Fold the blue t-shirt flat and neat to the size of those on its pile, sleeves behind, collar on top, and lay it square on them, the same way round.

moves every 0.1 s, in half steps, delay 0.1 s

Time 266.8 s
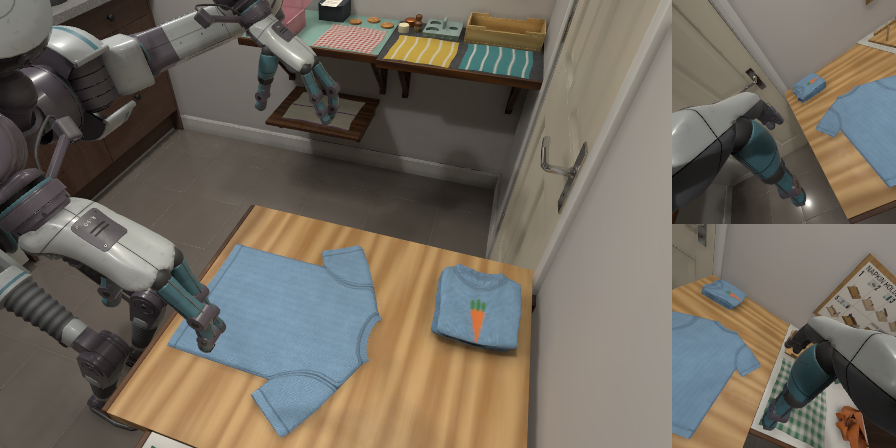C543 R446611329501600500594499467119t521486652i530630654m506630655e343607268 L477610449500600500406500534119t522514652i530370654m506370654e446601565

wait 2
R500502504502500500500
R499506512506498501500
R500510520510498501500
R500512526514498501500
R497514534520498502500
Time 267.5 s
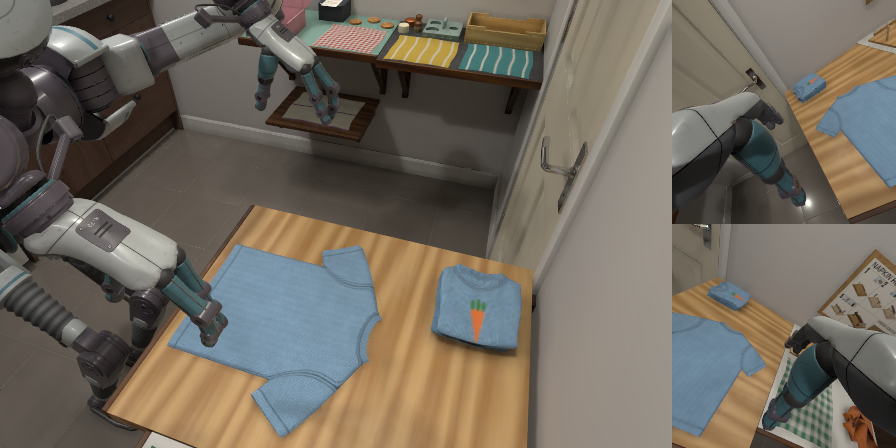C543 R445613334500600507595502468119t521486652i530630654m506630655e343609268 L477610449500600500406500534119t522514652i530370654m506370654e446601565

R494518542524498502500e492506499
R494518550528498502500e486504497
R491516555532498503500
R489516563538498505500
R486514569542498507500e488518497
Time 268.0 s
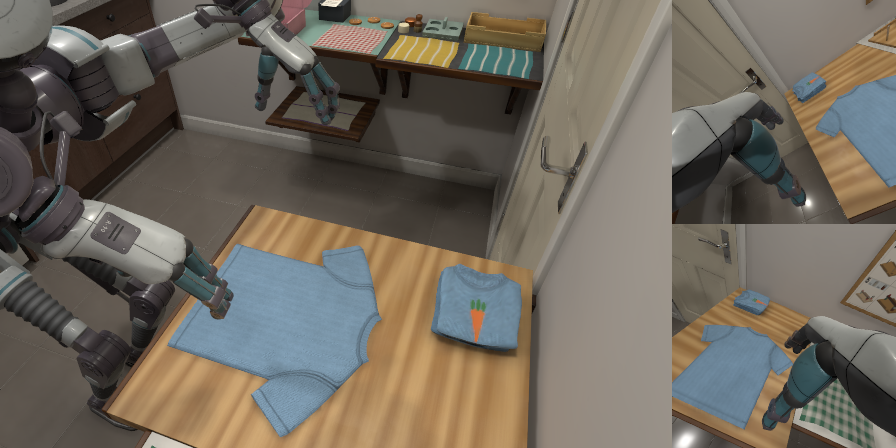C543 R444617347497595530595511472119t521486652i530630654m506630655e341610268 L477610449500600500406500534119t522514652i530370654m506370654e446601565

R484512573545500510500e486516497
R480504577551502512500e482516497
R475498580555504515500e484518499
R473488580559506519500e484518499
R471482578562510523500e480518498
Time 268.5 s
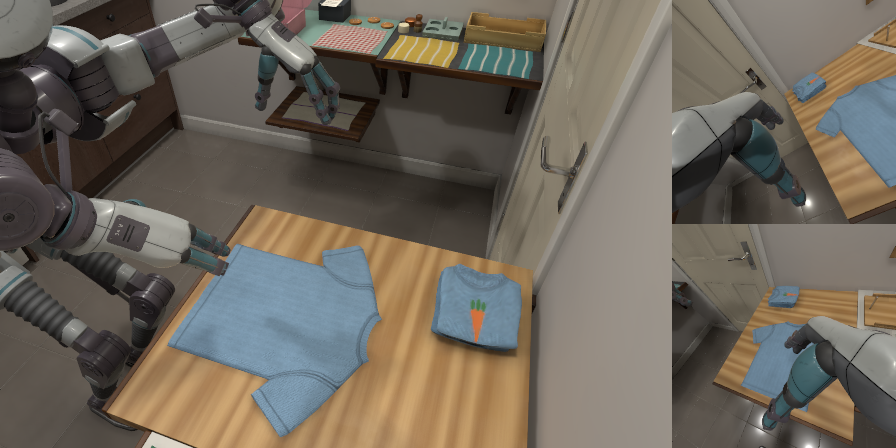C543 R438617369488572568592533481119t521486652i530630654m506630655e338615267 L477610449500600500406500534119t522514652i530370654m506370654e446601565

R474472574566512528500e480520498
R476462566570514532500e478524498
R479452558571514536500e478524498
R484446547575516542500e476518500
R493444536576520549500
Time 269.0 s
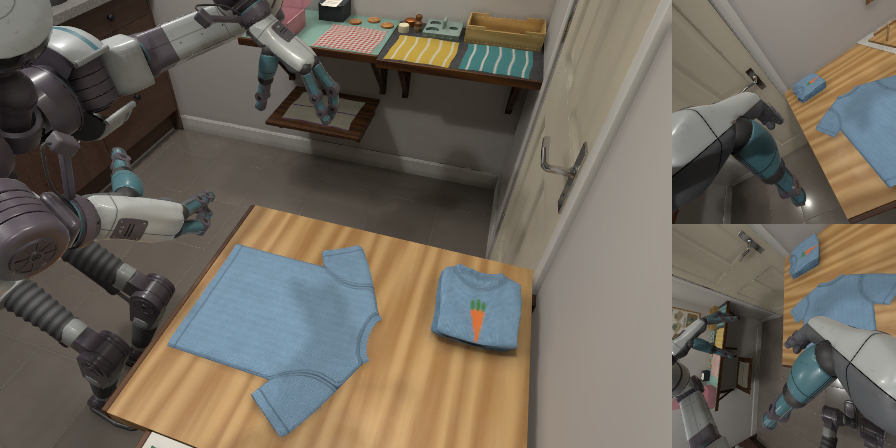C543 R431605389486515598577564501119t521486652i530630654m506630655e334620267 L477610449500600500406500534119t522514652i530370654m506370654e446601565

R502444520576522553500
R512446505576522557500
R523452490577522563500
R534462475579522567500e472514500
R543474463577522569500
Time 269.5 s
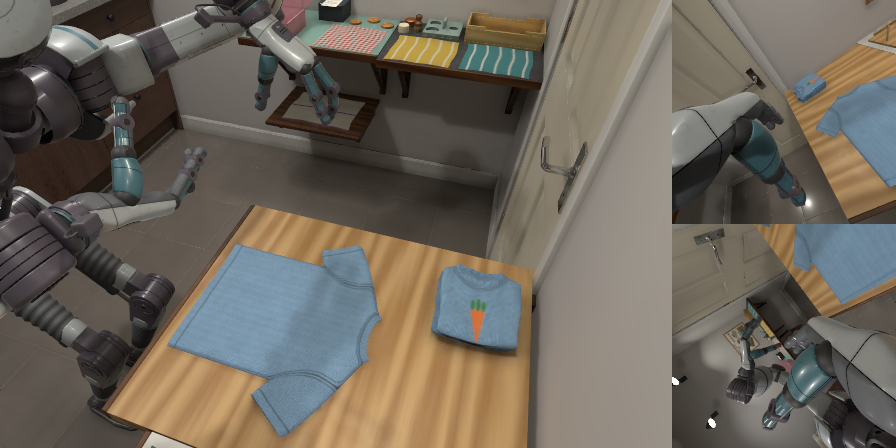C543 R435588390516448584540581543119t521486652i530630654m506630655e328625267 L477610449500600500406500534119t522514652i530370654m506370654e446601566

R554480460573522566500
R563480463567518558500e514516501
R573482466562516551500e534514503
R577492468558514553500e544514506
R577506470556514555500e542514504
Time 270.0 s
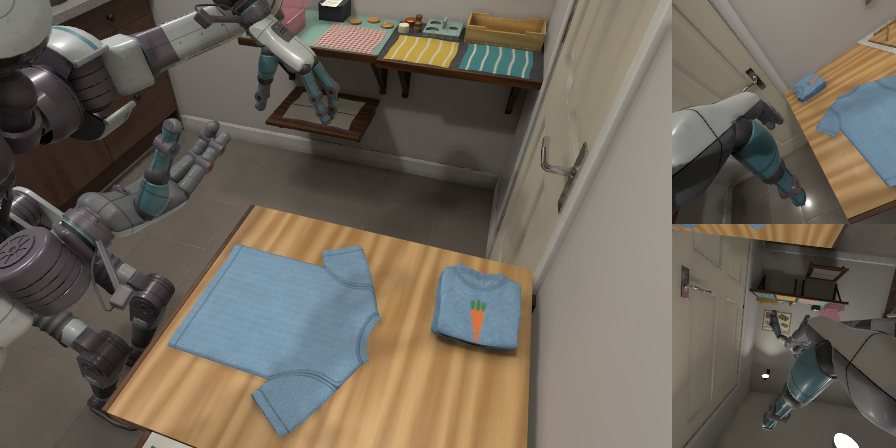C543 R454581379563431536511554584119t521486652i530630654m506630655e328629267 L477610449500600500406500534119t522514652i530370654m506370654e446601565

R574516476554512555500e548512506
R572526484552510555500e553512508
R571538490549510560500e555510509
R567542492545510560500e557506511
R559540489541512560500e553502510
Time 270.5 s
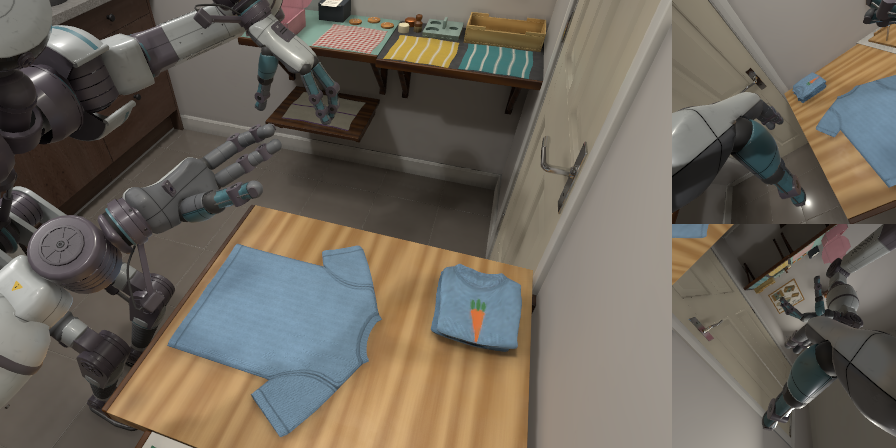C543 R475589372594465502502512599119t521486652i530630654m506630654e342632269 L477610449500600500406500534119t522514652i530370654m506370654e446601565

R551542490537514559500e551500510
R538546497533512559500e551496512
R526550504531510561500e549496512
R513552513529508561500e545496512
R502552520525506558500e545494514
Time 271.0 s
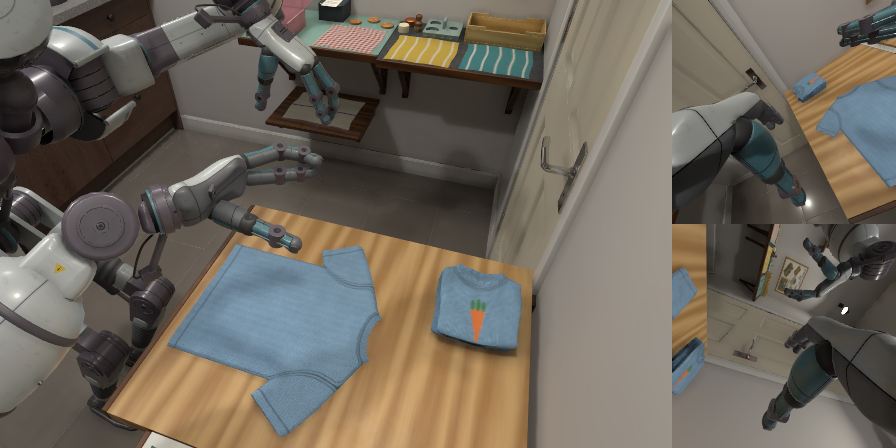C543 R486605371597521489515484598119t521486652i530630654m506630655e356632273 L477610449500600500406500534119t522514652i530370654m506370654e446601565

R492550525521504556500e545494516
R479548530517502556500e545494516
R469546532515500555500e541494515
R457548533513500555500e533494513
R447550534511500555500e527496510
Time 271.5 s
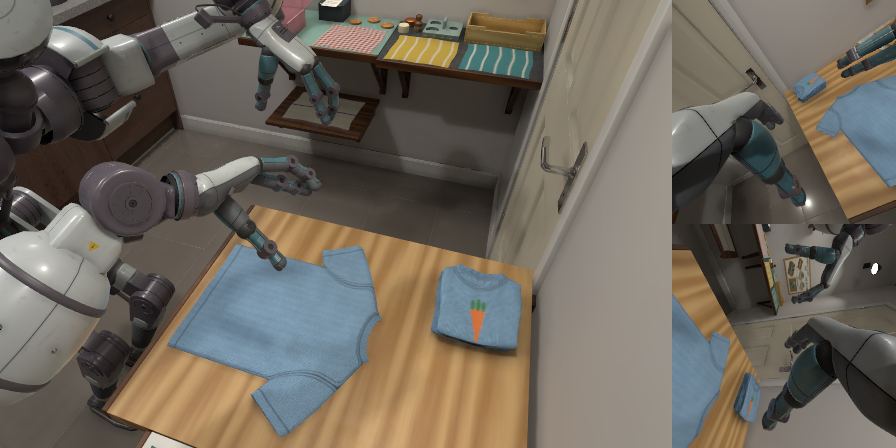C543 R480620378573568495528478594119t521486652i530630654m506630654e367631276 L477610449500600500406500534119t522514652i530370654m506370654e446601565

R439550531508498553500e521498508
R438542527506498549500e521498510
R438534523504498547500e519498508
R440528521502496542500e517498507
R444522517501496538500e517500507
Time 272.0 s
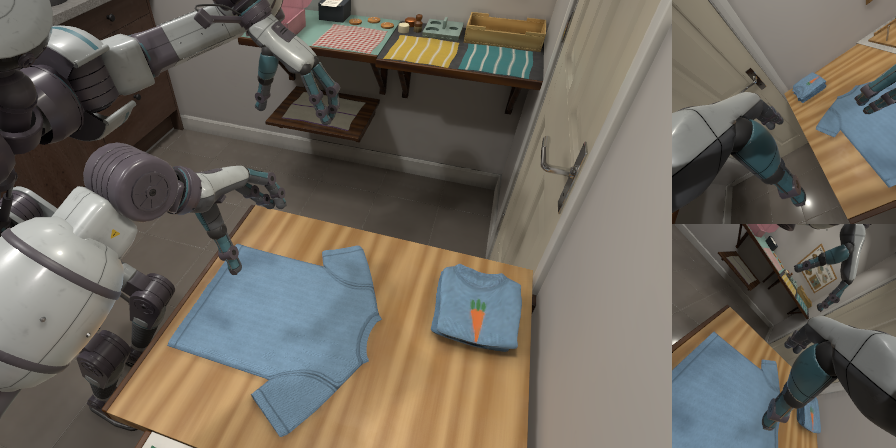C543 R461633386535594500534487593119t521486652i530630654m506630654e373630279 L477610449500600500406500534119t522514652i530370654m506370654e446601565

R449518514501498534500
R453514510499498530500
R459510507498496526500
R465506505498496522500
R473504506499498516500
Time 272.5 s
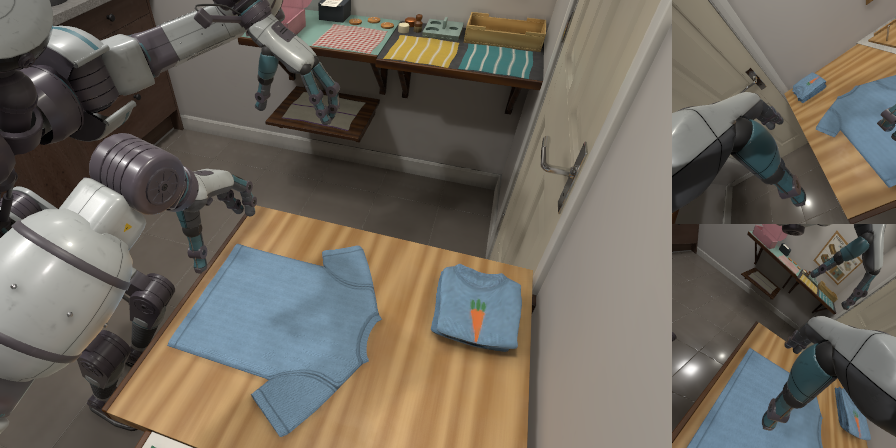C543 R447637389508600500534497594119t521486652i530630654m506630655e376630281 L477610449500600500406500534119t522514652i530370654m506370654e446601565

R480502504499498512500
R486502501499498508500
R494500499500500504500
R498500500
hold
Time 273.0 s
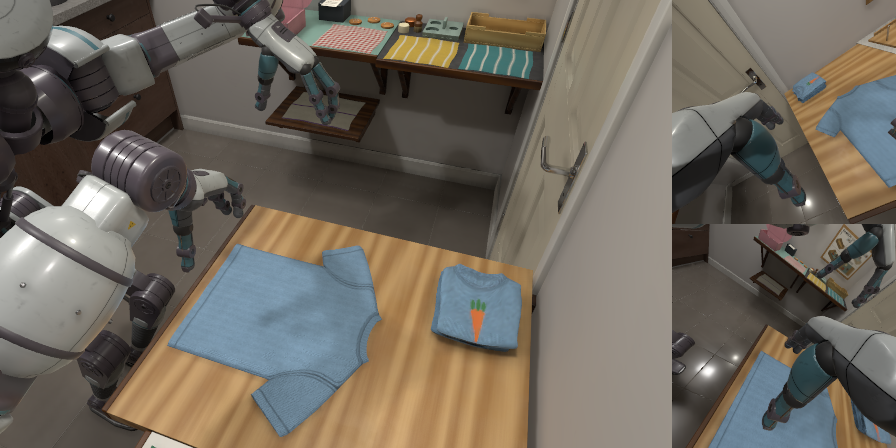C543 R443638390500600500533500594119t521486652i530630654m506630654e377629281 L477610449500600500406500534119t522514652i530370654m506370654e446601565

hold
R501502506t500501500i500499500m500499500 L506500495500506500500t500499500i500501500m500501500
R503506512t500504501i500496501m500495500 L513500489500514500500t500496501i500504501m500504500
R503508516t500507501i500493501m500492500 L517502485500518500500t500493501i500507501m500508500
R503508516t500509501i500491501m500490500 L519504486500518500500t500491501i500509501m500510500
R502508518t500511500i500490500m500490500 L519506484500520500500t500490500i500510500m500511500
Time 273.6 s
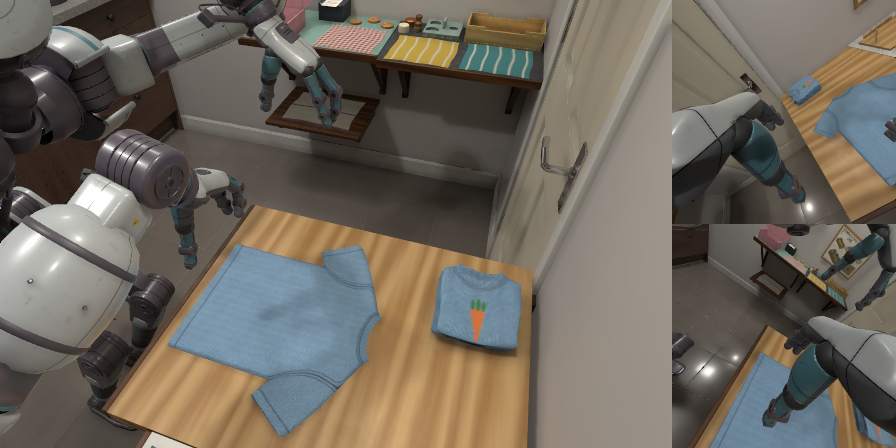C543 R443639392500600500533500594115t522490653i530625655m506626654e379630282 L479610447500600501409500541115t522510653i530375655m506374654e447602565

R502510520t500511500i500490500m500489500 L520508482498522500500t500489500i500510500m500511500
R502512520t500511500i500490500m500489500 L522510480498524500500t499489500i500510500m500511500
R502512520t500510500i500490500m500489500 L524512480500526500500t500489500i500510500m500511500
R502512520t500511500i500489500m500489500 L524514478500526500500t500489500i500511500m500511500
R504514522t500511500i500490500m500489500 L522516478498526500500t500489500i500510500m500511500
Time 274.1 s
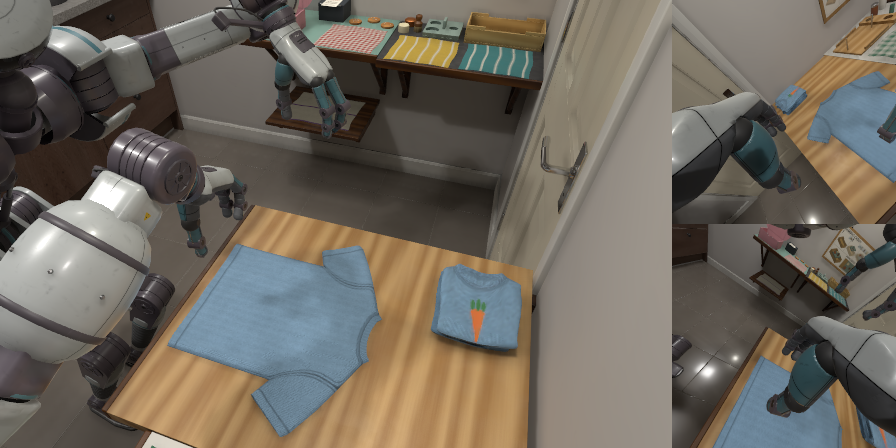C543 R444642397500600500533500594081t522507653i530608655m506608654e383631284 L485613442500600501420500560081t521493653i530392655m506392654e449605563

R504516522t500511500i500490500m500489500 L524520478498528500500t500490500i500510500m500511500e507514493
R502516520t500510500i500490500m500489500 L524524478500528500500t500490500i500510500m500511500e506510495
R502518520t500509500i500489500m500489500 L522528476500530500500t500491500i500511500m500511500
R502520520t500509500i500494500m500495500 L522530474498530500500t500491500i500506500m500505500
R502518520t500502500i500494500m500495500 L524532476498530500500t500498500i500506500m500504500
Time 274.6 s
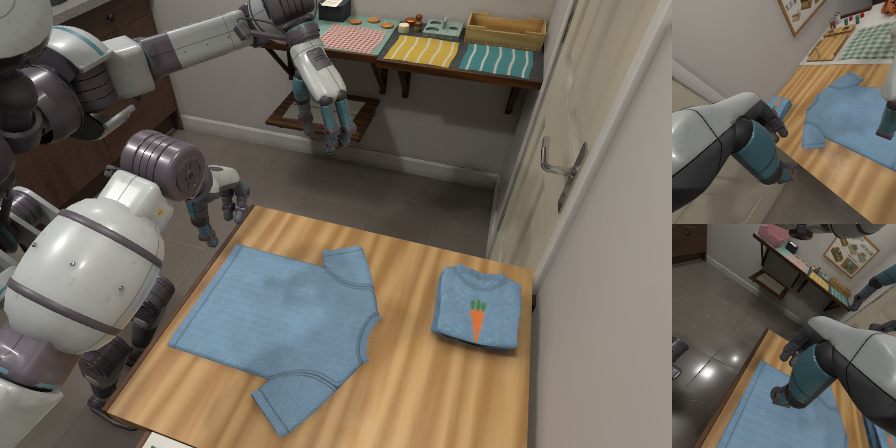C543 R445646404500600500533500594045t522524653i530590655m506589655e387634288 L492619435500600501441499581045t521476653i530410655m506411655e452610559

R502518518t500502500 L524534478500530500500t500497500m500502500
R501520516t500501500m500499500 L522536476500530500500t500501500i500502500m500501500
R501520516t500512498i500492498m500496499 L520540474500530500500t500492499i500505499m500503500
R501520514t500502500i500500499m499500500 L520542476498528500500t500499500i500500499m500501500
R501522514i500502500m500501500 L520544478498528500500t500498500i500501500
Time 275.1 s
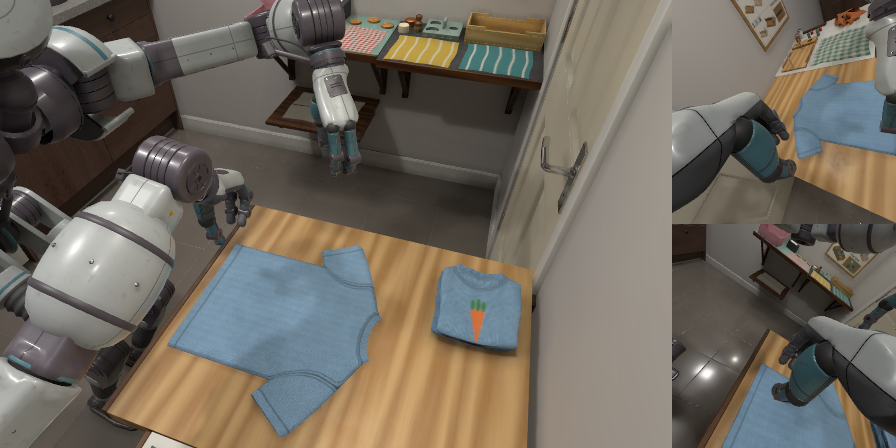C543 R445651408500600500533500594030t522533653i530582654m506585654e390637290 L498629428500600500466500594035t521470653i530416654m506414655e456616553

R501522512 L518544477500528500500i500498500
R501520510m500501500 L518544477500528500500e516518471
R501520508 L516546477500528500500i500499500e514518475
R501522508 L516544479500528500500
R501522508 L514546479500526500500
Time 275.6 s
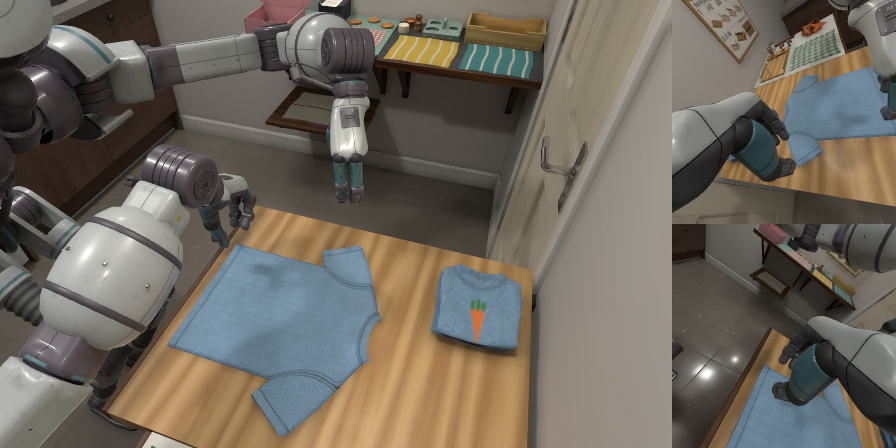C543 R446657411500600500533500594036t522530653i530586654m506587654e391641292 L503641422500600500492500600036t521470653i530414654m506414655e461622546

R499520506 L514546479500524500500
R500520504 L512544479500524500500
R500520504 L512542481500522500500
R500520504 L511544483500522500500
R500520504 L509548487500520500500
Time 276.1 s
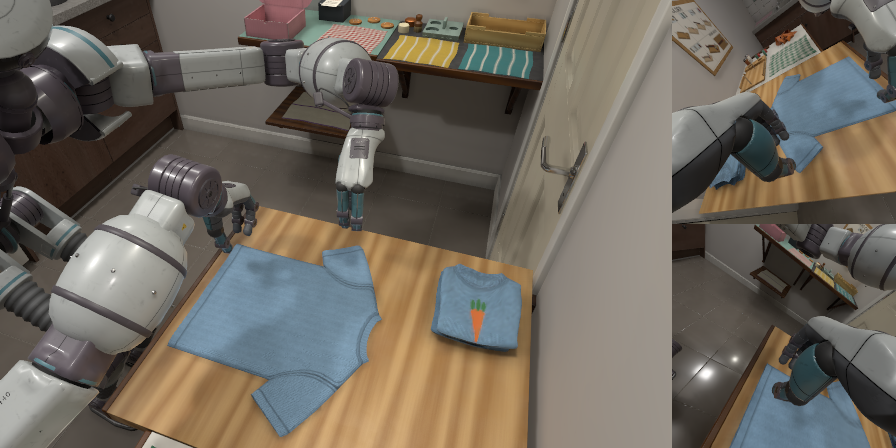C543 R446662412500600500533500594036t522530653i530586654m506587654e390643292 L506651417500600500513500599036t521470653i530414654m506414655e464628539

R500520502 L507552487500518498500e508518479
R500518502 L507552487500516498500e506516480
R500514502 L505550486500514500500e506520478
R500512500 L503544490500512500500e503518484
R500510500 L502526496500508500500
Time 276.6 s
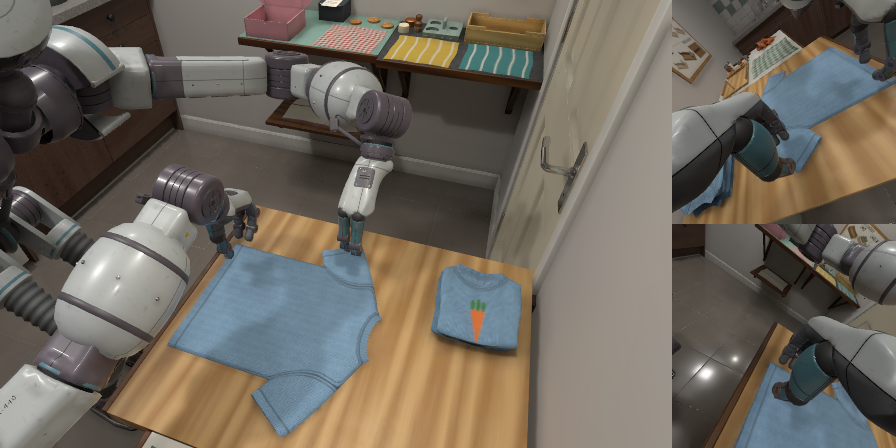C543 R446667413500600500533500594036t522530653i530586654m506587654e389646292 L508665413500600500530500595036t521470653i530414654m506414655e465634533

hold
hold
L500500500
hold
R500504500 L500504500
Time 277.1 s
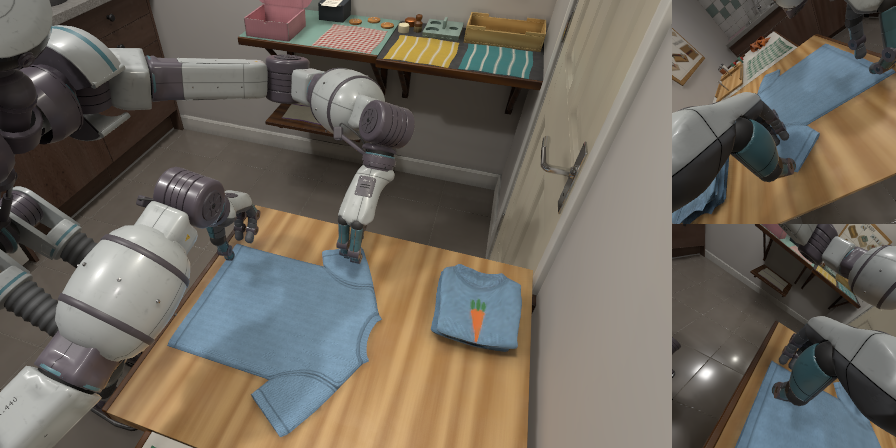C543 R446668413500600500533500594036t522530653i530586654m506587654e389647292 L508668413500600500533500594036t521470653i530414654m506414655e466635532

R500508500 L500508500
R500510500 L500510500
R502512500 L498512498
R502512502 L498512498
R500512502 L498512500
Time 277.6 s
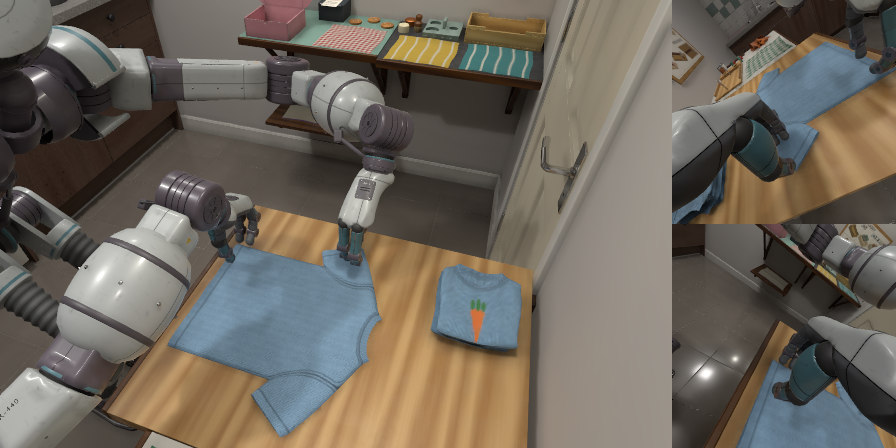C543 R446670413500600500533500594036t522530653i530586654m506587654e389648293 L508670412500600500533500594036t521470653i530414654m506414655e465636532

R498512500 L500510500
R500510500 L500510500
hold
hold
hold
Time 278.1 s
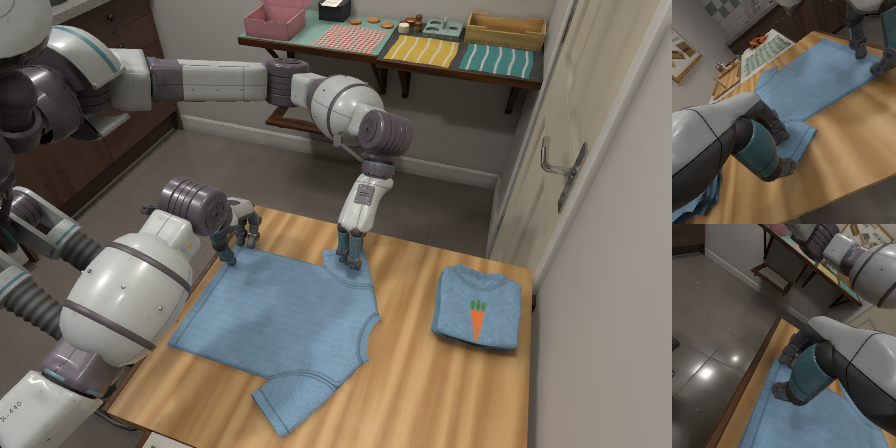C543 R446673413500600500533500594036t522530653i530586654m506587654e388649293 L508673412500600500533500594036t521470653i530414654m506414655e465637532

R498502500 L500502500
R498506500 L500506500
R500506500 L500506500
R502506500 L500506500
hold
hold
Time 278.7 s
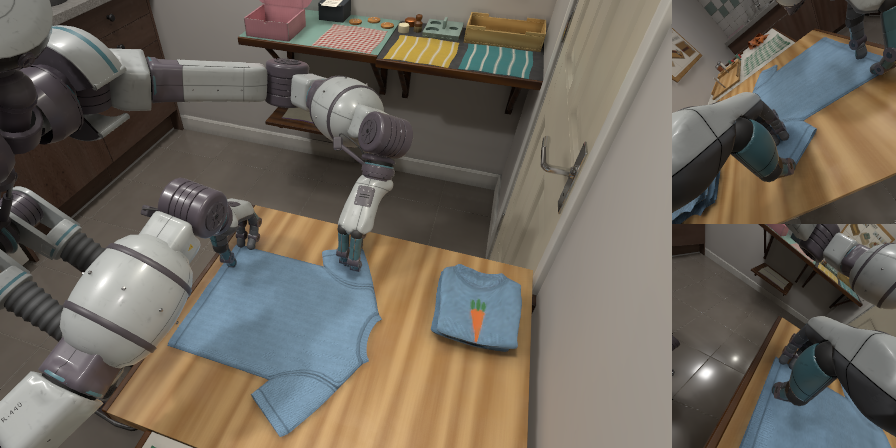C543 R446674413500600500533500594036t522530653i530586654m506587654e388650293 L508674412500600500533500594036t521470653i530414654m506414655e465638532

hold
R498502498 L500504500
R498506498 L500506500
hold
hold
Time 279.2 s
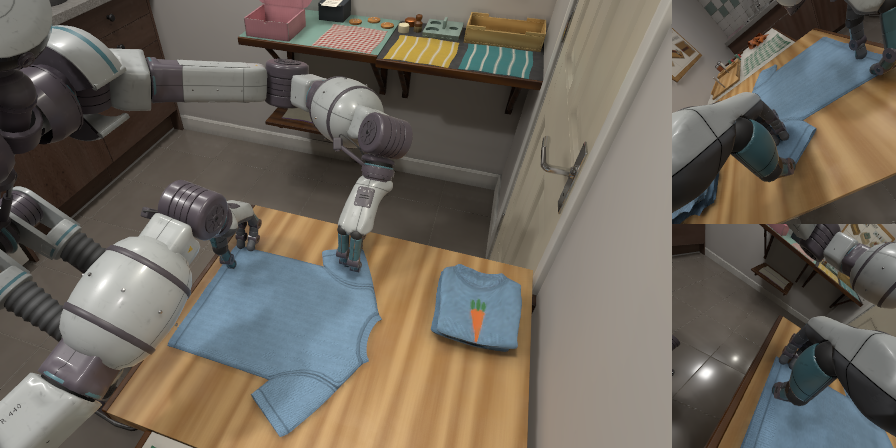C543 R446675413500600500533500594036t521530653i530586654m506587654e387650292 L508675412500600500533500594035t521470653i530414654m506414654e465638532

Lm500499500
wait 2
R500502500 Lt500501500m499499500
R500504500
hold
R500504498 Li501499500
hold
Rt499500500m500499500
Rt500502500i500499500 L500504500t500499500i500501500m501501500
R500504498t500505500i500495500m500495500 Lt500496500i499504500m501504500
R500504496 L498504498
R500504496t500505500i500495500m500495500 L498504496t500496500i500504500m500504500
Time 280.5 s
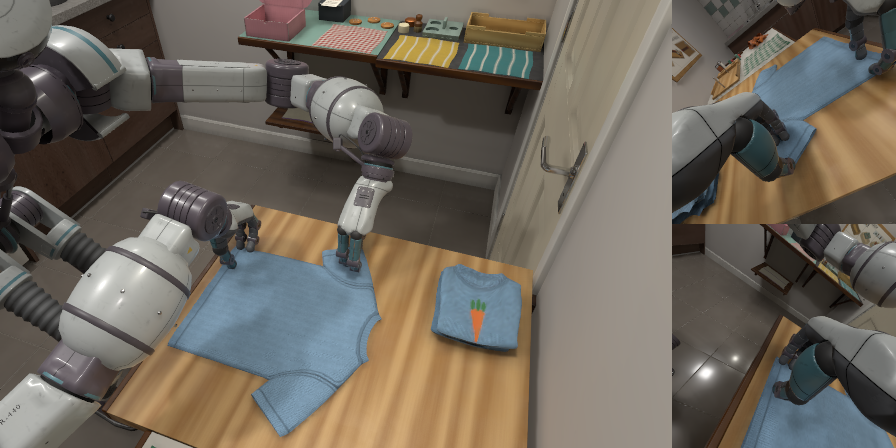C543 R445675413500600500533500594031t521532653i530584655m506584654e387651292 L508675412500600500533500594032t521469653i530416654m506416654e465638532

R498504496502500500500t500504500i500495500m500495500 L499504494t500496500i500504500m500504500
R499504494t500504500i500495500m500495500 Li500504500m500504500
Rt500504500i500495500m500495500 L498504496t500496500i500504500m500504500
R500504496t500504500i500495500m500495500 L498504496t500496500i500504500m500504500
R500506496t500505500i500495500m500495500 L500506496t500496500i500504500m500504500
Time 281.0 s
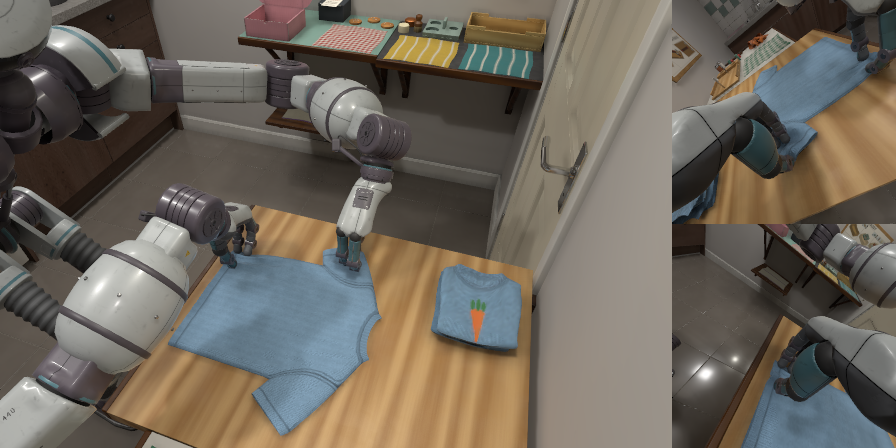C543 R445675412500600501533499594019t521537653i530576655m506576654e386651291 L507675411500600500533500594022t521464653i530422654m506422654e465638531

R499506494t500505500i500495500m500495500 L500506496498500500500t500496500i500504500m500504500
R499506494502500500500t500505500i500494500m500495500 L500506496t500496500i500505500m500504500
R500506496t500505500i500494500m500495500 L500506496t500496500i500505500m500504500
R500506496t500506500i500494500m500495500 L500506496t500495500i500505500m500505500
R500506496t500506500i500494500m500495500 L500506496t500495500i500505500m500505500
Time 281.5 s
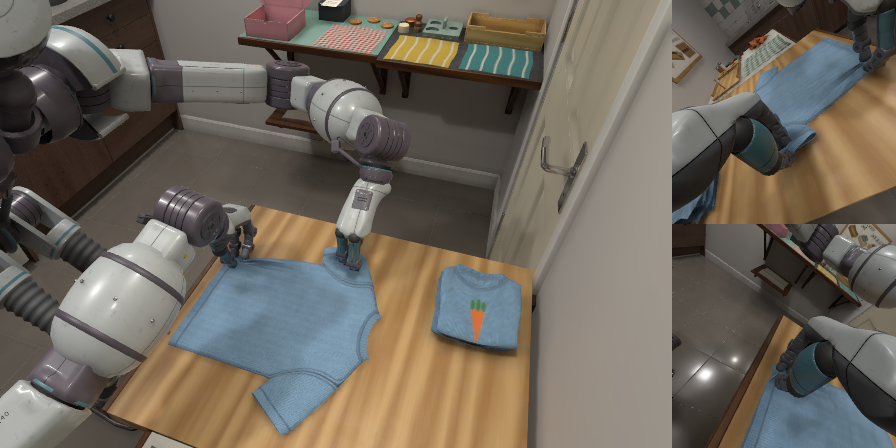C543 R445675411501600501533499594005t521543654i530568655m506569655e384651291 L507675410500600499533501594010t521459653i530428655m506428654e465639531

R498506496t500506500i500494500m500494500e493496493 L500506496498500502500t500495500i500505500m500505500
Rt500507500i500494499m500494500 Lt500495500i500506500m500505500
Rt500508499m500494499 Lt500495500i500506500m500505500
Rt501510497i500492497m501496498 Lt500494500i500507499m500505500
Rt503523492i499484494m501492496 Lt500493500m500505500
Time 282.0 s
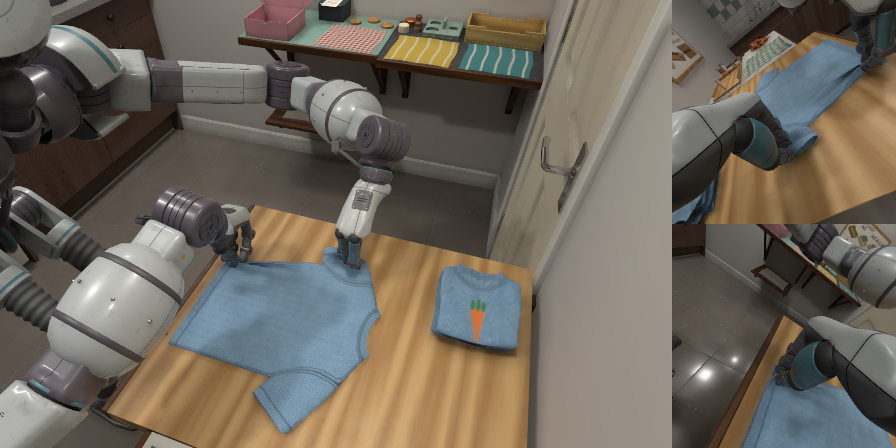C543 R444675410501600501533499594000t521547655i530564655m505563656e383650290 L507674409499600498533502594000t521454654i530435656m506435655e465639530

Rt504534486i498477490m501489494 Lt502485495i499511496m500505498
Rt505537483i498475488m501487493 Lt503472489i499520492m500509495
R502506498 Lt505462483i498526488m501512493
Rt506531485i497480490m502491495
Lt504465484i492520490
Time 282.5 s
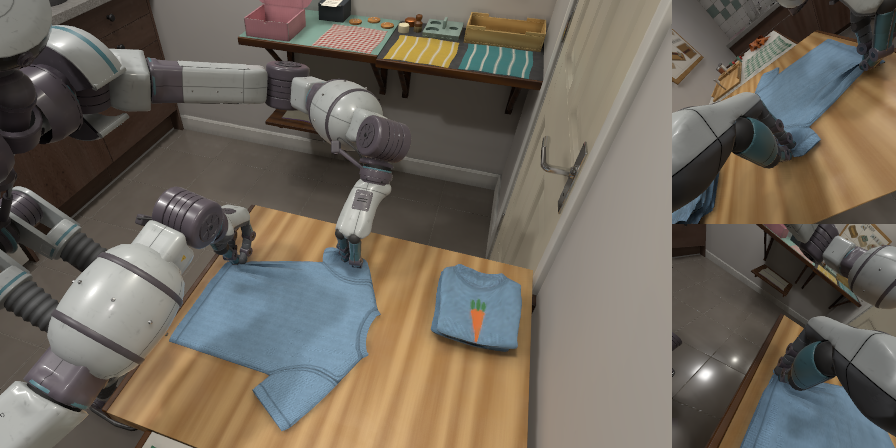C543 R444675410501600501533499594000t519554652i531561654m505560654e383650290 L507674409499600498533502594000t521450654i534438655m505438654e465639530

Li495523489
hold
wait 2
R500500498504500498500 L500496498502500498500
R500494498506500499500 L500486496504500498500
R500492498508500499500 L499478494504500498500
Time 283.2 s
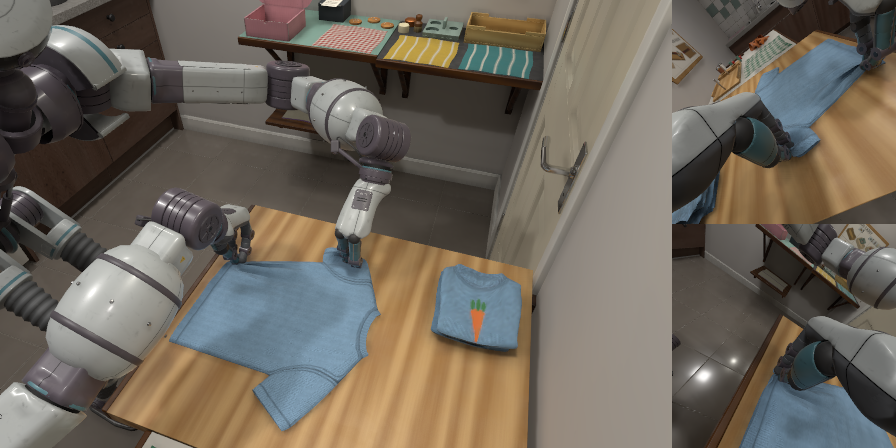C543 R445675410502600503533497594000t519554652i531561654m506560654e383650289 L507674409500600499533501594000t520450654i532437655m506438654e466639530

R500490498510500497500 L497472494506500499500
R498488498512500495500 L495470490508500499500
R498488498512500495500 L495468486508500497500e514470481
R498490496512500495500 L492468479510500497500
R499492494514500495500 L490466475510500497500
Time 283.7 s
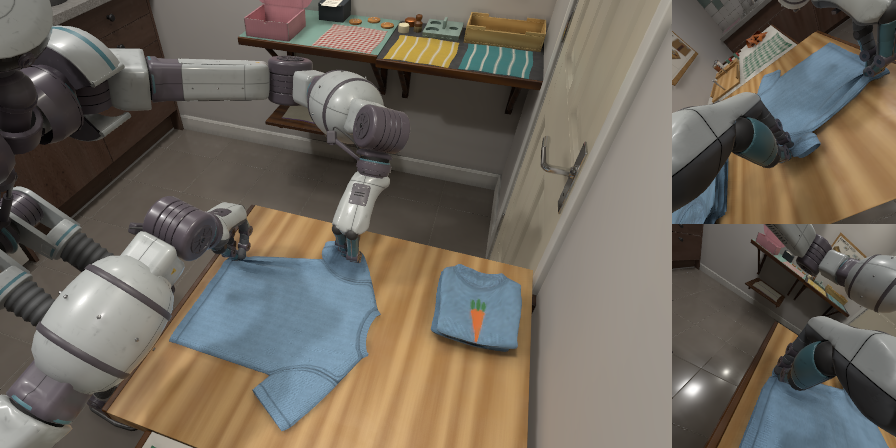C543 R445672410505599513532486594000t519554652i531561654m507560654e378652287 L506666407502600506533494594000t520450654i532437655m506438654e468633527

R499494494514500495500 L490470471510500497500
R499496494514500495500 L491476469512500495500
R499496494514500495500t506530486 L489478467512500495500
R497496494514500497500 L489484467512500495500
R497498492512500497500 L491486469512500495500
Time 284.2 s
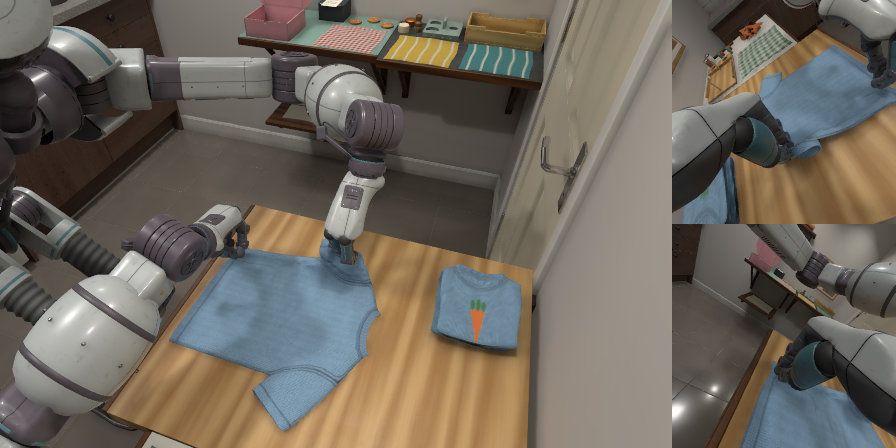C543 R444669409509596527531471591000t519554652i531561654m507560654e368657284 L503659398506598518532481593000t520450654i532437655m506438654e473626514

R499498494512500495500 L490488471512500497500e509474463
R499498494512500495500t502497501i498503500m499504500 L490490471510500497500
R499498494510500497500i499504501m499504501 L490492473510500495500
R498502496508500497500t501497500m499504501 L490496475508500497500
R498502498508500497500t501502499i500498499m499501500 L494496479506500497500
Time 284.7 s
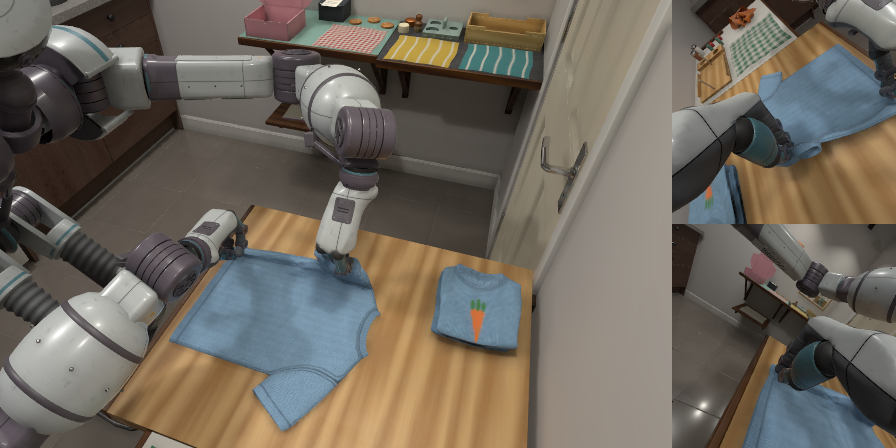C543 R444669408513593536530462588000t519553653i530565655m506563654e362659283 L500656392509596527531472591000t520450654i532437655m506438654e475621506

Rt501502499i500498499 L497500488504500498500
Rt501501499
R500500500t501502499m501500500
Ri500498499m501499500
hold
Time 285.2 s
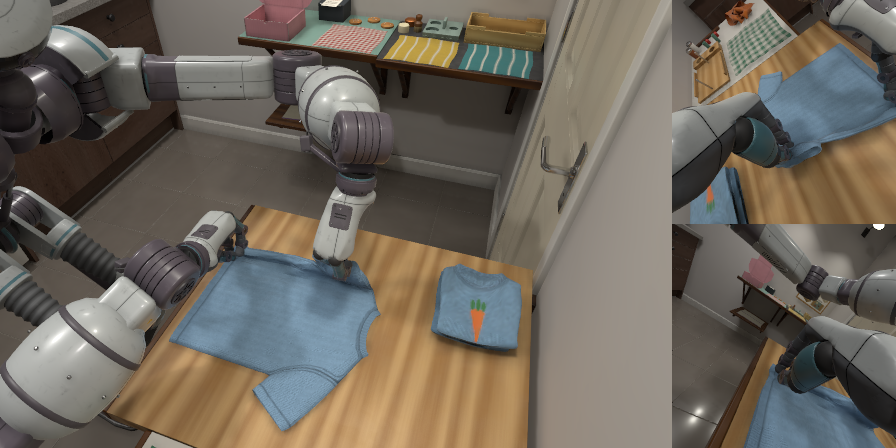C543 R444669408514591538530459586000t519552652i531565655m505564654e359660282 L500656390510595529531469590000t520450654i532437655m506438654e476620502

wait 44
R502496502498500502500t501500500i500501500m500501500 L497500494502500500500
R502494502496500502500t501488501i501512501m500513501 L495502486504500498500
R502490504496500502500t501476502i500524501m499529503 L494504481506500497500
R502488504494500501500t501470501i499524501m500528500 L494504479508500497500
R501488506494500501500i499520499 L492504477508500497500
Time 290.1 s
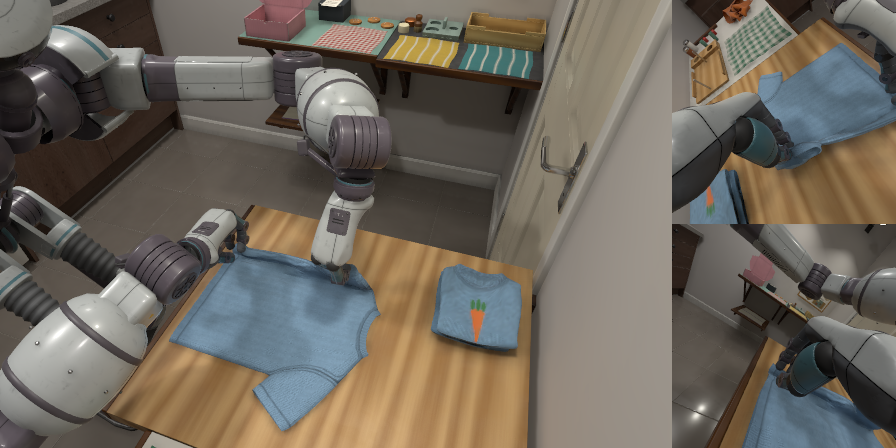C543 R444667408512592536530462587026t520536654i531581656m505584657e363658283 L499656387511594532531466589000t520450654i532437655m506438654e476619497

R501488508494500503500t501490499i499510499m501507498 L492506475508500497500
R501488508492500503500e528480502 L492508475510500497500
R501490506490500503500e528478502 L490508475510500497500e503486464
R501490508492500503500t500499500e526482504 L490512475510500497500e501486464
R503490510492500503500 L492512475510500497500
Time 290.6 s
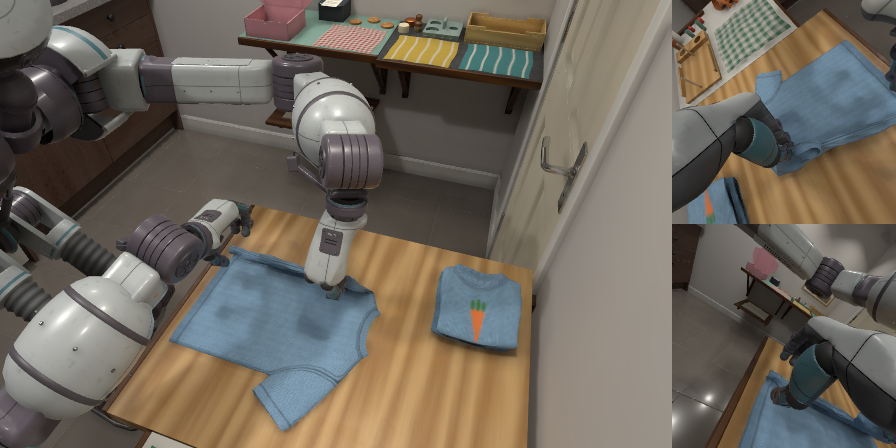C543 R444665409510595529531469590054t521521653i530595655m506595655e368655283 L497658381513591540530458586000t520450654i532437655m506438654e477617489

R503490510492500503500 L492514475510502495500
R503492508492500501500 L492518475508502495500
R503492508492500501500 L492520477508500497500
R503492510492500503500 L492520479510500497500
R503492510492500503500 L494520481510500497500
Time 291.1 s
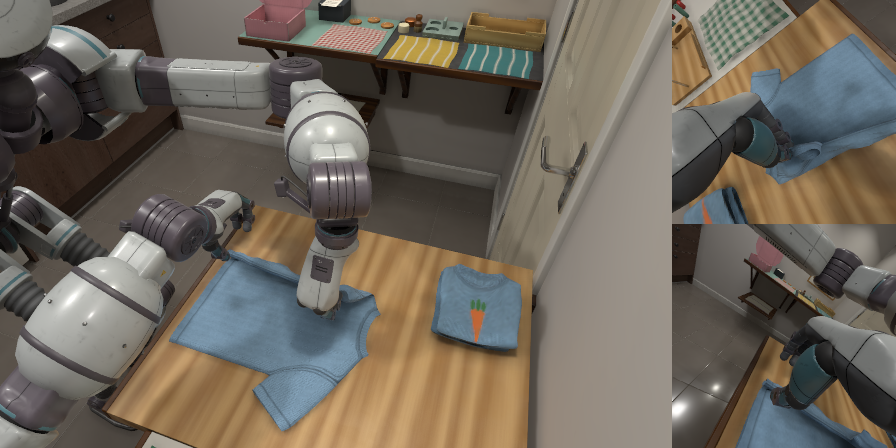C543 R445663412508597522532477592055t521520653i530596655m506595655e375651286 L495662375517586548528449581000t520450654i532437655m506438654e477615479

R501496508492500503500 L494520481508500497500
R503496508494500501500 L493520483508500497500
R503496508494500501500 L495518486506500497500
R501496508494500501500 L495516488506500497500
R501498506496500502500 L497514492
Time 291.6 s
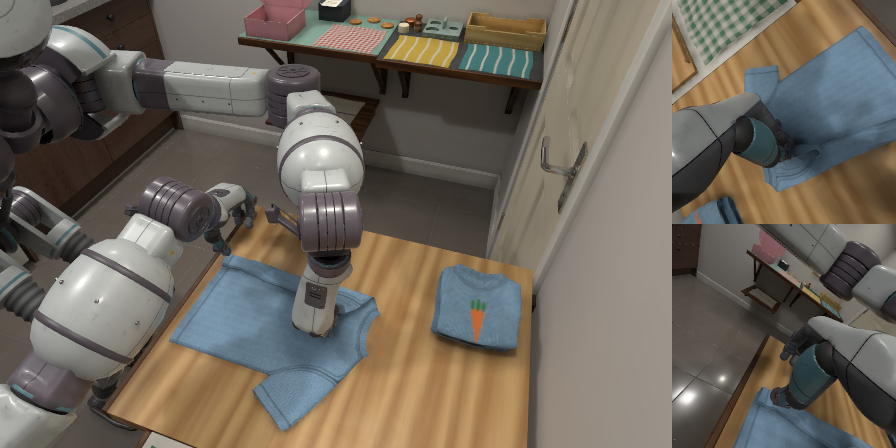C543 R446661414505599515532484593055t521520653i530596655m506595655e382648288 L493667371519581555527442577000t521450653i532437655m506437654e476616470

L498510496
R500500502 L500504498
hold
hold
hold
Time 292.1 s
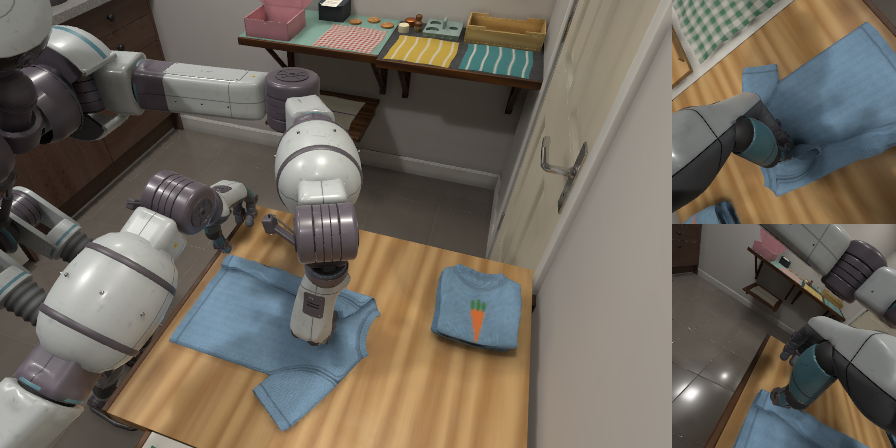C543 R446661415505599513533486593055t521520653i530596655m506595655e384647289 L493669370519580556526440576000t520450653i532437655m506437654e475617468

L500500500502500500500
hold
hold
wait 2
R499500492498500500500t500504500i500496500m500496500
R496500482496500502500t500505500i500494500m500495500
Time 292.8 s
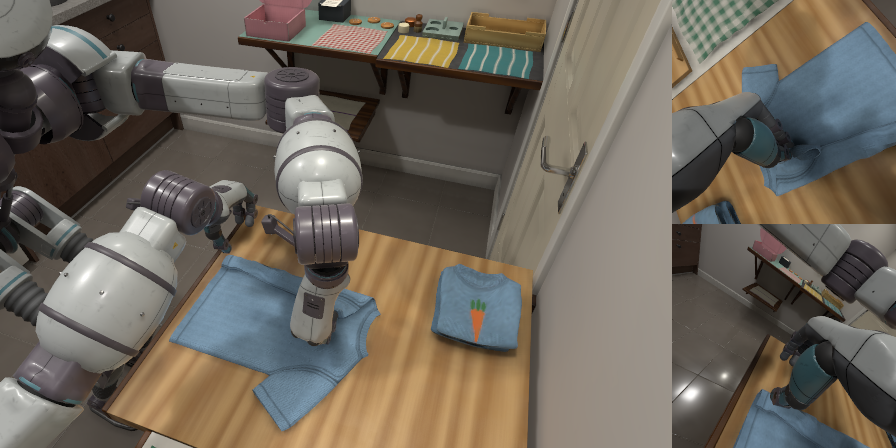C543 R446661415505599513533486593055t521520653i530596655m506595655e384647289 L493669370519580557526440575000t520450653i532437655m506437654e475617468

R494502477t500505500m500495500
R492504475496500502500t500501500i500499500m500499500
R492508475t500508499i500495499m500497499
R492510475496500502500t500500501i500499500m500499500
R492514475t500502500i500498500m500499500
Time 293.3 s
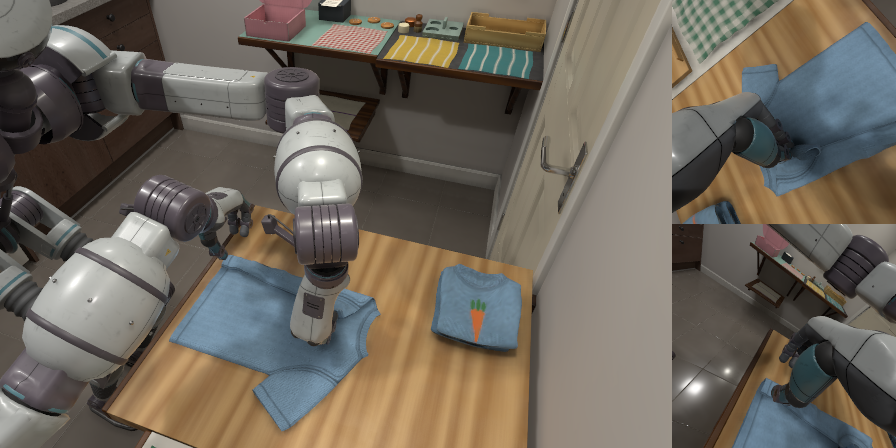C543 R444663408504599510533489594041t521528653i530588654m506589654e379646286 L493669370519580557526440575000t520450654i532437655m506437654e475617468

R494516477t500498500i500502500
R494518479498500500500i500501500
R494518481
R495522486
R497526488
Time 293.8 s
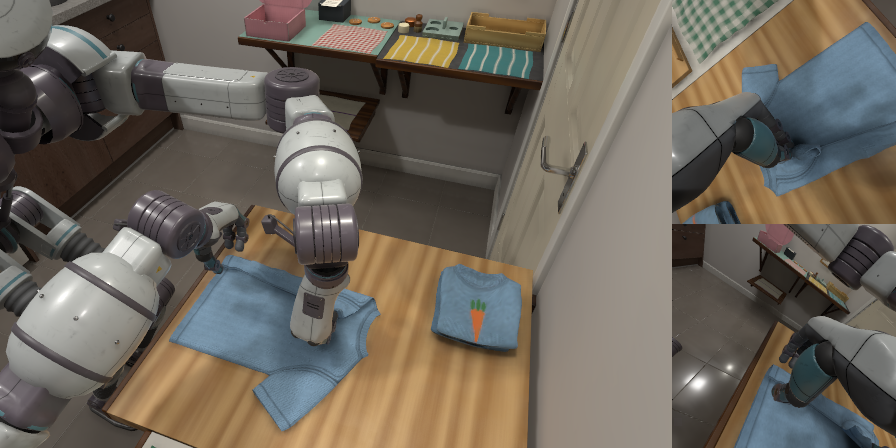C543 R442667403503600508533491594042t521526653i530589655m506589654e374647283 L493669370519580557526440575000t520450654i532437655m506437654e475617468

R497528490e483504493
R497526494
R498520496
R500516498
R500510498
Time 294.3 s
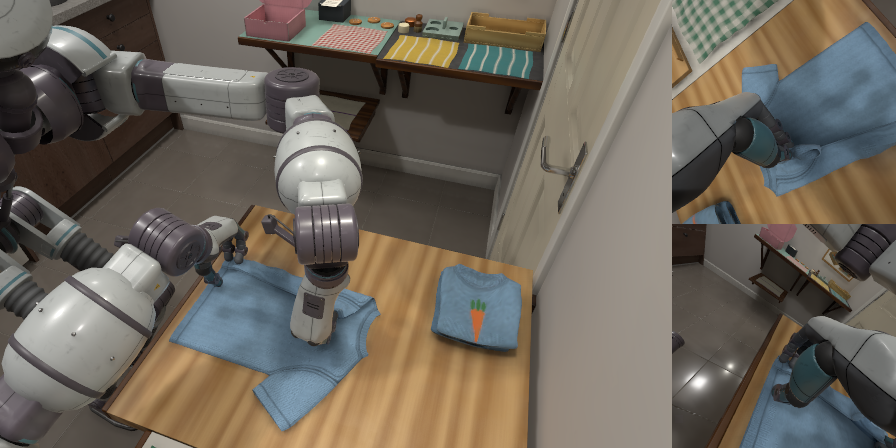C543 R441673400503600508533491594043t521526653i530589655m506589654e370649282 L493669370519580557526440575000t520450654i532437655m506437654e475617468

hold
hold
hold
R498500498t500501500i500499500m500499500
R498500496t500504500i500495500m500495500
R499502494502500500500t500508500m500492500
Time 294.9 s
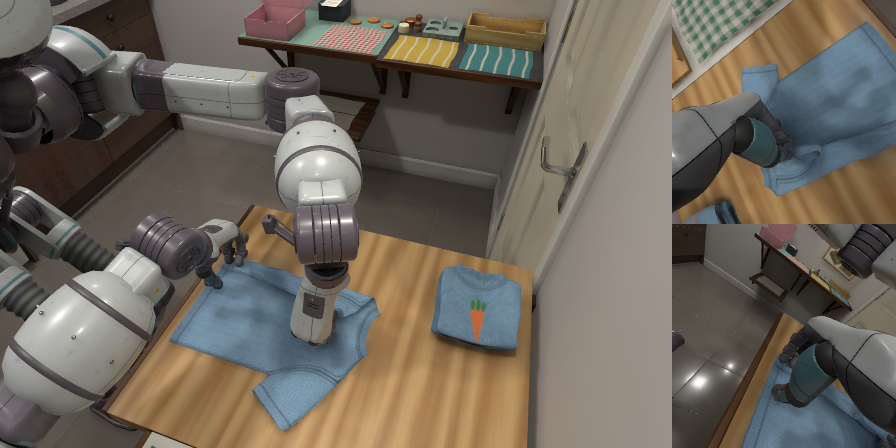C543 R441674400503600508533491594041t521527653i530589655m506589654e369650282 L493669370519580557526440575000t520450654i532437655m506437654e475617468

R499502494t500509500i500495500m500495500
R499500494t500503500i500495500m500495500
R498500496t500503500i500495500
R498500496t500503499i500496499
R498500496502500500500t501517496i500490497m500495498
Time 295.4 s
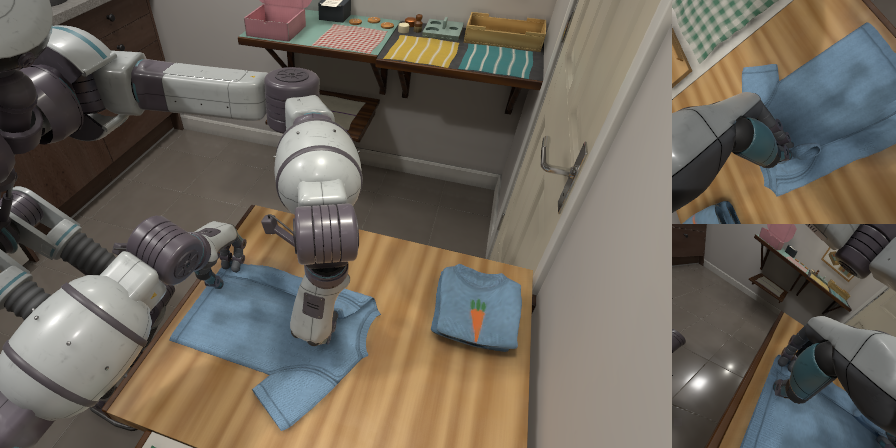C543 R441674398503600509533490594025t521535653i530580655m506580654e367650281 L493669370519580557526440575000t520450654i532437655m506437654e475617468

R498500496t503527491i499483494m500491496
hold
Rt501510497i500493498m500495499
Rt500500501i500499500m500499501
Rt500495502i500501501m500501502
Rt500494503i500501502
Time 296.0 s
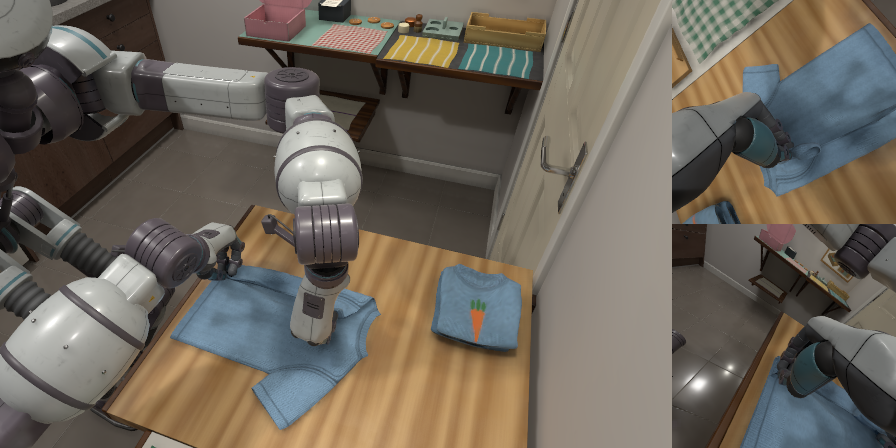C543 R440674398503599510533490594000t522554648i529570651m506572652e366650281 L493669370519580557526440575000t520450654i532437655m506437654e475617468

Rt500494502m500501501
Rt500496502i500501501
Rt500497501i500501500m500501501 L500500500498500500500t505468486i497522490m501510495
R500498500t500492502i500506501m500505501 L500500500496500502500t503483493i497508496m500500498e501496508
R500494500t499486502i500512501m500510501 L500498500494500501500t502505499i499489501m500487500
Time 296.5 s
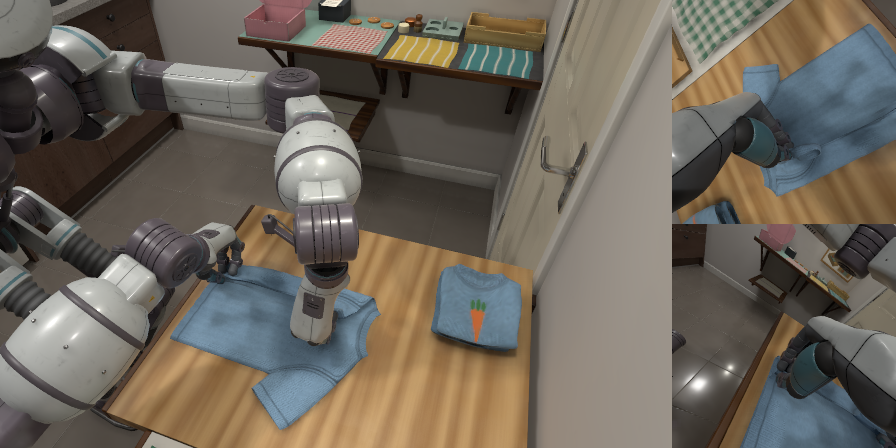C543 R440674398503599510533490594005t522547651i529571653m506573654e366650281 L493669370519580556526440576000t519450653i530437655m506437655e475616469

R500490500498500500500t499484502i500514501m500512501 L500498498492500501500t502516500i500482500m500487500
R498490500 L498498498490500503500t504519500i500481499m500483500
R500490498498500500500 L498498500490500505500t501514501i500488499m500490500
R500490498 L498498500490500505500t500505500i500496499
R500488498498500502500 L498498498488500503500t499500500
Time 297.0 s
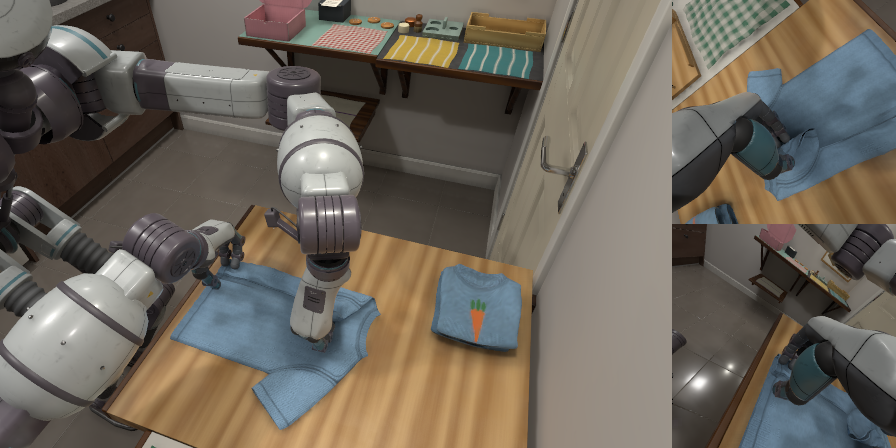C543 R440672398503600509533491594035t521530654i529586654m506586655e367648281 L492669369517585550528447580028t522467653i530417654m506418654e476618472

R498488498 L500498498488500503500t500499500i500501500
R498488498498500502500 L500498500490500505500
R500490498496500500500 L498500498490500505500
R500490498496500500500 L498500498490500503500
R500490500 L498498500490500503500
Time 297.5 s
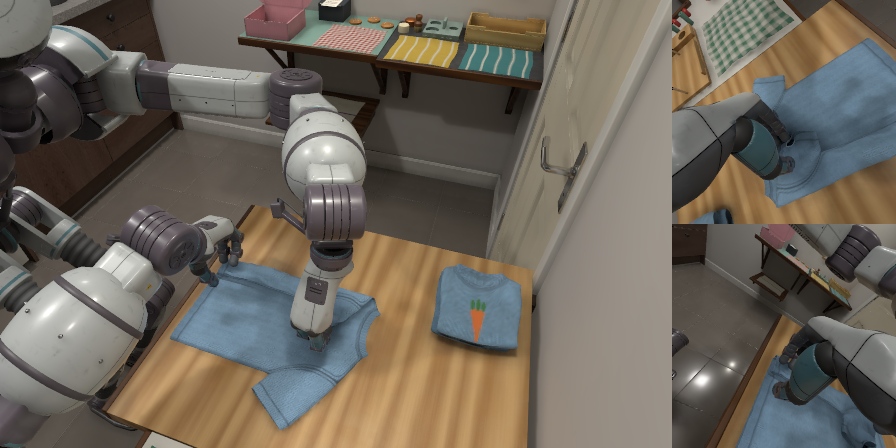C543 R440669397503600506533493594036t521530654i529586655m506586655e369646281 L492669368514590540530457585029t521467653i530418654m506417654e476622478

R500492500498500502500 L500498500492500503500
R500494500 L500500500494500501500
hold
hold
hold
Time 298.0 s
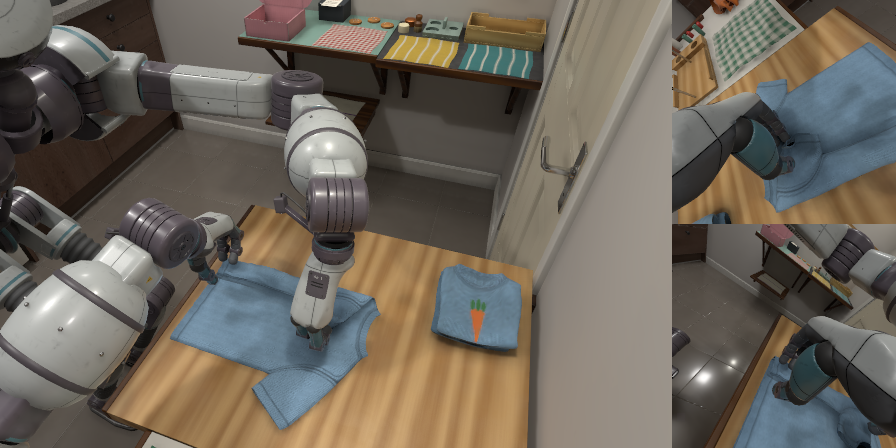C543 R440667397502600505533495594036t521530654i529586655m506586655e370645281 L492668368513593535530463588029t521467653i530418654m506417654e476623480

hold
hold
R498496496 L499496494498500502500t500502500i500497500m500498500
R497492492t500498500i500502500m500502500 L495494488494500503500t500506500i500494500m500494500
R497488490 L493492483492500503500
R497488490502500500500 L494490481490500503500
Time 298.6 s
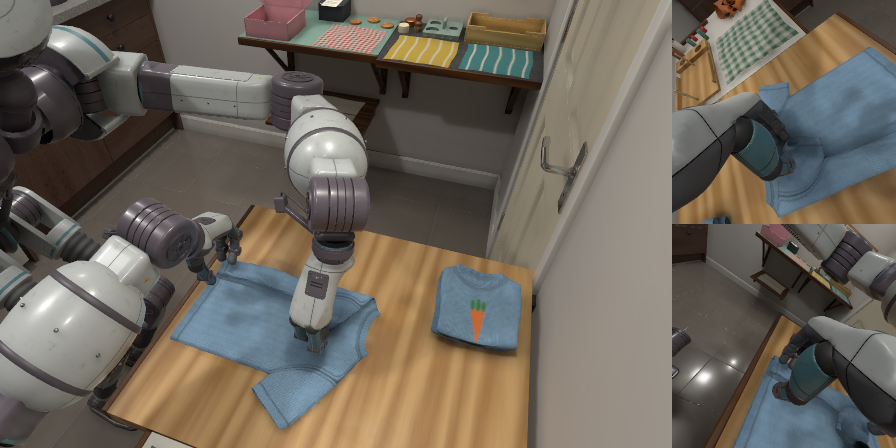C543 R440666395502600505533495594038t521529654i529587655m506587655e369645280 L491668366511594532531466589036t521470653i530414654m506414654e476624480

R495488490 L492490479490500503500
R495488488502500500500 L490492477490500503500e500502498
R495486484 L490494473488500503500
R495486484502500498500 L488494471488500505500
R493486483 L487494467488500505500
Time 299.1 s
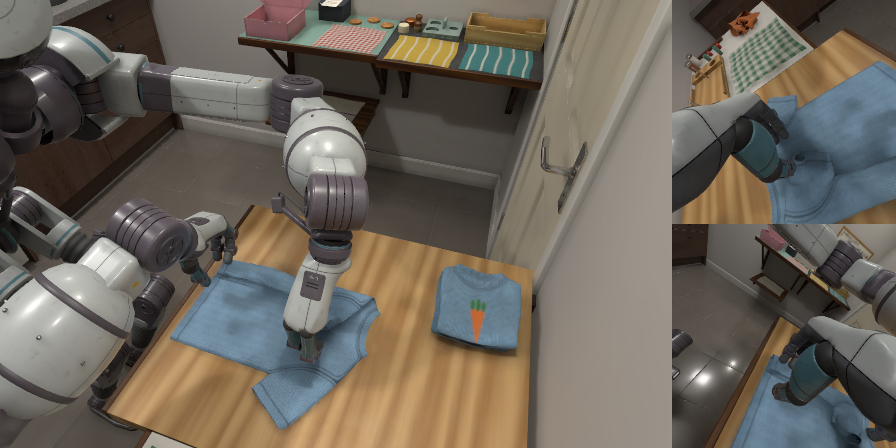C543 R438663392502600506533493594040t521528654i529588655m506588655e366643279 L488665359508597523532476592040t521472653i530412654m506411654e476625479

R494488481502500500500e479486488 L485496465488500503500
R494488481504500500500 L483496462490500503500
R494490481504500498500 L483496462490500505500
R492492479 L483498462488500505500
R494490479504500498500 L485500465490500503500
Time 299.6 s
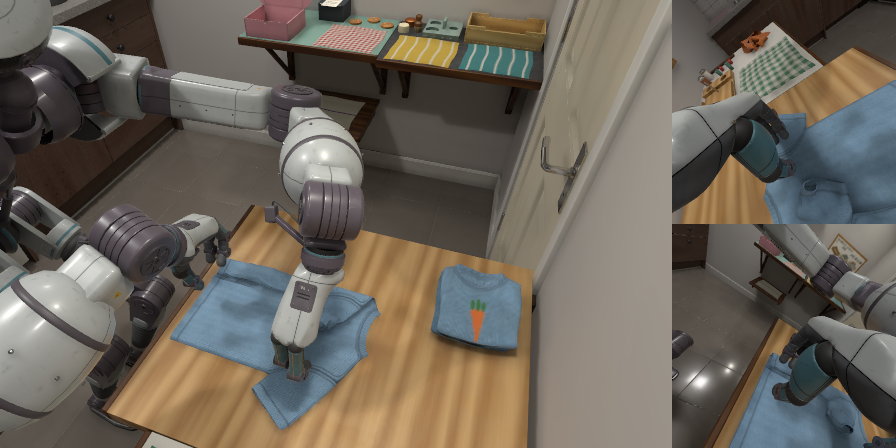C543 R437660387503600509533490594040t521528654i529588655m506588655e360641276 L484664349504599513533487594040t521472653i530412654m506411654e475629475

R494492479 L487502467490500501500e497506486
R494494479504500500500 L487506469492500501500
R494494481504500498500 L486512473492500503500
R494496481504500498500 L488518475492500503500
R494496481504500498500 L490522477494500501500
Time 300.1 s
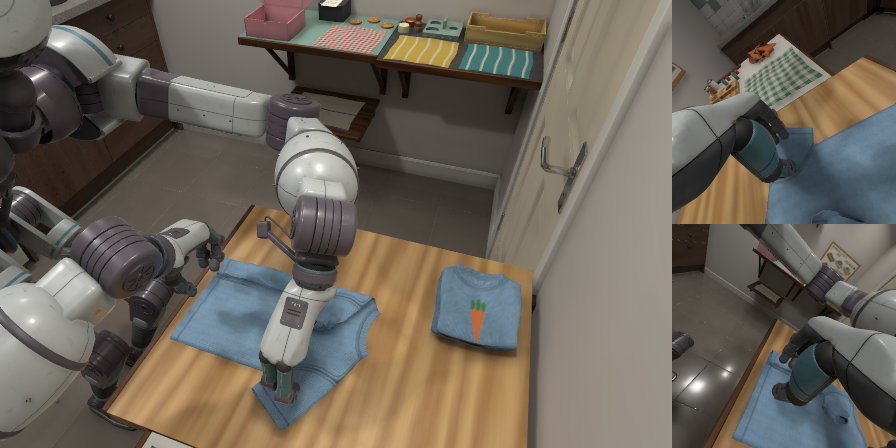C543 R435657382505599513533486593040t521528654i529588655m506588655e352640273 L480666340501600505533495594040t521472653i530412654m506411654e474632471

R495496484504500500500 L492522479494500501500
R495498486504500500500 L492520481
R497498490504500498500 L493518485496500502500
R497498494
L500504498
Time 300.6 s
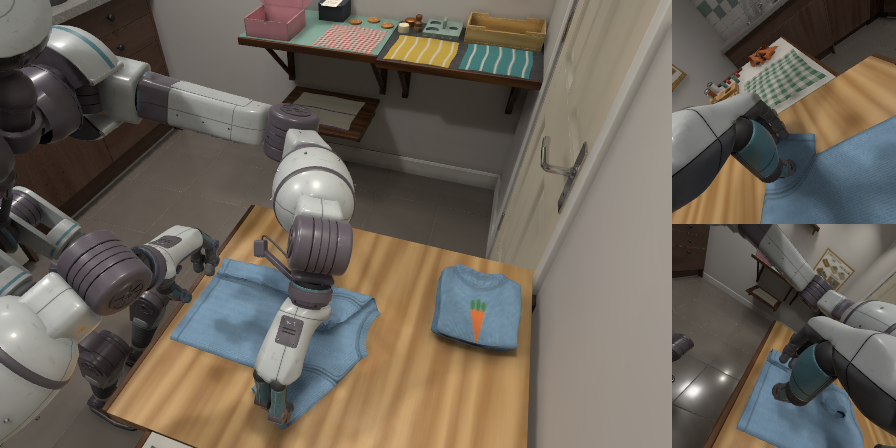C543 R434656378506598517533482593040t521528654i529588655m506588655e346640272 L478671335500600500533500594040t521472653i530412654m506411654e473637468

hold
hold
L500502500
L500506500
L502508500498500500500
L502510502
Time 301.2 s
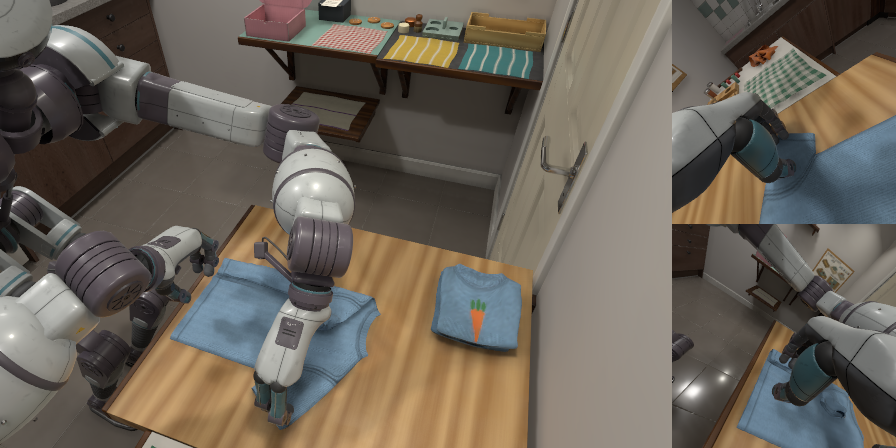C543 R433656378506598517533482593040t521528654i529588655m506588655e345639272 L478672335500600500533500594040t521472653i530412654m506411654e473638468

L500510502498500502500
L500510502498500502500
L502510500
L500508500498500500500
L500504500
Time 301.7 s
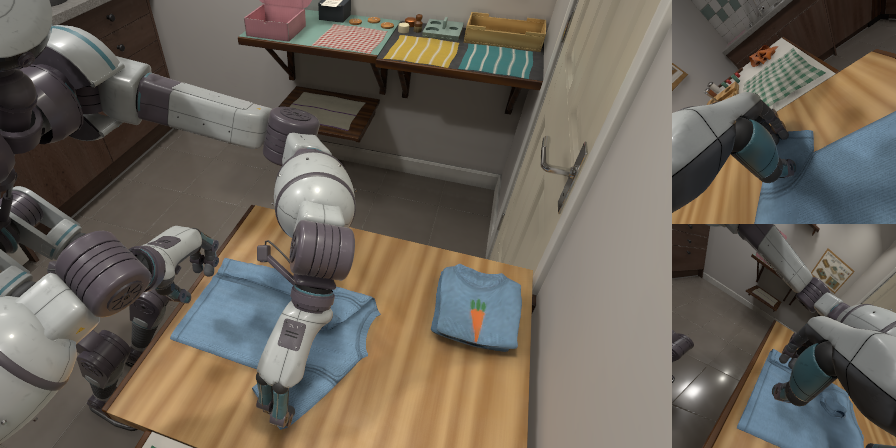C543 R433656378506598517533482593040t521528654i529588655m506588655e345639272 L478674335499600498533502594040t521472653i530412654m506411654e473641470

hold
hold
L502504504t500498500i500501500m500501500
L503506510t500495500i500504500m500505500
L505506510t500495500e503498512
L503504508i500504500m500505500
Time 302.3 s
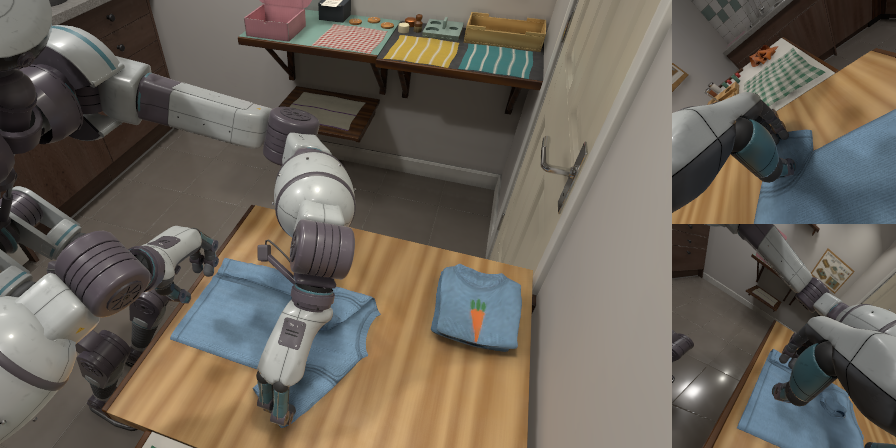C543 R433656378506598517533482593040t521528654i529588655m506588655e345639272 L478675336499600498533502594036t521469653i530413654m506413654e473641471

L503504506t500498500i500504500m500505500
L503504506t500498500i500504500m500505500
L503504508i500504500m500505500
L503504508t500499501i500504500m500505500
L503504506t500499501i500504500m500505500
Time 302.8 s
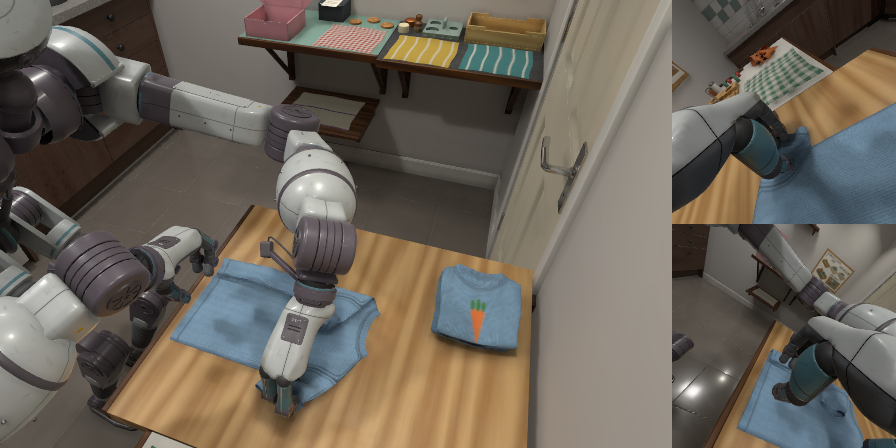C543 R433656378506598517533482593040t521528654i529588655m506588655e345640272 L479675338499600497533503594022t522463652i530420654m506422654e473641473

L501504506t500499501i500504500m500505500
L501504506t500498500i500504500m500505500
L503504508t500497500i500504500m500505500
L503504508i500504500m500505500
L503504506t500498501i500504500m500505500
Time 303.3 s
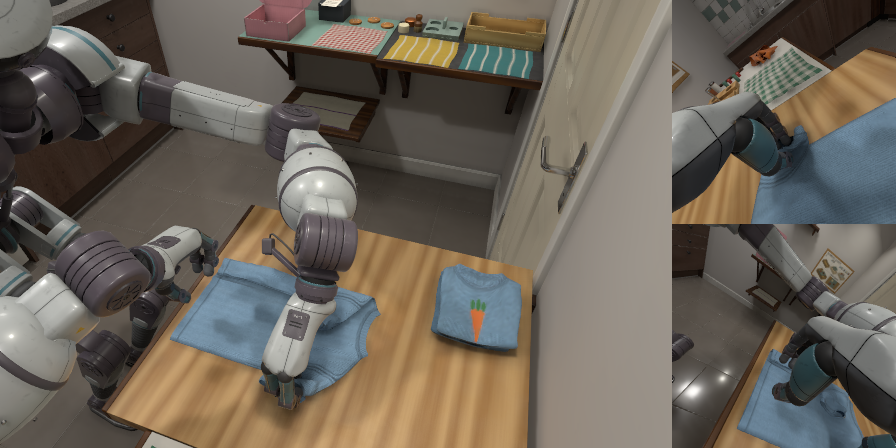C543 R433656378506598517533482593040t521528654i529588655m506588655e345640272 L479675339499600497533503594011t522458653i530426654m506429655e473641474

Lt500498501i500504500m500505500
Lt500498501i500505500m500505500
Lt499496500i500505500m500505500
Lt499495500i500505500m500505500
Lt500494500i500505500
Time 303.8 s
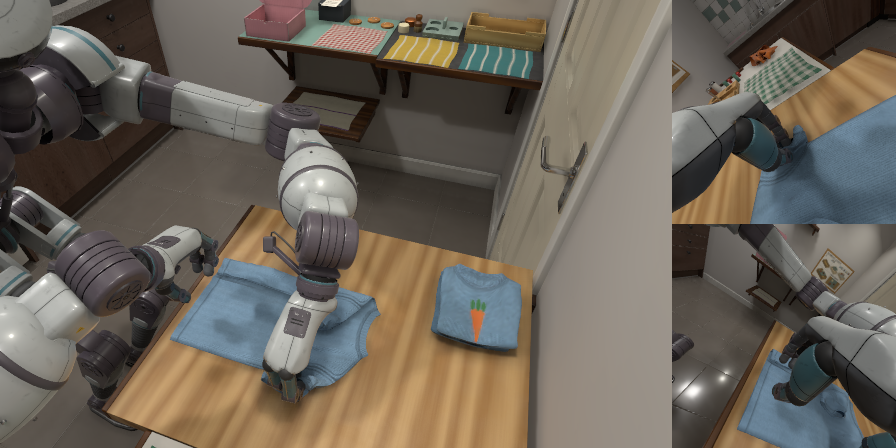C543 R433656378506598517533482593040t521528654i529588655m506588655e346640272 L480674340499600497533503594000t522453653i530433655m506437655e473641475

Lt500494500i500506500
Lt500495499i500504499m500503499
Lt501489496i500508497m501504498
Lt501482494i499512496m501506497
Lt502479494i499512496m501506497
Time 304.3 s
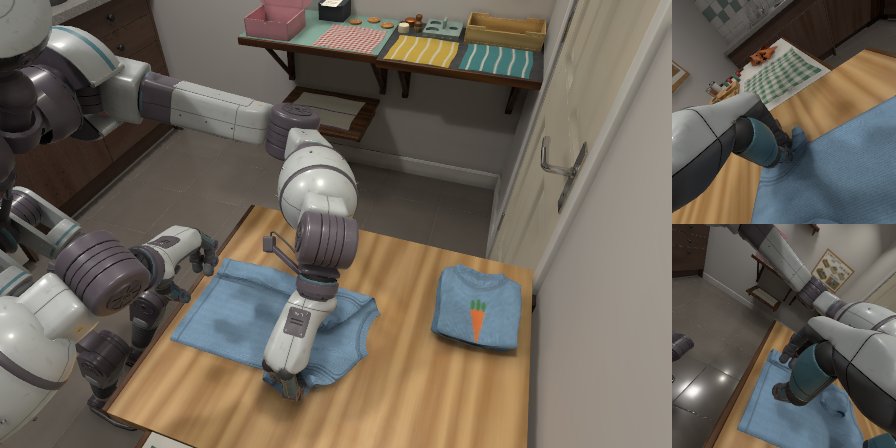C543 R433656378506598517533482593040t521528654i529588655m506588655e345640272 L480674340499600497533503594000t521454655i530436655m506439655e473641475

L502502502
L502492502
L502482502498500502500t502480493
L502474504496500502500
R500500500 L503472510496500502500
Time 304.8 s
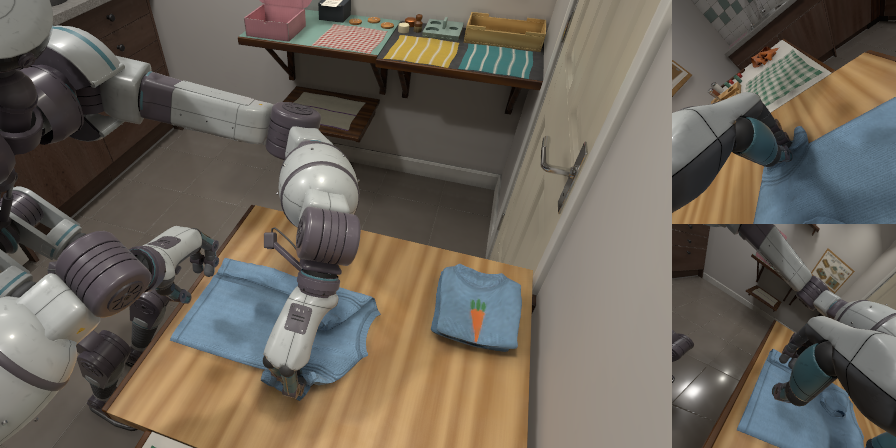C543 R434657378506598517533482593040t521528654i529588655m506588655e346640272 L480672340499600496533504594000t521452655i529435656m506438655e473640475

L505470512494500501500
L507470517492500503500
L508470523492500503500e501500532
L510472529490500503500e501502538
L510476529488500505500e501506540
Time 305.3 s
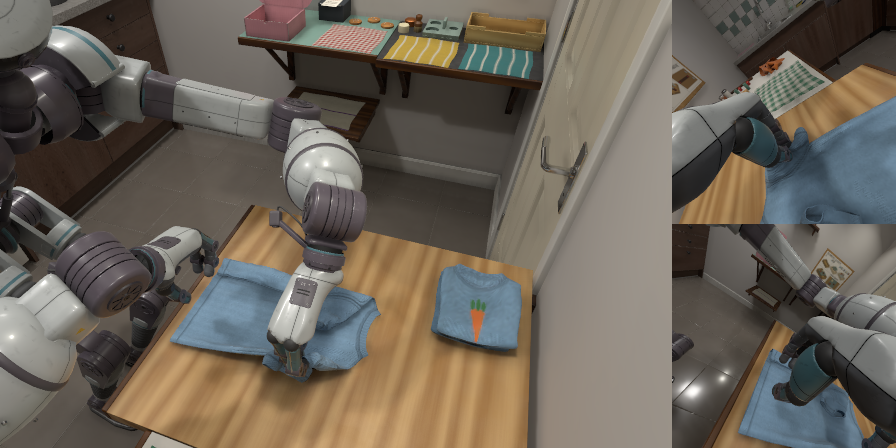C543 R434656378506598517533482593040t521528654i529588655m506588655e345639272 L482663345497599488533512594000t521453655i529435656m506438655e474640483

L511484531490500505500
L511486531490500505500
L509488531490500505500
L510492529490500503500
L510492527490500503500
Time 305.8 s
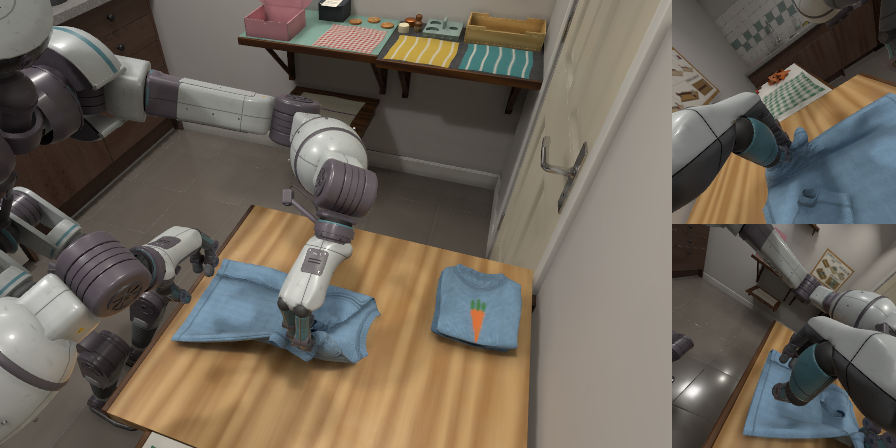C543 R434657378506598517533482593040t521528654i529588655m506588655e346640271 L484659353493598479532522592000t521453655i529435656m506438655e473643491

L508498525492500503500
L508500519
L503500508498500502500
hold
hold
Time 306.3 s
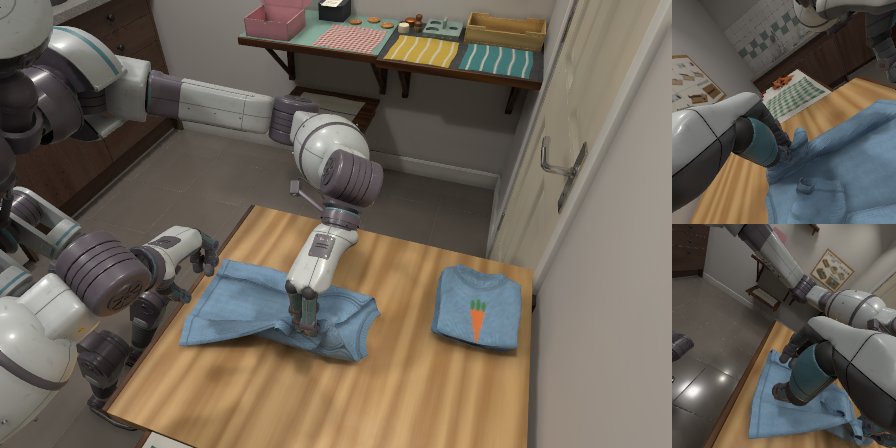C543 R434657378506598517533482593040t521528654i529588655m506588655e346640272 L486658357491596474531528591000t521453655i529435656m506438655e472646498

hold
hold
R503500492502500500500t501499500i500501500m500501500
R505502484504500498500t501495500i500504500m500505500
R508502481506500499500t500492500i500508500m500508500
R510502479506500499500t500489500i500510500m500510500
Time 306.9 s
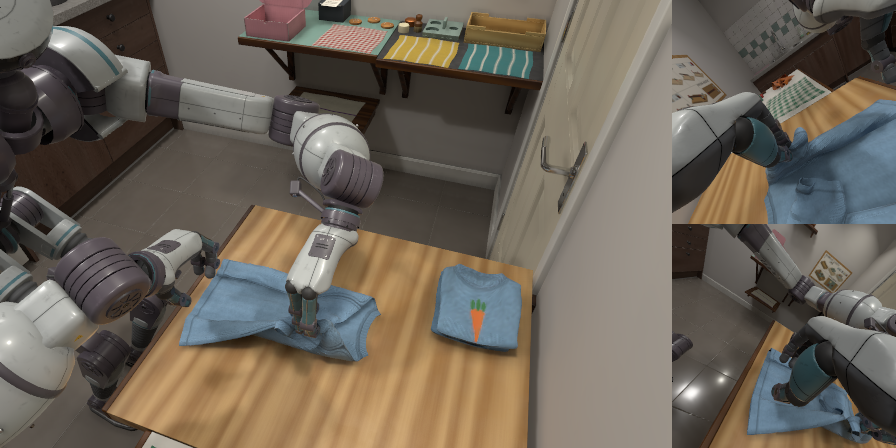C543 R434657376507598519532480593045t522525654i530591655m506591655e344640271 L486658357491596474531528591000t521453655i529435656m506438655e472646498

R512502475508500497500t500489500i500511500m500511500
R512504475508500497500t500489500i500511500m500511500
R512506475508500497500t500489500i500511500m500511500e476500496
R514506477508500497500t500489500i500510500m500510500
R516506477510500497500
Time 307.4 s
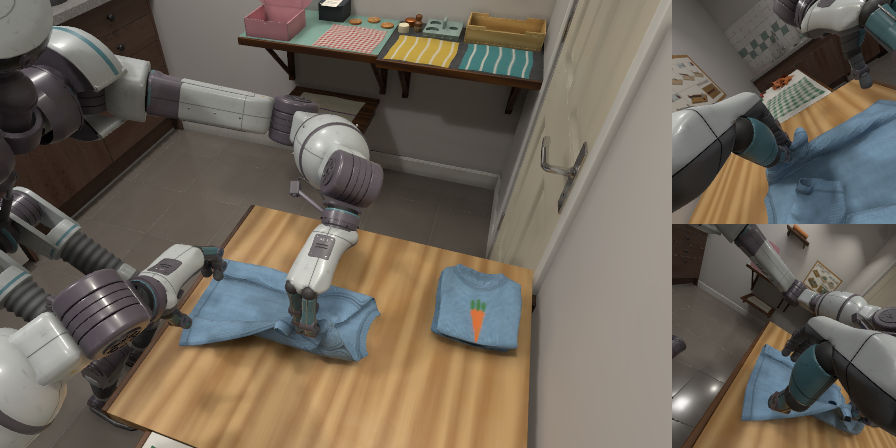C543 R438657370510596527531472591083t521507654i530610655m506610655e338641271 L486658357491596474531528591000t521453655i529435656m506438655e472646498

R520508478510500497500
R522510480510500497500
R521512484510500497500
R525514484508500497500
R527518484508502497500
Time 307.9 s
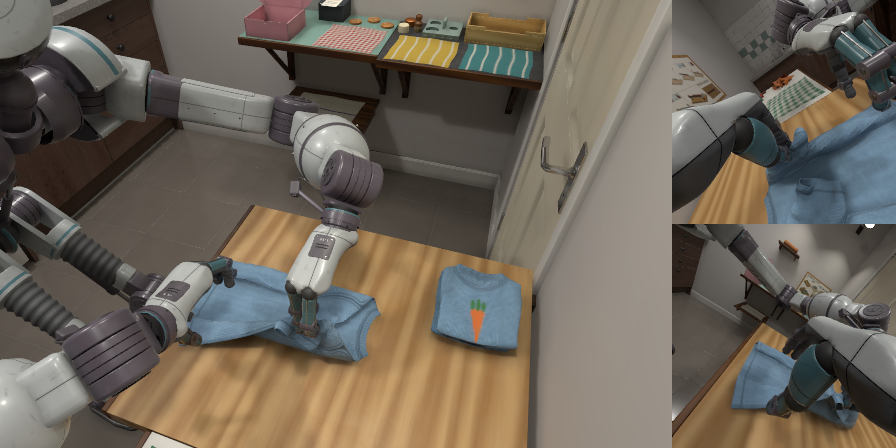C543 R444660365512593536530462588090t521503654i530613655m506613655e336645271 L486658357491596474531528591000t521453655i529435656m506438655e472646498

R527522484510502497500
R523524486510500497500
R519522490508500495500e500514504
R515522493508500497500
R514520505508500497500
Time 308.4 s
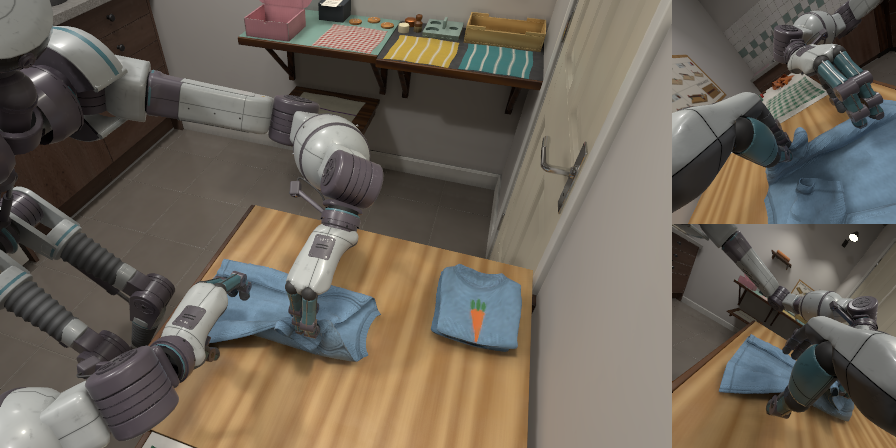C543 R450665362515589543529454584090t521503654i530613655m506613655e337649273 L486659357491596474531528591000t521453655i529435656m506438655e472646498

R513518515506500497500
R510512521504500498500
R508504523
R508500523
R506500521
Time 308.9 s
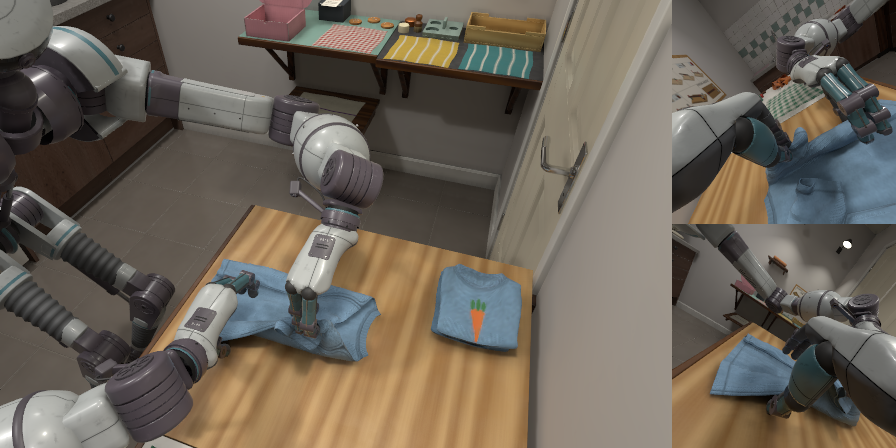C543 R453668367516587547528450582090t521503654i530613655m506613655e339654274 L486658357491596474531528591000t521453655i529435656m506438655e472646498

R506500519
R505500516
R503500510
R502500502
hold
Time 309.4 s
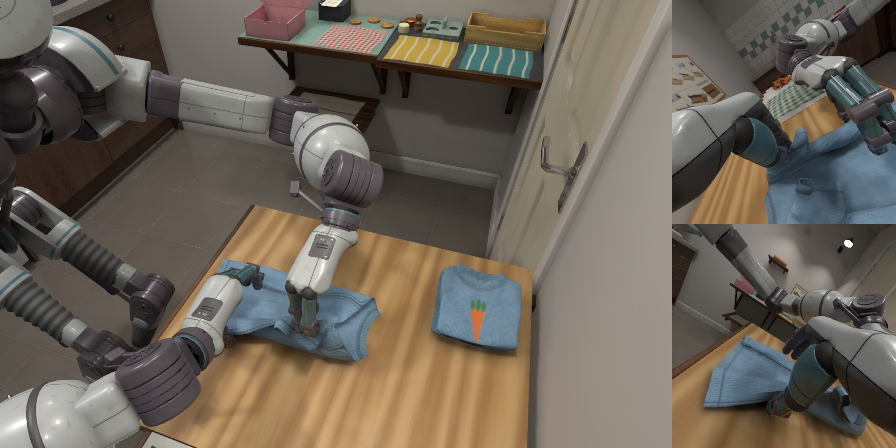C543 R454668370516587547528450582090t521503654i530613655m506613655e342655275 L486658357491596474531528591000t521453655i529435656m506438655e472646498

hold
R499498506 L502500504498500500500
R499496510 L503502508
R499494514 L503502510496500502500
R497492516e504492498 L503502510494500503500
R495490516 L505504512494500501500
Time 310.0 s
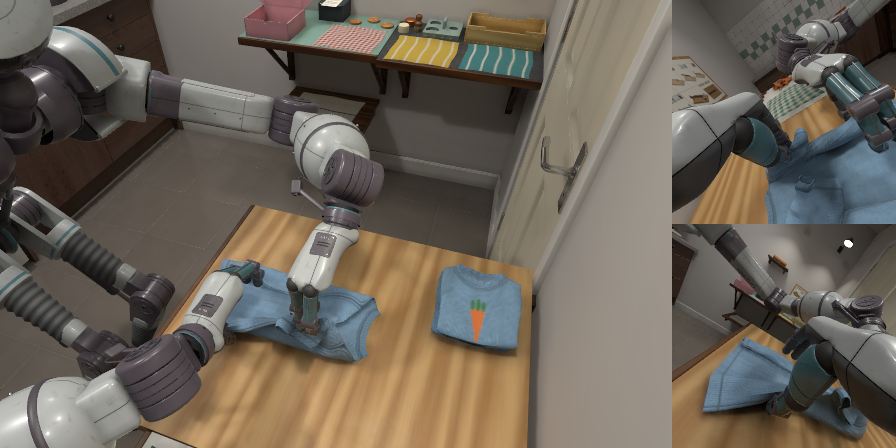C543 R454667372516587547528450582090t521503654i530613655m506613655e343655276 L486659358491596472531529590000t521453655i529435656m506438655e471648499

R493488515 L505504514494500501500
R491488517 L503506514494500503500
R491488517498500500500 L505506514494500503500
R489488517 L507506517494500501500
R488490519498500502500 L507508517494500501500
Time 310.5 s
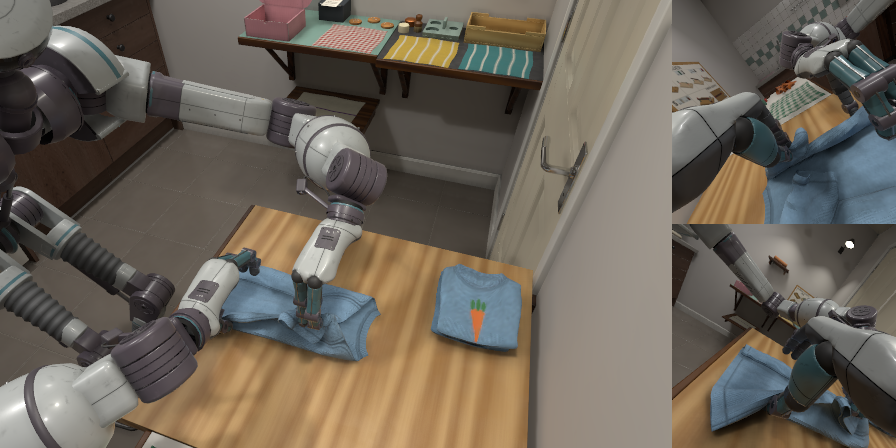C543 R452664377516587547528451582090t521503654i530613655m506613655e344653275 L487660362488593466530536588000t521453655i529435656m506438655e469652504

R486492521498500502500 L505508514492500503500
R488494521 L505508514492500503500
R488496521498500502500 L505510514494500501500e493512517
R488496521496500502500 L505508512494500501500e493510517
R490496521496500500500 L505510512494500503500e491516515
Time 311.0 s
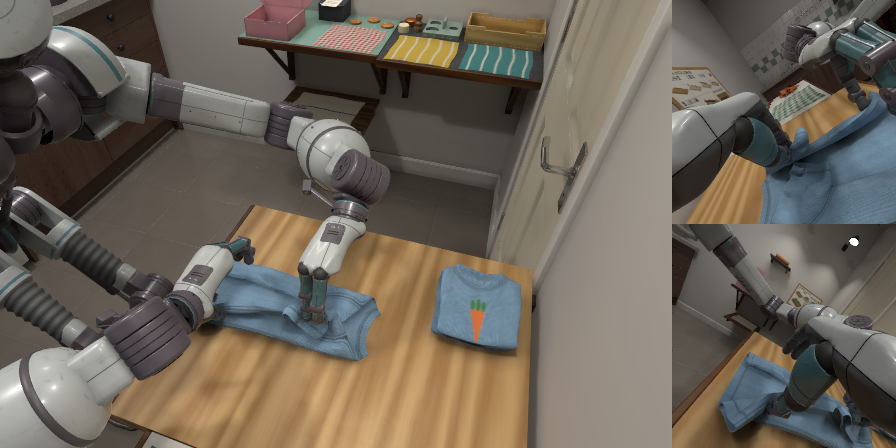C543 R448663383515588544529453583090t521503654i530613655m506613655e345652275 L489662366487591460529542586000t521453655i529435656m506438655e466657510

R490500521496500502500 L503512512494500503500e489518513
R490502521 L503512512494500503500e489518513
R492502519498500500500 L503510510494500501500e489516511
R494504520498500500500 L503512510494500501500e491516509
R495504518498500502500 L503508508494500501500
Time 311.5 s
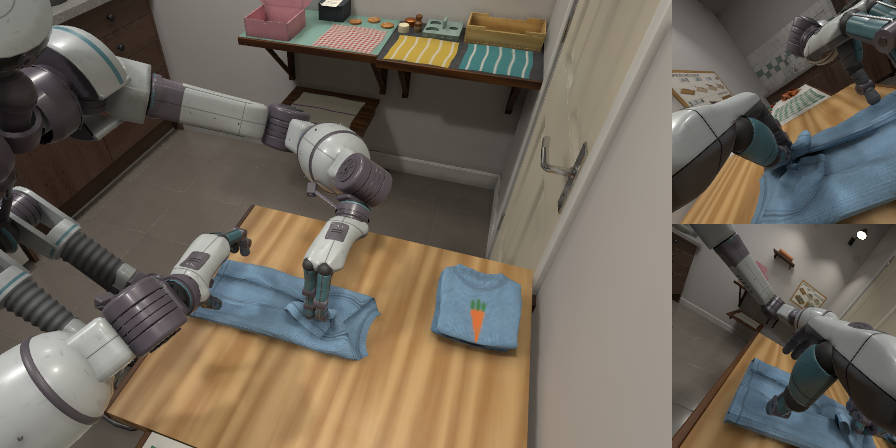C543 R446663387515590542530456585090t521503654i530613655m506613655e347651275 L490665369484588455528548583000t521453655i529435656m506438655e464661512

R495506516498500502500 L503510508496500502500
R497506512 L503506506496500502500
R498504506498500500500
L500502500
hold
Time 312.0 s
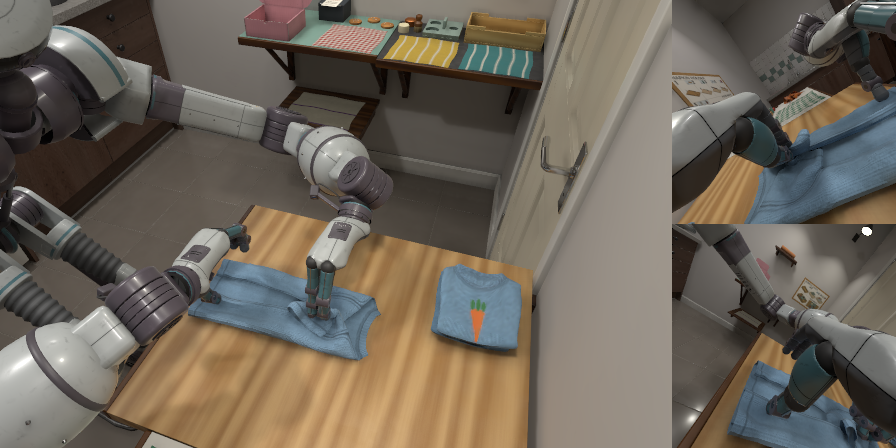C543 R445664391514591540530458585090t521503654i530613655m506613655e349651276 L490666370483586451528552581000t521453655i529435656m506438655e462664514

hold
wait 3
R500496500t500501500i500498500m500497500 L500500500504500498500t502482494i500511496m500505497
R500492500496500502500t500505500i500494500m500494500 L500502498506500497500t501492496i500502498m500497498
R500488498494500501500t500508500i500491500m500491500 L498502498508500497500t500506498i500494498m500486500
R500486498494500501500t500510500i500489500m500490500 L498502498510500497500t500513499i500485499m500480501
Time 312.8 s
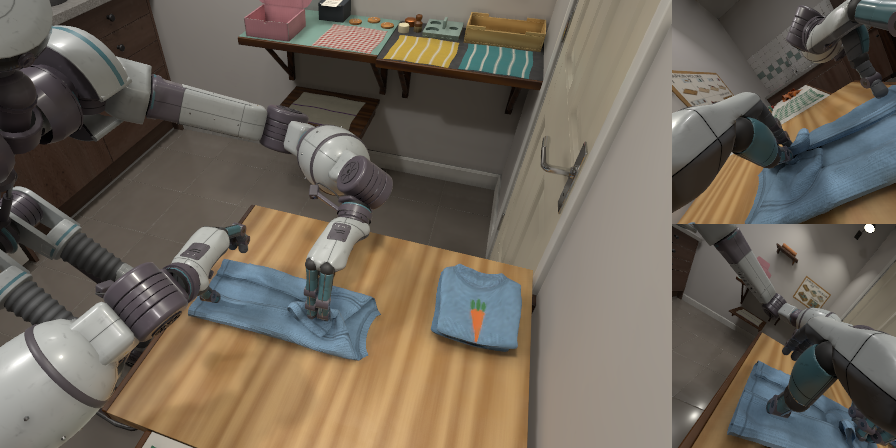C543 R445663391513592538530460587080t521507654i530607655m506607655e350650275 L490667370485588455529548583000t521452653i530433655m506434654e463662514

R498486498494500503500t500510500i500489500m500489500 L500500500508500497500t500515500i500484499m500485500
R498486498494500503500t500509500i500490500m500489500 L500500500508500497500t500510500
R498486496494500501500t500509500i500495500m500495500 L500500502508500497500t500503500i500496500
R498488496492498501500t500498500i500499500e510480497 L502498504508500499500i500500501
R498486496492500503500t500506499i500493499m500496499 L501498506508500499500
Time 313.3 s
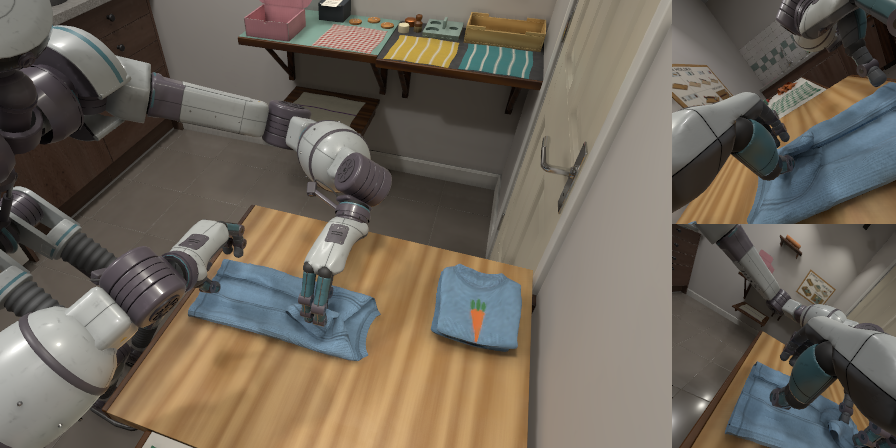C543 R444659390512594533531465589055t521519654i530595655m506595655e352647275 L490667370487591461530541586027t521466653i530418654m506419654e465658513

R499488494492500503500t500500499i500498500m500498500 L503498510508500497500
R497490494492500503500t500504500m500499500 L505498514510500497500
R497490494494500503500t500508499i500496499m500498499 L505496516510500497500
R497490492494500503500t500502500i500501500m500501500 L504496518510502495500
R499492492492502503500m500501500 L506498521512502495500
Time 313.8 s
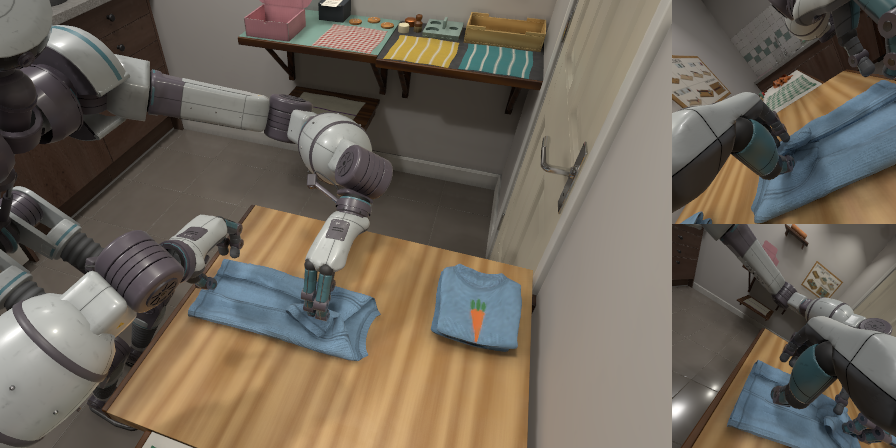C543 R443656387508596525532473591045t521525653i529590654m506592654e355642275 L492667375490595471531531590027t521466653i530419655m506419654e467653514

R497494492492502503500 L510496527512500497500e507470513
R497492490494502501500 L509496533512500497500
R497494490494504503500 L511494535512500495500
R497496490494504503500 L509496533512500495500
R497496490494504503500 L509494531510500497500
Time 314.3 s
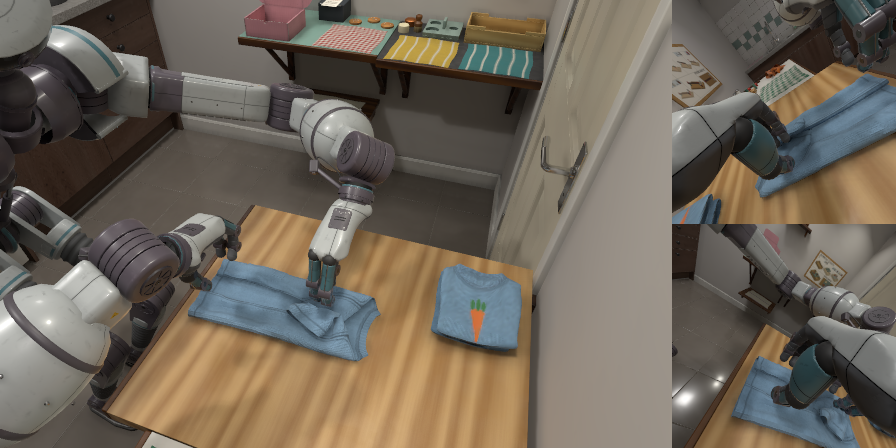C543 R442655385507598519535480591050t521523653i530593655m506593654e356640274 L494666383493598480532521592027t521466653i530419655m506419654e468647517

R495496488494506503500 L509492531510500497500
R495496490496506502500 L508490527508500497500
R497498490496504502500 L506488525508500499500
R499500490496504502500 L504488520506500499500
R499500492496504502500 L505490516506500499500
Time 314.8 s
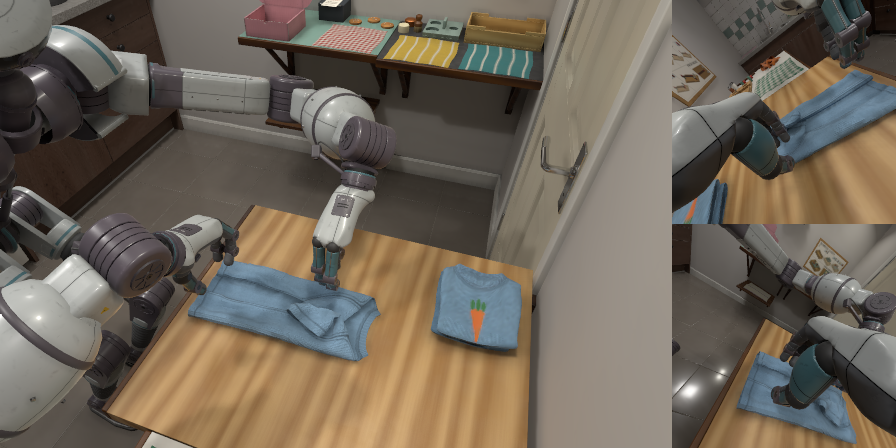C543 R441654382505599514539485591050t521523653i530593655m506593654e355637273 L496663391496599488533512594027t521466653i530419655m506419654e468643520

L503496510
hold
hold
hold
L498496496502500498500t500504500i500496500m500496500
L497492492506500499500t500507500i500493500m500493500
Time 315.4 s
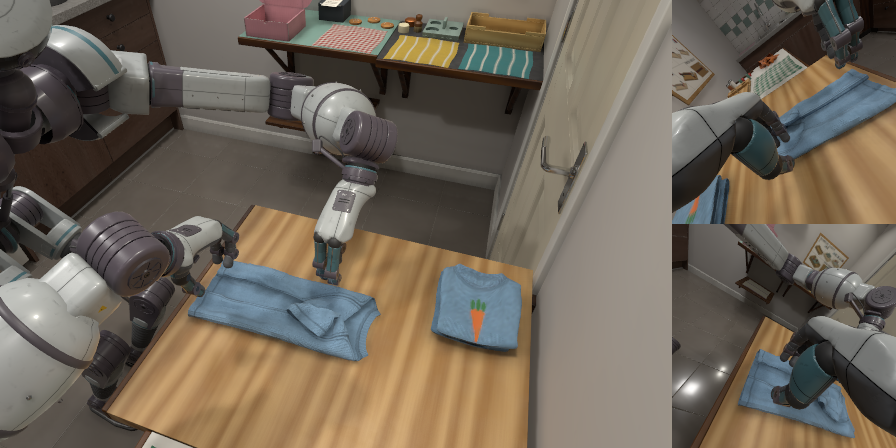C543 R441654381505599513541486590050t521523653i530593655m506593654e355636273 L497662392497599490533510594027t521466653i530419655m506419654e468642521

L493490487508500497500t500510500i500490500m500490500
L493490485508500497500t500511500i500489500m500489500
L493490483510500497500t500511500i500489500m500489500
L494492481512500497500t500511500i500489499m500489500e512472475
L494490481512500495500t500511500i500489500m500489500
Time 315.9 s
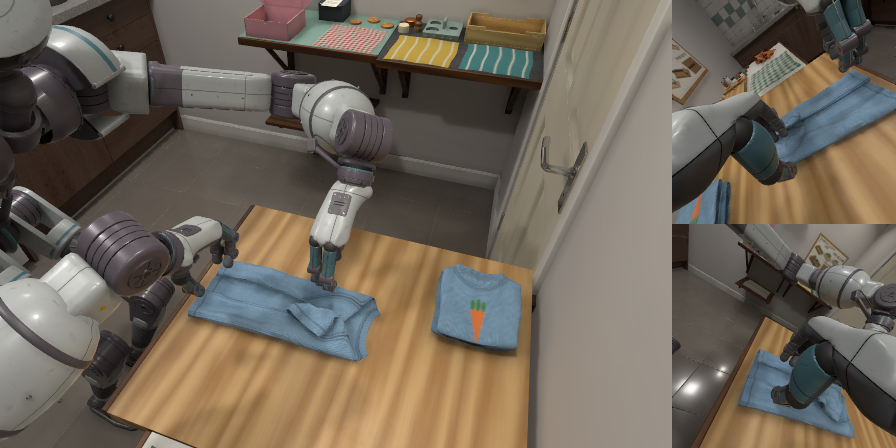C543 R441654381505599513541486590050t521523653i530593655m506593654e355636273 L495660390499600498533503594054t521479653i530405655m506405654e470638516

L492490479512500495500t500511500i500489500m500489500
L490492477512500495500t500509500i500492500m500492500
L490492477512500495500m500495500
L490494477512500495500
L490496475514500495500
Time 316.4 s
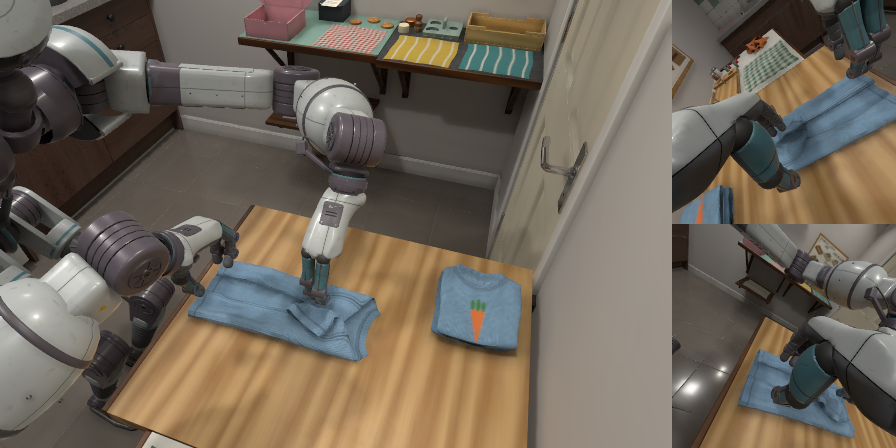C543 R441654381505599513541486590050t521523653i530593655m506593654e355636273 L493658384503599510533490594083t521494653i530390655m506390654e474631507

L488498473514500495500
L486500473514500495500
L486502471514500495500
L486502471514500495500
L488502471512500495500
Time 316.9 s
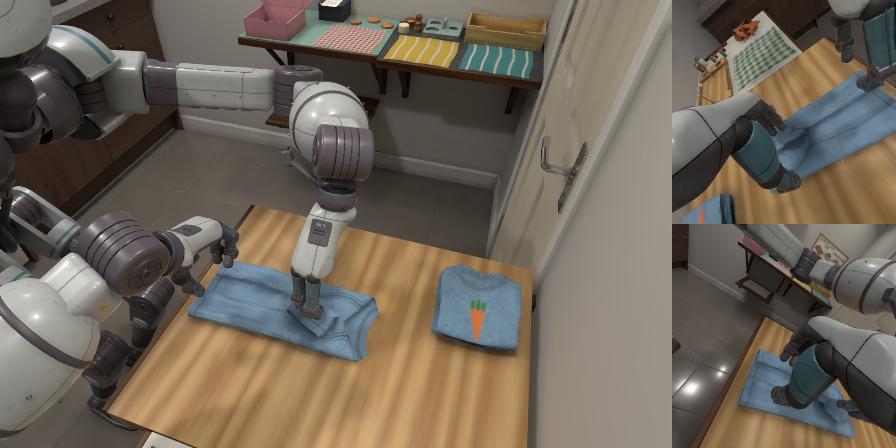C543 R441654381505599513541486590050t521523653i530593655m506593654e355636273 L490658377508597524532474591084t521494653i530390655m506389654e476625493

L488502473512500495500e504476458
L490504477510502495500
L492504481510500495500
L493512483508500497500
L495522488506500499500
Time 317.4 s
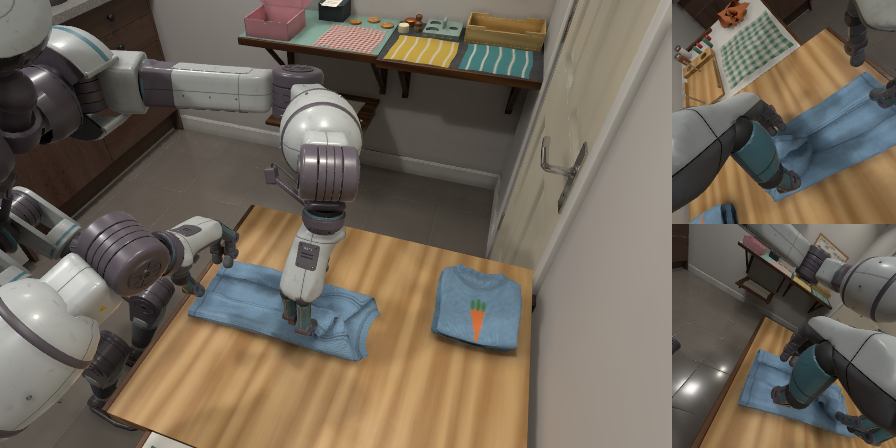C543 R441654381505599513541486590050t521523653i530593655m506593654e355636273 L487659371512593535530463588084t521494653i530390655m506389654e477621483

L497528490506500499500
L499526494504500498500
L500516500502500498500
L503510508
L505504514
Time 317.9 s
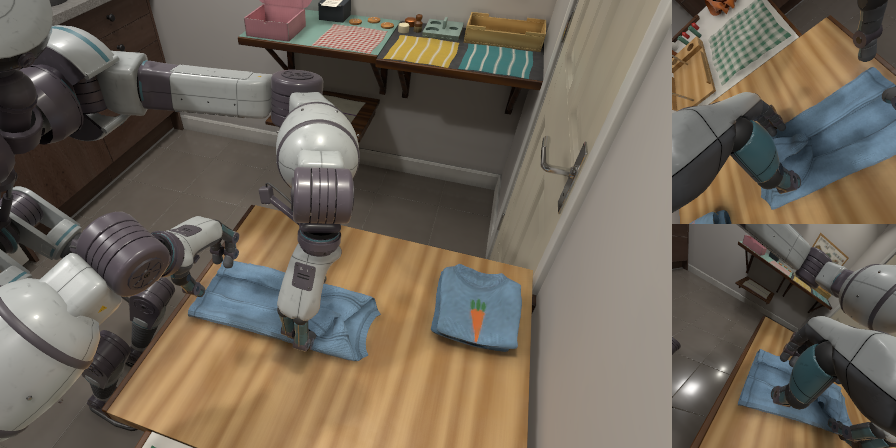C543 R441654381505599513541486590050t521523653i530593655m506593654e355636273 L487664370513591539530459586084t521494653i530390655m506389654e476623480

L506504519
L506500521
L506500521
L508498523
L510498525
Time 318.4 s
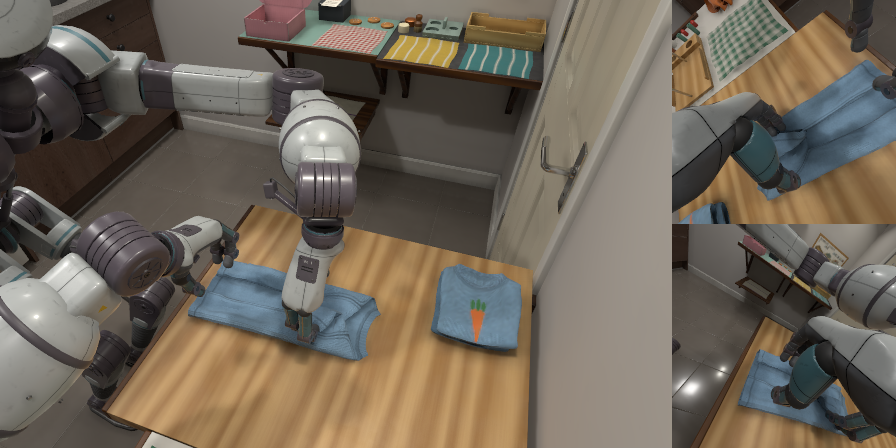C543 R441654381505599513541486590050t521523653i530593655m506593654e355636273 L488665375514591538530459586084t521494653i530390655m506389654e476624485

L508496525e500494522
L508494525e500490522
L510492527
L508492527
L508494525
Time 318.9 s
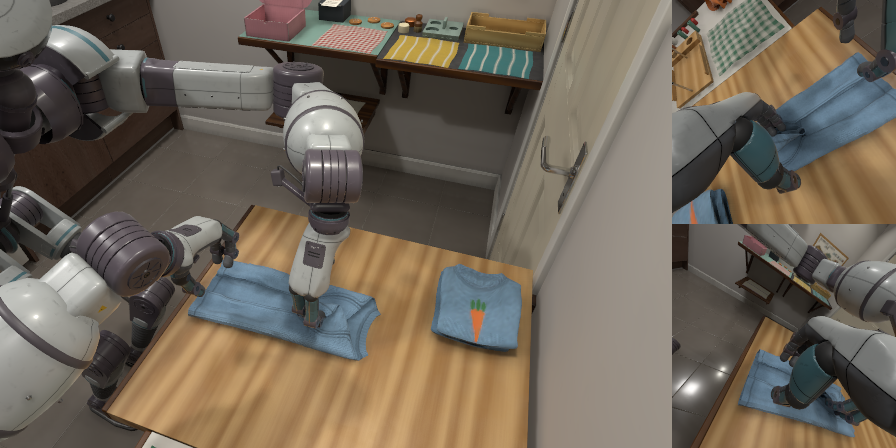C543 R441654381505599513541486590050t521523653i530593655m506593654e354636273 L491664381514591538530459586084t521494653i530390655m506389654e476623491

L510496527
L510498527
L510500527498500502500
L510500527
L508500525
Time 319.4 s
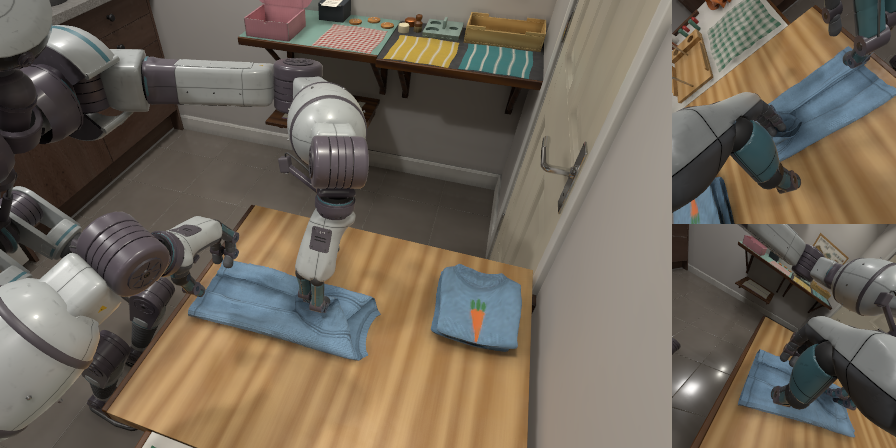C543 R441654381505599513541486590050t521523653i530593655m506593654e354636273 L493663388513592538530460587084t521494653i530390655m506389654e476623498

L508500523498500500500
L508500523
L506500521
L506500519500500502500e498496518
L507502517
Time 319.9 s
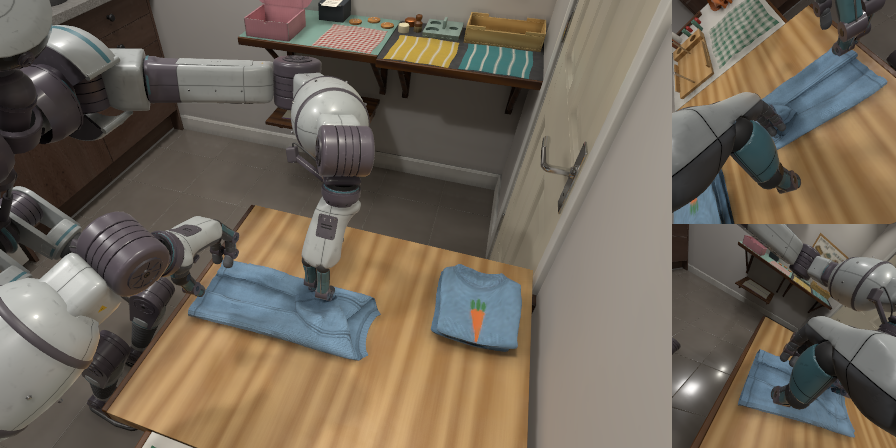C543 R441654381505599513541486590050t521523653i530593655m506593654e354636273 L495663395513592536530462587084t521494653i530390655m506389654e475624504

L505500512
L501500506498500500500
hold
hold
hold
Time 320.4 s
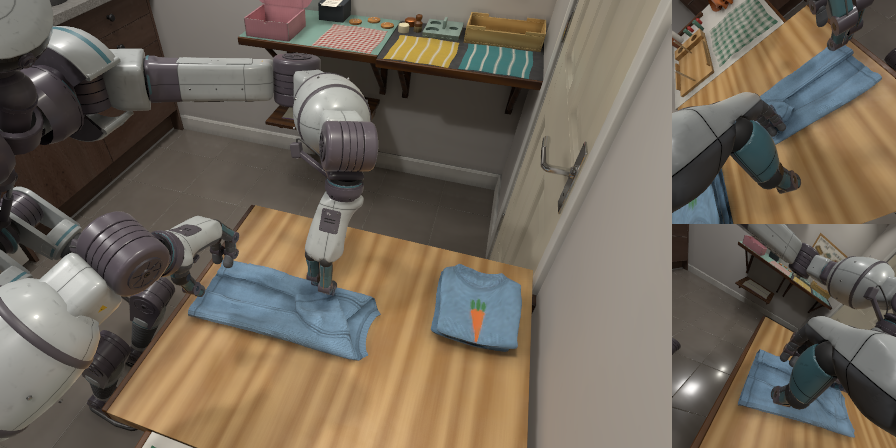C543 R441654381505599513541486590050t521523653i530593655m506593654e355637273 L496663397512593535530463588084t521494653i530390655m506389654e475624507

R500502500e498492500 L502502500
Re496490500
Re494490501 Le496492500
Re492488501 L498502500e496488502
R500502500e490482501 Le494482501
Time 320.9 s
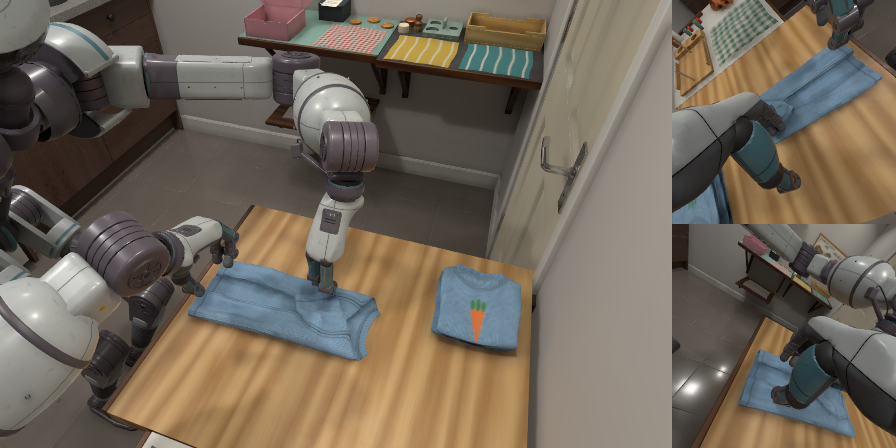C543 R441654381505599513541486590050t521523653i530593655m506593654e354635273 L497663397512593535530463588084t521494653i530390655m506389654e474623507

Re488480503 Le494482501
Re488476503 L500502502e492480501
Re488474503 Le492478501
Re488474503 Le492476501
Re490474503 Le494478499
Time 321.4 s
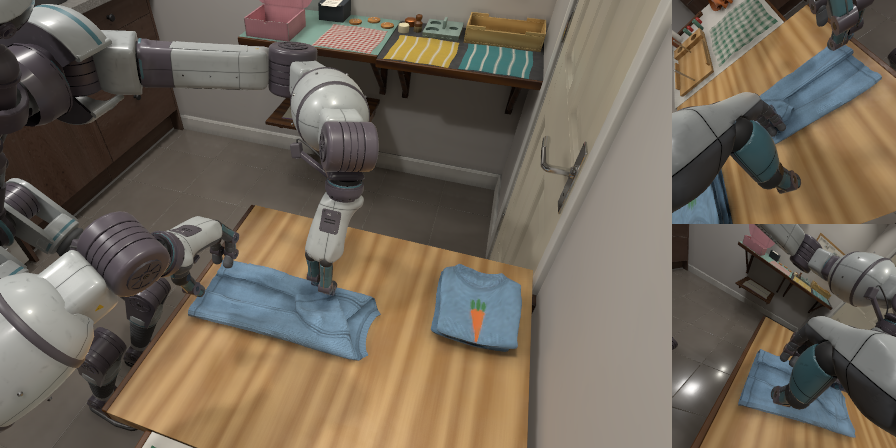C543 R441654381505599513541486590050t521523653i530593655m506593654e351629274 L496663398512593535530463588084t521494653i530390655m506389654e472618508

Re490476503 L500500500e494480499
R498500500e492478503 Le494482499
Re492480503 L500498500e494482499
L498500500e496486500
R500498500 Le498488500
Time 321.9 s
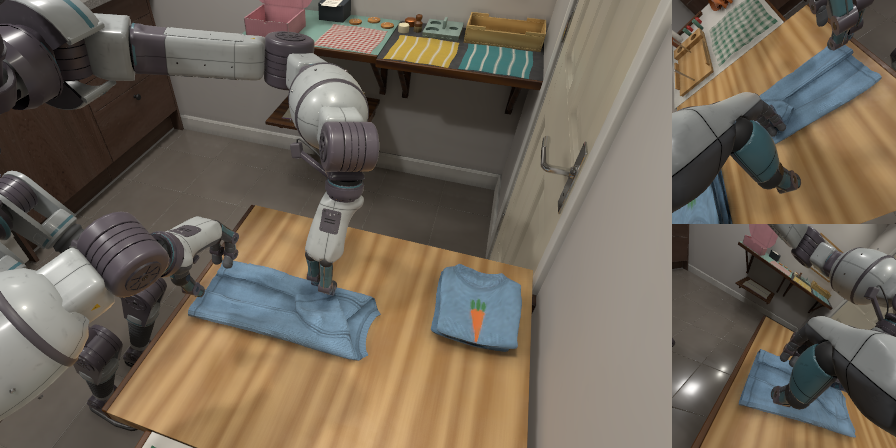C543 R441654381505599513541486590050t521523653i530593655m506593654e349623275 L496663398512593535530463588084t521494653i530390655m506389654e471612508

hold
hold
hold
hold
R496498496500502500500t500502500i500498500m500498500 L492492505498498500500t500497500i500502500m500502500
R495500492500506500500t500504500i500495500m500495500 L483488509496494502500t500493500i500506500m500506500
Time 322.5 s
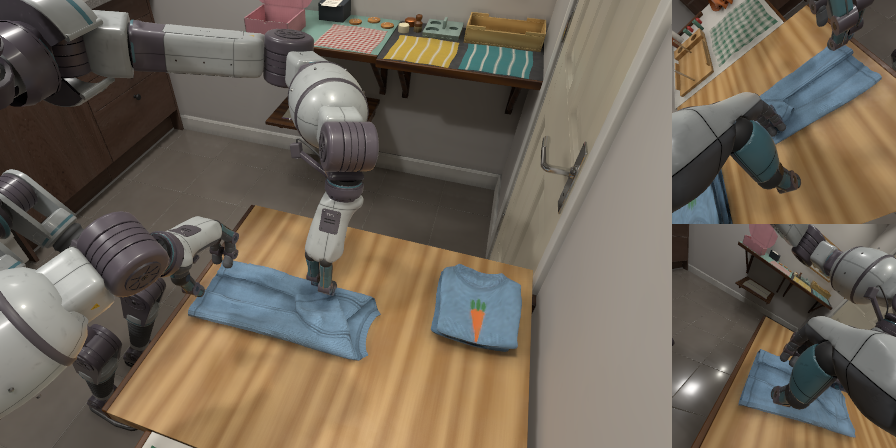C543 R441654381505599513541486590049t521523653i530593655m506593654e348621275 L496663398512593535530463588084t521494653i530390655m506390654e470611509

R493500489500510500500t500504500 L477486510494490503500t500490500i500509500m500509500
R491500489500510500500t500504500i500495500m500495500 L475486510492488503500t500489500i500511500m500510500
R489500487500510500500t500503500i500496500m500496500 L471488512490488501500t500489500i500511500m500511500
R489502487500512500500t500503500 L469490513490488501500t500490500i500511500m500511500
R489502487500512498500t500503500 L467494513490486503500t500491500i500511500m500511500
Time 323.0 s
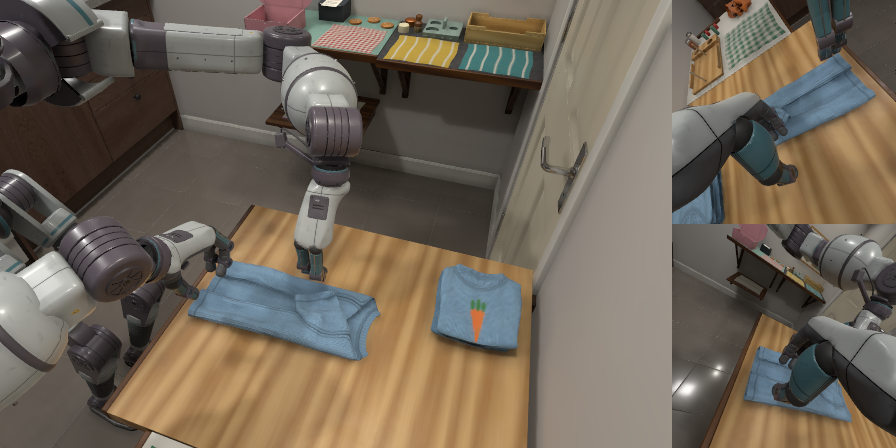C543 R439654378506599513549486586037t521528653i529586655m506586654e343620273 L489660400508595529522470593056t521480653i530404655m506403654e468612516

R489502489500512498500t500506499i500496499m500498499 L467496513490486503500t500491500i500505500m500510500
R489502487500514500500t500499500i501500500m500499500 L463498515490484503500t500493500i500505500m500505500
R491504489500514500500t500501500i500499500 L461500515488484503500t500498500i500504500m500503500e482506549
R491506491498514500500t501508499i500495499m500497500 L461498515488484501500t500501500i500501500e482502547
R489506491498516500500t500500501i500501500m500501500 L459498513488482501500t500497499i500503499m500503499
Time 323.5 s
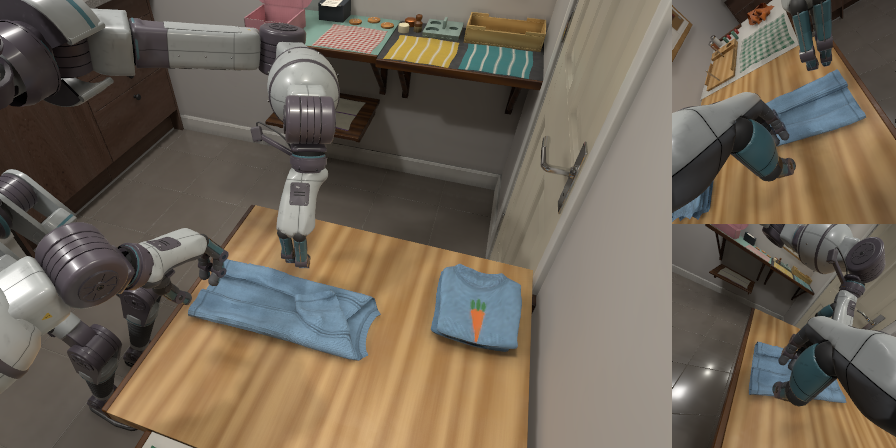C543 R436655375508599512559486579032t522531653i530583654m506584654e335618272 L479659404502598520509480598035t521470653i530414655m506414654e464614528

R489506493500516500500m500501500 L457500510486482501500t500499500i500501500m500501500
R490508495500516500500t499496501 L457500512486482501500t500498500
R490508497500514500500 L457500512486482501500t501493499i500504500m500502500
R492508499500514500500 L455500510488482501500t500499500i500500501m500499500
R492508501498516500500 L455498508488484499500t500501500i500499500m500499500
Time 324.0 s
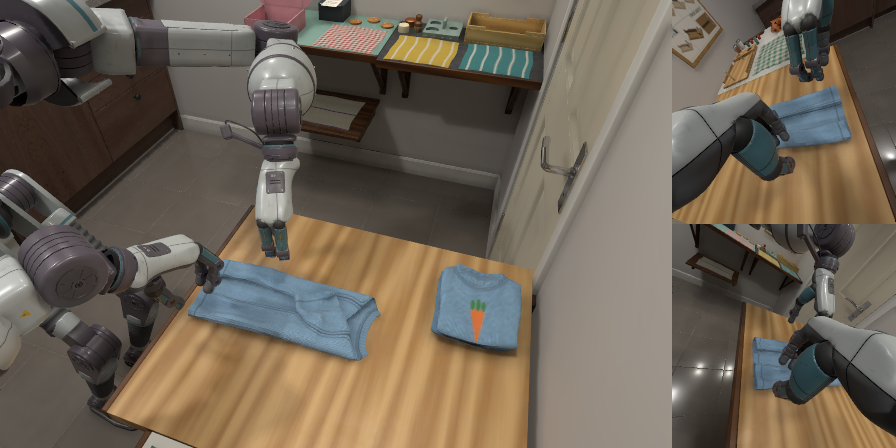C543 R434657373509599510570486570033t521532653i530585654m506585654e330617271 L468659406500600508491492599028t522466653i530417654m506417654e459617540

R492510501498516500500 L455500508488484499500e479504536
R494514503500516500500 L457500508488484499500
R494516503500514500500 L457500508490484499500
R494518503498514500500 L457504506490484499500
R494520505498514500500e500504500 L459506505492484497500
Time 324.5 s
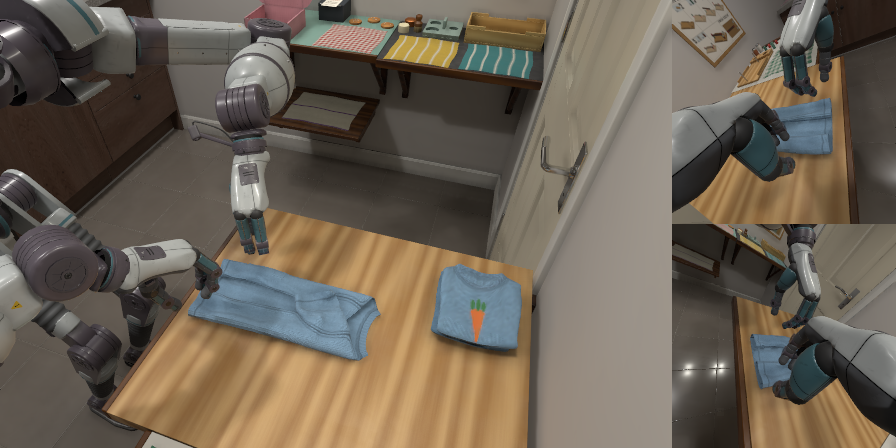C543 R432661374511599508580487558033t521532653i530585654m506585654e327619271 L455659408501600497474504597033t521468653i530415654m506415654e452620550

R495520508500512500500 L458516500492486497500
R496518506500510500500 L458522498492488497500
R496518506500510502500 L462528497494490499500
R498516506500510502500 L464528495494490499500e492522499
R497516508498510500500 L468526495496490498500e494524496
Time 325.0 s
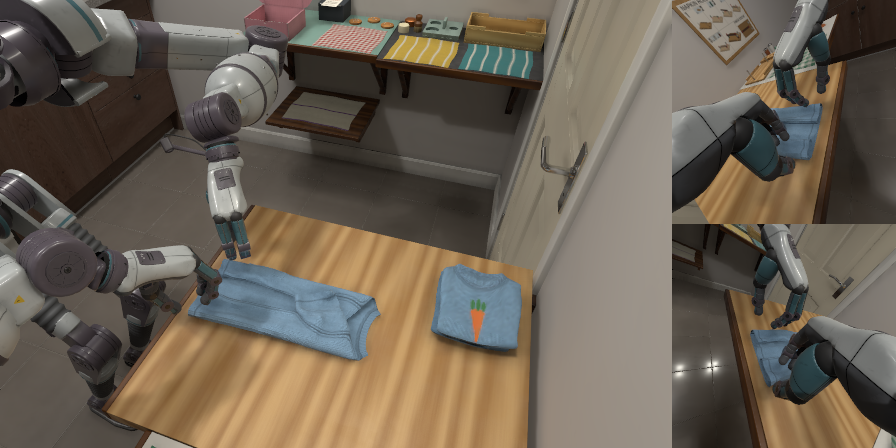C543 R431666375511599507586487550033t521532653i530585654m506585654e327621271 L445664408503600491464510593033t521468653i530415654m506415654e449625552

R498514506498508500500 L472522496496492498500e492526495
R498508504 L484514497
hold
hold
hold
R500504500 L500504500
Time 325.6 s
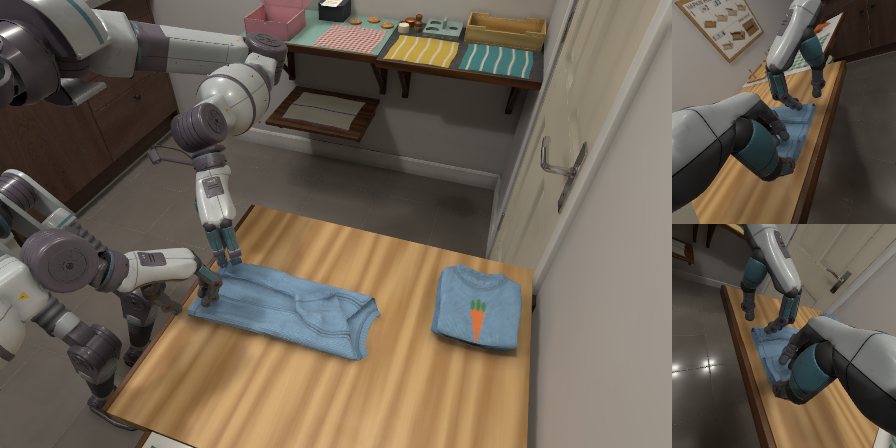C543 R430668376511599506588488546033t521532653i530585654m506585654e328623272 L441668407505599489460512591033t521468653i530415654m506415654e448630551

R502510500500500502500 L500508500502500500500
R502514500 L500512498
R502514500498500502500 L500514498502500500500
R502514500498500502500 L500514498502500502500
R502514502498500502500 L500514498504500502500
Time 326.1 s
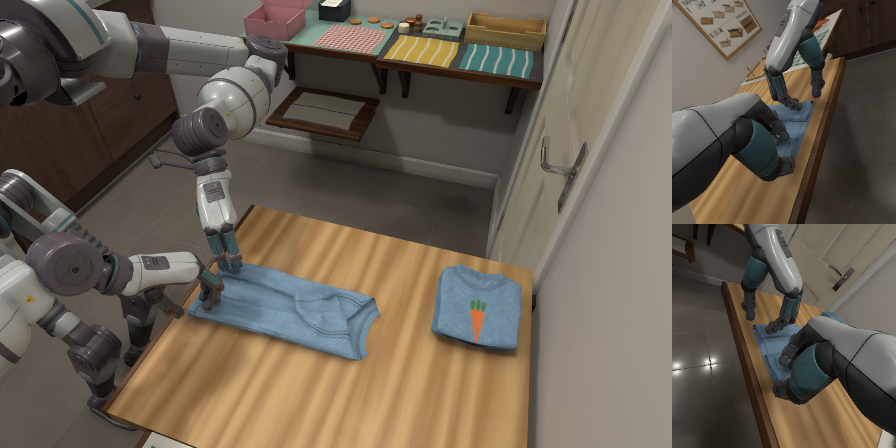C543 R430672376509599505588490546033t521532653i530585654m506585654e329625272 L441671406504599490460510591033t521468653i530415654m506415654e448631550

R500514502500500502500 L500514498
R502514502500500502500 L500514498502500500500
R502512502500500502500 L500512498502500500500
R500510502498500502500 L500510498
R500506500
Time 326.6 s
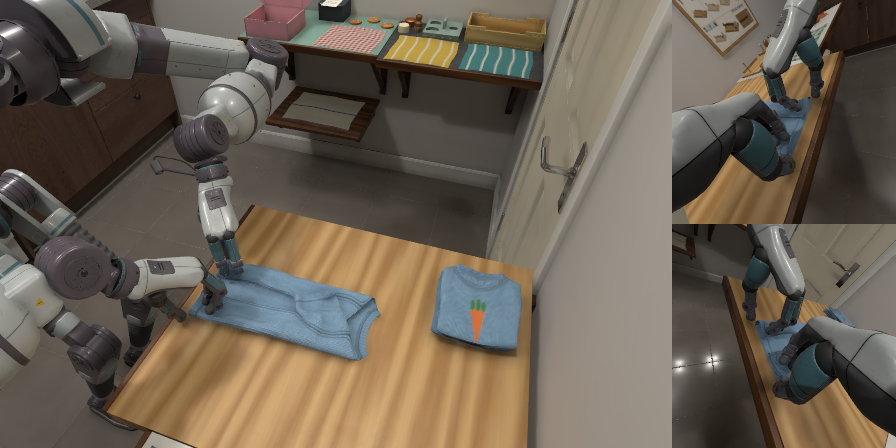C543 R431675377508600504588491546032t521532653i530585654m506585654e330626273 L441674406503600492460508591033t521468653i530415654m506415654e448633549

Rt500499500 L500502500
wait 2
R504504500t500502500m500499500 L502502496t500499500i500501500m500501500
R508506503t500505500i500496500m500496500 L505504492t500496500i500504500m500505500
R510506503m500496500 L505504490i500504500
R510506503t500506500i500496500m500496500 L505504492i500504500m500504500
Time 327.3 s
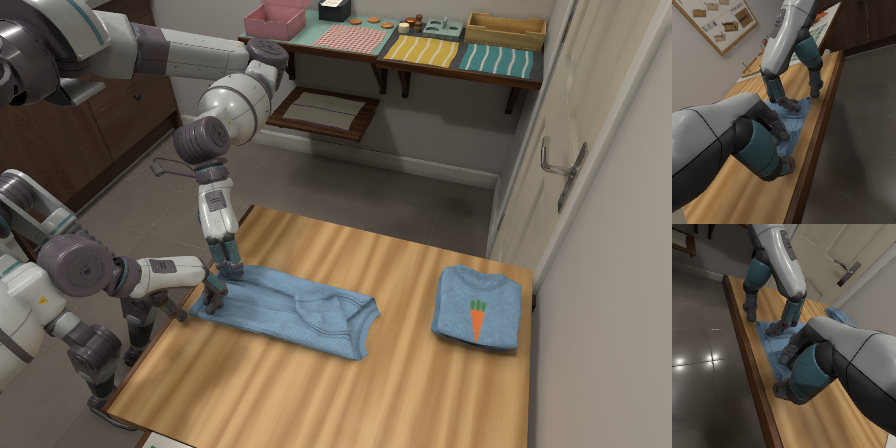C543 R431675377507600503588492547029t521533653i530583654m506582654e333627274 L441675405503600493460508591029t521467653i530418654m506418654e449633547

R510506503t500505500i500496500m500496500 L505504492t500496500i500504500m500505500
R508506503t500505500m500496501 L505504492i500504500
R508506503t500506499i500496500m500496500 L505504492t500496500i500504500m500504500
R508506503t500507499i500496500m500496500 L504504494t500496500i500504500m500504500
R508506503i500496500m500495500 L504504494t500496500i500504500m500504500
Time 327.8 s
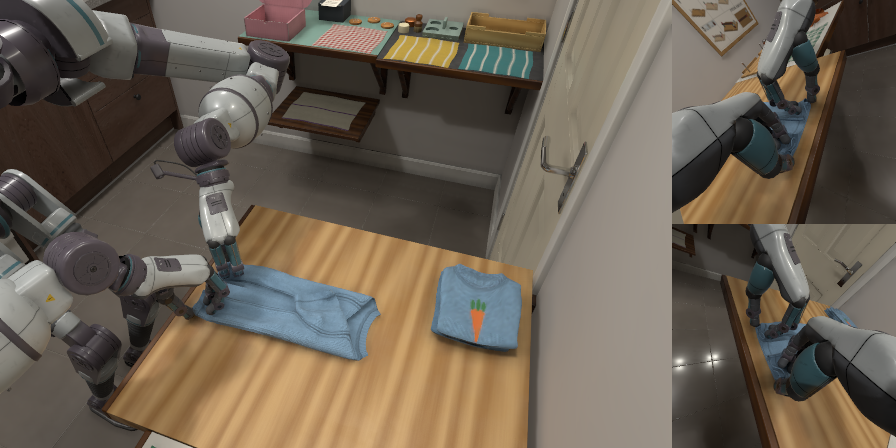C543 R433675378507600503588493547017t521538653i530576654m506575654e335628274 L442675403503600493460508591018t521463653i530424654m506425654e450634546

R506504502t500504500i500496500 L504504494t500495500i500504500m500504500
Rt500504500i500497500m500496500 Lt500495500i500504500m500504500
R502504500t500504500i500497500m500496500 L502504498t500495500i500504500m500504500
Rt500505500i500497500m500496500 Lt500495500i500504500m500504500
Rt500505500i500496500m500496500 Lt500495500i500505500m500504500
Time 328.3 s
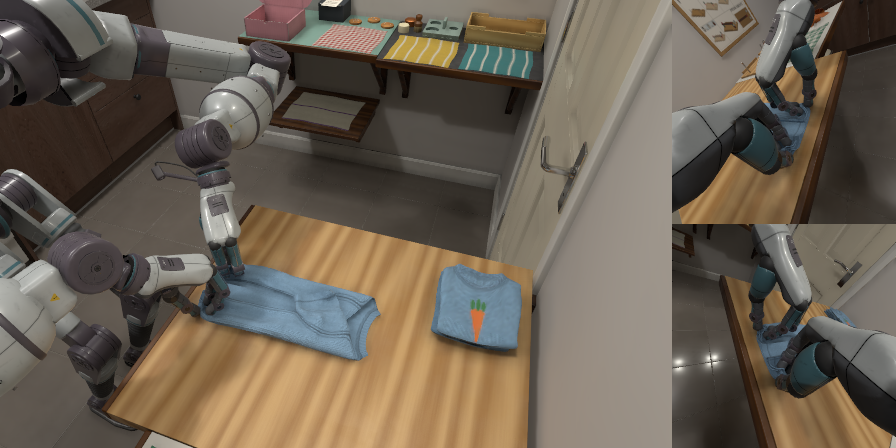C543 R434675379507600503588492547005t521544653i530571654m506569654e335629274 L442675402503600493460508591006t522457653i530430655m506431654e450634545

Rt500505500i500496500m500496500 Lt500494500i500505500m500504500
Rt500506500i500496500m500495500 Lt500494500i500506500m500505500
Rt500507499i500495500m500495500 Lt500493499i500507499m500505500
Ri500494500m500495500 Lm500505500
Ri500497499m500499499 Lt500490497i500508498m500503499
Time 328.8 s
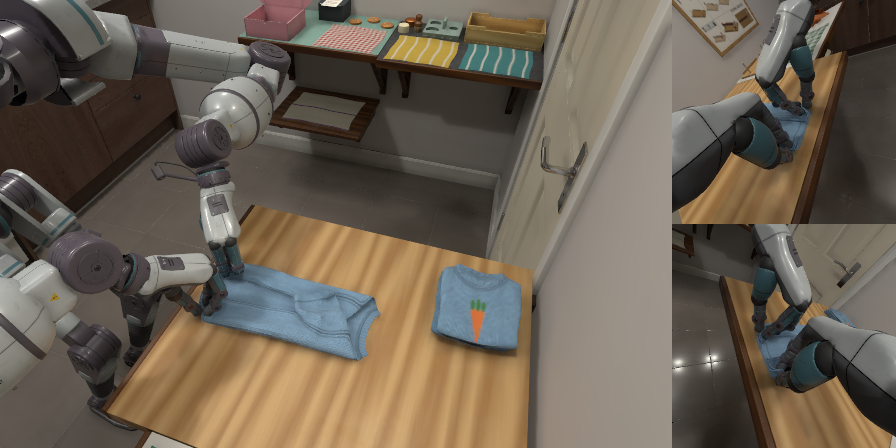C543 R434675379507600503588492546000t521546655i530568655m506565655e335629274 L442675402504600492460508591000t522454655i530434656m506436655e450634545

Rt501512497i500494497m500497498 L500506500t501484495i499511496m500504498
Rt502518495i499490496m500495498 Lt501479493i499513495m501505497
Rt502522493i499489495m500493497
hold
R500502498i500490496m501493497 L500502500502498502500
R500496498502502502500i500490496 L500494500
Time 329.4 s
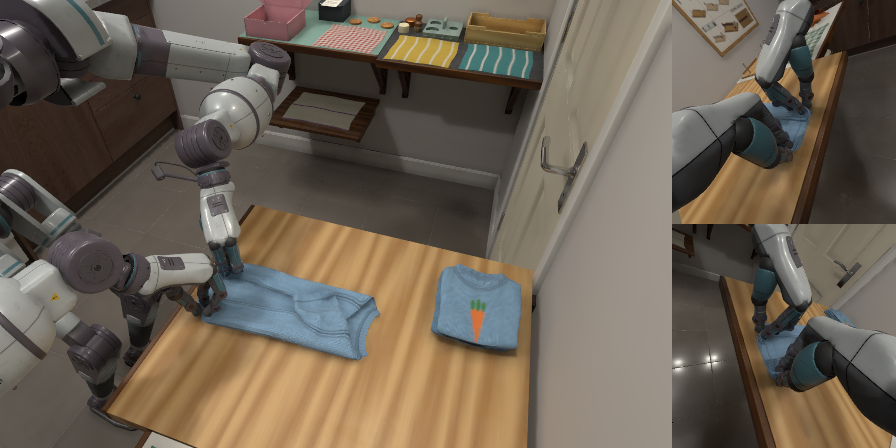C543 R434675379507600503588492547000t521546655i529564655m505563655e335629274 L442675402504600492460509591000t521453654i530435656m506437655e450634545

R502486498 L502486500500498502500
R502478498502504502500t502523493i499491496 L502480500498496502500
R502474500504506502500i499491496 L504476500498494504500e506484499
R502474498504506502500i499491496 L506474499500494504500
R504474496504506502500i499490496 L508472499500494504500
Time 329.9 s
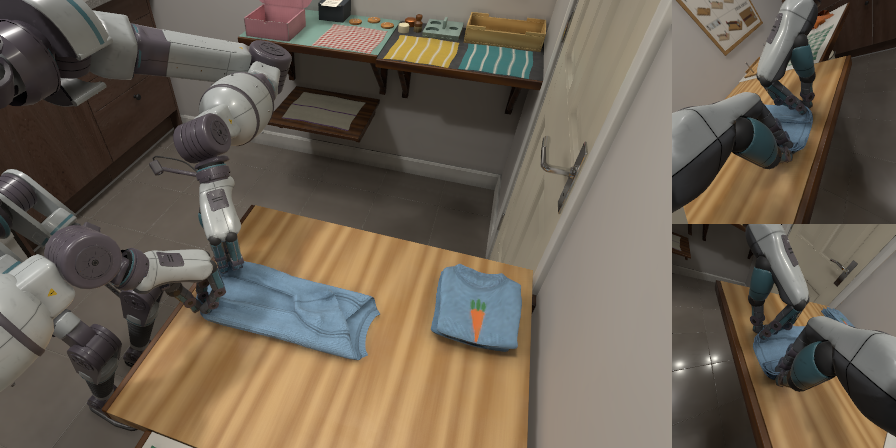C543 R435670378506600506590493543000t520547655i530564655m506560654e336627274 L443670402501600492456508590000t521453654i530435656m506437654e452631544

R508474497504508502500 L508474497499492506500
R510476497504508504500 L508476497499492506500
R510478497502508504500m500497499 L510478497500492504500
R508482495502508504500 L510480499500492504500
R508484495502506504500 L508484499502494504500
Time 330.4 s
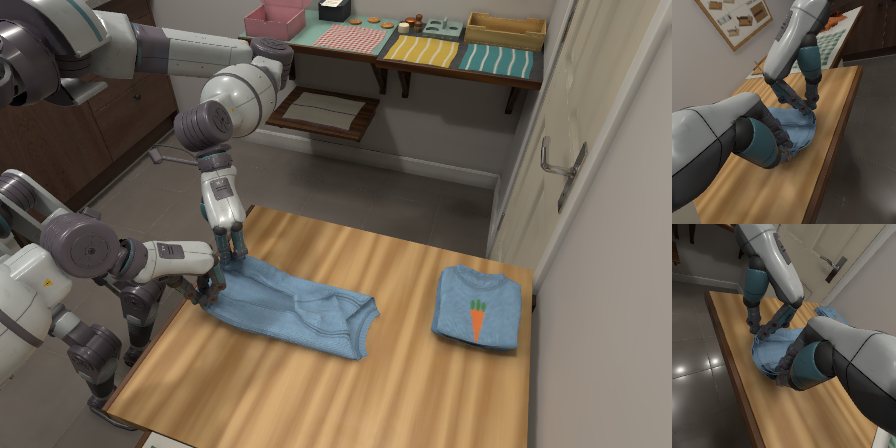C543 R436664378503600508593494537000t520547655i530564655m506559654e338626274 L445664402498600492450506587000t521453654i530435656m506437654e453629543

R506488497502504502500e508490499 L506490499502496502500
L504496498500498502500
hold
R500500500
hold
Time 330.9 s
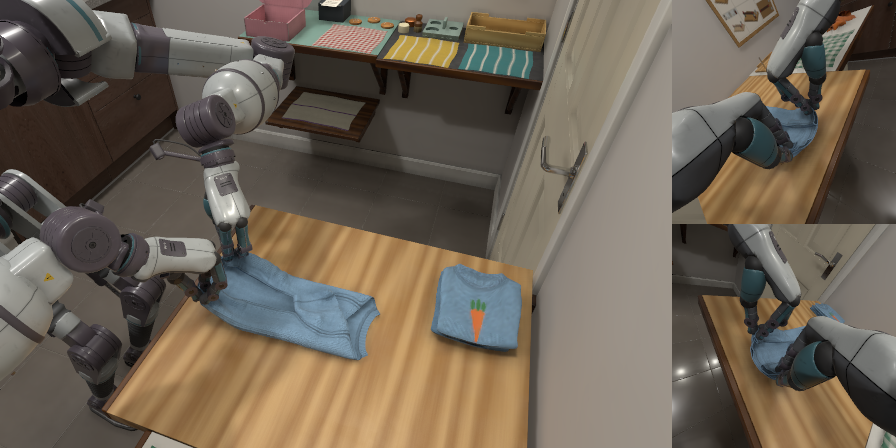C543 R437662377502600509594495534000t520547655i530564655m506559654e340624274 L446662401495600492447505585000t521453654i530435656m506437655e454629542

hold
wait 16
R506492499502504502500 L506492499500496502500
R512482495502508504500 L512482497502492504500
R517478493501512506500 L518478498503490506500
R519478494503512508500 L520478498503488508500
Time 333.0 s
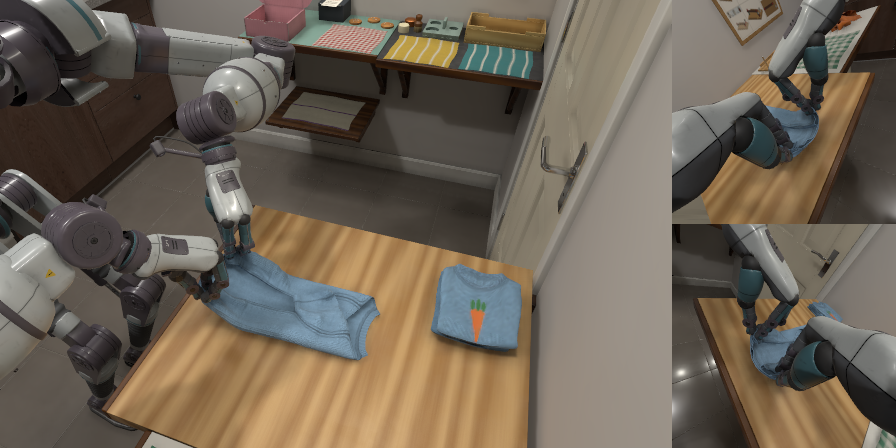C543 R440659376500599510596497529000t520547655i530564655m506559654e343624274 L448659401493599492443502582000t521453654i530435656m506437655e455627540

R521476494503512510500 L520478496503488508500
R521474492501512510500 L522474496503488508500
R523476490501514510500 L527474494503486508500e513478483
R525476490503514510500 L529476494505486510500
R529476488503514510500 L529478494505486510500
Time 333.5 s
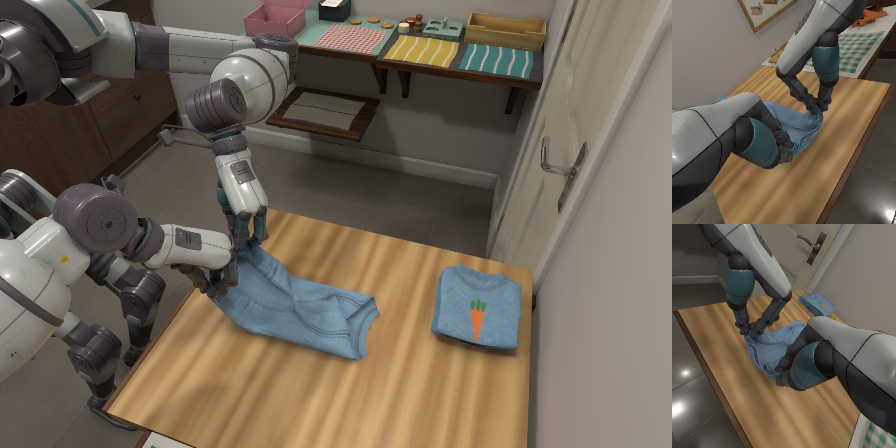C543 R444653374492599513598505519000t520547655i530564655m506559654e349622275 L453653400486599494435495576000t521453654i530435656m506437655e458624537

R531478489503514512500 L531480493505484512500
R533480489505514512500 L535480493505484512500
R535484487505516512500 L539482491505486512500
R537484485503516514500 L539484491505486514500
R537484485503516516500t503522493e539484509 L541484491505484514500
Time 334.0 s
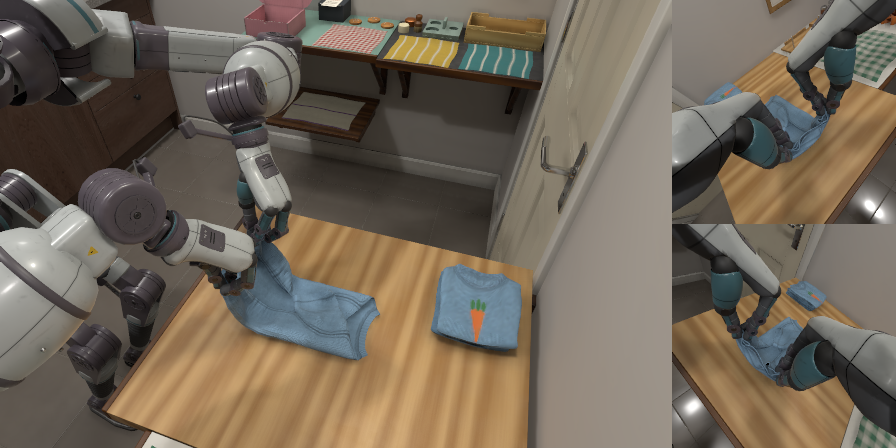C543 R453647371483597519599516505000t520547655i530563655m506559654e358620278 L462647398475597496426484566000t521453654i530436655m506437655e461620532

R541484485505514516500 L543484490507484515500
R544486484505514516500m500497498 L545486490507486515500e514482471
R544488482505516514500 L547488488507486517500
R544490482505516516500 L547490488507484517500
R544494484505516516500 L545496488507484515500
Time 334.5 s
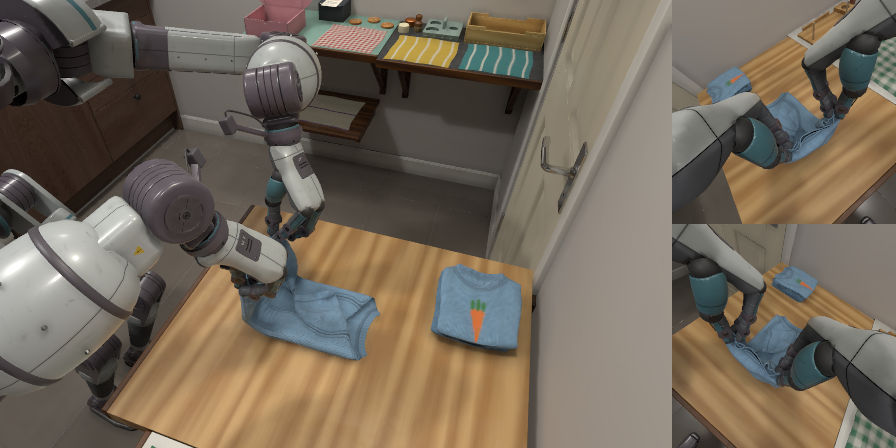C543 R463643367471592527595532493000t519548655i530563655m506557652e369617281 L473643395460592497422468553000t520453654i530436655m506437655e465617524

R546498484505516516500 L545500488507484515500
R546504484503514516500 L547504488507484515500
R545506486503514516500 L547506488507484515500
R543512486503516514500 L545510488507486515500
R543514486503516514500 L545514488507486513500e509492467
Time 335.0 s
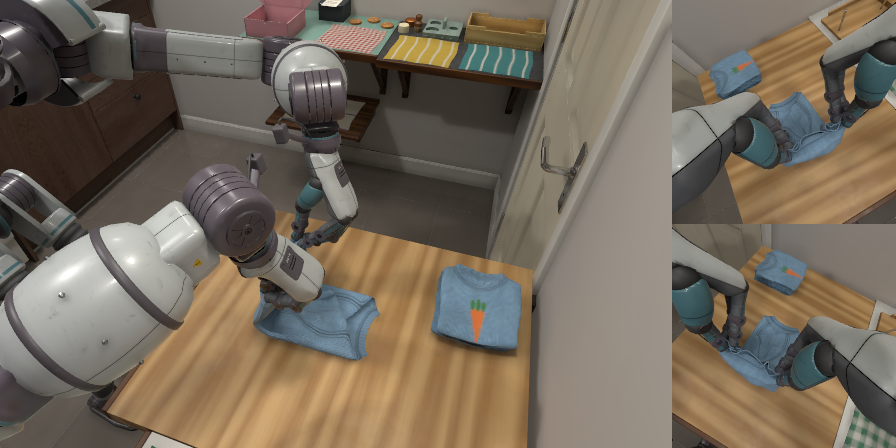C543 R475643363461585536586547482000t519548655i530563655m506557652e379617287 L485643392448585496421453539000t520453654i530436655m506437655e468616515

R543516486503514516500 L545518488509486513500
R541518485501512516500 L543518488509486513500
R541522487501512514500e534494523 L541522489507486515500
R539520487503514514500 L541520489507486513500
R537518487503512514500 L537520491507488511500
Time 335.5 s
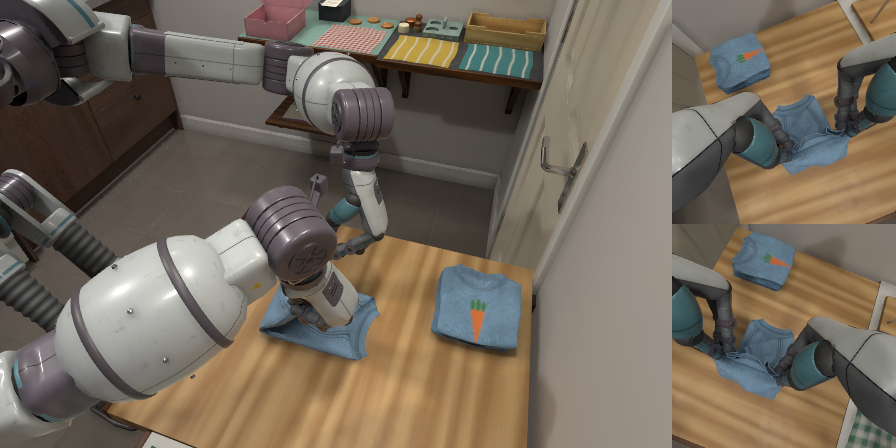C543 R486648360454577543575560473000t519548655i530563655m506557652e389616294 L497648389437577494424440525000t520453654i530436655m506437655e470616506

R533522489501512512500 L533522489505490510500
R529526488501510512500t504522493 L531526491505490510500
R529528490503510512500 L529528492505490510500
R527528490503510510500 L529528494505490510500
R523530492501508510500 L525530492505492510500
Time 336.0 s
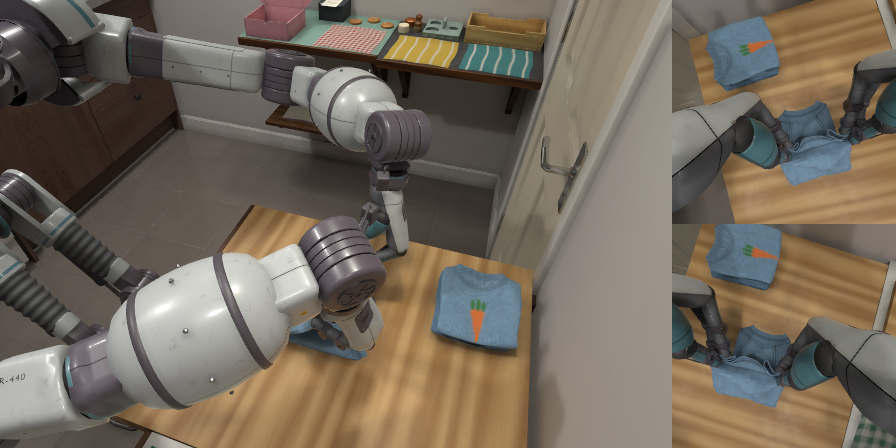C543 R496655357449569551563571468000t519548655i530563655m506557652e399618302 L506655386428569492430430514000t520453654i530436655m506437655e470618495

R521528492501506508500 L521528494505492508500
R519524494501506506500 L518524496503494506500
R510514495500504504500 L510514497
L502504498500498500500
hold
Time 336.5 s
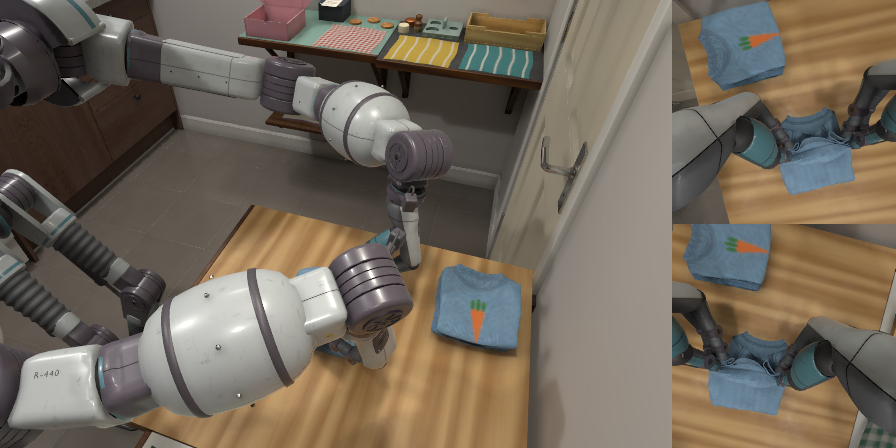C543 R499660355447565554557575466000t519548655i530563655m506557652e402619305 L509660384425565490434426509000t520453654i530436655m506437655e470619490

hold
hold
hold
R504504500500502500500 L504506500502500502500
R506508499502502502500 L506508499
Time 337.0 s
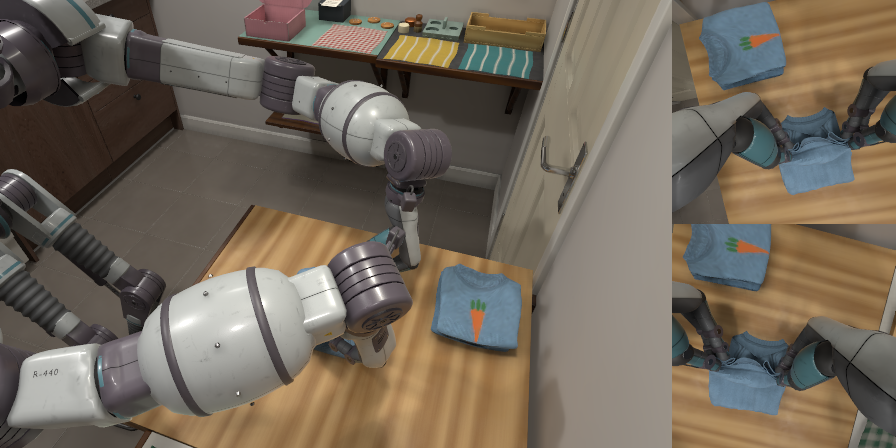C543 R499660355447566554557574466000t519548655i530563655m506557652e402619305 L509660384425566490434426509000t520453654i530436655m506437655e470619490

R508512497502502502500 L508512497500498502500e501496494
R510514495500504502500 L510514497500496502500
R510514495500504502500 L512514499502496502500
R510514495500502502500 L510514497
R510514495500502502500 L512514497502498502500
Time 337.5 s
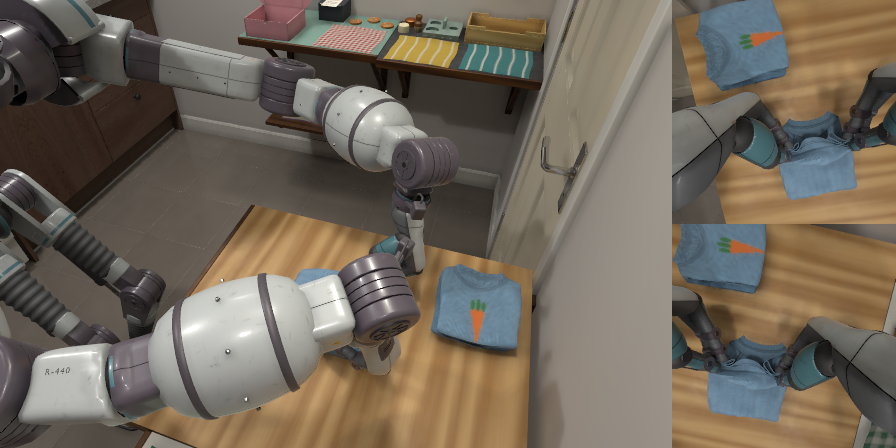C543 R502663354448564556555576465000t519548655i530563655m506557652e404620307 L512663384424564489435424506000t520453654i530436655m506437655e470619488

R510514497500504502500 L512514497502496502500
R508512497 L510512499
R506510497500502502500 L506510499500498500500
hold
hold
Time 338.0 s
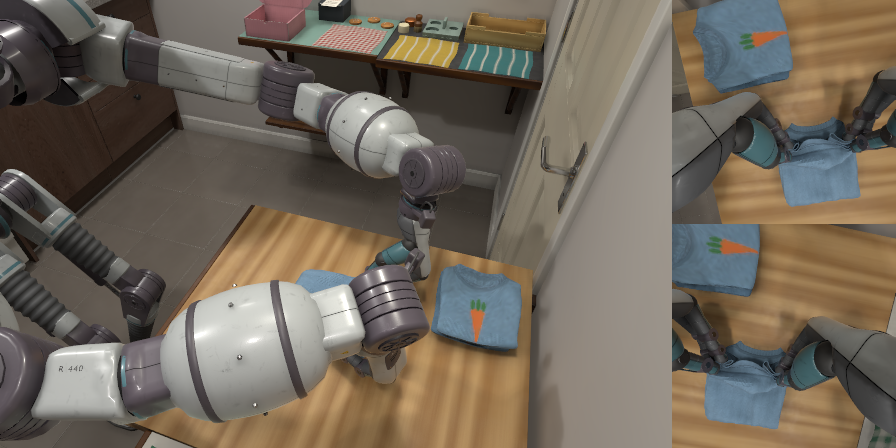C543 R504666353448563557552577463000t519548655i530563655m506557652e406620310 L514666383423563488436423504000t520453654i530436655m506437655e470620485

hold
L500500500
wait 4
R506500499t504521494i500493498m500499500 L506500499t503482494i499512496m500504498
R510500495t503511496i500501500m500507501 L512500497t502491496i499503498m500497499
R510500495t502495499i500510500m500517502 L512498497t502504499i499490500m500487500
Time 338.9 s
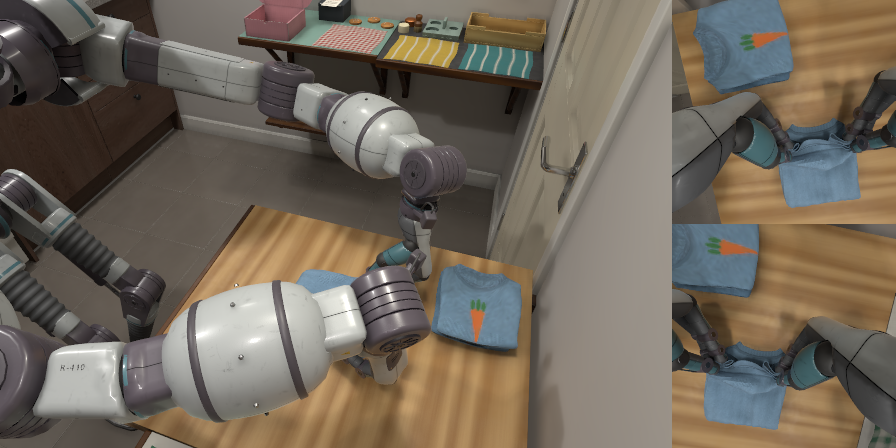C543 R505666353448563557553577463000t519549655i530564655m505558653e406620310 L515666383423563488436423504000t520453654i531436655m506437655e470620484

R506498495t503489499i500516500m500517502 L510498501t501512499i499483500m500486499
R506496497t503484499i500517499m500515501 L506498501t502514500i500481500m500485500
R506496497i500511499m500510500 L506498501i500490499m500492500
R506498495t500495500i500503499 L508498499t500504500m500496501
R509498493t499499500 L512498499i500501500
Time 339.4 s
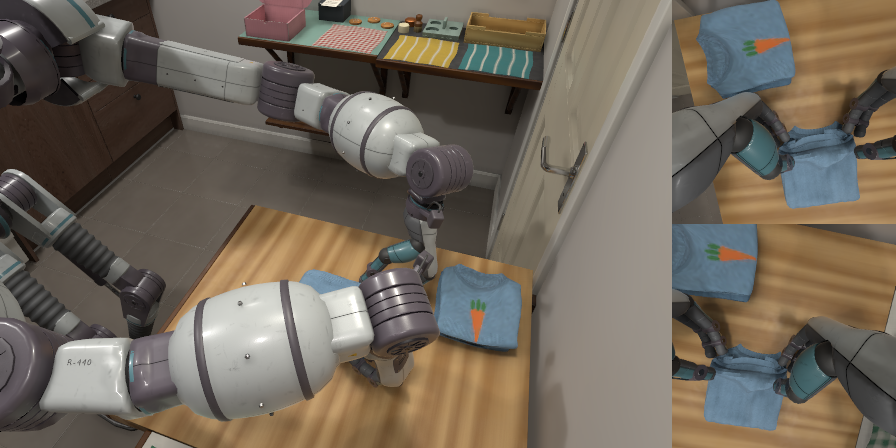C543 R507665352448563557553577463026t522534653i530582655m505580654e408619312 L517665383423563488436423504027t522466653i530418654m506419654e470619482

R513496491 L516496497
R517494487e511484509 L520492500t500499500
R517488485496498496500 L524486502501502494500
R515480483493496489500 L524480504501502488500
R509468485489496485500 L518468505500504482500
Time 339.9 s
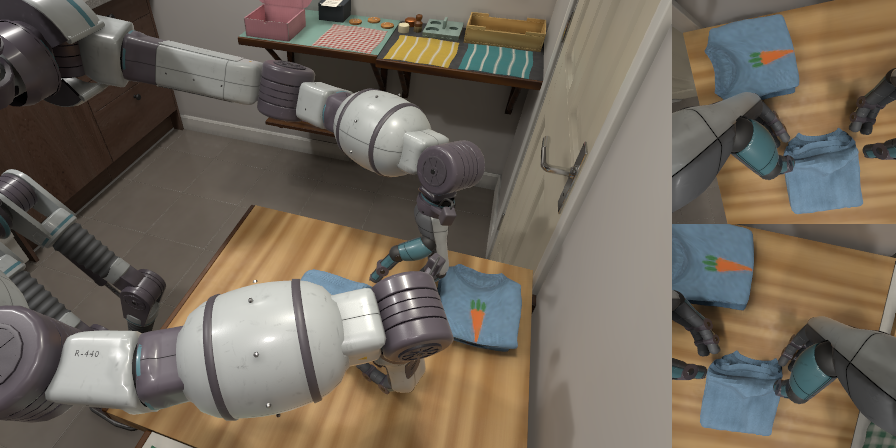C543 R511663348449566555556574462027t521534653i530582654m505582654e410615313 L523663383426566489433426505026t521465653i530418655m506418655e471615479

R501462484485494483500 L509462509500506478500
R494462481487492483500 L495460510502506476500e507476541
R486464479489490485500 L482464504504506478500e505476541
R480468476491490487500 L476468504504506480500
R478470478491490487500 L474470502504506480500
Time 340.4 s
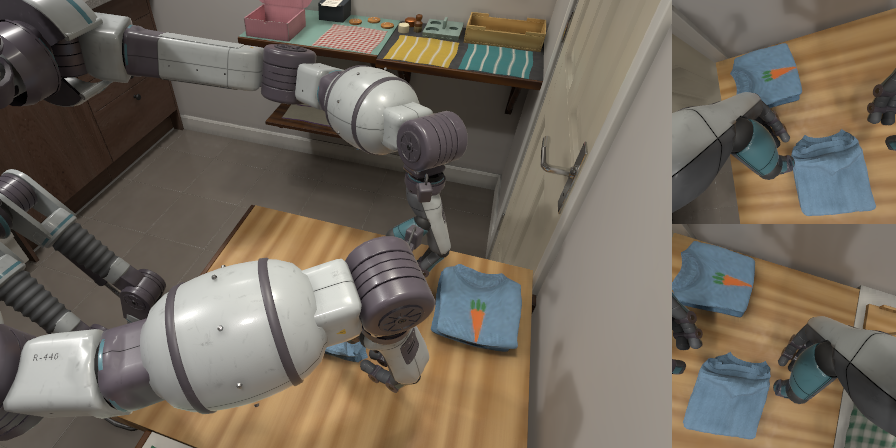C543 R509654342456579543569560460027t521534653i530582654m505582654e404611305 L522654385440580494420441508026t521465653i530418655m506418655e472610489

R478472478491490487500 L474474502504506480500
R476472480491490487500 L470478501502508480500
R473474482491488489500 L468486501502508480500
R473476482491488489500e466486469 L468492501502506482500
R473480482491490487500e463486467 L466496501502506482500
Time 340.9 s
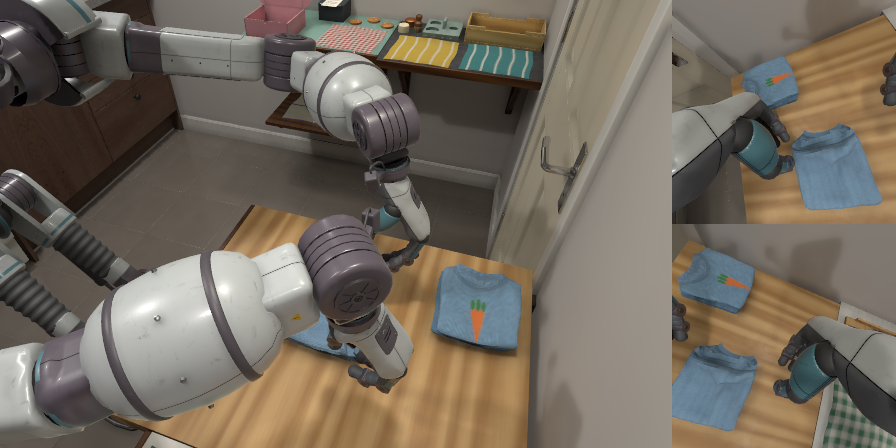C543 R503647337461586532578549462027t521534653i530582654m505582654e396609298 L516649386455590498411456511026t521465653i530418655m506418655e472608496

R471482482493490487500 L464498499500508480500
R469482481491488489500 L462500499500508480500
R467480481491488489500 L460498497502508482500
R465482483491488489500 L460500497502508482500
R463484483491488489500 L458500494500508480500e499494516
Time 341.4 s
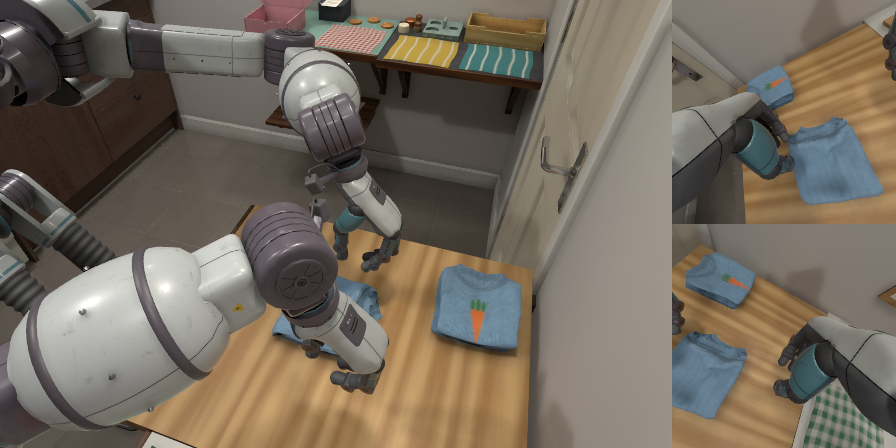C543 R496642332469593521587536467027t521534653i530582654m505582654e385607289 L506649386473596501405473517026t521465653i530418655m506418655e471608502

R461486487491488489500 L456500494500506480500e499492516
R459486487491488489500 L456498496500506480500
R457488486491488489500 L456498496500508482500
R455490488491488489500 L456500494498508482500
R455492490493488487500 L458500494496506482500
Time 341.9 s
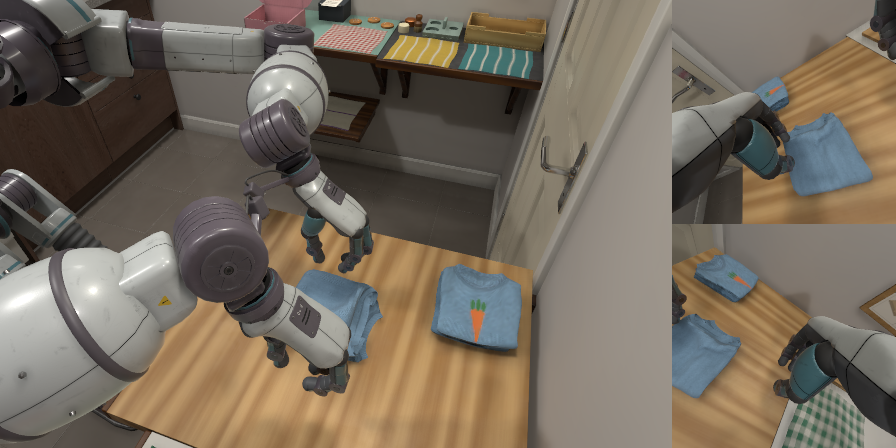C543 R484639327479598507594522475027t521534653i530582654m505582654e369606280 L495649384494600501403494524026t521465653i530418655m506418655e471607507

R454494492495488488500 L458502494496506482500
R453496492495488488500 L456506494496506482500e499502506
R450498494495488488500e436492477 L456514494496506482500
R446500497497488488500 L458520494496506482500
R444500501499488488500 L460524493496506480500
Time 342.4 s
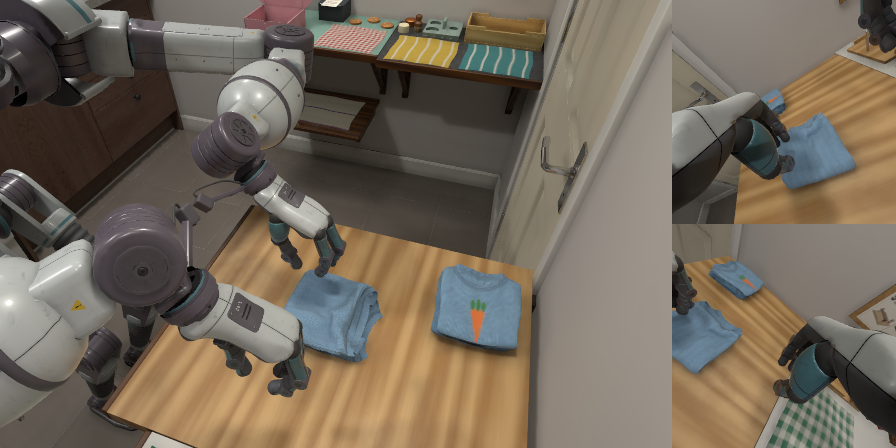C543 R471638325491600500598508485027t521534653i530582654m505582654e351606273 L484651382512599496405513529026t521465653i530418655m506418655e470609508

R440502503501488488500 L458530493494506479500
R444500503501488488500 L460528493494504481500
R464500501501492492500 L474518496497502490500
R488500501
hold
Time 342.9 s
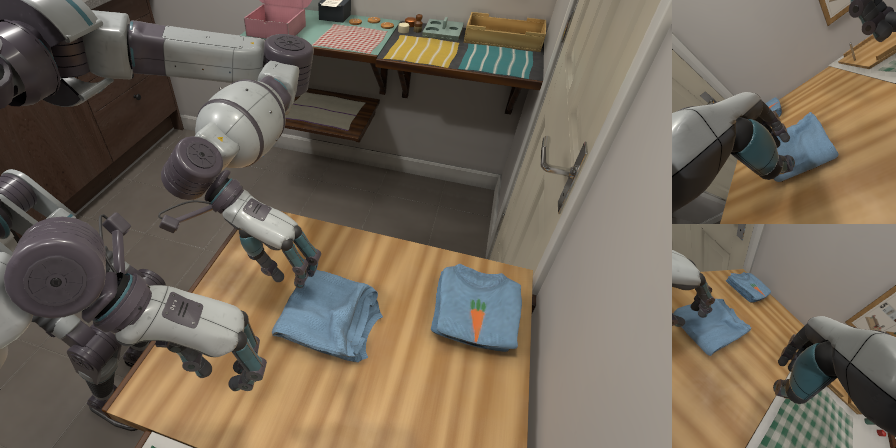C543 R460638326500600500600500493027t521534653i530582654m505582654e336606270 L477656381525596492409526531026t521465653i530418655m506418655e470615507

hold
hold
hold
R498498498 L498498500
hold
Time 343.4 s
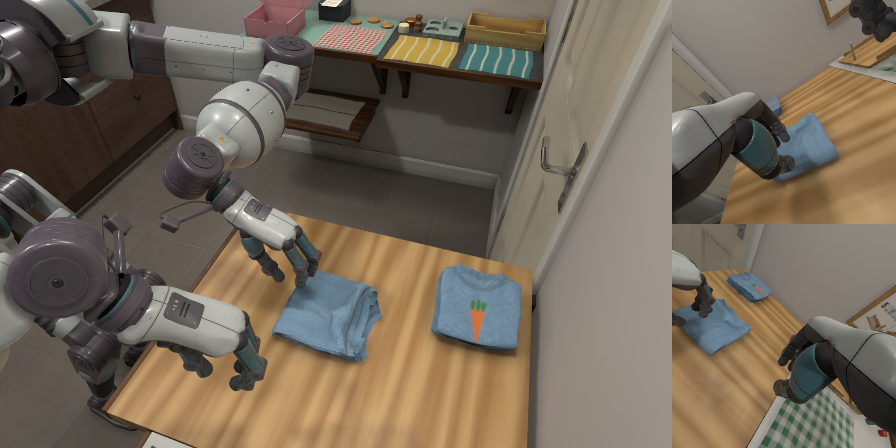C543 R460638326500600500600500493027t521534653i530582654m505582654e337606270 L477657381525597492409526532026t521465653i530418655m506418655e470615507

hold
hold
R498500500 L498504498498502500500t500504500i500496500m500496500
L498510496t500506500i500494500m500494500
L498516496500502500500i500495500
L498518496500504500500e500500502
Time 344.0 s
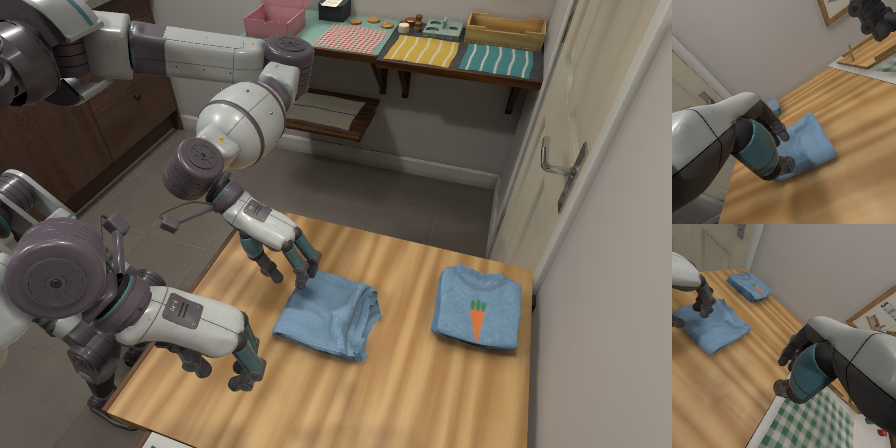C543 R460638325500600500600500493027t521534653i530582654m505582654e336606270 L477658381524597491409526532033t521468653i530415655m506415655e469616507

L498520496500504500500
L500520496
L498522496500502500500
L498524498
L500524498500502500500
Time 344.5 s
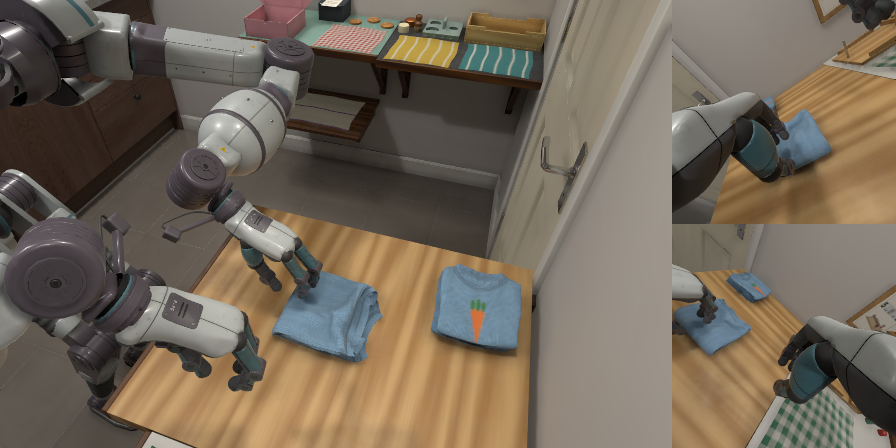C543 R460638325500600500600500493027t521534653i530582654m505582654e336606270 L476663379524597491410526534038t521471653i530413655m506413655e469617507

L502524500
L502524500
L500524500
L500520500e498504500
L500518500
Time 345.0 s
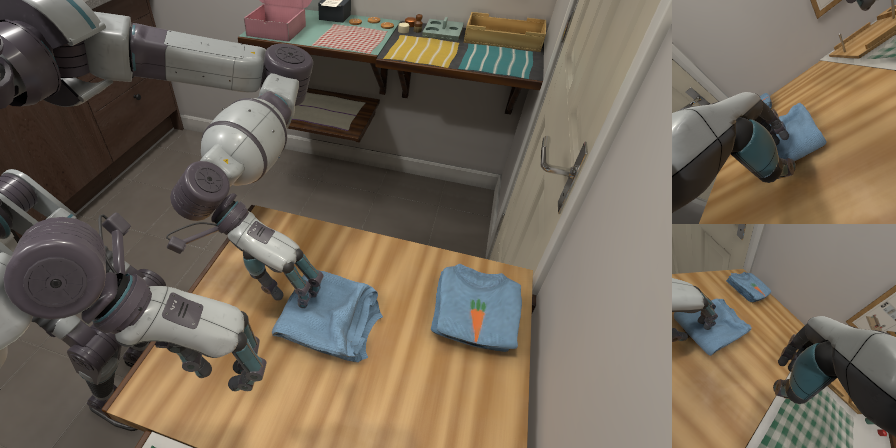C543 R460638325500600500600500493027t521534653i530582654m505582654e336606270 L477670379524597491410526535038t521471653i530413655m506413655e468621507

L502514498
L502514500
L502508500
hold
hold
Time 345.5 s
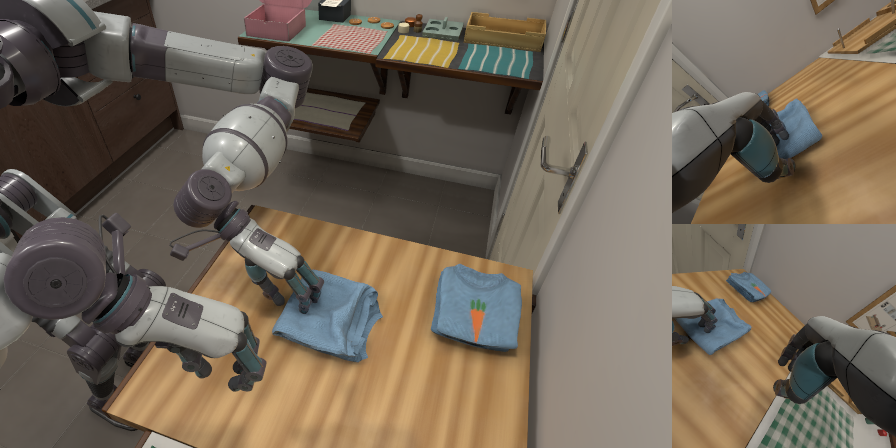C543 R460638325500600500600500493027t521534653i530582654m505582654e336605270 L477673379524597491410526535038t521471653i530413655m506413655e468623507

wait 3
L502502500
hold
hold
L500504500502500504500
L502506500503500508500
L502506500503500510500t500501501
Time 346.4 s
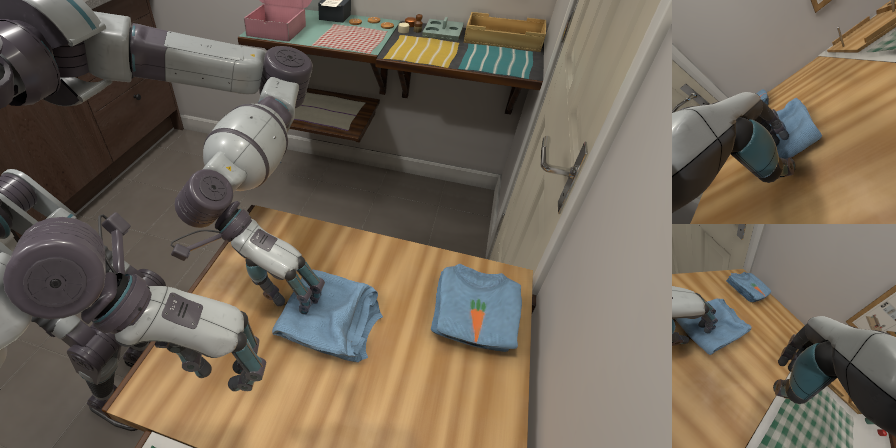C543 R460638325500600500600500493027t521534653i530582654m505582654e336605270 L477673379522597491410524535037t522470653i530413655m506413655e468623507

L502506498503500508500
Lt499503501
hold
hold
L502506500498500496500t500501500i500501500m500501500
L504506498499500494500t500497500i500505500m500504500
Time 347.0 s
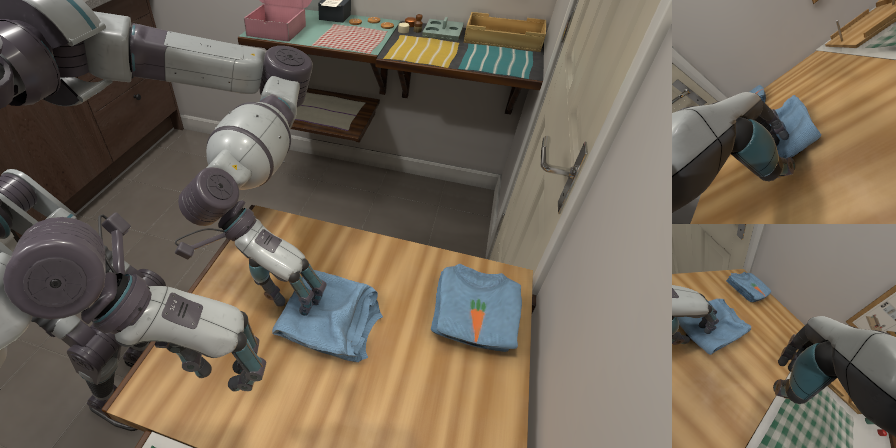C543 R460638325500600500600500493027t521534653i530582654m505582654e336605270 L477674379518598493409519536037t521470653i530413655m506413655e468622507

L506506499499500494500t500495500i500506500m500505500
L508506499497500492500i500506500m500505500
L506506499497500492500t500496500i500506500m500505500e500500502
L504506498497500492500t500496500i500506500m500505500
L504508498497500490500t500496500i500506500m500505500
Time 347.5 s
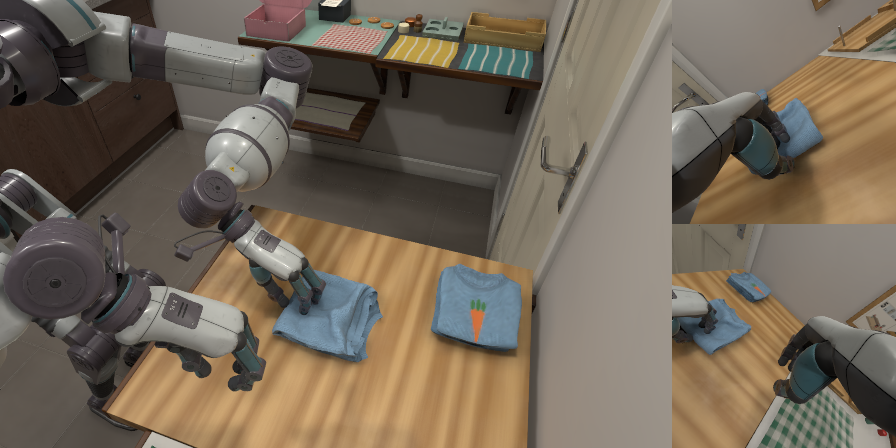C543 R460638325500600500600500493027t521534653i530582654m505582654e336605270 L479673379523597491410525535026t521466653i530420655m506419655e468623507

L504508498497500490500t500496500i500506500m500505500
L504508498497500490500t500496500i500507500m500505500
L504508498497502490500t500496500i500507500m500505500
L504508498495502490500t500496500i500507499m500505500
L504508498495500490500t500497500i500508499m500506500
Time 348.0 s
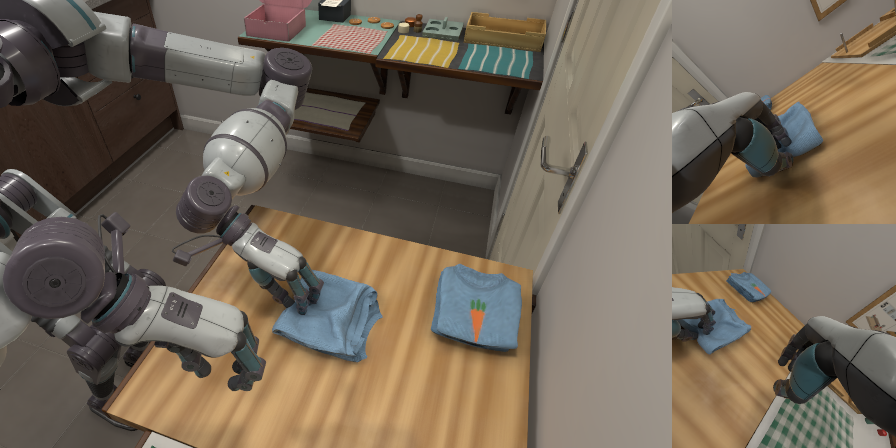C543 R460638325500600500600500493027t521534653i530582654m505582654e336605270 L480674378532594488413534535009t522458653i530430655m506427655e467625508

L504508498497500492500t500497500i500507499m500506499
Lt500496500i500507499m500506499
L504508498500500498500m500506500
Lt500501500i500503499
L502510500m500506500
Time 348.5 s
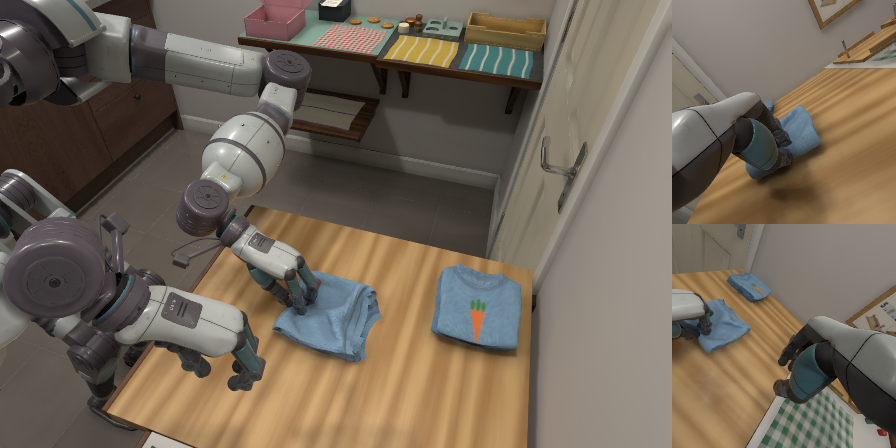C543 R460638325500600500600500493027t521534653i530582654m505582654e336605270 L480674378536592485414539534001t521456653i530434656m506434655e467625508

Lt501492498i499508497m500502498
Lt501486496i499513496m500503497
Lt502481494i499516494m500505496
hold
hold
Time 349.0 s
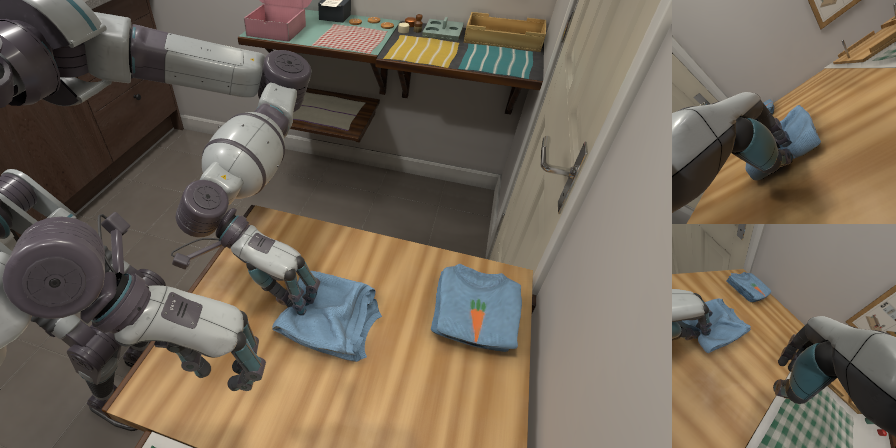C543 R460638325500600500600500493027t521534653i530582654m505582654e336605270 L480674378536592485414539534000t521455653i530435656m506436654e467626508

Lm501504498
hold
L502506500
L502500500
L502492498e504488496
L502482498502500502500
L502474498502500504500
L502470498502500504500
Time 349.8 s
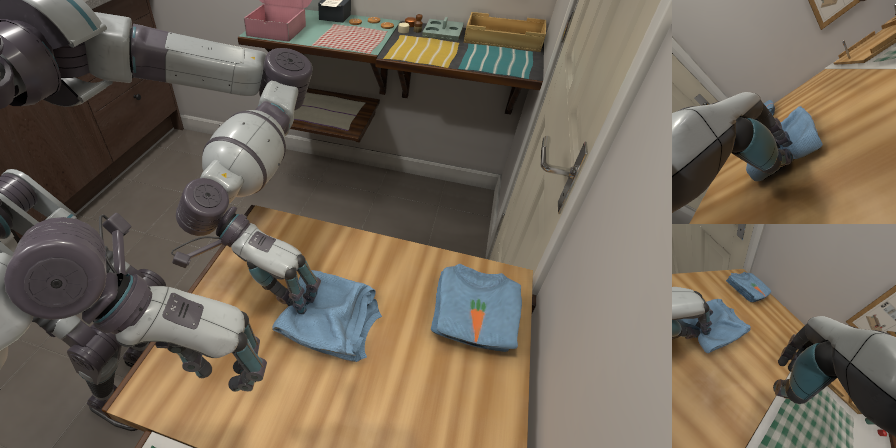C543 R460638325500600500600500493027t521534653i530582654m505582654e336606270 L481672378535592486414538534000t522455653i530436655m506437654e468624508

L504468498501500506500
L506466499503500506500
L506468499503500506500e506474495
L508468497503500508500e506472495
L510468497503500510500e506474497
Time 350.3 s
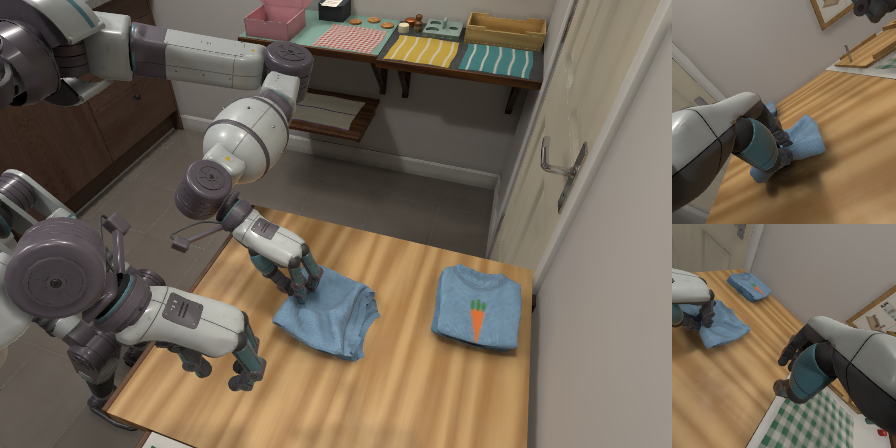C543 R460638325500600500600500493027t521534653i530582654m505582654e336606270 L482664377531594488412533535000t521455653i530436655m506437654e469619507

L512468495503500510500e506474497
L512470495503500510500
L514472495505500510500
L514478495505500510500
L512480495503500508500
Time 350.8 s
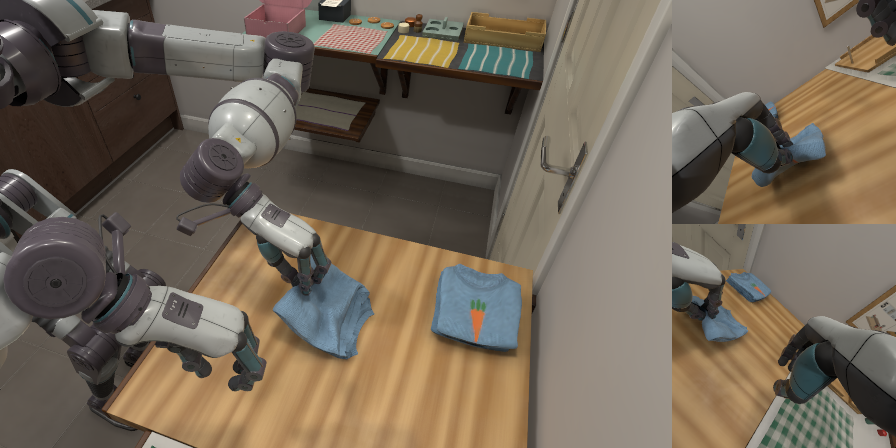C543 R460638325500600500600500493027t521534653i530582654m505582654e336606270 L484656376521597492409523536000t521455653i530436655m506437654e470612506

L510484497501500506500
L506490499502500504500
L502496500
hold
hold
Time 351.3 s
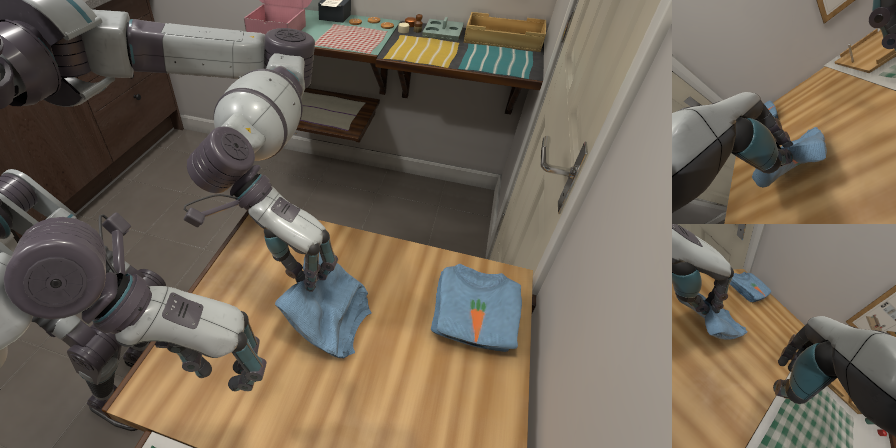C543 R460638325500600500600500493027t521534653i530582654m505582654e336606270 L486652376516599494408517536000t521455653i530436655m506437654e471610505

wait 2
L506490499502500504500
L512480495503500508500
L517470493503500510500
L519468494505500512500
L521466494505500514500e505468486
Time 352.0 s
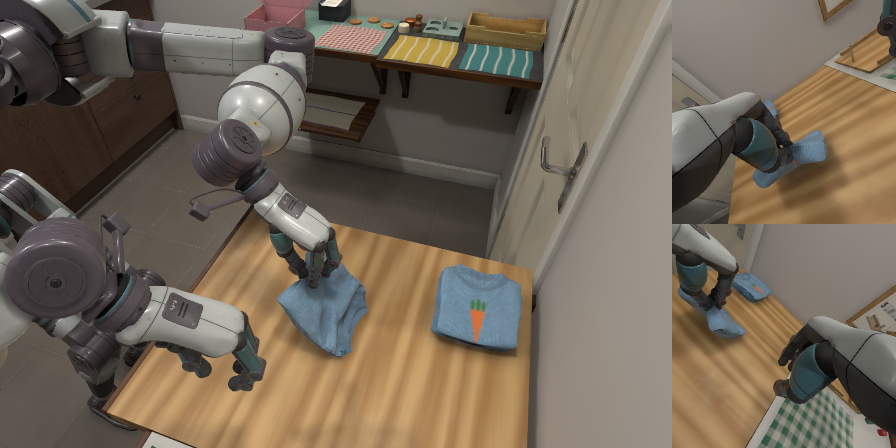C543 R460638325500600500600500493027t521534653i530582654m505582654e336606270 L489648375510599496408511537000t521455653i530436655m506437654e472607503

L523466492505500514500e505468484
L525466492507500517500
L525468492507500517500
L527470490507500517500
L527470490508500519500
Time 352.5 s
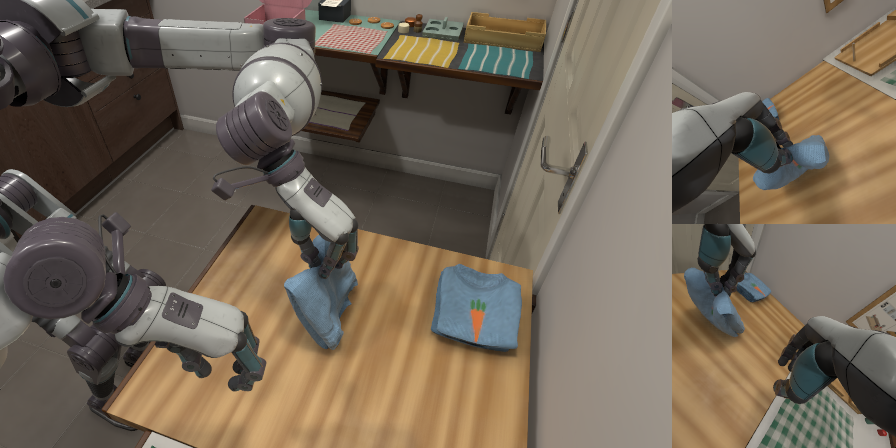C543 R460638325500600500600500493027t521534653i530582654m505582654e336606270 L494639373495600502407495537000t521455653i530436655m506437654e473600497

L529472492508502519500
L529474492506504519500
L529476492507504517500
L529478494507504517500
L526482496507506515500
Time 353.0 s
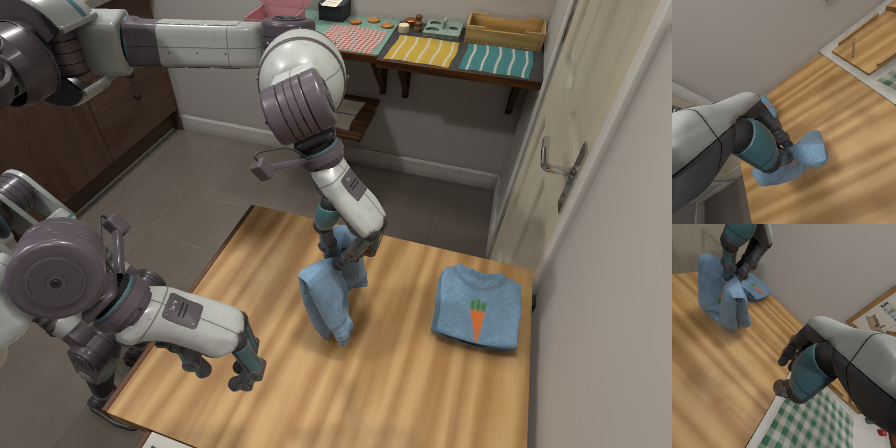C543 R460638325500600500600500493027t521534653i530582654m505582654e336606270 L501632371478597509411476538000t521455653i530436655m506437654e473596489

L524486498507506513500
L520488498507508513500
L520488500507508513500
L518490502505510510500
L516492503505510508500
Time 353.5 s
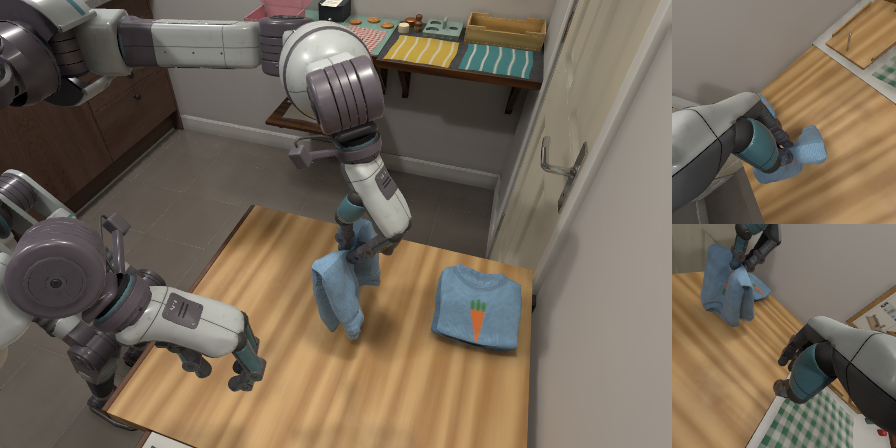C543 R460638325500600500600500493027t521534653i530582654m505582654e336606270 L506628371467593517417463542000t521455653i530437655m506437654e473594483

L514494505505508506500e499486486
L510494503503508506500
hold
L502500500
hold
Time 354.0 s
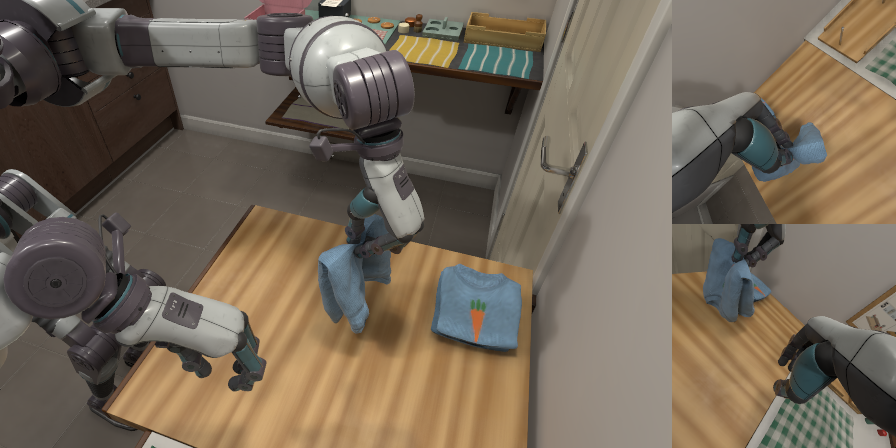C543 R460638325500600500600500493027t521534653i530582654m505582654e336606270 L508627372463590523423456547000t521455653i530437655m506437654e473591480

hold
hold
hold
hold
hold
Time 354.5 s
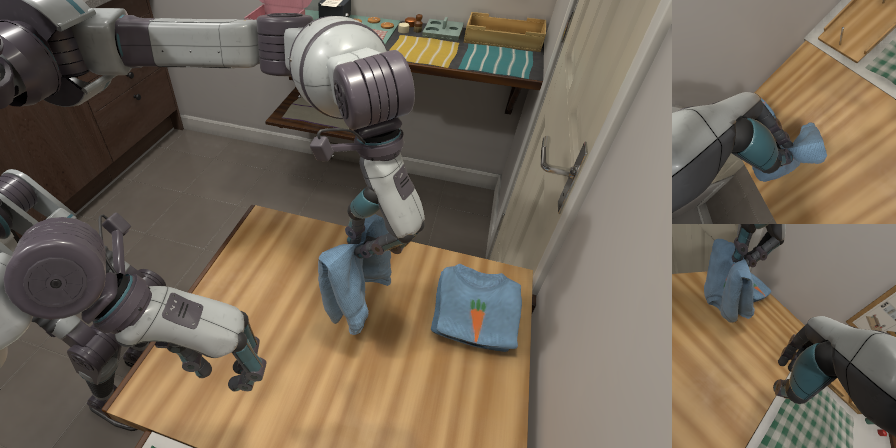C543 R460638325500600500600500493027t521534653i530582654m505582654e336606270 L509627372463590523423457546000t521455653i530437655m506437654e473591480

R500502502500500498500 L503500506502506502500
R500502504500498498500 L505498510502510502500
R499502506500498498500 L507496515502512502500
R501502508500498498500 L509496517502514502500
R501504510500498496500 L510496519502518502500
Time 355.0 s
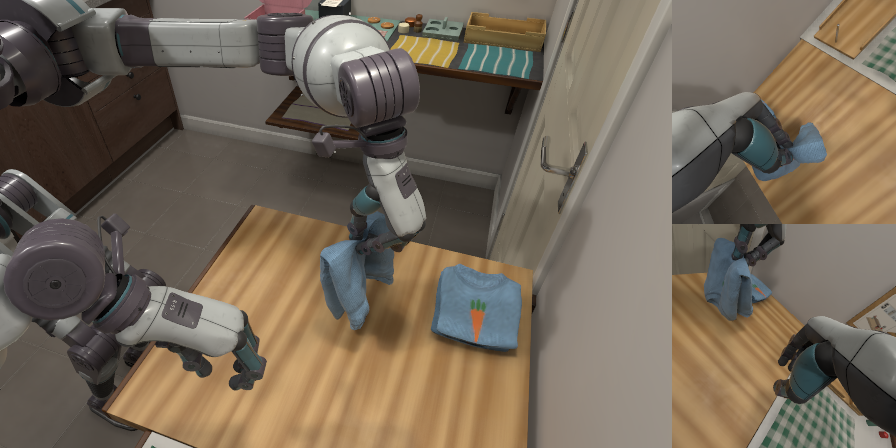C543 R460638326501600500600499494027t521534653i530582654m505582654e336606270 L510626375463589526427455551000t521455653i530437655m506437654e473591481

R499504510500496496500 L510496519502518502500
R499502508500496496500 L510496521502518502500
R499502508500496496500 L512496523502520502500
R499504510 L514496525502522502500
R501506510500496498500 L514496525502522502500
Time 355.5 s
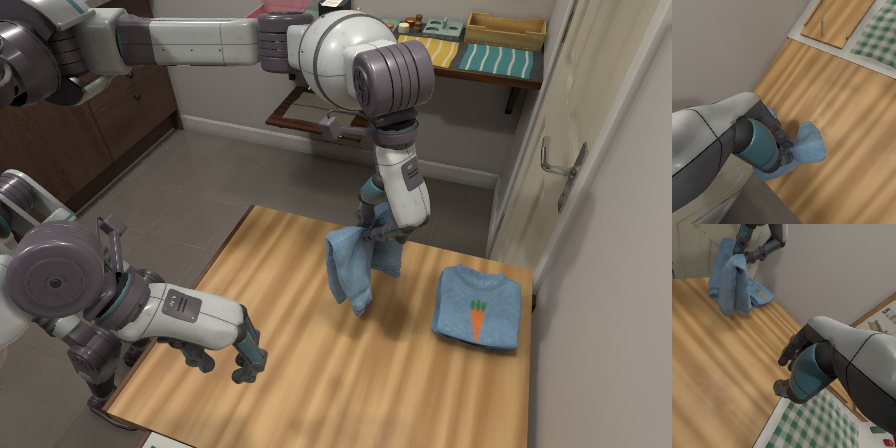C543 R460639328504600500600496497027t521534653i530582654m505582654e335607269 L513625380467588533437453562000t522455653i530437655m506437654e473591482

R501506512500496496500 L514496525504522502500
R499506512500496496500 L514496527504522502500
R499504512500496496500 L514496529504524502500e499490512
R499504512501496494500 L514496529502524502500
R499504512501496494500 L516496529502526502500
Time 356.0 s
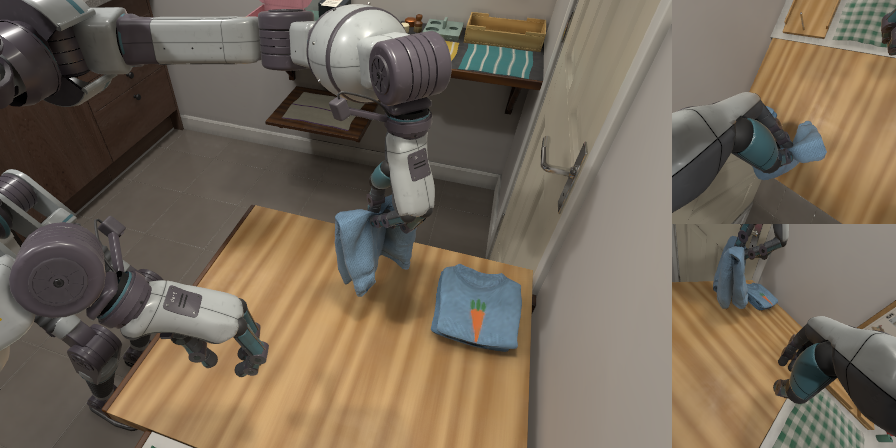C543 R460640332507600501600493500027t521534653i530582654m505582654e334608270 L517624388473587542452450572000t522455653i530437655m506437654e473590485

R499506512500496496500 L515498531504526502500
R501506512500494496500 L515498533504524502500
R501506512500494496500 L515498533502524502500
R501504512500496496500 L515498533502526500500
R499504512500496496500 L515498533504526500500
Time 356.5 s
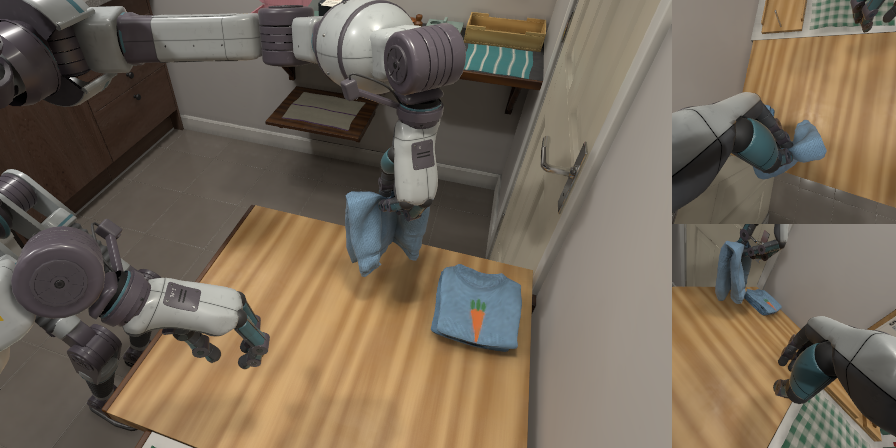C543 R460642335512599501599488505027t521534653i530582654m505582654e333609270 L521624397482585549471448580000t522455653i530436655m506437654e473590488

R499506512500496496500 L515500533504526500500
R499506510500496496500 L515500533504524500500
R501506512500496496500 L515500533504524500500
R501504512501496494500 L513498533502524502500e498490518
R499504512500496496500 L513498531502522502500e499492516
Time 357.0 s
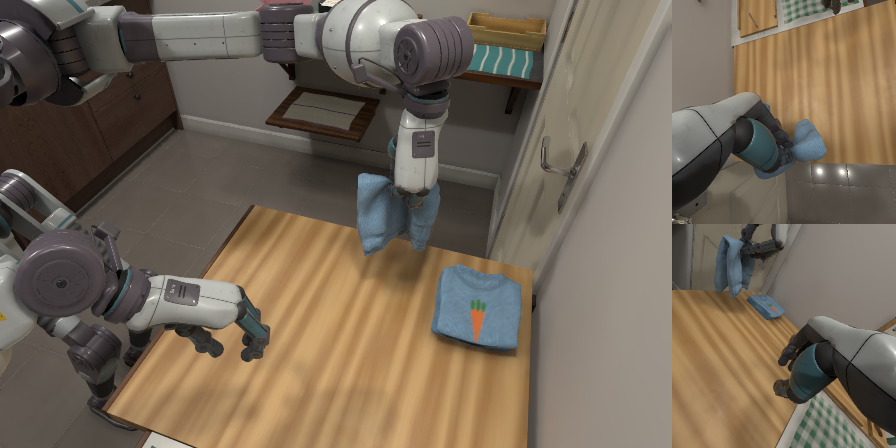C543 R461643338515599502598485508027t521534653i530582654m505582654e332610270 L526623406495584554491446583000t522455653i530436655m506437654e473590491

R499504510500496496500e498496500 L513498531502522500500
R499504510500496496500 L514500529504522500500
R499504508500496496500 L514500529504520500500
R499506508 L512500529502518500500
R501504508500498496500 L510500527502518500500
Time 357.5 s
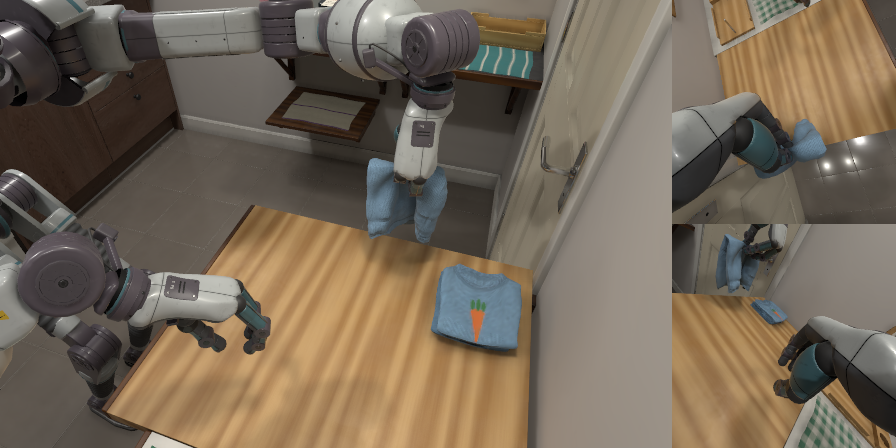C543 R461644341519598502597481512027t521534653i530582654m505582654e331610270 L530623414506583556509444582000t522455653i530436655m506437654e473589495

R501504508500496496500 L510500525502518500500
R499504508 L510500523502516500500
R499502506500498498500 L510500521502514498500
R499502506500498498500 L509500517502512498500
L503500510
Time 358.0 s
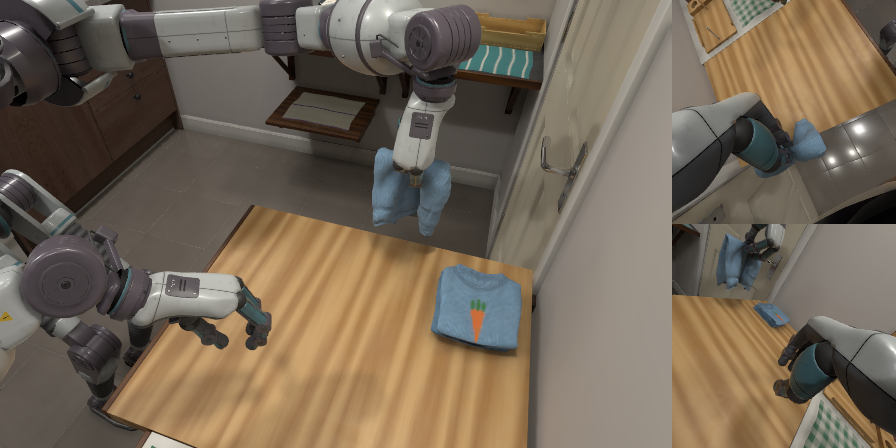C543 R461645343522598503597478514027t521534653i530582654m505582654e331611270 L534623421515582555521443579000t522455653i530436655m506437654e473589499

hold
L500500500
hold
hold
hold
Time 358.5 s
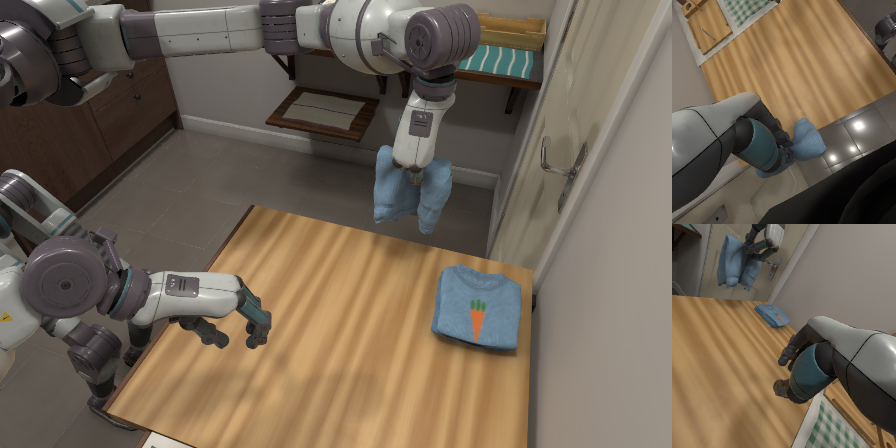C543 R461645343522597503596478515027t521534653i530582654m505582654e331611270 L534623422517582555523442578000t522455653i530436655m506437654e473589500

hold
R502500502
hold
hold
hold
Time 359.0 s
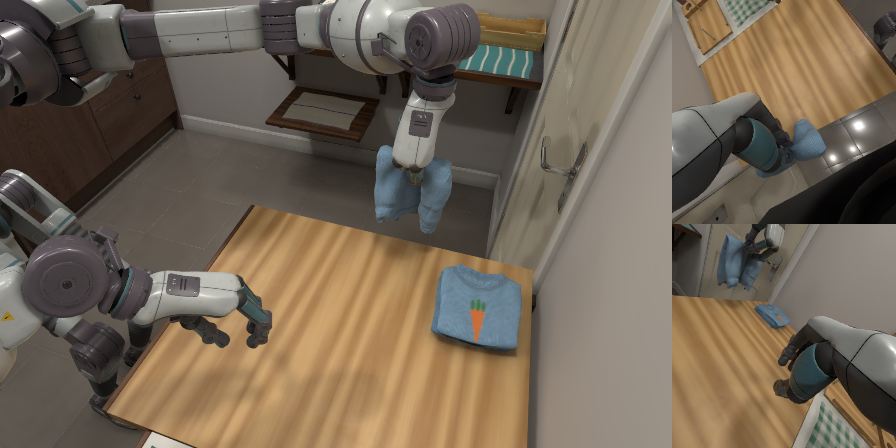C543 R461645344522597503596478515027t521534653i530582654m505582654e331611270 L534623422517582555523442578000t522455653i530436655m506437654e473589500

hold
B507500500
B521500500
R504504498 B536500501
L512512495500500502500 B548500501
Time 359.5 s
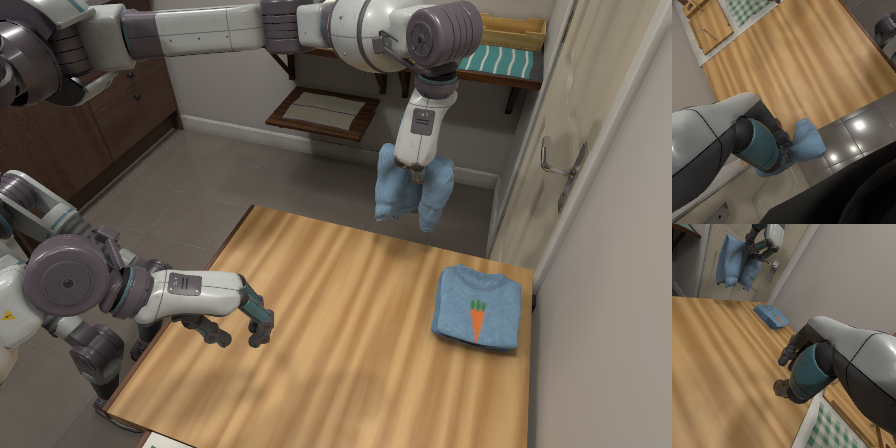C543 R463644343523597503596477515027t521534653i530582654m505582654e335611269 L536622422517582555523442578000t522455653i530436655m506437654e476589499

B556500501
B559500501
B555500501
B546500500
B534500500
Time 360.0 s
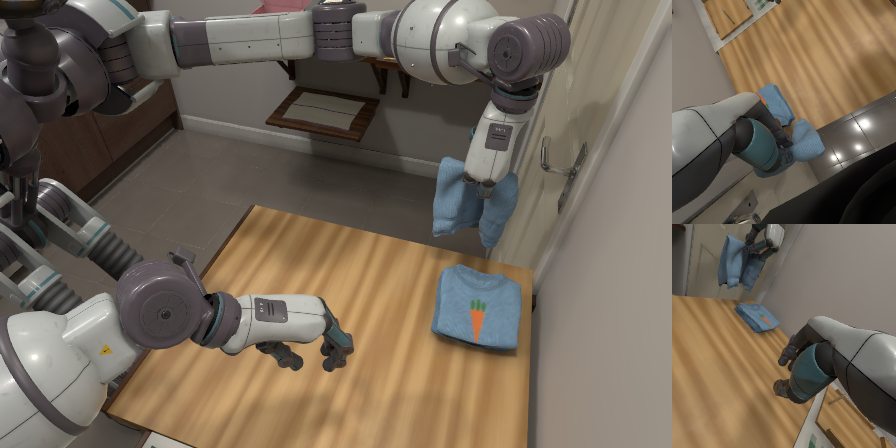C543 R492646334522598503596478515027t521534653i530582654m505582654e363611259 L565624412516582555523442579000t522455653i530436655m506437654e503589490

B520500500
hold
hold
hold
hold
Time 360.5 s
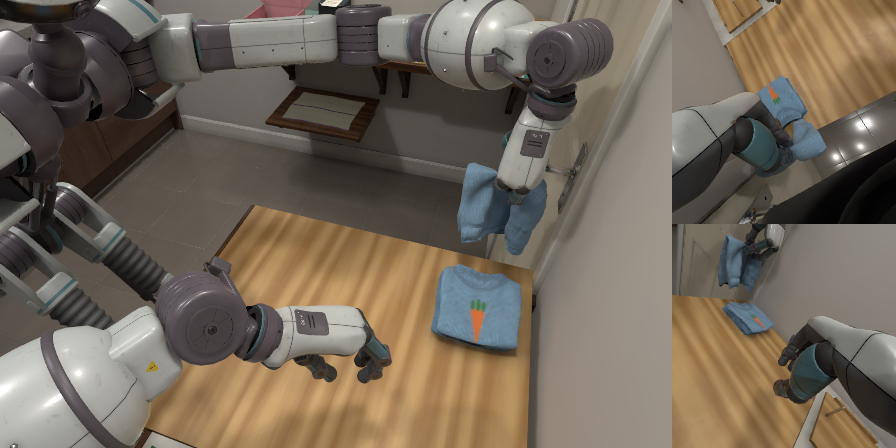C543 R501645331522597503596478515027t521534653i530582654m505582654e372611256 L574623409516582555523442579000t522455653i530436655m506437654e512589487

hold
hold
hold
hold
hold
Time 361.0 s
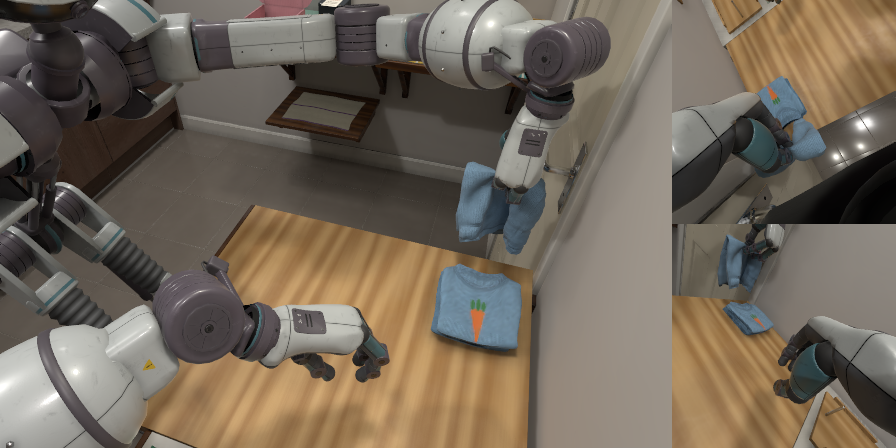C543 R501646330522598503596478515027t521534653i530582654m505582654e372611256 L574623409516582555523442579000t522455653i530436655m506437654e512589487

hold
hold
hold
hold
hold
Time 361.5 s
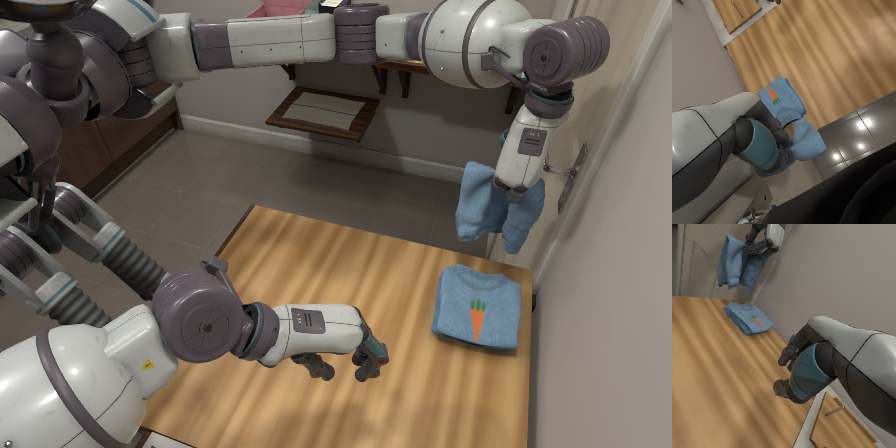C543 R501645330522597503596478515027t521534653i530582654m505582654e372611256 L574623409516582555523442579000t522455653i530436655m506437654e512589487

hold
hold
L502508504
L503514508
L505520510
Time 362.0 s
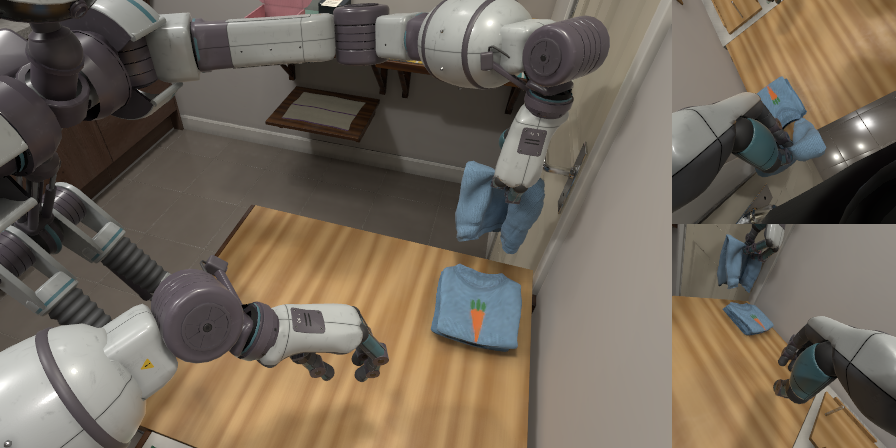C543 R501645330522597503596478515027t521534653i530582654m505582654e372611256 L574624410516582555523442579000t522455653i530436655m506437654e512590488

L505520510502500500500
L505522508
L503522506502502498500
L502524504
L502524502502500500500
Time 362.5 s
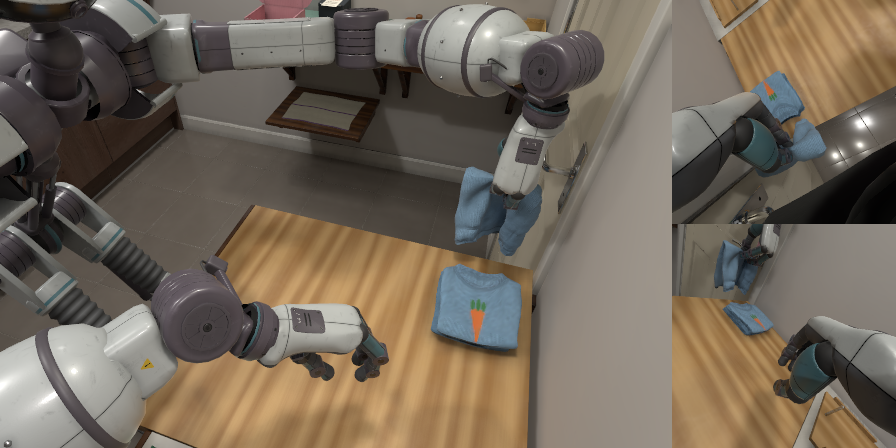C543 R501645330522597503596478515027t521534653i530582654m505582654e372611256 L575630412517581556523441578000t522455653i530436655m506437654e512593489

L502524500504500500500
L500524496
L499524490504500498500
L495524484504500498500
L492524475504500498500
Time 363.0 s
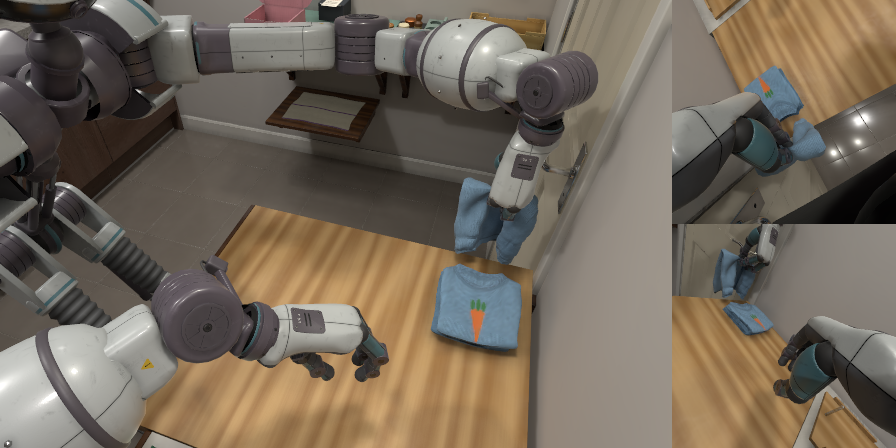C543 R501645331522597503596478515027t521534653i530582654m505582654e372611256 L576636411517579558523439576000t522455653i530436655m506437654e512595488

L492522471506500499500
L493518469506500499500e503500470
L493514469504500498500e500496478
L491510469504500498500
L491510469504502498500
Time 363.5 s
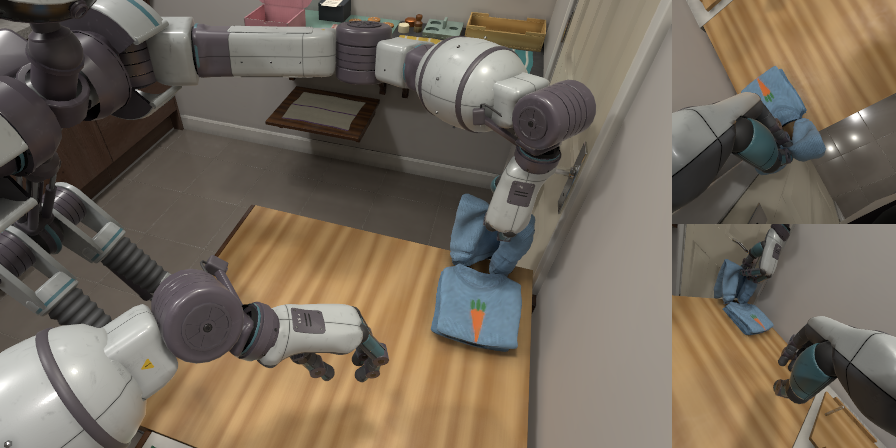C543 R501645330522598503596478515027t521534653i530582654m505582654e372611256 L574641404518576562522435573000t522455653i530436655m506437654e513596481

L491510469504502498500
L491510467504500498500
L491508467
L491508465502500498500
L491508467504500498500
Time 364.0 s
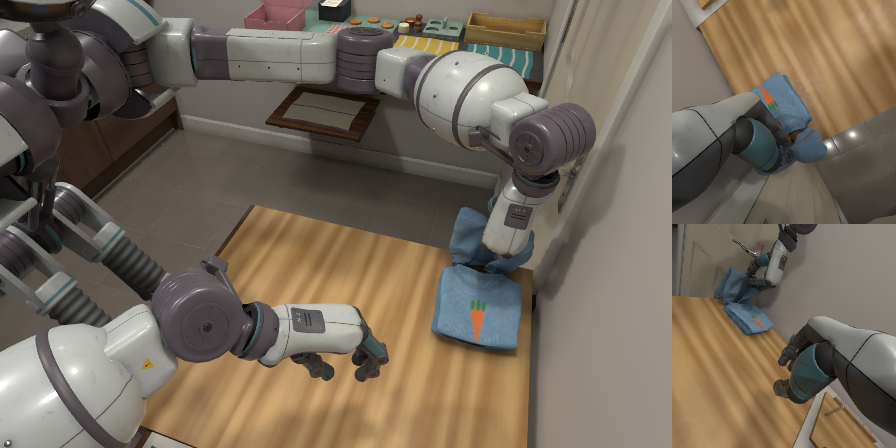C543 R501645330522598503596478515027t521534653i530582654m505582654e372611256 L571644396519574565521432570000t522455653i530436655m506437654e513597473

L491508467
L491508469502500498500
L492510471502500498500
L492510473504500498500
L492510473e498496472
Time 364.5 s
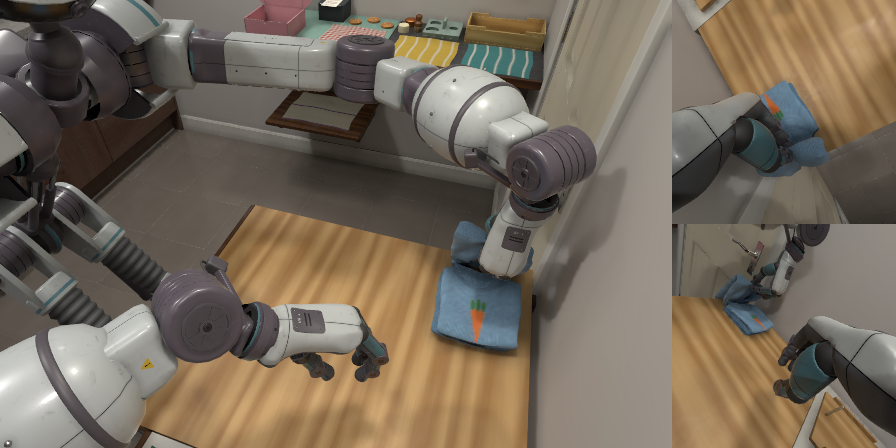C543 R501645331522597503596478515027t521534653i530582654m505582654e372611256 L569646387520572567520430569000t522455653i530436655m506437654e512598464

L492510473502502498500
L494508475
L494510477502500500500
L494510477502500500500
L494508479
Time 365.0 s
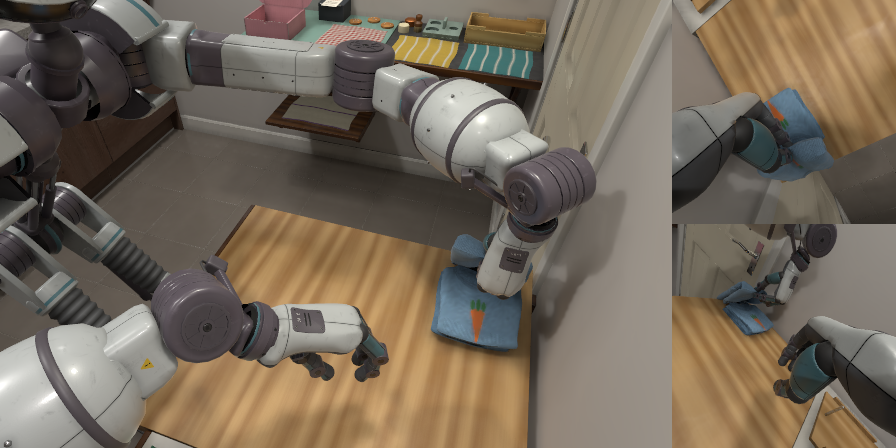C543 R501645331522597503596478515027t521534653i530582654m505582654e372611256 L567649381521570569520428567000t522455653i530437655m506437654e512598457

L494506481502500498500
L493506483
L495506486
L499504492
hold
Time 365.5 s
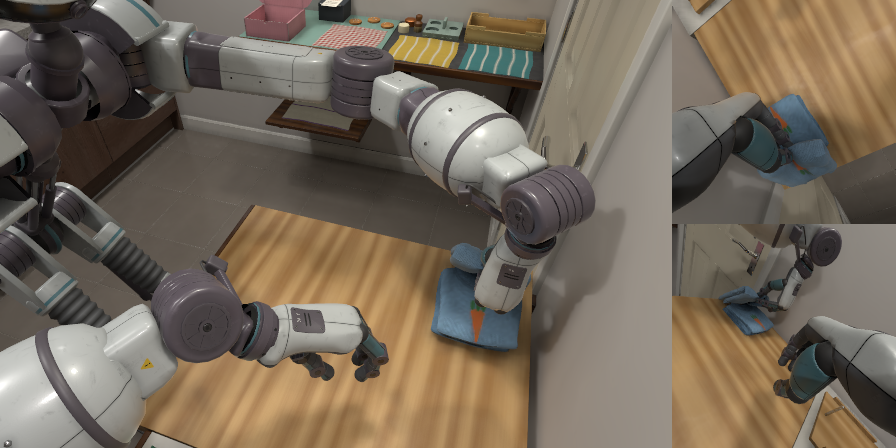C543 R501645330522597503596478515027t521534653i530582654m505582654e372611256 L565651376521568570519427566000t522455653i530437655m506437654e511599452

L500500500
hold
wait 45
L498504496502500500500
L497506490
L495510486
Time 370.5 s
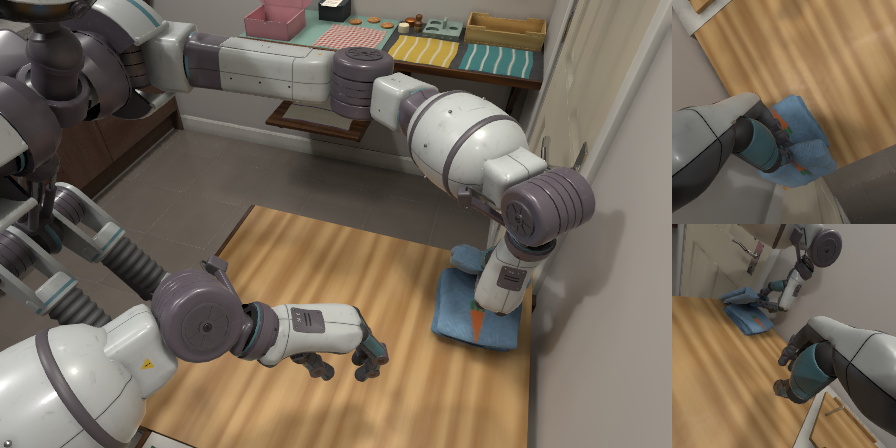C543 R501645331522597503596478515027t521534653i530582654m505582654e372611256 L565651375521568570519427565000t522455653i530437655m506437654e511599451

L495510484
L496512482
L496512480502500500500
L494514479
L494516479
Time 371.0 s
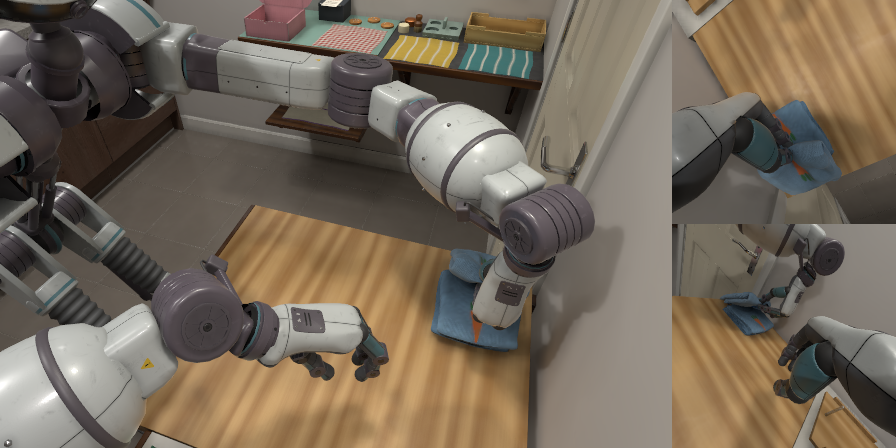C543 R501645331522597503596478515027t521534653i530582654m505582654e372611256 L564654371521568571519426565000t522455653i530437655m506437654e509600446

L494514479500500498500
L494514479502500498500
L494512479
L494512479e494498477
L494510479
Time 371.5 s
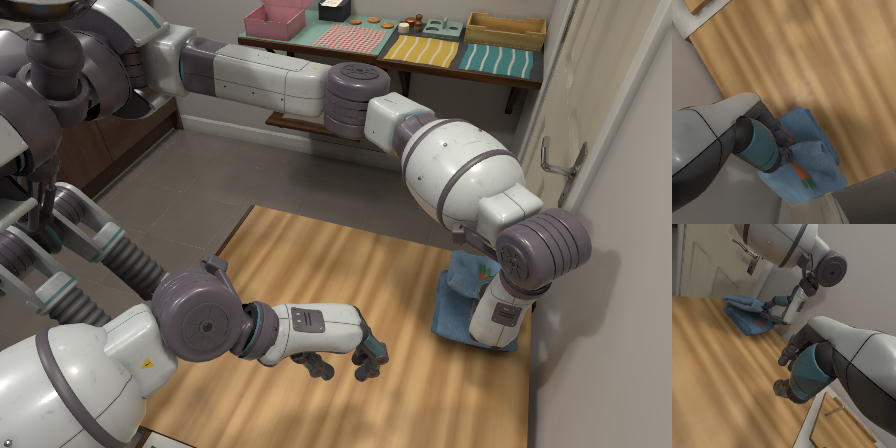C543 R501645331522598503596478515027t521534653i530582654m505582654e372611256 L562658365521566572519425564000t522455653i530437655m506437654e507602439

L495510484
L495510486500500500500
L497506488
L497504492
hold
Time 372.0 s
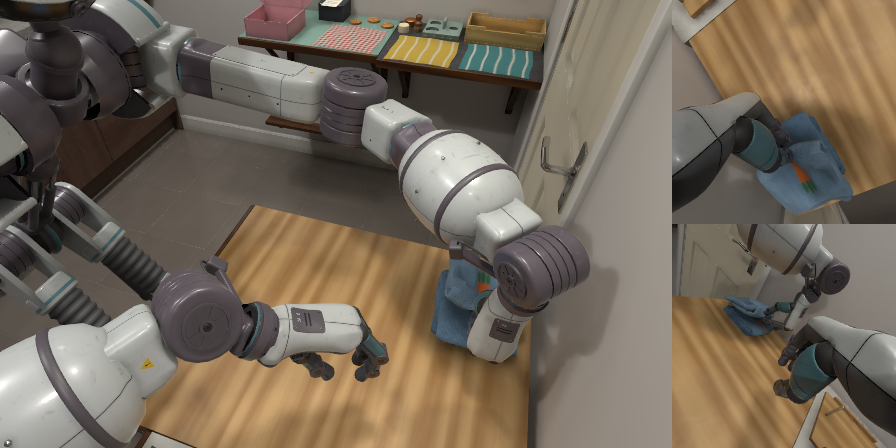C543 R501645331522598503596478515027t521534653i530582654m505582654e372611256 L561660361521566572519425563000t522455653i530437655m506437654e506603435

L500500500
hold
L500500500502500500500
hold
hold
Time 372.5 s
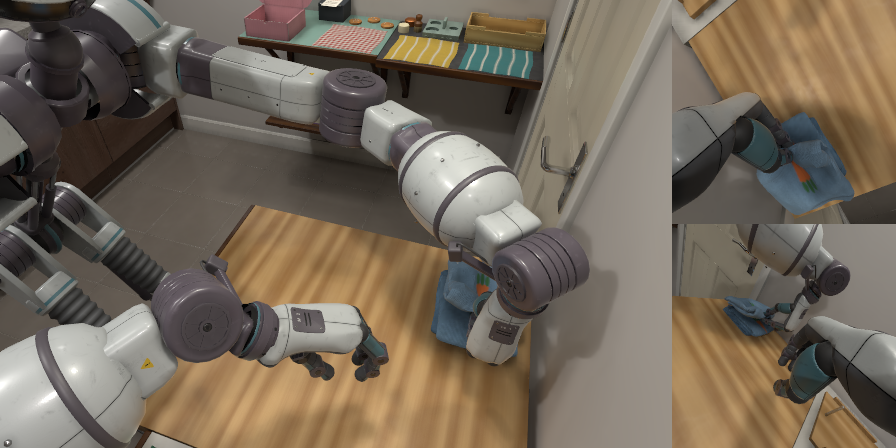C543 R501645331522597503596478515027t521534653i530582654m505582654e372611256 L561660361521566572519425563000t522455653i530437655m506437654e506603435

hold
hold
R510508505500502496500t500501500m500499500
R519516510501502494500t500504500i500496500m500495500
R527522514501502492500
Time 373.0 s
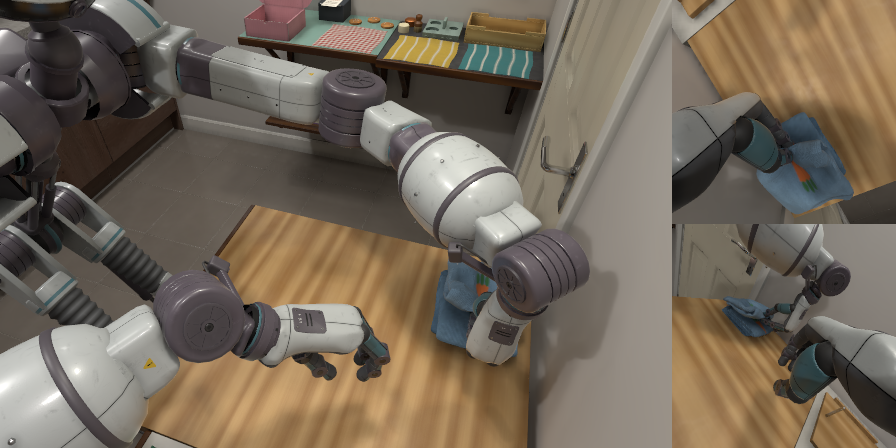C543 R502646331524597503596476514026t521535653i530581654m505581654e372612256 L561660361521566572519425563000t522455653i530437655m506437654e506603435

R533524515501504488500t500504500i500496500m500495500
R535528515501504488500t500504500i500496500m500495500
R537528517501504486500i500496500m500495500 L500498500
R541530519501504486500t500503500i500496500m500495500 L500494500
R545530520501504486500t500504500i500495500m500495500 L500490500498500500500
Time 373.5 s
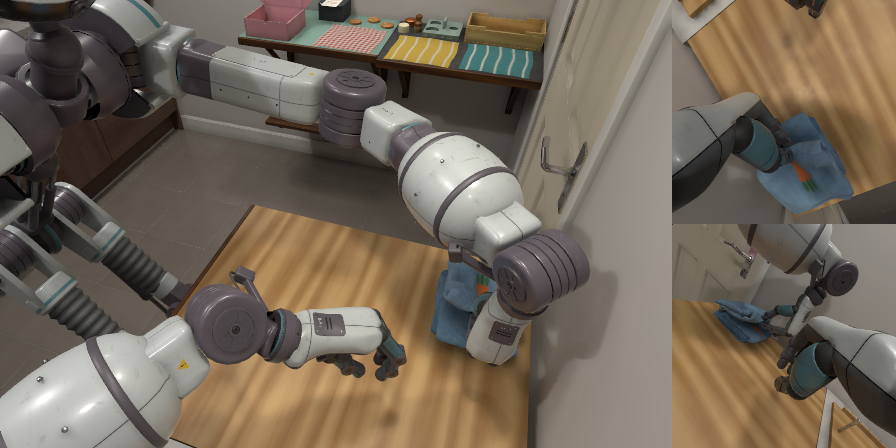C543 R512653335534594504593466511012t521541653i530575654m505573655e378619259 L561660361521566572519425563000t522455653i530437655m506437654e506603435

R547532518501506484500i500495500m500495500 L500486498
R546532520501506484500t500504500i500495500m500495500 L498482498
R546532520501504484500t500504500i500495500m500495500 L498480498498500502500
R549532518501504484500t500504500i500495500e530548525 L498480498
R549532518501504486500t500504500i500496500e530548527 L498480500
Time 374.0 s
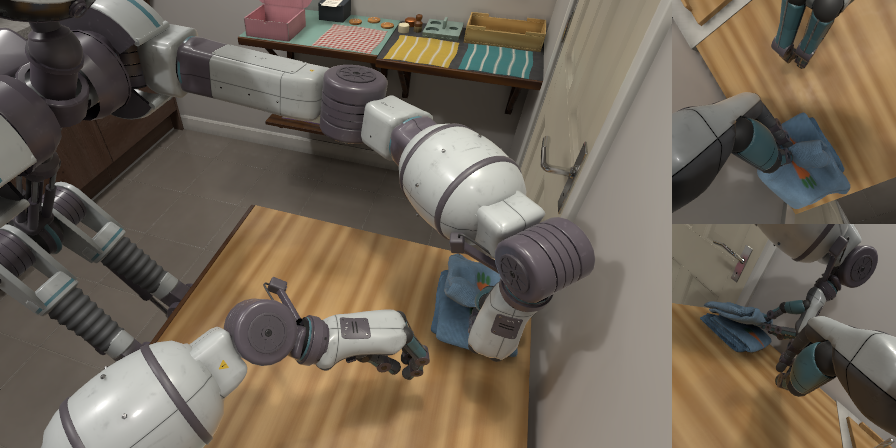C543 R525661340546589504589454506000t522547653i530567655m505565655e386632264 L561656360521567571519426564000t522455653i530437655m506437654e506601435

R547530518501504486500t500504500e528550528 L498478498498500500500
R545526516499504486500t500501499i500498499e526550530 L500478498
R543526516499504486500t500505498i500495498m501498499e523548532 L500480500498498502500
R541522513501504488500t501510496i499492497m501497498 L498478498498498502500
R537522511501504490500t500504499i500496499m500499499 L498480498498500500500
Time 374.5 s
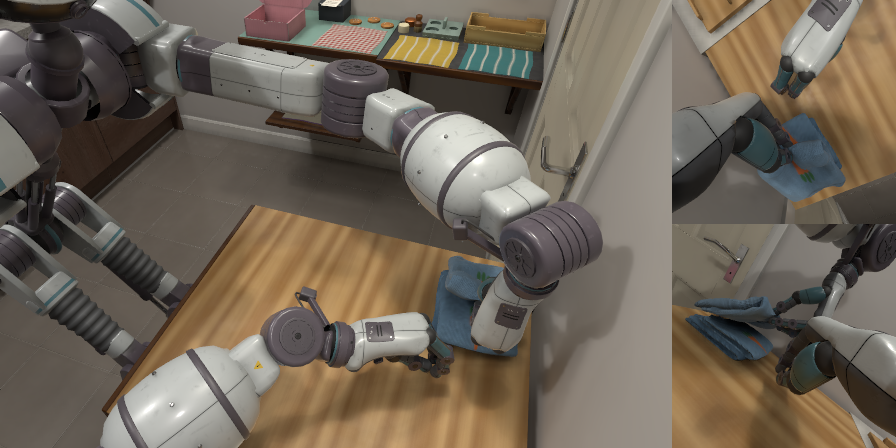C543 R540669345557582502582443503000t521550652i530564654m506562654e395647273 L560650360520569570519427566000t522455653i530437655m506437654e507598436

R533518509499504490500t500502500i500498499m500501500 L498486498498500500500
R527516508499502492500 L500488500
R519508512
R511502517500500498500
R506500519 L500500500
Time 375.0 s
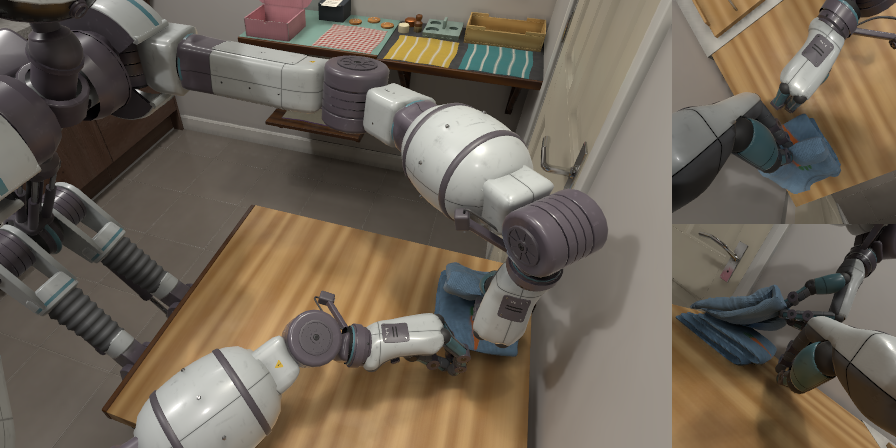C543 R546672348561579501579439501000t521550653i530565654m506563654e399654279 L560647359520569569519428567000t522455653i530437655m506437654e507597437

R506502519
R508502519
R508500519
R507500517t501504499i499495499m500497500e513502507
R507500517t501509497i499492498m500495499e513502507
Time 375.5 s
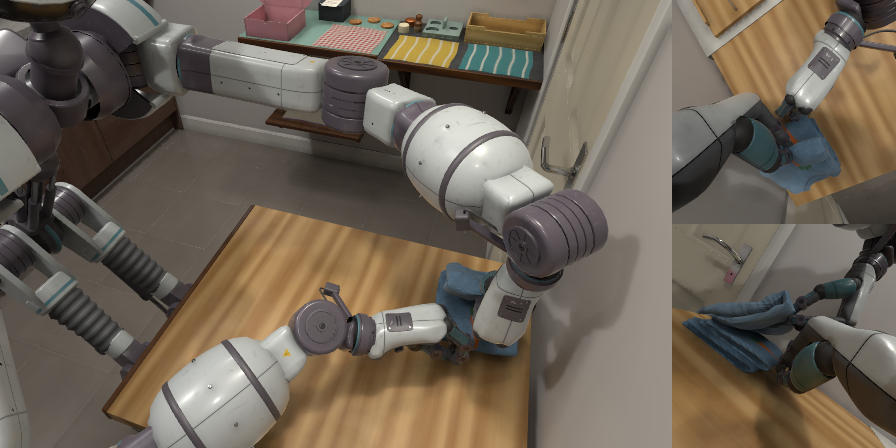C543 R548672353561579501579439501000t521550653i530565654m506563654e402656281 L560647359520569569519428567000t522455653i530437655m506437654e507597437

Rt502513495i499490496m500494498e508502505
R502500504i500490496m500496498
hold
Rt502512496
hold
R500500502
R502500504
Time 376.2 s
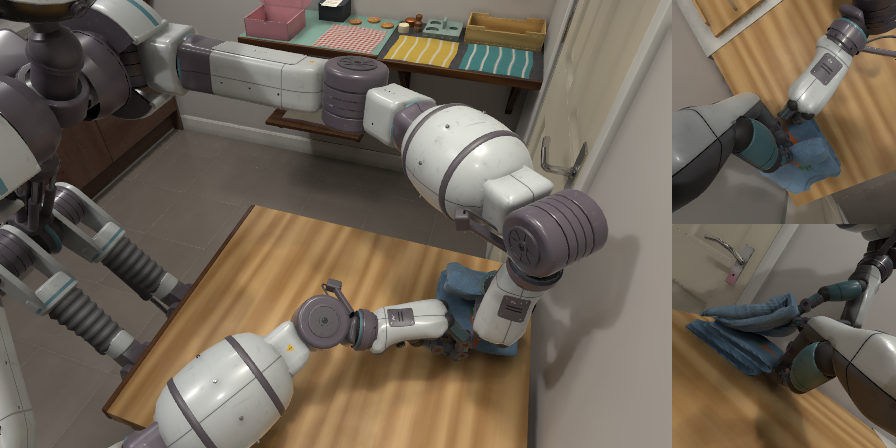C543 R549672354561579501579439501000t521551652i530563654m506560653e404656282 L560647359520569569519428567000t522455653i530437655m506437654e507597437

R503498506
R505498508
R505500510
R505500510
R503500506
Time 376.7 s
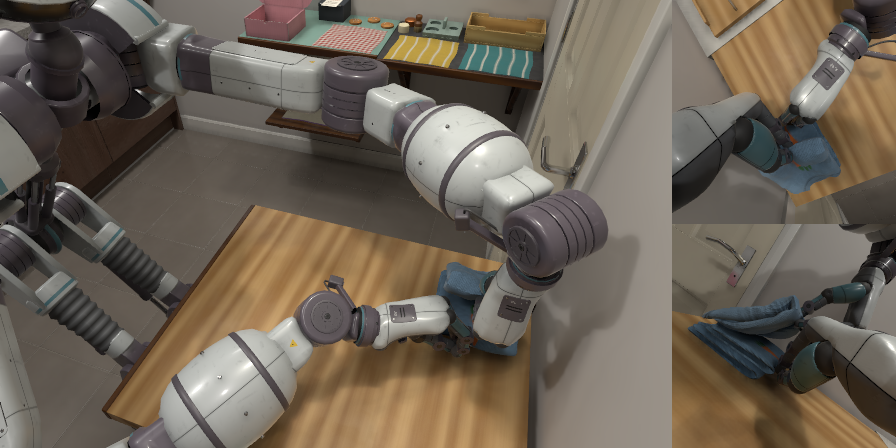C543 R550672357561579501579439501000t521551652i530563654m506560653e405657284 L560647359520569569519428567000t522455653i530437655m506437654e507597437

hold
hold
R493500493
R483498487
R475498482
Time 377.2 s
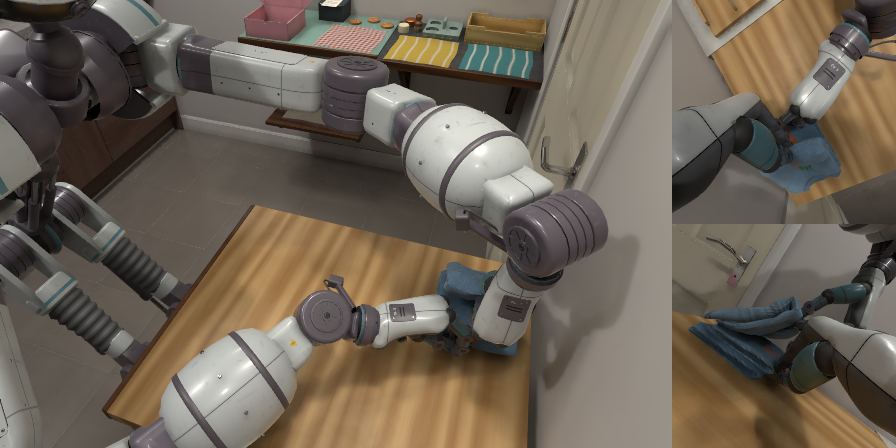C543 R549672356561579501579439501000t521551652i530563654m506560653e404657283 L560647359520569569519428567000t522455653i530437655m506437654e507597437

R472496480e472488480
R470496477e470486477
R468492479e468486477
R466492479e468482475 L498504498
R465488481500498504500i499492497m500500499e470476473 L498508496
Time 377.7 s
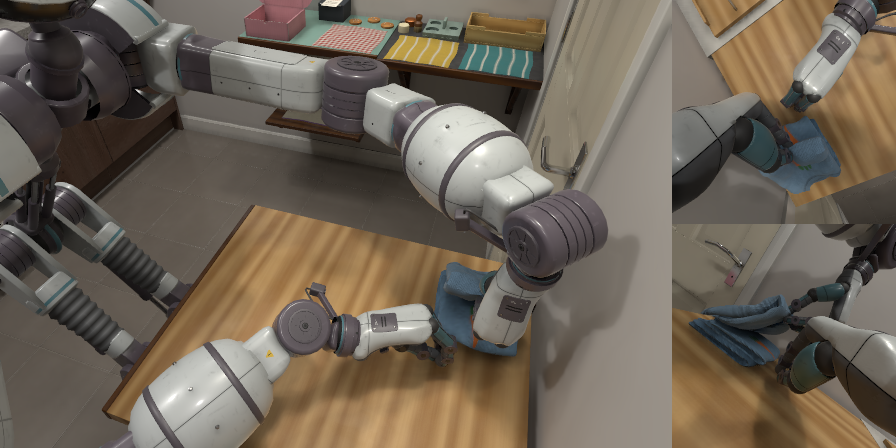C543 R540670350561579501579439501000t521551652i530563654m506560653e395653277 L560647359520569569519428567000t522455653i530437655m506437654e507597437

R463486481499498506500t501505498i499496498m500502500e472470472 L497512494
R464480479499498508500t500500499i500499500m500503501 L497514492502502500500
R463476481499496510500i500499500 L497516492
R463472481501494512500 L497516492502500498500
R465470483501494516500i500499499 L497518494
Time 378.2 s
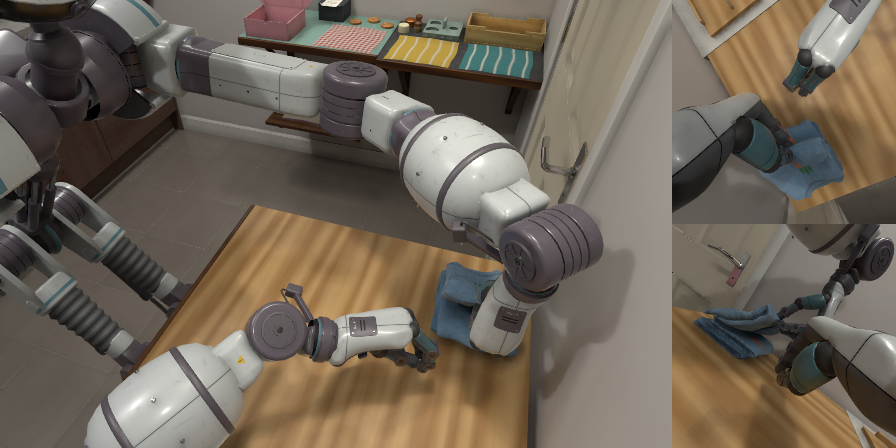C543 R530665345555583502583445504000t521549652i530564655m506563654e388643269 L559651357520568570519427566000t522455653i530437655m506437654e506599434

R467468485499494516500t501502500 L497520492
R469466487499494516500i500499499 L497522492502500500500
R471466490498494518500 L497522494e497502488
R475466492498494518500 L497520494502500498500
R476468494501494516500t501502500 L499518494
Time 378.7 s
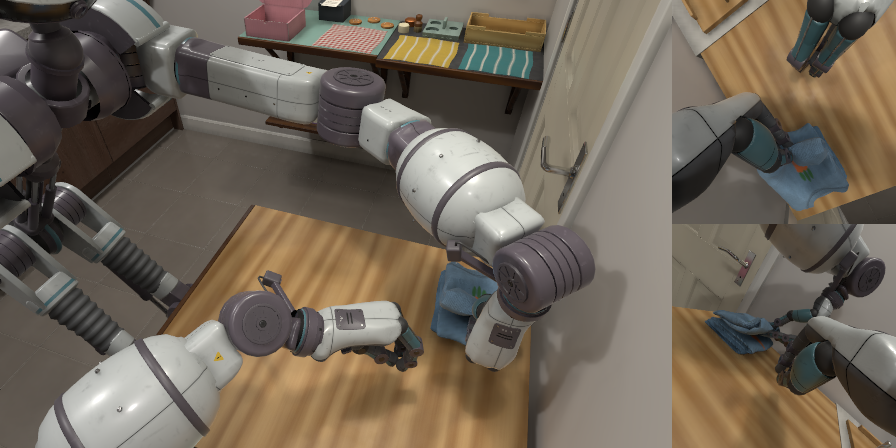C543 R522657342544590504589456509000t521549652i530564654m506563654e386632264 L558656356520567571519426565000t522455653i530437655m506437654e505601432

R480472494501494514500 L497520494
R484474497499496512500t501503500i499497500 L496520496502500500500
R490486499499498508500 L498518496
Ri499497499 L498516496
R500500498 L498512496
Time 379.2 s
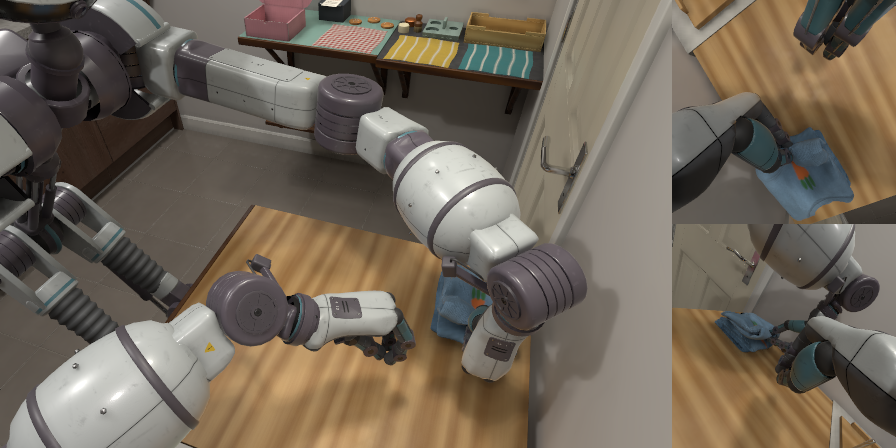C543 R517652341534594505593466513000t521550653i530564655m506563654e386623261 L558661354521566572518425564000t522455653i530437655m506437654e504603430

Rt501502499 L498510498
Rt501503499 L500506500502500500500
Rt501502499i500498499
hold
hold
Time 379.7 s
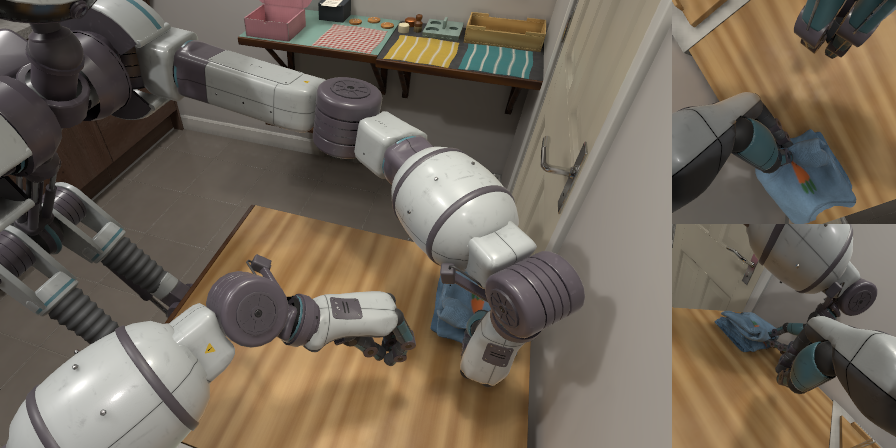C543 R517652341534594505593466513000t521550653i530565655m506563654e386623261 L558663354521566573518424563000t522455653i530437655m506437654e503604428

Lt501485495i499511496m500501499
Lt501496498i499498499m500492500
Lt500508500i499485500m500483501
Lt500512500i499482500m500482501
Lt500514501i500480500m500487501
Lt500507500i500491499
Lt500502500i500498499
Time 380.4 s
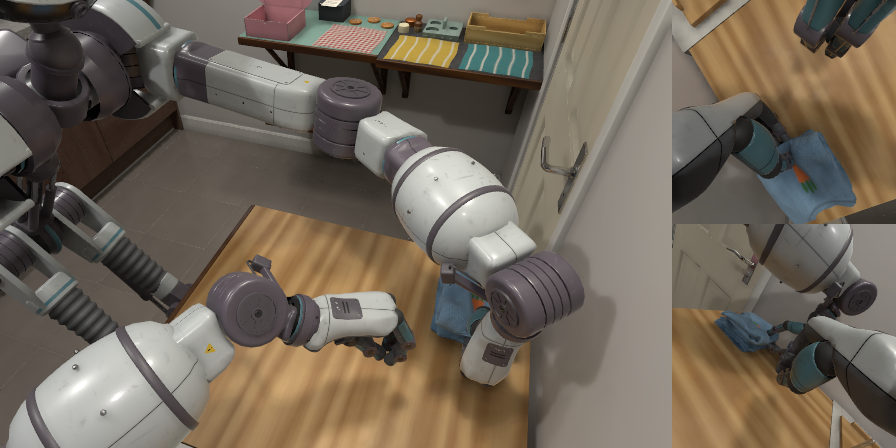C543 R517652341534594505593466513000t521550653i530565655m506563654e386623261 L558663354521566573518424563026t521465653i529419655m506419655e503604428

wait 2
L500498500
hold
L500498500
L500498500
hold
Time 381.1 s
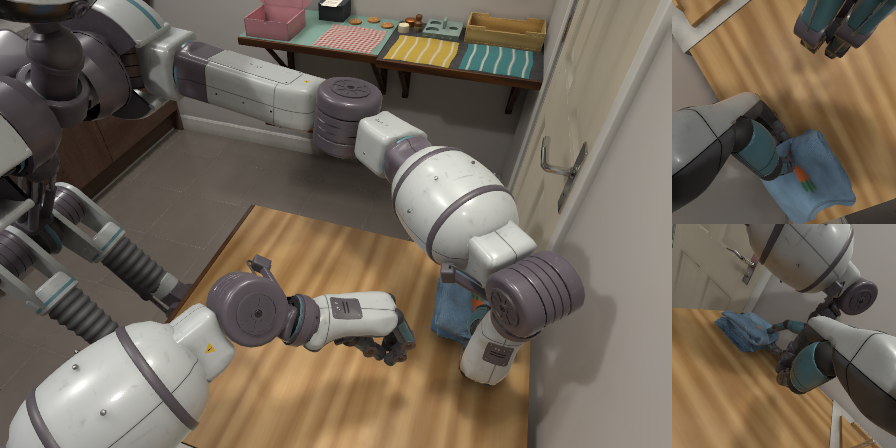C543 R517652341534594505593466513000t521550653i530565655m506563654e386623261 L557663354521566573518424563031t521468653i529416654m506417655e503604428

L498498496
L497498490
L495498484
R500500500 L494498481
L494496479
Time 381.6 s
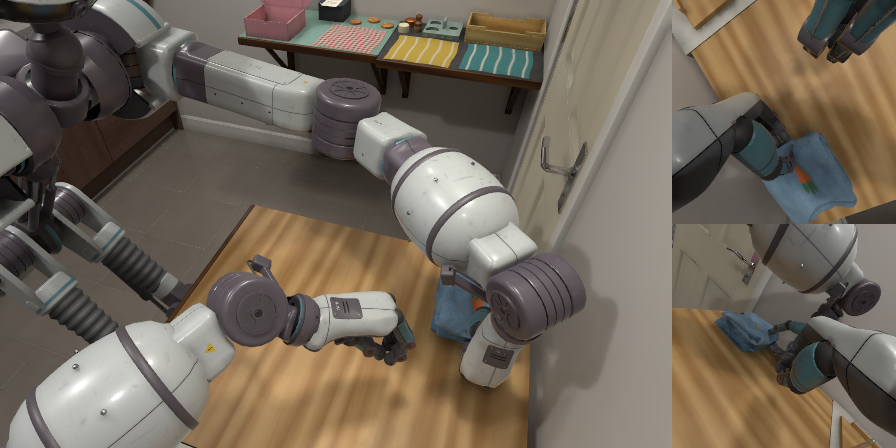C543 R517652341534594505593466513000t521550653i530565655m506563654e386623261 L557662352520566573518425563031t521468653i529417654m506417655e503604426

L494494479
L494494479
L494492481
L493490483498500500500
L493486487494500499500
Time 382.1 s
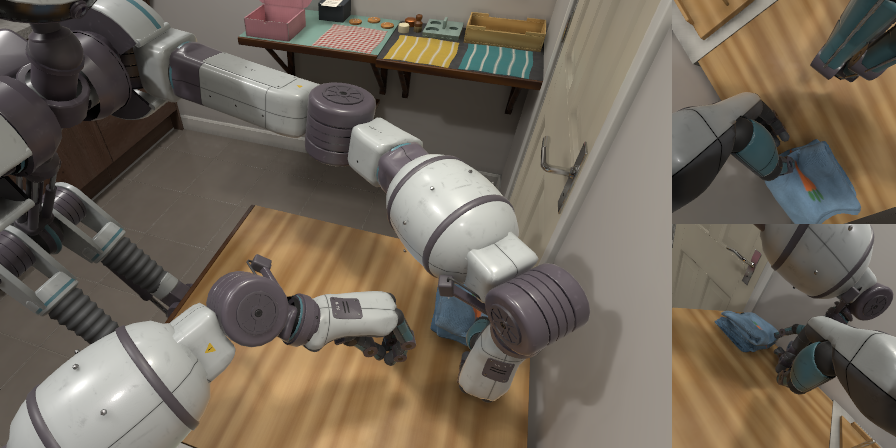C543 R517652341534594505593466513000t521550653i530565655m506563654e386623261 L555661346520566573518425563031t521468653i529417654m506417655e500602420

L495484490492500501500e505486508
L497480492492498501500e505482510
L495480494492498503500e507482511
L494486496494498503500e507482511
Re500494498 L498488498496498502500
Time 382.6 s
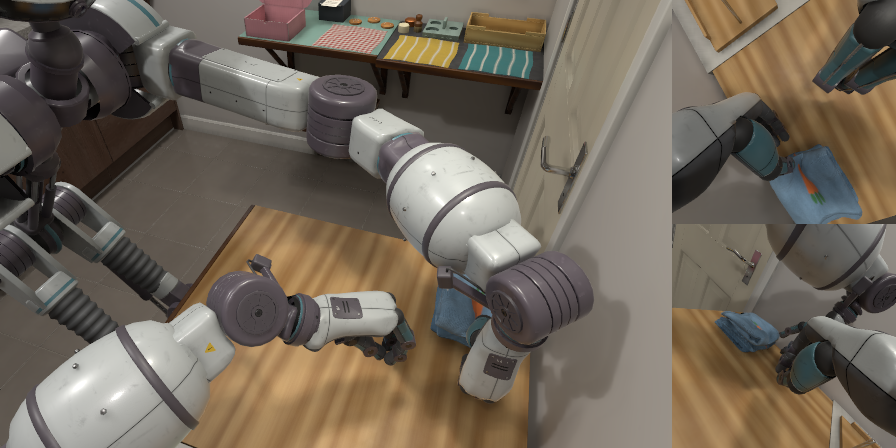C543 R517652341534594505593466513000t521550653i530565655m506563654e386623261 L553656344519570568519429568031t521467653i529417654m506417655e501599422

hold
hold
hold
hold
L499482506494496501500t500504500i500496500m500496499
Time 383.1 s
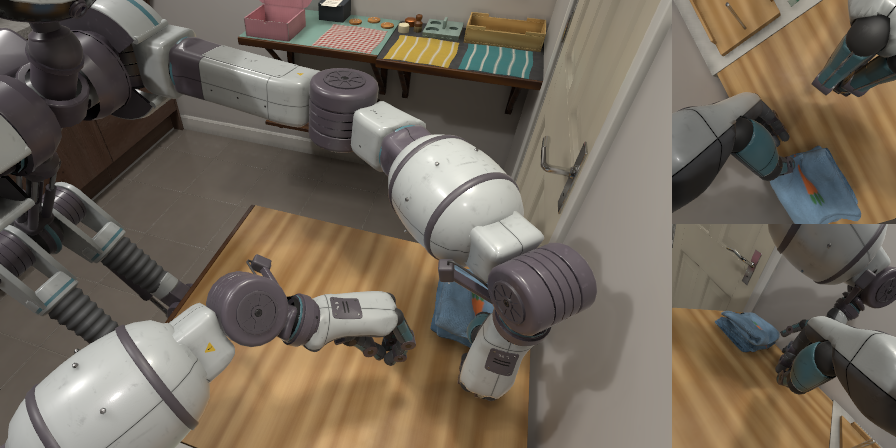C543 R517652341534594505593466513000t521550653i530565655m506563654e386622261 L553655343518572567519430569031t521467653i529417654m506417655e502597423

L497464514490492503500t500507500i500493500m500493499
L498452522486488503500t500510500i500490500m500490500
L498452524486486503500t500511500i500489500m500489500
L498454528486486503500t500509500
L497462532484484503500
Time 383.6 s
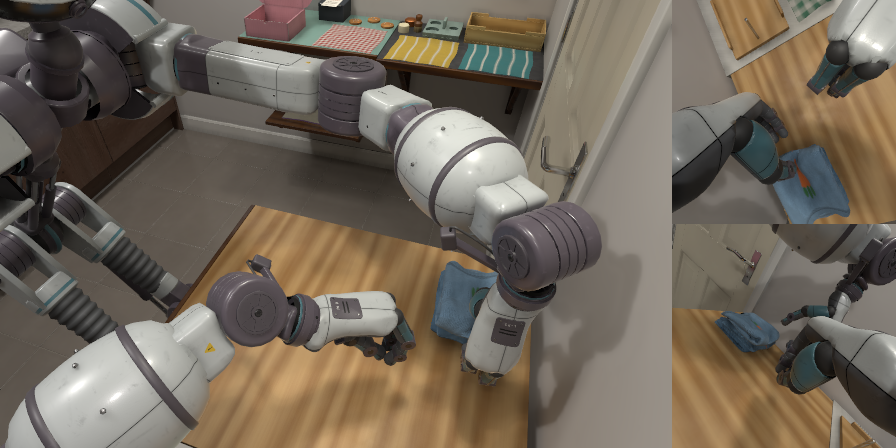C543 R517652341534594505593466513000t521550653i530565655m506563654e386622261 L552646347512578561514437577051t521477653i530406654m506406654e506595434

L497472538482482502500e523498582
L498480546482480502500
L497482556482478502500
L497484562482478502500
L498484568482478500500
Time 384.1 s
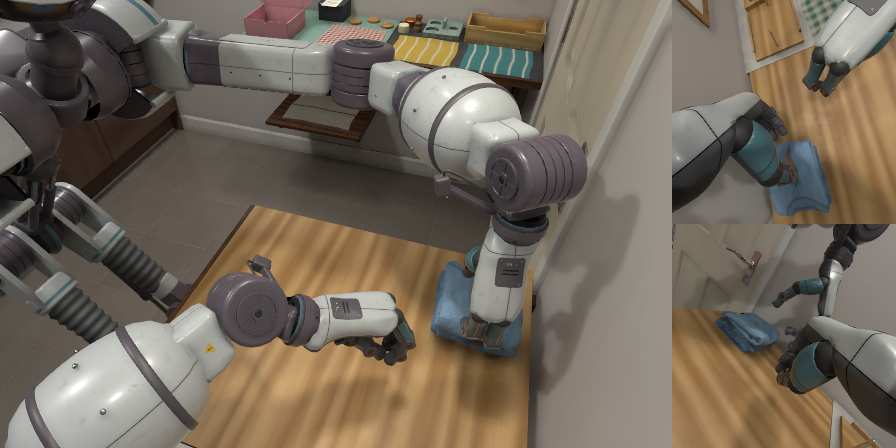C543 R517652341534594505593465513000t521550653i530565655m506563654e386622261 L551639357502587549501451587060t521482653i530402654m506402654e512595456

L498486572482476500500
L498488576480474498500e498514618
L495492578480474498500e492514620
L494492576482476498500e487514611
L494496574482476498500
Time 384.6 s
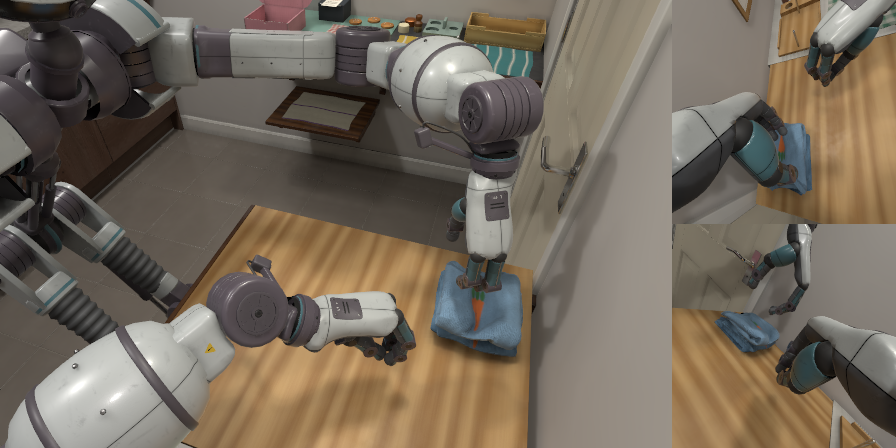C543 R517652341534594505593466513000t521550653i530565655m506563654e386622261 L550636378494595530478469593060t521482653i530402654m506402654e511601493

L492498570482474497500
L492500566482474495500
L491500561484476495500
Rt500501499 L489502561485478493500
L489504559485478493500
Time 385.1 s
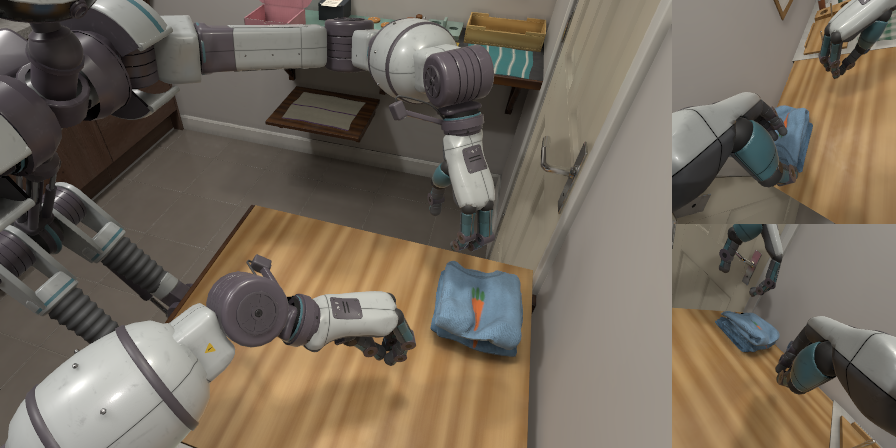C543 R517652341534594505593465513000t521550653i530565655m506563654e386622261 L548635394493599514458484589060t521482653i530402654m506402654e505605515

L489504557487478493500e461504583
Rt501502500 L488504553487478493500
L488504551487478491500
L488506547489480491500
L488508543491480491500
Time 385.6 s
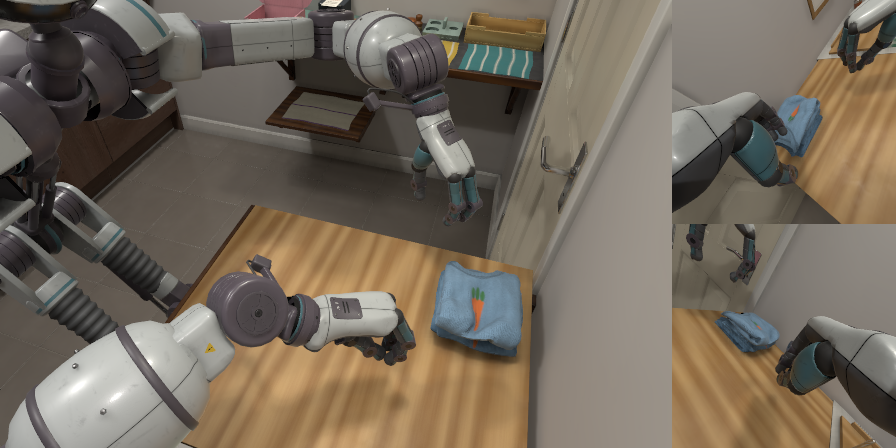C543 R517652341534594505593466513000t520549652i530564655m506563654e386622261 L545636408500600500439500579060t521482653i530402654m506402654e494607537

L489508539491482491500
L489510535493484491500
L491508531493486493500
L492508525494488496500
L495504516496494496500
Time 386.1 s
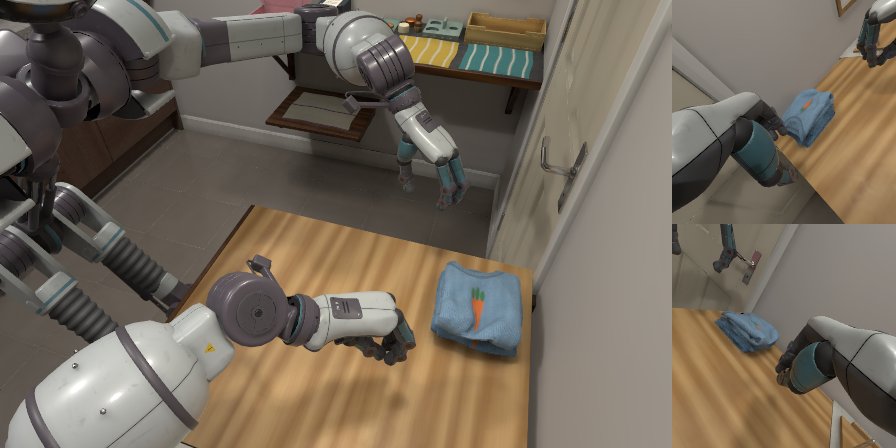C543 R517652341534594505593466513000t520550653i530564655m506563654e386622261 L543639418509599492427512568060t521482653i530402654m506402654e484609550

hold
hold
hold
Lt506497501i501495501m500499501
Lt535481499i502480499m500487502
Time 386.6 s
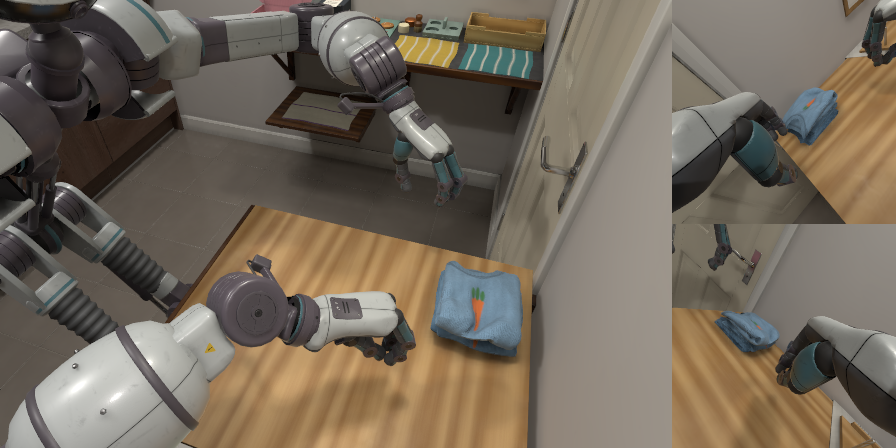C543 R517652341534594505593466513000t520550653i530564655m506563654e386622261 L542639420511599491426514566060t521482653i530402654m506402654e482609552

Lt561453484i505445485m500460502
Lt560428462i506435472m500426484
Lt527418446i506448470m500427471
Rt501503499i500497499 Lt492434453i503475480
Lt481461471i501491491
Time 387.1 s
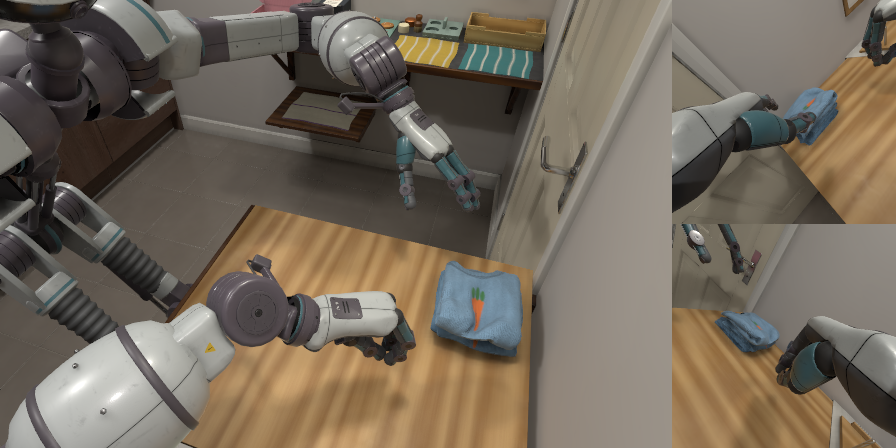C543 R517652341534594505593466513000t520550653i530564655m506563654e386622261 L542639420511599491426514566060t594411619i536333630m506329643e482609552

Rt501503500 Lt486485490i500496495m501494494
Lt493495498
R498498498500500502500t501499500i500501500m500503500 L503504492500498500500t495498501
R493496493t501486501i500514502m500515501 L504508478498494498500t497499502m500498497
R487494489500500504500t501475501i500531502m500524501 L507514466496492496500t499500500
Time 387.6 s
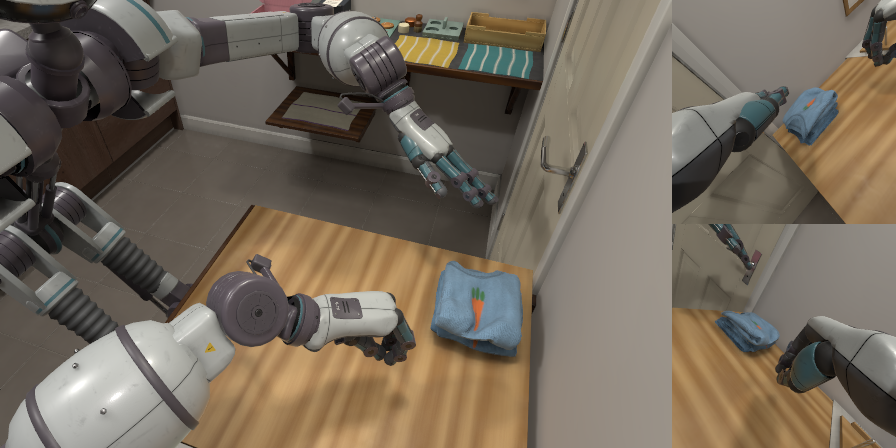C543 R517651341534594505593466513000t520550653i530565655m506564654e386622261 L542639420511599491425514565036t574373592i537323620m507310626e483609552

R481494486500498504500t500470500i500525500m500526500 L507518460495492494500e518514473
R479492486500498504500t500480499i500518498m500516499 L508520454495492492500t500499499m500498497e521518470
R477490484499500506500i500509498m500512499 L508524451493490491500m500498497e521526464
R475488482499500506500m500507500 L510526447493488489500m500498497
R475488482499498506500 L511530445495488490500m500498498
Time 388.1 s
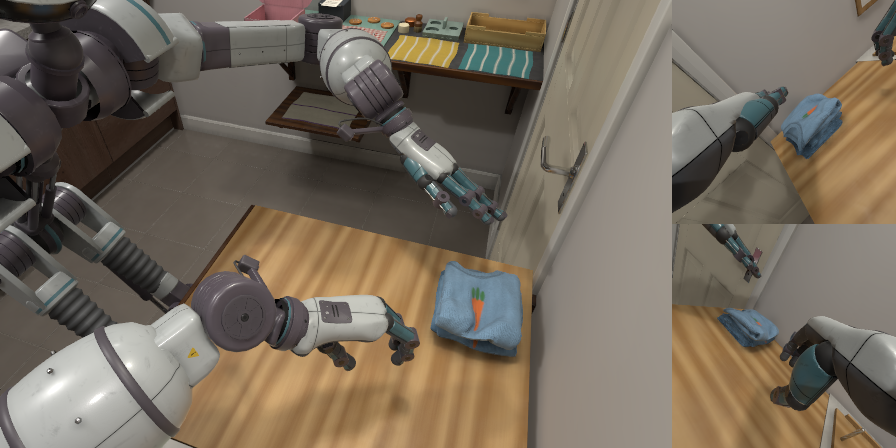C543 R511649337530595504594470513057t521519653i530597655m506595654e380617258 L545645407518597486421523557034t573372592i537323619m506312629e489616541

R475490482499498506500 L511532441495488490500t501500500m500497496
R475490484499500506500 L509536441493486489500
R477490484499500506500 L509536441493486487500t499500500e521542442
R479490486499500506500 L509538441495486488500t496499500e519542439
R481492486 L511538441495486488500e517544435
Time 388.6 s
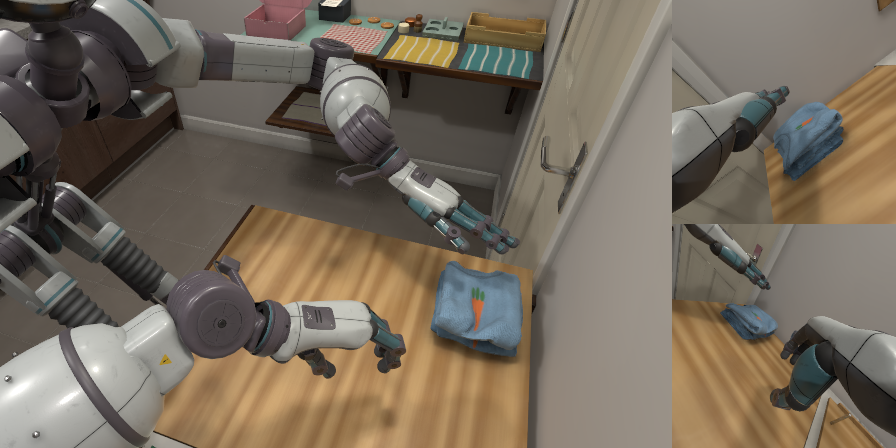C543 R505647333525597504596475514060t521518653i530599654m506598654e375614257 L548653393528595484417532546035t576373592i537323619m506313629e494626529

R483494487500498504500 L509540441495486488500t494497500e513546435
R489496491500498504500 L509542443497488488500t497498500
L509538445497488488500t497499500
L508542451497486490500t501501500
L508540453497488490500t497499500
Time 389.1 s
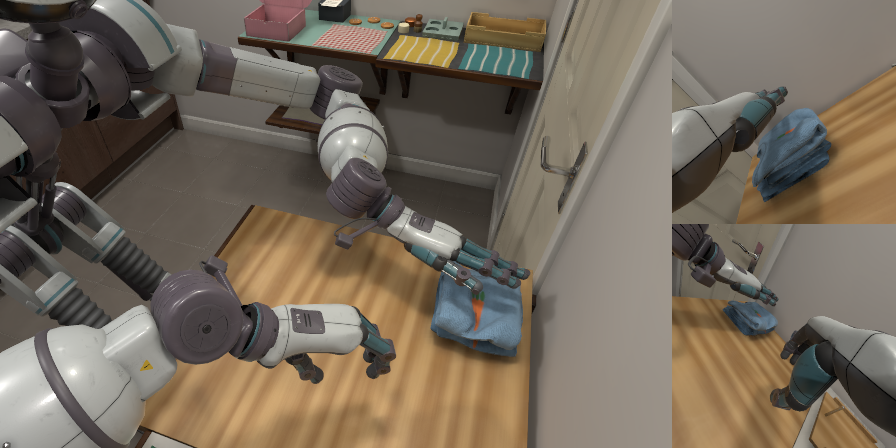C543 R501645330522597504596477515060t521518653i530599654m506598654e372612256 L551664376540590484416543532034t573372592i537323619m507313629e498640508

L506538454497490490500t498499500e501532444
R498500500 L506534458497490490500t497499500e500526448
L505532466499490492500t501500500
L504530470499492494500
L502528478498494496500
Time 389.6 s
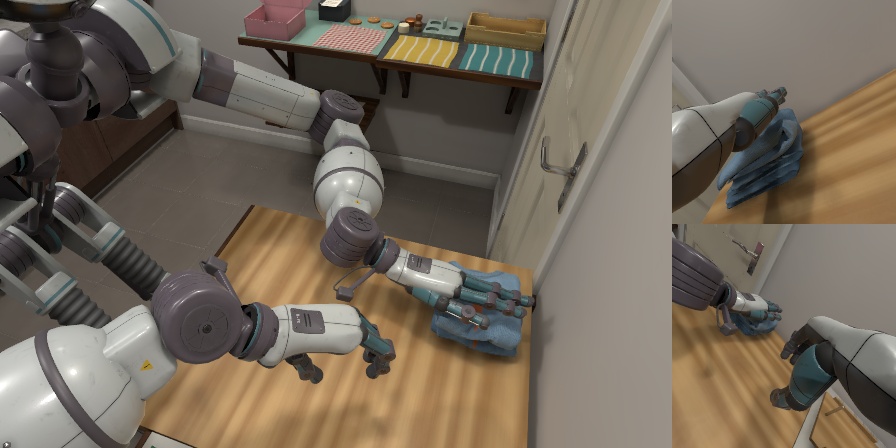C543 R501645330522597504596478515060t521518653i530599654m506598654e372611256 L554673365548586487417550523033t572372592i537323619m507313629e497648494

L501530490
L500532500
L500532502e496508502
L500530500
L500526500
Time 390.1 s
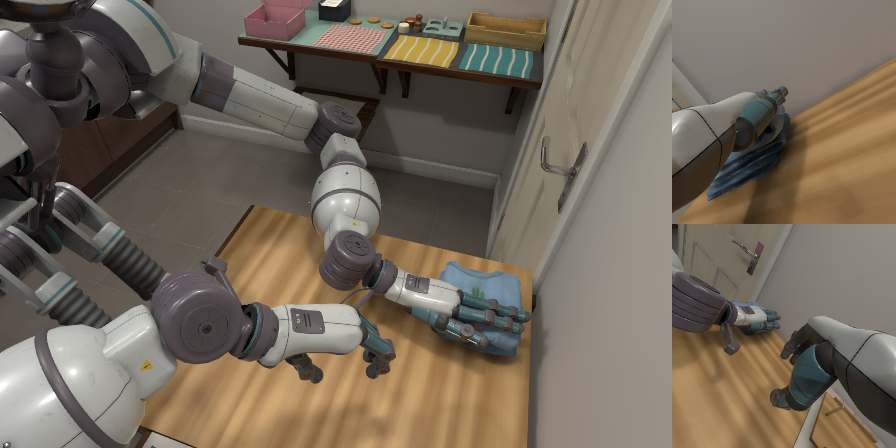C543 R501645331522597504596478515060t521518653i530599654m506598654e372611256 L554681363550586487417551521034t573372592i537323619m507313629e496651493

L500522500
L500518500
L500516500
L500512500m500496494
L500508500m500495493
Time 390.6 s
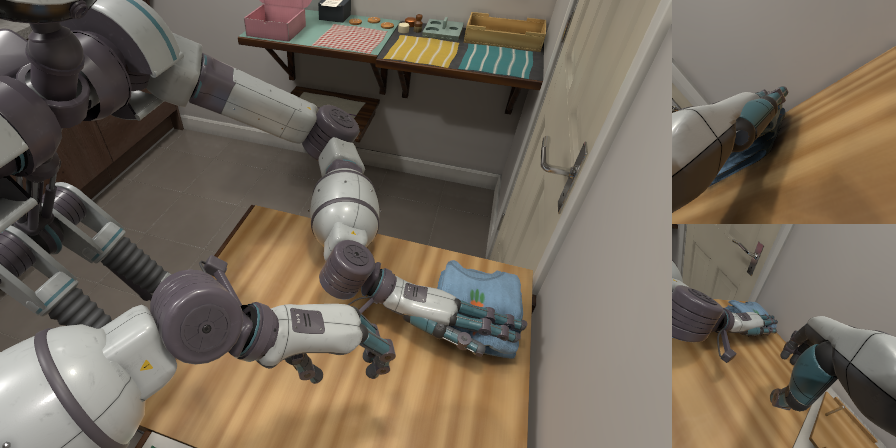C543 R501645330522597504596478515060t521518653i530599654m506598654e372611256 L554686363550586487417552521034t573372592i537323619m507313629e495654493

Lm499495493
Lm499496494
Lm499496493
Lm500496492
Lm500495491
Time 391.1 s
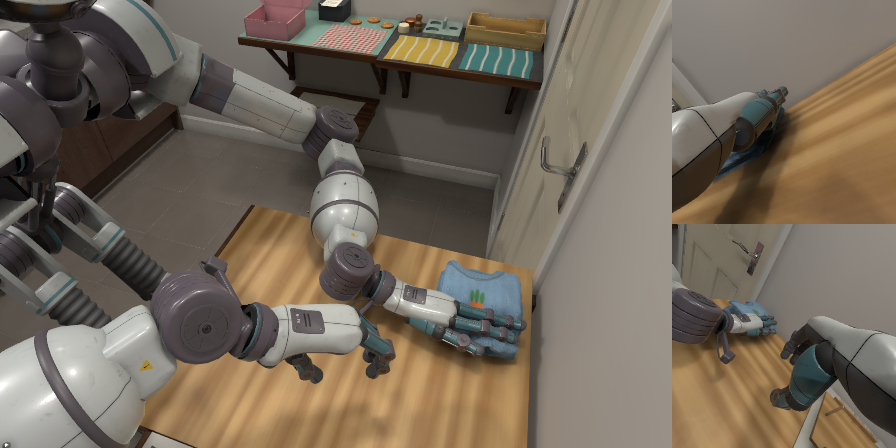C543 R501645330522597504596478515060t521518653i530599654m506598654e372611256 L554687363550586487417552521035t573372592i537323619m506310626e494654493

Lm500496491
Lm500502502
Lm500505508
Lm500506510
Lm500502504
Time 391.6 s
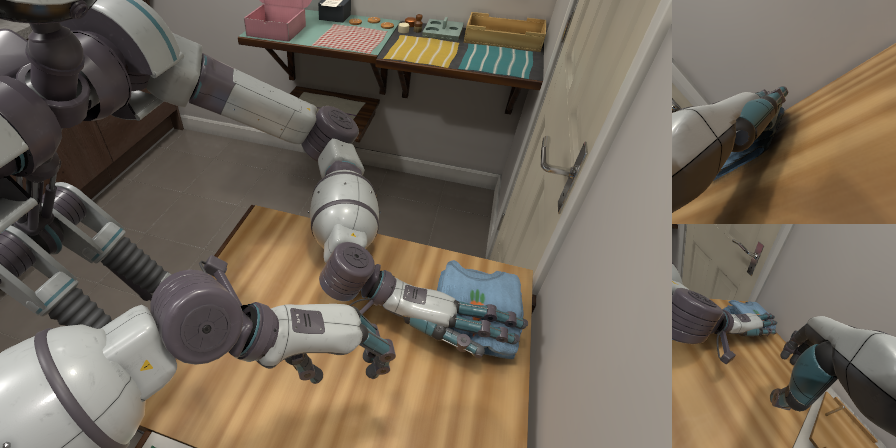C543 R501645330522597504596478515060t521518653i530599654m506598654e372611256 L554687363550586487417551521035t573372592i537323619m506310625e494654493

L500504500
L500510500
L500514500
L500512500e500498500
L500508500
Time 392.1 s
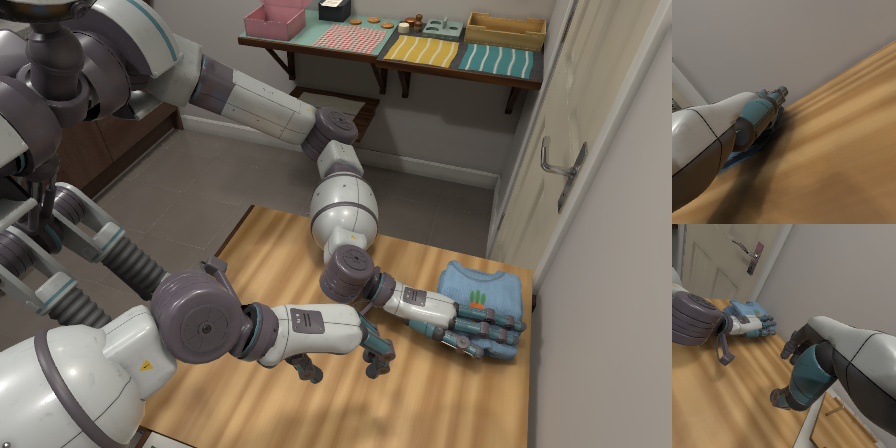C543 R501645330522597504596478515060t521518653i530599654m506598654e372611256 L554689363550586487417552521035t573372592i537323619m506310625e494655493

L500506500i501500500
hold
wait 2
Li500500501m501501501
L500498500
L502484500t499500500
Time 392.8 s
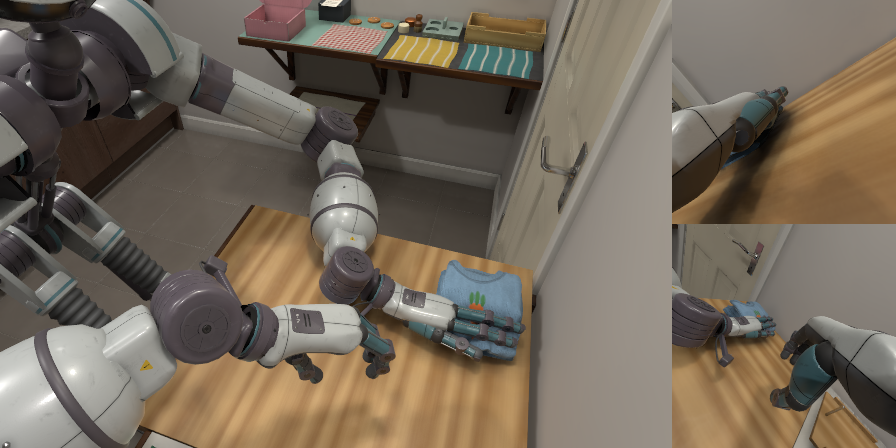C543 R501645330522597504596478515060t521518653i530599654m506598654e372611256 L554690363550586487417552521036t573372592i538322619m507310625e494655493

L502468500i500500499m500501501
L502456502i500499498
L500450502m499500500e514476503
L502452502i500498498e514474503
L501456506i500497497e512478505
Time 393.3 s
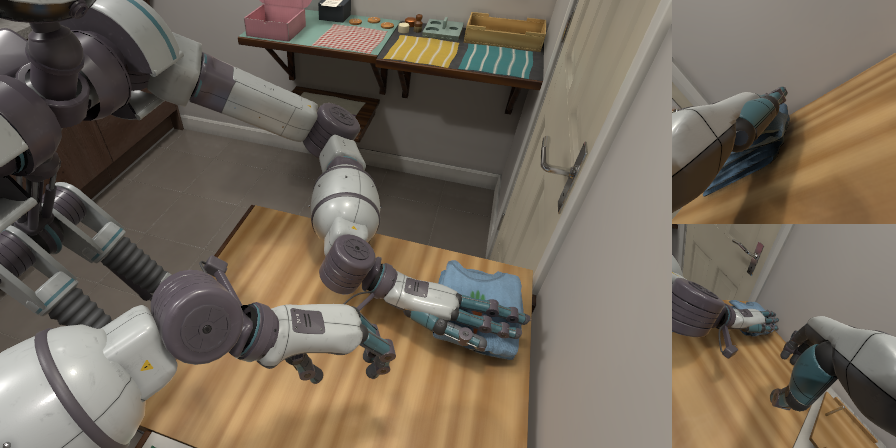C543 R501645330522597504596478515060t521518653i530599654m506598654e372611256 L554681363550586487417551521034t572372592i538324622m507311626e496651493

L503460514
L502462524502502502500i500498497
L501462536502504502500
L500466548502504502500
L501470556500504504500i500498498e497470562
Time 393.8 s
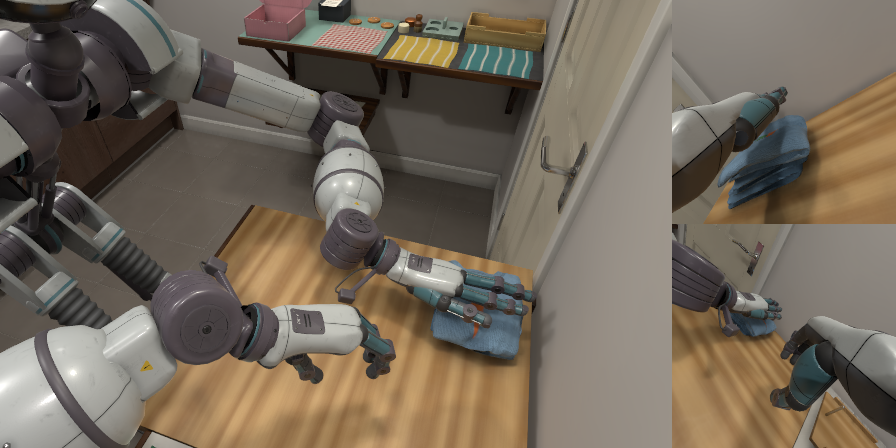C543 R501645330522597504596478515060t521518653i530599654m506598654e372611256 L554670368549586487417551523035t572372592i538323621m506311626e498646498

L501476560501506506500e494468568
L501482562501506506500i500498497e490472569
L501488562501506506500i500499498e486476567
L503490556502506504500i500501500e485476561
L502494546i500501501e486482551
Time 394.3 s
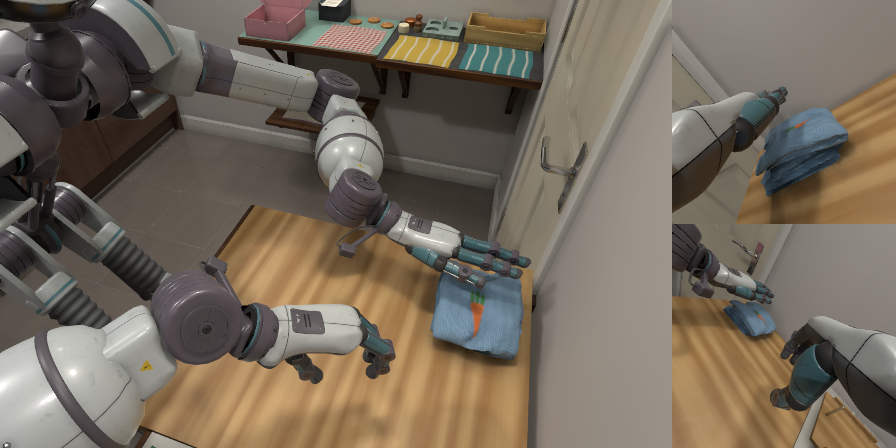C543 R501645330522597504596478515060t521518653i530599654m506598654e371611256 L554664386544588485416547528036t572372592i538321618m506311626e495637519

L500498526500502502500
L499500508
hold
hold
L503508492500498500500
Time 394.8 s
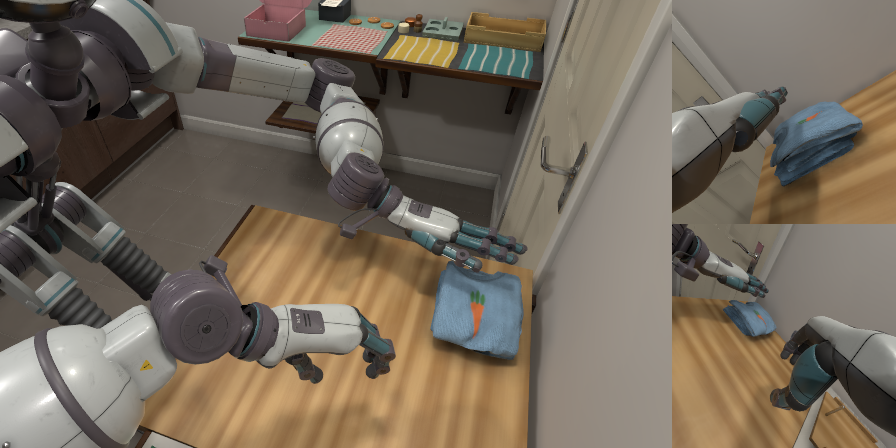C543 R501645330522597504596478515060t521518653i530599654m506598654e371611256 L554664390543589485416546529035t572372592i538322619m506311626e493636523

L505514484500496498500
L506522476498496496500
L508526475499494494500
L508528475499494494500
L508528477499496494500
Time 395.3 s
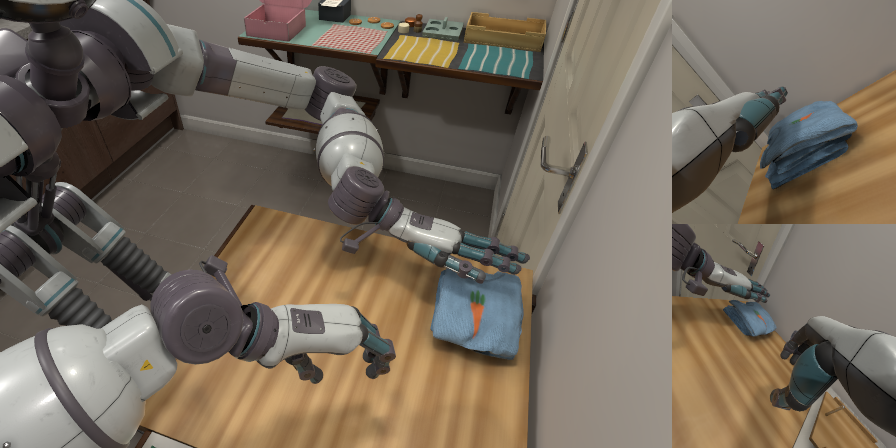C543 R501645330522597504596478515060t521518653i530599654m506598654e372611256 L556668386546588486416548526035t572372592i538322619m506311626e494641518

L506534478498496496500e500520474
L506536480498496496500e500518476
L505536482
L503538488
L503538492
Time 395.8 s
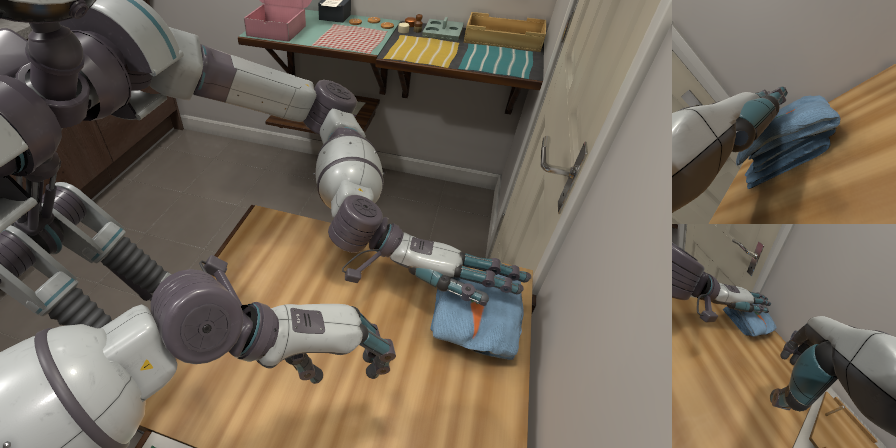C543 R501645330522597504596478515060t521518653i530599654m506598654e372611256 L558677380549586486417551523035t572372592i538322619m506311626e494646511

L501538494
L500536496e497512494
L500532498e496508496
L500528498e494510496
L500526500e494510496
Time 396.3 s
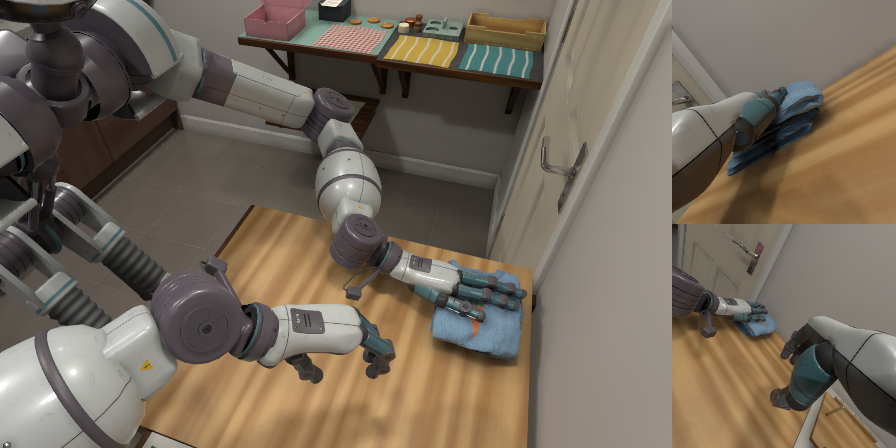C543 R501645330522597504596478515060t521518653i530599654m506598654e372611256 L558686379550586486417551522035t572372591i538322619m506311626e492650509

L500520500
hold
L500506500i500501501
hold
hold
Lt501501501
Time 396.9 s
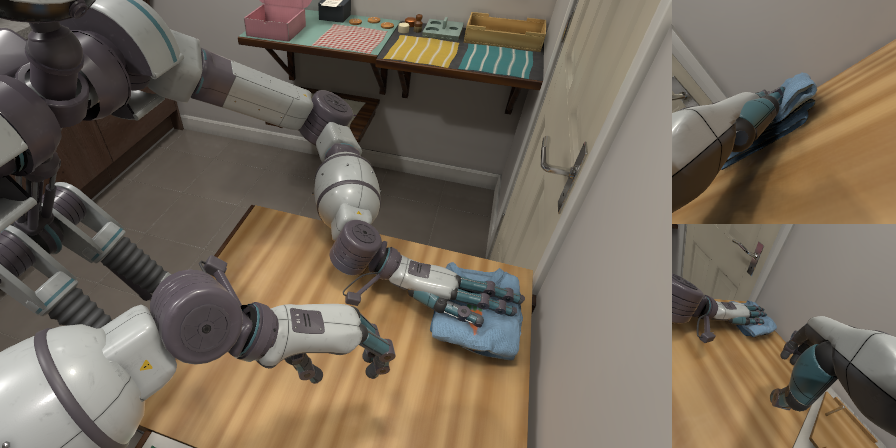C543 R501645330522597504596478515060t521518653i530599654m506598654e372611256 L558689379550586486417552522035t572372591i538323619m506310626e491652509

L500502500
L500486502
L502468502
L502456504
L499450506e512476505
L497448510t500499500e513472511
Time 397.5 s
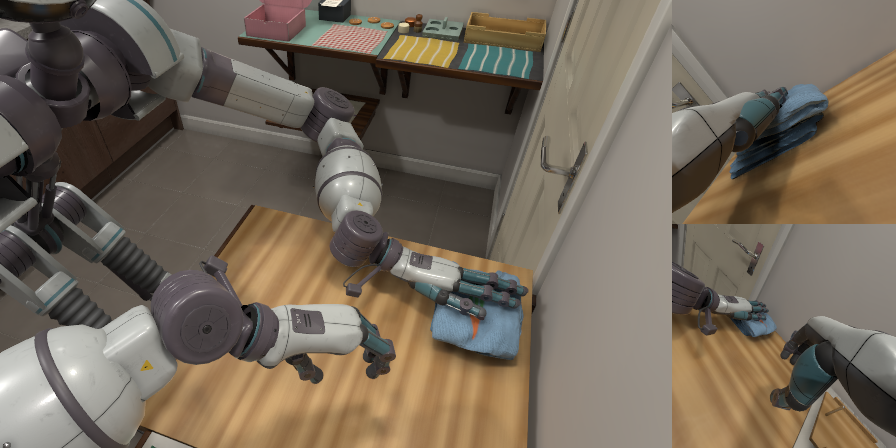C543 R501645330522597504596478515060t521518653i530599654m506598654e372611256 L558682379550586486417551522035t573373592i538323620m506311626e492650509

L497450516e509472517
L495454532502504502500
L498454548502506504500t500500499
L495460564501510506500t499500500
L492462574501512508500t499500500e483450583
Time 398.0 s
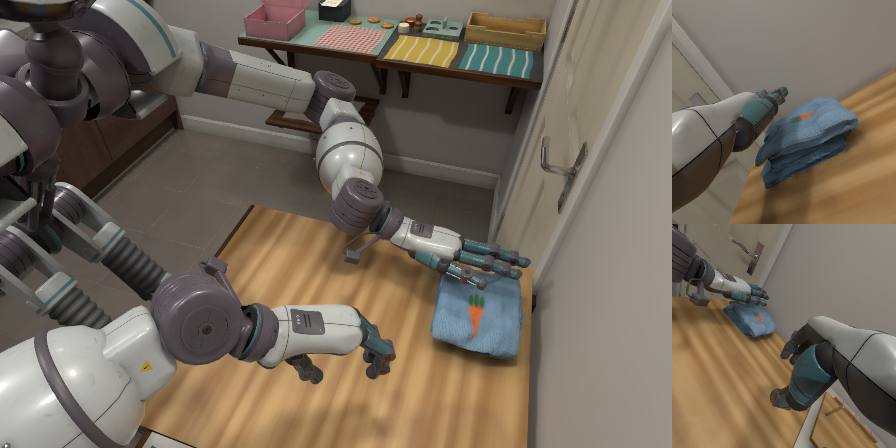C543 R501645330522597504596478515060t521518653i530599654m506598654e371611256 L557670387548587485417550526035t573372592i538323620m506311626e493642517

L492464576503510508500e481444585
L492468574503510508500
L492472570501510508500
L490474567501508506500
L490474567501508506500
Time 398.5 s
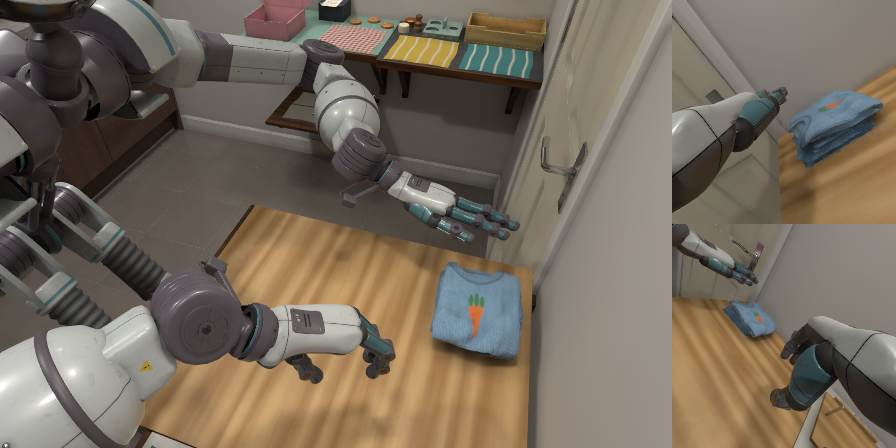C543 R501645330522597504596478515060t521518653i530599654m506598654e371611256 L554661407541590483417544535035t572372592i538323620m506311626e487629539

L489478565501508506500
L489482563501508506500e463454561
L489484561502506504500e463452555
L489486557502506504500e462462549
L490490551502506504500
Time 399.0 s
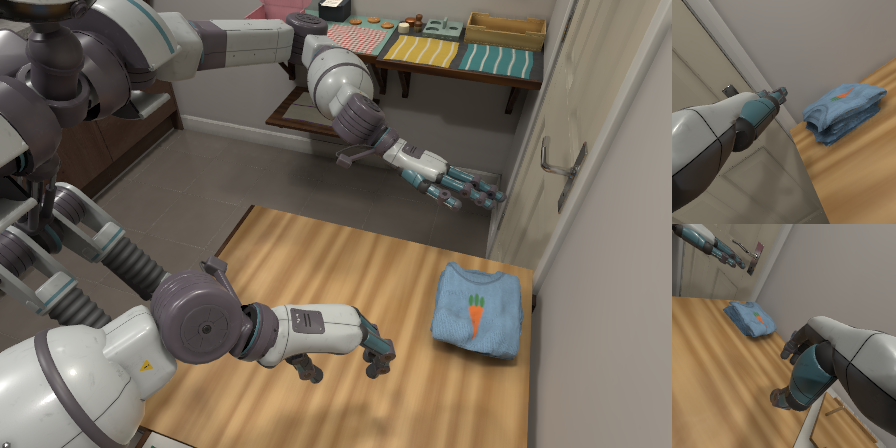C543 R501645330522597504596477515060t521518653i530599654m506598654e371611256 L551656424536592482418540541035t572372592i538323620m506311626e477618556

L492492546502506504500
L493494538502504504500
L496496522
hold
L500500500500500500500
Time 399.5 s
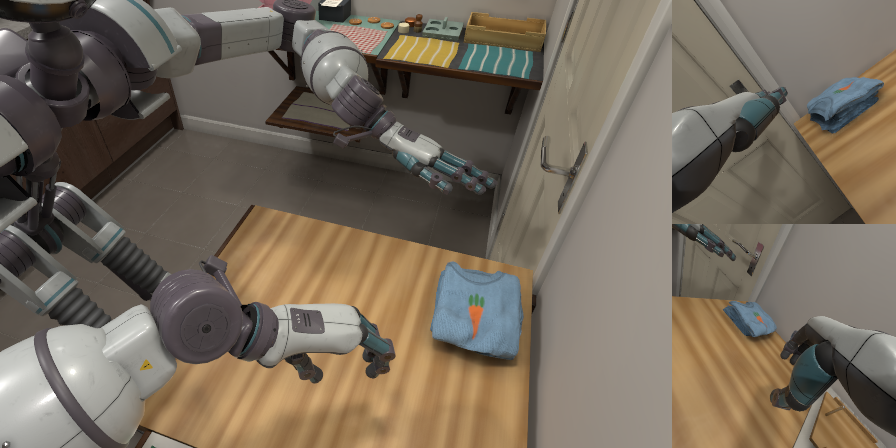C543 R501645331522597504596478515060t521518653i530599654m506598654e371611256 L549654434533593482419538545035t572372592i538323620m506311626e469612565

hold
R502500500
R514506501500504502500
R530512503500508502500
R542518504502512504500 L502502500
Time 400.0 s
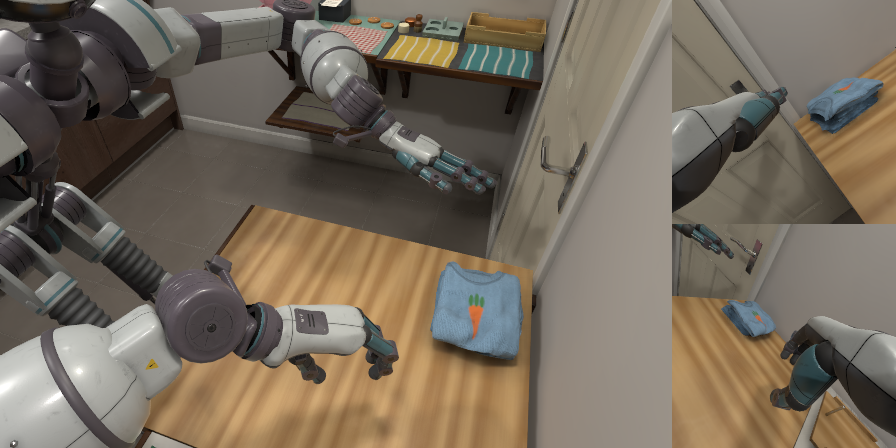C543 R503646331521598503597478513060t521518653i530599654m506598654e373612256 L549654434533593482419538545035t572372592i538323620m506311626e469612565

R546522504502514504500
R550524506502514504500e557518515
R553524508502514504500e561516517
R557524509502516504500
R559528511504518504500
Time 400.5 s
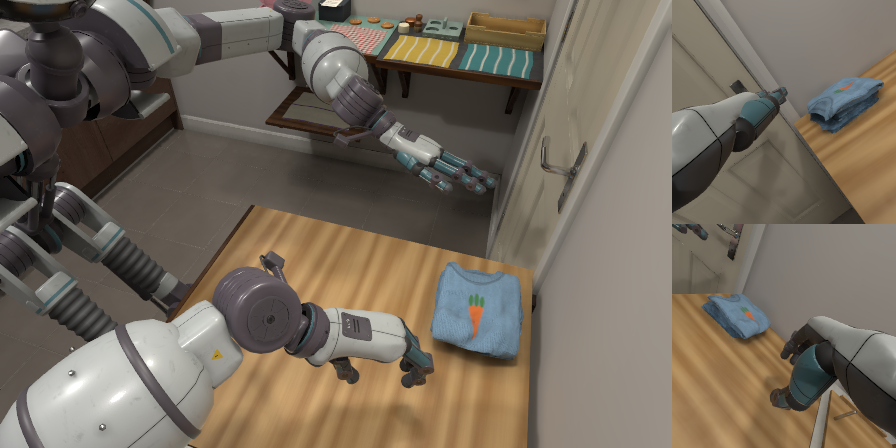C543 R516652332517598503598483500060t521518653i530599654m506598654e387617260 L549654434533593482419538545035t572372592i538323620m506311626e469612565

R561530511504518504500
R561530513504518504500
R561530515503520506500
R561530517503520506500e569518536
R559530517504520504500e563516535
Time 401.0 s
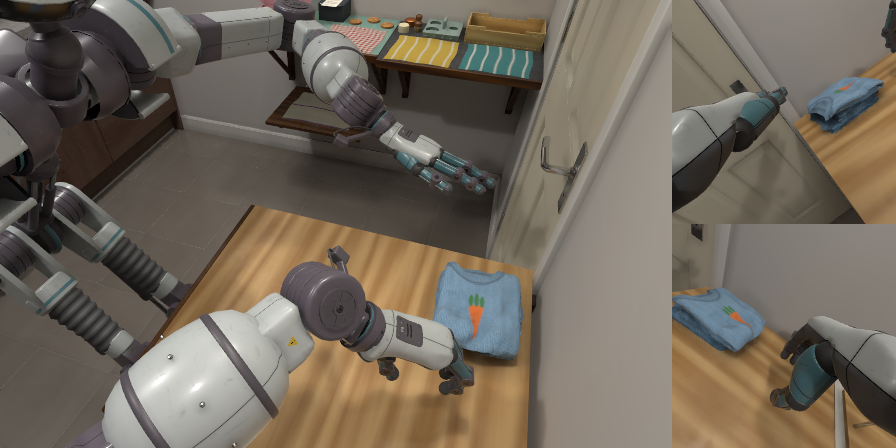C543 R532660335512599505598489482060t521518653i530599654m506598654e405624268 L549654433533593482419538545035t572372592i538323620m506311626e469612565

R557530517504518504500e557518537
R553528518506518504500e553518537
R550526520506518502500
R546526520506516502500
R541522519506514502500
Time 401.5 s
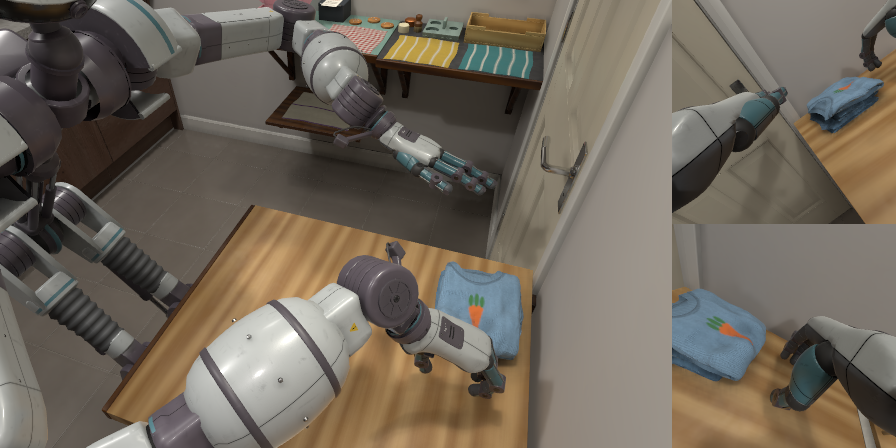C543 R547668341508599509594495466060t521518653i530599654m506598654e421629278 L549654434533593482419538545035t572372592i538323620m506311626e469612565

R535520517504512502500
R529516516504510500500
R519510516502506500500
R511504515
R506500519
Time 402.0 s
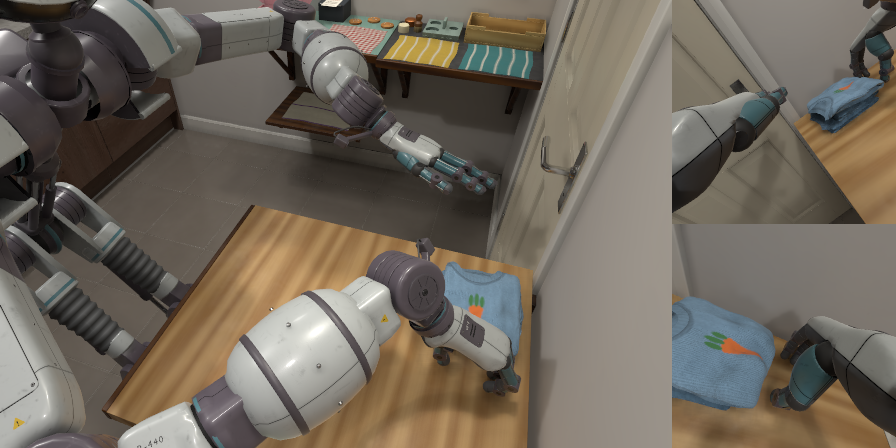C543 R555672346507599512590499457060t521518653i530599654m506598654e431632286 L549654433533593482419538545035t572372592i538323620m506311626e469612565

R504500518
R504500518e511496507
R506500519
R508498519
R506498519
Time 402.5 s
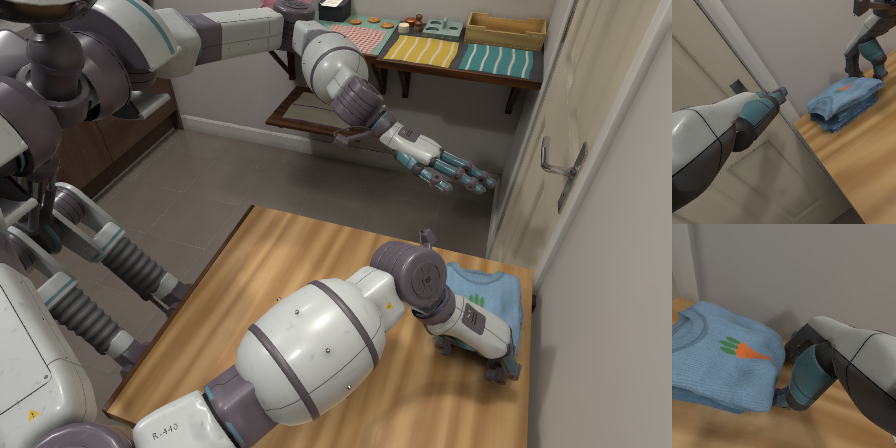C543 R556672350507599512591499458060t521518653i530599654m506598654e433632288 L549654434533593482419538545035t572372592i538323620m506311626e469612565

R505500514
R505500512
R503500510
R503500508
hold
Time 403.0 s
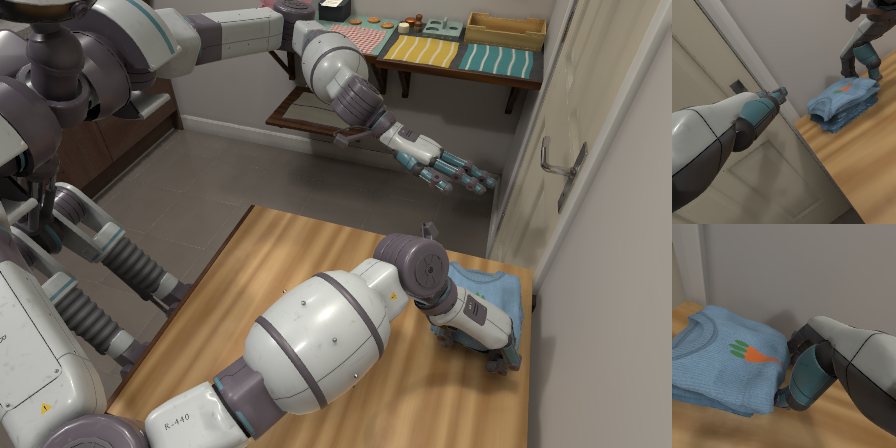C543 R557672354507599512591498458060t521518653i530599654m506598654e436633291 L549654433533593482419538545035t572372592i538323620m506311626e469612565

hold
Rt500500501
hold
hold
Rt501500500
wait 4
L505508488500498500500
L510518477498496498500
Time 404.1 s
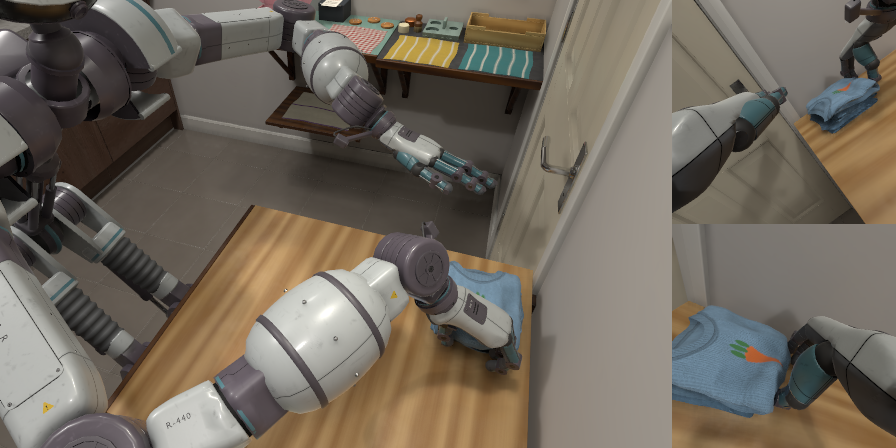C543 R558672354507599512591498458060t521518654i530599654m506598654e436633291 L549654433533593482419538545035t572372592i538323620m506311626e469612565

Rt501499499 L515524467498494496500
L515526461498494496500
L516528457498492496500e534530459
L516530453498492496500
L514530449498492496500
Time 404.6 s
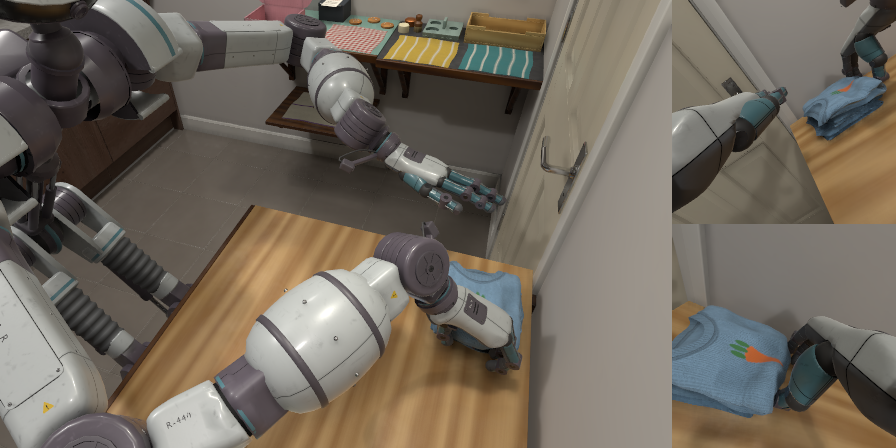C543 R558672354507599512591498458061t522517653i530599654m506598654e436633291 L554662422537591482417541538035t572372592i538323620m506311626e477621554

L514532447499492494500
Rt500501501 L513532445499492494500
L513532443499492494500
L509532439499492494500e529540436
L507532438499492494500e528540434
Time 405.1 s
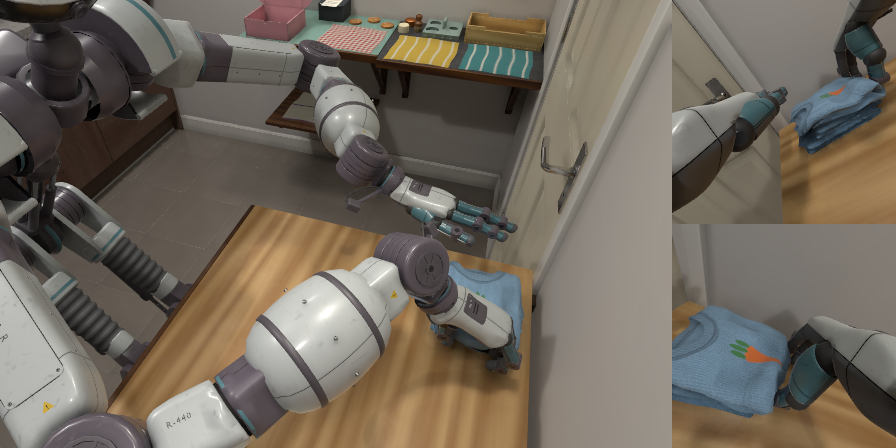C543 R558672354507599512591498458060t522518653i530599654m506598654e436633291 L557669409542589484416545532035t572372592i538323620m506311626e484631542

L505526436499492494500e524542432
L504528434499492494500e520544429
L504522430499492494500e520540425
Rt499500500 L500522432499494494500e518538427
L499520440499494494500e513534435
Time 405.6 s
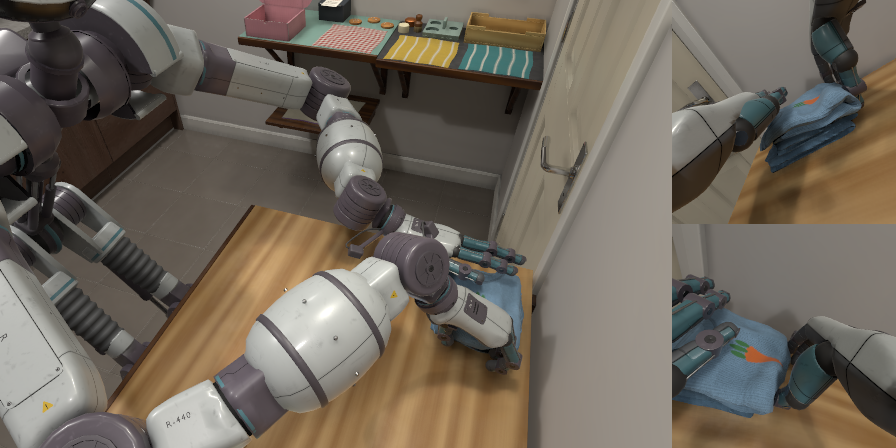C543 R558672354507599512591498458060t521518654i530599654m506598654e436633291 L559677389548587486417550524035t572372592i538323620m506311626e491644520

L498522450e509528445
L497524462500498498500e504522458
L498530474e499520470
Rt501500500 L498534482500500498500e496518482
L499534490
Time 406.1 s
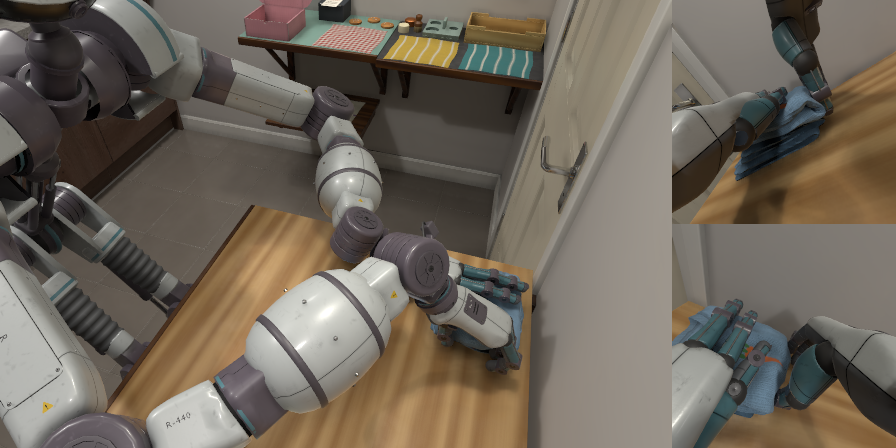C543 R558672354507599512591498458060t521518653i530599654m506598654e436633291 L558683380549586487417551522035t572372592i538323620m506311626e492649510

R500500502 L500522498
R502498504 L502506504
R503498506t501499499 L503500506
R503498508 L503500508
R503498508 L503500508
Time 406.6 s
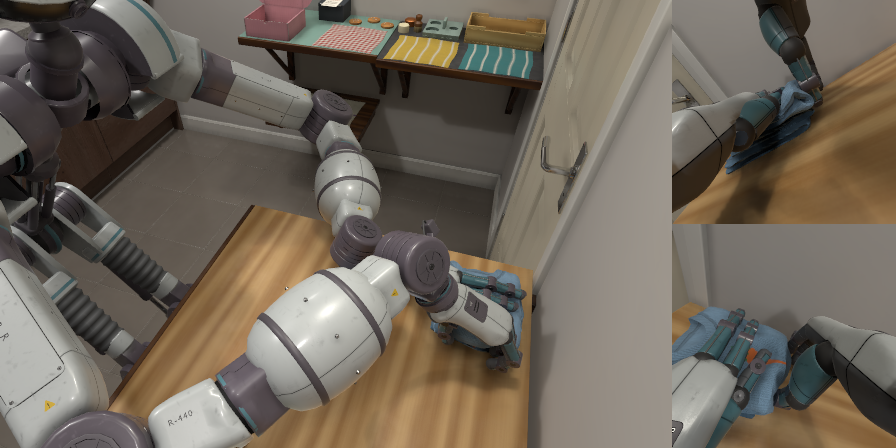C543 R558672355507599512591498458060t521518653i530599654m506598654e436633292 L559687380550586486417552523035t572372592i538323620m506311626e491652509

R503498508 L503500508
R501498508 L503500508
R501498508 L501500508
R501498506t500500501 L501500506
R502498504
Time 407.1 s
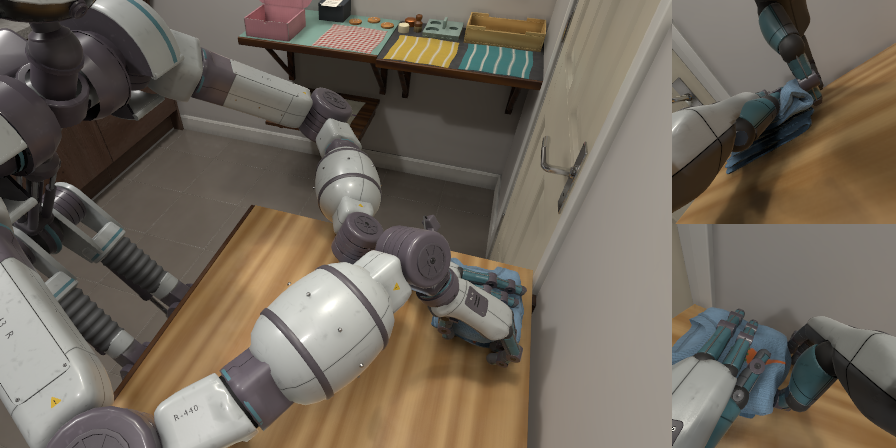C543 R559671357507599512591498458061t521517653i530599654m506598654e438633293 L559687382550586486417552523035t572372592i538323620m506311626e491651511

L502500502
R502500502t501501500
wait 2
Lt500500499
R499500494
R494498481
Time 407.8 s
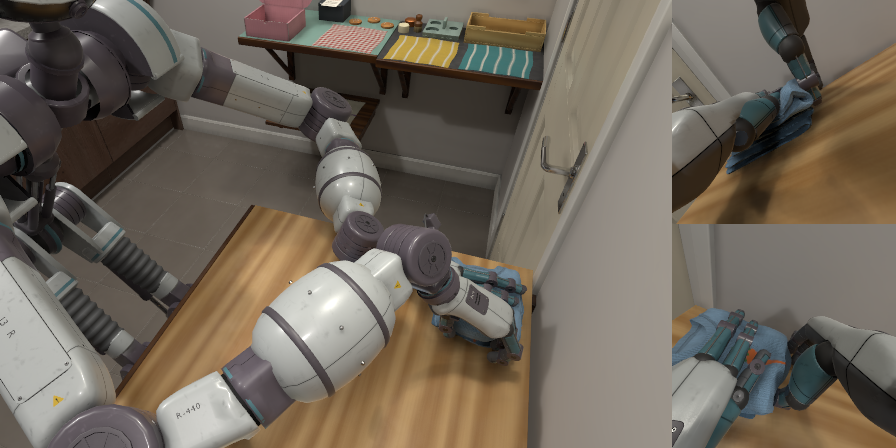C543 R559671358507599512591498458060t522518653i530599654m506598654e438633293 L560687382550586486417552523035t572372591i538323620m506311626e491651512

R489498469e482492478 Lt499499500
R485496461t499500500 Lt496498500
R484494456t499500500
R482492456500498500500 Lt496499500
R475488460498496500500 Lt499500501
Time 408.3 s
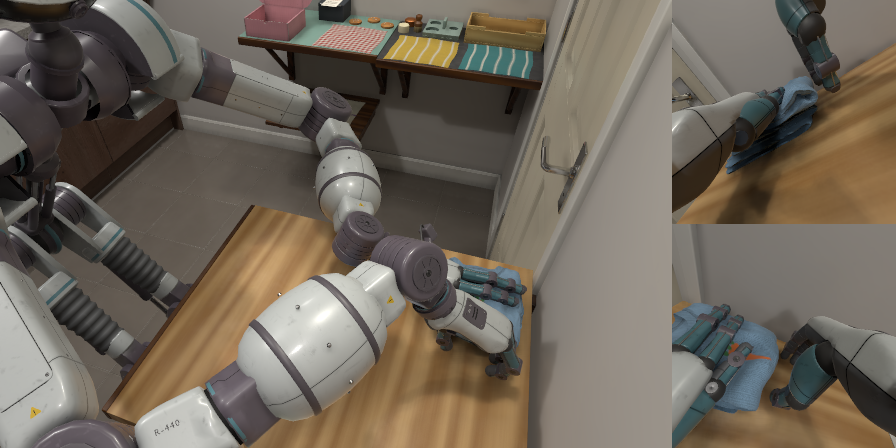C543 R555670348507599512591498458060t521518653i530599654m506598654e431631287 L560687382550586486417552523033t569371591i538323620m506311626e491651512

R463482465496492498500 Lt503501501
R453478468494486498500e450482456 Lt505501501
R444472471494482498500e446476453
R438470475492480495500e440476453 L500498500t502501500
R434470478492478495500 L500490500t501500500
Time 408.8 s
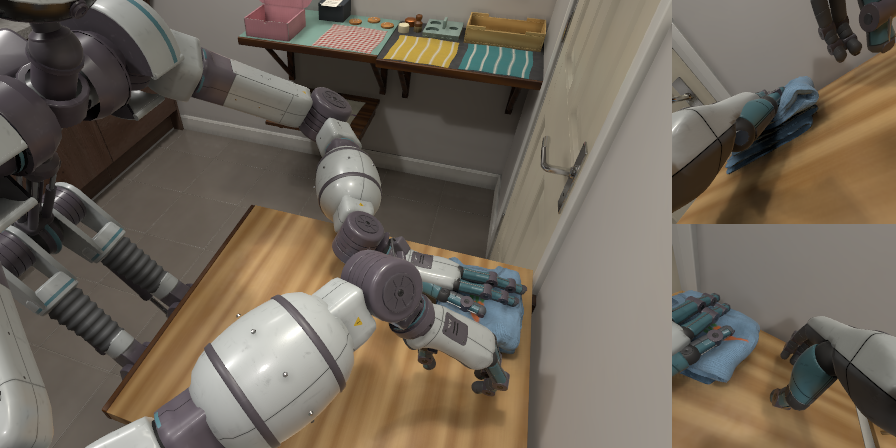C543 R545665340509599508594494467060t521518653i530599654m506598654e421628278 L560686382550586486417552523035t572372592i538323620m506311626e491651512

R433470480494478496500 L500482498t499500500
R437470481496480496500 L498476498t499500500e508486499
R439472481496482496500 L498476498t498499500
R439472483496482496500 L498476496
R441474487496482496500 L499480494t498499500
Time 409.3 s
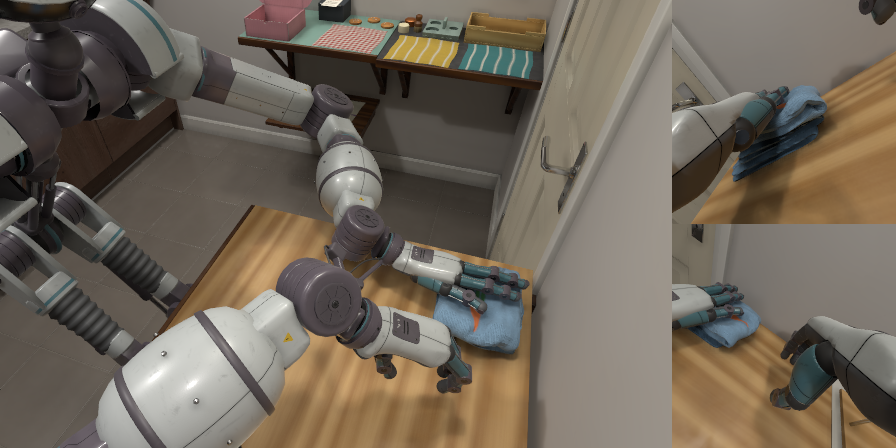C543 R528657334513599504598487486060t521518653i530599654m506598654e403623267 L559682382550586486418552523036t575373592i538323620m506311626e492649512

R441474487496482496500 L497478488t498499500
R443476489496482496500e436474475 L496480482500498500500t501500500
R447478492499484494500e436472477 L492482473t501500500
R448478494498484496500 L489488467500498500500t499500500
R452480496498484496500 L489494467e509502465
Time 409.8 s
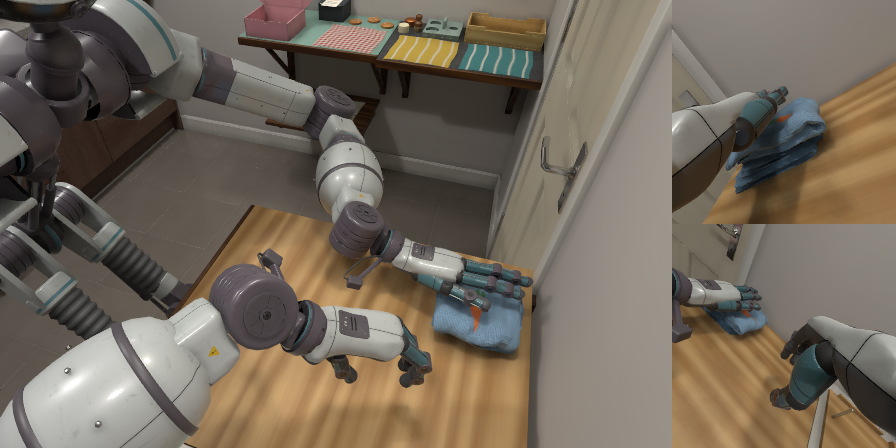C543 R511650331519598502598481504060t521518653i530599654m506598654e382615258 L558676377550586487417552522035t574372591i538323620m506311626e494649506

R458482496498486496500 L489500465500498500500t497499500e509502465
R462486497500488496500 L489508467t498499500
R470488497500492498500 L489516467t501500500
R484494499500496500500 L492518473t501501500
L494520481t499500500
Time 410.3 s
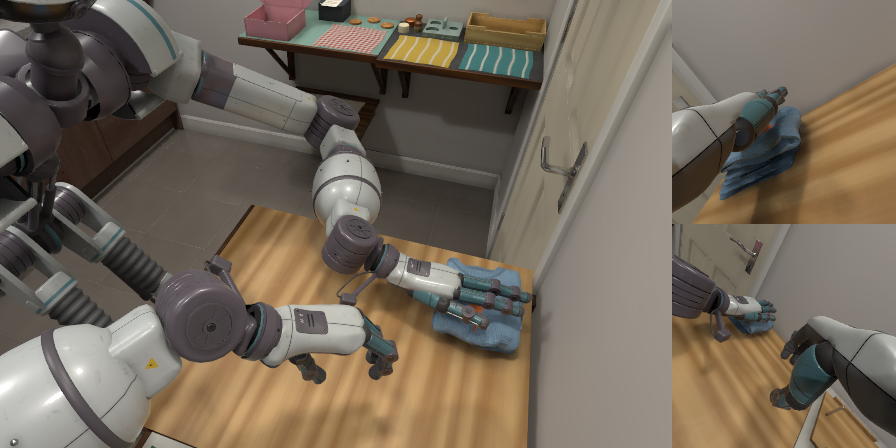C543 R501645330522597503596477515060t521518653i530599654m506598654e372611256 L555677368550586487417552521035t574372592i538323620m506311626e495651497

L497524492t501500500
L498524496t498499500
L498524498e498504498
L498524498t498499500
L500526498
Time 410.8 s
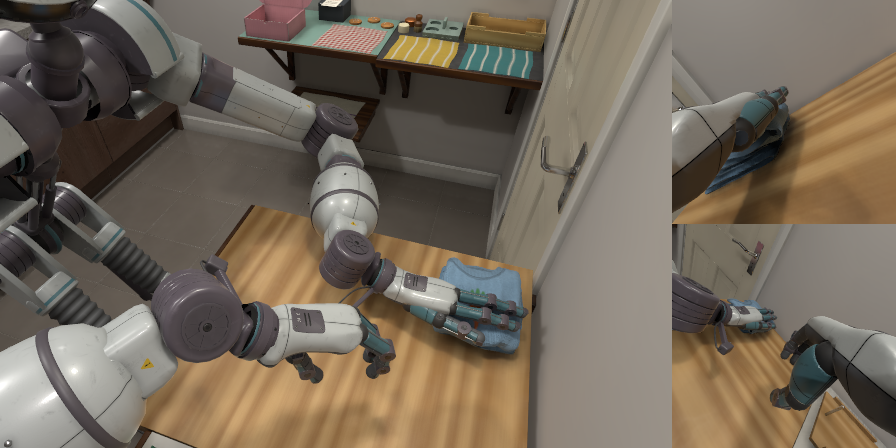C543 R501645331522597503596478515060t521518653i530599654m506598654e372612256 L554683366550586487417551521035t574372592i538323620m506311626e494654496

L500528498
L500524500t501500500
L498520502
Lt499500500
Lt496499500
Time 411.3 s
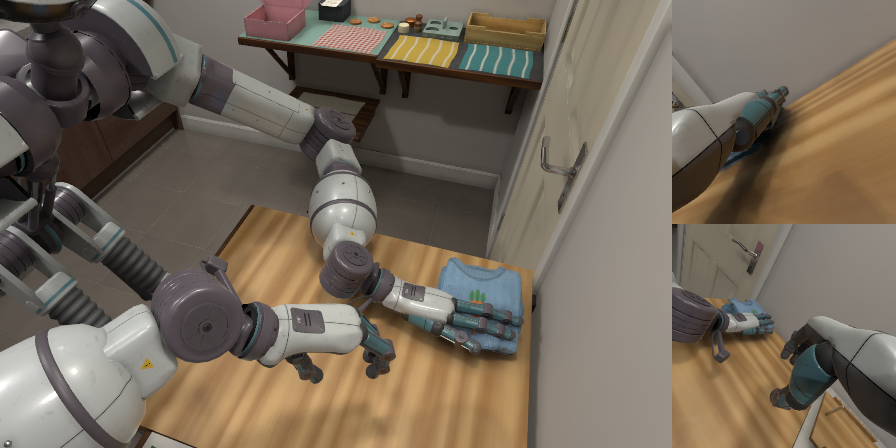C543 R501645330522598503596478515060t521518653i530599654m506598654e372612256 L554690366550586487417552521036t575373591i538323620m506310626e492656495

L502500500
Lt493497500i500499500
Lt496498500
Lt496499500
Lt500501500i500500499
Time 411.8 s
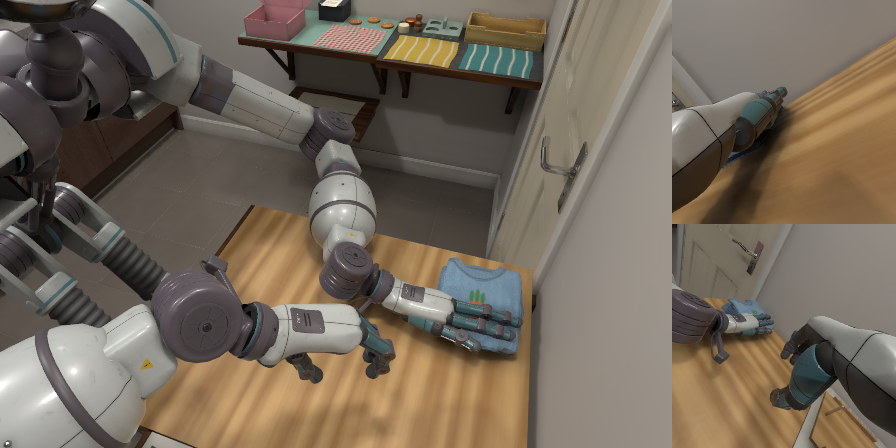C543 R501645331522598503596478515060t521518653i530599654m506598654e372612256 L554690366550586487417552521035t570371592i538322619m506310625e492657495

Lt502501500i500501500
L500488500t503501500
L500468500e510482501
L502452500t501500500m501500501e514476501
L502446502e514476501
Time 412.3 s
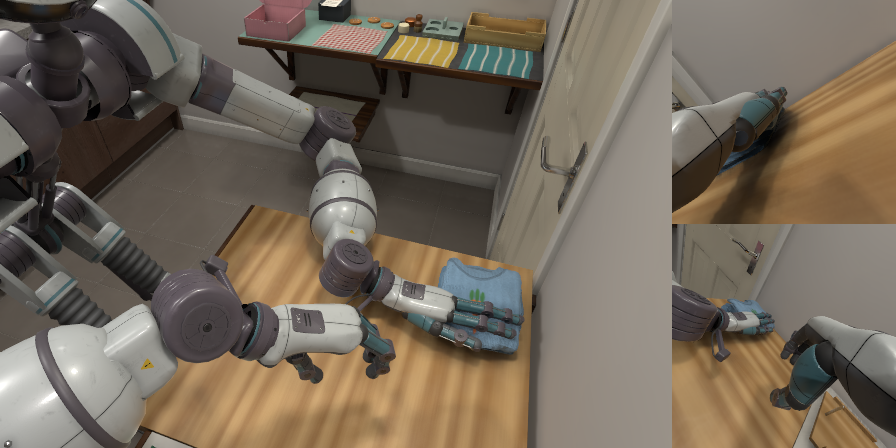C543 R501645331522598503596478515060t521518653i530599654m506598654e372611256 L554687366550586487417552521035t572372592i538323619m506310626e493655496

L500450504m500501500e512480505
L501452508e509480509
L502458522500502502500e506478525
L505460541502504502500m500501500e504474545
L503464560502506504500m500501500e498470566
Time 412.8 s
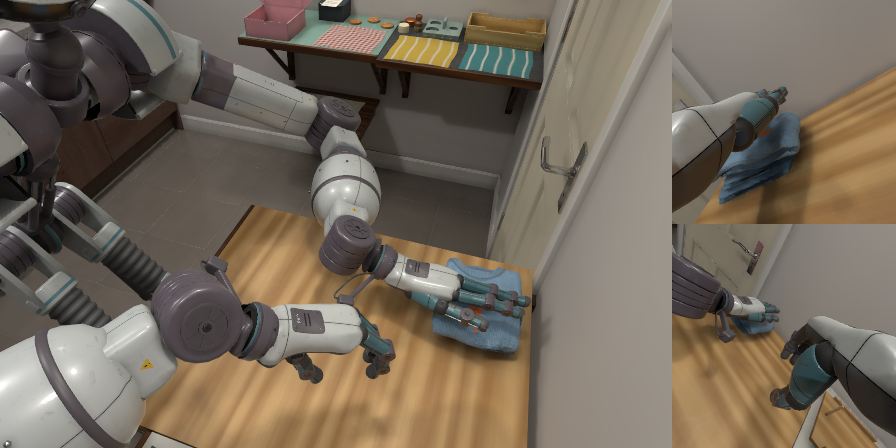C543 R501645330522597503596478515060t521518653i530599654m506598654e372611256 L554674368550586487417551521033t573372592i538323619m506314631e496649498

L502466576501506506500m500495494e491466584
L503468589501508506500e484460595
L502472593501510506500e479456603
L500472590501510506500m500501500e474456598
L499472584501508506500m500501500e473456588
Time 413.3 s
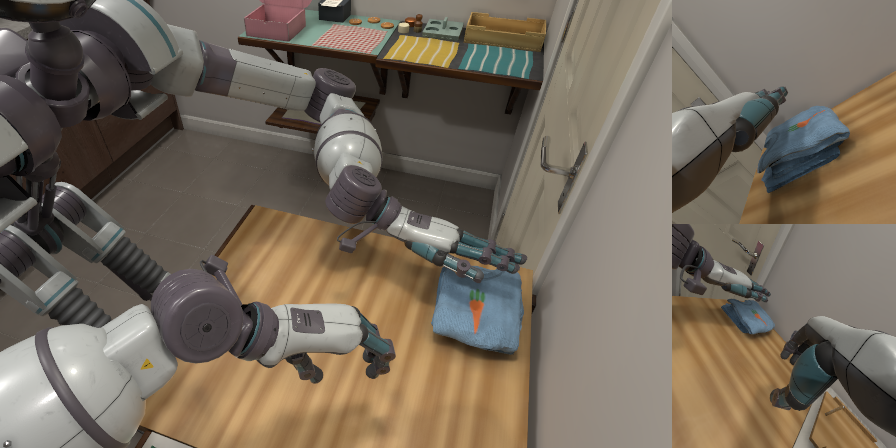C543 R501645331522597503596478515060t521518653i530599654m506598654e372611256 L555665389545588485417547528034t573372592i538323619m506313630e493639521

L495476580501508506500m500501500e469456584
L494480576501508506500m500493492e467456580
L494478574501508506500
L494480572501508506500
L490484567501508506500m500500499
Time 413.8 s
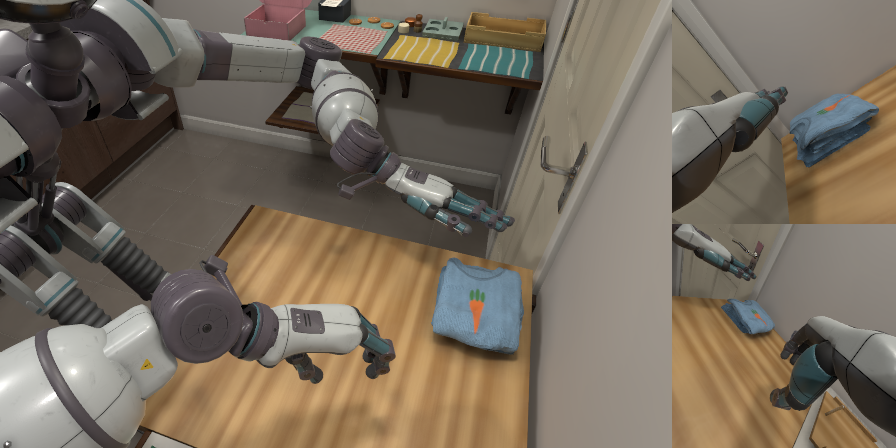C543 R501645330522597503596478515060t521518653i530599654m506598654e372612256 L553659410540590483417543535033t573372592i538323619m506314631e484628543

L490486565502508504500m500500499
L491488559502508504500m500501500
L491490555502508504500m500494493
L490492549502506504500e464460545
L490494543502506504500
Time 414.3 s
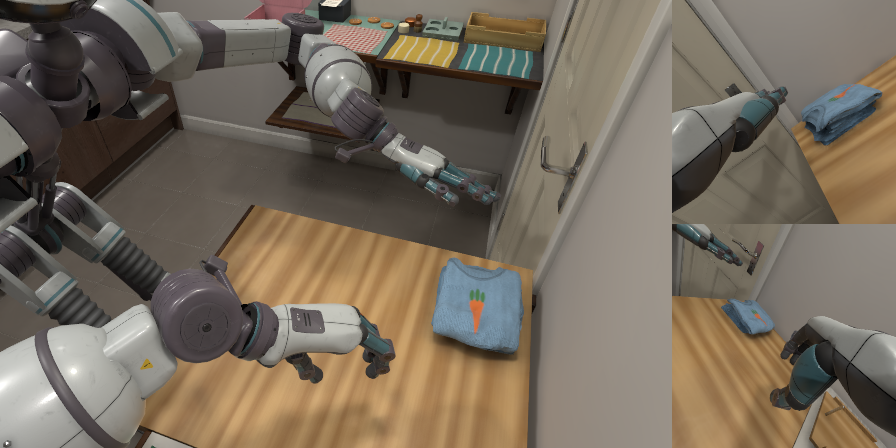C543 R501645331522597503596478515060t521518653i530599654m506598654e372612256 L550655427535592482419540543032t573372592i538323619m506317634e473618560

L496496528m500501500
L499498512m500501500
hold
Lm500493492
hold
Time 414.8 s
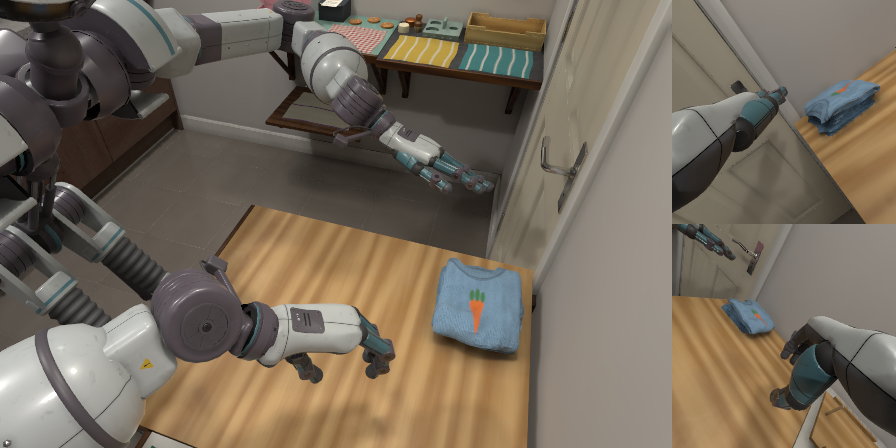C543 R501645330522598503596478515060t521518653i530599654m506598654e372611256 L549654434533593482419538545031t573372592i538323619m506318635e468613565

hold
Lm500500499
Lm500500499
Lm500501500
Lm500495493
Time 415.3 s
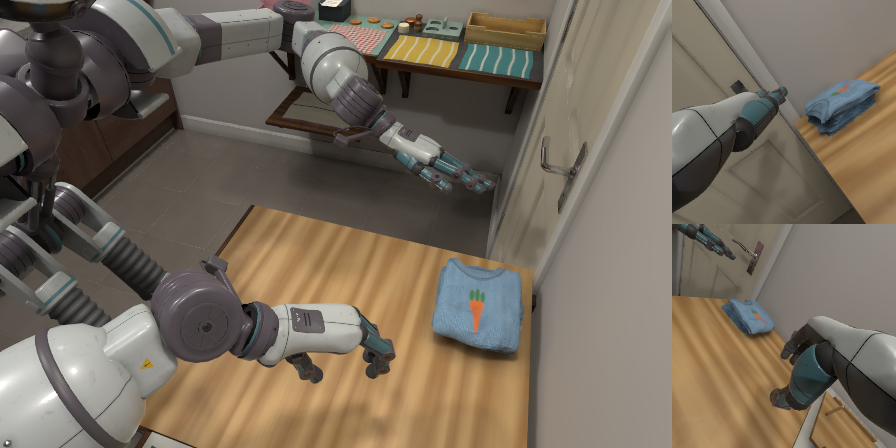C543 R501645331522598503596478515060t521518653i530599654m506598654e372611256 L549654434533593482419538545032t573372592i538323619m506316633e468613565

hold
hold
hold
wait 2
Lm500501500
Lm500496495
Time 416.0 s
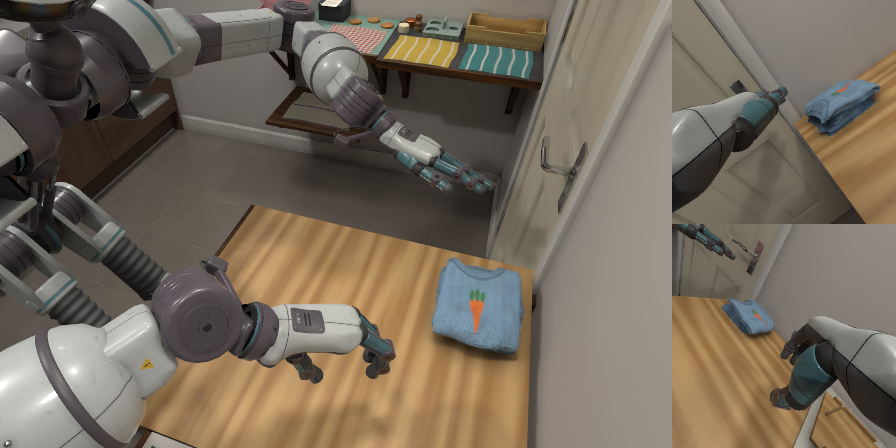C543 R501645331522598503596478515060t521518653i530599654m506598654e372611256 L549654434533593482419538545032t573372592i538323619m506315632e468613565

hold
hold
hold
Lm500501500
hold
Lm500495494
Lm500493491
hold
hold
Lm500501500
Lm500496495
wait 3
Lm500501500
hold
Lm500501500
done
